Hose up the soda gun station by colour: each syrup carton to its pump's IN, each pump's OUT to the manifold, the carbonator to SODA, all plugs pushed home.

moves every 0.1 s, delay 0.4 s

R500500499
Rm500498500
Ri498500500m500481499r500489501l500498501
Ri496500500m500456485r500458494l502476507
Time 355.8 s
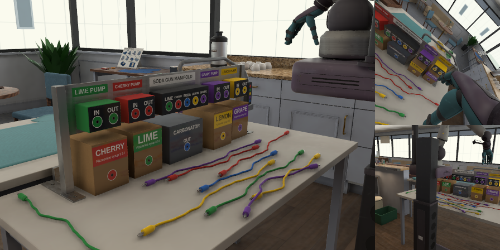C514 R609507597500600500425500566096t515488623i521606624m504606625r487607622l472604602e619405511

Ri495500500m502445462r502437467l506446496
Rm502459456r503450448l507439468
Ri498500500m502483469r502477457l505462455
Rl501489465
Rm500499494l500500486
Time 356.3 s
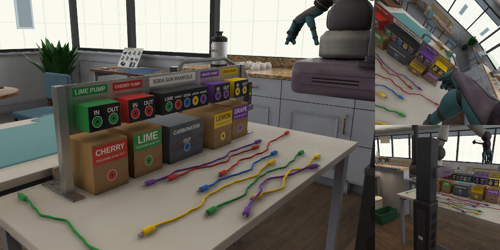C514 R609507597500600500425500566080t515488623i517606624m504561609r488562613l474576609e619405511

Rm500500496r500500498l500502495
Rr500500498l500501497 B496504500
Rr500500498 B487513500
Rr500500498 B475524501
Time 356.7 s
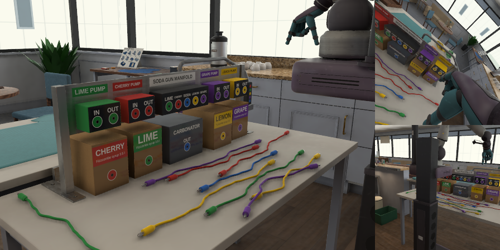C514 R609507597500600500425500566072t515488623i515605624m506544578r490539570l478538563e619405511

Rl501500499 B465533501
Rr500500499 B462536501
Rr500501499 B466533501
B475523501
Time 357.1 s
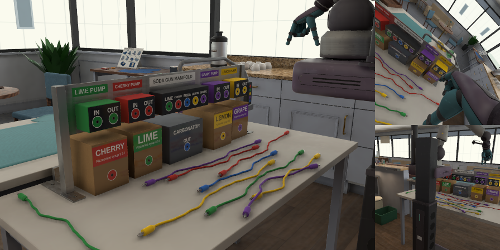C514 R610508591500600499425500566072t515488623i515606624m506544575r490539568l478539560e619405504

Rr500501499 B488511500
hold
hold
hold
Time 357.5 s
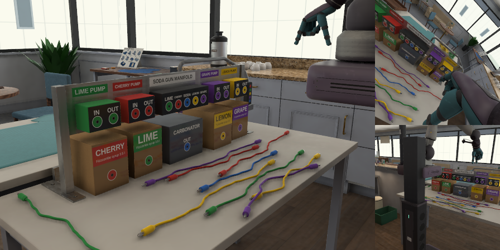C514 R611506570500600500425500566072t515488623i515606624m506544575r490540567l479539560e621405485

hold
hold
hold
hold
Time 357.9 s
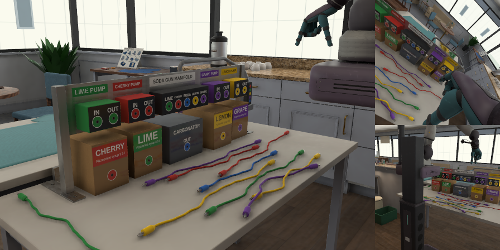C514 R611507571500600500425500566072t515488623i515606624m506544575r490540566l479539560e621405485

hold
R500501500
R500507499e500507500
R500515499e500516500
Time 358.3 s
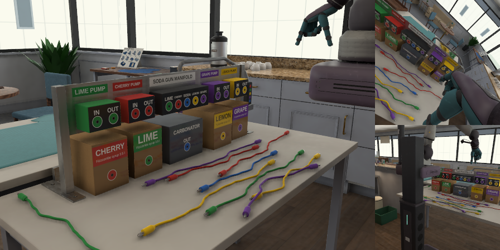C514 R611507570500600500425500566072t515488623i515606624m506544575r490540566l479539560e621405484

R500525499e500524501
R500531499e502528503
R500532500e502528503
R500529500e501527501
R500526500e500527500
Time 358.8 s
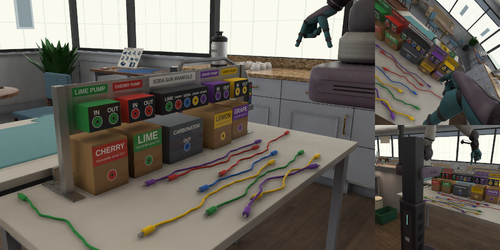C514 R611510570500600500425500566072t515488623i515606624m506544575r490540566l479539560e621409485

R500525499e499527499
R500526499e499527499
R501523499e498527498
R500516499e498522497
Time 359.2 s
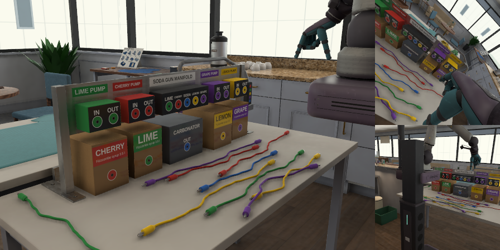C514 R611521570500600500425500566072t515488623i515606624m506544575r490540566l479539560e622418485

hold
hold
hold
hold
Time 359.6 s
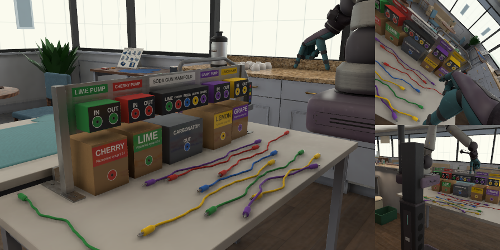C514 R612529570500600500425500566072t515488623i515606624m506544575r490540566l479539560e621427485

R489519510500500493500t500505501i500495501
R478537521499500485500t500512501i500489501
R466555531499499479500t500513501i500486501
R462560535499499477500t500513500i500487500
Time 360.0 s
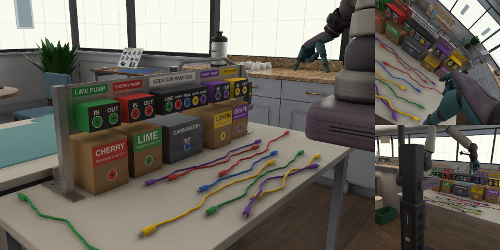C514 R611530570500600500425500566072t515488623i515606624m506544575r490540566l479539560e621428484

R461562535501499478500t500512500i500487500
R461563535503499480500t500513500i500487500
R462563534507500483500t500513500i500487500
R463563533510500486500t500511500i500488500
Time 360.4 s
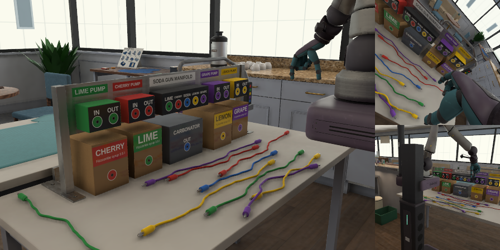C514 R605542577516599498425513565053t515500624i516592625m506544575r490540566l479539560e619432498

R464563532514500490500t500509500i500489500
R465563532517499494500t500508500i500496500
R466563532520499498500t500508500i499496500
R467563532522499501500t500502499i500496499m500500499
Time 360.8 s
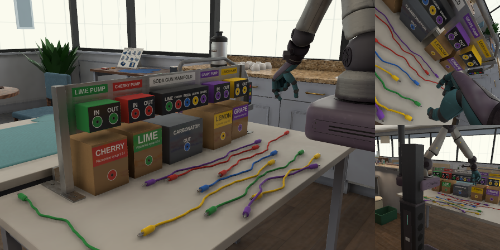C514 R593563589537593501430527566029t515516624i516576625m506544575r490540566l479539560e602442517

R469563530523499502500t501514496i502482495m500500497r500500497l500500498e468564537
R472563527523499503500t500505499i500495499m500500499r500500499l500499500
R480559518521500503500t501518495i502485495m500500498r500500498l500500498
R488553510517500503500t500498501i499503502m500500502r500500501l500500501
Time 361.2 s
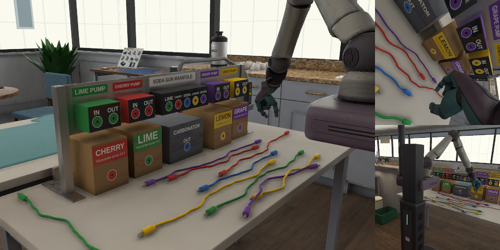C514 R581584601543588518431520570016t515525624i515568625m506544575r490540566l479539560e585459530

R495536503512500502500t501510497i502490497m500500499r500500499l500501499
Rt499489504i498512504m500500502r500500501l500500501
Rt499491503r500500501
hold
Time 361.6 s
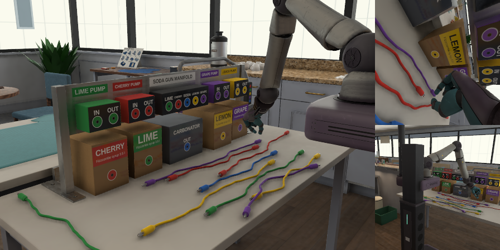C514 R572605610540583539430500571000t516538621i517554622m506544572r490540565l479539558e577480540

hold
R501500500
R501501500
R501509500500501500500
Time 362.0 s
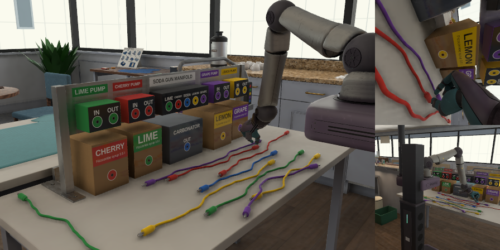C514 R571611610539580546430494571008t515530624i515564625m506544574r490540566l478539559e576486542

R501516501
R501519500
R501515500t500507500i500494500
R501508499
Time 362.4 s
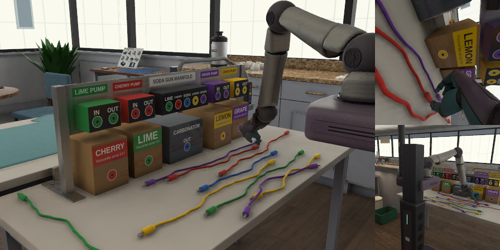C514 R571612611539580546430494571011t515528625i515565626m506544574r490540566l478539559e576487542

Rt500506500i501493500
R501501499t501502499i500497499
Rt503517494i503482493m500500498r500500499l501500499
Rt505531486i506469485m500500497r500500497l501500497
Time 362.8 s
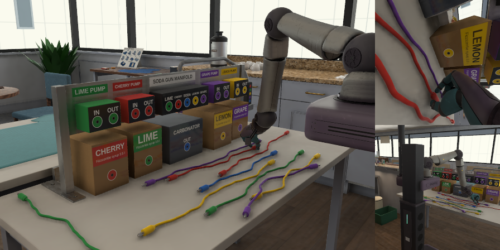C514 R571617611540580545431494572006t514532625i515562626m506544574r490540566l478539559e575492544

R501498499500499500500t507541478i508462477m500500497
R500485498500493501500m500500497r500500497
R498469495500486502500t507536482i508465480m500500497r500500497l501500498
R489457487500478503500t505529488i505471486m500500497l501501498e538458500
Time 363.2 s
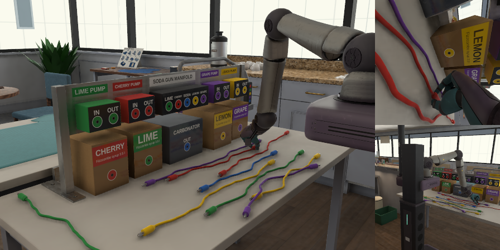C514 R571618611540580546431494572003t513534624i516559625m506544573r490540565l479539558e575492544

R477455476500474504500t505526489i505473488m500500497r500500497l500501498e538455496
R466457467500471504500t506530486i506470485m500500497l500500498
R458460461500470504500t507534483i507466482m500500497r500501497l500500498
R455461458499469504500t507537481i508463479m500500497l500501498
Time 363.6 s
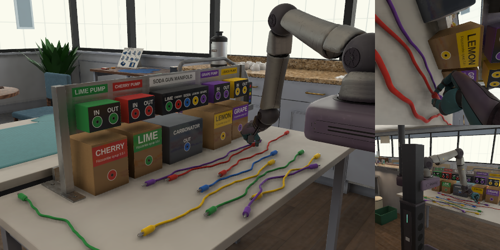C514 R570610610533580550422493562002t513534624i516559625m506544569r490540561l479540555e581484544

R453462457499469504500t507539479i508462477m500500497r500501498l500501498
R454461457499469505500r500501498
R454462458500469505500m500501498l500501499
R454462458500468505500
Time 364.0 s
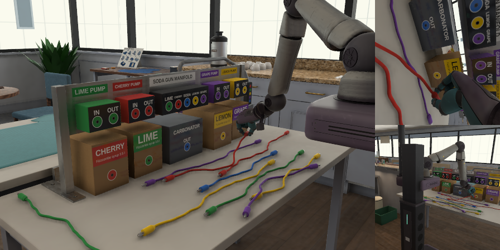C514 R557597599511581557406489533002t514535624i516559625m506544566r490541558l479540553e591471541

R454462458500468504500r499502499e520481489
R454462458499468504500
R454462459499469504500
R454462460499469504500
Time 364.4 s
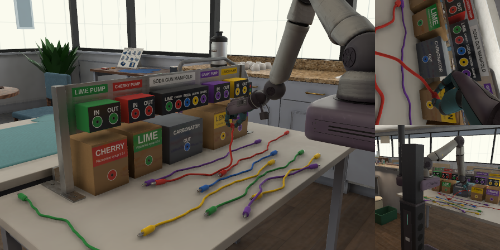C514 R541584585487581557401485499002t514535624i516559625m506545563r490541556l478542551e597462536

R454463461500469504500
R453466467500470504500
R454472477500471504500
R456484496499474504500
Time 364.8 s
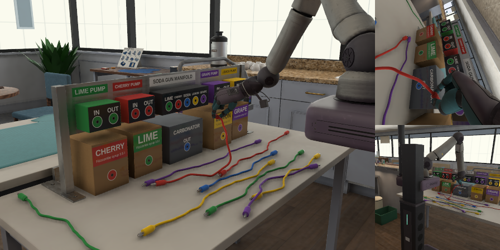C514 R524572571464580548409480464002t514535624i516559625m506545563r490543556l478542551e601457533

R462496512499477503500
R475502515499485502500
R489502510500492501500
R498500502t508536482i507464480
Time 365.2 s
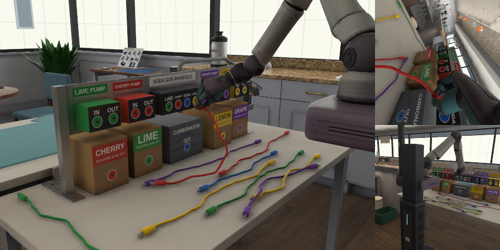C514 R508562562447578533427477436002t514535624i516559625m506545563r490543556l478542551e594456530

Rt507529488i505471486m500500499r500501499l500500499
Rt506521492i503478491m500500498l500501499
Rt505518494i503481493m500500499
Rt504519493
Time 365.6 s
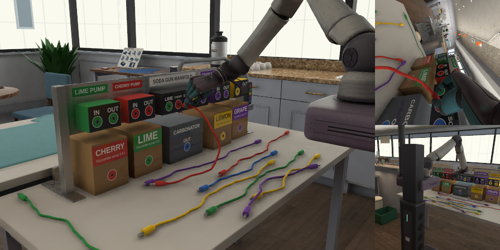C514 R501562566442578524436475427002t514535624i516559625m506545563r490543556l478542551e589462534

Rm500500501r500500501l501499501
hold
hold
hold
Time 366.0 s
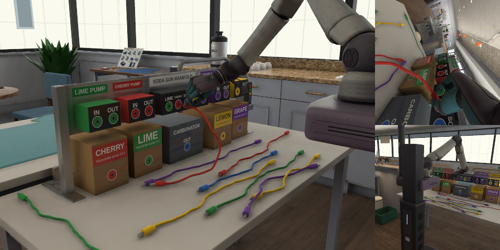C514 R501562566442577525436475427004t517534624i516559626m507545561r490544555l478543550e589462534

R498498501501500501500t501519493
R495497503
R493497504501501501500
R493498504
R494499505
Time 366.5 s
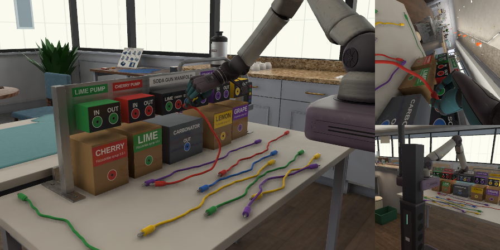C514 R501562566442577525436475427003t517534624i517560626m507545562r490544556l478542551e589462534

R495500506
R494500509
R493500511
R493499510t501520493i503478491
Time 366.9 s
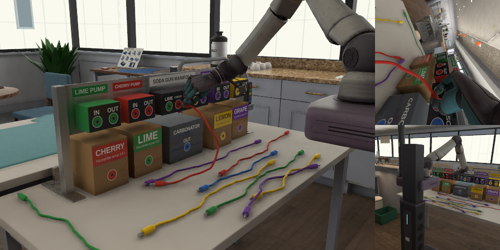C514 R499562567441577526436475427003t517534624i517560626m507545562r490544556l478542551e588462534

Rt501524490i504474488
R498499504501500501500t502528488i504470485
Rt502532485i504467482
Rt503535482i507465480
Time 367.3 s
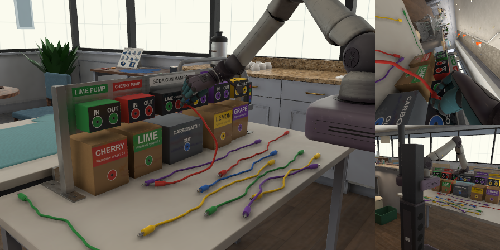C514 R497562570441577526436475427003t517534624i518560626m507545562r490544556l478542551e586465535

Rt504539479i508462477
R499499502t501521492i503479491
R499498500t500499500i500499500
R500498499t500498500i500502500
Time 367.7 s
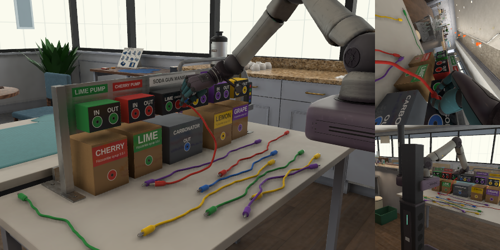C514 R497562570441576525437475427003t517535624i516559625m507545562r490544556l478542551e586465535

Rt500496500i500503500
hold
Ri500502500
Rm500500502r500499501l500499501
Rt499499500m500497504r500500503
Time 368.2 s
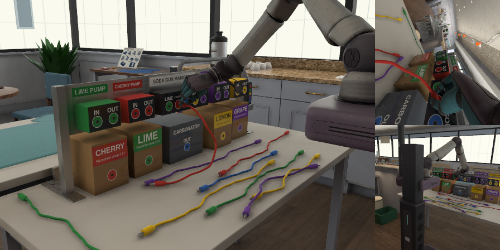C514 R496562570441576526436475427006t517532624i516562626m507545562r490544556l478542551e586465535

R505502495i499500500m500499505r500499504l500498505
R512507487t498499500m500499508r500496505l500499504
R515508484t499504500i500494500m500500508r500497507l501499507
R512506487r500499506
Ri501493499
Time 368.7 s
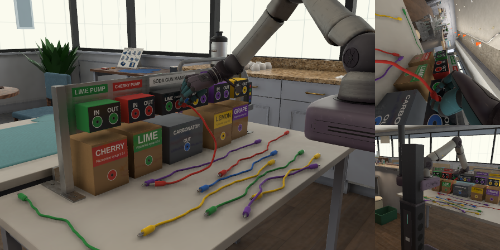C514 R496562570441576526436475427009t517530624i516564626m507544565r490543558l478541552e586464535

R502501498t500504500i501493499
Ri501495500
Rt499503500i500496500
Rt499504500i500496500
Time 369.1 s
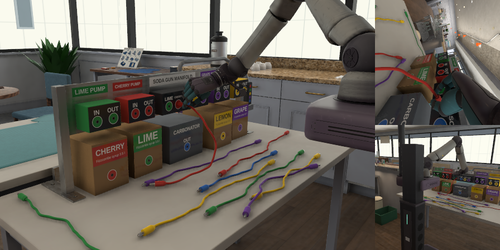C514 R500564566440576526436475427003t515533624i516559626m507543573r490540566l479539559e588463535

hold
Rt500504500i501495499
Rt500505500i501494498
R498499501t500506500i500498500e501502502
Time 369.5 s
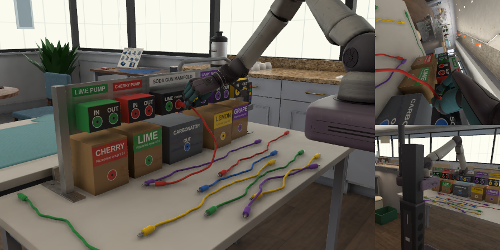C514 R500564566441576526436475427000t515536624i516553625m507543574r490540566l479539560e588463535

R496498504t502516494i503483493m500500499r500500499l500500499
R493498507t504531485i507468483m500500497r500500497l500500497
R490497510t506542475i510458472l501500497
R489497511t505544475i509460472m500500497r500500497
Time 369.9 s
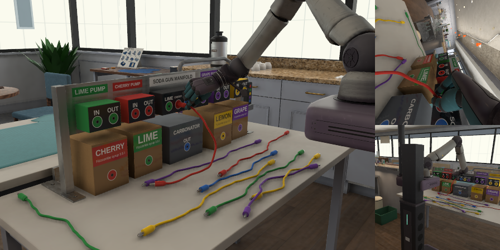C514 R500564566441576526436475427000t515538625i517552626m507543574r490540566l479539560e588463535

R490497510m500500497r500500497l501501498
Rm500500497l500500498
Rm500500497r500500497l500500498
Rm500500497r500500497l500500498
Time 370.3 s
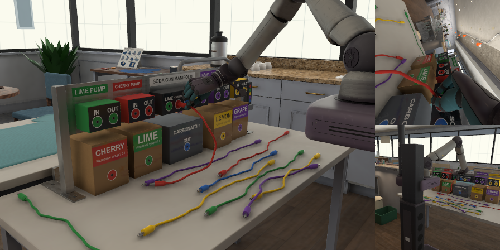C514 R499564567441576526436475427000t516538625i517549625m507543571r490540563l479539557e587465536

Rm500500497l500501498
R494498506t505542476r500500498
R496498503t503531485i505471483m500500501r500500501l500500501
R499499500500500500500t500508496i500496496m500500506r500500502l501498503
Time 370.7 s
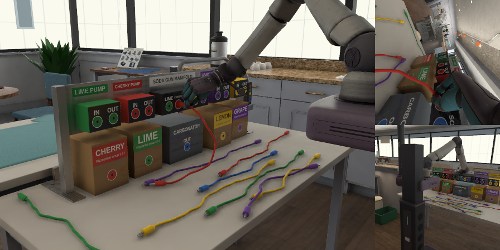C514 R499564568441577525436475427000t516539625i518550625m507543567r490540560l479540555e587465536

R501499499t499492499i498514500m500499507r500500506l500499506
R504497497500501500500t498488500i497517500m500500506
R512486491499506498500t498487501i497519502m500501504r500500504
R522475484497512496500t499493501i498509501m500501502
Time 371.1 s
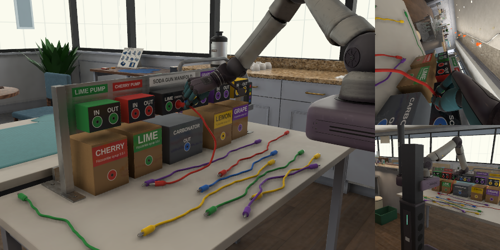C514 R499564567441576526436475427000t516539624i518550625m507543567r490540560l479540554e587464536

R523456480496518495500t500499500i500501500r500500502
R519443479496523495500e522443448
R511432480496526496500i500498500
R505429481496528496500
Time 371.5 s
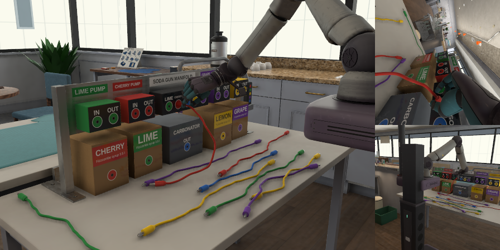C514 R501561566444578528432475431014t515527624i515568625m507544574r490540565l478539559e589459532

R499440480493529497500
R494456479491529499500i500499500
R492479480489525501500
R492496484490520503500
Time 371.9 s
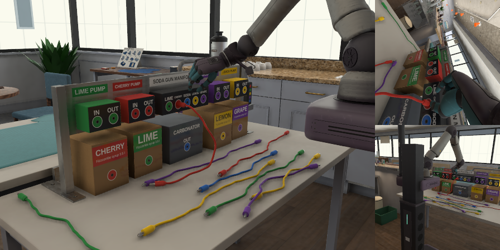C514 R507541560457582538414477454012t515528624i515566625m507544574r490540566l478539559e596440513

R493507486491516503500
R493511488492514503500
R493515487491514503500
R492519487491513504500
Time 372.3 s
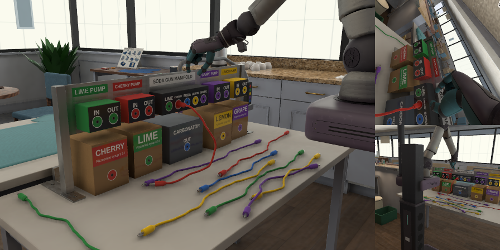C514 R505530553469587539405473484012t515528624i515566625m507544574r490540566l478539559e598433499

R492522486490513505500
R491525486490514505500
R488535483487517507500
R485547479484521508500
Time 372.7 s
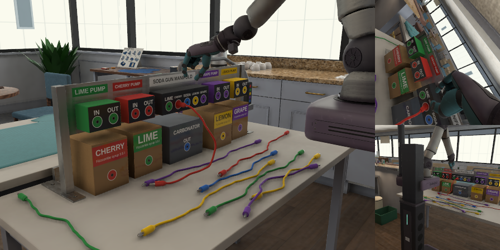C514 R502535549472589535405469503012t515528624i515565625m507544574r490540566l478539559e594433498

R482556477481524510500
R482559476481526510500
R482560475481526510500
R483561475481526510500
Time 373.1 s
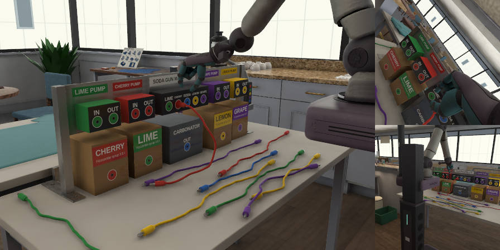C514 R498547543471592527410465525012t515528624i515565625m507544574r490540566l478539559e582437498

R482561475480525511500
R482561475480525511500
R482561474480525511500
R482561474480525511500
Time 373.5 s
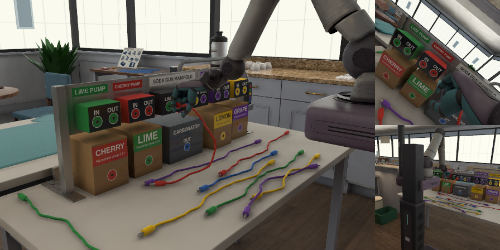C514 R491567534467593515426465557012t515528624i515565625m507544574r490540566l478539559e562448500

R483560475480525510500
R485560478481524510500
R490557484482522508500
R495551491484518507500
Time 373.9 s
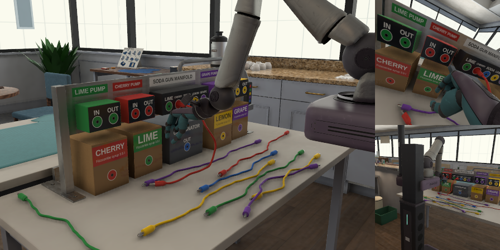C514 R484588525458591504451473583012t515528624i515565625m507544574r490540566l478539559e547465503

R499534496489512504500
R501517499494506502500
hold
hold
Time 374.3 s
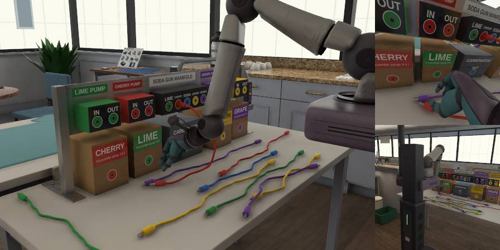C514 R479607519449586497476489596012t515528624i515565625m507544574r490540566l478539559e538484507

hold
hold
hold
R502498501
hold
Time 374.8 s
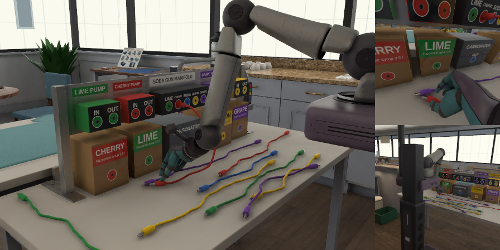C514 R479612518447585495481494598012t515528624i515565625m507544574r490540566l478539559e538488508

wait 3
R501508500500499501500
R501517500
R501520500500499500500
R500515500500499500500
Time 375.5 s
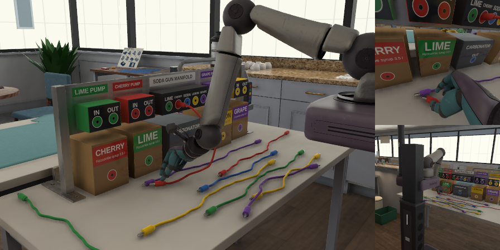C514 R479611519447585495481494598012t515528624i515565625m507544574r490540566l478539559e538487508

R501508500
hold
hold
Rt499503500i501495500
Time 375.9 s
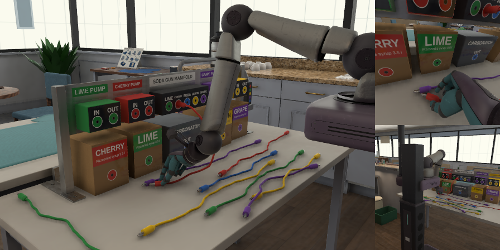C514 R479617519447585495480494598012t515528624i515565625m507544574r490540566l478539559e537493509

hold
Rt498504500i500495500
Rt498504500i500495500
Ri500495500
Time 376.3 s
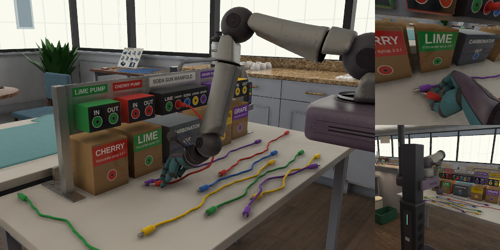C514 R479617519447585494480494598011t517528624i515565625m507544574r490540566l478539559e536493509

R501501500t498506499i501493498r500500499
Rt500521492i504479491m500500498r500500497l501500498
Rt502535483i507467481m500500497
R501499500500501500500t503540479i507464478m500500497r500500497l501500497
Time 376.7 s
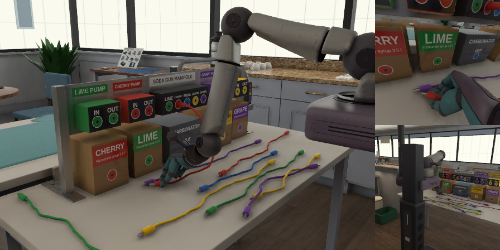C514 R479617519447585494480494598006t517531625i515560626m507544574r490540566l478539559e537493509

R501486500500506500500i507463478m500500497r500500497
R502471500500512500500m500500497r500500497l500500498
R503455502499517501500t503532485i506469483m500500497r500500497l500500498
R505446505499521501500t502524490i505475488m500500497r500500497l500501498
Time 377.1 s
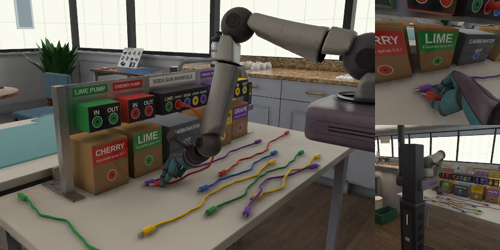C514 R479618519447585494480494598003t517533624i516557625m507544571r490540563l479539557e536493509

R506440509498523500500t501522492i504478490m500500497l500501498e516453490
R507437512498524500500t502526490i505474488m500500497r500501497l500501498e520452491
R508435514498525500500t503530487i506470485m500500497l500501498e523454493
R508434515499525500500t504534484i507467482m500500497l500501498
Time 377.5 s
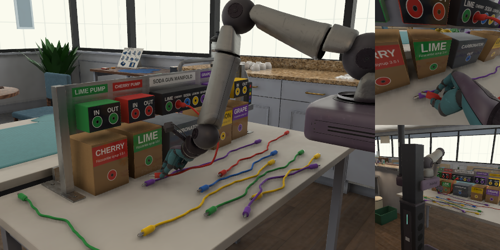C514 R480606520446584502496495600003t517533624i516558625m507544568r491540560l479540554e538483506

R508433514499526500500t504537481i508464479m500501498r499501499
R507435515499526500500t504539480i508463477
R502441518498526501500r499502499
R494452522498525501500t504538480
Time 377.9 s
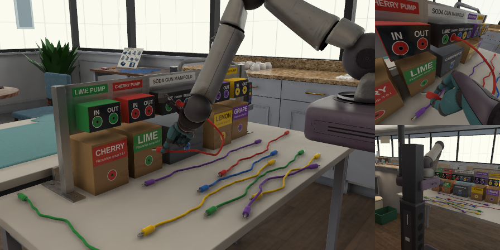C514 R482585524449584516524497597003t517533624i516558625m507544564r491541557l478541552e545467503

R484470526498523500500
R477488525498519500500t504535483i508465480
R482499519499512500500t503528488i506472486m500500499r500501499l500501499
R490501510t502521493i504479491m500501498
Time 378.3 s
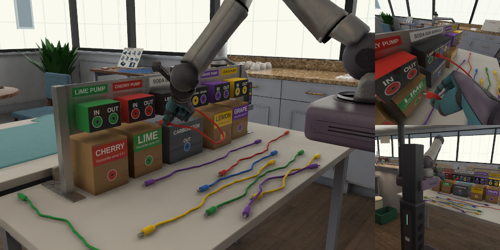C514 R483565531455584529552499585003t517533624i516558625m507545563r490542556l478542551e552458501

Rt501522492i504478490m500500499
Rt501518494i504482493
Rt501519493
hold
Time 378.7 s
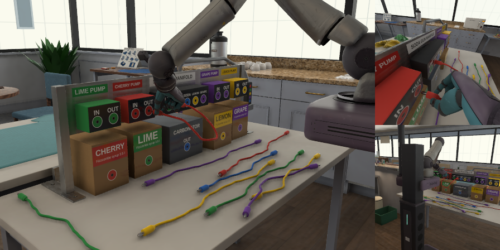C514 R476562538460585534566500575004t517533624i516558625m507545562r490543555l478542550e548463503

Ri499481492l500499501
hold
Rt504518494m500500501
hold
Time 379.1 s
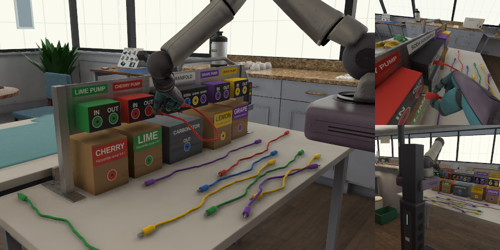C514 R476562538460585535566500575004t516533624i521558626m507545562r490543555l478543550e548463502

hold
hold
hold
hold
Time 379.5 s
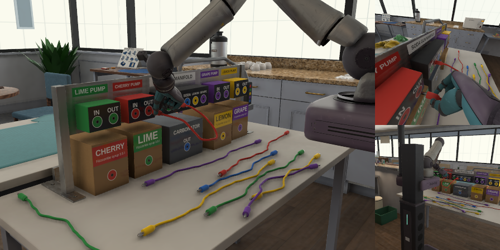C514 R476562538460585535566500575004t518532624i516558625m507545562r490543555l477542551e548463503

hold
hold
R500499500499500498500
R498498501497500497500
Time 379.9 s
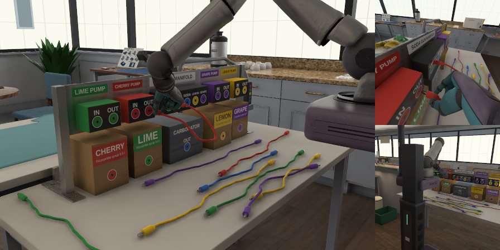C514 R476562538460585535566500575004t518532624i516558625m507545563r490543555l477542551e548463503

R497498502
R496499504
R496499505
R495499506
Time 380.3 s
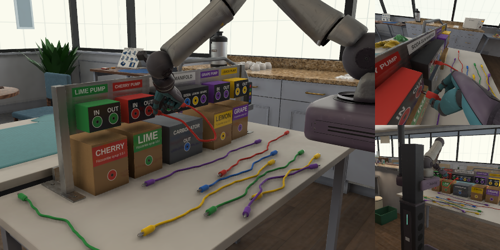C514 R476562538461586534566500575004t518532624i516558625m507545563r490543555l477542551e548464503

R493499509
R491499510
R492499509t502521493i504480492l501500500
Rt502525490i504476489
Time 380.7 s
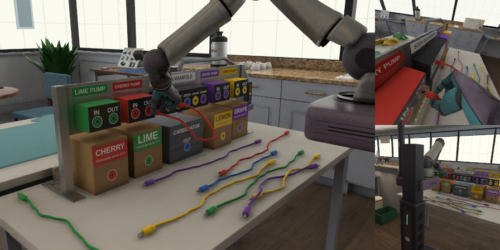C514 R474562539462587533566500575004t518532624i516558625m507545563r490543555l477542551e547465504

Rt504528488i505472486
Rt504531486i503467482
Rt506535483i505464479
Rt508538480i508462477
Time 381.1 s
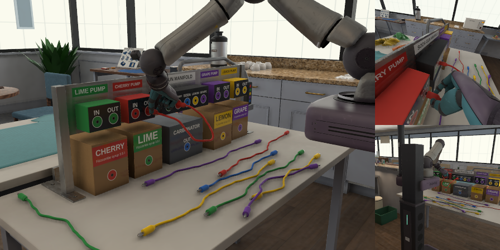C514 R473562541463587532566500575004t517533624i519559626m507545563r490543555l478542551e546467504

hold
hold
R500499501t504520492i504479491
R501498500t500500501i500499500
R501498500t500498500i499502500
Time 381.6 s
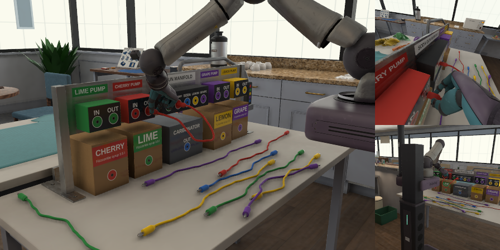C514 R472562541463587533566500575003t515534624i516558626m507545563r490543555l478542551e546467504

Rt500496500i499503500
Rt500496499i499502499
Rt500497500
Rt500499500
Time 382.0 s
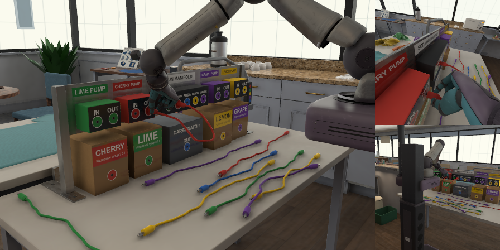C514 R472562541463587533566500575005t515533624i517560626m507545563r490543555l478542551e546467504

R503500499t500501500i500501500
R509505494t500501500i500501500m500499503r500498502l500499502
R515509490i500501500r500499503l500499503
R515508491m499499507r500498507l501498506
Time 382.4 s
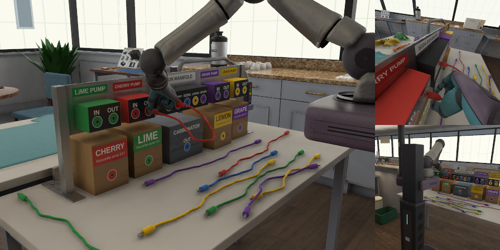C514 R472562541462587533566500575010t515529624i515563625m507545563r490543555l478542551e546467504

R510504495m499500505r500498506l501499504
Rr500500502l500500503
Rt500504500i500495500m500500505r500500504l501499504
Rr500500504l501499503
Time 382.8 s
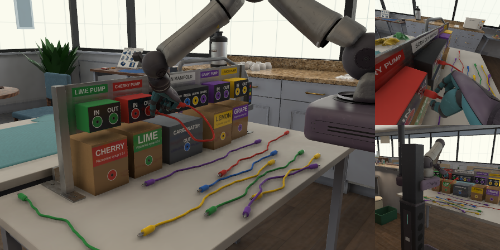C514 R475564539462587533566500575010t515529624i515564625m507544566r490542559l478540554e547466504

R501500500i500495500
Rt500503500i501495500
Ri501495500
Rt500503501i501495500
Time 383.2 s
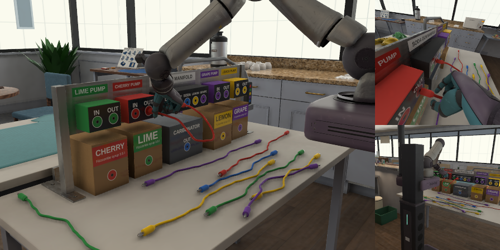C514 R476565539462587533566500575005t515532624i515561626m506544573r490541565l479539559e547465504

Rt500503501i501495500
Rt500504500i500495499
Rt500506500i500495499
Rt500506500i501494499
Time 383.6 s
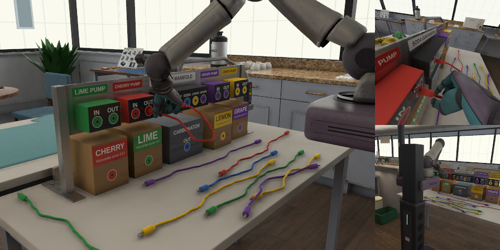C514 R476565539462587533566500575000t515535624i516555626m506544574r490540566l479539560e547465504

R500498501t500507500
R498497503t501511496i502489496
R494496505t503528488i505474488m500500498r500500498l500501498
R490496508t505541478i508461477m500500497r500500497l501500497
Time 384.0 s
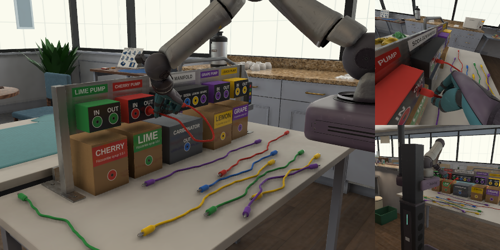C514 R476565539462587533566500575000t515537626i516554626m506544574r490540566l479539560e547465504

R487496511t506545474i509459473m500500497l501500497
R488496511m500500497r500500497l501500497
R492497509t506543475m500500497r500500497
R493496509501500501500m500500497l500500498
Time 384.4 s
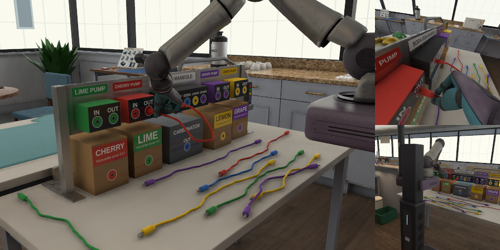C514 R475564539463587532566500575000t515539625i516552626m506544572r490540564l479539558e547466504

Rm500500497r500500497l500500498
Rm500500497l500500498
Rm500500497r500501497l500501498
Rm500500497r500500498
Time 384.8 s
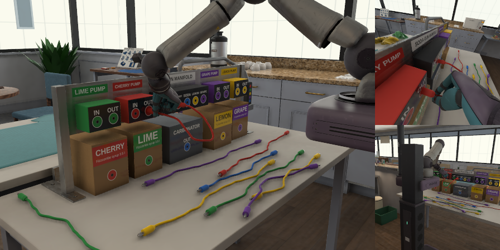C514 R474564539464587532566500575000t514541624i516552626m506544568r490540561l479539555e546467504

R496497506t506536480i508463478m500500499r500500499
R499498503500500500500t503516492i503483491m500500504r500500503l501499503
R502499500t501494499i499506499m500500506r500500504l500499503
R502498499t500488500i498513500m500500506r500500507l500499507
R509491494500495501500t499486501i496515500m500500506
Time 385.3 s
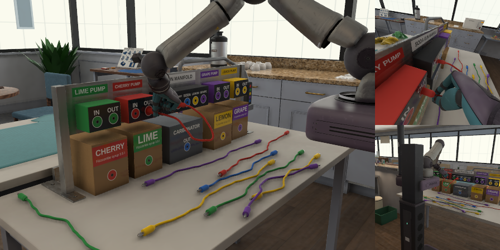C514 R474564539464587532566500575000t514541624i516552626m506544564r490540558l479540552e546467504

R521482484500488501500t500490501i497511500m500499504
R534472472501479501500t500497500i499503500m500500502r500500502
R544468462501473501500m500500501
R547477455501469501500
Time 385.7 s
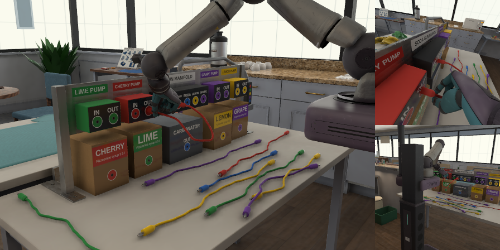C514 R474564540464588532566500575004t515533624i516560625m506544571r490540563l479539558e546466504

R547491450501467501500i500499500
R544511448501465501500
R540528447501465501500
R535542449501465501500
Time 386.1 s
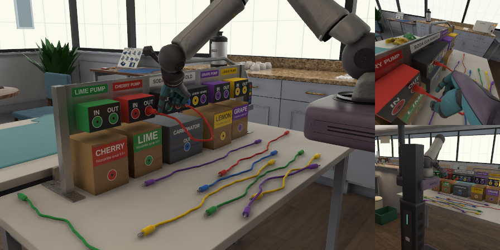C514 R484556530456587524547500588012t515528624i515567625m506543574r490540566l479539560e561449500

R531550449501465501500e479522517
R528555449501465501500e468537527
R527556448500465501500
R526556448500466502500
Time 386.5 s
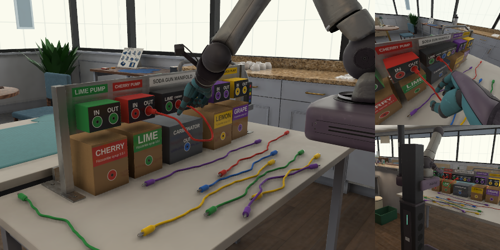C514 R498560512449586506509498600012t515528624i515566625m506543574r490540566l479539560e567443496

R525556448500466502500
R524557449500466502500
R523557452500466502500
R519556461500469502500
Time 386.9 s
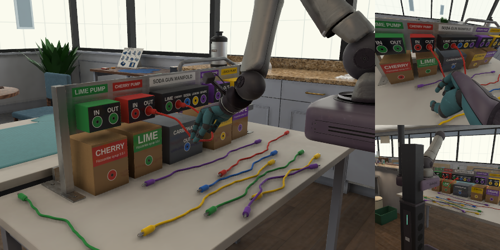C514 R507578495450586487469497595012t515528624i515566625m506543574r490540566l479539560e555457505

R513554475501472502500
R507542488501480501500
R504525496
hold
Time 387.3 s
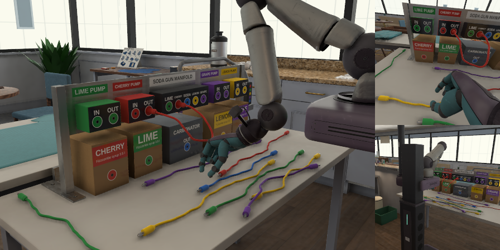C514 R515597478457585469436495576012t515528624i515566625m506543574r490540566l479539560e542482511

hold
hold
R500501501
R501510504500502501500
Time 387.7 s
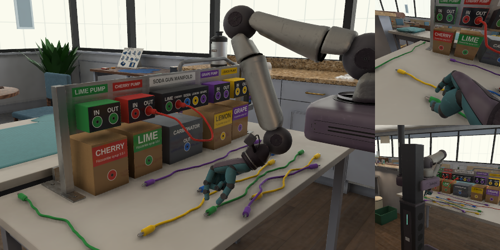C514 R518611473464585461421494561012t515528624i515566625m506543574r490540566l479539560e538493512

R501519507500504501500
R502521507
R501516505t500504500i500495500
R501508502500501500500
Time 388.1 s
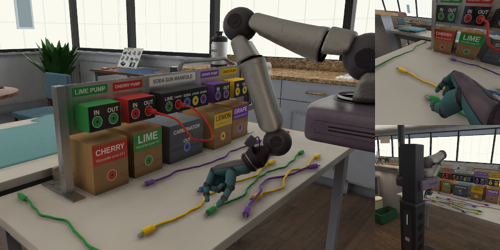C514 R518612473464585461421494561012t515528624i515566625m506543574r490540566l479539560e538494512

Rt500504500i500495500
Rt499503500i501494500
Rt499504500
Rt499506499i501493498
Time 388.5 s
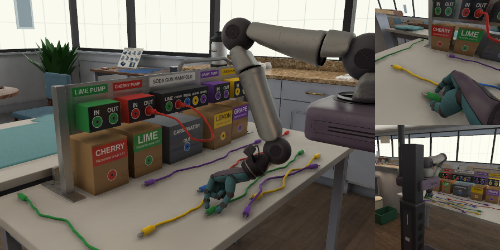C514 R518617475462585462423494563008t516530624i515563626m506543574r490540566l479539560e538501514

Rt501521492i504479490m500500497r500500497l500500498
Rt503535483i507467481l501500497
R500499500501501500500t503539479i507464478m500500497r500500497
R500487499504508498500t503539480i506464478m500500497r500500497l501501497
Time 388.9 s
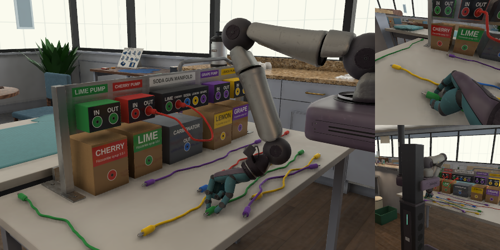C514 R518617475462585462423494563005t517531625i516559626m506543574r490540566l479539560e538501514

R499475500508515496500m500500497
R496470504512521495500t503532485i506469484m500500497r500500497l500500498
R492473512514523495500t502525490i504476489m500500497r500500497l500500498
R486482522516524495500t503528488i505473487m500500497l500500498
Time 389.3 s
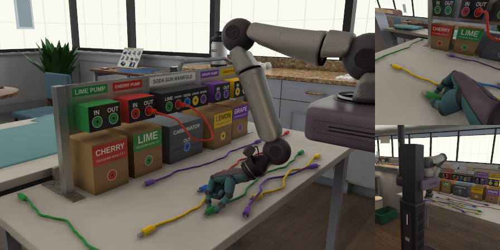C514 R518617475462585464424494565002t516533624i516558625m507544570r491540563l479539557e537500513

R480489530517525496500t504531485i506469484m500500497r499501497l500501498
R476494535517526497500t504535483i507466481m500500497l500501498
R474496538517527497500t505538480i508463478
R473497540516528498500t504535482i507466480m500501498r500501499l500501498
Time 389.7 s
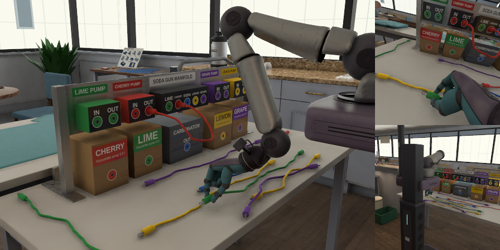C514 R515609479461591487442487580003t516533624i516558625m507544567r491540559l479540554e535491506

R472497542514528500500t505536481i508465479
R472497544511529502500t504535482i507466480r500501499l500501499
R471497545508529505500t503528488i505472486m500501498r500501499l500501499e499515507
R471497546505530508500t502520493i504479492r500501498
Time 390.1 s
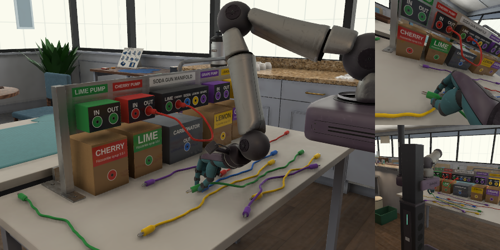C514 R506607492465592516467472590003t516534624i516558625m507544564r490541557l478541552e533491500

R472498546502529511500t502517494i503482493r500501499
R472498546500529513500
R472498545499528514500t504517494i498481492m500500501
R471498543498527514500
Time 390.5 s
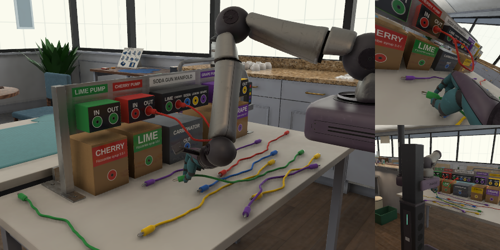C514 R496606508470588537500461592004t516533624i519559626m507546562r490542556l478542550e532495501

R471500541498526514500
R469502538497525512500t503518494i502482493l500500501
R468504533496523511500t503520493i504480492
R477503523497517507500t503524490i505477489
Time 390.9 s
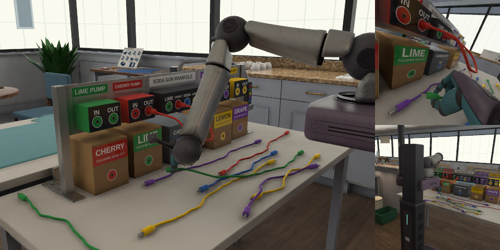C514 R486606523471584546536465586004t516533624i516558625m507546562r490543555l478542550e533501505

R488502512498509504500t503528488i505473487
Rt504532485i504469483
Rt503525490i505476489l501500500
R501499500t502518494i503483493
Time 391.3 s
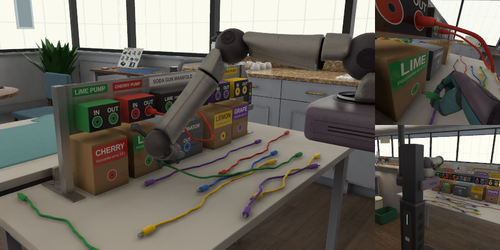C514 R476607535474582551562474574004t517533624i519558626m507546562r490543555l478542551e532510506

hold
hold
Ri503482493
hold
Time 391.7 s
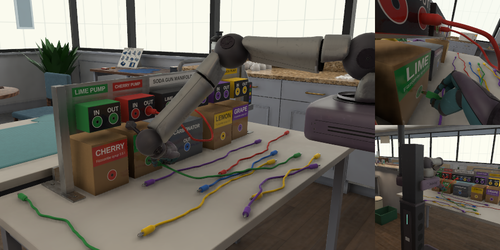C514 R475607536474582551564475573004t517533624i516558625m507546562r490543555l478542551e532511506

R500498499
R499498500
R497498501
R496499504
R495499506
R494499508
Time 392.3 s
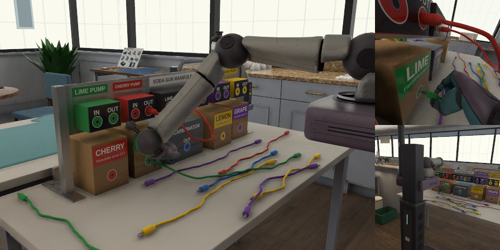C514 R475607536474582551564475573004t517533624i516559625m507546562r490543555l478542551e532511506

R491498510
R491498509
Rt503522492i504478491
Rt504526489i505474488
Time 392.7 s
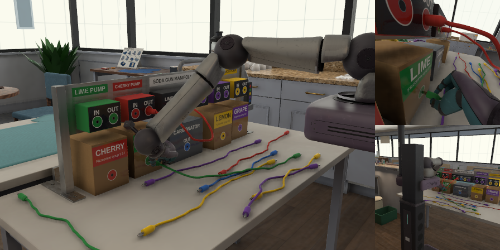C514 R473607537474582551564475573004t517533624i516559625m507546562r490543555l478542551e532512505

Rt505529487i506470485
Rt505532484i506467482
Rt506536482i508464479
Rt504529487i506470485
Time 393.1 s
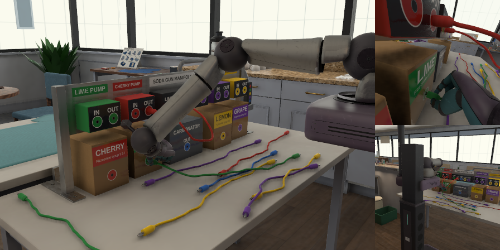C514 R471607539475582551564475573004t516533624i516559626m507546562r490543555l478542551e532514505

R500499501t502510497i502489496
R501499500t500499500i500501500
Rt500497500i500502500
Rt500496500i500502500
hold
Rt501499500
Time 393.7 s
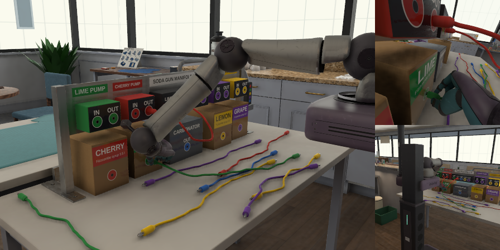C514 R471607539475582551564475573004t516534624i516560626m507546562r490543555l478542551e532514505

hold
R503500499t500501500
R510503495
R516506491i500501500m500500502r500499502l500499501
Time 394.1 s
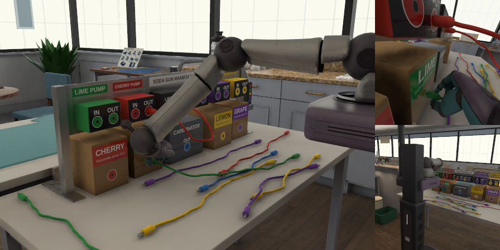C514 R471607539474582551564475573009t516530624i515563626m507546562r490543555l478542551e532513505

R516505492
Rt499499501m500497504r500497503l501497503
Rm500499504r500499505l501498505
Rt499503501i500494500m499499510r500499509l501498507
R501500500t499505500
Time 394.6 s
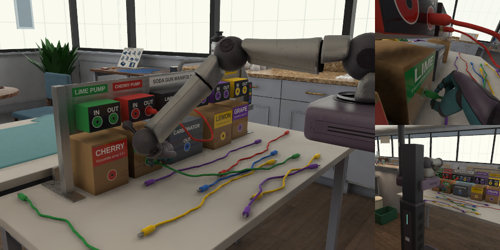C514 R473608537474582551564475573008t516531624i515563626m507546563r490542556l478542551e532513506

Rt500506500i501493500l500500503
Rt500506500i501493500
Rt500505500i501494500
Rt500505500i501494499
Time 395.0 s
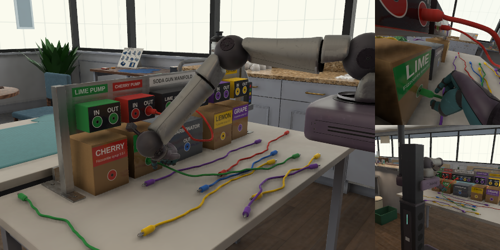C514 R475609537474582551564475573006t515532625i515561626m506543571r490540564l479539558e532512506

Rt500506499i501494498
Rt500508499i501493498
R500499501t500508499
Rt501514495i502486495m500500498r500500498l500500499
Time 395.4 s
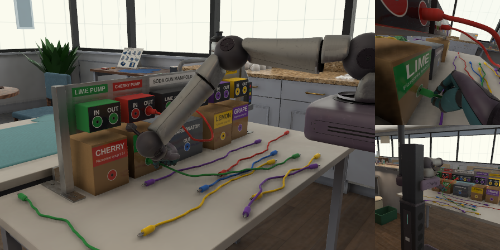C514 R475609537474582551564475573000t515538625i516554626m506544574r490540566l479539559e532513506

R498499503t502523490i504477490m500500497r500500497l501500497
R493497508t503526488i505472487
R488496512t504530486i506471485m501500497r500500497l501501497
R488495512t504533483i507468482m501500497r500500497
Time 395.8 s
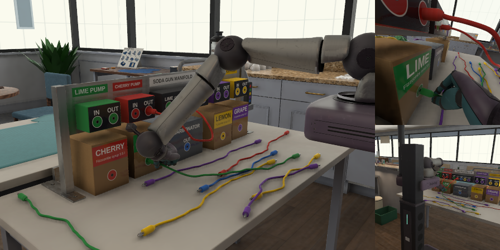C514 R475609537474582551564475573000t515540626i516555626m506544574r490540566l479539559e532513506

R490496511t505536480i508464479m500500497r500500497l500500498
Rt506539477i509461475m500500497r500500497l500500498
Rt506541476i509460474m500500497r500500497l500500498
Rm500500497l500501498
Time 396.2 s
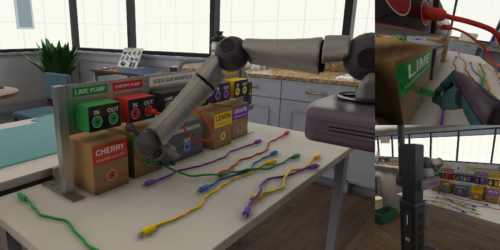C514 R474609538475583550564475573000t515541625i516552626m506544571r490540563l479540556e532514505

R495495507m500500497r500501498l500501498
R496496505t506536479i508463477m500500499l500500499
R499498502500500500500t503517491i504481490m500500503r500500502l500500502
R501499500t501495499i500504499m500500506r500499506l500499503
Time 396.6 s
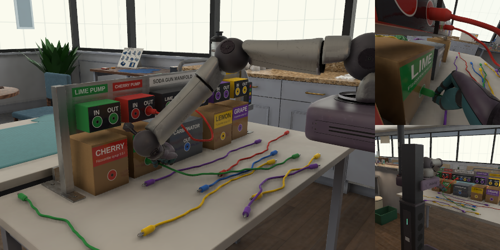C514 R473609538475583550564475573000t514542624i516552626m507544567r491540559l479540553e532514505

R502499499t501486500i499514500m500500506l500499507
R507493492497501498500t501484501i498515500m500500503
R515483482492502493500t501487501m500500502r500500502
R522477468486503488500t500496500i499503500m500500502r499500502
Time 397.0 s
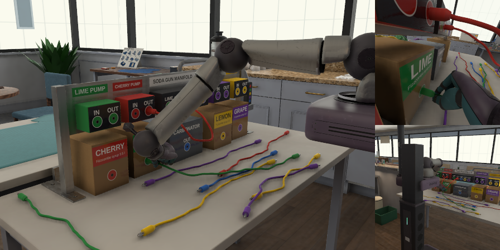C514 R473609538475583550564475573000t514542624i517552625m506544567r491540559l478540553e532514505

R527478454481503484500
R529484443478504481500t500502500m500500502
R530490436476504480500r500501501
R530493432476505479500
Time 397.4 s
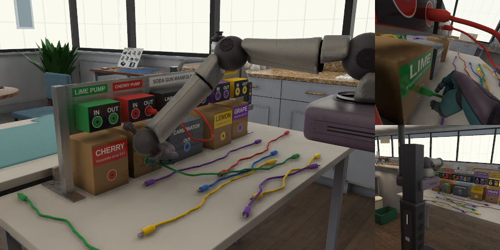C514 R475607535479586547564476573014t515526624i515567625m507544572r491540564l478539559e533509507

R531495430476505479500
R531496430475505479500
R531497430475505479500e493508489
R531497430475505479500e491504483
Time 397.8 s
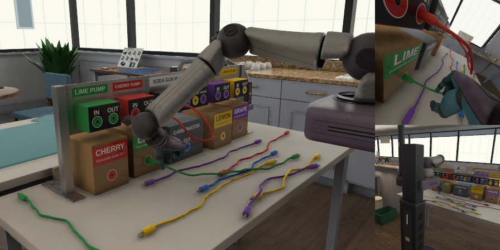C514 R485602516500597524562481576012t515528624i515566625m507544574r490540566l478539559e534504508

R532498430475505479500e489504479
R529505436476505479500e489510477
R523517449477505480500e490524479
R515522466482504485500e492530485
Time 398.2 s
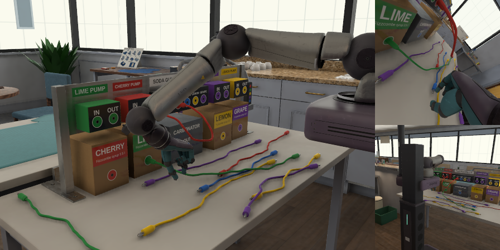C514 R496601492524597497563487577012t515528624i515566625m507544574r490540566l478539559e532505505

R508518483489502491500
hold
hold
hold
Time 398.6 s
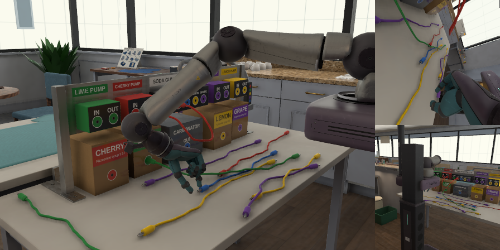C514 R506603470545584471564492576012t515528624i515566625m507544574r490540566l478539559e529511498

hold
B500506500
B500516500
R501500499 B501529500
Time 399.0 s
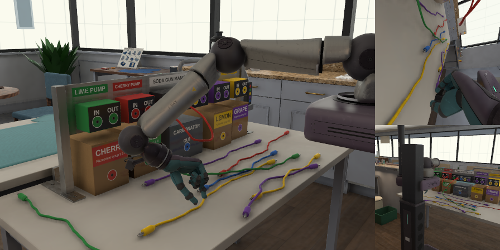C514 R507606467549580465565494576012t515528624i515566625m507544574r490540566l478539559e529514498

R500500498500500500500 B501541500
B501551500
B500558500
R501499499 B500562500
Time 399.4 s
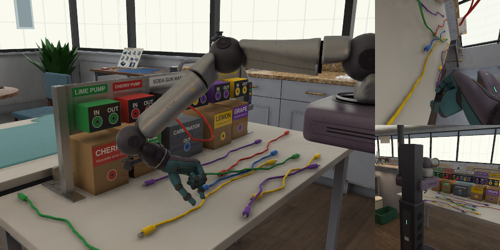C514 R504606464549580465565494576012t515528624i515566625m507544574r490540566l478539559e525514493

B500564500
B501564500
B501562500
B501557500
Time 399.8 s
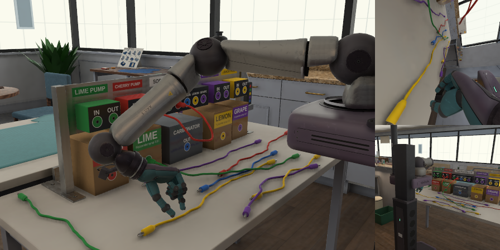C514 R488606446549580465565494576012t515528624i515566625m507544574r490540566l478539559e510514476

B500550500
B500541500
B500530500
B500518500
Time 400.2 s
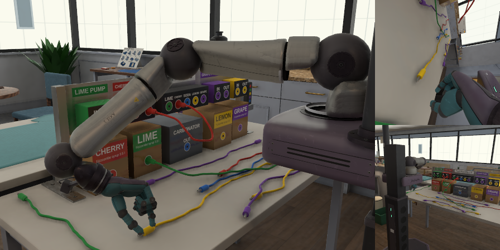C514 R471606427549580465565494576012t515528624i515566625m507544574r490540566l478539559e493514458

hold
hold
hold
hold
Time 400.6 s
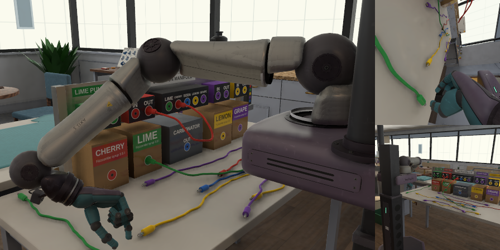C514 R463606417549580465565494576012t515528624i515566625m507544574r490540566l478539559e484513448

hold
hold
hold
hold
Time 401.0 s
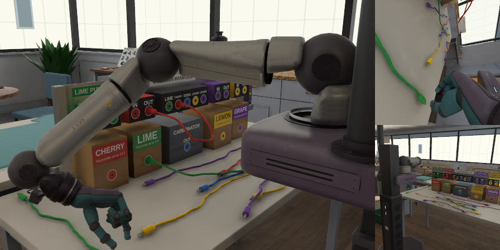C514 R463606417549580465565494576012t515528624i515566625m507544574r490540566l478539559e484514448

R500508500
R499518500
R498526499
R498527499
R499522500
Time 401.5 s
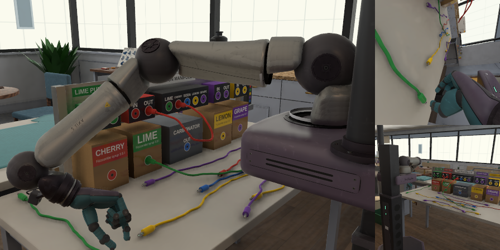C514 R463606417549580465565494576012t515528624i515566625m507544574r490540566l478539559e484514447

R500516500t500504500i501496500
hold
Rt500504500i500496500
Rt500503500i500496500
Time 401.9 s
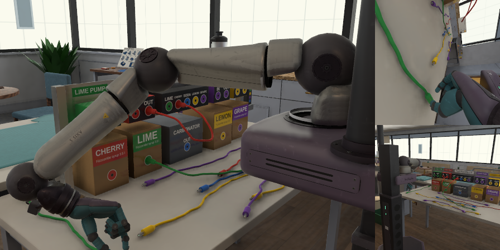C514 R462614417549580465565494576012t515528624i515566625m507544574r490540566l478539559e483521444

Rt500503500i500496500
Rt500505498i501494498
Rt502521492i504480491m500500498r500500498l501500498
R501500500t504534484i506467483m500500497r500500497
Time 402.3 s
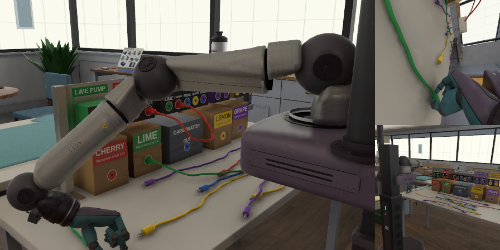C514 R461617417549580465565494576006t515532624i515562625m507544574r490540566l478539559e483523443

R501497500500498500500t504535482i506467482m500500497r500500497l501500497
R501482500499492499500t504527488i504475488m500500497r500500497
R501465500497485498500t504519493i502483493m500500497r500500497l501500498
R504453503496479498500t504516494i502485494m500500497r500500497l501500498
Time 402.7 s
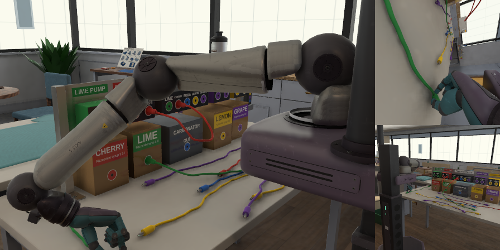C514 R461617417549580465565494576002t515534624i517559624m507544573r490540565l479539558e483523443

R509451509495476498500m500500497r500500497l500500498e500448499
R520457520494474498500m500500497l500500498e506445509
R531464531493472499500m500500497r500501497l500500498e513443519
R540472541493471499500t503519493i503483493m500500497l500501498
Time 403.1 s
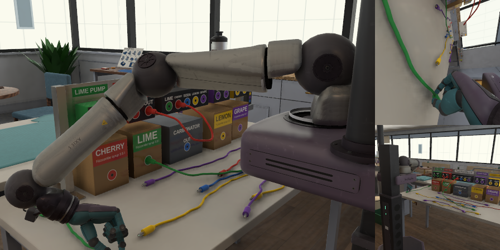C514 R461611417553579469557494582002t514535624i516559625m507544569r490540561l479539556e482516443

R544476545492471500500t504523491i504479491m500500497
R546478546492471500500t504527489i505475489m500501498r500501499l500501499
R546478546492471501500t504530486i505471486l500501499
R547478546492471501500t505533484i505468483r499501499
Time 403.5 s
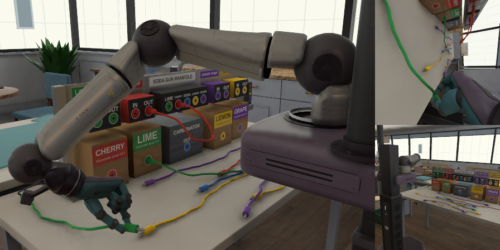C514 R468597424562576481529500596002t515534623i516559625m507544566r490541558l479540553e486497449

R547478546492471501500t506536481i508465480r499501499l500501499
R547478546492471500500
R547478546492470500500t506538480i508464479r500501499
R547478546492470500500i508464479
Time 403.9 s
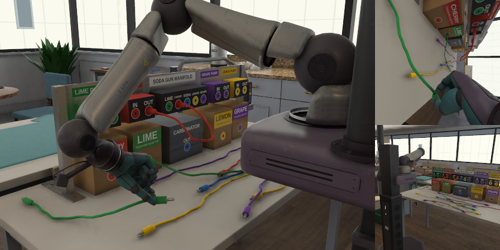C514 R483590441566575496496509599002t515535623i516559625m507545563r490542557l478541551e498481461

R548478546492471501500e572453517
R548478546492471501500
R548478546492471501500
R548478546492471501500
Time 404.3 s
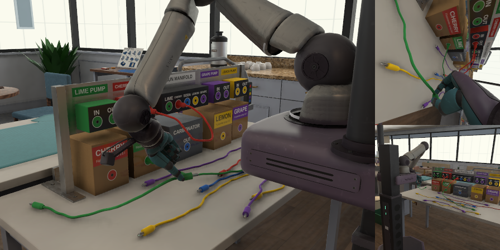C514 R498583457564576511463519591001t516536623i516559625m507545563r490543556l478542551e516465470

R547478546492471501500
R544479546492471501500e581460464
R539480547493471501500e570468459
R531482547494470502500
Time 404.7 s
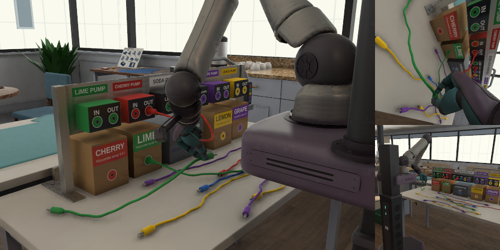C514 R513576473557578524435526571001t516536623i516559625m507545563r490543556l478542551e543449471

R523483549495470504500
R513485549496470505500
R505486550497471506500
R495489550498471507500
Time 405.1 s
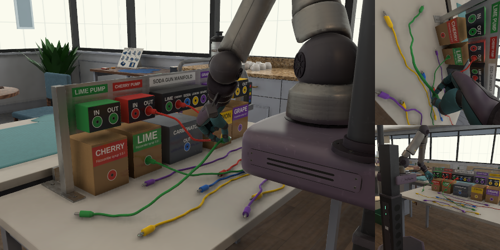C514 R526569489547581535415530543001t516536623i516559625m507545563r490543556l478542551e568437459

R487490551499471508500
R477493551500471509500
R470494551500471510500e519530539
R465496551501471511500e513535544
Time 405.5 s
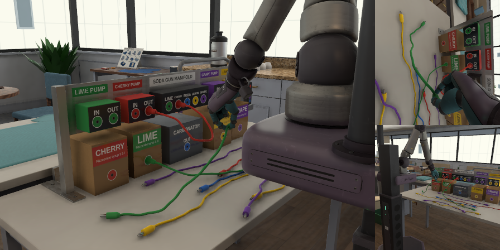C514 R530564507529585544404527510001t516536623i516559625m507545563r490543556l478542551e578436456

R463496551501472512500
R462496552501472512500t505534482i507466481m500500499
R461496551501472512500t504531485i506469484
R462498549502473511500t503523490i504476489r500501499l500500499
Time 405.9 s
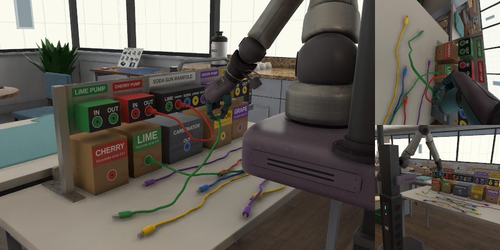C514 R521562524504587549404517477001t516536623i516559625m507545563r490543556l478542551e585445468

R463500545502475510500t503517494i503482493
R465503540503477508500
R468505534504480506500t503517494l501500501
R478504522503487504500r500500501
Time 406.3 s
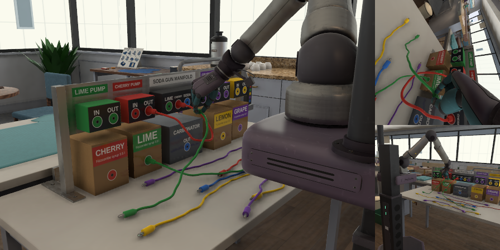C514 R507561541476585547415505447001t515536624i516559625m507545562r490543556l478542551e585461483

hold
R497499502501498501500
hold
hold
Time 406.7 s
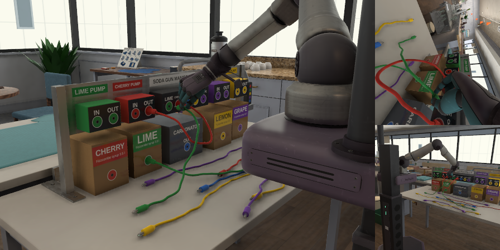C514 R495562555457581540432500427002t516535624i517559625m507545562r490544555l478542550e578476495

hold
hold
hold
R500499498
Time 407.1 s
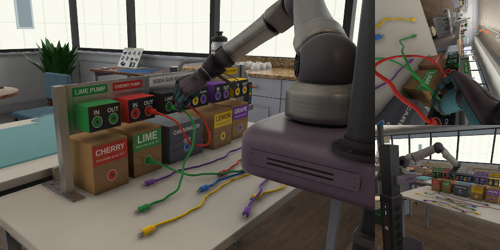C514 R493562556455580539434500425002t516535624i517559625m507545562r490543556l478542551e577478495

R500499497
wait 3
R502498499499500499500
R503497499498500498500
R502497500
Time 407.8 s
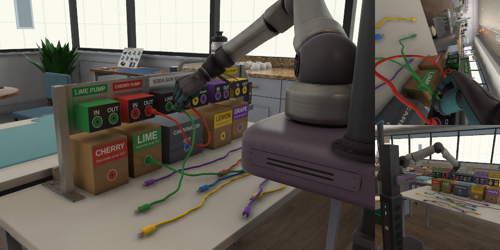C514 R493562556455580540434500425002t516535624i517559625m507545562r490543556l478542551e577478495

R499498501
R496499503
R493499504
R490499506t504519493i502483493
R489498508
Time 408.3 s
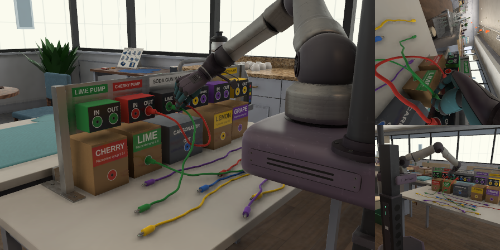C514 R493562556456581538434500425002t516535624i517559625m507545562r490543556l478542551e576477495

R491498507t503521492i502481492
Rt503525490i504477490m500500501
Rt503528487i505474488
Rt502532485i506470486
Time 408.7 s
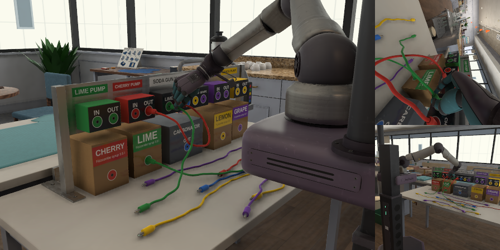C514 R491562558456582538434500425002t517535624i517559625m507545562r490543556l478542551e574479496

Rt503535482i507467482
Rt503538479i508464479
R498499502t501520492i503480492
R499499500t500499500i500501500
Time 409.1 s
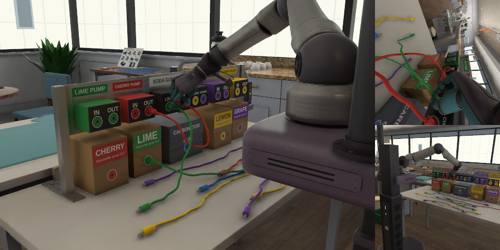C514 R490562558456582537435500424002t518535624i516559625m507545563r490543556l478542551e572480497

R500499500t500498500i500502500
Rt500497500i500503500
R500499499
hold
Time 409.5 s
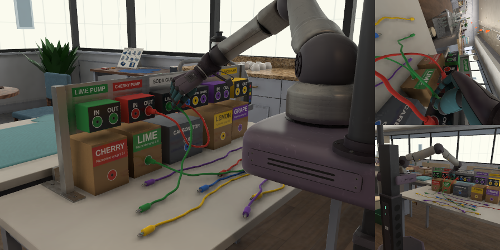C514 R490562558456582537435500424002t518535624i516559625m507545563r490543556l478542551e572480497

R503502495
R508507491
R510509490
R508507493t498498500m500498503r500498503l500498504
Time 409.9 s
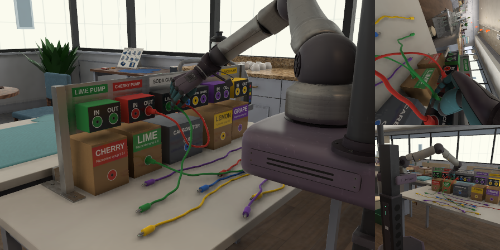C514 R489562559456582538434500425007t519532624i516563625m507545563r490543556l478542551e573479496

Ri500501500m500499503r500499503l500499503
Rt497498500m499499507r500499505l501498506
Rt498504500i500497500m499500509r500498508l501499506
Rt499504500
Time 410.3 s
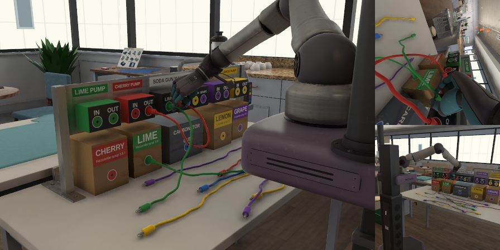C514 R492564557456581538434500425007t518532624i516563625m507545563r490543556l478542551e575479496

Ri500496500r500499504
Rt499503500i500496500
Ri500496500
Rt499503500i500496500
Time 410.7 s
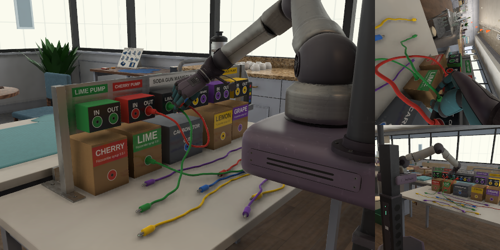C514 R492565556456581538434500425006t515532624i516562625m506543572r490541564l479539558e576479496

Rt500503500i500496500
R500499499t500503500i500496500
Rt501503500i501495500
Rt500503500i501495499
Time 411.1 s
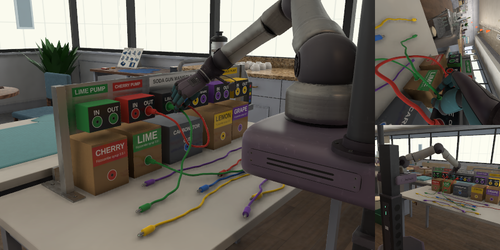C514 R492565556456581538434500425000t515536624i516557625m506543574r490540566l479539559e576479496

Rt500504500i501494499
Rt500505500i501494498
R498499501t500507498i501491497
R495498503t502523491i504476490m500500497r500500497l500500498
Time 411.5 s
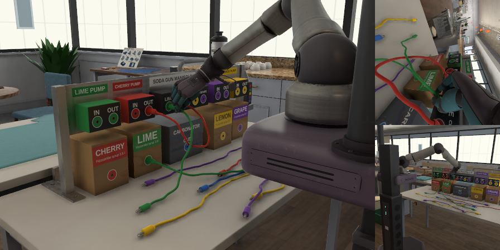C514 R492565556456581538434500425000t515538624i516554626m506543574r490540566l479539559e576479496

R491497506t503529486i506470485
R487497508t504532484i507467482m500500497r500500497l501500497
R486497509t504536481i508465479m500500497r500500497
Rt504540477i508462475m500500497r500500497l501501498
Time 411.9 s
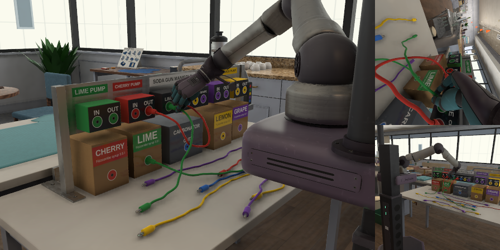C514 R492565557456581538434500425000t515539625i516553626m506544574r490540566l479539559e575479496

Rt505541476i509460474m500500497r500500497l500500498
Rm500500497r500500497l500500498
Rm500500497l500500498
Rm500500497r500501497l500501498
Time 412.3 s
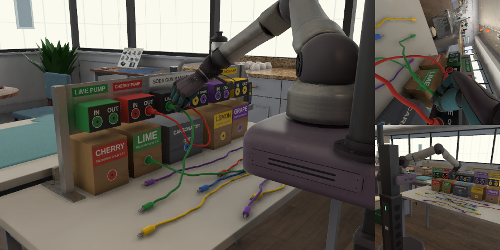C514 R490564558457582537434500425000t517539625i517551625m506544570r490540562l479539556e573481497

Ri508461474r500500498
R496499502500500500500t502530485i505472484m500500501r500500501l500500501
R500499500t500508496i501495496m500500506r500500504l501499504
R502499498t498491500i498513500m500499508r500500507l500499503
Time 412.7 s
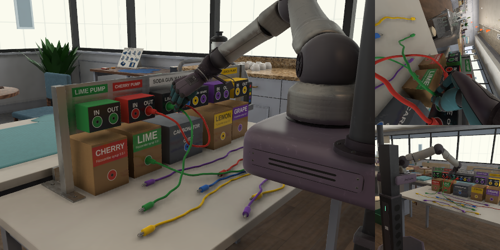C514 R490564558457582538434500425000t517539625i517551625m506544565r490540558l479540553e573481497

R503497496499501500500t498488500i497517500m500500506e500493497
R510488489494505497500t498486501i497518501m500500502r499500504l500500502e501482492
R517481481487510495500t499493500i499508500m500501502
R519478469482515492500t500499500i500501501
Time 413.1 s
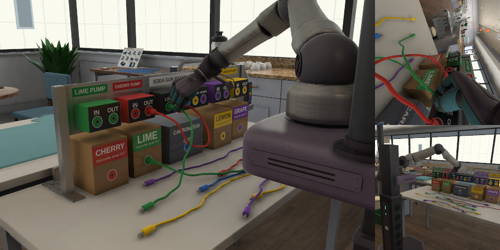C514 R490565558457582537434500425000t517539624i518551624m506543570r491540562l479540556e573480497

R516482460479518491500l500500502
R509488450478519489500i500498500
R505494444478521488500
R502497440477521488500
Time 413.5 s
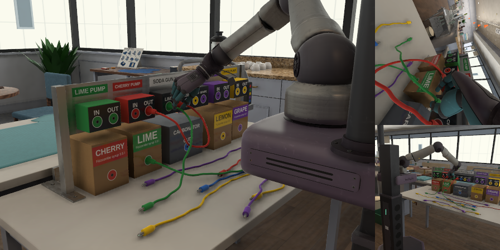C514 R495560553464588531428495431014t515527624i515568625m506544574r490540566l479540558e574473493

R501500439477522488500
R500503440477522488500
R497507440478523489500
R493514442478524491500
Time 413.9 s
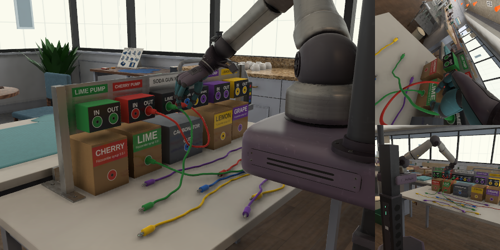C514 R498558535481597514413490452012t515528624i515566625m506544574r490540566l478540559e573460485

R489522444479525494500
R484533447480527496500
R479541451482528498500
R473550456484528501500e503532528
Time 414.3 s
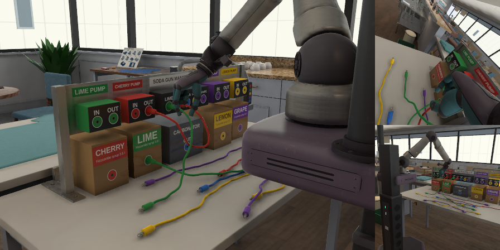C514 R498560514495599491402493479012t515528624i515566625m506544574r490540566l478540559e569452478

R470555461487527503500e515551539
R472552468490524504500e527567544
R476546474492521504500e539579542
R479540478494518504500
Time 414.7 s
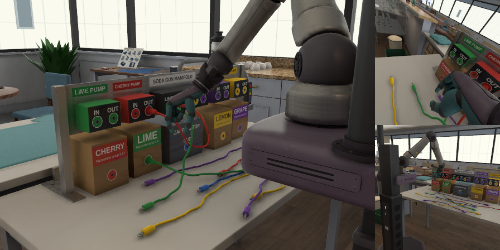C514 R491572497492596472401495512012t515528624i515566625m506544574r490540566l478540559e568456482

R481536481494515503500
R483533484495514503500
R485530487496513503500
R486530487496513504500
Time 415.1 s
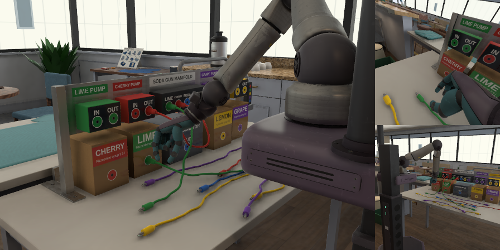C514 R481589487480591465408494538012t515528624i515566625m506544574r490540566l478540559e578480496

R488535490495514504500
R492541492494515504500e523598475
R496535495495512503500e517574476
hold
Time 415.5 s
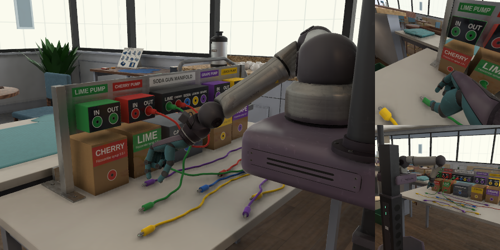C514 R476600482471588463415494552012t515528624i515566625m506544574r490540566l478540559e592515499

hold
hold
R500500499
hold
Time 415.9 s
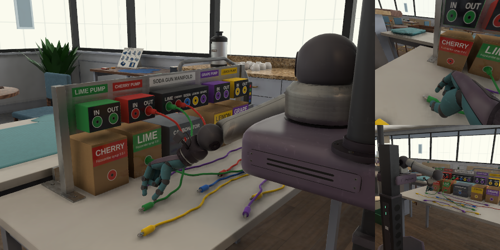C514 R473611480463585462423494564012t515528624i515566625m506544574r490540566l478540559e598541493

hold
R501508500500502501500
R501516501500503501500
R502520501
R501515501500502500500t500505500i500496500
R501509500
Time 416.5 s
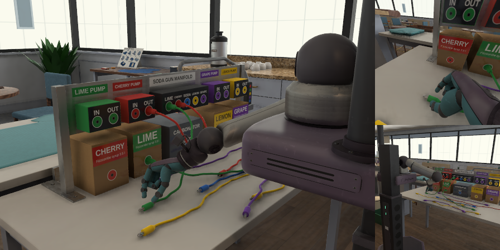C514 R473612480463585462423494564012t515528624i515566625m506544574r490540566l478540559e598542492

Ri500496500
Rt499504500i500496500
Rt498504500i500496500
Rt499507498i501493498
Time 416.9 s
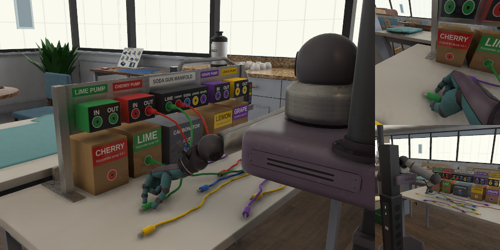C514 R473617481461584463425494566009t516530624i515564625m506544574r490540566l478540559e599548489

Rt501522491i504478491m500500497r500501498l501500498
Rt503535482i507466481r500500497
R500499500500501499500t503538480i507464479m500500497l501500497
R500491500496506497500t503538480i508463478m500500497r500500497
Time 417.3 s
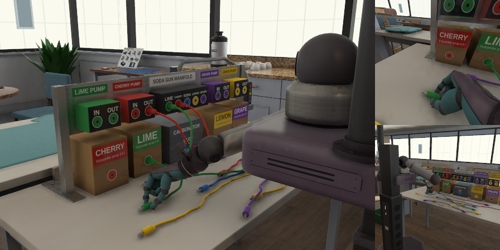C514 R473617480461584463425494566005t517533625i515562626m506544574r490540566l478540559e599548489

R500481501492512495500t503537480m500500497r500500497l500500498
R499472501489517493500t502531485i506469484m500500497l500500498
R499469503488519491500t501524490i505476489m500500497r500500497l500501498
R497468506488521490500t500517494i503482493m500500497l500501498
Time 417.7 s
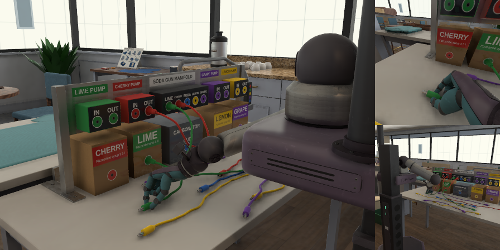C514 R473618480461585463426495567002t517535624i516560625m506544571r490540563l479540557e599548489

R495467509487522489500m500500497r500501497l500501498
R493466511487522488500m500500497r500501497l500501498e476485515
R492466513488523487500t501520492i504480492m500500497l500501498e471482517
R491466514488523488500t501524490i504476490m500501498r500501499e469484515
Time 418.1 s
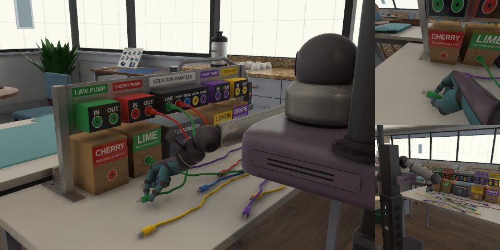C514 R473609481461583460440510579002t517535624i516560625m506544567r490540560l479540554e597546491

R491465515489524488500t502528488i505473487e468481515
R491463516490524490500t503531485i503469484r500502499e468481513
R491461516491525492500t507534483i503466481
R491460516493526494500t509537480i506463478
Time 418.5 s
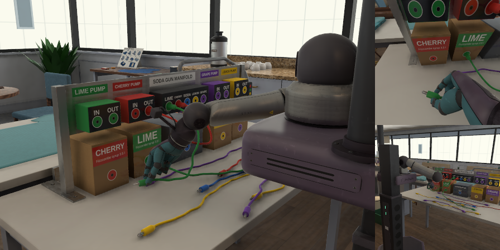C514 R470598485462582458465529589003t516534624i517560625m506545563r490541557l478542551e588541496

R491459516494528497500i507463478
R491458517497528500500t509537480e477481507
R491458517500529502500t509534483i506466482e477484505
R490460517502528504500t508527488i505472487m500500499l500500499
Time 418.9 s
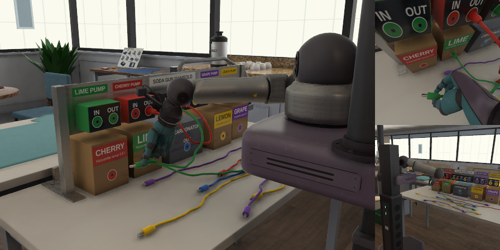C514 R467586491459582460495542591002t513535624i516560625m506545563r490543556l478542551e579534500

R489462516503528505500t507520493i503480492r499501499l500501499
R487469517503527506500t504517494i503482494
R483477519502526506500
R478488521501525506500t500518493i503482493l501499501
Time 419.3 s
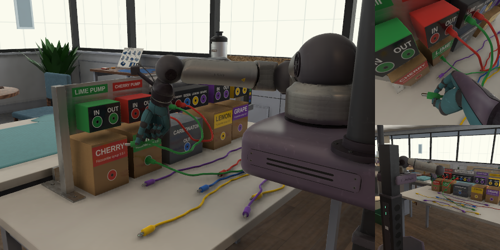C514 R464572497448581472525545586002t515535624i516560625m506545563r490543556l478542551e571528502

R475498522500523507500e468505498
R481502516500517505500e477506498
hold
hold
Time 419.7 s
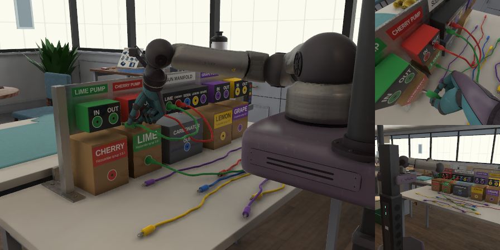C514 R458562504438578492547545576003t519535624i516560626m506545562r489544555l478543550e563524503

hold
hold
hold
R499498500498498498500
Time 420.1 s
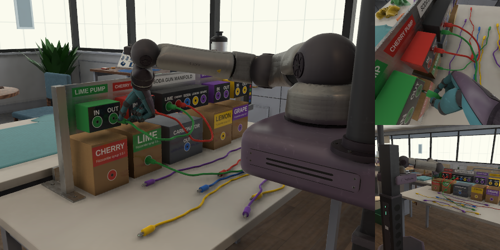C514 R452563510433575504558548566003t519535624i516560625m506545562r489544555l478542551e557525502

R497497500497497496500
R496497501497497496500t500517494m500500501
R495498502498498497500
R495499505
R494499506
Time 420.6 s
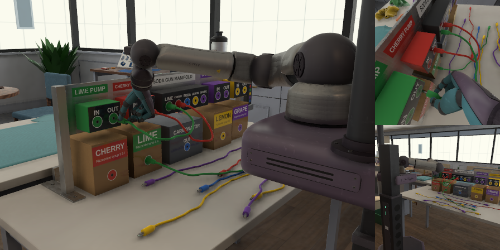C514 R452563510434575503558548566003t519535624i516560625m506545562r489544555l478542551e556524502

R493499508
R491499508
R493499508t501519493i503479492
R494500505t503523491i504475489
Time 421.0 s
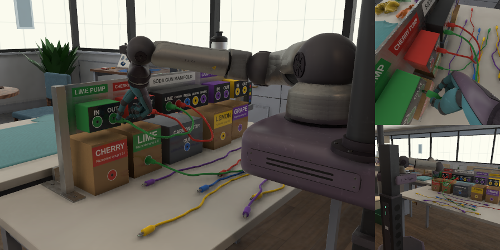C514 R450562511437577500558548566003t518534624i516560625m506545563r489544555l478542551e554523502

Rt504527488i506472486
Rt505530486i506468484
Rt506534483i507465481
Rt507537480i508462478
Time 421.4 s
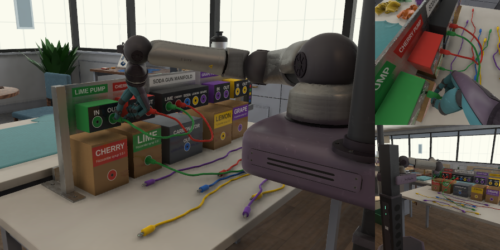C514 R448562513437578499558548566003t515535624i515561625m506545563r489544555l478542551e552522502

hold
Rt504520493i504479492
R500499499t500499500i500499500
Rt500498500i499501500
R500499499t500497500i499502500
Ri500501499
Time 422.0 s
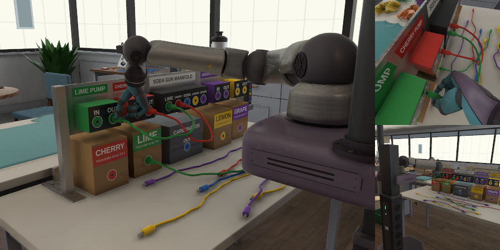C514 R448562513437578500558548566002t515536623i516560625m506545563r489544555l478542551e552522502

hold
Rt500499500
hold
R505502496
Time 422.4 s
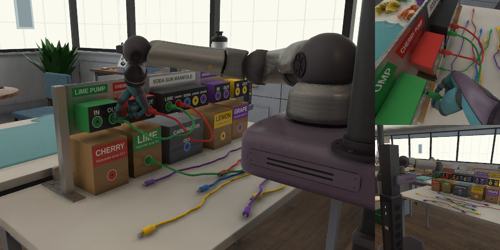C514 R448562514437577500558548566006t515533624i515564626m506545563r489544555l478542551e552522502

R511507489
R514509487t500503501i499501501m500498512r501496511l501497509e510511500
Re508509500
R505502495t500504500i500501500
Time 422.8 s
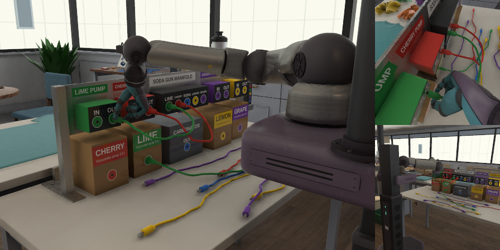C514 R448562513437577500558548566008t515532624i515564625m506545563r489544555l478542551e552523502

Rt500505500
Rt500505500
Rt500504500
Rt500505500
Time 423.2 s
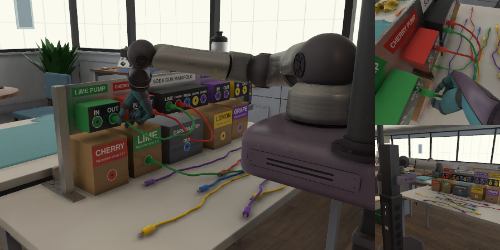C514 R451565510437577500558548566004t515535625i515565626m507543574r490540566l479539559e555525502

Rt500503499i500497500m500500499
Rt502516494i502484495m500500497r500501498l500501498
Rt504529485i505470487r500500497l501500497
Rt506537478i507466481m500500497r500500497l501500497
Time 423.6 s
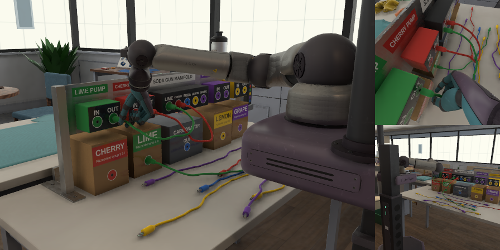C514 R451565510437577500558548566000t515540625i515565625m507543575r490540566l479539560e555525502

Rt505534479m500500497r500500497l501500497
R501499501m500500497r500500497
Rm500500497r500500497l500500498
R499498502t501506498i500497500m500500504r500500503l500500503
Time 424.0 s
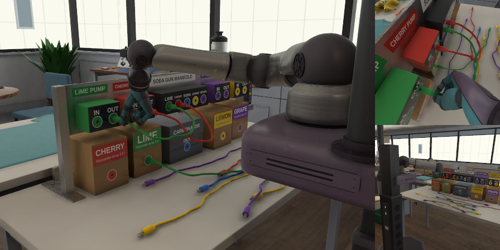C514 R451565510437577499558548566000t515546622i517555622m507543572r490540564l479539557e555525502

R497498504t503520490i503483493m500500502r499501502l500500502
R494497506t506533479i506471483m500500498r499501499l500501499
R491497509t506534479i506470482m500500497r500500497
R490497510m500500497r500500497
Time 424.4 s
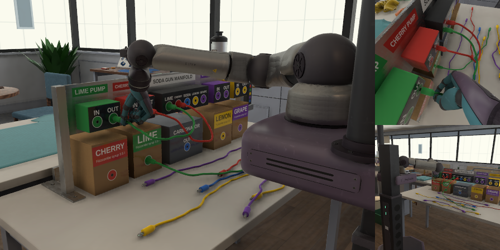C514 R451565510437578499558548566000t515546622i516556623m507543569r491540561l479539555e555525502

Rt504496502i500503501m499500506r500500505l500499505
Rt506510496i502488496m499500504r500500504l500499503
Rt509523487i505474486m500501500r500501500l500501500
Rt512530482i507466481m500500497r500500497l501501497
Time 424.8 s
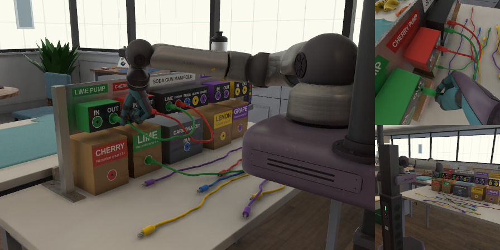C514 R450565510437578499558548566000t510549621i516556623m507544568r490540560l479540555e553524502

Ri507468481m500500497r500500497
R496497506t512526484m500500497r500500497l501501498
Rl500500498
Rm500500497r500501497l500500498
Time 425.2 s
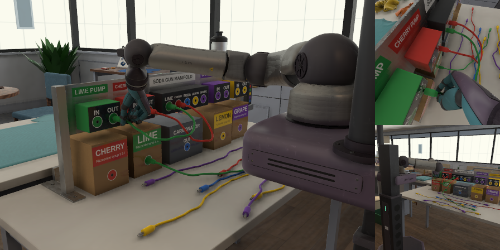C514 R449565511437578499558548566000t508552619i516556623m506544570r490541562l479540556e553524502

R494497505m500500497r500501497l500500498
R492497504l500501498
R491497505m500500497
R490496506m500500497r499501499l500501499
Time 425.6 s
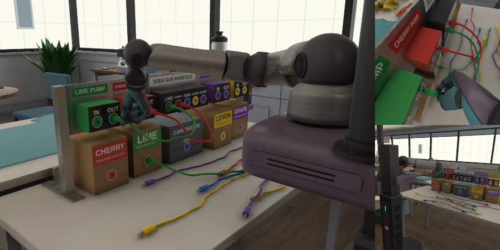C514 R449565511438578499559548566000t508552619i516555623m506545568r490541559l479540553e552524502

hold
hold
Rm500499498r500501499
hold
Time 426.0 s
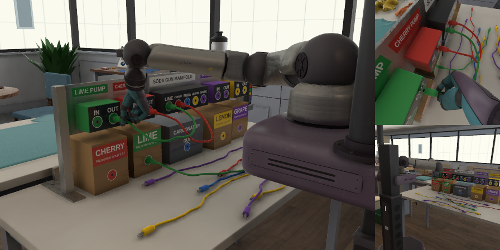C514 R449565511438578499559547565000t508553618i516556623m506546566r490542557l478541551e552524502

hold
R490497505m500499498
R489497504
R489497503
hold
R490496503t512523486
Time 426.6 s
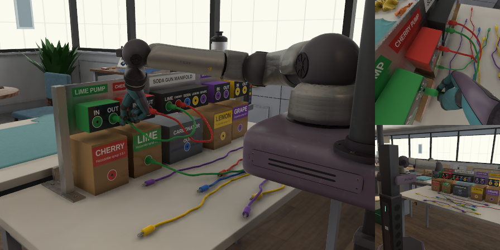C514 R449565511438578499559547565000t507554618i516556623m506546564r490543556l478542551e551524502

R490496503
R491495504
R493494505
R494495506
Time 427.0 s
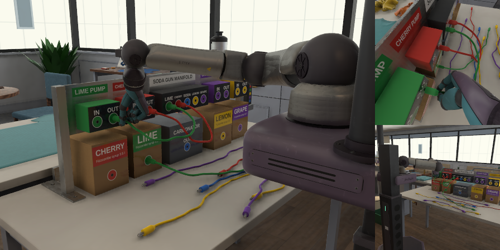C514 R448565511438578500559547565000t508555617i516556623m506546564r490543556l478542551e551524502

R496496506
R495497505
R494498504
R494497503
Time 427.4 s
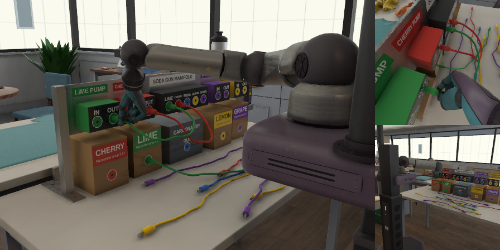C514 R447565511438578499559548565000t508555617i516556623m506546564r490543556l478542551e550524502

R494495502
Ri506470483
R495495504
R496495504
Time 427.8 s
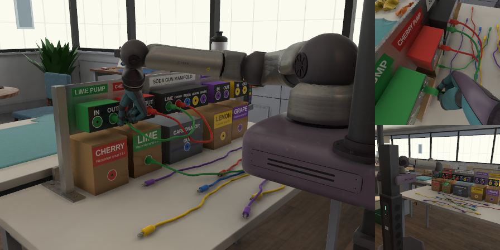C514 R447565511437578499559548565000t508555617i516555623m506546564r490543556l478542551e550524502

hold
hold
Re500491501
Re500472502
hold
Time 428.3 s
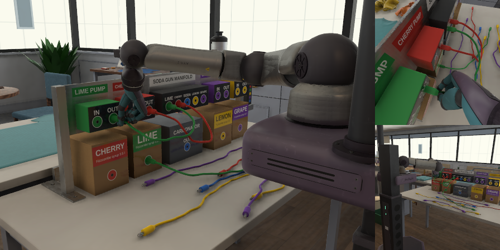C514 R447565511438578499559548565000t508555617i516555623m506546564r490543556l478542551e550524502

hold
hold
R496496503
hold
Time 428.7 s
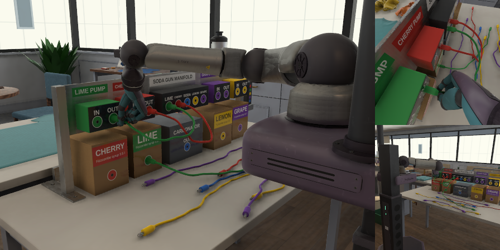C514 R447565511438578499559548565000t508555617i516556623m506546564r490543556l478542551e551518502

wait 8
Re497431497
Re483367479
R497495504e461326446
Re435338407
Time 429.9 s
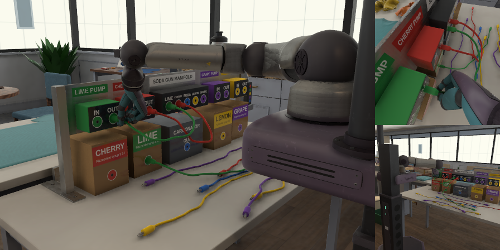C514 R447565511437578499559548565000t508555617i516555623m506546564r490543556l478542551e551517502

Re415363375
Ri504479487e424406385
R499484508e439442407
Rt510521487i503484489e457467431
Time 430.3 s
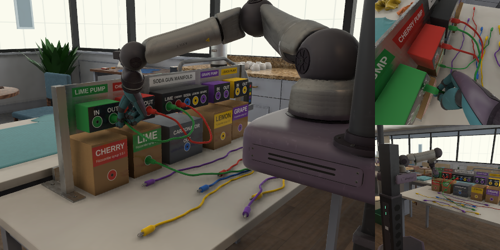C514 R446567510438579498558547567000t509556617i518547620m506546564r490543556l478542551e542477492

Ri503483489e471484454
R500491505501501501500t509513493i502488493m500499501r500500501l500500501
R502493503500501500500t507493503i499503502m500497504r500499504
R504494502t505475507i497517505m500498509r500498508l501498504
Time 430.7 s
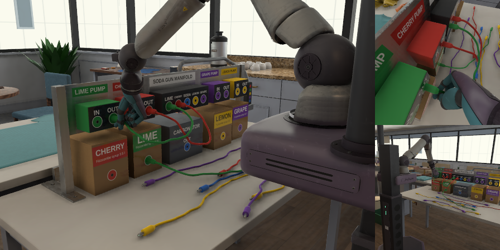C514 R446567510438578498558548566000t509557616i519545619m506546563r490543556l478542551e522454462

R506494500t506471507i497519505m500499506r500499505l501497507
R516489496504496501500t506476507i496521505m500500506
R530484492507491503500t504488503m500500503r500500502
R545484492510486504500i499502501l500500502
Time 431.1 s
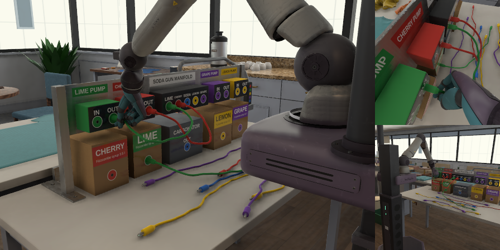C514 R446566510437578499559548565000t508552618i518549621m506543566r490541560l478541553e518452457

R557489495512483505500i501497500m500500502r500500502
R561497498512483504500r500500502
R559501500512484504500e480495456
R554502501511485503500r500499501e471505461
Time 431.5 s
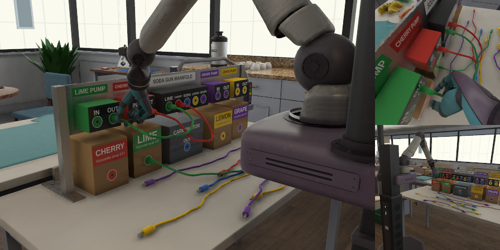C514 R454562509435576499552545572012t514529624i514569626m506543573r490541564l479539559e523446452

R555502505512485504500e469512474
R564502508514484504500e472518494
R574504509516482505500e477523516
R580504509518480505500e489525542
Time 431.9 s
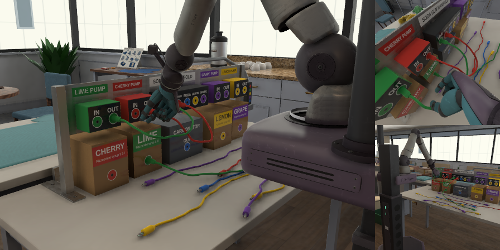C514 R473562508432574496535536586011t515528625i516566626m506543574r490541566l478539560e520442439

R582505508518479505500e501530563
R582505508518478506500
R578506507517479505500
R566505506515482505500
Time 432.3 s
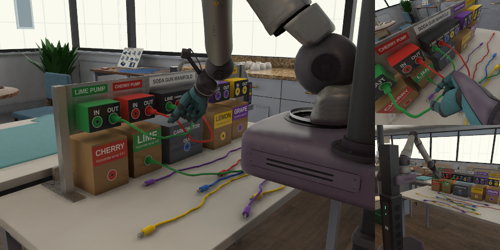C514 R495563511430571495515522596011t515528625i516566626m506543574r490540566l478539560e512449441

R553505505512485504500
R544504505510487504500
R539506506509487503500
R535509509508487501500
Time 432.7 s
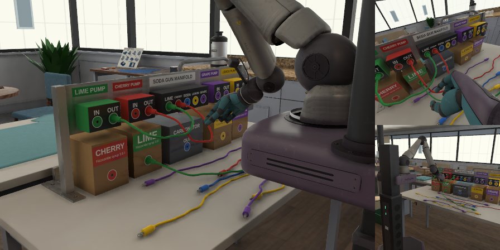C514 R521565514428569492491502600011t515528625i516566626m506543574r490540566l478539560e517461467

R532513512508486500500
R529516514508485500500e523535531
R526522517508483499500
R516534527508479496500
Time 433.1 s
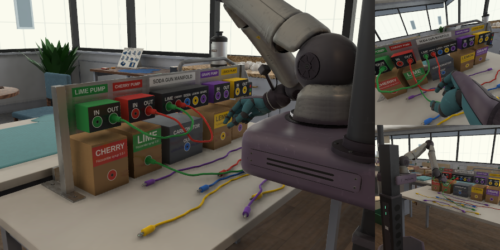C514 R535567516428568488476491597011t515528625i516566626m506543574r490540566l478539560e527471482

R502547537507476492500
R486556543505475489500e497553515
R474558544504477488500e490553509
R468558542502479487500e488552505
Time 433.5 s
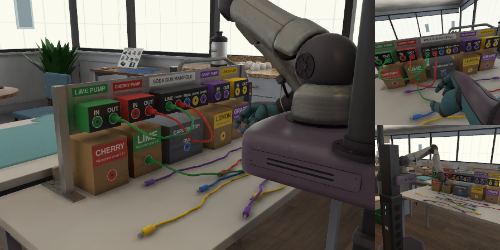C514 R544574522432571481457483589011t515528625i516566626m506543574r490540566l478539560e534483492

R469558537502480487500e493551504
R477556527501483489500e497549503
R486548515501486492500
R494531506501492495500
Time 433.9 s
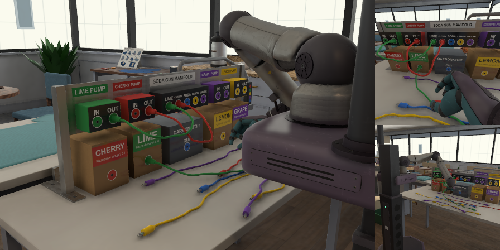C514 R538594536449579467432486572011t515528625i516566626m506543574r490540566l478539560e533501496

hold
R499503500
hold
hold
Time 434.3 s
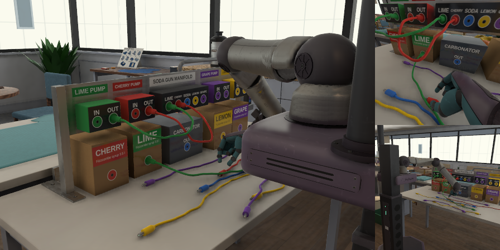C514 R533611543464584459419494559011t515528625i516566626m506543574r490540566l478539560e533515497

hold
hold
R500506499
R499512498
R499512499
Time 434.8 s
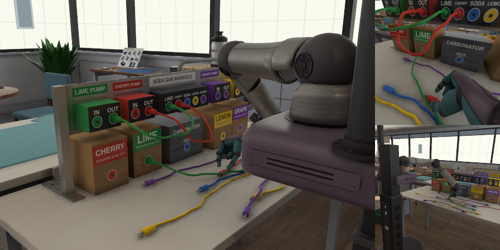C514 R532612543465584460419494558011t515528625i516566626m506543574r490540566l478539560e533516497

R497507500
R495501503
R492500504
R493499504
hold
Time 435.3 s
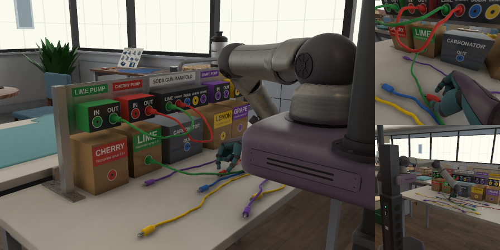C514 R532615543465584460419494558011t515528625i516566626m506543574r490540566l478539560e534518497

R500500499
R503502497
R504505496
R503508497
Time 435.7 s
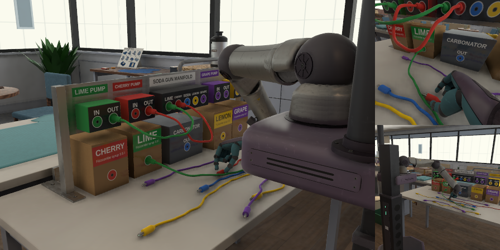C514 R530615544465584460419494558011t515528625i516566626m506543574r490540566l478539560e534519497

hold
hold
hold
Rt499505500i500494500
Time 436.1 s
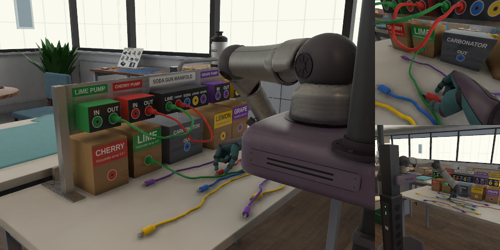C514 R531617544465584460419494558011t515528625i516566626m506543574r490540566l478539560e534519497

hold
Ri500493500
Rt498505500i500495500
Rt500515495i503483494m500500499r500500499l501500499
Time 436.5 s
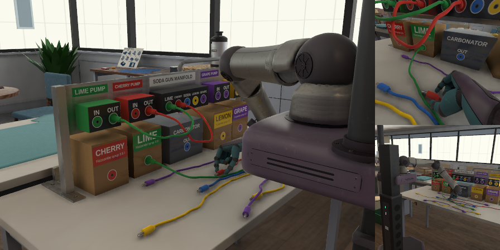C514 R531617544465584460419494558011t516529624i516565626m506543574r490540566l478539560e534520498

Rt501531487i506468485m500500497r500500497l501500497
Rt504543477i509458474
Ri509460475m500500497r500500497l501500497
Rm500500497r500500497l501500497
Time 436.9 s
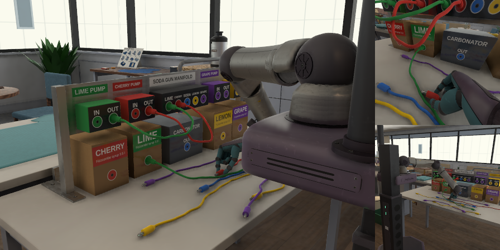C514 R531617544465584460419494558005t517532625i515560627m506543574r490540566l478539560e534520498

Rm500500497
Rm500500497r500500497l500500498
Rm500500497l500500498
Rm500500497r500501497
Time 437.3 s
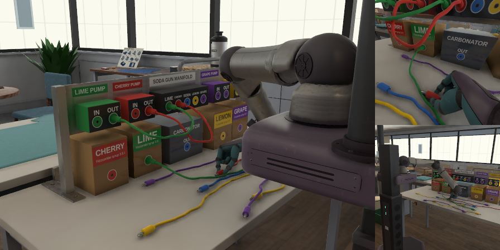C514 R531617544465584460419494558002t517534624i516558626m507543570r490540562l479539556e534520498

R505496495497503501500e500499500
R513485488492508502500m500500497l500501499e500492501
R521477479486513503500t503538481i508461478r500501498l500501499
R525473471482517504500t502531486i507468484m500501498l500501499
R521478463480519504500t501524491i505475489m500501498r499501498l500501498
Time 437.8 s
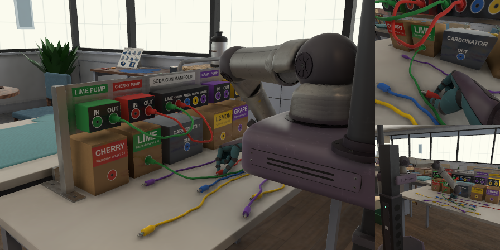C514 R531617544465584460419494558002t517534624i516558626m507544566r490540558l479539553e534520498

R513486456478520504500t500521493i504478491r499501499l500501499
R498494453477519504500m500501499l500501499e490489496
R482498455476519503500r500502500l500501500e481489492
R467500461476518502500e475490489
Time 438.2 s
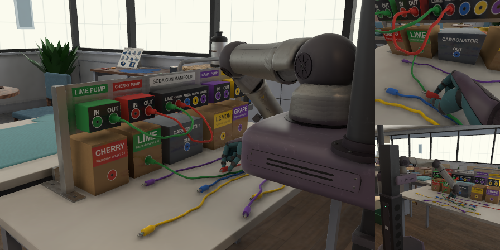C514 R537611537456576453429502570003t517534624i516559626m507544563r490541556l479540552e535513498

R456499466476518502500e471485486
R449500467476518501500t504522492m500500501e470485484
R444500468476519500500e466481480
R440499467478520498500e463475475
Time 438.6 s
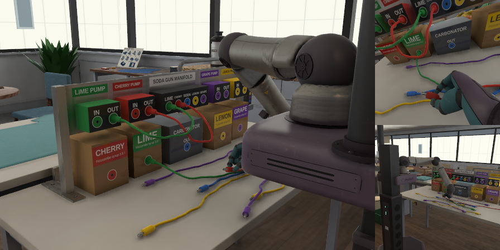C514 R535608522441561447446519582004t515533625i517559626m507545562r490543556l478541551e530509496

R437499466480521495500e459470468
R435498464483522492500e456465460
R434497464486522489500
R434496465488522487500
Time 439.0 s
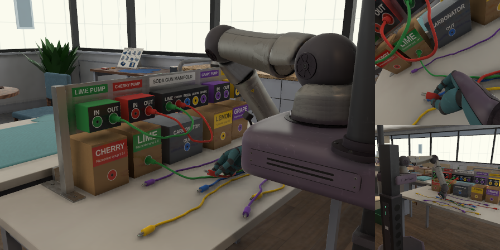C514 R518607511429545446464542583004t515533625i517559626m507545563r490544556l478542551e520503490

R433496468489522486500t505524491i504476490
R431496477490523485500
R429497488491524485500t505528489i505472488
R431497501492524486500t505532486i507469485
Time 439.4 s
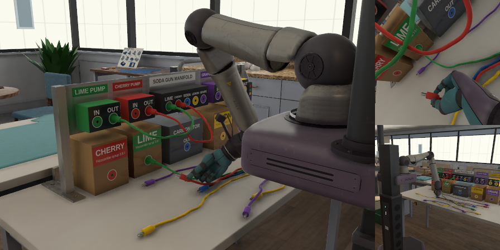C514 R495607500420543457490560579004t515533625i517559626m507545563r490544556l478542551e505490475

R436499511493522488500t505536483i507466482
R444501520495520490500t505539480i508462478
R453504526496518491500t505542477i509459475
R467503525497514493500
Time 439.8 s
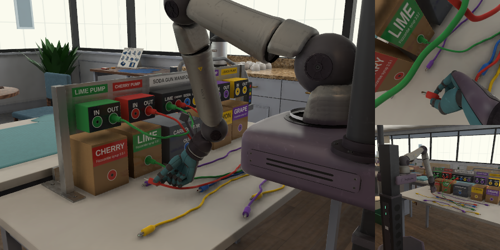C514 R472606494419552473521568570004t517533625i516559626m507545563r490544556l478542551e497478458

R482501517t505538480i508461477
Rt504531486i507467484m500500499r500500499
R500499502500501500500t503523491i505475489m500500498l500501499
Rt502521492i504478491m500500499
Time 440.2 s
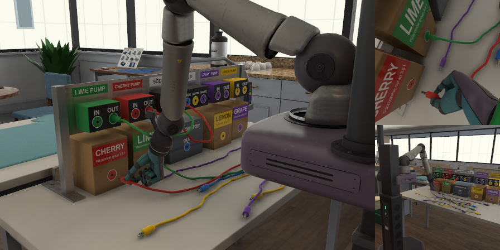C514 R453608500421560488543569558003t517534625i516559626m507545563r490544556l478542551e501477462

hold
R501500499m500500501l501500501
hold
R502500499501502501500
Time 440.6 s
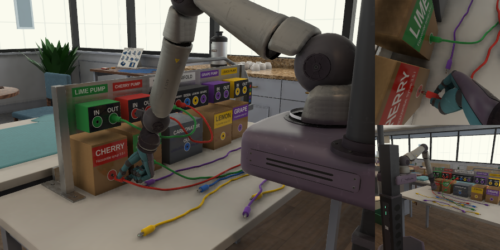C514 R450608504422562491548568555003t517534625i515559626m507546561r490543555l478542550e503477465

R502498499502503502500
R500498501
R497498503
R496499506
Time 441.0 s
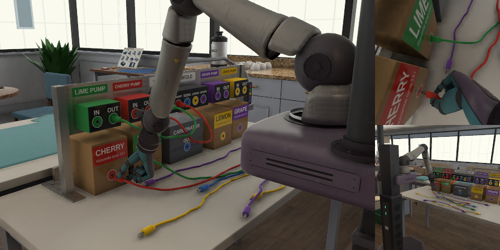C514 R450608503422562491548568555004t517534625i516559626m507546562r490543555l478542551e502477464

R495499507
R492498508
R489497509
R490496508t503523491i505475489r500500501l500499500
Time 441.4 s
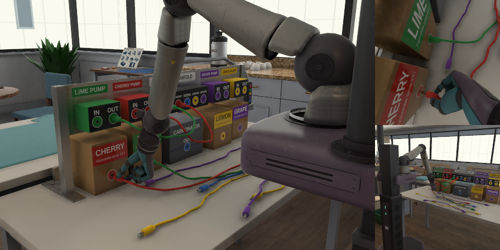C514 R449607504421561494548568555004t517534625i516559626m507546562r490543555l478542551e499478460

Rt505527490i506471487
Rt505530487i507467484
Rt506534484i508464481
Rt507537481i509461477
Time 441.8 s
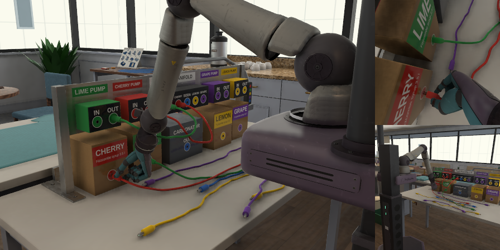C514 R447607506421561494549568555003t515534624i515560626m507546562r490543555l478542551e502478465

Rt507540478i510458474
R497498501t503522492i504476491
R499499500t500499500i500499500
R500499500t500497500i499502500
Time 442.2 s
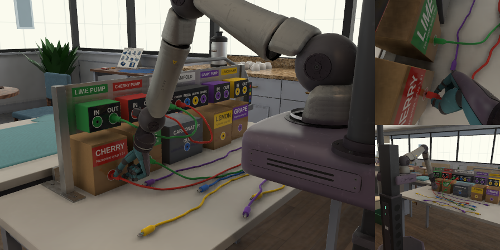C514 R446607507421561494549568555003t515535624i515559626m507546562r490543556l478542551e503478466

Rt500495500i497503499
R501499499t500494500i498505499m500500502r500499502l500499501
Rt500496500i499504498m500497504r500498506l501497503
Rt500499500i499501499m500498508r500499504l501498505
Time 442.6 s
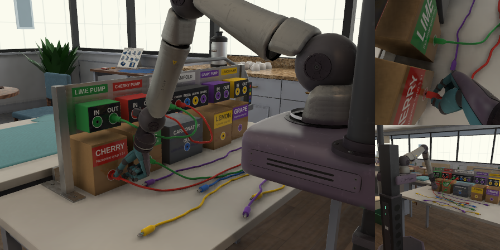C514 R446607507421561494549568555004t515534624i517562627m507546562r490543556l478542551e502479465

Rm499499504r500497504
R504502495i500498500m499500503r500498504
R509507488m500500502r500499505l500501503
R511508485t500505500i501495500m500500506l500500504
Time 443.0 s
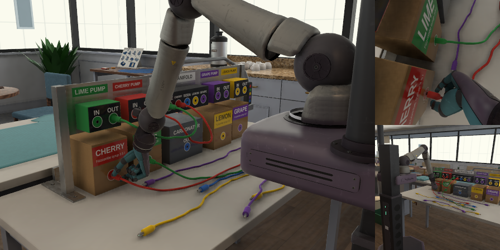C514 R446607507421561494548568555011t515529624i515566625m507544565r490542560l478539553e502478464

R509506489i501495500
R505502495i501495500
Rt500504500i500495500
Rt500504500i500495500
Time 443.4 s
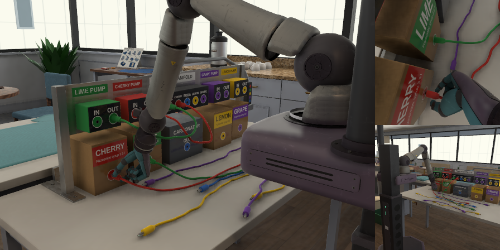C514 R448608505421561494548568555010t515529624i515565625m506543570r490540565l478540557e498479460

Rt500504500i500495500
Rt500504500i501495500
Rt500504500i501495500
Rt500505500i501494499
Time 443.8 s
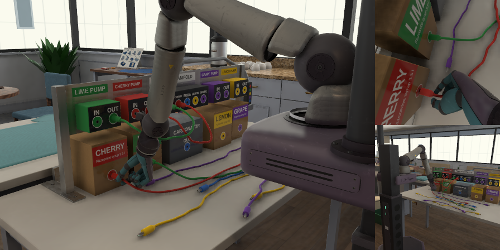C514 R449610503421561494548568555001t515535624i516559626m506543575r490540566l478539560e497480458

Rt500506500i501494499
hold
Rt501518493i503481493m500500498r500500499l501500499
Rt504534483i506466482m500500497r500500497l501500497
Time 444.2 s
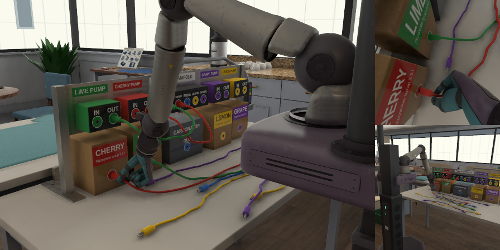C514 R449610503421561494548568555000t515538625i516554626m506543575r490540566l478539560e497480458

Rt505538479i508462478m500500497
Rt503531485i505470484m500500497r500500497l501500497
Rt502523491i504478490m500500497r500500497l501501498
R500499501t502522491i504479491m500500497r500500497l501500498
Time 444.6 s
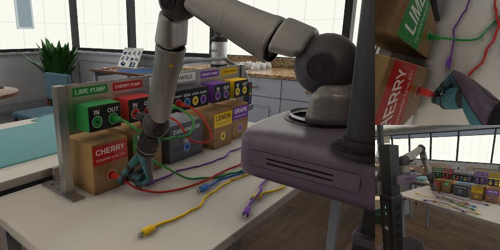C514 R449610503421561494548568555000t516539626i517552626m506543573r490540565l479539559e497480458

R499498501m500500497r500500497l500500498
R495497504m500500497r500500497l500500498
R488494508t503527489i505475488m500500497l500500498
R485493511t503531486i506471485m500500497r500501498l500501498
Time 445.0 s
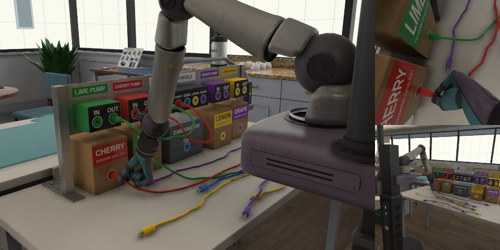C514 R449610503421561494548568555000t515540625i517552626m506543569r490540562l479540555e497480458

R485493510t504535483i507467482m500500497
Rt505538480i508464478m500501498r499501498l500501499
Rt506541477i509461475r499501499l500501499
Rt506542475i509459473m500501499
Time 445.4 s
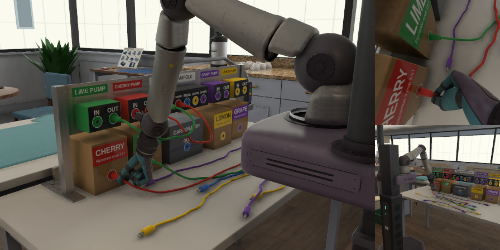C514 R448609503421561494549568555000t515539625i517551626m506543566r491540559l479540553e499479461

Rr500502499l500501499
R494496505
hold
hold
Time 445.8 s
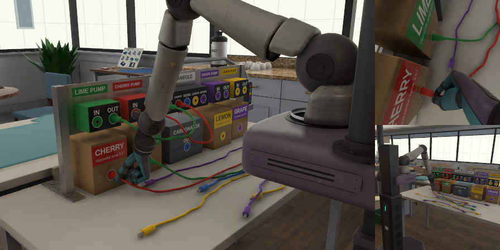C514 R446609504421561494549568555000t515540625i517552626m506544563r490541557l478541551e500479463

hold
hold
hold
hold
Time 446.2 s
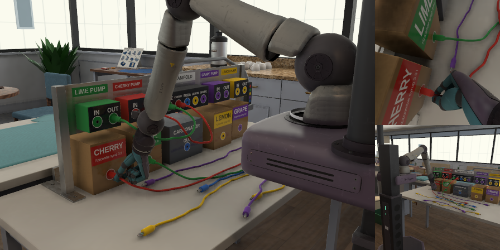C514 R446609505421561494549568555000t515541624i516552626m506545563r490543556l478542551e500480463

hold
R499498501t506540476i509459473
R501500500500500500500t504529485i506470483m500500503r500499502l500499501
R502500499t501506496i501494496m500499506r500499504l501497503
R506498497500499499500t500490500i499512500m500499510r500497507l501497508
R518491494500496495500t500486500i498515500m500499508r500498507
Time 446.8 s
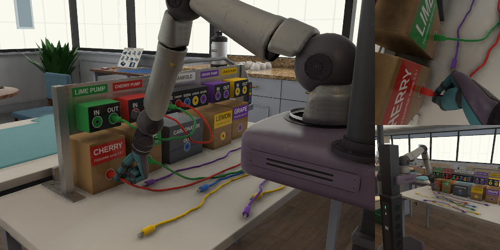C514 R445609505421561494549568555000t515541624i516552626m506545563r490543556l478542551e500480463

R533483489500491490500t500485501i498515500m500499504r500499506l500500505
R545477478500486485500t500493500i499507500m500500502r500500502
R550475466500482482500t500499500i500501500r500500501e540461512
R552476454499479481500e537461504
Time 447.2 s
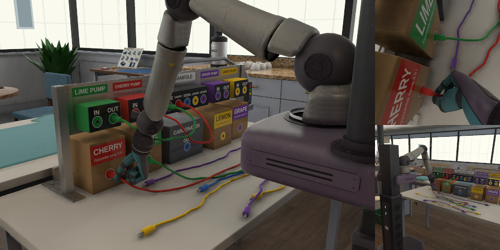C514 R446609505421562494549568555000t515537623i516557625m506543571r490540562l479539556e501478463

R553477447498478480500e533464498
R553479444498478480500e530467495
R554479445498477479500e526469492
R556480449499476479500e524472490
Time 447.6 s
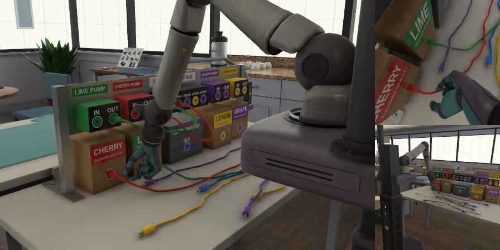C514 R460602497435574483551559563013t515527624i515567625m506543574r490540565l478539559e513466467

R558481457500475478500e521475488
R561485475502473479500e517482489
R560490496504472480500
R557496522507472482500
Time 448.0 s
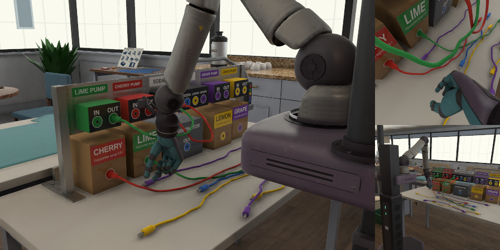C514 R479595479459586468546549574012t515528624i515566625m506543574r490540566l478539559e522455464

R552500543509474485500
R547504559510476488500
R542506566510477491500
R539507569510478492500
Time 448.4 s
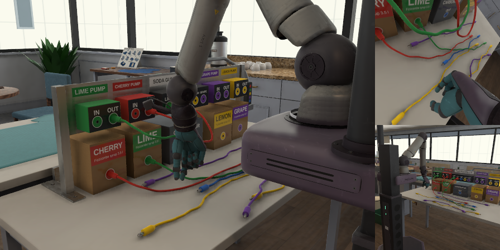C514 R500591471492593464531537588012t515528624i515566625m506543574r490540566l478539559e527449461

R538508569510479493500
R538508569510479493500
R538508569510479493500
R538508569511479493500
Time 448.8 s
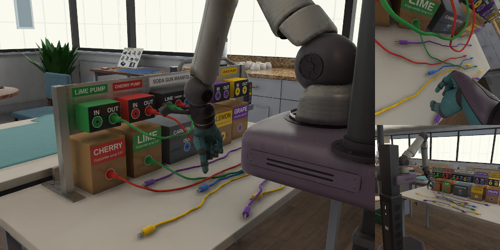C514 R516593491514596475509524597012t515528624i515566625m506543574r490540566l478539559e528451465

R538508569511479493500e538521539
R538508569511479493500e545522539
R538508569511479494500
R538508569511479494500
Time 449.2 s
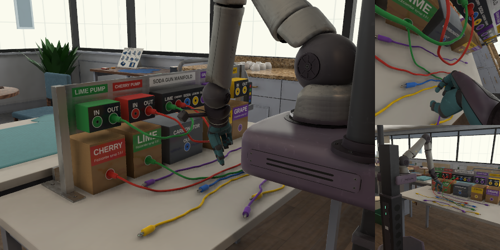C514 R529595515526596491486513598012t515528624i515566625m506543574r490540566l478539559e532457474

R538509569511478494500
R538509569511478493500
R538509569510479493500e561534524
R538510568511479493500e564539521
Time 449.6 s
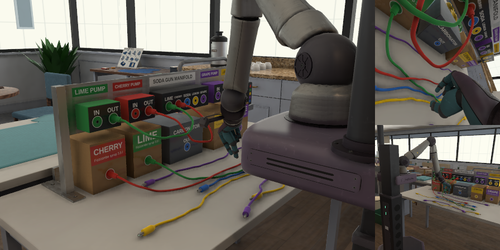C514 R542598539534593509463504593012t515528624i515566625m506543574r490540566l478539559e547464486

R537513565511479494500
R529524549511481494500
R519533530510484494500
R507529513507489496500
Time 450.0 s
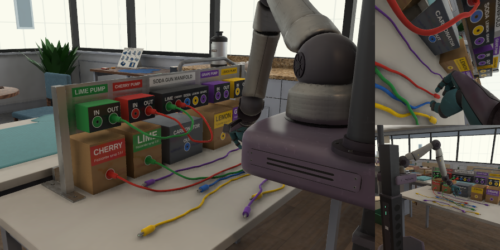C514 R554601563537588529442498581012t515528624i515566625m506543574r490540566l478539559e565475495

hold
hold
hold
hold
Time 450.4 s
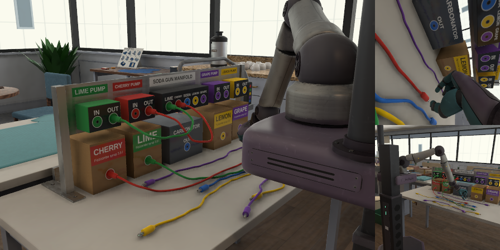C514 R564610579536581546426495567012t515528624i515566625m506543574r490540566l478539559e580490499

R499508498
R499515498
R499518497500499500500
R499513498t500504500i500496500
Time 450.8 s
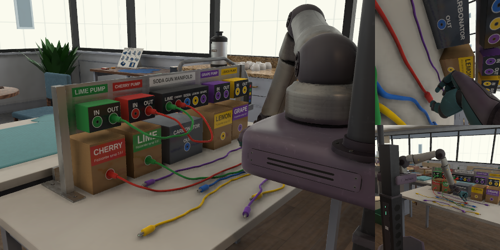C514 R564612580535580549423495564012t515528624i515566625m506543574r490540566l478539559e581492500

R500507498
Rt500504500i500496500
Rt501504500i500496500
Ri500496500
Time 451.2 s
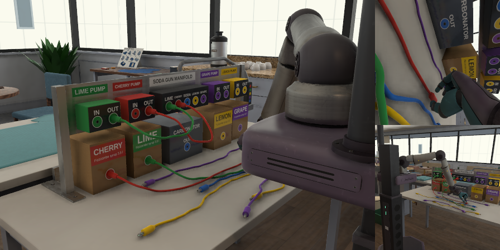C514 R563617580535580549423495564012t515528624i515566625m506543574r490540566l478539559e581497501

Rt502502500i500501500
Rt503514496i502486495m500500499r500501499l500500499
Rt505528488i505472487m500500497r500500497l501500497
R500498499t507538480i508463479
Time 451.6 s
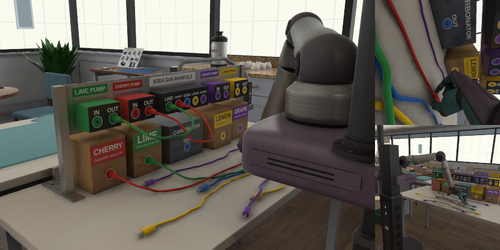C514 R563618580535580549423495563006t513532624i515562625m506543574r490540566l478539559e581497501

R497484497501499501500m500500497r500500497l501501497
R494468494501497501500i507463479m500500497r500500497l501501498
R487451487504492502500t506530486i506469484m500500497l500500498e513460487
R480444480506487502500t505522491i504476489m500500497r500500497l500500498e519456482
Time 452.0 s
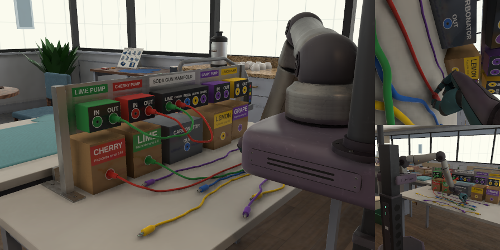C514 R563618580535580549423495563002t513534623i516559625m506544572r490540564l479539557e581497501

R472441473508482502500t505515495i503482493m500500497l500500498e525457478
R469440470509480503500t505519493i503478491m500500497r500501497l500501498
R466440467509478503500t505524490i503474488m500500497l500501498
R466440467510477503500t505529487i506471486m500500497
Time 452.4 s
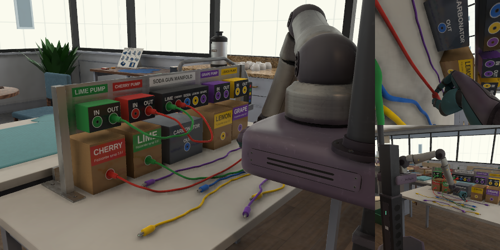C514 R561608578531579553420492559002t513535623i516560625m507544569r490540561l479540555e584486497

R465440467510476503500t506532485i507468483r499501499l500501499
R466440467510477504500t507535482i506465480m500501498l500501499
R466440467510477504500t508537481i508464479r500501499e516468471
R465441467509476503500r500501499e512469471
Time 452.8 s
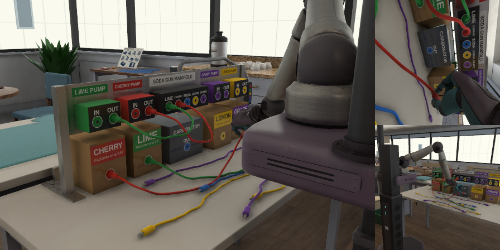C514 R550588568516574566409485539002t514534623i517560625m507544565r490541557l479541552e592473489

R462445466509475502500r500502499
R458450465507474501500
R451460463505473499500
R446469462503472496500
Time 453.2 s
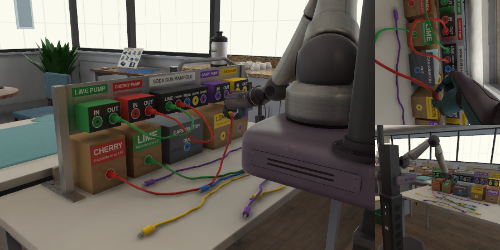C514 R538568558494566575403478511002t513535623i516559625m507545563r490542556l478542551e596461479

R441483461500472493500
R439495461498473490500
R438507463496474488500t507534483i507466481e461496509
R437515464495476487500t506527488i505473487m500501499r500500499l500500499
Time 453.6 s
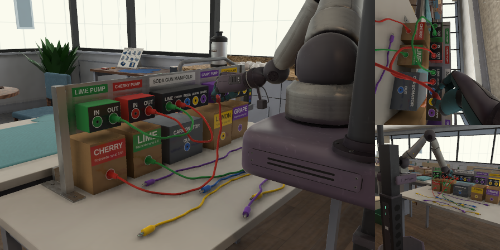C514 R522551547471560575404478481002t513535623i516559625m507545563r490543556l478542551e593452473

R438519466495477486500t505519493i503480492r500501499l500501499
R437521467494477486500t505517494i503482493
R439521473495479486500t505521492i504479491
R441520482495481488500t504519493i503480492l500499501
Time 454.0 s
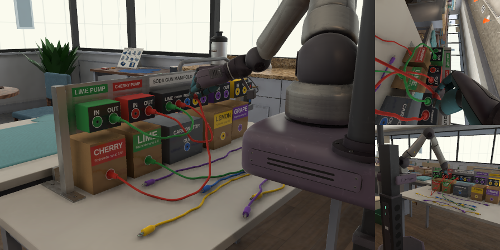C514 R501550534457565562413488452002t513535623i516559625m507545563r490543556l478542551e581450474

R448516498497486491500t503517494i502482493m500499501r500499501
R457512512498492494500e459523514
R473507514499496497500l501500500e476518511
R487503509e489511507
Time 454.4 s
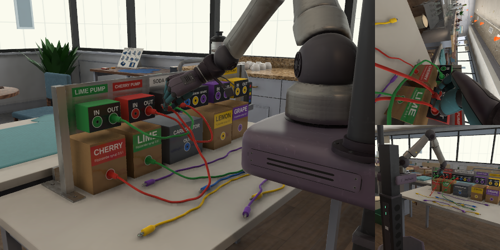C514 R480558523454576546427498432004t514534624i516560625m507546562r490544555l478543550e561452479

Re497504503
hold
hold
hold
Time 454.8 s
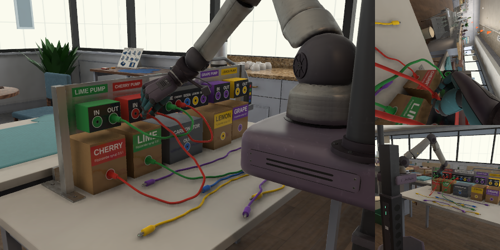C514 R466563525455580540434501425003t514534624i516560625m507545562r490543556l478542551e550458482

hold
R501499500
hold
hold
hold
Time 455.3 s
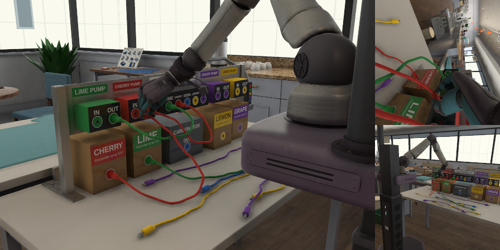C514 R466562526455580540434501425003t514534624i516560625m507545562r490543556l478542551e550458482

R501499501499500500500
R500499503499500499500
R498499504
R496499505499500499500
R495499505
R494499505
R492499507
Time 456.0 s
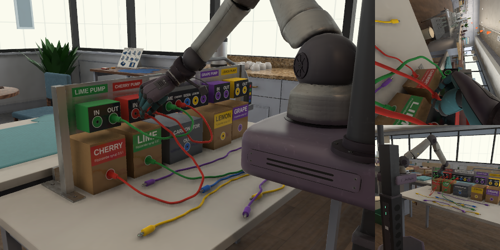C514 R466562527456581539434500425003t514534624i516560625m507545562r490543556l478542551e549459482

R490499509
R492499508t503519493i504480492
Rt501523491i504476490
Rt502527489i505473487
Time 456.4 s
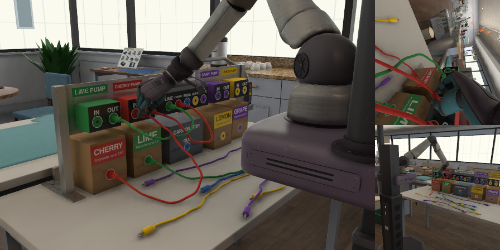C514 R464562529456581538434500425003t515534624i516560625m507545562r490543556l478542551e547460483

Rt502530486i503469484
Rt502534484i503466481
Rt504537481i506463478
hold
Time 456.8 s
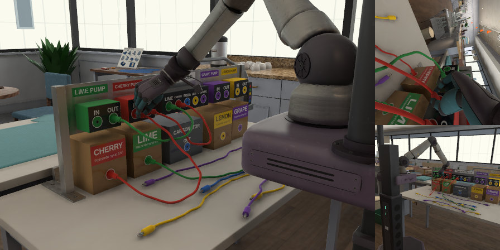C514 R462562530456581538434500424003t517534624i519559625m507545563r490543556l478542551e546462484

hold
R499498501t503532485i505468483
R500498500t501514495i502485494
Rt500499500i500501500
R500499500t500497500i500503500
hold
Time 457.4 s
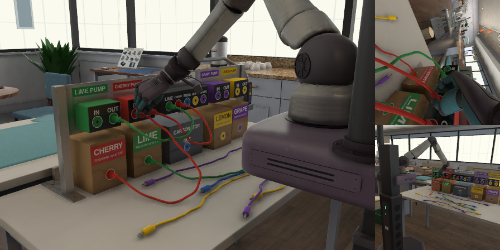C514 R462562530456582538435500424002t516535624i517559625m507545563r490543556l478542551e546462484

hold
hold
R503500497
R509504492
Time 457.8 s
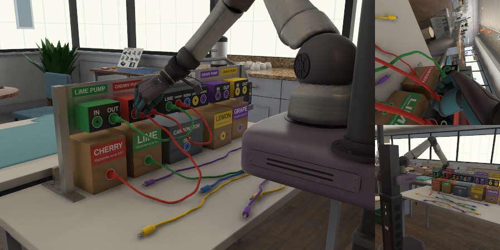C514 R462562530456581538434500425007t516532624i517562625m507545563r490543556l478542551e546461484

R515508486
R515508486
Rt500499500m500500501r500500501l500500501
Ri499501500m500499505r500498504l500498504
Rt499503501i498497501m499499512r500497510l501497509
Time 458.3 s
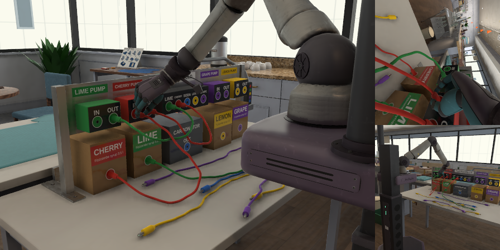C514 R463563529456581538434500425007t516531624i517563625m507545563r490543556l478542551e547461483

hold
R500499500i500495500m500500506
Rt500505500i501492499
Rt500505500i501493500
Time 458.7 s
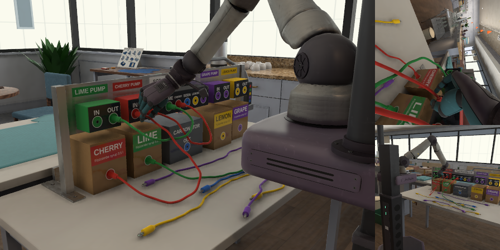C514 R466565526456581538434500425008t516531624i516563625m507544566r490542559l478540553e549460483

Rt500505500i501494500
Rt500505500i501495500
Rt500506500i501493498
R500499500t500507499
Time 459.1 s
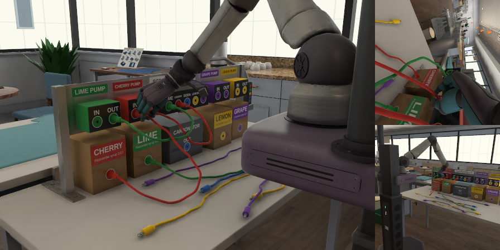C514 R466565527456581538434500425000t515536625i516556626m506544574r490540566l479539560e548460483

R497498501t500506499
R494497504t502518493i503483493m500500499r500500499l500500499
R490496507t504533484i507469484m500500497r500500497l500500497
R488496510t506543474i509459473l501500497
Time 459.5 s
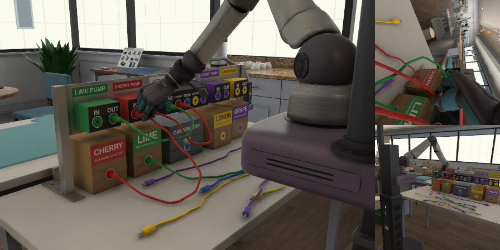C514 R466565527456581538434500425000t515539625i517553626m506544574r490540566l479539560e548460483

R489497510t505541475i509461474m500500497r500500497
Rm500500497r500500497l501501497
Rm500500497
Rm500500497r500500497l500500498
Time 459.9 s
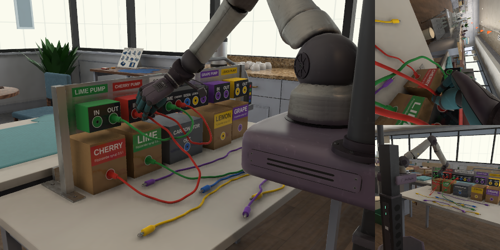C514 R465564527456582538435500424000t516542625i517550625m506544572r490540564l479539558e547461483

Rm500500497r500500497l500500498
Rm500500497l500500498
R492498509m500500497r500501498l500501498
R493499510m500500497
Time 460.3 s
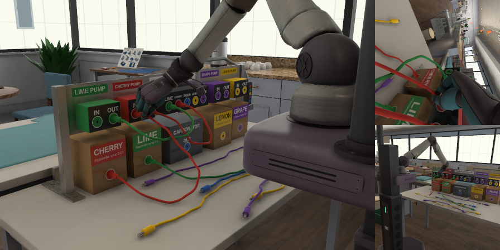C514 R465564527456582537435500424000t516542625i517550625m507544568r490540560l479540554e546461483

R493499511m500501498l500501499
R492499511r499501499l500501499
Rm500501499
Rr499501499l500501499
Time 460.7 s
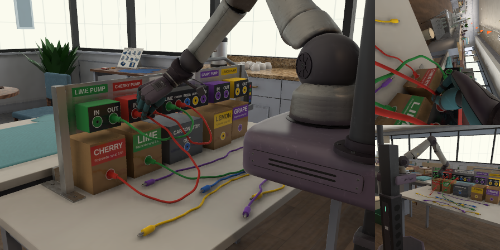C514 R465564528456582537435500424000t516542625i517550625m507544564r491541558l479540552e546461483

Rr500501499
Rr500502499
hold
hold
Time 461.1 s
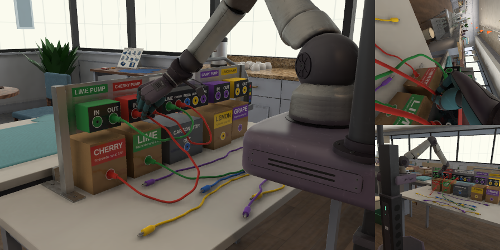C514 R464564529456582538435500424000t516542625i517550625m507545563r490542556l478542551e546462484

R497499503t504537479i507465478m500500501r500500501l500500501
R500499500500500500500t501518491i503483491m500499505r500499502l500500503
R502500498t499495498i499507499m500499509r500498505l501498506
R504498497t499487500i498515500m500501508r500498508l501498507e506497499
R513489490498501501500t499485501i498518501m500500506l500499503e514488494
R526478482496503503500t499490501i498513501m500500502r500499505l500500502e525478488
R542472478490508507500t500497500i499504500m500499501r500500502l500500501e539474485
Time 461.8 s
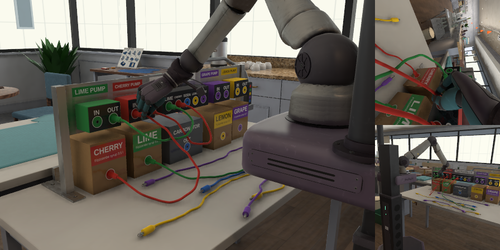C514 R465565528456582538435500424000t516541624i517550624m507544568r490542558l478541554e546461484

R553472479485513511500i500499500m500499501e549477486
R563479486481518513500e554484489
R568486494481522513500l501499501e554489490
R571498505485525510500
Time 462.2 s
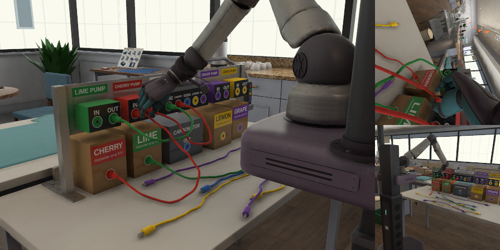C514 R471559524455582536432495426013t515528624i515567625m507544573r490540566l478540558e553455481

R572508515489526506500
R571519524494526501500
R569524529497526498500
R566528532500525495500e528509502
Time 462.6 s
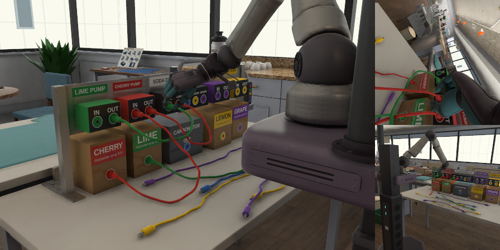C514 R493554521451582530420471448012t515528624i515566625m507543574r490540566l479539559e571451477

R565529534501525494500
R564530535502525493500
R564530535502525493500
R563530535502525493500
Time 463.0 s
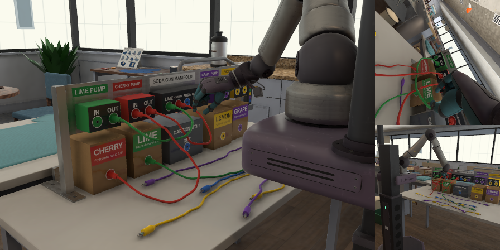C514 R516561531461584539408469476012t515528624i515566625m507543574r490540566l479539559e582452476

R564530535501525493500e523519507
R564530535501525493500
R563530535501525493500
R563530535502525493500
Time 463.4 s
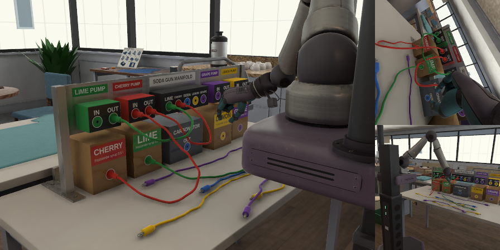C514 R538571543480585549403476502012t515528624i515566625m507543574r490540566l479539559e589457478

R563530536502525493500
R563530536502525493500
R563530536502524493500
R563530537502525493500
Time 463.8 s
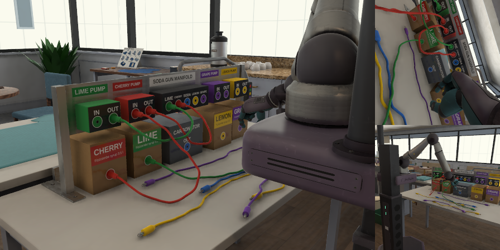C514 R560582556501586552406483530012t515528624i515566625m507543574r490540566l479539559e596464482

R562530537502525493500
R561531537502525493500
R557533535502523493500
R543538526502518495500
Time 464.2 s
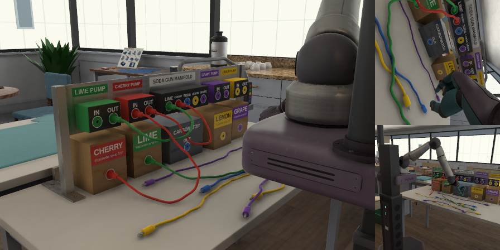C514 R583592568522584550417489555012t515528624i515566625m507543574r490540566l479539559e598473487

R526540516502512496500
R511531507
hold
hold
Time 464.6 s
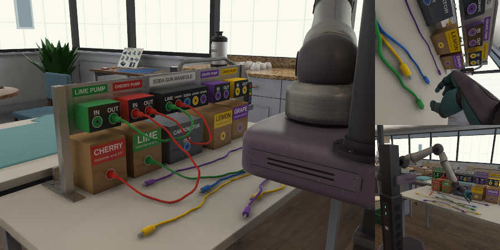C514 R603604580541581542434494575012t515528624i515566625m507543574r490540566l479539559e594486494

hold
hold
hold
hold
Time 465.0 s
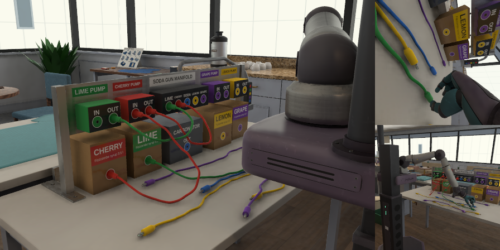C514 R606612582544580541438494578012t515528624i515566625m507543574r490540566l479539559e591494497

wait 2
R499507499
R499515499
R498518499500499500500e506518502
R499515498t500504500i500496500e505514501
R500507499
Rt500504500i500496500
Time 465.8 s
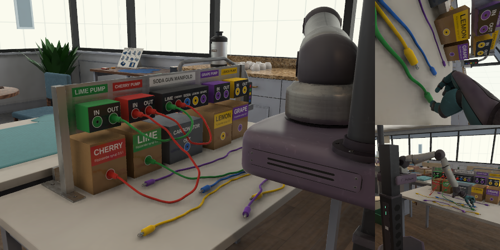C514 R605613582544580541438494578012t515528624i515566625m507543574r490540566l479539559e591496498

Rt501504500i501496500
Rt501504500i500495500
Rt502507498i501493498
Rt504522492i504478491m500500497r500500498l500501498
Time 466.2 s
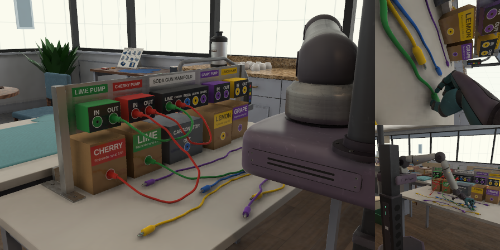C514 R605618582544580541437494578007t514531624i515563625m507543574r490540566l479539559e592499498

Rt506536482i507467481r500500497l501500497
R499498498t507539480i507465479m500500497l501500497
R497485496500499501500t506539480i506464479m500500497r500500497l501500498
R495468493500498501500t506532485i506470485m500500497r500500497l500500498
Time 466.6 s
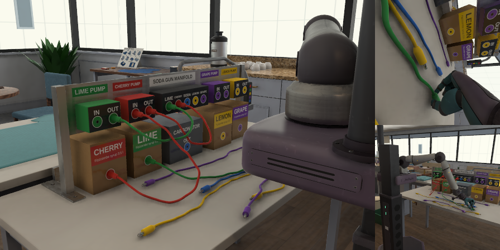C514 R605618582544580541437494578005t514532624i516560625m507543574r490540566l479539559e592499498

R492454481500494501500t504525490i504478490m500500497l500500498
R489449467500489501500t504519493i503484494m500500497r500500497l500500498
R484450454500485502500t503521493i503482493m500500497l500501498
R478453448500482502500t504525490i504478490m500500497r500501497l500501498
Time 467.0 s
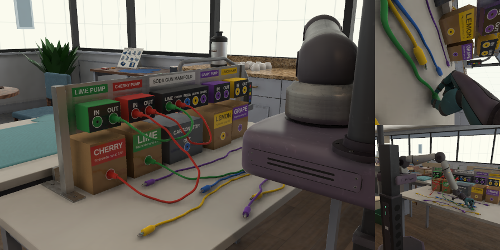C514 R605616581544580541437494577002t514533624i516558625m507543570r490540562l479539556e592495497

R467459447500481503500t504529488i505474488m500500497l500501498e514453469
R457465449500480503500t505532485i506471485m500501498r500501498
R448471453500480503500t505536482i507467482m500501498l500501499
R443475456500480503500t506539479i508465479r499501499l500501499
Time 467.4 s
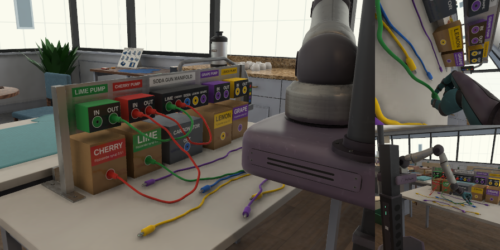C514 R601600571537580547428493569003t515533624i516559625m507544566r490540559l479540553e597477489

R440477459499480503500
R439479460499480503500r500501499e489477486
R438479461499481503500t506538480i508464479r500501499e488479487
R437480461500481503500e487481488
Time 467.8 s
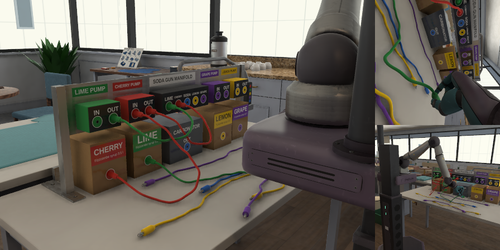C514 R586588555524581554415491552003t515534624i516559625m507545563r490541557l478541551e597464481

R438480462500481503500e485481490
R438480462500481502500e483483490
R438480462500481502500
R438481462500481502500t504532485i506470485m500501499r500501499
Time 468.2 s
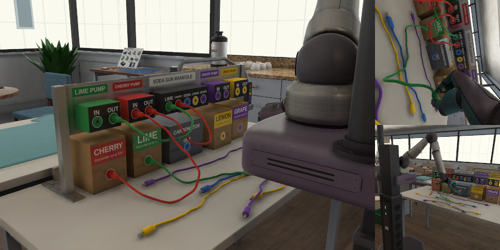C514 R565581542509582557406488532003t515534624i516559625m507545563r490542556l478542551e593456477

R438480462500481503500t503525490i504477490m500501498l500501499
R439480462500481503500t503518494i503484494
R439480462500481503500m499500500
R439480463500481503500i501483493e482490492
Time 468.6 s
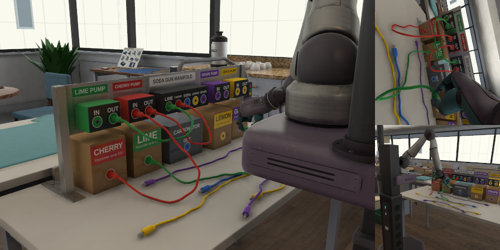C514 R544575530495582557402486511003t515534624i516559625m507545563r490543556l478542551e586451473

R439480463500481503500e482491493
R439480463500481503500e482492494
R439481463500481502500e480493495
R438481464500481502500
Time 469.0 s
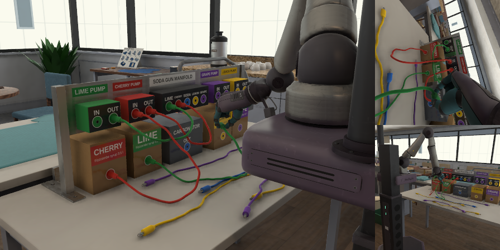C514 R523568517480581555402483489004t514533624i517559625m506545561r490543555l478543550e579446470

R437482466500481503500
R436484468499481503500
R434488471499481503500
R432492476500480503500
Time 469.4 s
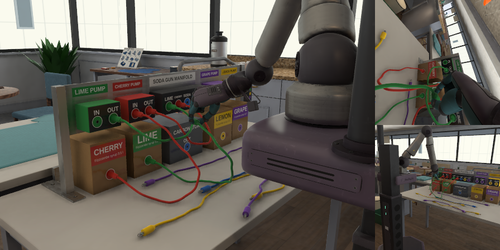C514 R502562505466581549407481468004t514533624i517559625m506545562r490543555l478543550e573444468

R430500484500480503500
R430506492500481503500
R433511502500483503500t504522492i502482493m501500501r500500501l501499501
R439513509500486502500t504526490i503478491
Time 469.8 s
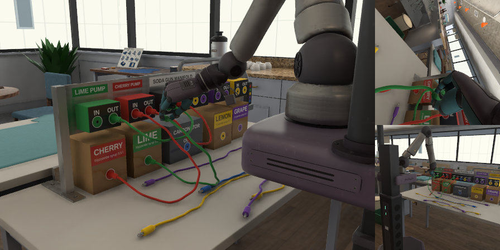C514 R479557494454580540417478449004t514533624i517559625m506545562r490543555l478543550e564445471

R448512518500490502500t504529487i504475488m500500501
R458510523500494501500t505532484i506471485e468528514
R474506519t505535482i506467482
Rt505534484i506468483
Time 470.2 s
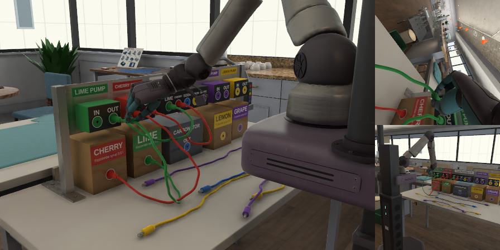C514 R455559491445578529431476432004t515533624i516559625m507545562r490543556l478542550e550455479

Rt504526489i505475488m500500499r499500499l500501499
Rt503518493i503482493
Rt502518494i503483494
hold
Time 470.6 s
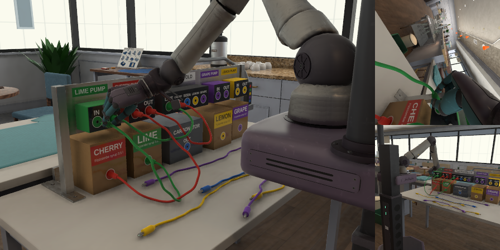C514 R442562497442578524436475427003t515534624i516559625m506545563r490543556l478542551e541462483

Rm500500501l500499501
hold
hold
R501499500
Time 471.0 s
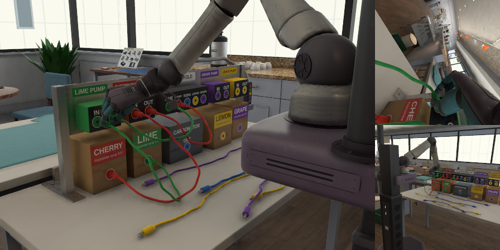C514 R441562498442578524436475427004t516533624i516559625m506545562r489543555l478543550e542462483

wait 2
R500499501
R499499503500500499500
R498499505
R496500505
R495500505
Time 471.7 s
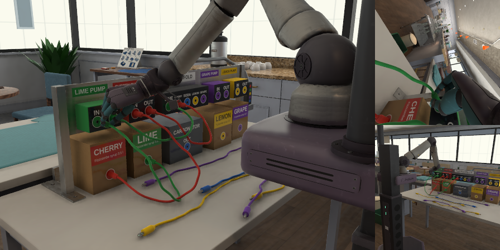C514 R441562498442578525436475427004t516533624i516559625m506545562r489543555l477542551e542462483

R494499506
R493499509
R492499511
R493499510t501521492i503481492
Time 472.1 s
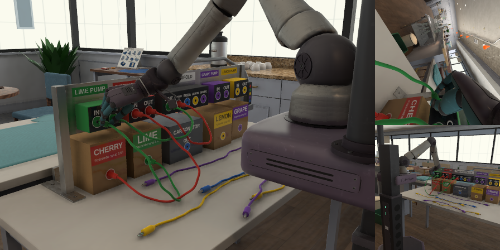C514 R440562500443578524436476427004t516533624i516559625m506545562r489543555l477542551e540463483

Rt501524490i504477490
Rt501528487i505473487
Rt502532485i506470485
Rt503535483i507467482
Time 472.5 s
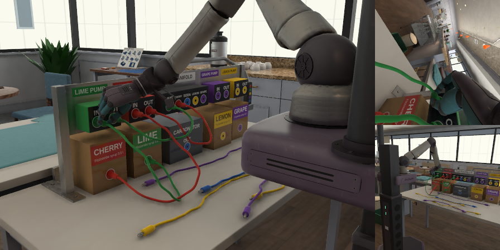C514 R438562502443578524436476427004t516533624i516560625m506545562r489543555l477542551e537464483

Rt503538480i507464479
R500499503t501520492i503480492
R500499500t500499500i499500500
R501499499t500498500i500502500
Rt500497500i500503500
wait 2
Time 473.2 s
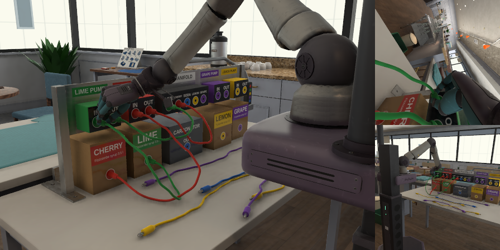C514 R437562502443578524436476427004t516534624i516559625m506545563r489543555l477542551e537464483

R505501495
R512506488
R515508485t499504500i500496500m500498512r501497511l501497509
hold
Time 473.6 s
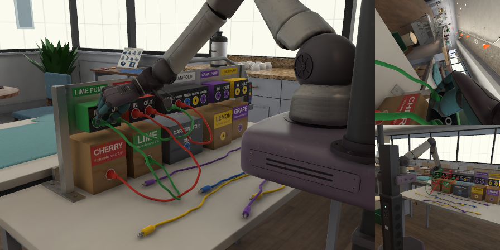C514 R437562502443578525436476427008t516531624i516563625m506545563r489543555l477542551e538464483

Ri500496500
Rt499503500i500496500l501500502
Rt499503500i500496500
Ri501496500
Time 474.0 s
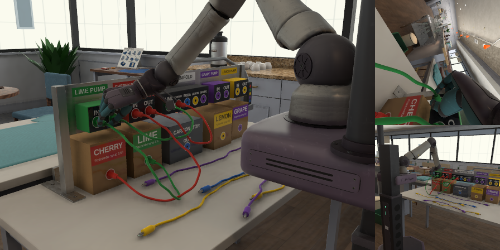C514 R441564499443578525436476427005t516532624i516561625m506543569r490541561l478539555e540463483

Rt500503500i501495500
Rt500503500
Rt500503500i500495499
Rt500503500i500495499
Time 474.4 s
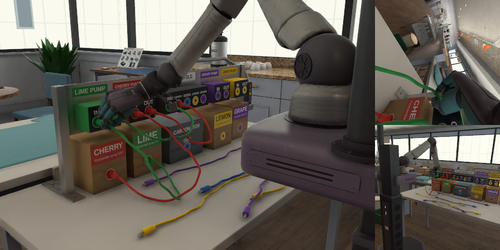C514 R441565498443578525436476427000t515536624i516556625m506543574r490540566l479539560e540463483

Rt500504500
Ri501495499
R499499502t501508497i502491497
R496499505t502521492i504478491m500500497r500500497l500501498
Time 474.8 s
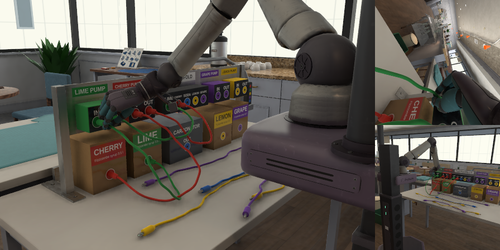C514 R441565498443578525436476427000t515539624i516552626m506543574r490540566l479539560e540463483

R493498508t502522491i504477490l501500497
R490498511t502525490i504475488m500500497r500500497l501500497
R489497512t502528487i505473485m500500497r500500497l501500497
Rt503532484i506470482m500500497r500500497e496506503
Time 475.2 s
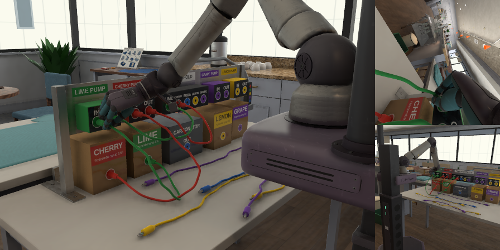C514 R441564498443578524436476427000t515539625i517552626m506543574r490540566l479539560e540464483

Rt503536481i507466479m500500497r500500497l500500498
R495499508t504538478i508464476m500500497r500500497l500500498
Rt504540477i508463475m500500497l500500498
Ri508463474m500500497r500501497l500501498
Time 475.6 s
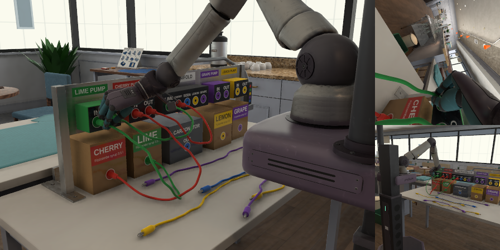C514 R439564500443578524436476427000t517540624i518549625m506543570r490540562l479539556e538465483

Rm500500497
R496499507t503537479i507465477r499501499
R499499503500500500500t501522489i504480489m500500502r500499502l500500502
R501499500t498499498i499504499m500500506r500499504l500499505
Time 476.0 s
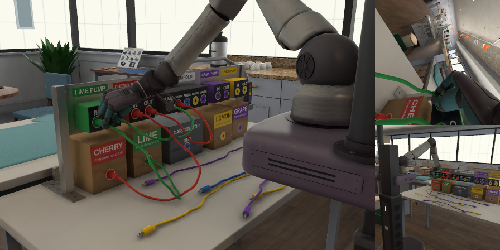C514 R439564500443578524436475427000t517541624i518549625m506544566r491540559l479539553e539465484

R502499499t498488501i498516501m500500506r500500507
R507495496501503500500t498486501i498519501m500500506
R516483490501511499500t498487501i497519501m500500502l500500502
R525475484502518498500t500496500i499506500m500500502r500500502l500500502
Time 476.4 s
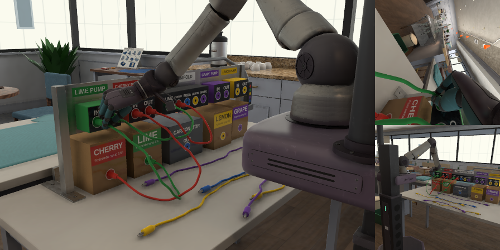C514 R439564500443579523436475427000t517540623i517548624m506543567r491540559l479540554e539465484

R527471488502520497500i499500500m500500502
R524473494502518497500i500497500
R520475500502517497500t500501500l501500501
R519478503502516498500
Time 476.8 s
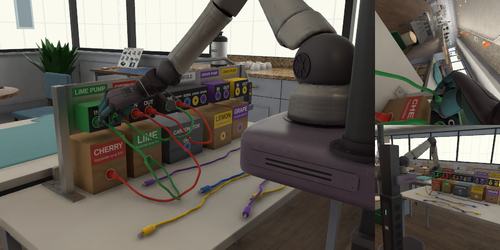C514 R443560498446579530429476434014t515527624i515569625m507543572r490540565l478539558e544459481

R522483505502517498500
R525488509501517498500
R527491511501517498500
R531494515502519497500
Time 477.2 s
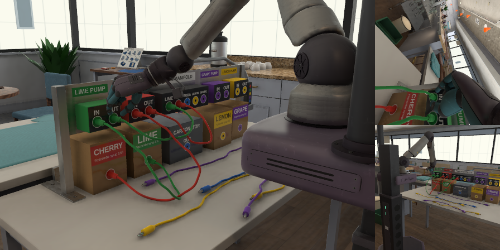C514 R451552497456579542416480449012t515528624i515566625m507543574r490540566l479539559e552449474

R541498519503524497500
R552502525503530496500
R560504529504533496500
R562505531504535496500
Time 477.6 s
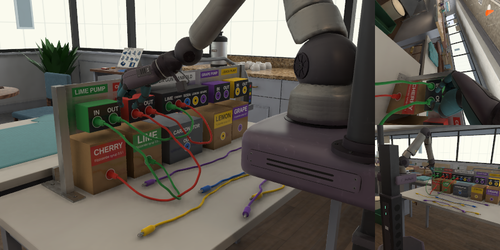C514 R460549501467580551407483466011t515528624i515566625m507543574r490540566l479539560e552441464

R562506531504535495500
R558511530503535495500
R553521528503535495500
R548530525504534495500
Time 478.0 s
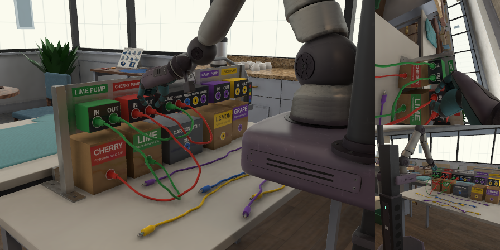C514 R478550510490579561401488500011t515528624i515566625m507543574r490540566l479539560e546436451

R545535524504533495500
R545531524504531495500e457526511
R547522525503528496500e469522512
R543512522503522497500
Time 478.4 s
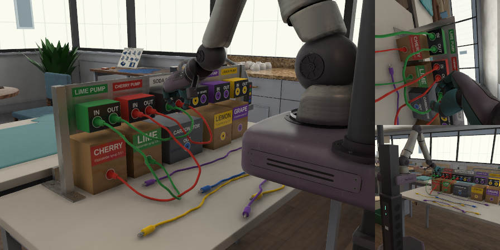C514 R497556520519577562408492538011t515528624i515566625m507543574r490540566l479539560e536437447

R530505515502514498500
hold
hold
hold
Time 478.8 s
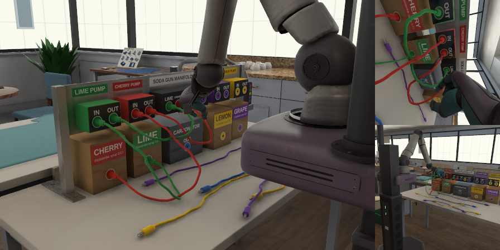C514 R513564528542573554425494566011t515528624i515566625m507543574r490540566l479539560e524444450

hold
hold
B500498500
B500493500
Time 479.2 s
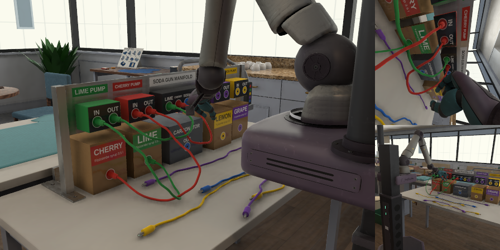C514 R517564530546572553428494570011t515528624i515566625m507543574r490540566l479539560e523445451

B500485500
B500475500
B500466500
B500457500
B500450500
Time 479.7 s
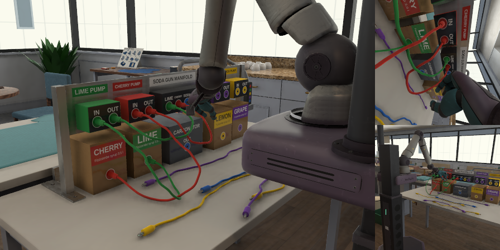C514 R518564531546572553428494570011t515528624i515566625m507543574r490540566l479539560e524445453

B500443500
B500437500
B500432501
B500429501
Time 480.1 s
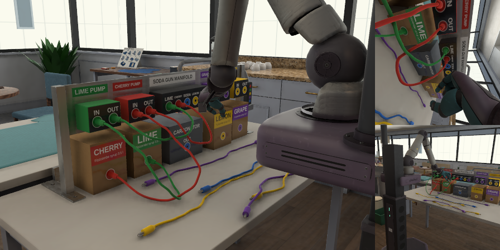C514 R529564544546572553428494570011t515528624i515566625m507543574r490540566l479539560e535445465

B500427500
B500426500
B500426500
B501427500
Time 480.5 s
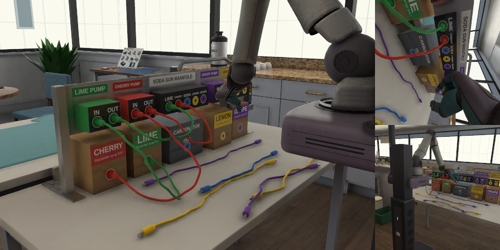C514 R547564565545572553428494569011t515528624i515566625m507543574r490540566l479539560e553445486

B501429500
B500433500
B500438500
B500444500
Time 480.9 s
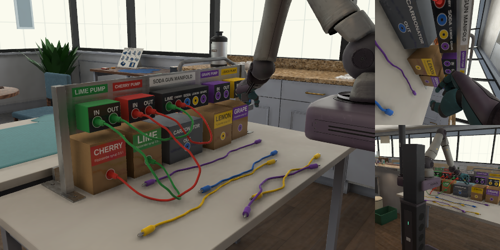C514 R567564588545572553428494569011t515528624i515566625m507543574r490540566l479539560e573445509

B500451501
B500459501
B500467500
B500476500
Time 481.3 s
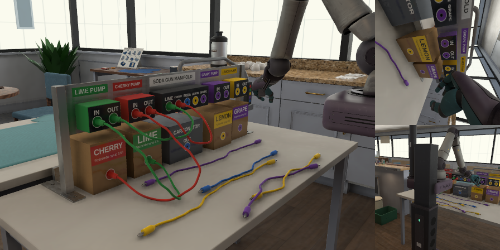C514 R584564607545572553428494569011t515528624i515566625m507543574r490540566l479539560e590445528

B500485500
hold
hold
hold
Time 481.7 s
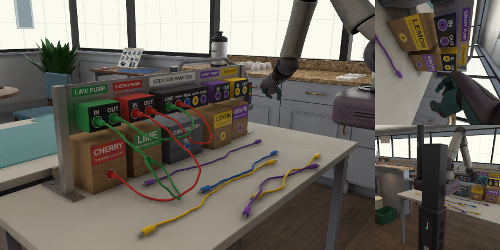C514 R593564618545572553428494569011t515528624i515566625m507543574r490540566l479539560e599445539

hold
hold
R500503501
R494518506
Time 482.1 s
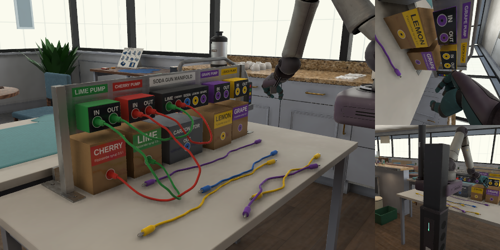C514 R593564619545572553428494569011t515528624i515566625m507543574r490540566l479539560e600445540

R486535512
R480551518
R477558520
R476562520
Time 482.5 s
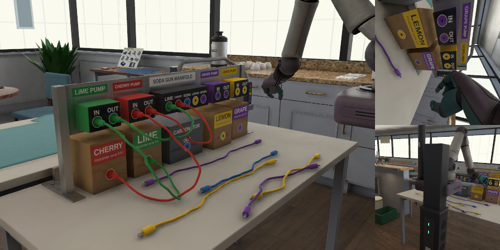C514 R593566620545572553428494569011t515528624i515566625m507543574r490540566l479539560e599447541

R477562520
R479560519e478560526
R481558516e483558523
R487554511
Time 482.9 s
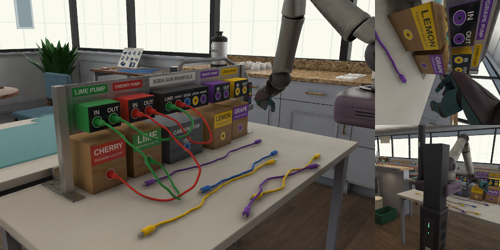C514 R586584626546572553428495569011t515528624i515566625m507543574r490540566l479539560e588463551

R493547506
R498531502
R500516500
hold
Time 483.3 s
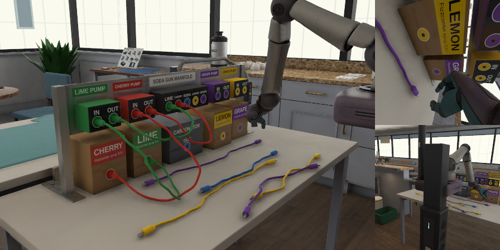C514 R579604632546572552428495570011t515528624i515566625m507543574r490540566l479539560e581482559

hold
hold
hold
hold
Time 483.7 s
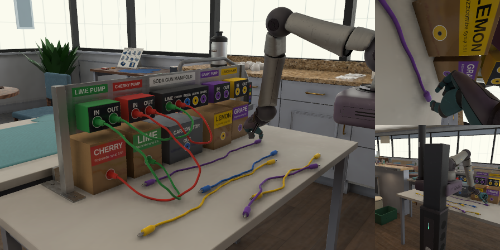C514 R578612632545572553428494569011t515528624i515566625m507543574r490540566l479539560e580490561

R500499499
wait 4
R500508500
R500516500
R500519499
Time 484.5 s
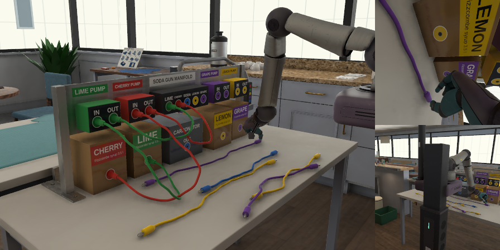C514 R578612632545572553428494569011t515528624i515566625m507543574r490540566l479539560e580490561

R501515500t500504500i501496500
hold
R501503500t500504500i500496500
Rt501504500i500496500
Rt501504500i500496500
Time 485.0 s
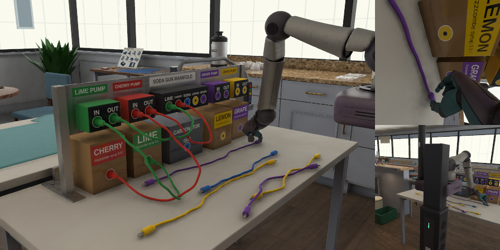C514 R577617632545572553428495569011t515528624i515566625m507543574r490540566l479539560e579495562

Rt502500500i500499500
Rt503515495i502486495m500500499r500500499l500500499
Rt505530487i505472487m500500497r500500497l500500497
R502498499t507539479i508464479
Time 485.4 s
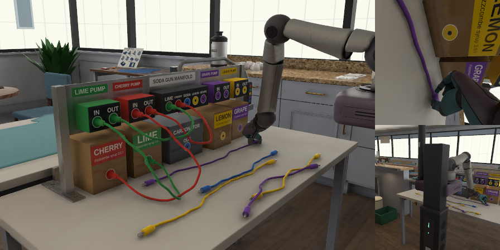C514 R577618632545572553428494569006t513532624i515561625m507543574r490540566l479539560e579496562

R505485497500496499500t506535482i507467481m500500497r500500497l501500497
R511472496500491497500t507536482i507465480m500500497r500500497l501501498
R525463506501485494500t506529487i506471485m500500497l501501498
R538464518501482493500t505521492i504478491m500500497r500500497l500500498
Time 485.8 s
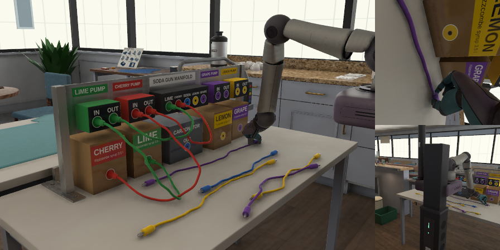C514 R578618632545572553428494569002t513534624i516560625m507543572r490540564l479539558e579496562

R550471531500480492500t504519493i503481492m500500497l500500498e547473531
R555476538500480492500t504523491i504477490m500500497r500500497l500500498
R558480541500480492500t504527488i504473487m500500497l500501498
R558481542500479493500t505531486i506470485m500500497r499501498
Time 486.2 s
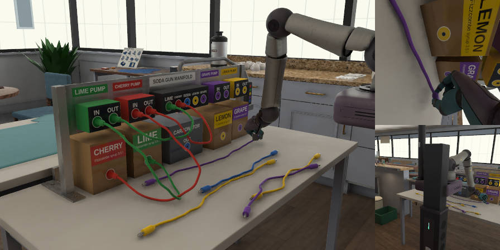C514 R582609633542570558421497561002t514535624i516559625m507544568r491540561l479540555e584486564

R558480543500479493500t506535483i507467482m500501498l500501499
R558480542500479492500t507538480i507464479r499501499l500501499
R556480542500478491500m500501499r500502499
R552482539500476490500
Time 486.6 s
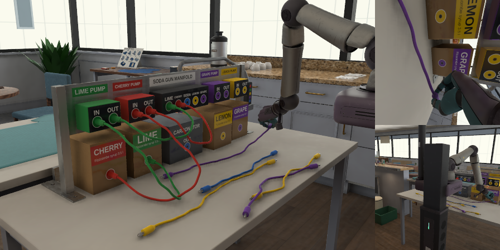C514 R599601646534566567409505541002t514534624i516559625m507544565r491540558l479540552e602480575

R539486530500474490500
R523492517500472489500
R497500500500472489500
R477507486500472489500t506531486i506469484r500501499
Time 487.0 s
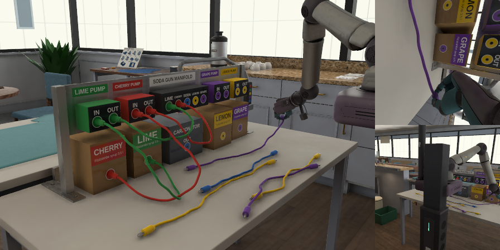C514 R617595661523563574403514518002t514535624i516559625m507545563r490542556l478542551e622477583

R458512474500474490500t504523490i504476489m500501499l500501499
R448516466500476491500t504517494i503483493
R443517462500478491500
R441518461500479492500
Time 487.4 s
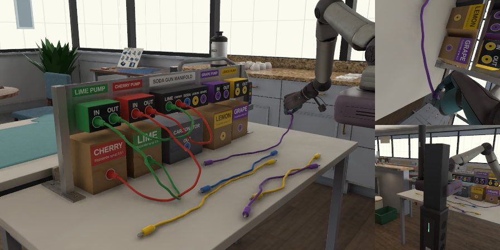C514 R623593667507561579404526488002t514535624i516559625m507545563r490542556l478542551e628479584

R441518461500480492500
R441518463500480492500
R443517470500480493500
R445516480500481493500m500499501l500499501
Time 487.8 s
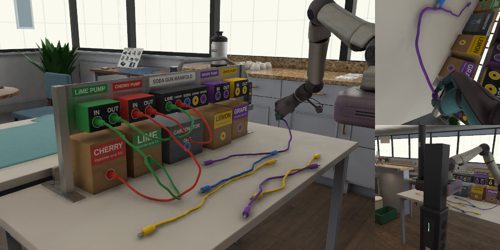C514 R606598656491561579415536463004t514534624i517560625m507546562r490543555l478543550e618479582

R451513497500483494500t504520493i502481493
R459510511500486494500t504519493i502482493
R475506514500491496500t504518494i502483494
R488503509
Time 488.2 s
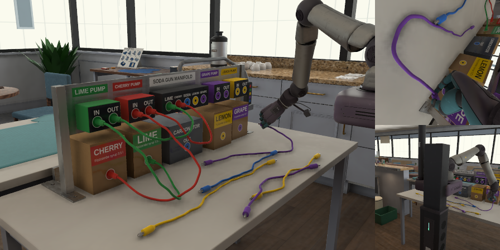C514 R586604645479562575429543444004t514534624i517559625m507546562r490543555l478543550e606482579

hold
R500499500
hold
hold
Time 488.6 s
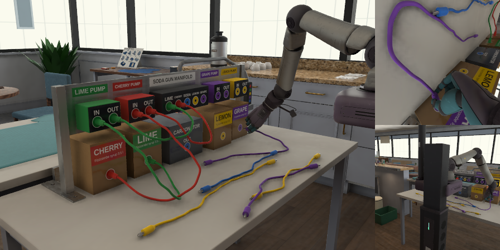C514 R572608647471564572442548434003t514534624i516560625m507545562r490543555l478542551e600488578

hold
hold
R499498500
R497497502
R496497503500500499500
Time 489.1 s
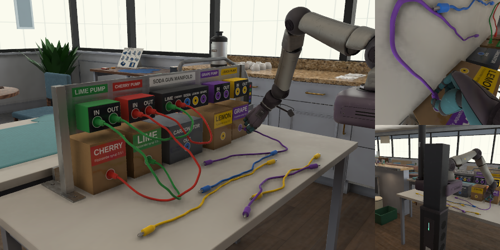C514 R572608647471564571442548434003t515534624i516560625m507545562r490543555l478542551e600488578

R495498504
R495499504
R494499506
R491498508
R489498509
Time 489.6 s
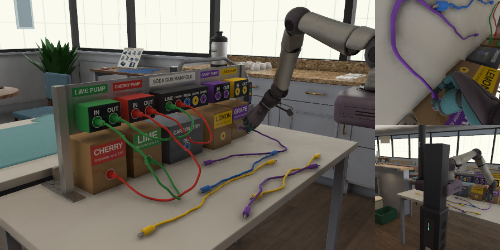C514 R571607648472564571442548434003t515534624i516560625m507545562r490543555l478542551e599489577

R490497507t502520493i503480492
Rt501524490i504476489
Rt501527488i505473487
Rt502531485i506470484
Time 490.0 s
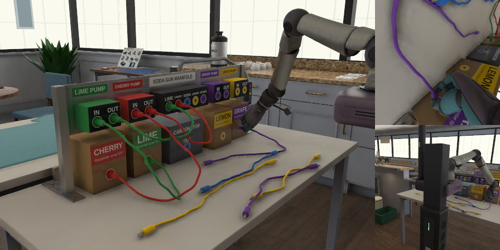C514 R569607650472564571442548434003t516534624i516560625m507545562r490543555l478542551e598491577

Rt502534483i506467481
Rt503537480i507463478
R498498502t501520493i503480492
R500499501t500499500i500500501
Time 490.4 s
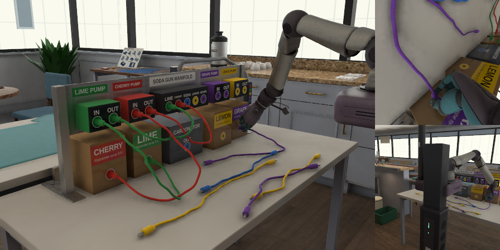C514 R568607651472565571442548434002t516535624i516559625m507545562r490543555l478542551e598491577

R500499500t500498500i500502500
Rt500497500i500502500
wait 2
R506501496
R515504490e510495504
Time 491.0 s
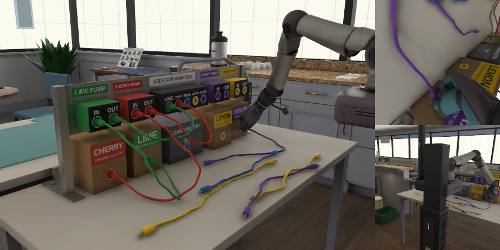C514 R567607651472564571442548434007t517532624i516562625m507545563r490543555l478542551e598491577

R519506488t498504500i499496500m499499512r500497511l501497509e511495505
R515504491
Ri500495500
Rt500503500i501495500
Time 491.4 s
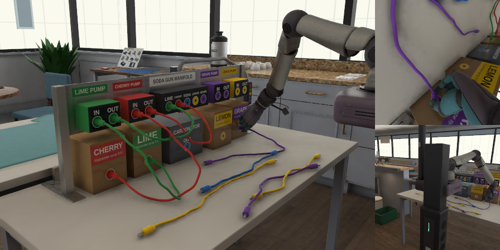C514 R569608650472564571442548434008t517531624i516562625m507545563r490543555l478542551e599491578

Rt500503500i501495500
Rt500503500i500495500
Rt500503501i500495500
Rt500504500i501495499
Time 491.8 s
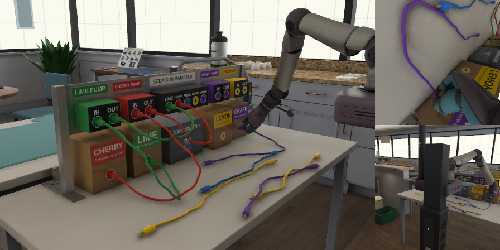C514 R572609648472564571442548434000t515535624i516557626m506544574r490540566l478539560e601489578

Rt500505500i501493498
Rt500504499i501496499
R500500501t501519493i503481492m500500498r500500498l500501498
R499500502t504534484i507467482m500500497r500500497l501500497
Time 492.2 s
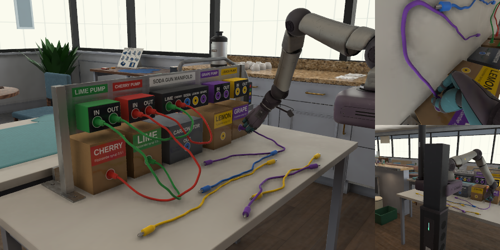C514 R572609648472564571442548434000t515537625i516553626m506544574r490540566l478539560e601489578

R495500504t506542475i509459472l501501497
R487498507t504534482i506465479m500500497r500500497l501501497
R483496509t504533483i507467480m500500497r500500497
R484495508t504535480i507464477m500500497r500500497l500500498
Rt505539477i508461473m501500497r500500497l500500498
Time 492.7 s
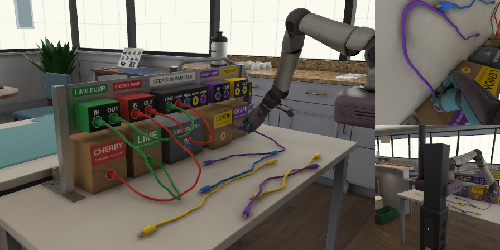C514 R572609649472564571442548434000t516540624i517551625m506544572r490540564l479539558e601490579

Rm501500497l500500498
Rm500500497r500501497l500501498
Rm500500497l500501498
R490497503t505538478i508462474
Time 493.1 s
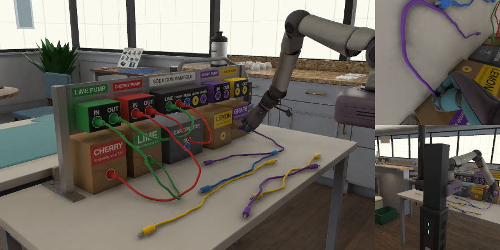C514 R571609650473565571442548434000t516541624i518550625m506544569r490540561l479540555e600491578

R495498502500500501500t503528486i505472484m500500501r500500501l501499501
R499498500500500500500t500506496i500496496m500500506r500499504l500499502
R501498499t499490500i498514500r500499508l500499506
R502497497500501500500t499487501i497517501m500500506l500499504
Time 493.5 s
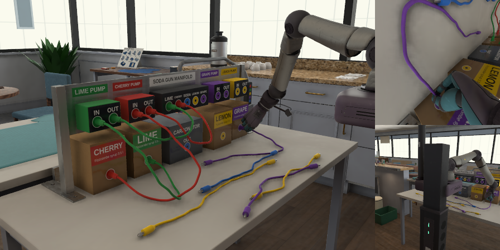C514 R571609650473565571442548434000t516541624i518550625m507544564r490541557l478541552e600491578

R506489487496507502500t499487502i497519502m500500505r499501503
R512481476493514504500t500494501i499509501r499500502l500500502
R516469469489521507500i500501500r500500501
R517460467487524508500
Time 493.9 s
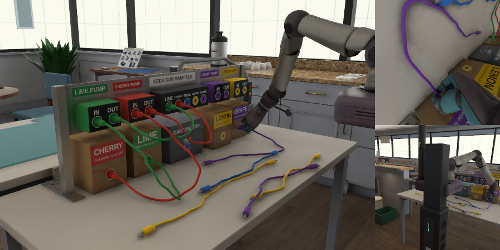C514 R570609650473565571442548434003t515534624i516559625m507544571r491540564l479539557e600491578

R518449467486527508500i500498500l501500501
R519441466485528508500
R519436466485530508500i500499500
R520434466484530509500
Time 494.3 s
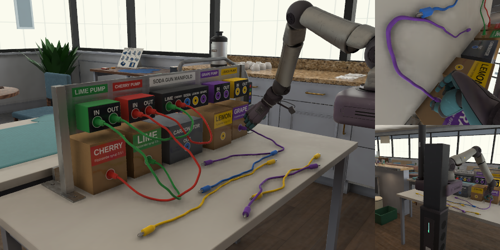C514 R576601642483571569427538443013t515528624i515567626m507544574r490540566l478539559e602479575

R521436466484530509500
R521440466484530509500
R521449466484530509500
R521459466484530509500
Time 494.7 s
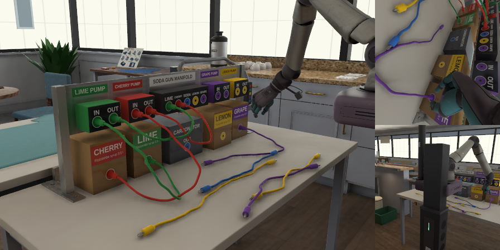C514 R582581631497581559409522466012t515528625i515566626m507544574r490540566l479539559e607458563

R521473466484530509500
R520487465484530509500
R520507464484530509500
R520524462484530509500
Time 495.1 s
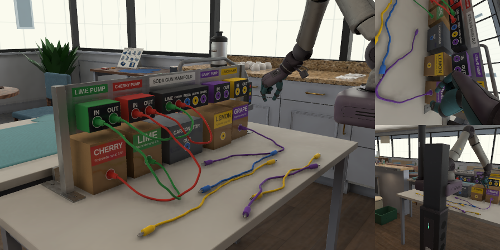C514 R590563619506590543400508497012t515528625i515566626m507544574r490540566l479539559e614443548

R521541461484530509500
R521548462485529508500
R519540467485528508500
R515525475487525507500
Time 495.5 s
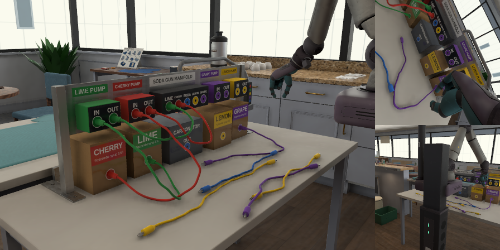C514 R596563606507597523405500531012t515528625i515566626m507544574r490540566l479539559e618438542

R509510485491517505500
R505503492
R502501497
R501500499500501500500
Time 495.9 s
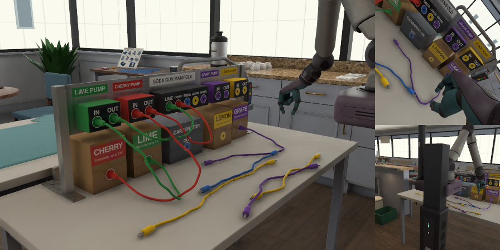C514 R602577594502600504420499560012t515528625i515566626m507544574r490540566l479539559e615443550

hold
hold
hold
R503502498502508502500
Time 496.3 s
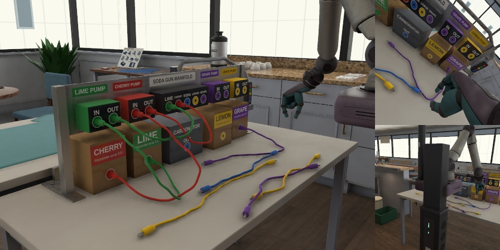C514 R603578592500600500425500566012t515528625i515566626m507544574r490540566l479539559e616443550

R506504496504517504500
R509508494505525505500
R511509493506530506500
R513511493507532506500
R514511493507533506500
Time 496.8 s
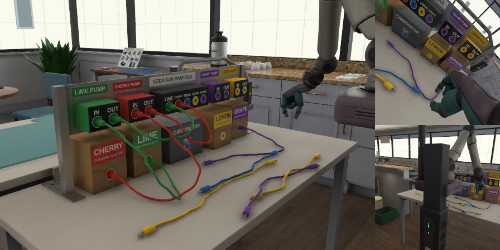C514 R603578592499600501428499569012t515528624i515566626m507544574r490540566l479539559e614444550

R515511494507533505500
R514511494507533505500
R514511494507533505500
R513512493508533506500
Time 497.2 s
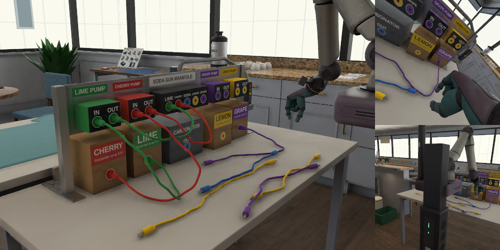C514 R606581590493599509455489589012t515528624i515566626m507544574r490540566l479539559e604450551

R513511493508532506500
R513512493508532506500e468526493
R513511493507532506500
R512512493507533506500
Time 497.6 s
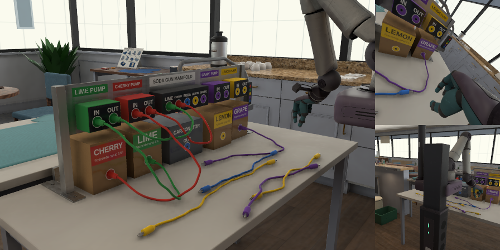C514 R610585589492598519492480598012t515528625i515566626m507544574r490540566l479539559e593458551

R512511493507533506500
R512512493507533506500
R512512493507533506500
R512512493507533506500
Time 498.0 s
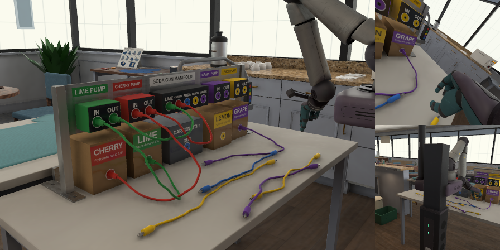C514 R614589587494595530529473592012t515528624i515566626m507544574r490540566l479539559e584466549

R512512493506533506500
R512512494506533506500
R512512494506533506500
R511512494507533506500
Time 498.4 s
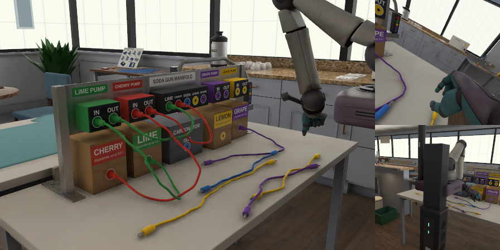C514 R618593585500592539563469572012t515528625i515566626m507544574r490540566l479539559e580471549

R510512494507532507500
R510512495507532507500
R510512496506532506500
R509512496506531506500
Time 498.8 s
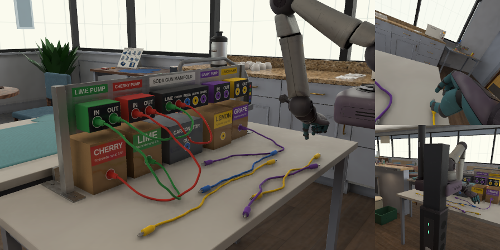C514 R622597583510589544587471540012t515528624i515566626m507544574r490540566l479539559e580475552

R507512497506529506500
R506512497506527505500
R504512498505526505500
R503512498505525505500
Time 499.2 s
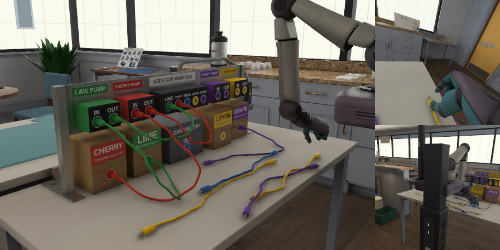C514 R625601582520587546597476503012t515528624i515566626m507544574r490540566l479539559e584478559

R502513499505525505500
R501513500505525505500
R501514501505525505500
R500514500505524505500
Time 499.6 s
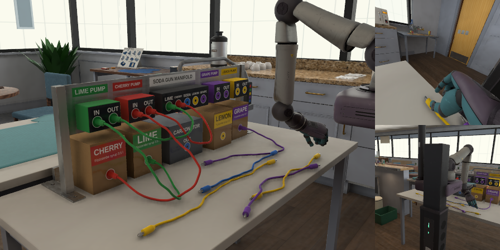C514 R627605581529585544594483471012t515528624i515566626m507544574r490540566l479539559e589480566

R500510500504517504500
hold
hold
hold
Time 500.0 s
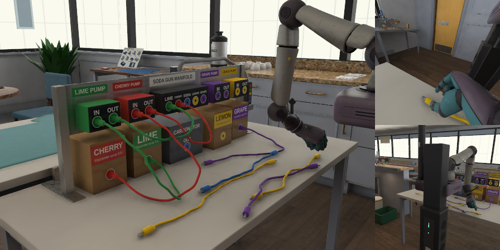C514 R628610581536584539583490444012t515528625i515566626m507544574r490540566l479539559e594484572

R502509502
R503517503500501500500
R503520503
R501515502t500505500i500494500
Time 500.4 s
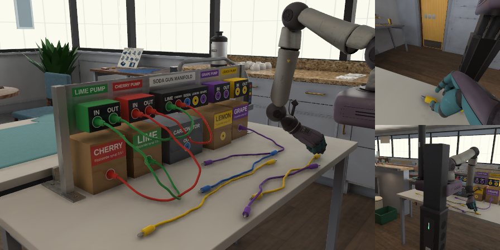C514 R628612581539584537576494435012t515528624i515566626m507544574r490540566l479539559e596485574

R501508500
Rt500505500i501494500
Rt499505500i501494500
Rt499508497i502491497
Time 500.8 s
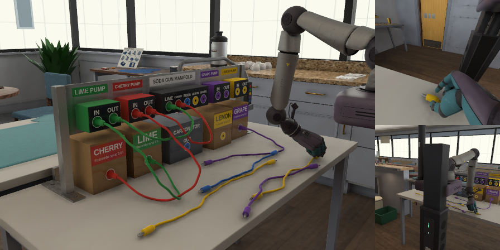C514 R628617582539584537575494434012t515528624i515566626m507544574r490540566l479539559e596490575

Rt500523491i504477490m500500497r500500498l500500498
Rt503536482i507465480r500500497
Rt503540479i507463477m500500497l500500497
R502499499i507463477m500500497r500500497
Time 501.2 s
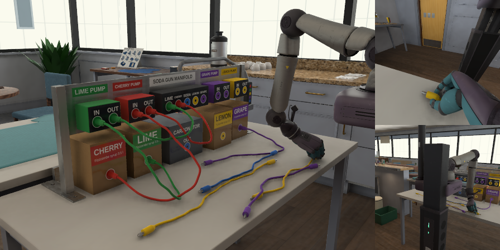C514 R628617582539584537575494434005t517532625i516560626m507544574r490540566l479539559e596490575

R505486497499495500500m500500497r500500497l501501498
R510472498499489500500m500500497r500500497l501501498
R516461510500483501500t503532485i506468483m500500497r500500497l500501498
R520460527500479501500t502525490i505475488m500500497r500500497l500500498
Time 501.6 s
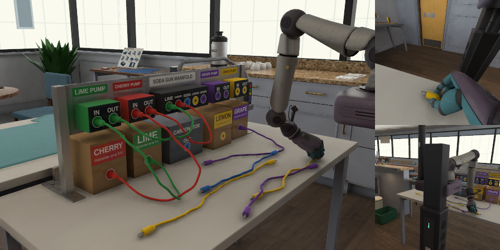C514 R628618582539584537575494434002t517534624i516558625m507544571r490540563l479539557e596491575

R524464544500478501500t501518494i503481493m500500497l500500498
R524467554500477501500m500500497r500501497l500500498
R521468559500476501500m500500497l500501498
R515467560500475501500t501523491i504477490m500501498
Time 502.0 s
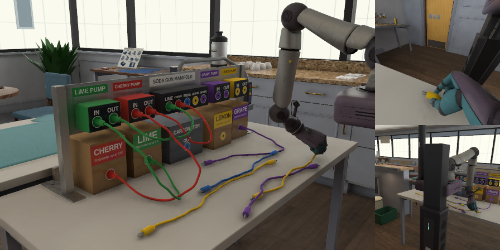C514 R631609583533585541583495444003t516534624i516558625m507544567r491540560l479540554e597480572

R502466557500473501500t502528488i505474487r499502499l500501499e511472487
R488465552500472501500t503531486i505470484
R470464543501471501500t505534483i504467481
R457465535501472501500t507538481i507464479r500501500
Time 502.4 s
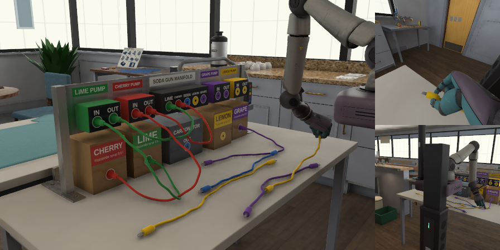C514 R638598601520585548595496469004t516533624i516558626m507544564r491541557l479541551e603469570

R447467526501474501500t507539479i507463477
R441469520500475501500
R438470517500476501500t506533484i507469483m500500499r500501499
R437471515500477501500t505525490i505475489m500500498l500501499
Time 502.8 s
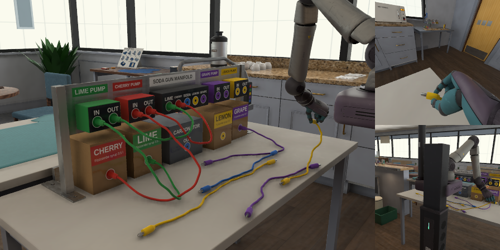C514 R632587619502586551600497500003t515534624i517558625m507545563r490542556l478542551e605460563

R438471515501478501500t504518494i503482493
R438471515501478502500m499500500
R438472514500477502500t502521492i504479491m500500501
R438472515500477502500t501519493i503482492l500499501
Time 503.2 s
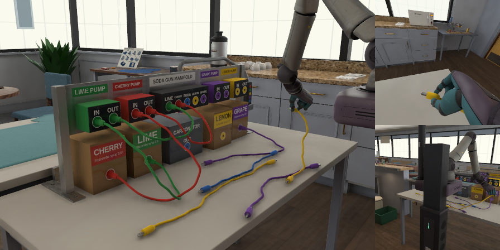C514 R612576626487586550596498529003t516534624i516558625m507545562r490543556l478542551e605453556

R442476517500478501500t501521492i503480491
R446482520500480501500t501519493i503481492
R454492524500482501500t502523491i505477490
R462500526500485501500t502522492i504479491
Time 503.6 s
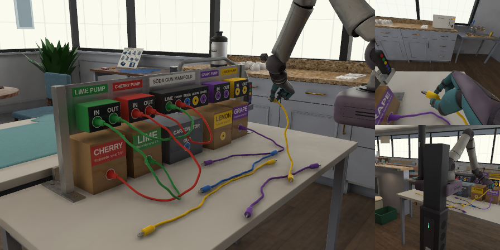C514 R590567630473585545585499552004t517533624i516559626m507545562r490543555l478543550e606449552

R476502520501490501500i504478490
Rt502527489i505474488
Rt503530487i505470485
Rt502523491i501476489l501500499
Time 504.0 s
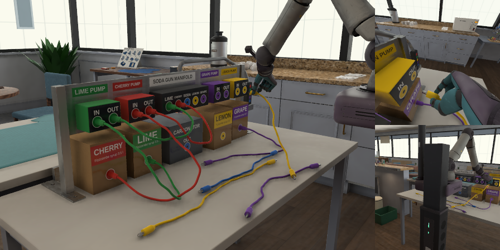C514 R572562637463585537571500571004t517533624i516559625m507545562r490544555l478542551e606451554

Rt502518494i502481493
Ri503482493l501500500
hold
hold
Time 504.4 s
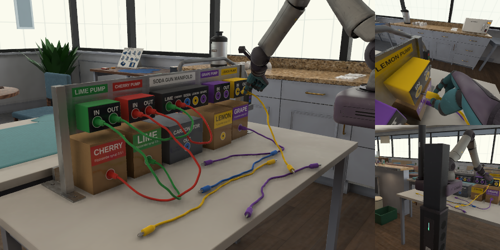C514 R567562641460585535566500575004t517533624i516558625m507545562r490544555l478542551e605452555

hold
hold
R499499500498500498500
R497498501497500497500
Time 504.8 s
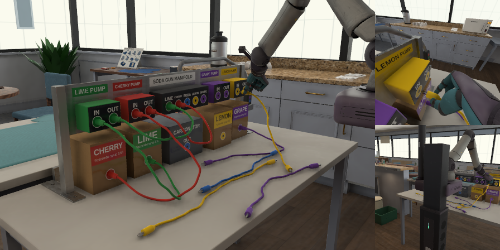C514 R567562641460585535566500575004t517533624i516559625m507545562r490544555l478542550e605452555

R496498503
R496498504
R495499505
R494499505
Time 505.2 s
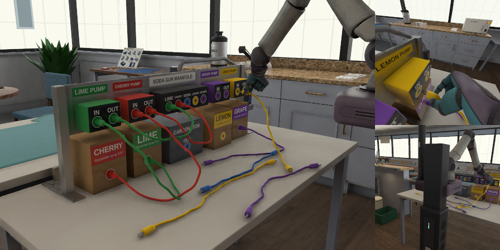C514 R567562641461585535566500575004t517533624i516559625m507545562r490544555l478542550e605452556

R490499506
R488499507
R489498506t503521492i504479491r499500500
Rt504525490i505475489
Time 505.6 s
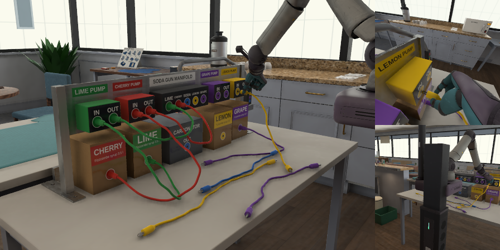C514 R565562642463587533566500575004t517533624i516559625m507545562r490544555l478542550e605453557

R495499502500499500500t504529488i505472486
R496499501t505532485i506468483
Rt506535482i508465480
Rt507538480i508462477
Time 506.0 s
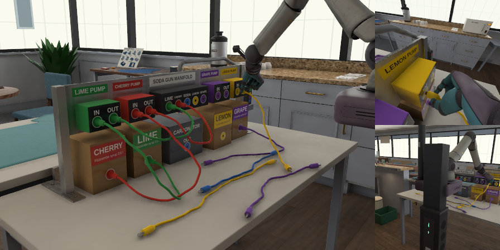C514 R563562644463587533567500575004t516533624i516559625m507545562r490543555l478542550e605455558

hold
R498499500t503520492i504479491
R500499500t500499500i500499500
R502499500t500498500i500501500
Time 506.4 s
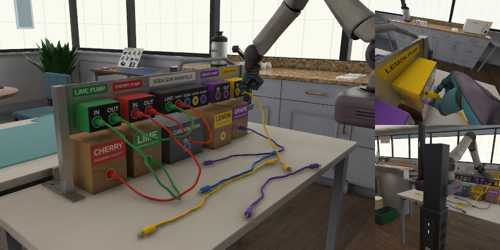C514 R563562644463587533566500575003t516534624i516559625m507545562r489543555l478542551e605455559

Rt500496500i499503500
hold
hold
Ri500502500m500500502r500499501l500499501
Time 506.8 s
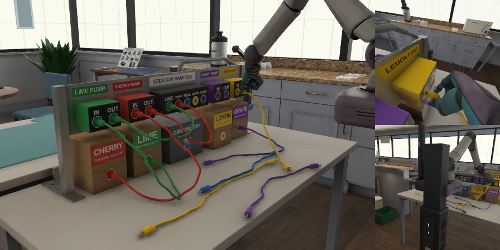C514 R563562644463587533566500575006t515532624i516561626m507545562r489543555l478542551e605455558

Rm500497504r501497503
R505502496m500499505r500499505l500499504
R512507491t499500501m499499508r500499504l501499503
R515509489t499503501i500494500m499500508r500499508l501498507
hold
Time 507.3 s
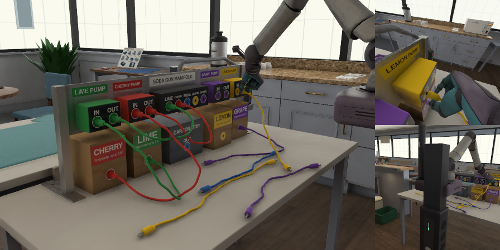C514 R563562644463587533566500575009t516530624i516564626m507545563r490543556l478541551e605455558

R505503496t500506500i500493500
Rt500506500i501493500
Rt500506500i501493500
Rt500506500i501493499
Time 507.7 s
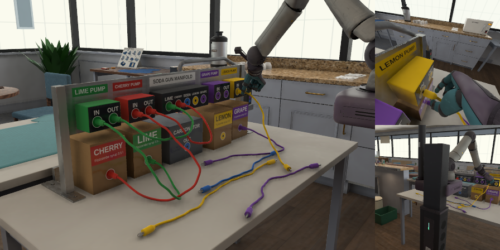C514 R566564642463587533566500575006t515531625i516562626m506543573r490540564l479539557e605454557

Rt500507499i501493498
Rt500508499i501493498
R498499501t501511497i501490497
R495497503t503520492i504480492m500500497r500500497l500501498
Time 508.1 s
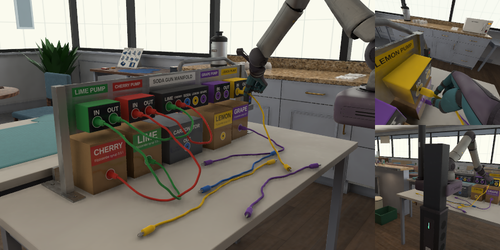C514 R567565642463587533566500575000t515537625i516554626m506543574r490540566l479539559e605454557

R490497505t503523490i505477490l501501497
R485496507t503526489i505474488m500500497r500500497
R482497506t504529486i506471485m500500497r500500497l501501498
Rt505533484i507467482m500500497r500500497l500500498
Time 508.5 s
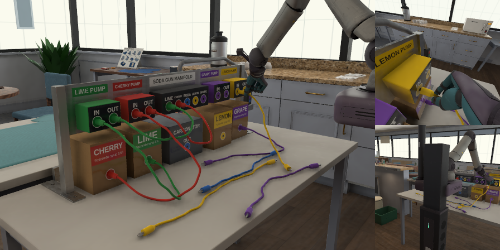C514 R567565642463587533566500575000t515539625i516553626m506543574r490540566l479539559e605454558

Rt505536481i508464479m500500497r500500497l500500498
R489498505t506539478i509461475m500500497r500500497l500500498
Rt506541476i509460473m501500497l500501498
Rm501500497r500501497l500501498
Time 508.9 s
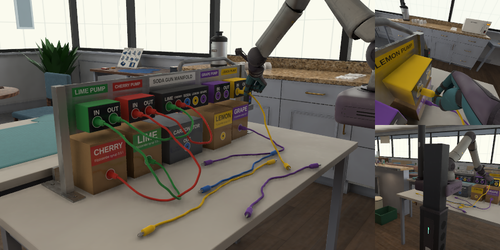C514 R566564642464587533567499574000t515540624i517552626m506543569r490540562l479540556e604455558

R490497504t506539477i509460474m500500498
R495498503500499501500t504528485i506471484m500500501r500500501l501499501
R500499501500500500500t502506496i502494496m500500506r500500504l500499502
R503500499t501489500i499512500m500500506r500499508l500499506
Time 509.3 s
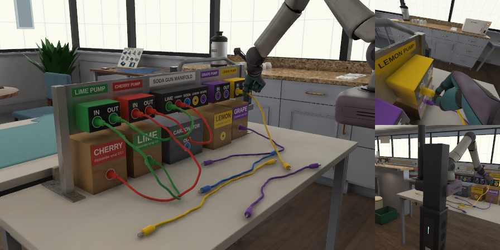C514 R565564643464587533567499574000t515541624i517552626m506543566r490540559l479540553e604456559

R505498497500499500500t500486501i498515500m500500506l500499504
R513488491501492501500t501485501i498515500m499500505
R521477483500483501500t500493501i499507500m500500502l500500502e519472478
R524462478500475501500t500499500i500501500m500500502e530462470
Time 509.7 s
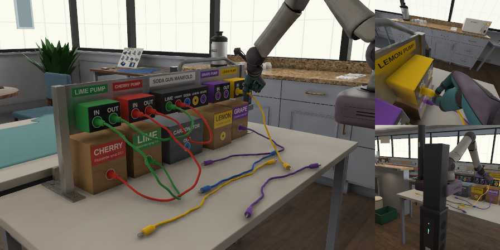C514 R565564642464588533567500574000t515541623i517553625m507543568r490540560l479540554e604455558

R521454478500471501500e538461468
R515453478500469502500i500498500e545465472
R511459477500469501500t500501500e552472481
R509475477500472501500e556483495
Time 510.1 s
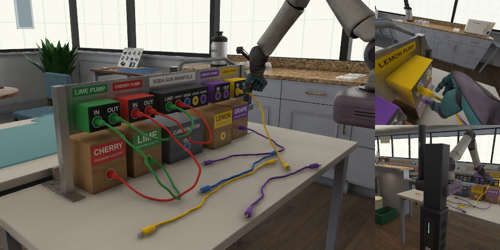C514 R568560640460587529558499581014t515526624i515567625m506543573r490540566l478539558e609448553

R508489479500477501500e557493507
R507500480500481501500e555501515
R506504481500482501500
R507511475500479501500
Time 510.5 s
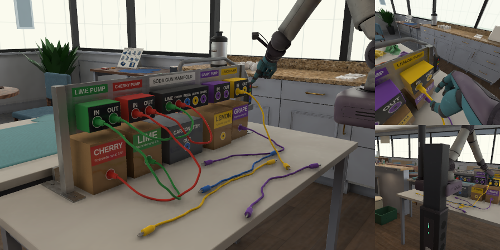C514 R573546631452586514527500596011t515528624i515566625m507543574r490540566l478539559e626437545

R509518469500475501500
R511527463501472502500
R512533459501469502500
R512539456501468503500
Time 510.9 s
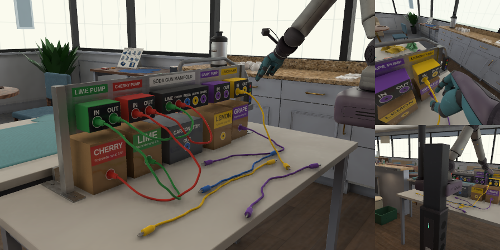C514 R575545624450586502504500600011t515528624i515565625m507543574r490540566l478539559e644438551

R512541454501467503500
R512543453501467503500
R511544453501467502500
R511545453500466501500
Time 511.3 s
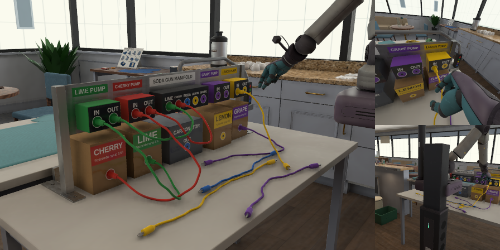C514 R579555612451586486472500596011t515528624i515565625m507543574r490540566l478539559e670452562

R511545453500466501500
R511545453500467501500
R511545452500467502500
R511545452500467501500
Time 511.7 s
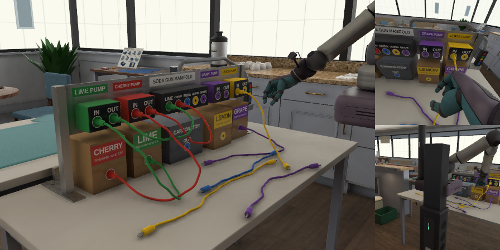C514 R583570596457585469439497579011t515528624i515565625m507543574r490540566l478539559e689473569

R510545451500467501500
R510545454501467501500
R509546456501468501500
R507547466501470501500
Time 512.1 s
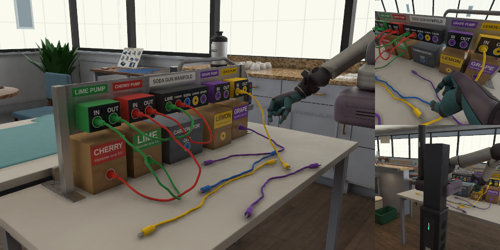C514 R587585579471584455413496550011t515528624i515565625m507543574r490540566l478539559e695492573

R503547477500473501500
R501537488500480500500
R500521495500489500500
hold
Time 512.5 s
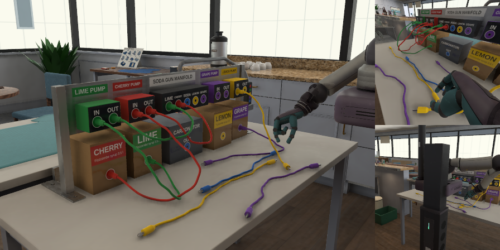C514 R591600564488585448401495514011t515528624i515565625m507543574r490540566l478539559e692507578

hold
hold
hold
hold
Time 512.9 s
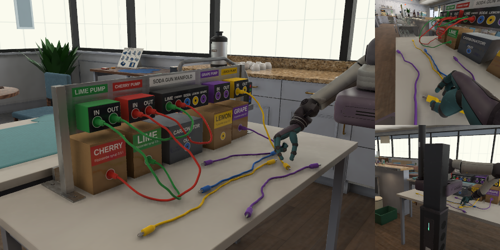C514 R592612560499584446400494492011t515528624i515565625m507543574r490540566l478539559e686515582

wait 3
R498508499
R497516499
R497519498
R498516499t500504500i500496500
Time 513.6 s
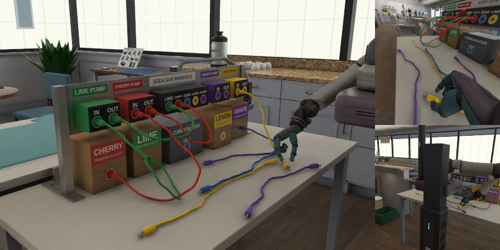C514 R592612560499585447400494492011t515528624i515565625m507543574r490540566l478539559e686515581

hold
Rt500504500i500496500
Rt499504500i501496500
Rt498504500i500496500
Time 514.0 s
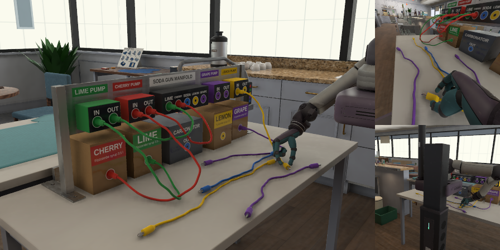C514 R591617560499584446400494492010t515529624i515565625m507543574r490540566l478539559e685519582

Rt499506498i501494498
Rt500522491i503479491m500500497r500501498l501500498
Rt503535482i507467482r500500497
R500500499500502500500t504539479i508465479m500500497l501501497
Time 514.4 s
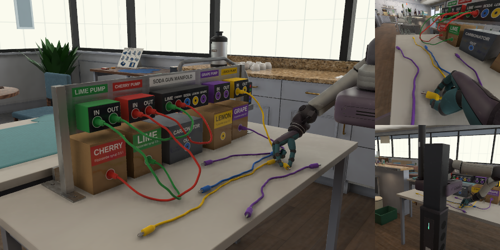C514 R591617560499584446400494492005t517532625i516561626m507543574r490540566l478539559e684519582

R501492500498508497500t503538480i508464479m500500497r500500497
R501484500495516495500m500500497r500500497l500500498
R500478502493521492500t502531486i506470485m500500497r500500497l500500498
R498478504493524491500t501523491i504477490m500500497r500500497l500500498
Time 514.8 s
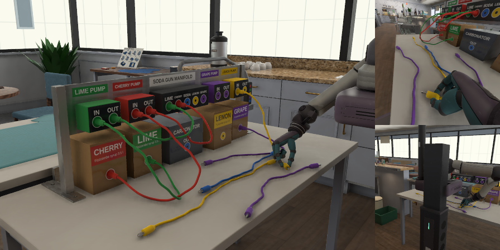C514 R591618560499584446400494493002t517534624i516559625m507543572r490540563l479539557e685520582

R495481508493526490500t500517494i503483494m500500497l500501498
R491485512494527489500m500500497r500501497l500501498
R488490518494527488500t502517494m500500497l500501498
R485494522495528487500
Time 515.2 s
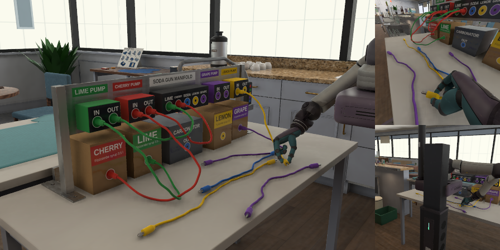C514 R591612560494581442401502513002t517534624i517559625m507543568r491540560l479540554e686512582

R483496524495528487500t504518494m500501498r499501499l500501499
R482497525495528487500
R481498526496528487500
R481498527496529488500m500501499r500502499
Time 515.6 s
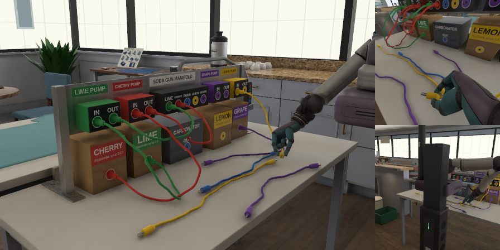C514 R587608566486578439411517542003t515533624i516559625m507544564r491541557l478541552e681500584

R481498527497529489500
R481497527498530490500
R481497527500530491500
R481497527501531493500
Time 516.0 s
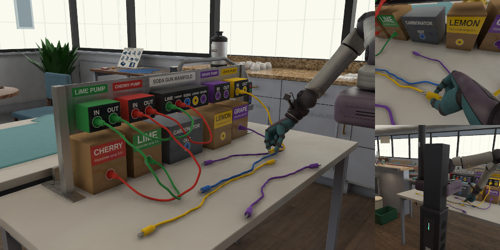C514 R581607575478578441433532567004t516533624i516559625m507545563r490542556l478542551e665489587

R481497526502531494500
R481497526503531496500
R480497526505531497500t503522491i504479491
R480498526506531498500t503520492i503481492
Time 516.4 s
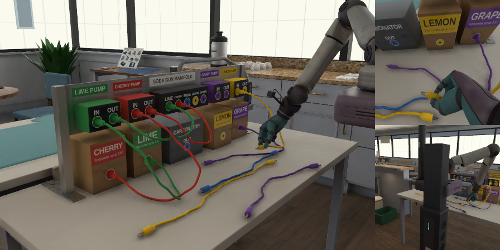C514 R574607584467579449464539585004t516533624i516559625m507545563r490543556l478542551e647480586

R480497525507531499500
R480498525508531500500t504518494
R480498524508530500500t504520493
R479500524507530500500t503524490i504478490
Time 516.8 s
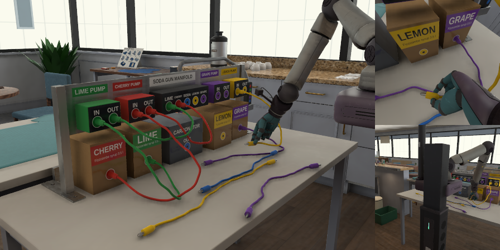C514 R566606594455583467498536593003t516534624i522559625m507545563r490543556l478542551e631475583

R478501523506529501500t503528488i505475488
R477502521505528502500t503527489
R477503520505527503500t502519494i500483493m500500499l500500499e470519495
R478504518504525503500t502518494i502484494
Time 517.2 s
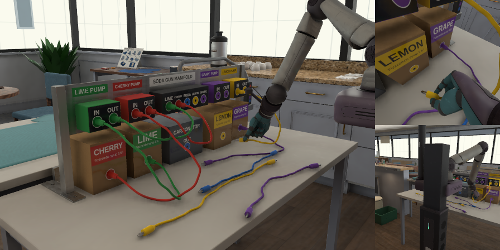C514 R559606604447584492531528591004t518533624i517559625m507545562r490543556l478542551e616476580

R484503512502518502500
R492502506501510501500m500500501
hold
hold
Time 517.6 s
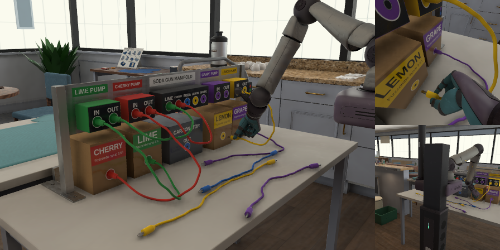C514 R551607612445583514557525578004t518533624i516559625m507545562r490543556l478542550e605481578

hold
hold
R500499499
R499498499
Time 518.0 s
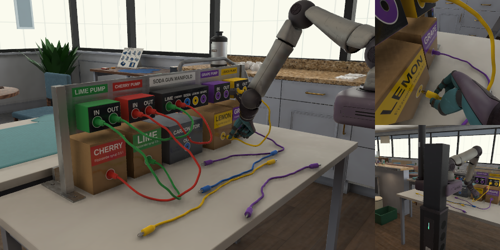C514 R549607613446582519564525573004t518533624i516559625m507545563r490543556l478542550e603483577

R498498500
R496498502
R495499505
R494499506
R492499508
R490498509t500518494
R491497508t501520492i503482492
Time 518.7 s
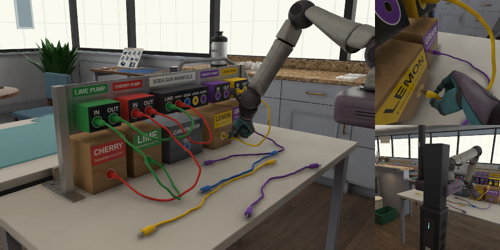C514 R548607614446582519564525573004t518533624i516559625m507545563r490543556l478542550e602483577

Rt503524490i504477490l501500501
Rt505527488i505473487
Rt506530486i506469484
Rt506533484i504465481
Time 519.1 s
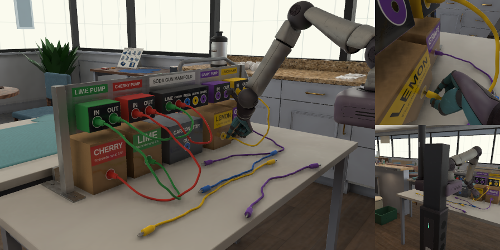C514 R546607616447582519564525573004t515534624i516560625m507545563r490543556l478542550e602484577

Rt507536481i507463478
Rt508536481
hold
Ri508463479
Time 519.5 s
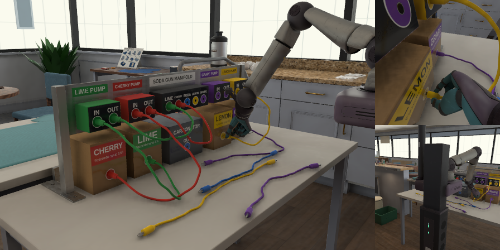C514 R545607617447582519564525573003t515535623i516560625m507545563r490543556l478542551e602484577

hold
R498499501t505523491i505476490
R500499501t501504499i501496499
R501499501t500498500i500501500
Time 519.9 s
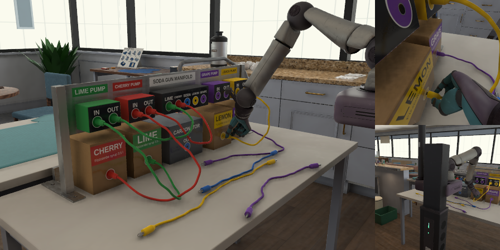C514 R545607617447582519564525573002t515535623i516560625m507545563r490543556l478542551e602484577

Rt500497500i500503500
hold
hold
R504501497
R511505490i500499500
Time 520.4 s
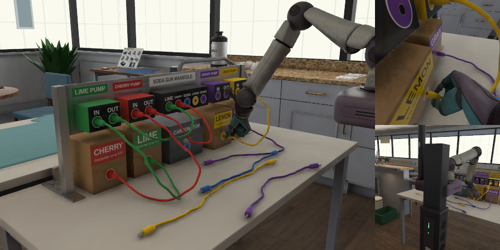C514 R545607617446582519564525573006t514533624i515562625m507545563r490543556l478542551e602484577

R515508487t501503501i500496500m499498512r500497510l501497509
R512506489
R506503495t500503500i500495500l500498507
Rt500505500i500495500
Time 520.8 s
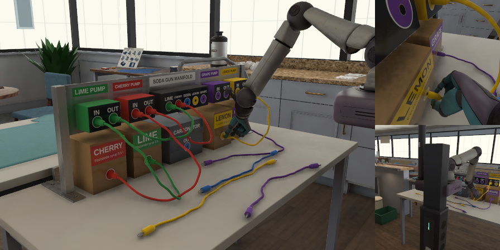C514 R545607617446582519564525573008t514532624i515563625m507545563r490543556l478542551e602484577

Ri501495500r500500501
Rt500504500i500495500
Rt500505500i500495500
Rt500505500i501495500
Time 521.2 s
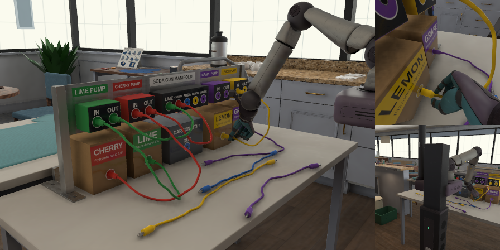C514 R548609614446582519564525573001t515535624i516559625m506543574r490540565l479539560e602484577

Rt501500500i501493499
Rt501507498
Rt502521492i503480492m500500498r500500498l500501498
Rt503527489i505475489m500500497r500500497l501500497
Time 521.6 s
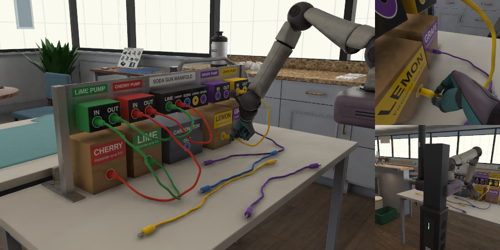C514 R548609614446582519564525573000t514538625i516555626m506543575r490540566l479539560e602484577

Rt503526489i504475488m500500497l501501497
Rt503530486i503471485m500500497r500500497l501501497
Rt504533483i506469482m500500497r500500497
R499499501t505537480i507466479m500500497r500500497l500500498
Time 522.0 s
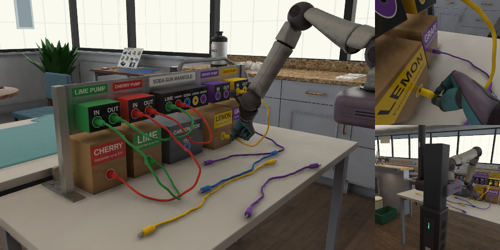C514 R549609613446582519564525573000t516540625i519552626m506543574r490540565l478539559e602484577

R496498503t506540478i508463476m501500497r500500497l500500498
R489496508t507541476i509461474m501500497l500500498
R485495510m500500497r500501497l500501498
R485495510m500500497l500501498
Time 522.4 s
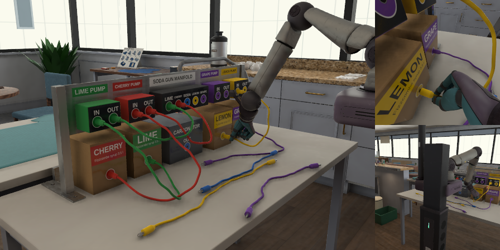C514 R548609614446582519564525573000t515540624i517551625m506543570r490540561l479540555e602484577

Rt507540476m500500497
Rm500501498r500501499l500501498
hold
Rm500501499r499501499
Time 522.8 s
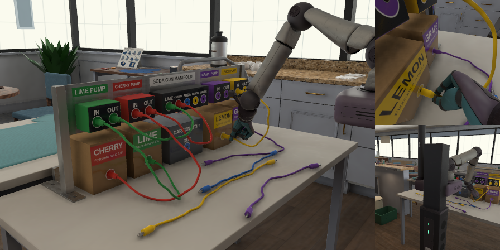C514 R547609614447583518564525573000t514541624i517551625m506544566r490541558l479541553e601485577

Rr499501499
hold
hold
R497497503r500501500
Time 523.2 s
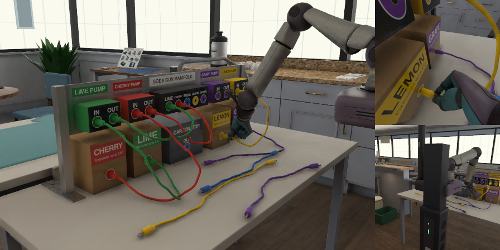C514 R546609615447583518564525573000t514541624i517551625m506544563r490542557l478542551e601485577

hold
hold
hold
R497497503
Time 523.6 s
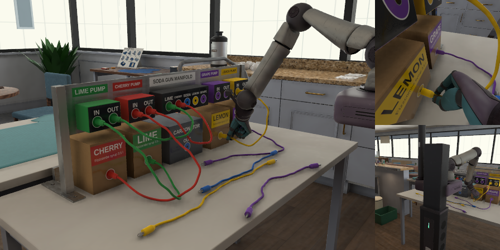C514 R545609616447583519564525573000t514541624i517551625m507545563r490543556l478542550e601485577

R495498505
R490497509
R485495512
R485495512
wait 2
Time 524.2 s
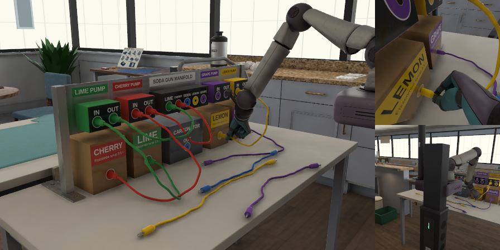C514 R545609616447583519564525573000t514541624i517551625m507545563r490543556l478542550e601486577

hold
R489496508
R489497508
R488497509
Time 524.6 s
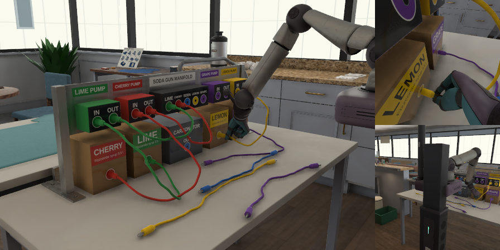C514 R543609617447583518564525573000t513542624i517552625m507545563r490543556l478542550e600487577

R488497510
hold
R490495507
hold
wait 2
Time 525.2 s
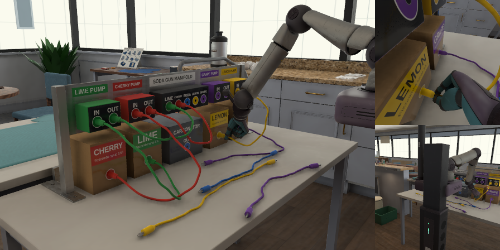C514 R543609618447583518564525573000t513542624i517552626m507545563r490543556l478542550e600487577

R495497504501500501500t507535481i508464478m500500501l500500501
R499499501500500500500t504517492i504482491m500499505r500498504l501498502
R501499500t502494500i500505499m500499509r500497508l501497505
R504497498500499500500t502486501i499514500m500501508r500498505l501498508
R513488493502493500500t502484501i498515500m500500506r500500503l500499506
R523475486504485500500t502487501i499512500r500500502
R523457483506478500500t500496500i499503500l500500502
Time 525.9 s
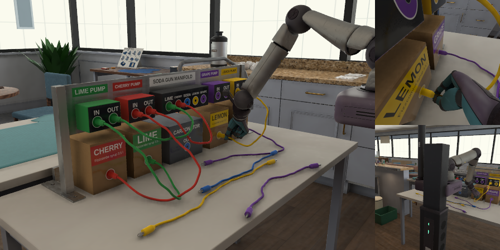C514 R543609618447583518564525572000t513542623i516552625m507544566r490542558l478541552e600487577

R515444483507473500500m500500501r500500502e534448490
R501442480507470500500t500502500r500500502
R491450476507468500500i500499500
R481470467508467500500t500501500
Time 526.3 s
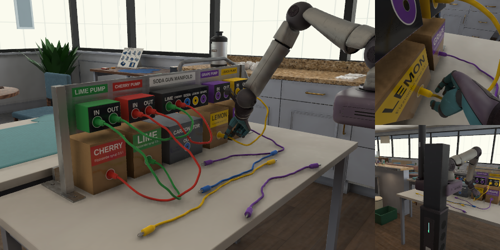C514 R547605616446583515557523579014t515526624i515567625m507544574r490540564l478539559e604478576

R473490458508466500500
R467509450508466501500
R464520445508467501500
R463528442507468501500
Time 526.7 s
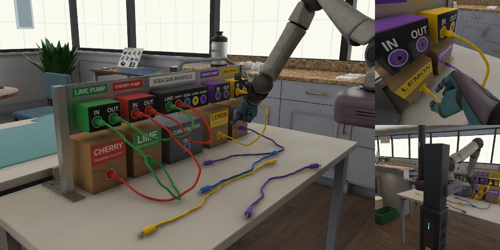C514 R547587608443582503527515595012t515528624i515566625m507544574r490540566l478539560e614464572

R462532441507468501500e480543514
R462536443507469501500e477546512
R465538447508470501500e477548510
R475542461507473501500
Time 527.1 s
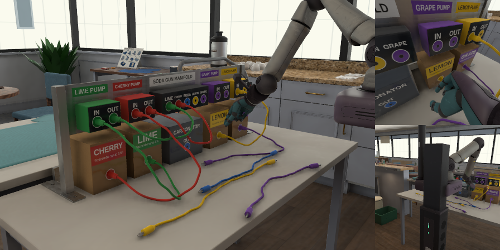C514 R536589592444582489489506599012t515528624i515566625m507544574r490540566l478539560e612471576

R485542476506477501500
R494532490504485500500
hold
hold
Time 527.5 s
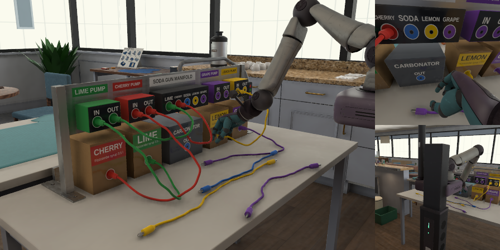C514 R524602572451584477454498589012t515528624i515566625m507544574r490540566l478539560e604487579

hold
hold
hold
hold
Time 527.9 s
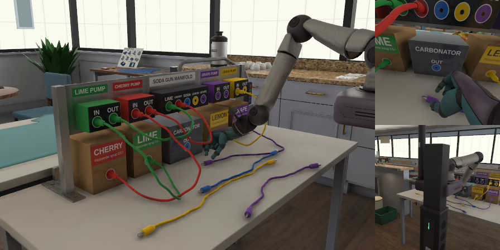C514 R521612568455585472440494580012t515528624i515566625m507544574r490540566l478539560e604495582

hold
R501499501
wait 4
R501508498
R501516498
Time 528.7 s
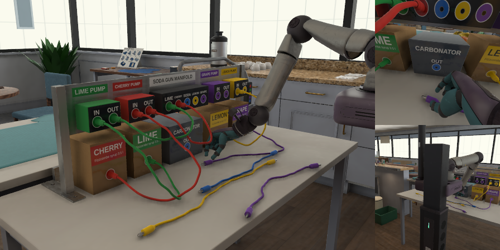C514 R522612569455585472440494580012t515528624i515566625m507544574r490540566l478539560e604495582

R501519497
R501515499t500505500i501496500
R501508499
Ri500496500
Rt499504500i500496500
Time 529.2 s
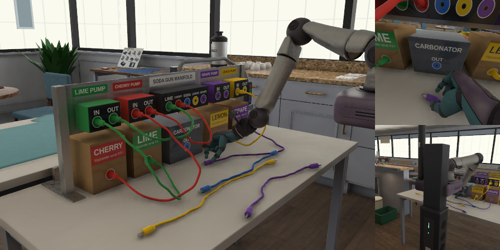C514 R522616568455585472440494580012t515528624i515566625m507544574r490540566l478539560e603499582

Rt498504500i500496500
Rt498501500i500499500
Rt500516494i503485494m500500498r500500499l501500498
Rt502530486i506471486m500500497r500500497l501500497
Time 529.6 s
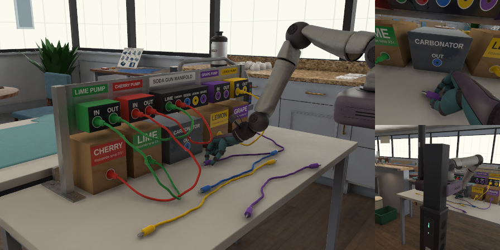C514 R522617568455585472440494580006t517532625i515562625m507544574r490540566l478539560e603501582

R501499500500501500500t504539479i508464479m500500497
R502485500500508500500m500500497r500500497l501500497
R504468502499516501500i508464479m500500497r500500497
R511454509499524501500t502531485i506469484m500500497l501500498
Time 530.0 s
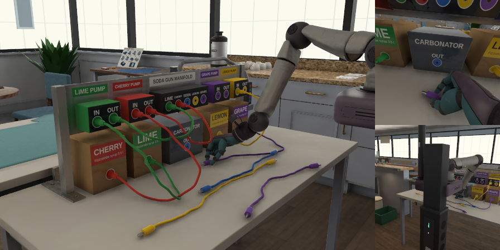C514 R522618568455585472440494580003t517534624i516559625m507544573r490540565l479539558e603501582

R519449518499528500500t501523490i505476489m500500497r500500497l500500498
R526448528499530500500t501527488i505473487m500500497l500500498
R530448533499531500500t502531486i506470485m500500497r500501497l500500498
R532448537498532500500t503535483i507467482m500500497l500501498e516450484
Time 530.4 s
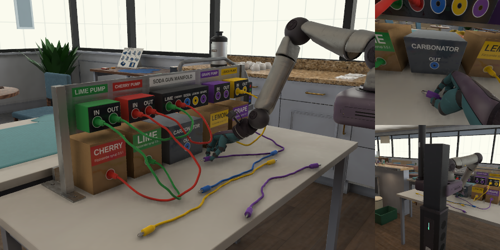C514 R522610569451584478452495588002t517535624i516559625m507544569r490540561l479539555e601493580

R532449537498532500500t504538480i508464479m500500497r500501498e518451482
R532449538498532500500l500501499e518453479
R532449537499532499500m500501498r500501499l500501499e518455476
R531448538499532499500
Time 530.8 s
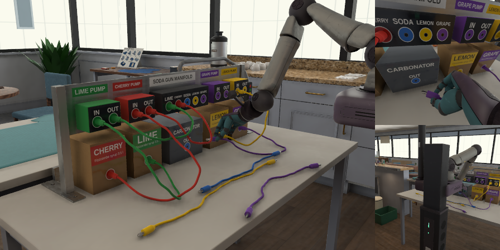C514 R531593580446584495485496599002t517535624i516559625m507544565r490541558l479540553e604476574

R530449538498532500500
R524453539498532500500r499501499l500501499
R515461539499531500500
R497476537499528500500
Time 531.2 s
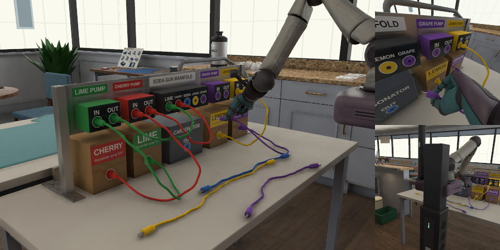C514 R541576593448584514522498598003t517535624i516559625m507545563r490542557l478541552e611460567

R482490533499524500500
R481499522499516500500t502531485i506469484r500501499
R489501511t501524490i504476489m500500499l500501499
R498500503500503500500t500517494i503483494r500501499
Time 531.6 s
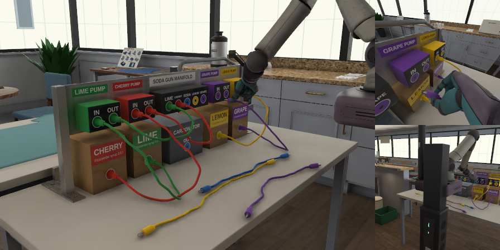C514 R547562607455584530555499584003t517535624i516559625m507545562r490542556l478542551e613453562

hold
Rt502517494i500482493l501499501
hold
hold
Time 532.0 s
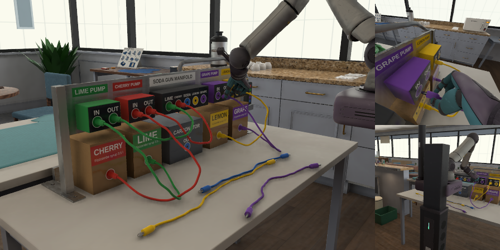C514 R542562613460585535566500575003t515534624i519560625m507545562r490543555l478543550e608458563

hold
R500498501
R499497502t503518494m499500501r500500501
R498497504
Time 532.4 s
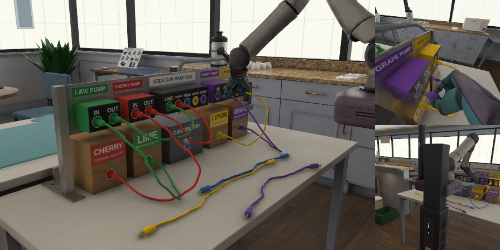C514 R542562613460585535566500575004t515534624i516560625m507545561r490543555l478542551e608458564

R497498504
R495499505
R493500505
R490499506
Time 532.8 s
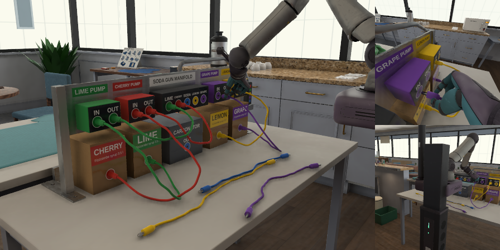C514 R542562614460585535566500575004t516534624i516560625m506545562r490543556l478542551e608458564

R488499506
R489498505t505520493i504480492
Rt506524491i505476490
Rt505527488i505473487
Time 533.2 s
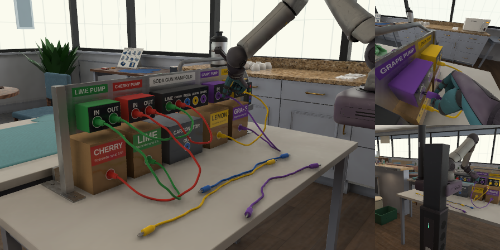C514 R540562615460585535566500575004t515534624i516560625m506545562r490543556l478542551e607460564

Rt506531485i506469484
Rt507534483i507466482
Rt507537480i508463478
hold
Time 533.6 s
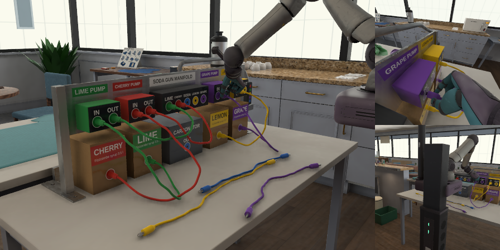C514 R538562616461585535566500575003t515535624i515560625m506545562r490543556l478542551e606461565

hold
R499499501t504520493i504479492
R501500500t500500501i500499500
Rt500498500i499502500
Rt500497500i499503500
R501499500
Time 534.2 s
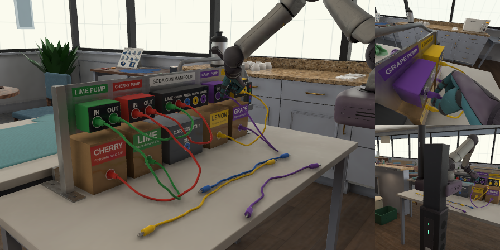C514 R538562616461585535567500575002t515536624i516560625m506545562r490543556l478542551e606461565

hold
Rt500498500
R503500499m500501503r500500503l500499501
R509504494t500498500m500499505r500498506l501498505
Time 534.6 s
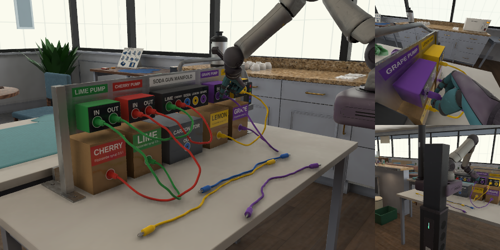C514 R538562616460585535566500575007t515532624i515564626m506545562r490543556l478542551e606461565

R516508490t500504500i500494500m500498511r500497509l501497508
R515508491
R510504495i500494499r500499504
Rt500504500i501494500
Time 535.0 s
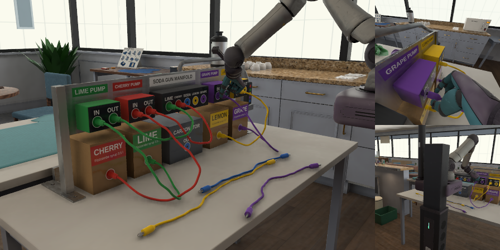C514 R538562616460585535566500575009t515530624i515564626m506545565r490543559l478541553e606460564

Ri501495500
Rt500504500i501495500
Rt500505500i501494499
Rt500505500i500499500
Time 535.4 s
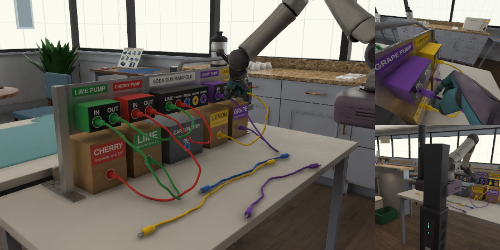C514 R542564614460585535566500575001t515534624i516557626m506543574r490540566l479539559e607459564

Rt500507499
Rt501514495i502485495m500500499r500500499l500501499
R501500500t502522491i504476490m500500497r500500497l500500498
Rl501500497
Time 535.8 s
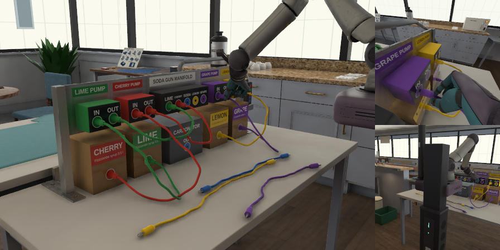C514 R542564614460585535566500575000t515536625i516555626m506544574r490540566l479539559e607459564

Rm500500497r500500497l501501497
Rt502524490i505475488m500500497r500500497l501501497
R499499501t503528487i506471485m500500497r500500497
R496499502t504531484i507468482m500500497r500500497l500500498
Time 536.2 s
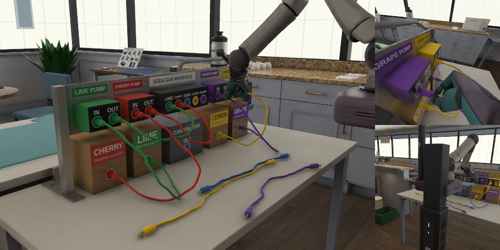C514 R542564614460585535566500575000t516539624i517552626m506544571r490540564l479539557e607459564

R493498504t504535482i507466480m500500497r500501497l500500498
R489497506t504538479i508462477m500500497l500500498
R486496509t505541476i509460473m500500497r500501498l500501498
R486496509r500501498
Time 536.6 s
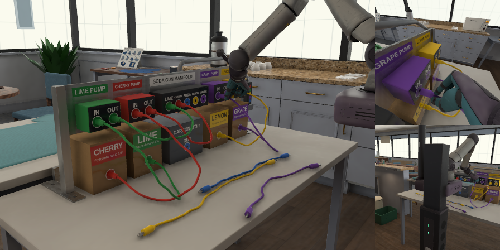C514 R542564614461585535566500575000t516538625i516552626m506544568r490540560l479540554e607460564

Rm500501498
Ri509459474r499501499l500501499
Rr499501499
Rt506539477
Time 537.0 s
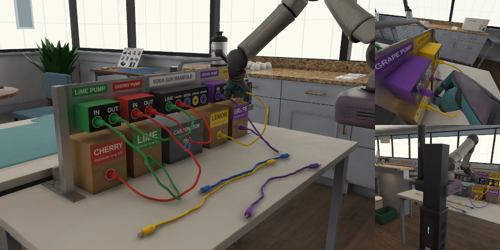C514 R541564614461586535567500575000t515539624i516553626m506544564r490541557l479541552e606461565

Rr500501499
hold
R495498505t505534481i508462477r500500501l500500501
R498499502500500500500t503517492i504480490m500499504r500499504l501498502
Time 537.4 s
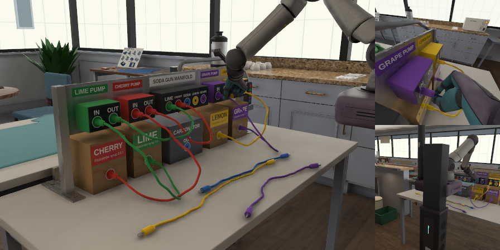C514 R540564614461585535567500575000t515540624i516554626m506545563r490543556l478542551e606461565

R501499500t501496499i500503498m500499509r500498508l501498505
R502499499t500489501i499512500m500500507r500499506l501498507
R508493493501499502500t500487501i498514500m500500503l500499506
R518482483504498504500i499513500m500500502r500500502e516479491
R523474473509496509500t500496500i499504500m500500502r500500502
R521471467515493514500t500500501i500499500m500500502
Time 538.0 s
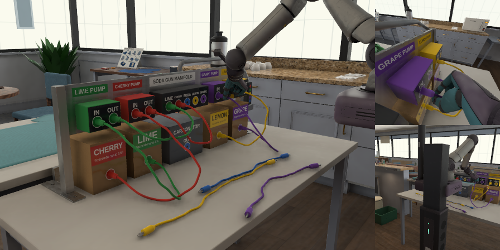C514 R540564614462586535567500574000t515538623i516555625m506544569r490541561l479540554e606461564

R511481459518488517500t500501500m500500502
R502494448518482516500t500501500r500499501
R496510437514477511500
R493523431509474505500e476517503
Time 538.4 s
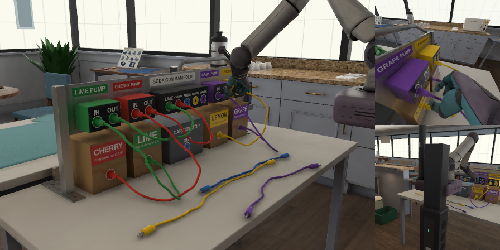C514 R545558609455581539565499576014t515527624i515568625m506544572r490541565l478539559e611452560

R492531429505473499500
R492535430503473496500
R492537431501474494500
R492538431501474493500
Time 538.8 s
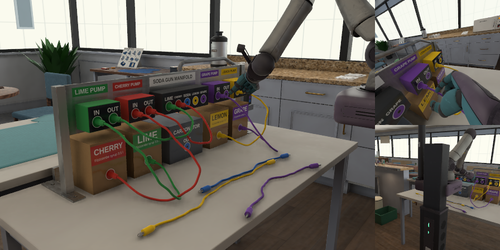C514 R545556592435564541548493587012t515528624i515566625m506544574r490540566l478539559e607452557

R491538431501474492500
R491538432501474492500
R491539432500474492500
R491539432500475492500
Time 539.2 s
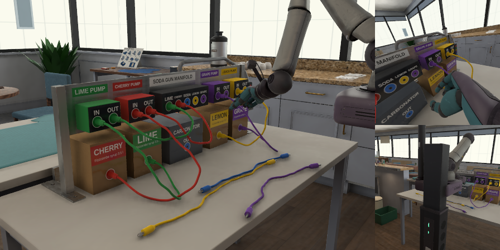C514 R542568568428566522519488597012t515528624i515566625m506544574r490540566l478539559e595461557

R491539432501475492500
R491538432501475492500
R491538432501474492500e468534476
R490538431500474492500
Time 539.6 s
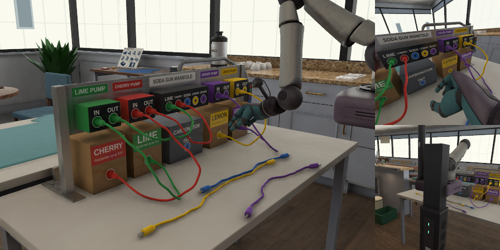C514 R538582544431573502488487598012t515528624i515566625m506544574r490540566l478539559e582473553

R488539434500474492500
R483539438500474492500
R476534457501478493500
R469524486500484495500
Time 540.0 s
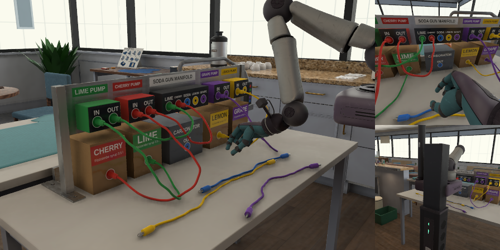C514 R535595520441579484459488591012t515528624i515566625m506544574r490540566l478539559e570485545

R463514513500491497500
R461508530499495499500
R468504529500497499500
R481502519
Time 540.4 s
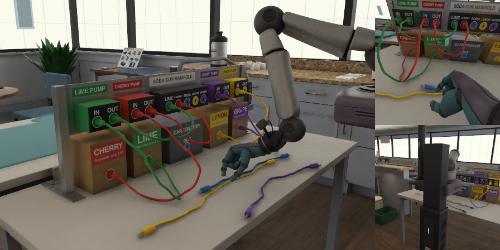C514 R530608501455584470435492576012t515528624i515566625m506544574r490540566l478539559e564492537

hold
hold
R501499501
hold
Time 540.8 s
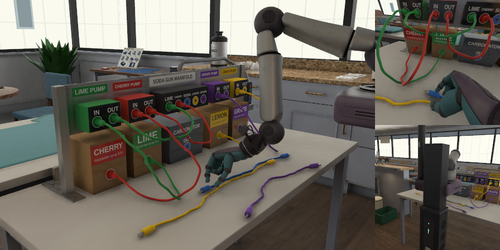C514 R517612508459585466430494571012t515528624i515566625m506544574r490540566l478539559e567490542

R501500500
R500506500
R500512500
R499512501
R499507502
R498502503
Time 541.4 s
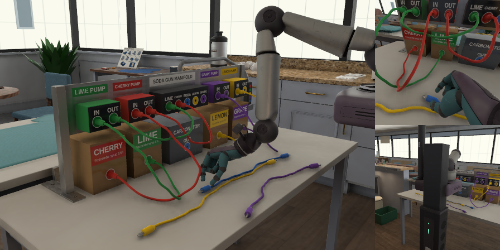C514 R516612510459585467430494571012t515528624i515566625m506544574r490540566l478539559e567491542

R496499505
hold
hold
R502500500
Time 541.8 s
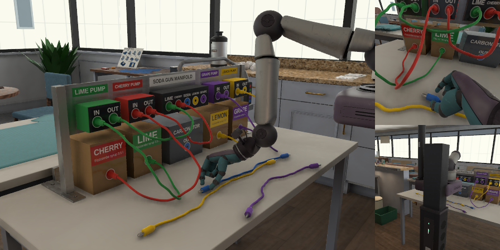C514 R516615510459585467430494571012t515528624i515566625m506544574r490540566l478539559e566494542

R504502498
R504505497
R503508497
hold
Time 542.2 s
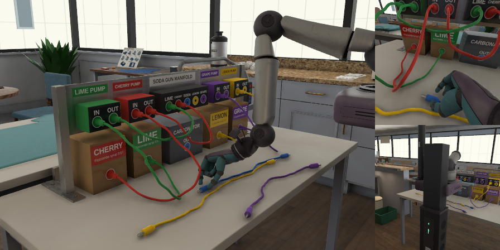C514 R514615511459585467430494571012t515528624i515566625m506544574r490540566l478539559e566494542

hold
R502502500
Rt499503500i500496500
hold
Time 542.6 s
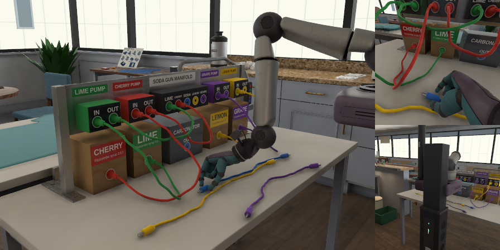C514 R515617510459585467430494571011t515528624i515566625m506544574r490540566l478539559e565496542

Rt498503500i500496500
Rt498504500i500496500
Ri500496500
Rt498500500i500499500
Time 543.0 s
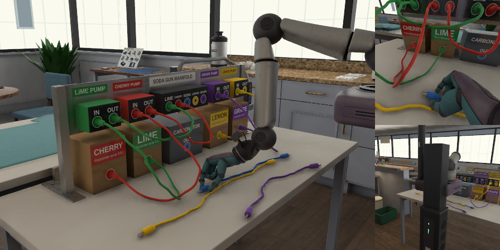C514 R515617510459585466430494571008t517530624i515563625m506544574r490540566l478539559e565496542

Rt499514495i502486495m500500499r500500499l501500499
Rt501529488i505472487m500500497r500500497l501501498
Rt503539480i508464479l501500497
Rm500500497r500500497l501500497
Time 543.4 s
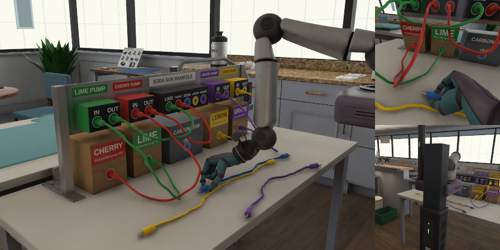C514 R515617510459585466430494571006t517532625i515561626m506544574r490540566l478539559e565496542

Rt503538480i507463478m500500497r500500497l500500498
Rm500500497r500500497l500500498
Rm500500497r500500497l500500498
hold
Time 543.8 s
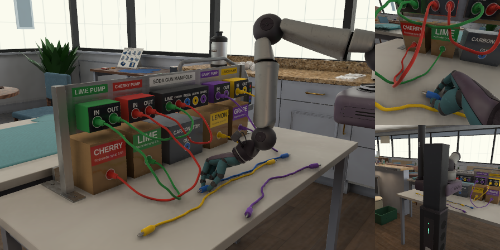C514 R515618510459585466430494571002t517534624i516559625m506544571r490540563l479539556e565496542

Rm500500497r500501497l500501498
hold
R501498501499502500500
R501487501494507500500m500500497r500501499l500501499
R503476503488514500500
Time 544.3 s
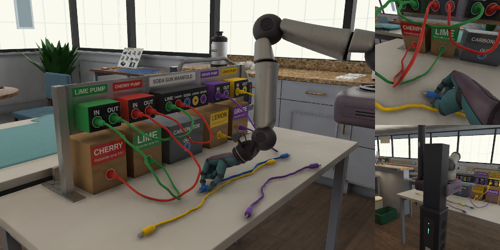C514 R515618510459585466430494571002t517535624i516559625m507544566r490540558l479540553e565496542

R508470510484519500500t502531486i506468484r500501499l500501499
R515474519482522500500t501523491i504475489m500501498r500501498l500501498
R521483530480523500500t500517494i503482493
R525491537479523500500r499501499l500501499
R524496543479523500500r499501500
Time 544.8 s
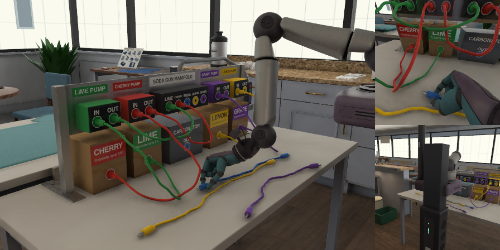C514 R515613510456582464437500577002t517535624i516559625m507544563r490541557l478541552e568492545

R520498545479524500500
R513499547479524499500
R508499548479524499500
R502499549480524499500t503518494m500500501l501500501
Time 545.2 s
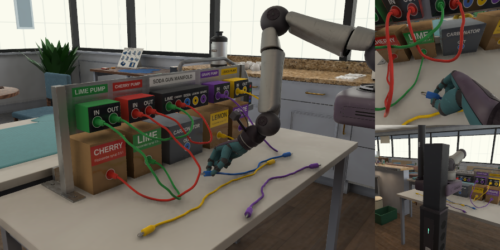C514 R521607520446573459459519589004t516534624i516559625m507545562r490542555l478542550e578489559

R498498550480524500500
R494499550480524500500
R492498550479524500500
R490499550479524500500
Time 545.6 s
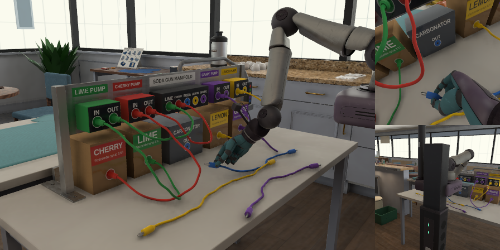C514 R525607536435564459485542590004t516533624i516559625m507545562r490543555l478542550e590489571

R489499549480524499500
R486500547480523499500
R483502543481522499500
R477504539481522499500
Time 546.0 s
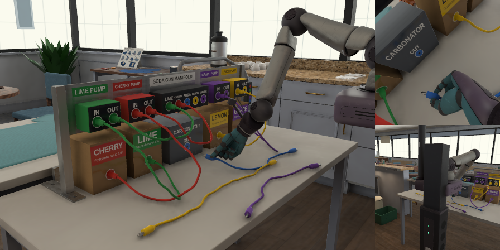C514 R522607553424555465509562578004t517533624i516559625m507545562r490543556l478542551e600489578

R474506533483520500500
R478503522488514500500
Rt503522492i504478491
R497498503498503500500t502518494i502482493
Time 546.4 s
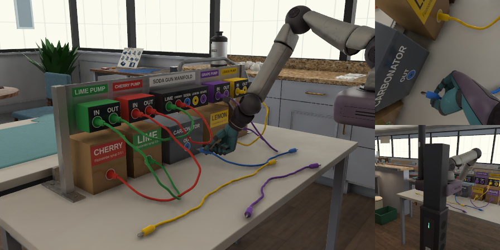C514 R517607569417549474528578557004t517533624i516559625m507545562r490543556l478542551e598487576

R501499501i498481492
Rt506517494i492481491
Rt508517494i500481492
Rt506518493i503483493
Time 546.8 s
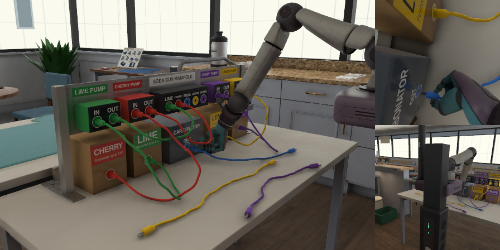C514 R510608576413546481536584541002t516534624i527558625m507545562r490543556l478542551e590485569

hold
Rt500518493
hold
Rt499517494
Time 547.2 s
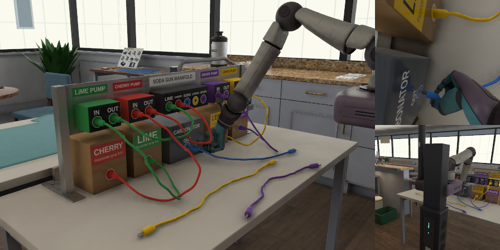C514 R510608576413546481536584540004t520533624i516559625m507545563r490543556l478542551e590485569

hold
hold
hold
Rt498517494i503482493
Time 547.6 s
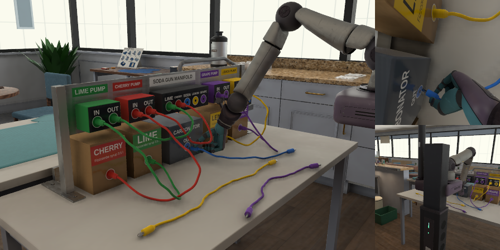C514 R510608576413546481536584540003t521534624i516559625m507545563r490543556l478542551e590485569

hold
hold
hold
hold
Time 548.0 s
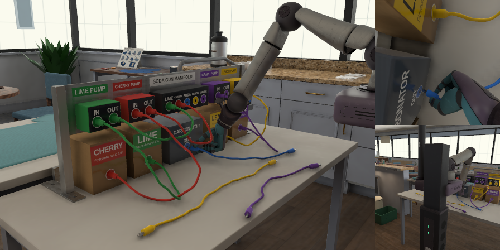C514 R510608576413546481536584540003t520534624i516559625m507545563r490543556l478542551e590485569

hold
hold
R501498499500499500500
R500496498
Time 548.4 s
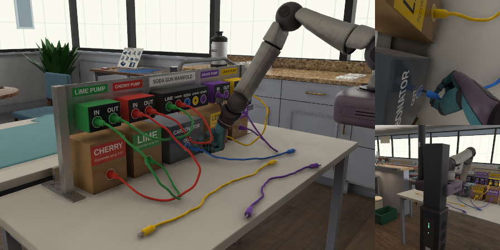C514 R510608576413546481536584540004t519534624i516559625m507545563r490543556l478542551e590485569

R498496500
R496497502499499500500
R495499505
R494500506
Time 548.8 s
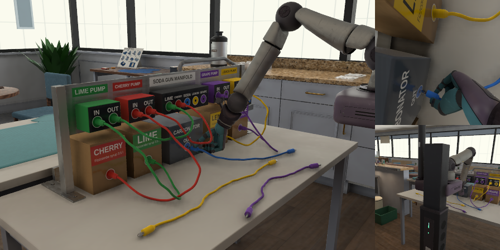C514 R510608576413546481536584541004t519534624i516559625m507545563r490543556l478542551e589485568

R493500509
R491498511
R493497510t500519493i503480492
R494497508t503523491i505476489
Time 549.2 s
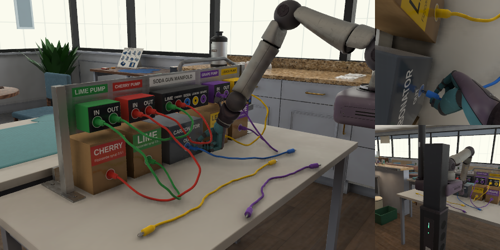C514 R508607577414546480536584540004t519534624i516559625m507545563r490543556l478542551e586484565

Rt503527489i505472487
Rt505530486i507468484
Rt505534483i507465481
Rt506537481i508462478
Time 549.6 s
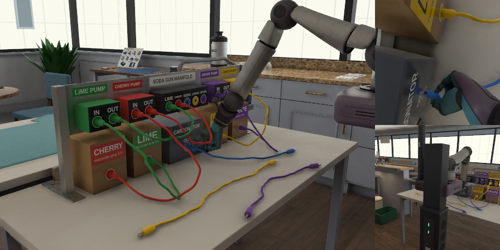C514 R506607579414546479536584540003t516534624i516560625m507545563r490543556l478542551e582484561

hold
R498498502t503520493i504479492
R500498500t500499500i500499500
Rt500498500i499501500
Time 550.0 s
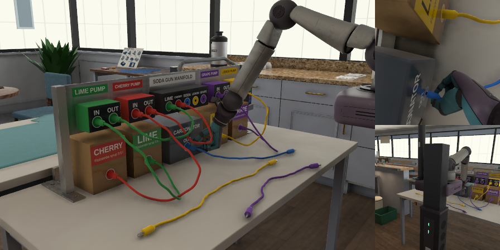C514 R506607580414546479536584540003t516535624i516560625m507545563r490543556l478542551e582484561

R500498500t500497500i499502499
Ri500501499
hold
R505501494t500499500
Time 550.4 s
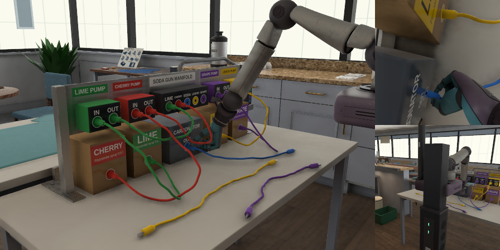C514 R506607580414546479536584540005t515534624i516562626m507545563r490543556l478542551e582484561

R510505487
R512506483
R509504488
Rt500499500m500499505r500498504l501498503
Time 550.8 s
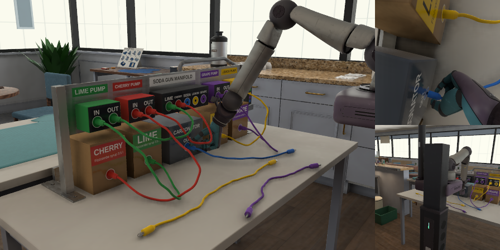C514 R506607580414546480536584540008t516532624i515564625m507545563r490543556l478542551e583484562

Rm500499504r500499504l501497504
Rt500503501i500497501m500499511r500498509l501497508
hold
R501499500i500496500l500500504
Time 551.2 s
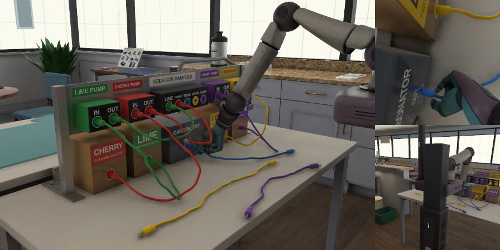C514 R509609575414546480536584540008t516531624i516563625m507545563r490543556l478542551e588486568

Rt499505500i500493500
Rt499505500
Rt500505500i501494500
Rt500505500i501493499
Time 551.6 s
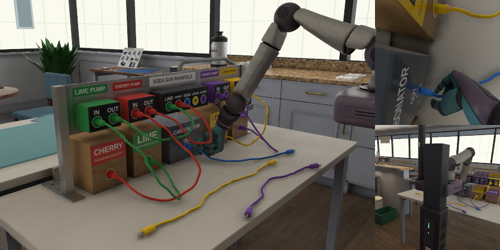C514 R509609575414546480536584540004t516533625i516561626m507544574r490540565l479539559e588486568

Rt500506500i501493499
Rt500507499i501493498
Rt501509497i502491497
R499499502t502519492i504480492m500500497r500500498l500500498
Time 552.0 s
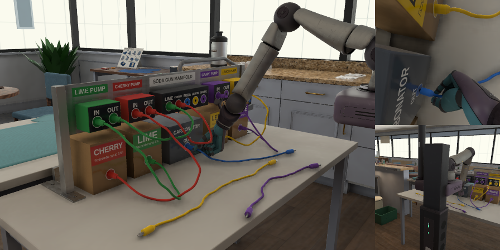C514 R509609575414546480536584540000t515538625i516555626m507544574r490540566l479539559e588486568

R496498505t502522490i504477490r500500497l501500497
R493497509m500500497
R490495513t503525489i505475488m500500497r500500497l501501497
R489494515t504529486i506471485m500500497r500500497
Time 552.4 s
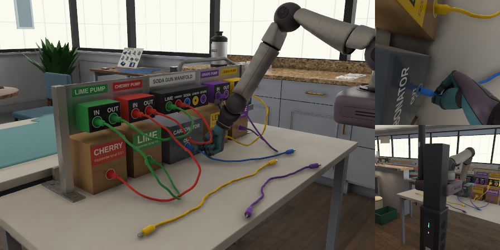C514 R509609575414546480536584540000t515540625i516554626m507544574r490540566l479539559e588486567

R489494514t504532484i507467482m500500497l500500498
R490494513502501501500t505535481i508464479m500500497r500501497l500500498
Rt506538478i509461475m500500497l500500498
Rt506540477i509460474m500500497r500501497l500501498
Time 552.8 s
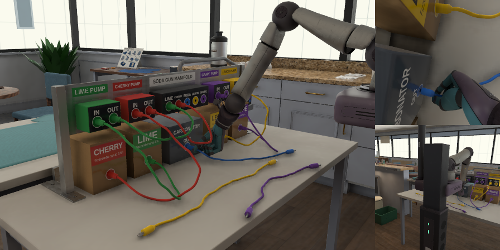C514 R508609576414547478536584540000t515541624i516552626m507544570r490540562l479540556e584485563

Rm500500497l500501498
R495496510t506539477
R497498506501501501500t504528486i506470484m500500501r500500501l500500501
R500499501500500500500t502505497i502493496m500500506r500499504l501499504
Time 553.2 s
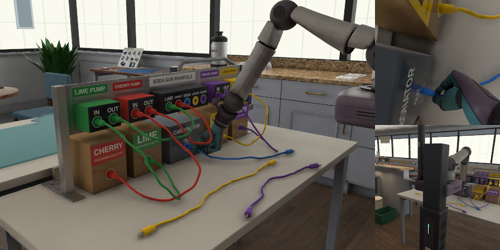C514 R507609576414547478536584540000t514542624i516552626m507544566r490541559l479540553e582484561

R502499499t501488500i499511499r500499508l501498507
R505498498500499499500t501485500i499514499m499500506
R519493498501495498500t501484501i498515500m499500505
R534485495502490496500t500493501i499507501m500499503r500500502l500500502
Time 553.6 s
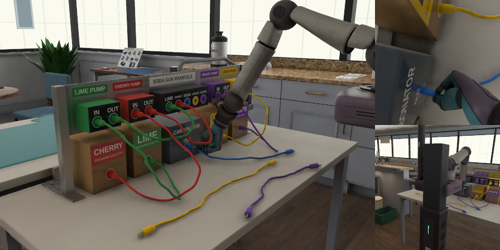C514 R507609576414547479536584540000t514542624i516552626m507544565r490541558l478541552e582484561

R549475497504485494500t500499501i500501501m500500502
R556466499506481493500t500502500i500498500
R560459501507479493500
R562455502507478493500
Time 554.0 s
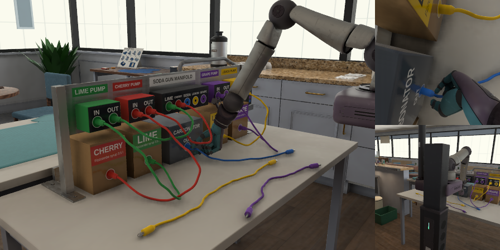C514 R509608576416549476537584541013t515527624i515567625m506544573r490540565l479539559e584481562

R563453502507478493500
R563452502508478493500e530450472
R564453502508477492500
R565455502509477492500
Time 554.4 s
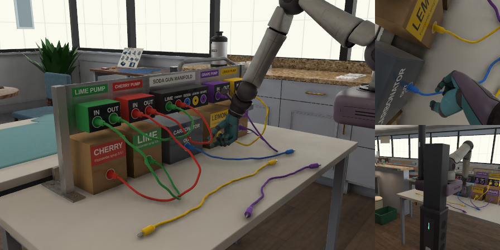C514 R528597575426557463533578554011t515528624i515566625m506544574r490540566l479539560e594465560

R567463503511476490500
R568472504513475488500
R566487505515474485500
R563500505516475483500
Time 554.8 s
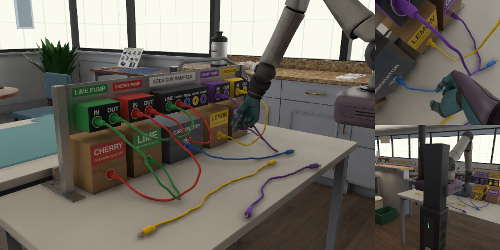C514 R549582575442566452523569568011t515528624i515566625m506544574r490540566l479539560e605448550

R558514505518476482500
R555525504519478482500
R551534504520479482500
R549540504520479482500
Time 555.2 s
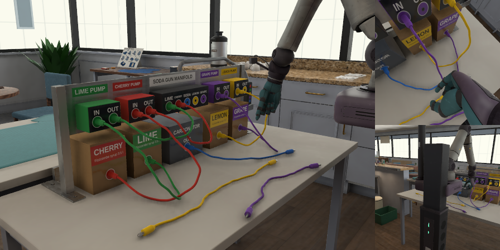C514 R573574577466580450510556583011t515528624i515566625m506544574r490540566l479539560e611440542

R548543504521479482500
R548545504521480482500
R547545504522480482500
R545545505522481482500
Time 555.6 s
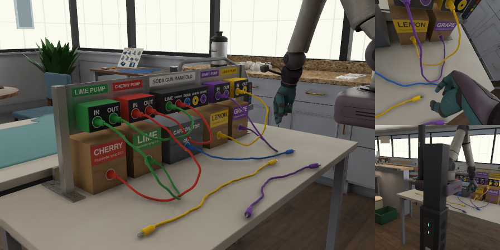C514 R592583579495593465497535594011t515528624i515566625m506544574r490540566l479539560e604444542

R534541508521481482500
R520535513519482482500
R499525520518483483500
R482517526516484484500
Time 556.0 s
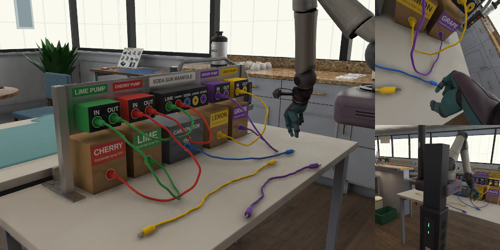C514 R608598582521597490480515597011t515528624i515566625m506544574r490540566l479539560e585462546

R469511529515486485500
R465509529513487486500
R474505520509491490500
R486503511
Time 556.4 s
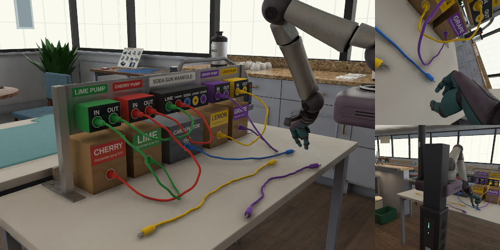C514 R614609588539590517461500592011t515528624i515566625m506544574r490540566l479539560e566487538

hold
hold
hold
hold
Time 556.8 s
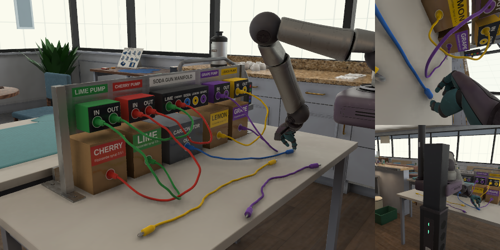C514 R604612597548580534448494585011t515528624i515566625m506544574r490540566l479539560e559498524

hold
hold
R502500499
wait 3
R501508499
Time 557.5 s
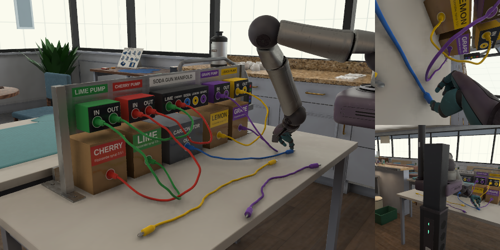C514 R604612598549580535448494585011t515528624i515566625m506544574r490540566l479539560e559498523

R500516499500501500500
R500519499
R500515500
hold
hold
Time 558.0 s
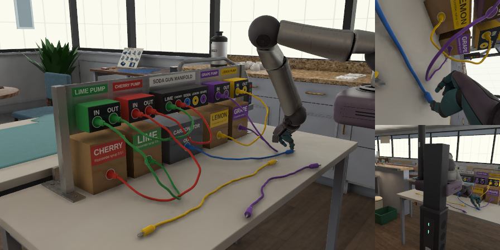C514 R604613597549580535448494585011t515528624i515566625m506544574r490540566l479539560e558500523

hold
Rt501504500i500496500
hold
Ri500496500
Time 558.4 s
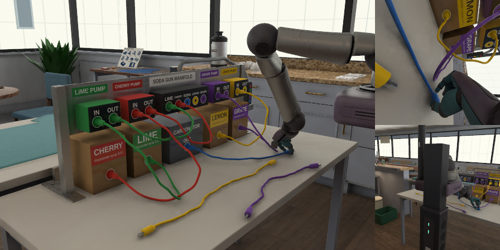C514 R604618597549580535449494586011t514529624i515566625m506544574r490540566l479539560e558504523

Rt501504500i500496500
Ri500496500
Rt502500500i500499500
Rt503515495i502486495m500500499r500500499l500500499
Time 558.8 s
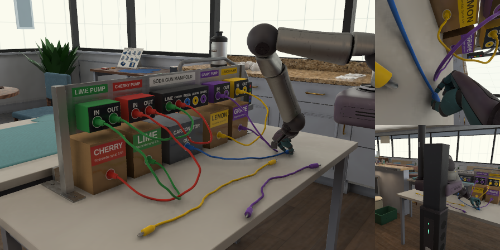C514 R604618597549580535449494586007t513531624i516562625m506544574r490540566l479539560e558504523

Rt505529487i505472486m500500497r500500497l501500497
Rt507539479i508463478
R501500500t506532485i506470484m500500497r500500497l501501497
Rt505530487i505471485m500500497r500500497l501501497
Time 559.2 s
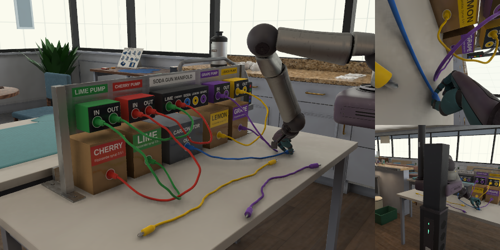C514 R604618597549580535449494586004t513532624i516560625m506544574r490540566l479539560e558504523

Rt505523491i504477490m500500497
Rt504516495i503484494m500500497r500500497l500500498
Rt504517494m500500497l500500498
Rm500500497r500501497l500500498
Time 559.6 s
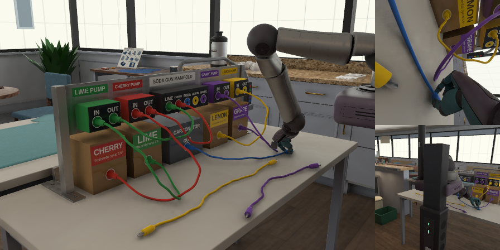C514 R604618597549580535449494586002t513534623i516559625m506544570r490540562l479540556e558504523

R503494495500497500500t504519493i503481492m500500497l500501498
R506482486498491499500t504523491i503477490m500500497r500501498
R504470477496484499500t504522492i503479491m500500497l500501499
R497462470494480499500t503517494i500483493m500501498r499501498l500501499
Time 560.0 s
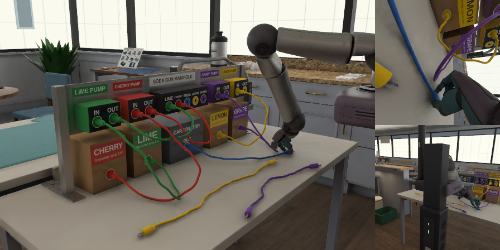C514 R604618597549580535449494586003t514534624i517559625m506544566r490540559l479540553e558504523

R484460466493477500500t505518494i498481492
R470460464492475501500t507521491i497477489r500501499
R460461464491474501500t508526489i502474487r500502500
R455461464491474502500t508530486i502470484
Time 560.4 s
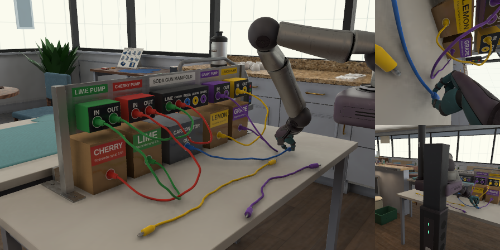C514 R604610591545580539437498578001t512535623i523559625m506544563r490541557l478541551e559495523

R453461465490474502500t509533483i504467481
R453461465490474502500t510537481i506464479
R453461465490474502500
R453461465490474502500i507465479
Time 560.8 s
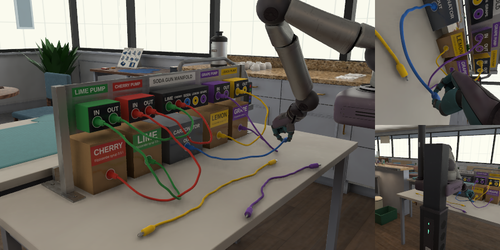C514 R592597579532585543417503556002t513535623i518559625m506545563r490543556l478542551e565475517

R452461466490474502500t508537480
R452461467491474502500
R450462471492473503500
R448463476493472505500
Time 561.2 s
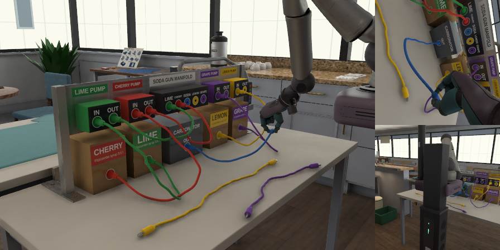C514 R575584567518590540404506528003t515534624i516559625m506545562r490543556l478542551e580453513

R447466485495472506500
R446470494497472509500
R446476505500473511500e508502529
R448482515501474514500t504537480e494511529
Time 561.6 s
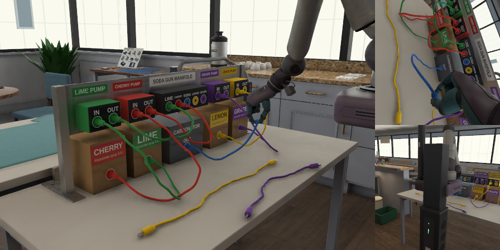C514 R558572556504594535400505497003t517534624i516559625m506545562r490543556l478542551e598439516

R449488523503475516500e484518530
R451492529504476517500
R453495533505477517500
R456497534506479517500
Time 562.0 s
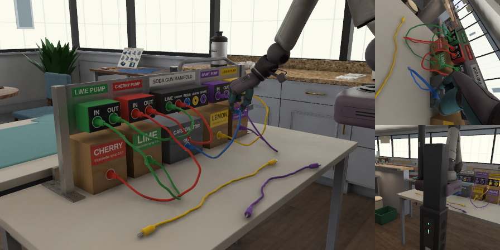C514 R539563556483593532406494466003t517534624i516559625m506545562r490543556l478542551e604438526

R460501533506481515500
R464504532506482513500
R473505526505486510500
R484504516
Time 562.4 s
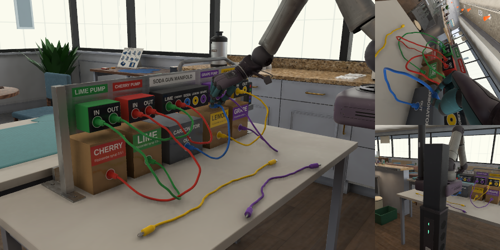C514 R521561566458586529421481442003t516534624i516559625m506545562r490543556l478542551e597446537

hold
Rt503534483i507467482r500500499
Rt502527488i505474487m500500499l500501499
Rt501519493i504481492r500501498
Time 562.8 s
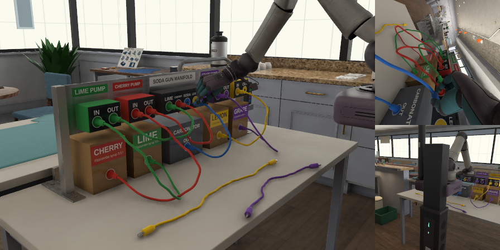C514 R510563575443578525435476428003t516534624i516559625m506545562r490543556l478542551e591456546

Rt501516494i503483493r500500499
hold
Ri500483493m500500501r500500501
hold
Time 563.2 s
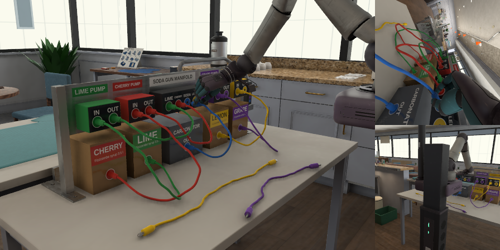C514 R509563575442578525436475427003t514534624i517559625m506545562r490544555l478542550e591456546

Rt505517494l500499501
hold
hold
hold
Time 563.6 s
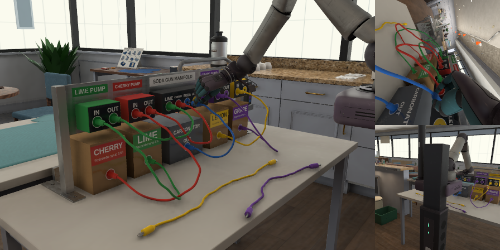C514 R509563575442578525436475427004t512533623i516559625m506545562r490544555l478543550e591456546

hold
hold
R500498501
R498498503
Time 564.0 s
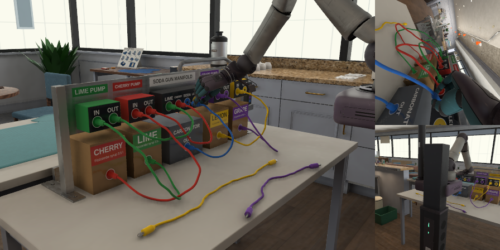C514 R509563575442578525436475428004t514533624i516559625m506545562r490544556l478542551e591456546

R496498505
R496499505
R495499505
R494499506
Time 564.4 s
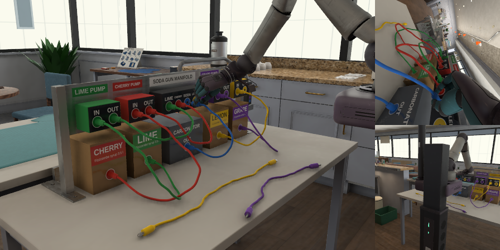C514 R509562575442578525436475428004t514533624i516559625m506545562r490544556l478542551e590457546

R492498508
R491499510
R493498509t502520493i503482493l501500500
R495499508t500524491i504478491
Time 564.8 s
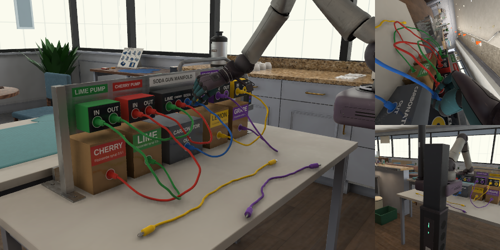C514 R507562577442578525436475427004t514533624i516559625m506545562r490544556l478542551e590458547

Rt501528489i505475488
Rt502531486i506471485
Rt502534483i506468482
Rt503537481i507465479
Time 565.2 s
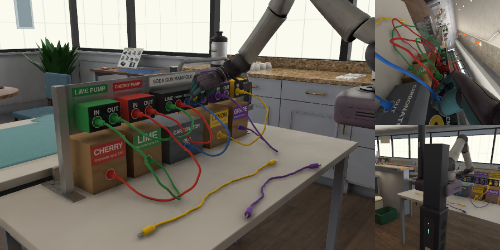C514 R505562579442578524436475427003t516533624i516559625m506545562r490544556l478542551e588459548

R500499503t501520493i504481492
R500499501t500499500i500500501
R501499499t500498500i499502500
Rt499498500i497502500
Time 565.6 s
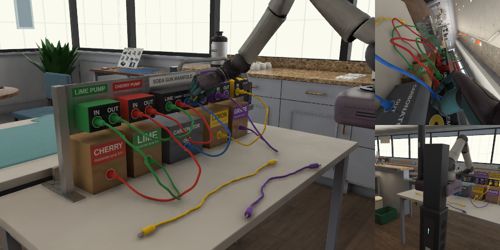C514 R505562579442578524436475427003t516534624i516559625m506545562r490544556l478542551e588460548

Ri499501499
hold
R506501495
R513505487
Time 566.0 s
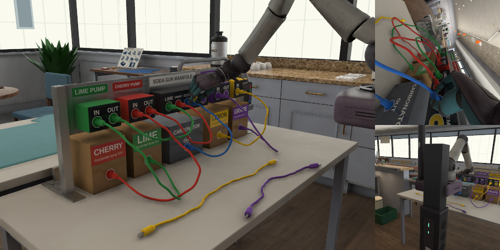C514 R505562579442578525436475428007t517531624i517561625m506545563r490544556l478542551e589459548

R516507484t499499500i499498501m500498512r500496510l501497509
R513506488
Ri499497500r500498508
Ri501494500
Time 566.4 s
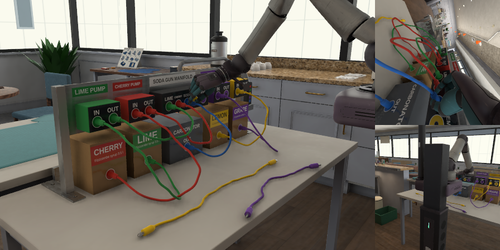C514 R506563578442578525436475428008t516531624i516562625m506545563r490544556l478542551e589459547

hold
Ri501495500
Ri501494499
Rt500510498i501490496m500500499r500500499l500500499
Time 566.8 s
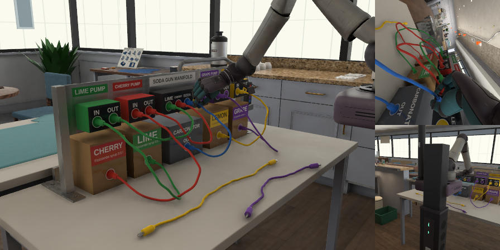C514 R509564575442578525436475428006t515530624i516558626m506543574r490540566l479539560e590458547

Rt500504500i500497500m500501500r499500500l500501500
Rt500503501i500499501r500500501
Rt500502501r500500501
Rt500504500i501497499
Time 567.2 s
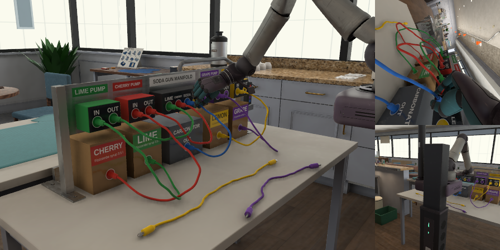C514 R509564575442578525436475428000t515532624i517550624m506543574r490540566l479539560e590458547

R501499500t500506500i500497499l500499500
hold
R499498502t500506500
R497498505t501514495i502488495m500500499r500500499l500500499
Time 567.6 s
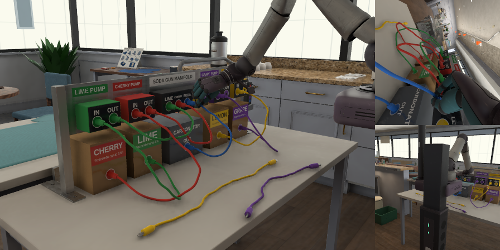C514 R509564575442578525436475428000t515536624i517550625m506544574r490540566l479540560e590458547

R494497509t503530487i505472486m500500497r500500497l501500497
R491497512t506541476i509461474
R490497513m500500497r500500497l501501497
Rt505541476i508463474m500500497r500500497l501501497
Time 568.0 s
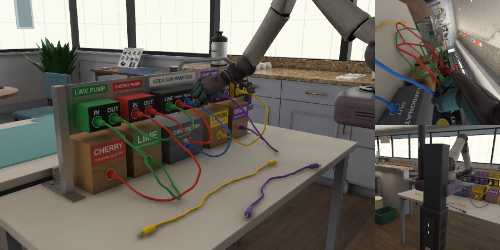C514 R509564575442578525436475427000t515538625i517550625m506544574r490540566l478539560e590458547

R492497511501500501500m500500497r500500497
R492498510m500500497r500500497l500500498
Rm500500497r500500497l500500498
Rm500500497l500500498
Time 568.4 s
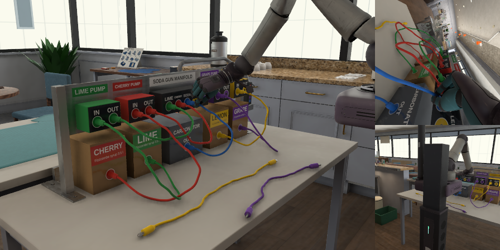C514 R508564576442578524436475427000t517540624i518548625m506544570r490540562l479540556e589459547

Rm500500497r500501498l500501498
R495498507t505540477
R498498504t503529485i505474484m500500501r500500501l500500501
R500498500500500500500t500507496i500497497m500500506r500499504l500499504
R502498499t499491500i498515501m500501507l500499507
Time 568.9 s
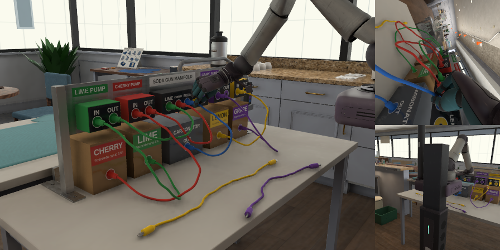C514 R507564577442578524436475427000t516539624i518548625m507544565r490541558l479540552e589460548

R505496497500501500500t499488500i497518501m500500506r499501505
R514487491500508499500t499487501i497521502m500499504r499501504
R526478483500516498500t499494500i498511500m500500502
R538470481500525497500t500499500i500502500m500500501r500500502
R546472483500529496500i500497500
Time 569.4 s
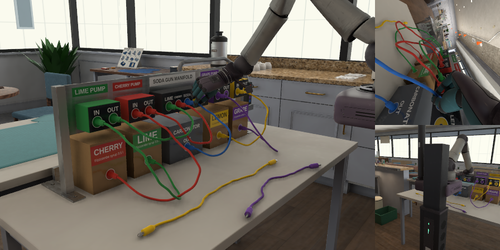C514 R507564577442578524436476427000t516536624i517554624m507544571r490540562l478539557e589459547

R545486488500528496500
R540501491500523497500i500498500
R534513494500519497500
R532516496500518497500
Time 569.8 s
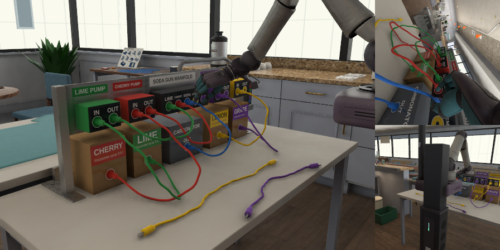C514 R515557573449579535423477440013t515528624i515568625m507544574r490541565l478539559e598446537

R532518496501518497500
R532519495501518498500
R532521495501517498500
R533523496500518498500
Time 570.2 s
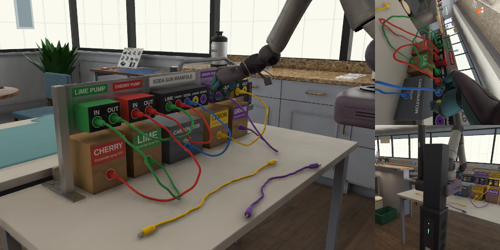C514 R529557570464581546409480463012t515528624i515566625m507544574r490540566l478539559e601441530

R540529494500523497500
R550536493500529496500
R557542492501533495500
R560545493501535495500
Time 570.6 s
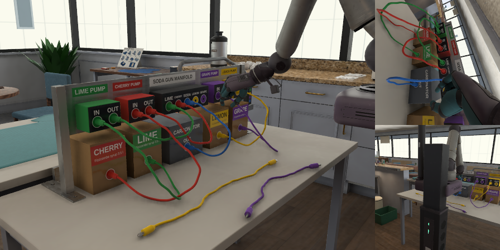C514 R540564569476581553403482482012t515528624i515566625m507544574r490540566l478539559e596442525

R558548494501535495500
R553551495501535495500
R544557496501535495500
R533562497501534496500
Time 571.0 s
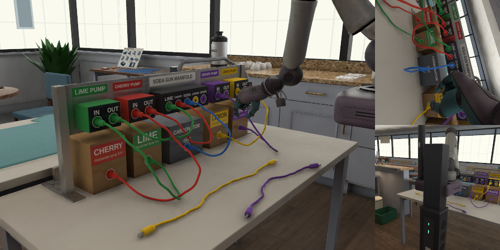C514 R556576567497582557402487514012t515528624i515566625m507544574r490540566l478539559e583451519

R521563498501530496500
R511557499500525497500
R505539499500517498500
hold
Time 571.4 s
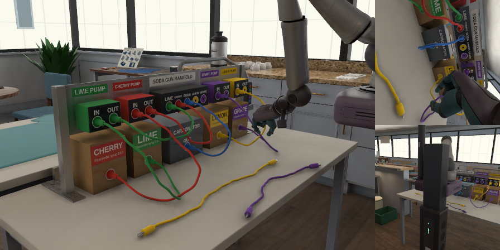C514 R574593565524581553414492551012t515528624i515566625m507544574r490540566l478539559e568470514

hold
R501500500
hold
hold
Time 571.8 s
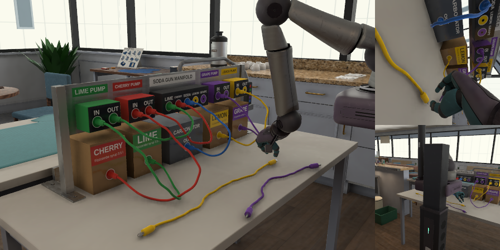C514 R578611565540580545431494572012t515528624i515566625m507544574r490540566l478539559e561484513

hold
R501507501
R500513502
R500514502
R498508503
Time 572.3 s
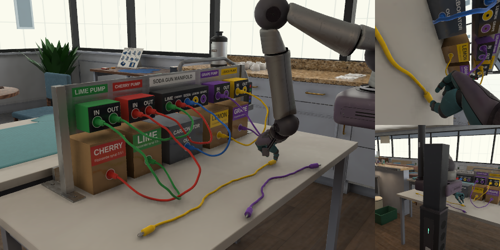C514 R578611564541580545432494573012t515528624i515566625m507544574r490540566l478539559e561485513

R494502508
R490499513
R490499512
hold
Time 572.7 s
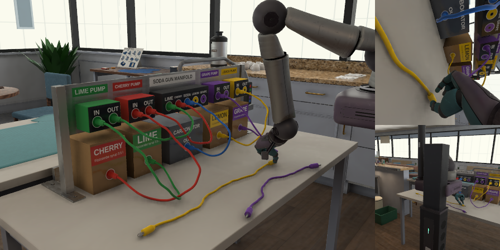C514 R578615565541580545432494573012t515528624i515566625m507544574r490540566l478539559e560489514

R500501501
R503502497
R504505497
R504508498
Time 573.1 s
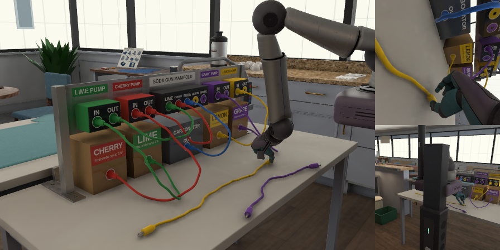C514 R575615568541580544432494573012t515528624i515566625m507544574r490540566l478539559e560488515

R502507499
hold
hold
Rt501503500i500496500
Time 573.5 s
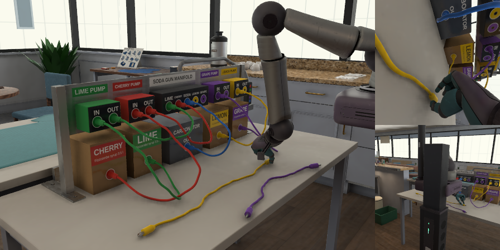C514 R576617568541580545432494573012t515528624i515566625m507544574r490540566l478539559e559490515

hold
Rt502504500i501495500
Ri501495500
Rt502504500i501495500
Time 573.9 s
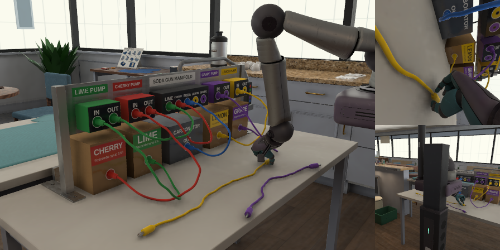C514 R576618568541580545432494573011t513528624i515565625m507544574r490540566l478539559e559491515

Ri500499500
Rt503514496i502486495m500500499r500500499l501500499
Rt505528488i505472486m500500497r500500497l501500497
Rt507539480i508463477
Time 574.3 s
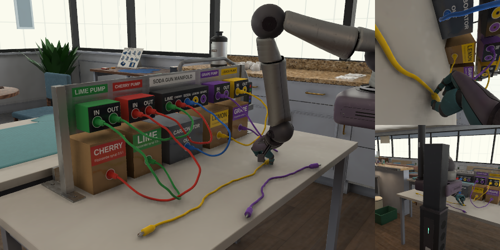C514 R576618568541580545432494573006t513531624i516560626m507544574r490540566l478539559e559491515

Rt507537481m500500497r500500497
Rt505531486i506468483m500500497r500500497l501500498
Rt504523491i504475489m500500497l501500498
Rt504517494i503482493m500500497r500500497l500500498
Rt504521492i503478490m500500497l500500498
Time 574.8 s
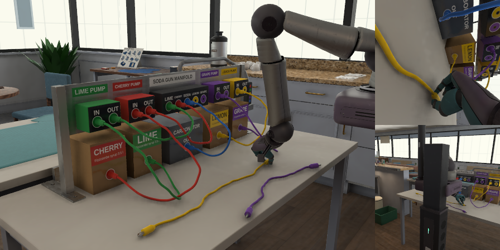C514 R576618568541580545432494573002t513534623i516558625m507544571r490540563l479540557e559491515

Rt505525490i504474488m500500497r500501497l500500498
Rt505529488i504470485m500500497l500501498
Rt506530486i504469483m500500497r500501498l500501498
Rt507534484i507466481m500501498r500501498
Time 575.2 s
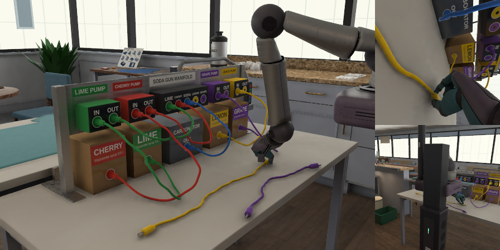C514 R576618568541580545432494573003t513533624i517558625m507544567r490540560l479540554e559491515

R502497500t508538481i508463478l500501499
R503484500500494500500t507534484i507466481m500501499r500501499
R506467499500487500500t507533484i507467482r499502499l500501499
R516451498500480499500t505526489i505474487m500500499l500501499
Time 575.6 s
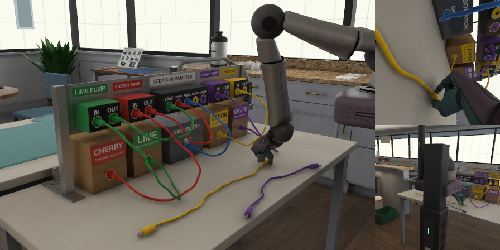C514 R576618567541580545432494573003t513533623i516558625m507544564r490541557l478541552e559491515

R526444496500477499500t504518494i503482493m500500499r500501499
R529450500500478499500t504517494
R526459506500481500500t505522492i504478490
R521468511499483500500t505526490i505474488
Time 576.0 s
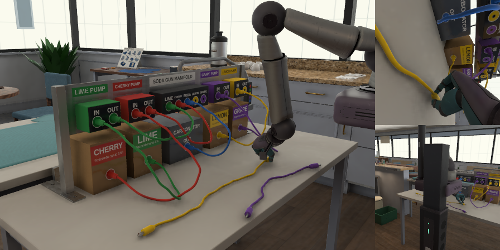C514 R576612568537579548426494567003t513533624i516558625m507546563r490543556l478542551e561484514

R518471514499484500500t505529487i506470485m500500501
R515473518500485499500t505533485i507467482r499500500l501500501
R512475524500485499500t503526489i505474487
R510477528500486500500t502518494i503481492m500500499l501500500
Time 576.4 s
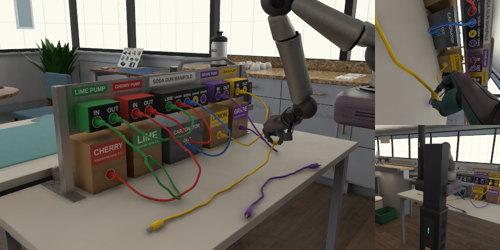C514 R584596568525579556412495547004t514533624i516558625m507545562r490543555l478542550e567472518

R509477530500486500500t503517494i503482493
R509478530500486500500t503522492i504478490
R507478531500485500500t503521493i504479491
R507479532500486500500t503520493i503480491m500500501
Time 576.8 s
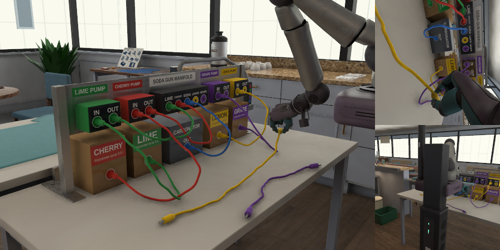C514 R588587575516579559405496531004t514533624i516558625m507545563r489543555l478542551e573465527

R506480533500486500500t503517494i500482492
R507480532500486499500
R506480532500486499500
R506479532500486499500i503482493
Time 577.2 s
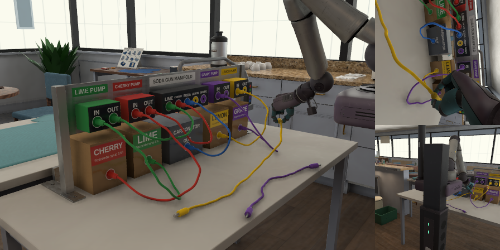C514 R590579585506579561401496515004t513533624i519558625m507545561r489543555l478542550e582458536

R506478534499486500500
R507473544500482500500e520494518
R509467554500477500500e520500524
R508465564500473499500t504520493i504480491l500500501e517508531
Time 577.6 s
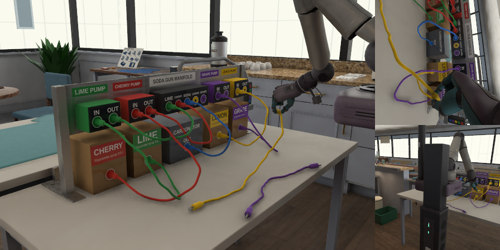C514 R591573596497579561400497499004t514533624i516558625m507545562r489543555l478542550e591453541

R505469568500471498500t504524491i505476489
R496481570500470498500t504528489i505472487
R486494569500470498500t504527489i504474487
R477506564500472499500t504528489i505473487
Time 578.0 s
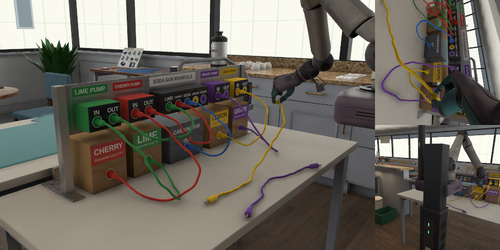C514 R593563612484579560403497477004t514533624i516558625m507545562r489543555l478542550e597452549

R471512557500475499500t503520493i504479491l500500499
R467512547500479500500i503480492
R467510538501482500500t504524491i504476489
R475505524501488500500t504528488i505472486l501500500
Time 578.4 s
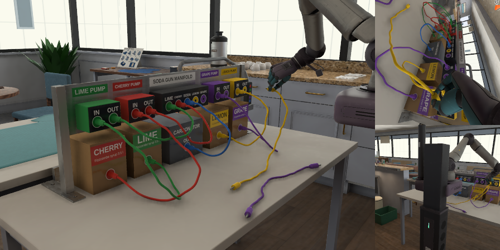C514 R590558635467580550416499446004t514533624i516558625m507545562r489543555l478542551e601464565

Rt505531486i507469484
Rt504524490i504475488
Rt503517494i502482492m500500499
hold
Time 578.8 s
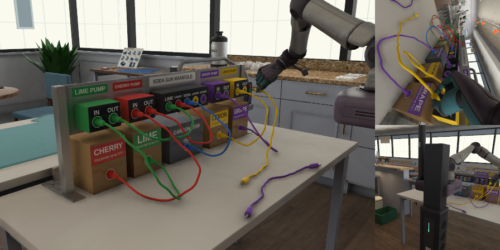C514 R579562650456580540432499427004t514533624i516558625m507545562r489543555l477542550e603480576

hold
Ri503482493m500500501
R500499499
R499498499
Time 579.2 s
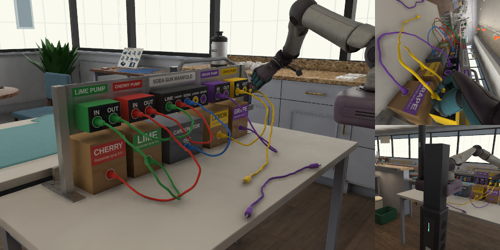C514 R577562652455580539434500425004t514533624i516558625m507545562r489543555l478542550e603481577

hold
hold
R500499498
hold
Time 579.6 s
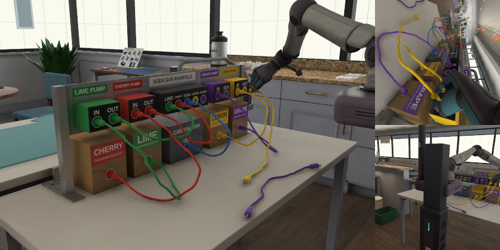C514 R577562652455580539434500425004t514533624i516559625m507545562r489543555l478542550e603481577

hold
hold
R499500501499500499500
R498500503498500497500
R497500505
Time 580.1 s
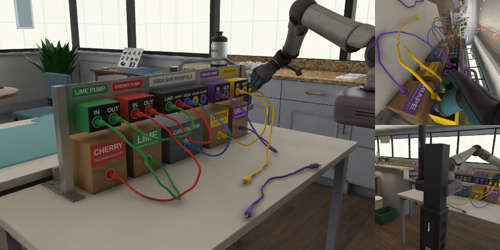C514 R576562652455580539434500425004t514533624i516559625m507545563r489543555l478542550e603481576

R496500505
R495499505499500500500
R493499505
R490499506
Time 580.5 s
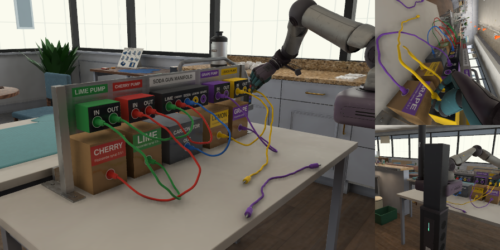C514 R576562653457582538434500425004t514533624i516559625m507545563r489543555l478542550e603482577

R487498507
R489498505t501519493i504479491
R492499504t501523491i505475489
Rt500527489i505472486
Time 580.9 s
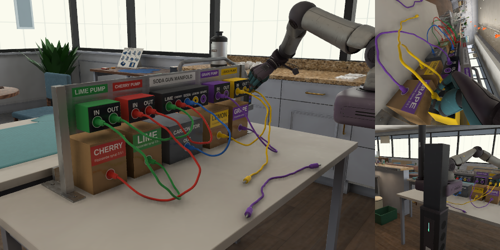C514 R574563655457582537434500425004t515533624i516559625m507545563r489543555l478542550e604484578

Rt501531486i506468483
Rt501534484i507465481
Rt502537481i507463477
R498499501t500520492i503479491
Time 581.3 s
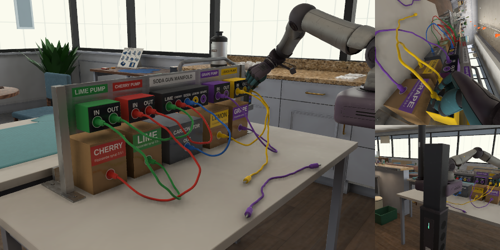C514 R572562656457582537434500425004t516533624i516558625m507545563r489543555l478542550e604486579

R500499500t501500500i501500500
R501499498t500498500i496502500
Rt498498500i491504500
hold
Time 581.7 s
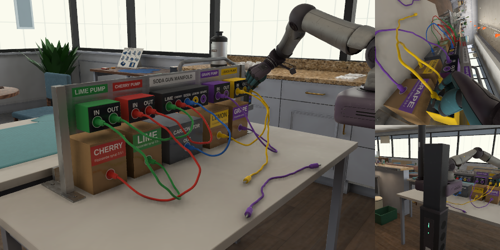C514 R572562656457582537434500425003t517533624i521558625m507545563r489543555l478542550e604486579

R501499498i499501500
R506502495
R514506488
R517508485t499499501i499495500m499498512r501497511l501497509
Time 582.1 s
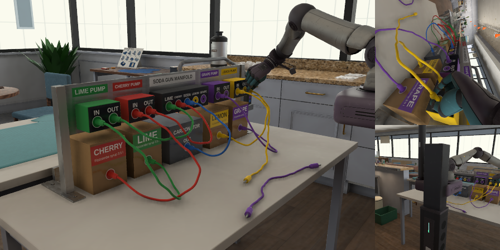C514 R572562656457582537434500425009t516530624i517561625m507546563r489543555l478542550e604485579

R513506489
Ri500494500
Ri501494500
Ri501494500l500500501
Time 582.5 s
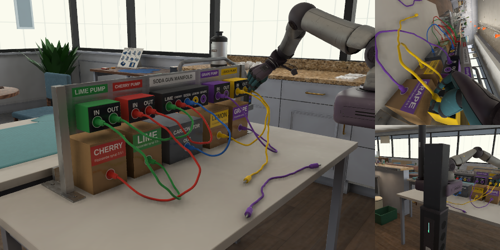C514 R575564654457582537434500425008t516529624i516561626m507544565r490542558l478541552e603484578

Rt500508498i501494497m500500499
Rt502522494i503481492m500500497r500500498l500500498
Rt500506500i501494498m501500500r499500500l501500500
Rt500498501i499502501m500500501
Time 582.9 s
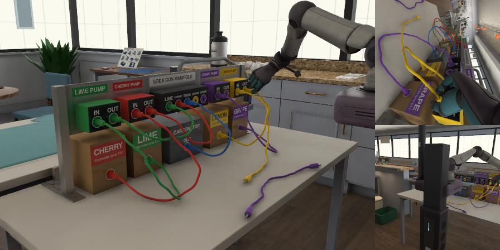C514 R576565652457582537434500425006t515528625i516554626m506543575r490540566l479539559e603483578

R501499498t501511496i500489495m500500499r500500499l501500500
Rt503524490i504476488m500500497r500500497l500500497
Rt504531485i506469482
Rt503522491i505477488m500500497r500500497
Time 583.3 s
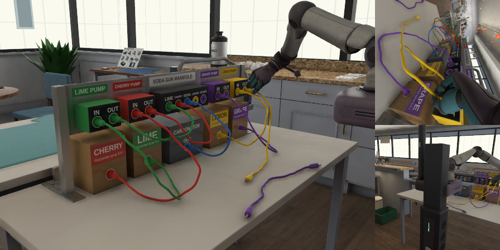C514 R576565652457582537434500425000t515536624i518550625m507543574r490540566l479539559e603483578

Rt502515495i503484493m500500497r500500497l501501498
R498498500m500500497l501501498
R495497502t502516494i503483492m500500497r500500497l501501498
R490496505m500500497l500500498
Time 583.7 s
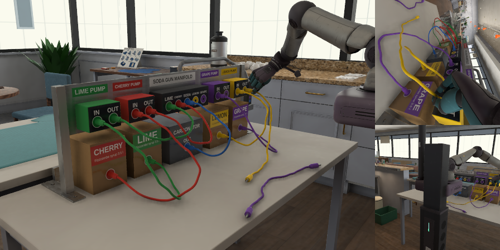C514 R576565652457582537434500425000t515539623i517548624m506543571r490540563l479539556e603483577

R485496507t502519493i504481491m500500497r500501497l500500498
R484496508t502523490i504477488m500500497l500500498
Rt502526488i505474485m500501498r500501498l500501498
Rt502530485i506471482m500501498r500501499
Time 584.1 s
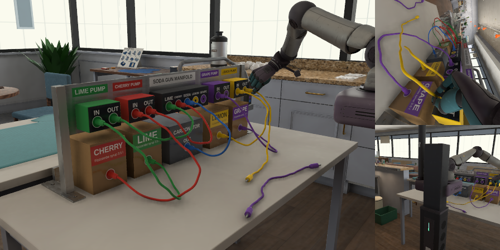C514 R576565653457582537434500425000t516538623i518548625m506544567r490540560l479540554e603484578

Rt503533482i507468479m500501499r500501499l500501499
Rt504537480i508465476r500501499
R491497504r499501499
R492497503t503536480i507466476
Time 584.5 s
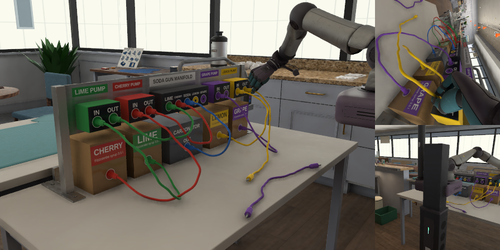C514 R574564654458583537434500425000t517538623i518546624m506544563r490541557l478541551e603485578

R495498502t502526487i505477486m500500502r500500501l500499501
R499499500500500500500t499506497i500500498m500500506r500499506l501499503
R501499499t498491501i497517501m500497509l501498507
R503497496499501500500t498488502i497521502m500499508r500499504l500499505
R511487488496504500500t498487502i497521502m500500502r500500502
R522478477491508499500t499494501i499508501m500500502r500500502l500500502
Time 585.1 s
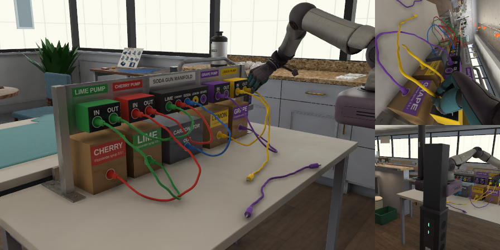C514 R574564654458583537434500425000t517539623i518546624m506545564r490542557l478541551e603485578

R530469462487512498500t500499500i500501500m500500502r500500502l501499502
R531470450484514498500t500501500i500497500r500500502l501500502
R524479437482517498500r500500502
R514491429480518498500t500501500l500500501
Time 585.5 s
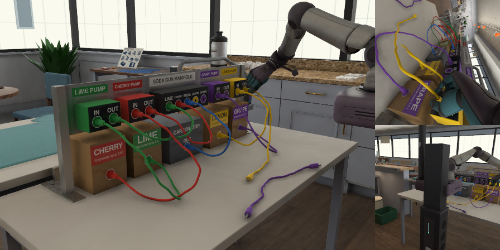C514 R575563652459584536432498427013t515527624i515568625m507544572r490541562l478540557e603481576

R501506425479519497500
R491518425479518497500
R483527427480518497500e479487470
R479532430481518498500e479493474
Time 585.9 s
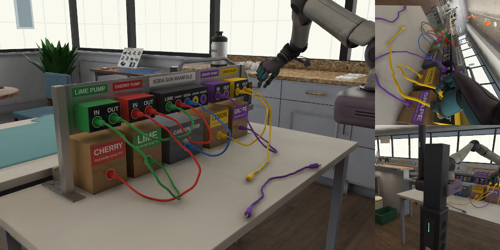C514 R585554636466590527420487441012t515527624i515566625m507543574r490541565l479539559e601466566

R477535432481517498500e479498477
R476536433481517498500
R476536433481517498500
R476536433481517498500
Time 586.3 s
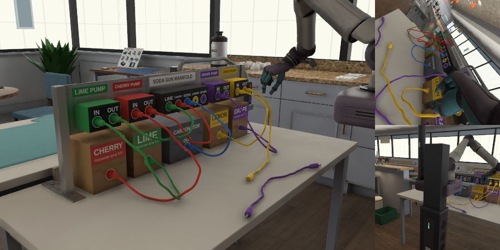C514 R583561610473595512409479463011t515528624i515566625m507543574r490541566l478539560e595460555

R476536434482517497500
R476536434482517497500
R477537434482517498500e477517489
R477537434482517498500e476521490
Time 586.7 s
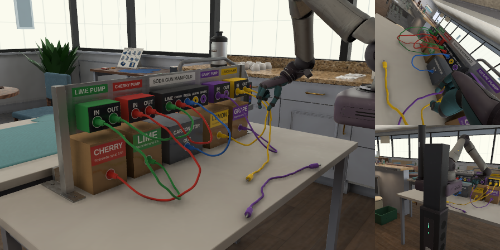C514 R575573587476597496404475488011t515528624i515566625m507543574r490541566l478539560e589460549

R477537434482517498500e474525490
R477537434482517498500e475528491
R478538435482517498500e474533492
R480540440482517498500e475539495
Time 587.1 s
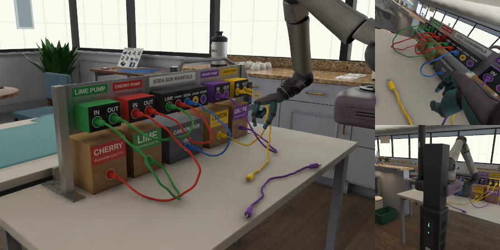C514 R566585565476595480403478512011t515528624i515566625m507543574r490541566l478539560e582465545

R485544456484516498500e478546503
R492544474487513499500e484549510
R497533489491509499500e491537511
hold
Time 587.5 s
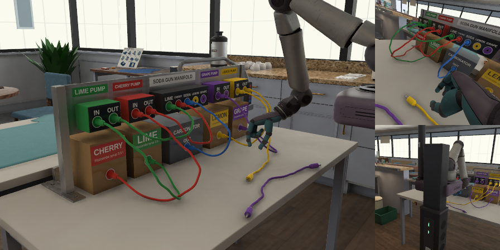C514 R558598542473590466407486535011t515528624i515566625m507543574r490541566l478539560e573475542

hold
hold
hold
hold
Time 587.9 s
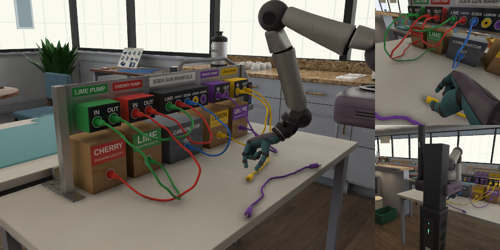C514 R555611533470585457413494549011t515528624i515566625m507543574r490541566l478539560e569488545

hold
R502499502
hold
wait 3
R500509500
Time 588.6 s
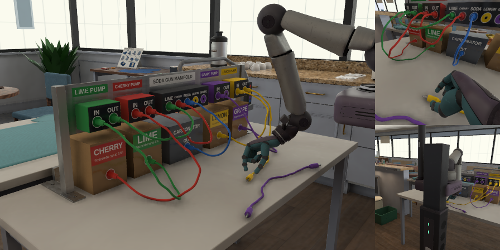C514 R555612533470585456413494550011t515528624i515566625m507543574r490541566l478539560e569488545

R499517500
R499520500
R500515500t500505500i500495500
R501508500
Rt500505500i501495500
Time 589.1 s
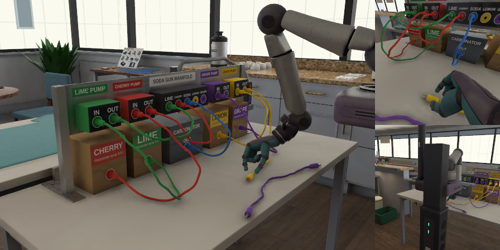C514 R555613533470585456413494550011t515528624i515566625m507543574r490541566l478539560e569491546

Rt499504500i501495500
Rt498507498i501492498
Rt500521492i504478491m500500497r500500498l501500498
Rt502535482i507466481r500500497
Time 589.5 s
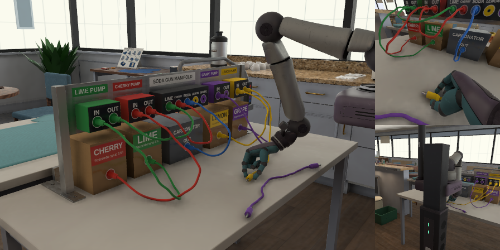C514 R555617533470585456413494550006t517531625i515562626m507543574r490541566l478539560e568495547

Rt503539479i507464478m500500497l501500497
R501498500500501501500t503539479i506463478m500500497r500500497l501500497
R501484501497507500500t503538480m500500497r500500497
R502468502493514499500m500500497l501500498e511467501
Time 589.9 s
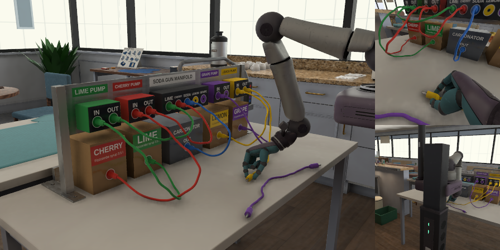C514 R555618533470585456413495550003t518533624i517559625m507543573r490541565l479539559e568495547

R502451507489521498500t502532485i506469484m500500497r500500497l500500498e520447501
R503443512487524498500t501525490i505476489m500500497l500500498e528437500
R502438518485526498500t500518494i503482493m500500497r500501497l500500498e537429498
R501437520485527498500m500500497r500501497l500501498
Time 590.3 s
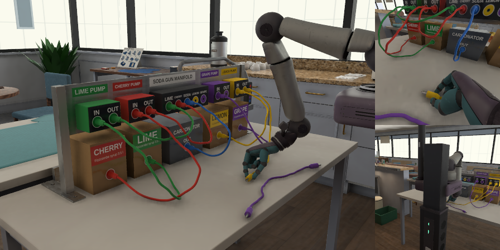C514 R554616533468584456415495553002t517534624i516559625m507544569r490540561l479539556e570491547

R501436522485528498500t501521492i504480492m500500497
R501437522485528498500t502526490i504477490m500501498r500501499l500501499
R500438523485527498500t503529487i504473487l500501499
R499441524484527498500t504533485i503469484r499502499
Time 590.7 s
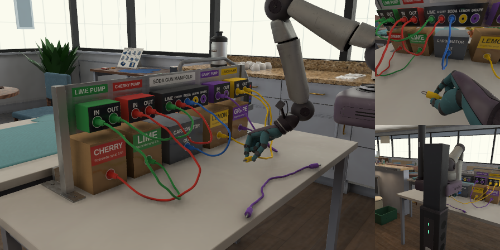C514 R554597537458578454433507574003t517533624i516559625m507544565r490541558l479539553e580468547

R495446525484527498500t507536482i505466481l500501499
R491452527485528497500t508539479i507463478
R486461529485528497500l500501500
R481469531485528497500
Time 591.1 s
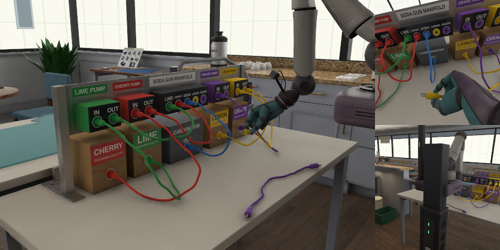C514 R553576545445571457460523589003t514534624i518559625m507545563r490542556l478541551e600445539

R474481534485528498500
R468491538485528497500
R461502540485527497500
R457509542485527497500t507535482i507466481
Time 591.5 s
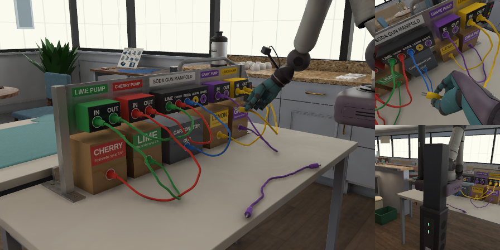C514 R549560554434566464491540591002t515534624i516559625m507545563r490543556l478542551e616434530

R456513542486526498500t508538479i508463478
R457513540487525498500t507536482i507466481e459526510
R460511537488523498500t507537481i507465480e462526510
R465509533490520498500t506531486i506471485m500501499
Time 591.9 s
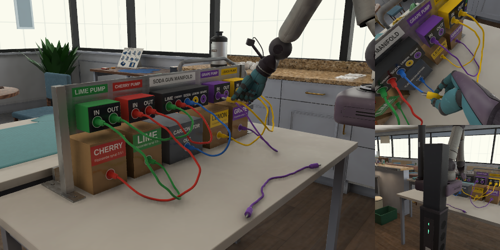C514 R538557567426563475520555581002t515534624i516559625m507545563r490543556l478542551e609437532

R476506522493514499500t505523491i504478491r500501499l500500499
Rt503518493i503483493
hold
Rl501500500
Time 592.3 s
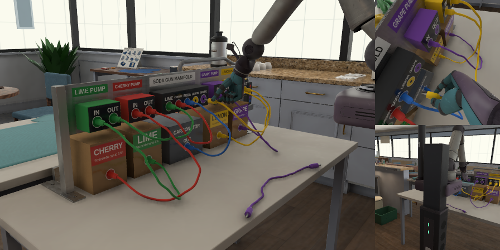C514 R523562581423562487543566562003t517534624i516559625m507545563r490543556l478542551e596445535

Rt500518494m500500501r500499501
hold
R500498500
R499496500
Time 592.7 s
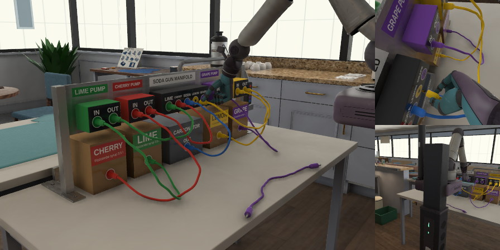C514 R518563585422562492549568555003t519534624i516560625m507546562r490544555l477542550e593448535

R497495500
R496496502
R495498504
R496500506
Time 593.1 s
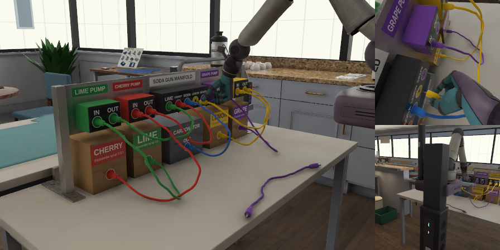C514 R518563585422562492548568555004t519534624i516560625m507546563r490543556l478542550e593448535

R494500508
R492499510
R491498510
Rt502522492i504477491
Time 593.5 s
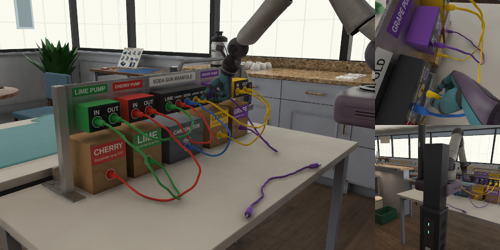C514 R516562586422562492548568555004t519534624i516560625m507546563r490543556l478542550e593448535

Rt503526489i505473488l500500501
R497497503500500501500t504529487i505469485
R496497503t505532484i505465481
Rt506535482i507462479
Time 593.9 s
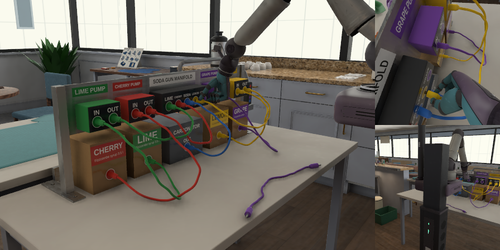C514 R514562588423563491549568555004t516534624i516560625m507546563r490543556l478542550e591450537

Rt507537480i508461477
R498498502t505528487i506469485
R499498501t502510497i502489497
R501498500t500499500i500501500
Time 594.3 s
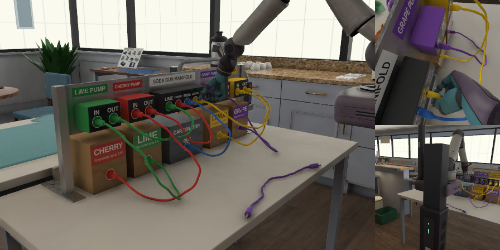C514 R514562589423563491549568555002t515536624i516560625m507546563r490543556l478542551e591450537

Rt500497500i500502500
Rt501496500i500502500
hold
Rt500499500i500501499
hold
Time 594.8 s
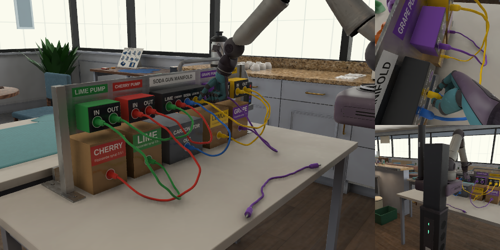C514 R514562589422562491549568555006t514534624i515563626m507546563r490543556l478542551e592450537

R503500499
R508504493
R513508487t500503501i500497501m499498512r500497510l501497509
R512508487
Rt500504500i500496500
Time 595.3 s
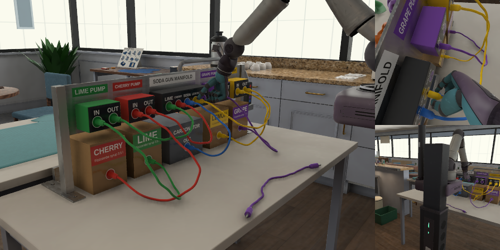C514 R514562589422562491548568555009t515532624i515565625m507546563r490543556l478542551e592450537

Rt500505500i501493500
Rt500505500i501493500
Rt500504500i501494500
Rt500505500i500493500
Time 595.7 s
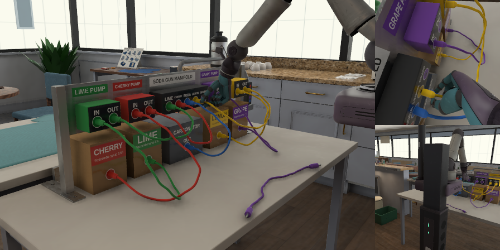C514 R517564585422562491548568555003t515534625i515562626m506543574r490540566l478539560e592449536

Rt501505498i501495498m500500499l501500499
Rt502518493i503482493m500500497r500501498l501500498
Rt503522491i504479491r500500497l501500497
Rt502520492m500500497
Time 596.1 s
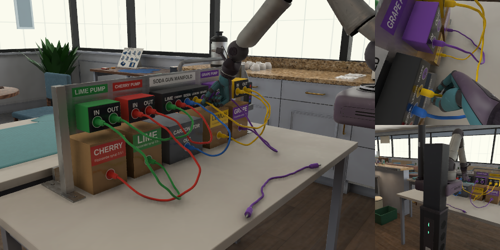C514 R517564585422562491548568555000t515539625i516555626m506544575r490540566l478539560e592449536

Rm500500497r500500497l501500497
R501499501t502520492m500500497r500500497
R498498503t502521491i504481491m500500497l500500498
R494496506t502522491i504480491m500500497r500500497l500500498
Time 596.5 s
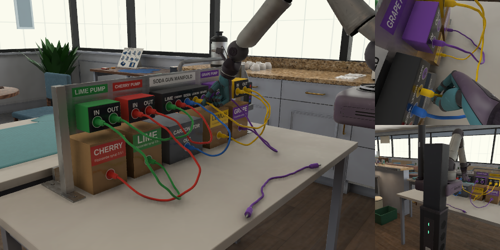C514 R517564585422562491548568555000t515541624i517552625m506544572r490540563l479539557e592449536

R490495509t503526488i505476488m500500497l500500498
R487493512t504529486i506472485m500500497r500501497l500501498
R487494512t505532483i507468482m501500497l500501498
Rt507534481i508465479r500501498
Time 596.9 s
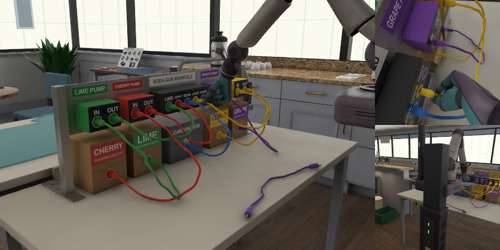C514 R517564585423563491549568555000t515541624i517552625m506544568r490540560l479539555e592449536

Rt508536478i509462475m500501498r500501499l500501499
Rl500501499
Rr500501499l500501499
Rt509534479r500501499l500501499
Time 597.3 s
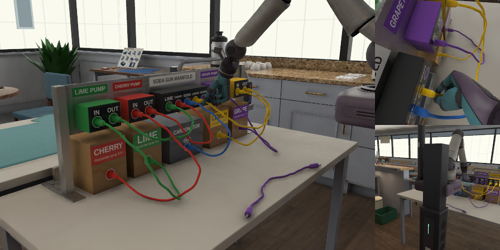C514 R515564586423563490549568554000t512545623i517552625m507544564r490541557l479540552e591450537

Rr499501499
Rr499501499
Re494502492
Rr500501500e489503485
Re485504479
Re484505478
Re483506478
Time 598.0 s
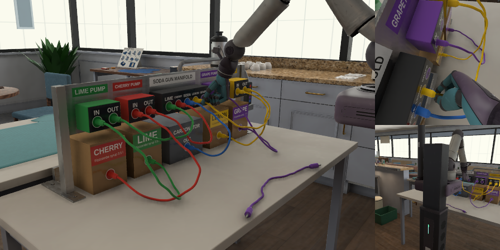C514 R515564586423563490549568554000t511545622i516553625m506545563r490542556l478542551e590451536

Re483508477
Re482510476
Re481512474
Re479514473
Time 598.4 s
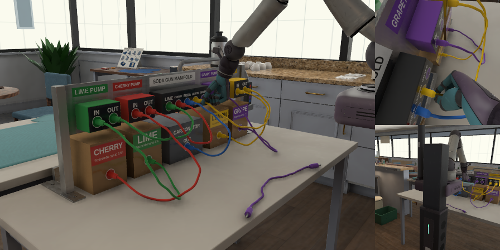C514 R515564586423563490549568554000t511545622i516553625m506545563r490543556l478542551e585452529

R494495509e478517471
R496496507t508530483i507465479r500500501l500500501e482516475
R500498504501500500500t506513494i504483491m500499505r500498503l501499504
R502499501t504491501i500505499m500497507r500499505l501498506
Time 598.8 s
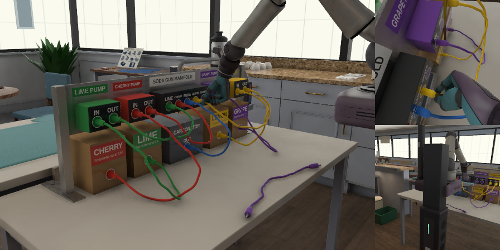C514 R515564586423563490549568554000t511546622i516553625m506545563r490543556l478542551e580455520

R503499500500500500500t504483502i499513500m500499506r500498505l501498506
R511496498504498501500t505481503i499514501
R522489494510494502500t504485502i499512501m500500502r500500502l501499503
R531482490517491503500t501495500i499503500m500499503r500500502l500500502
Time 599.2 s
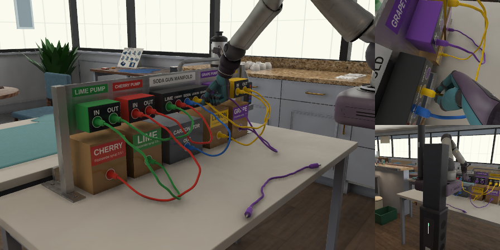C514 R515564586423563490549568554000t511545622i516553625m506544566r490542558l478541553e575458513

R536477489521490503500t499501500m500500502r500500502
R538477489523489501500i500498500m500500502r500500502l500500501
R545485487522487494500m500501502r500500502
R552495485520484487500
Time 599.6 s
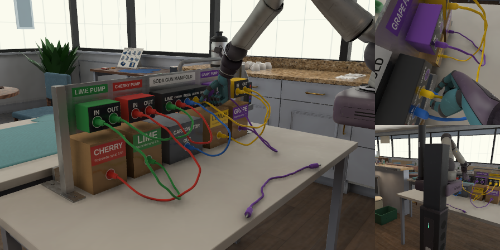C514 R518563586423563492546565560015t516525625i515567625m506543571r490541563l479539558e581452513

R556509483516482480500
R556520482512482476500
R556527483510483474500
R555530483509483473500
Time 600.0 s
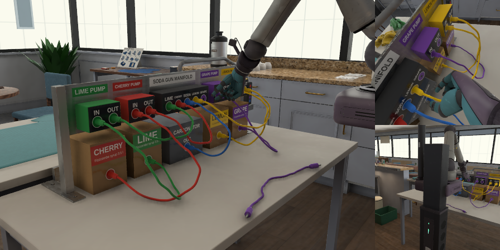C514 R531556582424565497537547580012t515528625i515566625m506543574r490541565l478539560e598440519

R556532483508484472500
R556532483508484472500
R555533483508484472500
R555533483508484472500
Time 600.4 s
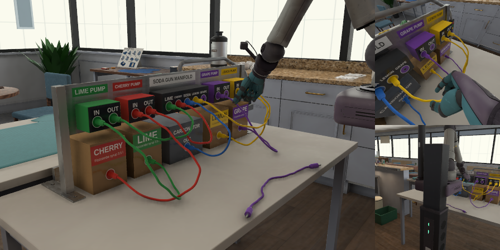C514 R551563576445583495529525593012t515528625i515566625m506543574r490541566l478539560e597440513

R555534482507484472500
R555535482507484471500
R555535482508484472500
R555535482508484472500
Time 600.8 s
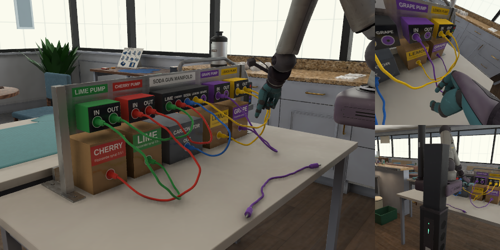C514 R570575570475597496516508598012t515528625i515566625m506543574r490541566l478539560e587446505

R555535481508484472500
R554536481508484472500
R552537482508484472500
R547539484507484473500
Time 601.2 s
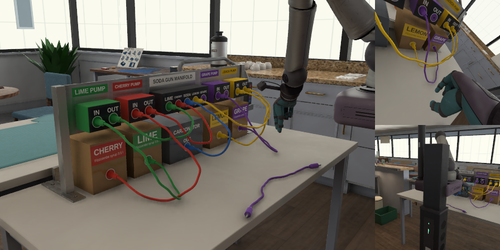C514 R589587565508600503498497600012t515528625i515566625m506543574r490541566l478539560e574460496

R534542488506485476500e494591444
R521542493504486480500e505582447
R510531497502491487500
hold
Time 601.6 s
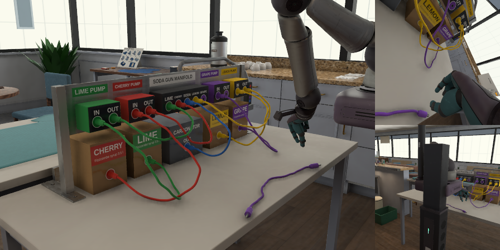C514 R608599559538591517477492597012t515528625i515566625m506543574r490541566l478539560e564488480

hold
hold
hold
hold
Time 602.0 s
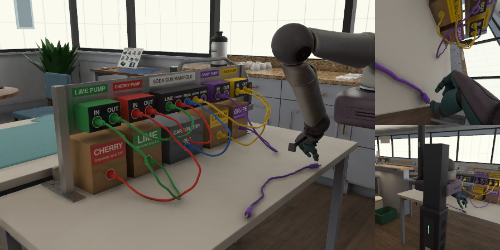C514 R615611557553580528461494592012t515528625i515566625m506543574r490541566l478539560e565509466

R500502500
R500509499500499500500
R499517499e499515502
R499519499
R500515500500499500500t500505500i500495500
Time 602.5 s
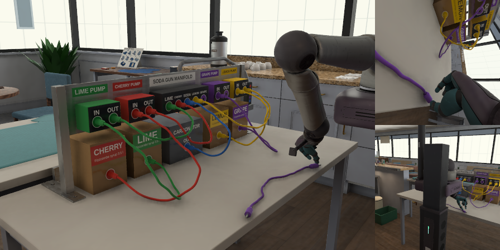C514 R615612557554580528461494592012t515528625i515566625m506543574r490541566l478539560e565510466

R501509500
Rt500505500i500495500
Rt501505500i501495500
Rt501502499i500498499
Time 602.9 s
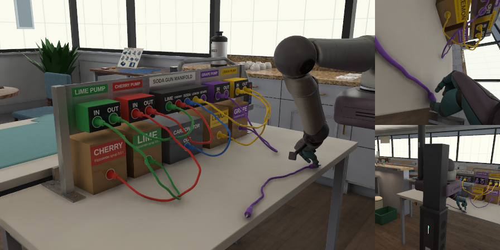C514 R615617557554579528460494592012t515528625i515565625m506543574r490541566l478539560e565514466

Rt504516494i503484494m500500498r500500499l500500499
Rt505531486i505471485m500500497r500500497l501500497
Rt507540479i508463478m500500497
R501498500t507538480m500500497r500500497l501501497
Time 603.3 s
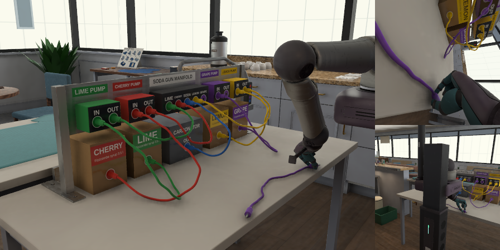C514 R615618556554579529460494591005t513532625i516561626m506543574r490541566l478539560e565515466

R500485500500498500500m500500497r500500497l501501497
R498468503500496499500t507531486i506469484m500500497
R491455511500489496500t505523491i504476490m500500497r500500497l500500498
R483451519500483492500t505517494i503483493m500500497l500500498
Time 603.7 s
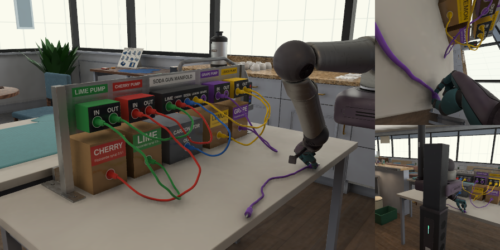C514 R615618557554579529460494591002t513535623i516559625m506544571r490541563l479539557e565515466

R476453527500477489500t504517494m500500497r500501497l500500498
R471455531499474487500t504521492i503478491m500500497l500501498
R470456533499472487500t504526489i504475488m500500497r500501498
R470457533499472487500t505529487i504471486m500501498l500501499
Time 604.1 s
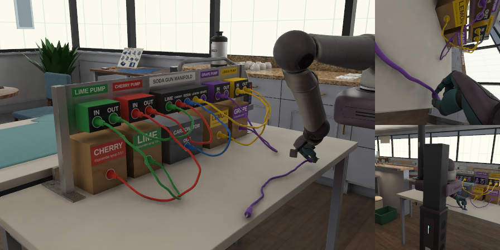C514 R613608558553578533453495588002t514534624i517560625m507544568r490541560l479540554e565504468

R471457533500472487500t506533485i505468483r499501499l500501499
R470458533500472487500t507536482i507465480m500501499
R471457533500472487500t507538480i507464479r500501499
R471458533499472487500
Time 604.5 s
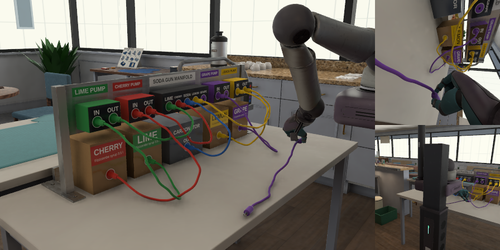C514 R603592569552571548429505571002t514534624i516559625m507544564r490542557l478541552e565488475

R471457533499472487500
R471457533499472487500
R471457533500471487500
R472457534500471487500
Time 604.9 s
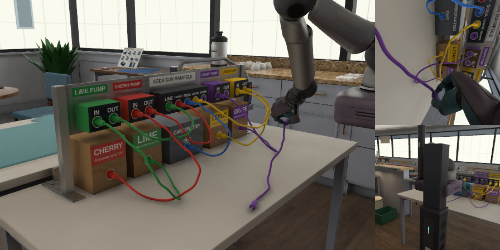C514 R592578581545563563412517545002t514535624i516559625m507545563r490542556l478542551e569471486

R472458534499471488500
R473460533498472489500
R478467529498476491500
R483475524498480493500
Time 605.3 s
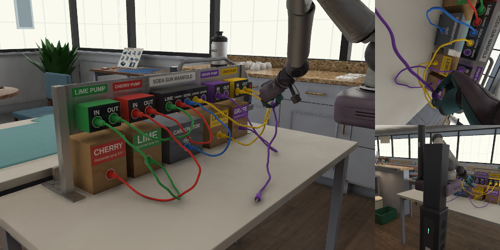C514 R581564592531558575406532515002t514535624i516559625m507545563r490543556l478542551e581452498

R486482519498484495500
R486486517498484496500e527490529
R485490519495481497500e513499527
R484496522492477498500t507535482i507465480
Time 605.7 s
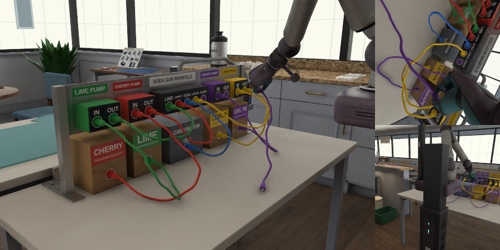C514 R572551603515556581411544486002t514535624i516559625m507545563r490543556l478542551e599438514

R487510522487475500500t506528487i505471486r499501499
R490524519484476503500i505472486
R490534519481478505500t505524490i504475489
R486537521482480507500t505525490
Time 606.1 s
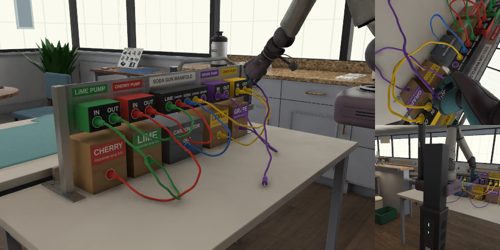C514 R566547609501559581418547467002t514535624i516559625m507545563r490543556l478542551e605437524

R480530524485485506500t506528488i505471486
R475522526490490505500t504522491i503476489m500500499l500500499
R479511520495494503500t504517494i502482493
hold
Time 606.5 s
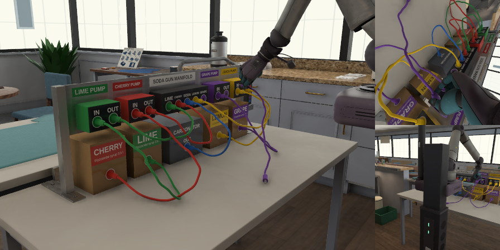C514 R560555616479572566429536439003t514535624i517560625m507545563r490543555l478542551e598447540

R496500503t503517494m500500501
hold
hold
hold
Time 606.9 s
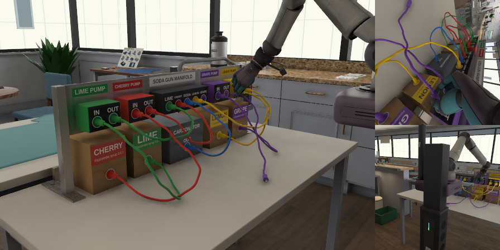C514 R552563623468578554436525427003t516534624i516560625m507545562r489543555l478542550e594457551

hold
Rt500517494r500500501l501500501
hold
R501499499
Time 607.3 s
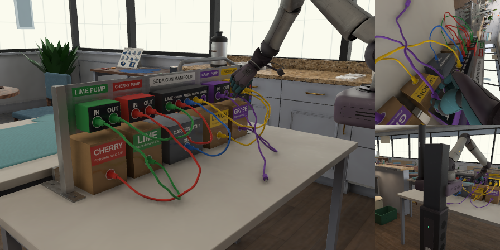C514 R552563624468577554436525427003t516534624i516560625m507545563r489543555l478542550e594457551

hold
hold
hold
R500499501499501499500
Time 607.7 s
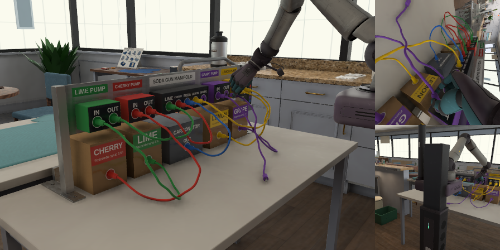C514 R551563623468577554436525427003t515534624i516560625m507545563r490543556l478542551e594457551

R498498502
R496498503
R496498504
R496499505
R495499507
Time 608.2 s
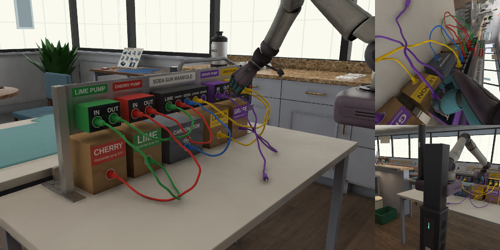C514 R551563624468578554436525427003t515534624i516560625m507545563r490543556l478542551e594457551

R492499509
R491498510
R492498508500500500500t500519493i504480492
Rt500523491i505476489
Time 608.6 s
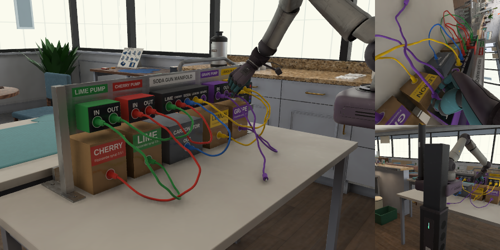C514 R550562625469578554436525427003t515534624i516560625m507545563r490543556l478542551e593458552

Rt500527489i505472487
Rt501530486i505469484
Rt502534483i507466481
Rt502537480i508463478
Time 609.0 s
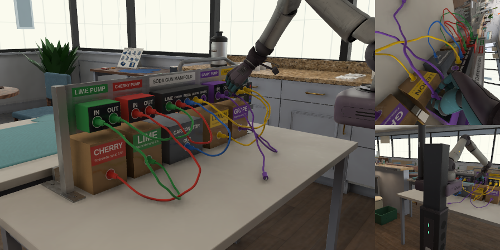C514 R547562627469579554436525427003t516534624i517560625m507545563r490543556l478542551e592460553

Rt502537481
Rt500520493i503479492
R500499500t500499500i500499500
R501499500t500498500i500502500
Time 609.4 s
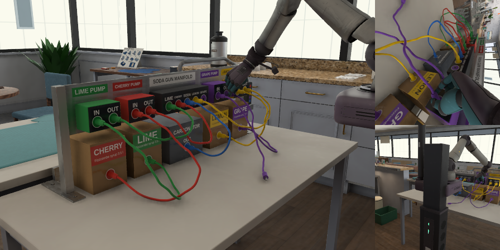C514 R547562627469579553436524427002t516535624i516559625m507545563r490543556l478542551e592460553

Rt500497500i500502500
hold
hold
R506501495
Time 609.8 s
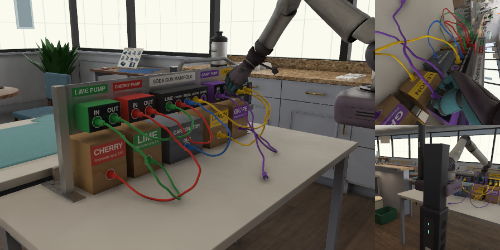C514 R547562627469579554436525427005t517533624i516561625m507545563r490543556l478542551e592460553

R514506489
R517508487t499503501m499498512r500497510l501497509
R513506491
Rt499504500
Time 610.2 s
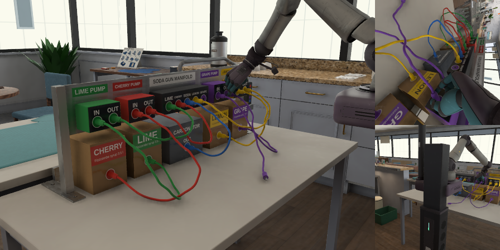C514 R547562628469578554436525427008t516531624i516563625m507545563r490543556l478542551e592460553

Rt499506500
hold
Rt500505500
Rt500505500
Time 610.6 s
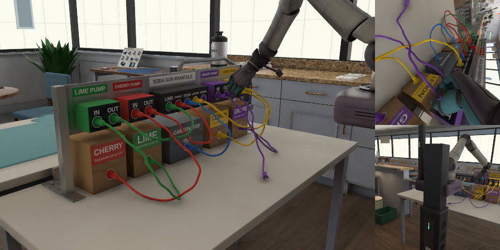C514 R552564624469578554436525427004t516534625i516563625m506543573r490540565l479539559e593458552

Rt500506498i500494499m500501499l500500499
Rt502517493i503481494m500500497r500500498l500500498
Rt500504500i500496500m500501500r501500500l500501500
Ri500502501m500500501l500500501
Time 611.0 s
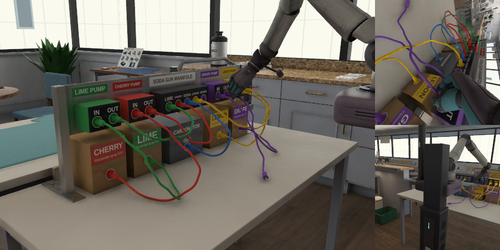C514 R552565624469578554436525427000t515539625i516563625m506543575r490540566l479539560e593458552

Rt502513494i502488495m501500500r500500499l500500499
Rt503523489i504478490m500500497r500500497l501500497
Rt502518492i503482493
Rt502521490i503481492m500500497r500500497l501501497
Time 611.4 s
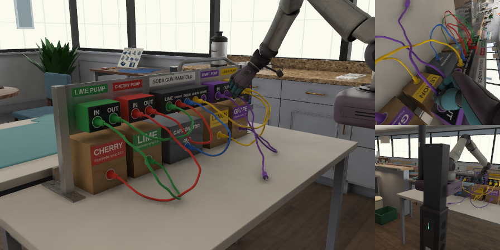C514 R552565624469578554436525427000t515544624i516557625m506544573r490540565l479539559e593458552

Rt501517493i502485494m500500497r500500497
R499499500t501517493m500500497l500500498
R496498503t502521490i502481491m500500497r500500497l500500498
R492497506t503517493i503485494m500500497l500500498
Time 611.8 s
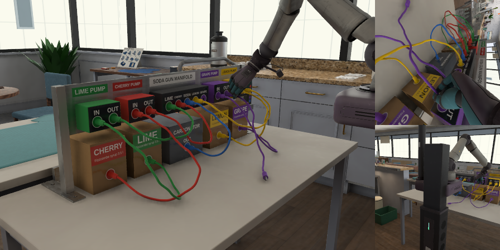C514 R552565625469578554436525427000t516545624i517555624m506544571r490540563l479539557e593458552

R487496508t503521490i504481492m500500497r500501497l500501498
R486496509t503525487i504478489m500500497l500501498
R487497508t503528485i505475487m500500497
Rt502531482i506472484m500501498r499501499l500501499
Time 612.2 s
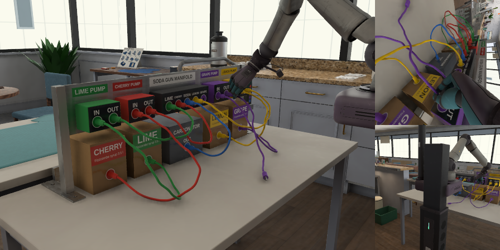C514 R551565625469579554436525427000t515545624i516555624m506544567r491540559l479540554e593459552

Rt501534479i507469481
Rt494496501i499501502m500499511r500499509l500498508
hold
R495496502t493486501i499507501m500500506r500499505l500499504
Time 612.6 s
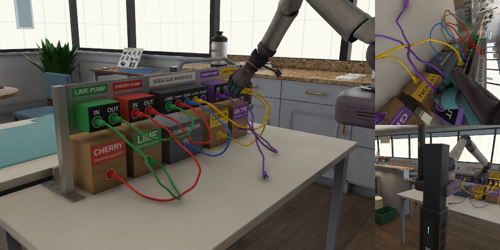C514 R550564626470579553436525427000t520546623i517554624m506544564r491541557l479541552e592461553

R500497500t492485500i499509500m500501503r500500502l500500502
R504499498t491490499i499505500m500500501
R506500497t494490498i499505500
Rt500497500
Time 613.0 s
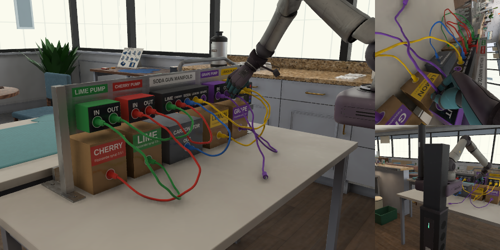C514 R548565627469579553436525427000t521541625i516555626m506543573r490540565l478539559e592461553

Rt503501501
R502499499t503503501i500501500
R506499495
R510498490t501507500i501495500
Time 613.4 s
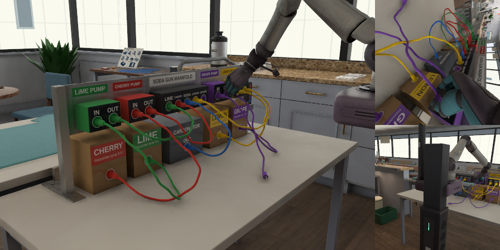C514 R549564627469578554436525427011t512527624i515563626m506544574r490540566l478539559e592460553

R509498491t500506500
Rt500506500i500494500
Rt500506500i500495500
Rt500505500i500495500
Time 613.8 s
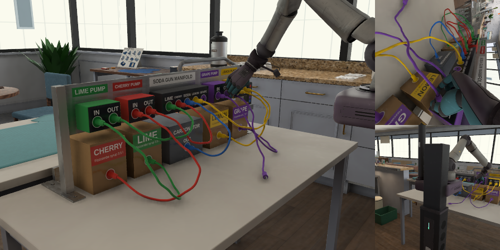C514 R550565626469578554436525427010t515529625i515564626m506544574r490540566l478539559e593459553

Rt500505500i501494500
Rt500506500i501494500
Rt500506500i501493499
R500499500t500505499i501496499
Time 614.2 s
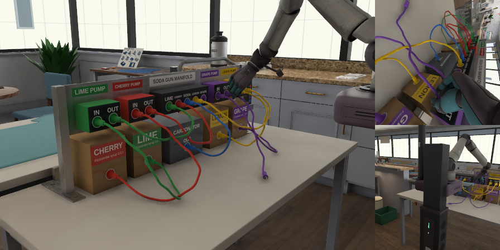C514 R551564624469578554436525427000t515537625i516557626m506543574r490540566l478539559e593458552

R498499503t501515494i503483494m500500499r500500499l501500499
R494498506t502526489i504474489m500500497r500500497l501500497
R491498509i504475489
R487497510t502530486i504473486m500500497r500500497l501500497
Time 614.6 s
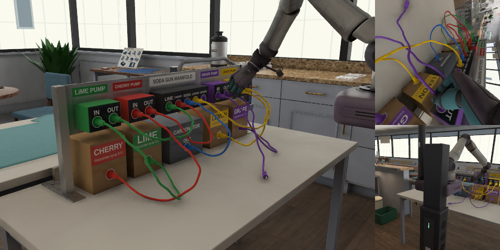C514 R551564624469578554436525427000t515539626i516555627m506543574r490540566l478539559e593458552

R487497509t502533484i505470483m500500497r500500497l501500498
Rt503536481i507466480m500500497l500500498
Rt503539478i507464477m500500497r500500497l500500498
Rt504542475i508461474m500500497l500500498
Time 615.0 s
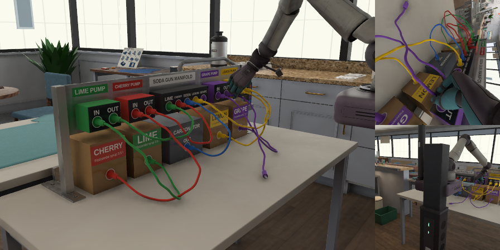C514 R551564625470579553436525427000t517540625i517551626m506543571r490540563l479539557e592460553

Rm500500497r500501497l500501498
Rm500500497l500501498
Rm500500497
Rm500501498r499501499
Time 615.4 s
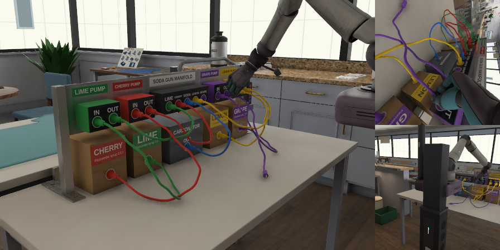C514 R550564626470579553436525427000t517541625i518550625m506544568r491540560l479539554e592460553

R494498504t503536480i506466479m500501500r499501500
R498499501500500500500t500516492i502485492m500500505r500500503l500500502
R501499499t498494498i498508499m500500506r500499504l500499504
R502499498t498487500i498516501m500500506r500499508l500499504
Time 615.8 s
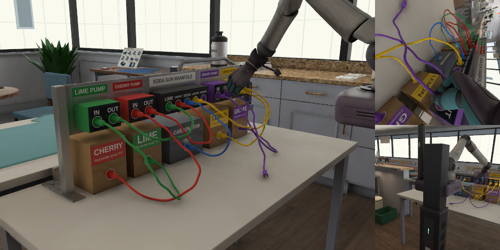C514 R550564626470579553436525427000t517541625i518550625m506544563r490541557l479540552e592460553

R508493491496503500500t496485501i496518501m500500506
R517483480490507499500t497487501m500500502l500500502
R528480466484512498500t499496500i499503500m500500502
R535486454479516497500t500501500m500500502l500500502
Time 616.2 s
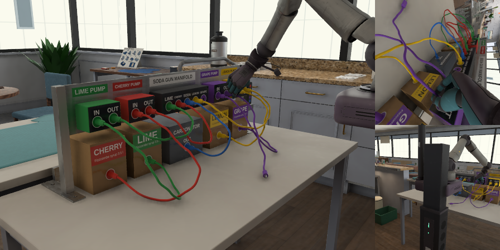C514 R549564626470579553436525427000t517537623i517556625m506544569r490540562l478539555e592460553

R536501444476519497500i500498500
R532516439474520497500l501500502
R524528435473520497500
R516535434473520496500
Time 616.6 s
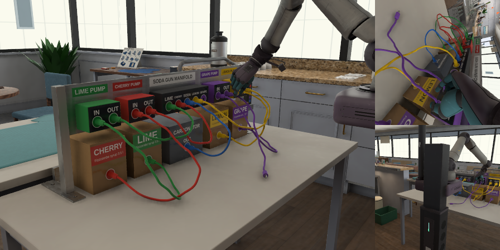C514 R557560617477587544428515432014t515526624i515567625m507544573r490540566l478539558e595453548

R509539434473520496500
R505542435473520496500
R503544435474520497500
R502544436474520497500
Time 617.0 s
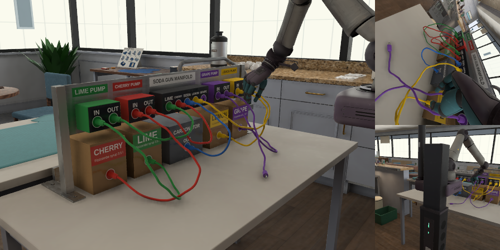C514 R567567595488597520414500448012t515528625i515566625m507544574r490540566l479539559e596450544

R502544436475520497500
R502545436475519497500
R502546437475519497500
R502547440474519497500
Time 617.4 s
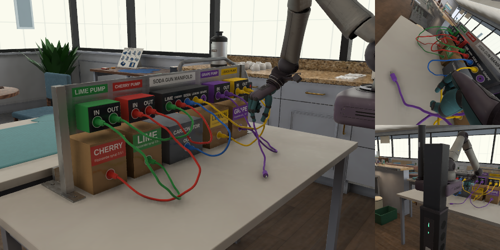C514 R568582572494599492405491471012t515528625i515566625m507544574r490540566l479539559e592456547

R502549452476518497500
R502550468479516498500
R502540484485512498500
R502524494
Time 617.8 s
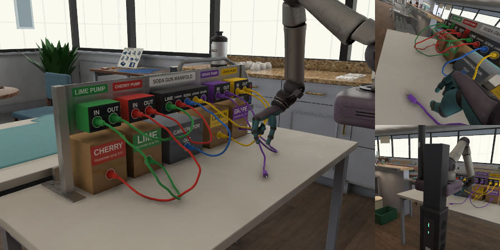C514 R568597550493593465401491496012t515528625i515566625m507544574r490540566l479539559e586468555

hold
hold
hold
R500508501
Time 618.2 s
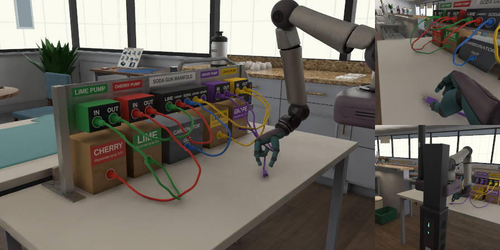C514 R569611541488585448401494513012t515528624i515566625m507544574r490540566l479539559e584486564

R500516502
R500519502500499500500
R500515502t500505500i500495500
R501508500
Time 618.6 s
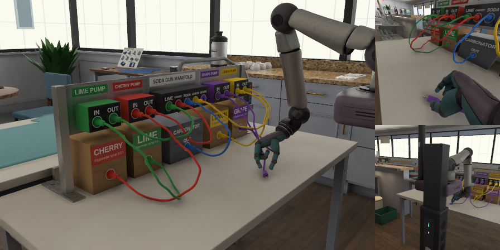C514 R569612541488585448401494513012t515528624i515566625m507544574r490540566l479539559e584486564

Rt500505500i500495500
Rt499505500i501495500
Rt499507498i501492498
Rt501522491i504477490m500500497r500500498l500500498
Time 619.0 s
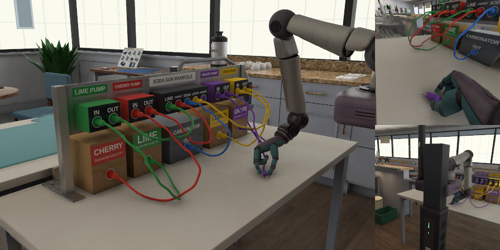C514 R568617542489584448401494512007t516531625i515562626m507544574r490540566l479539559e583492566

Rt503536482i507465481r500500497
Rt504539479i508464479m500500497l501500497
R500499500500502501500t504540479i508464479m500500497r500500497
R501487500498508500500t503539479m500500497r500500497l501501498
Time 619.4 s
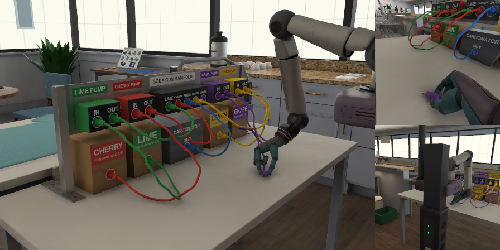C514 R569618542489585448401495512004t517533625i516559625m507544574r490540565l479539559e583492566

R501474501495516499500i508463478m500500497l500500498
R499462505493522498500t502533485i506469484m500500497r500500497l500500498
R497459510492526497500t502525490i505476489m500500497l500500498
R493458516492527497500t501518493i503482493m500500497r500501497l500501498
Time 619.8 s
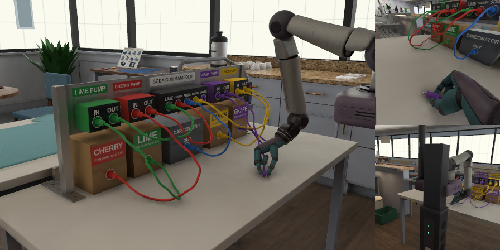C514 R568617541488584448401495515002t517534624i516559625m507544569r490540562l479540556e584492566

R491458520492528497500t501519493m500500497r500501497l500501498
R489458523491528497500m500500497l500501498e517454484
R488457523491529497500
R487458524491529497500i503483493m500501498r499501499l500501499
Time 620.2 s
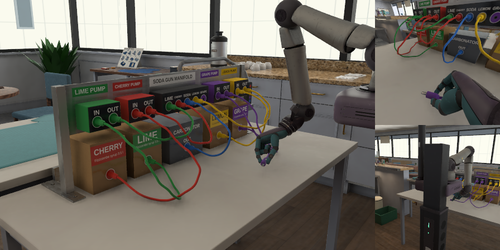C514 R567604544475580446409500541003t516533624i516559625m507544566r490540559l479540553e589479565

R487458523491529497500
R487458524491528497500t502522492i503481492r500502499
R487457524491528497500t503526490i505477490
R487458524492528497500t503529487i505473487
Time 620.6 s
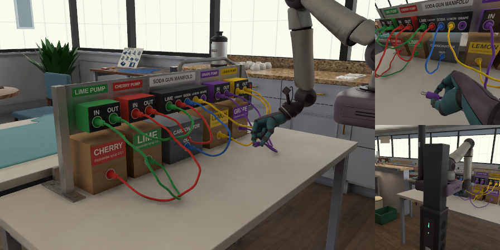C514 R562590552461576449428509568004t516533624i516559625m507545563r490541556l478541551e595463559

R487459523492529497500t504533485i506470485
R486461524492529496500t505536482i507467481
R485463524491529496500t506539479i508463478
R483466525491528496500
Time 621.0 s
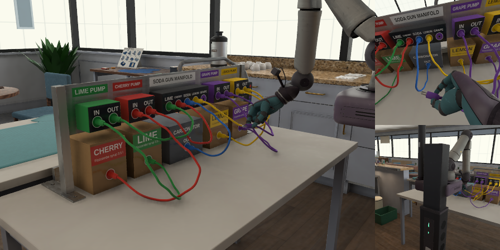C514 R557576561447573456454519587004t516533624i516559625m507545562r490543556l478542551e604448549

R482470525491528497500
R481476525492528497500
R479483526492529497500
R475494527492529497500t504535483i507466482
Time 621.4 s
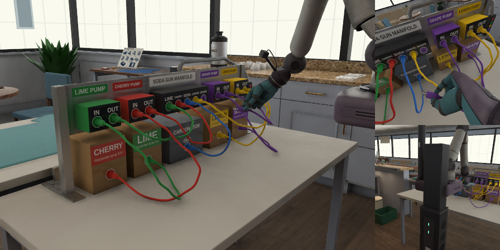C514 R551563569438572468486529595003t516534624i516559625m507545562r490543556l478542551e611438537

R471503529491529497500t504531485i506470484
R468510530491528497500t504530486i506471485
R467512531492527497500t504532485i506469484
R466511530493526497500t503525490i505476489r499501499e452531489
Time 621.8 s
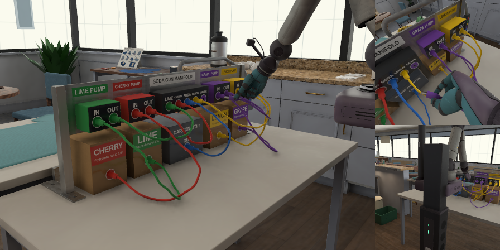C514 R543557579432572483518539590003t516534624i516559625m507545562r490543556l478542551e608436527

R468509528494524497500t502518494i503482493
R477505520495517498500t503522492i504478491
Rt503527489i505475489
Rt504531486i506471486
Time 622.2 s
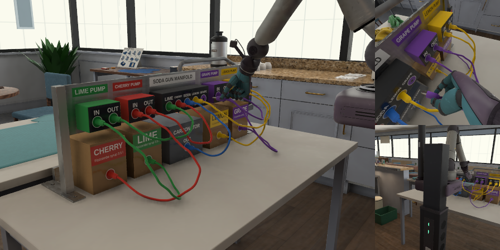C514 R532561589432573497546546576003t516534624i516559625m507545562r490543556l478542551e591445522

Rt503524490i504478490
Rt502519493i503483493
hold
Ri503482493
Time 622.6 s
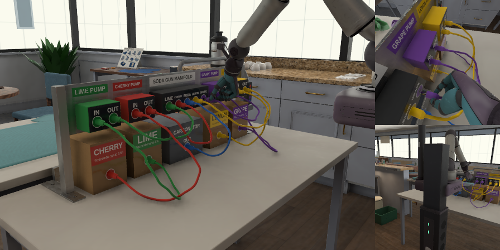C514 R526562595433574504558548566004t516534624i516559625m507545562r490543555l478542551e585450522

hold
hold
hold
R501499501
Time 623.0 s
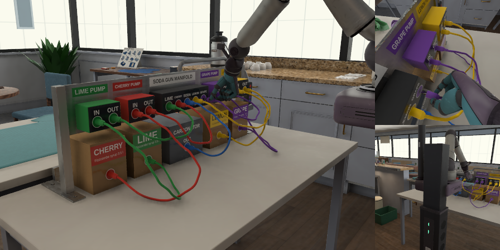C514 R526562595433574504558548566004t516534624i516559625m507545562r490543555l478542551e585450522

R500499503
R498499504
R496499505
R494499506
R491498507
R489497508
R490497507t504520493i504480492r500500501
Rt505524490i504475489m500500501
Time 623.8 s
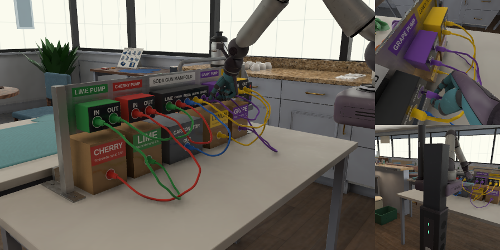C514 R525562596433574504558548566004t516534624i516559625m507545562r490543555l478542551e584451523

Rt506528488i506472486
R496497502t506531486i504468483
Rt507534483i505464480
Rt508538480i508463478
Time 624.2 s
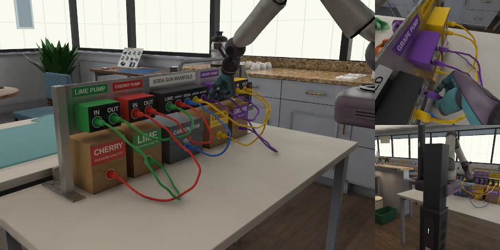C514 R522562598434575504558548565003t515534624i517560625m507545562r490543556l478542551e583453524

hold
hold
R499498501t505520493i504479492
R501498501t500501500i500499500
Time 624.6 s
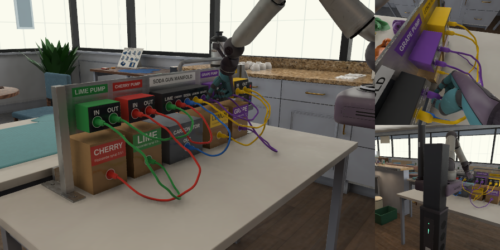C514 R522562598434575504558548565003t514535624i516559625m507545563r490543556l478542551e583453524

Rt500498500i499502500
Rt500497500i499503500
Ri500501499
hold
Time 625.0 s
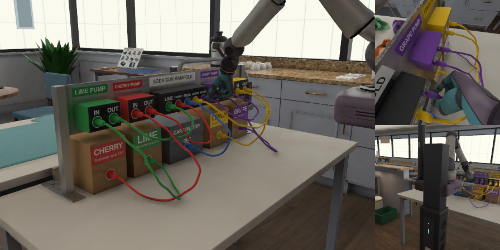C514 R522562598434575504558548565003t515535624i517560625m507545563r490543556l478542551e583453524

hold
R503500498
R509505492i499500500
R514509487
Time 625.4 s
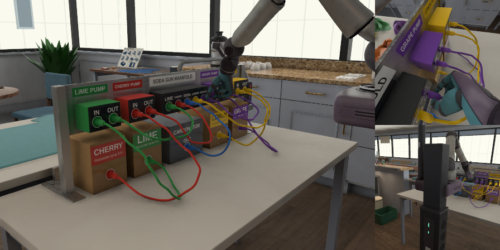C514 R522562598433574504558548566008t514532624i516563625m507545563r490543556l478542551e583452524

R514509487t500499500
Rt500499500i500499500m500499502r500499501l500499501
Ri500499500m500501504r500500503
R502499500t500504500i500496500m499498511r500497510l501497509
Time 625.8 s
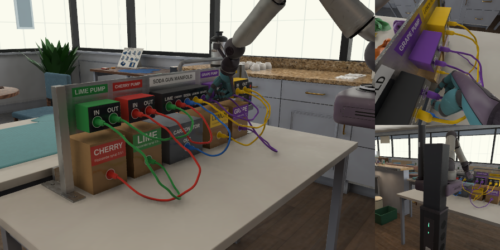C514 R524563596433574504558548566008t515531624i515564625m507545563r490543556l478542551e583452523

Rl501498508
R501499501i500496500
Rt500503500i500496500
Rt500503500i500496500
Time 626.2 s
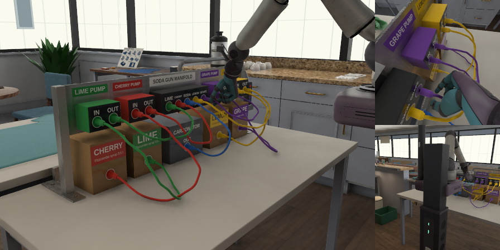C514 R525565594433574504558548566008t514531624i515563625m507545568r490542560l478540554e583452522

Rt500503500i500496500
Rt500503500i500496500
Rt500503500i500496500
Rt501504500i501495500
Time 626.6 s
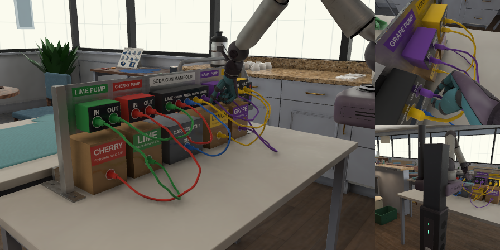C514 R525565594433574504558548566000t515536624i516557625m506543574r490540566l479539560e583452522

Ri501495499
Rt501505500i501494499
R501499500t500506500i501494498
Rt500507500i500498500
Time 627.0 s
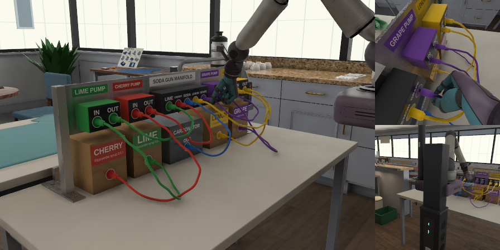C514 R525565594433574504558548566000t514538624i516554626m506543574r490540566l479539560e583452522

Rt502514495i502486495m500500499r500500499l500500499
Rt503522490i504477490m500500497r500500497l501500497
Rt503522490
Rm500500497r500500497l501501497
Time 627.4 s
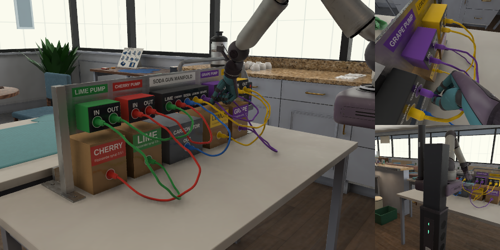C514 R525565594433574504558548566000t514539626i516554626m506543574r490540566l479539560e583452522

Rm500500497r500500497l501501497
R500499501i504480491m500500497
R497497503t503524490i504479490m501500497r500500497l500500498
R494495505t503526489i505476489m501500497r500501497l500500498
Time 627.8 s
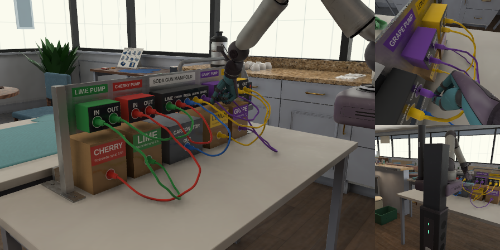C514 R525565594433574504558548566000t515540625i517550625m506543571r490540563l479539557e583452522

R489494508t504530486i506473486m500500497l500500498
R486494511t505534483i507469482m500500497r500501497l500501498
R486495511t505538480i507466479
Rt506540477i508463476m500501498r500501498
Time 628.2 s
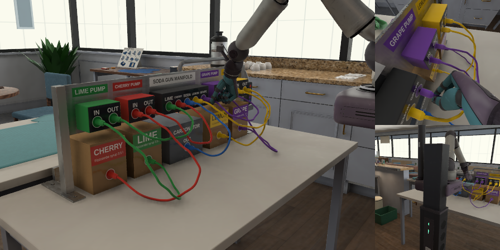C514 R525565594434575504558548566000t515540625i517550625m507543567r490540560l479540554e583452522

Rt507541476i509461474l500501499
Rr500502499
Rm500501499
hold
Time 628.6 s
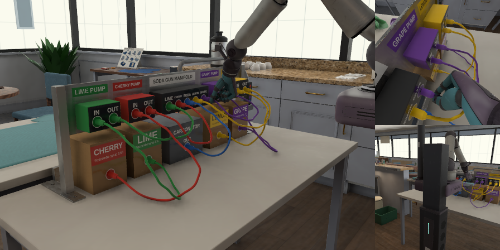C514 R524564595435575504559548565000t513541624i517550625m507544564r490541557l478541552e582453523

hold
R491496507
R491497507
hold
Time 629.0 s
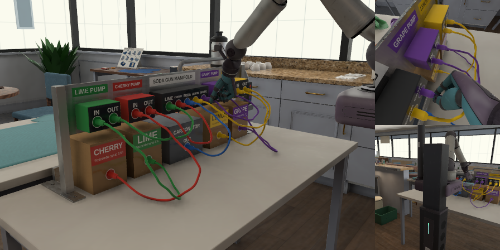C514 R524564596434575504559548565000t513542624i517551625m506545563r490543556l478542551e582453523

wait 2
R496498504501500501500t507536480i508464478m500500501r500500501l500500501
R501499501500500500500t505517492i504482491m500499505r500498503l501499503
R503500500t503495499i500506499m500498508r500499505l501498507
R505499498t502486500i498515500m500500506r500499505l500498505
R514492495t503484501i498516500m500500506r500499504
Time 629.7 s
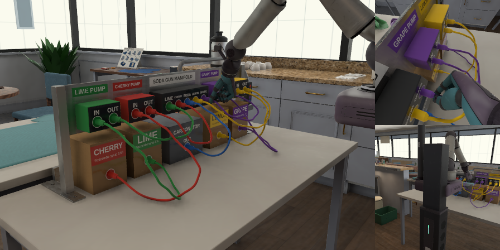C514 R524564596434575504559548565000t513542624i517551625m506545563r490543556l478542551e582453523

R523484491t502486501m500500502r500500502l500500502
R528475486t500496500i499503500m500500502r500500502
R526469483t500495500i500505500m500500502r500500502
R521461480t499491500i500510500l501500501
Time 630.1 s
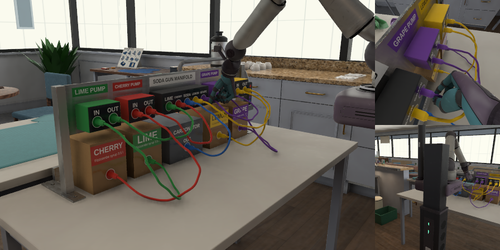C514 R524565596434575504559548565003t514534624i516559625m507544570r490541562l478540557e583452522

R517455477t500491500r500500502
R514451476r500500502
R513449475r500499501l500500501
R512449475
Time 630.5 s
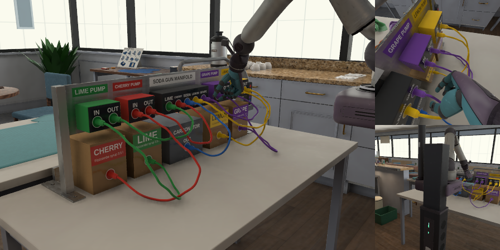C514 R532556591434575504559548565017t515524624i515569625m507544574r490541564l478540558e592443517

R511451476
R509466483
hold
hold
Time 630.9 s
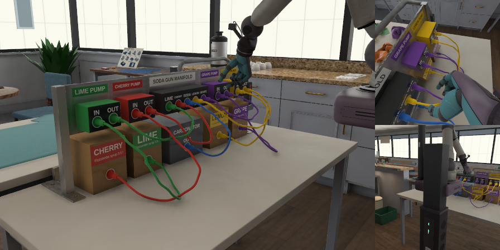C514 R537540583434575504559548565028t515517624i515576625m507544574r490540566l479539559e605435507

R501499500
hold
hold
hold
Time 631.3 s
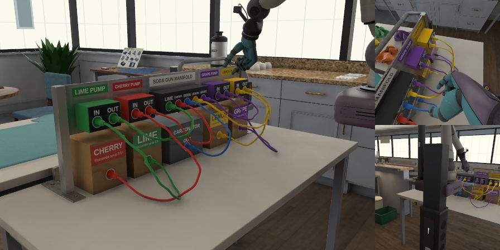C514 R539530578434575504559548565028t515517624i515577625m507544574r490540566l479539560e612431504

hold
hold
hold
hold
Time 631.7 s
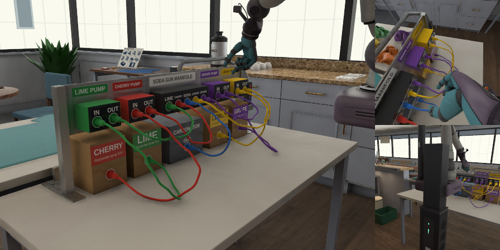C514 R539530578434575504559548565028t515517624i515577625m507544574r490540566l479539560e613431504

hold
hold
hold
hold
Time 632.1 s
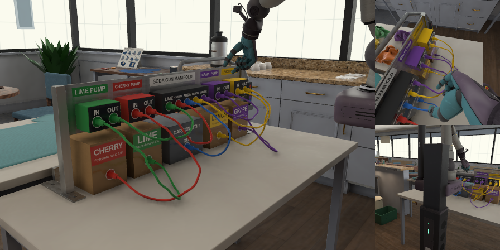C514 R539530578434575504559548565028t515517624i515577625m507544574r490540566l479539560e613431504

hold
hold
hold
hold
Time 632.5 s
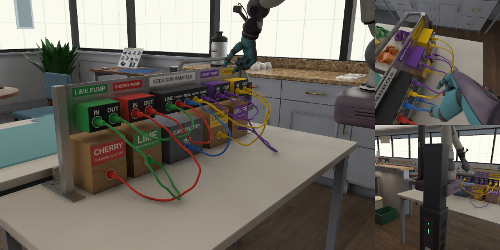C514 R539530578434575504559548565028t515517624i515577625m507544574r490540566l479539560e613431504

done
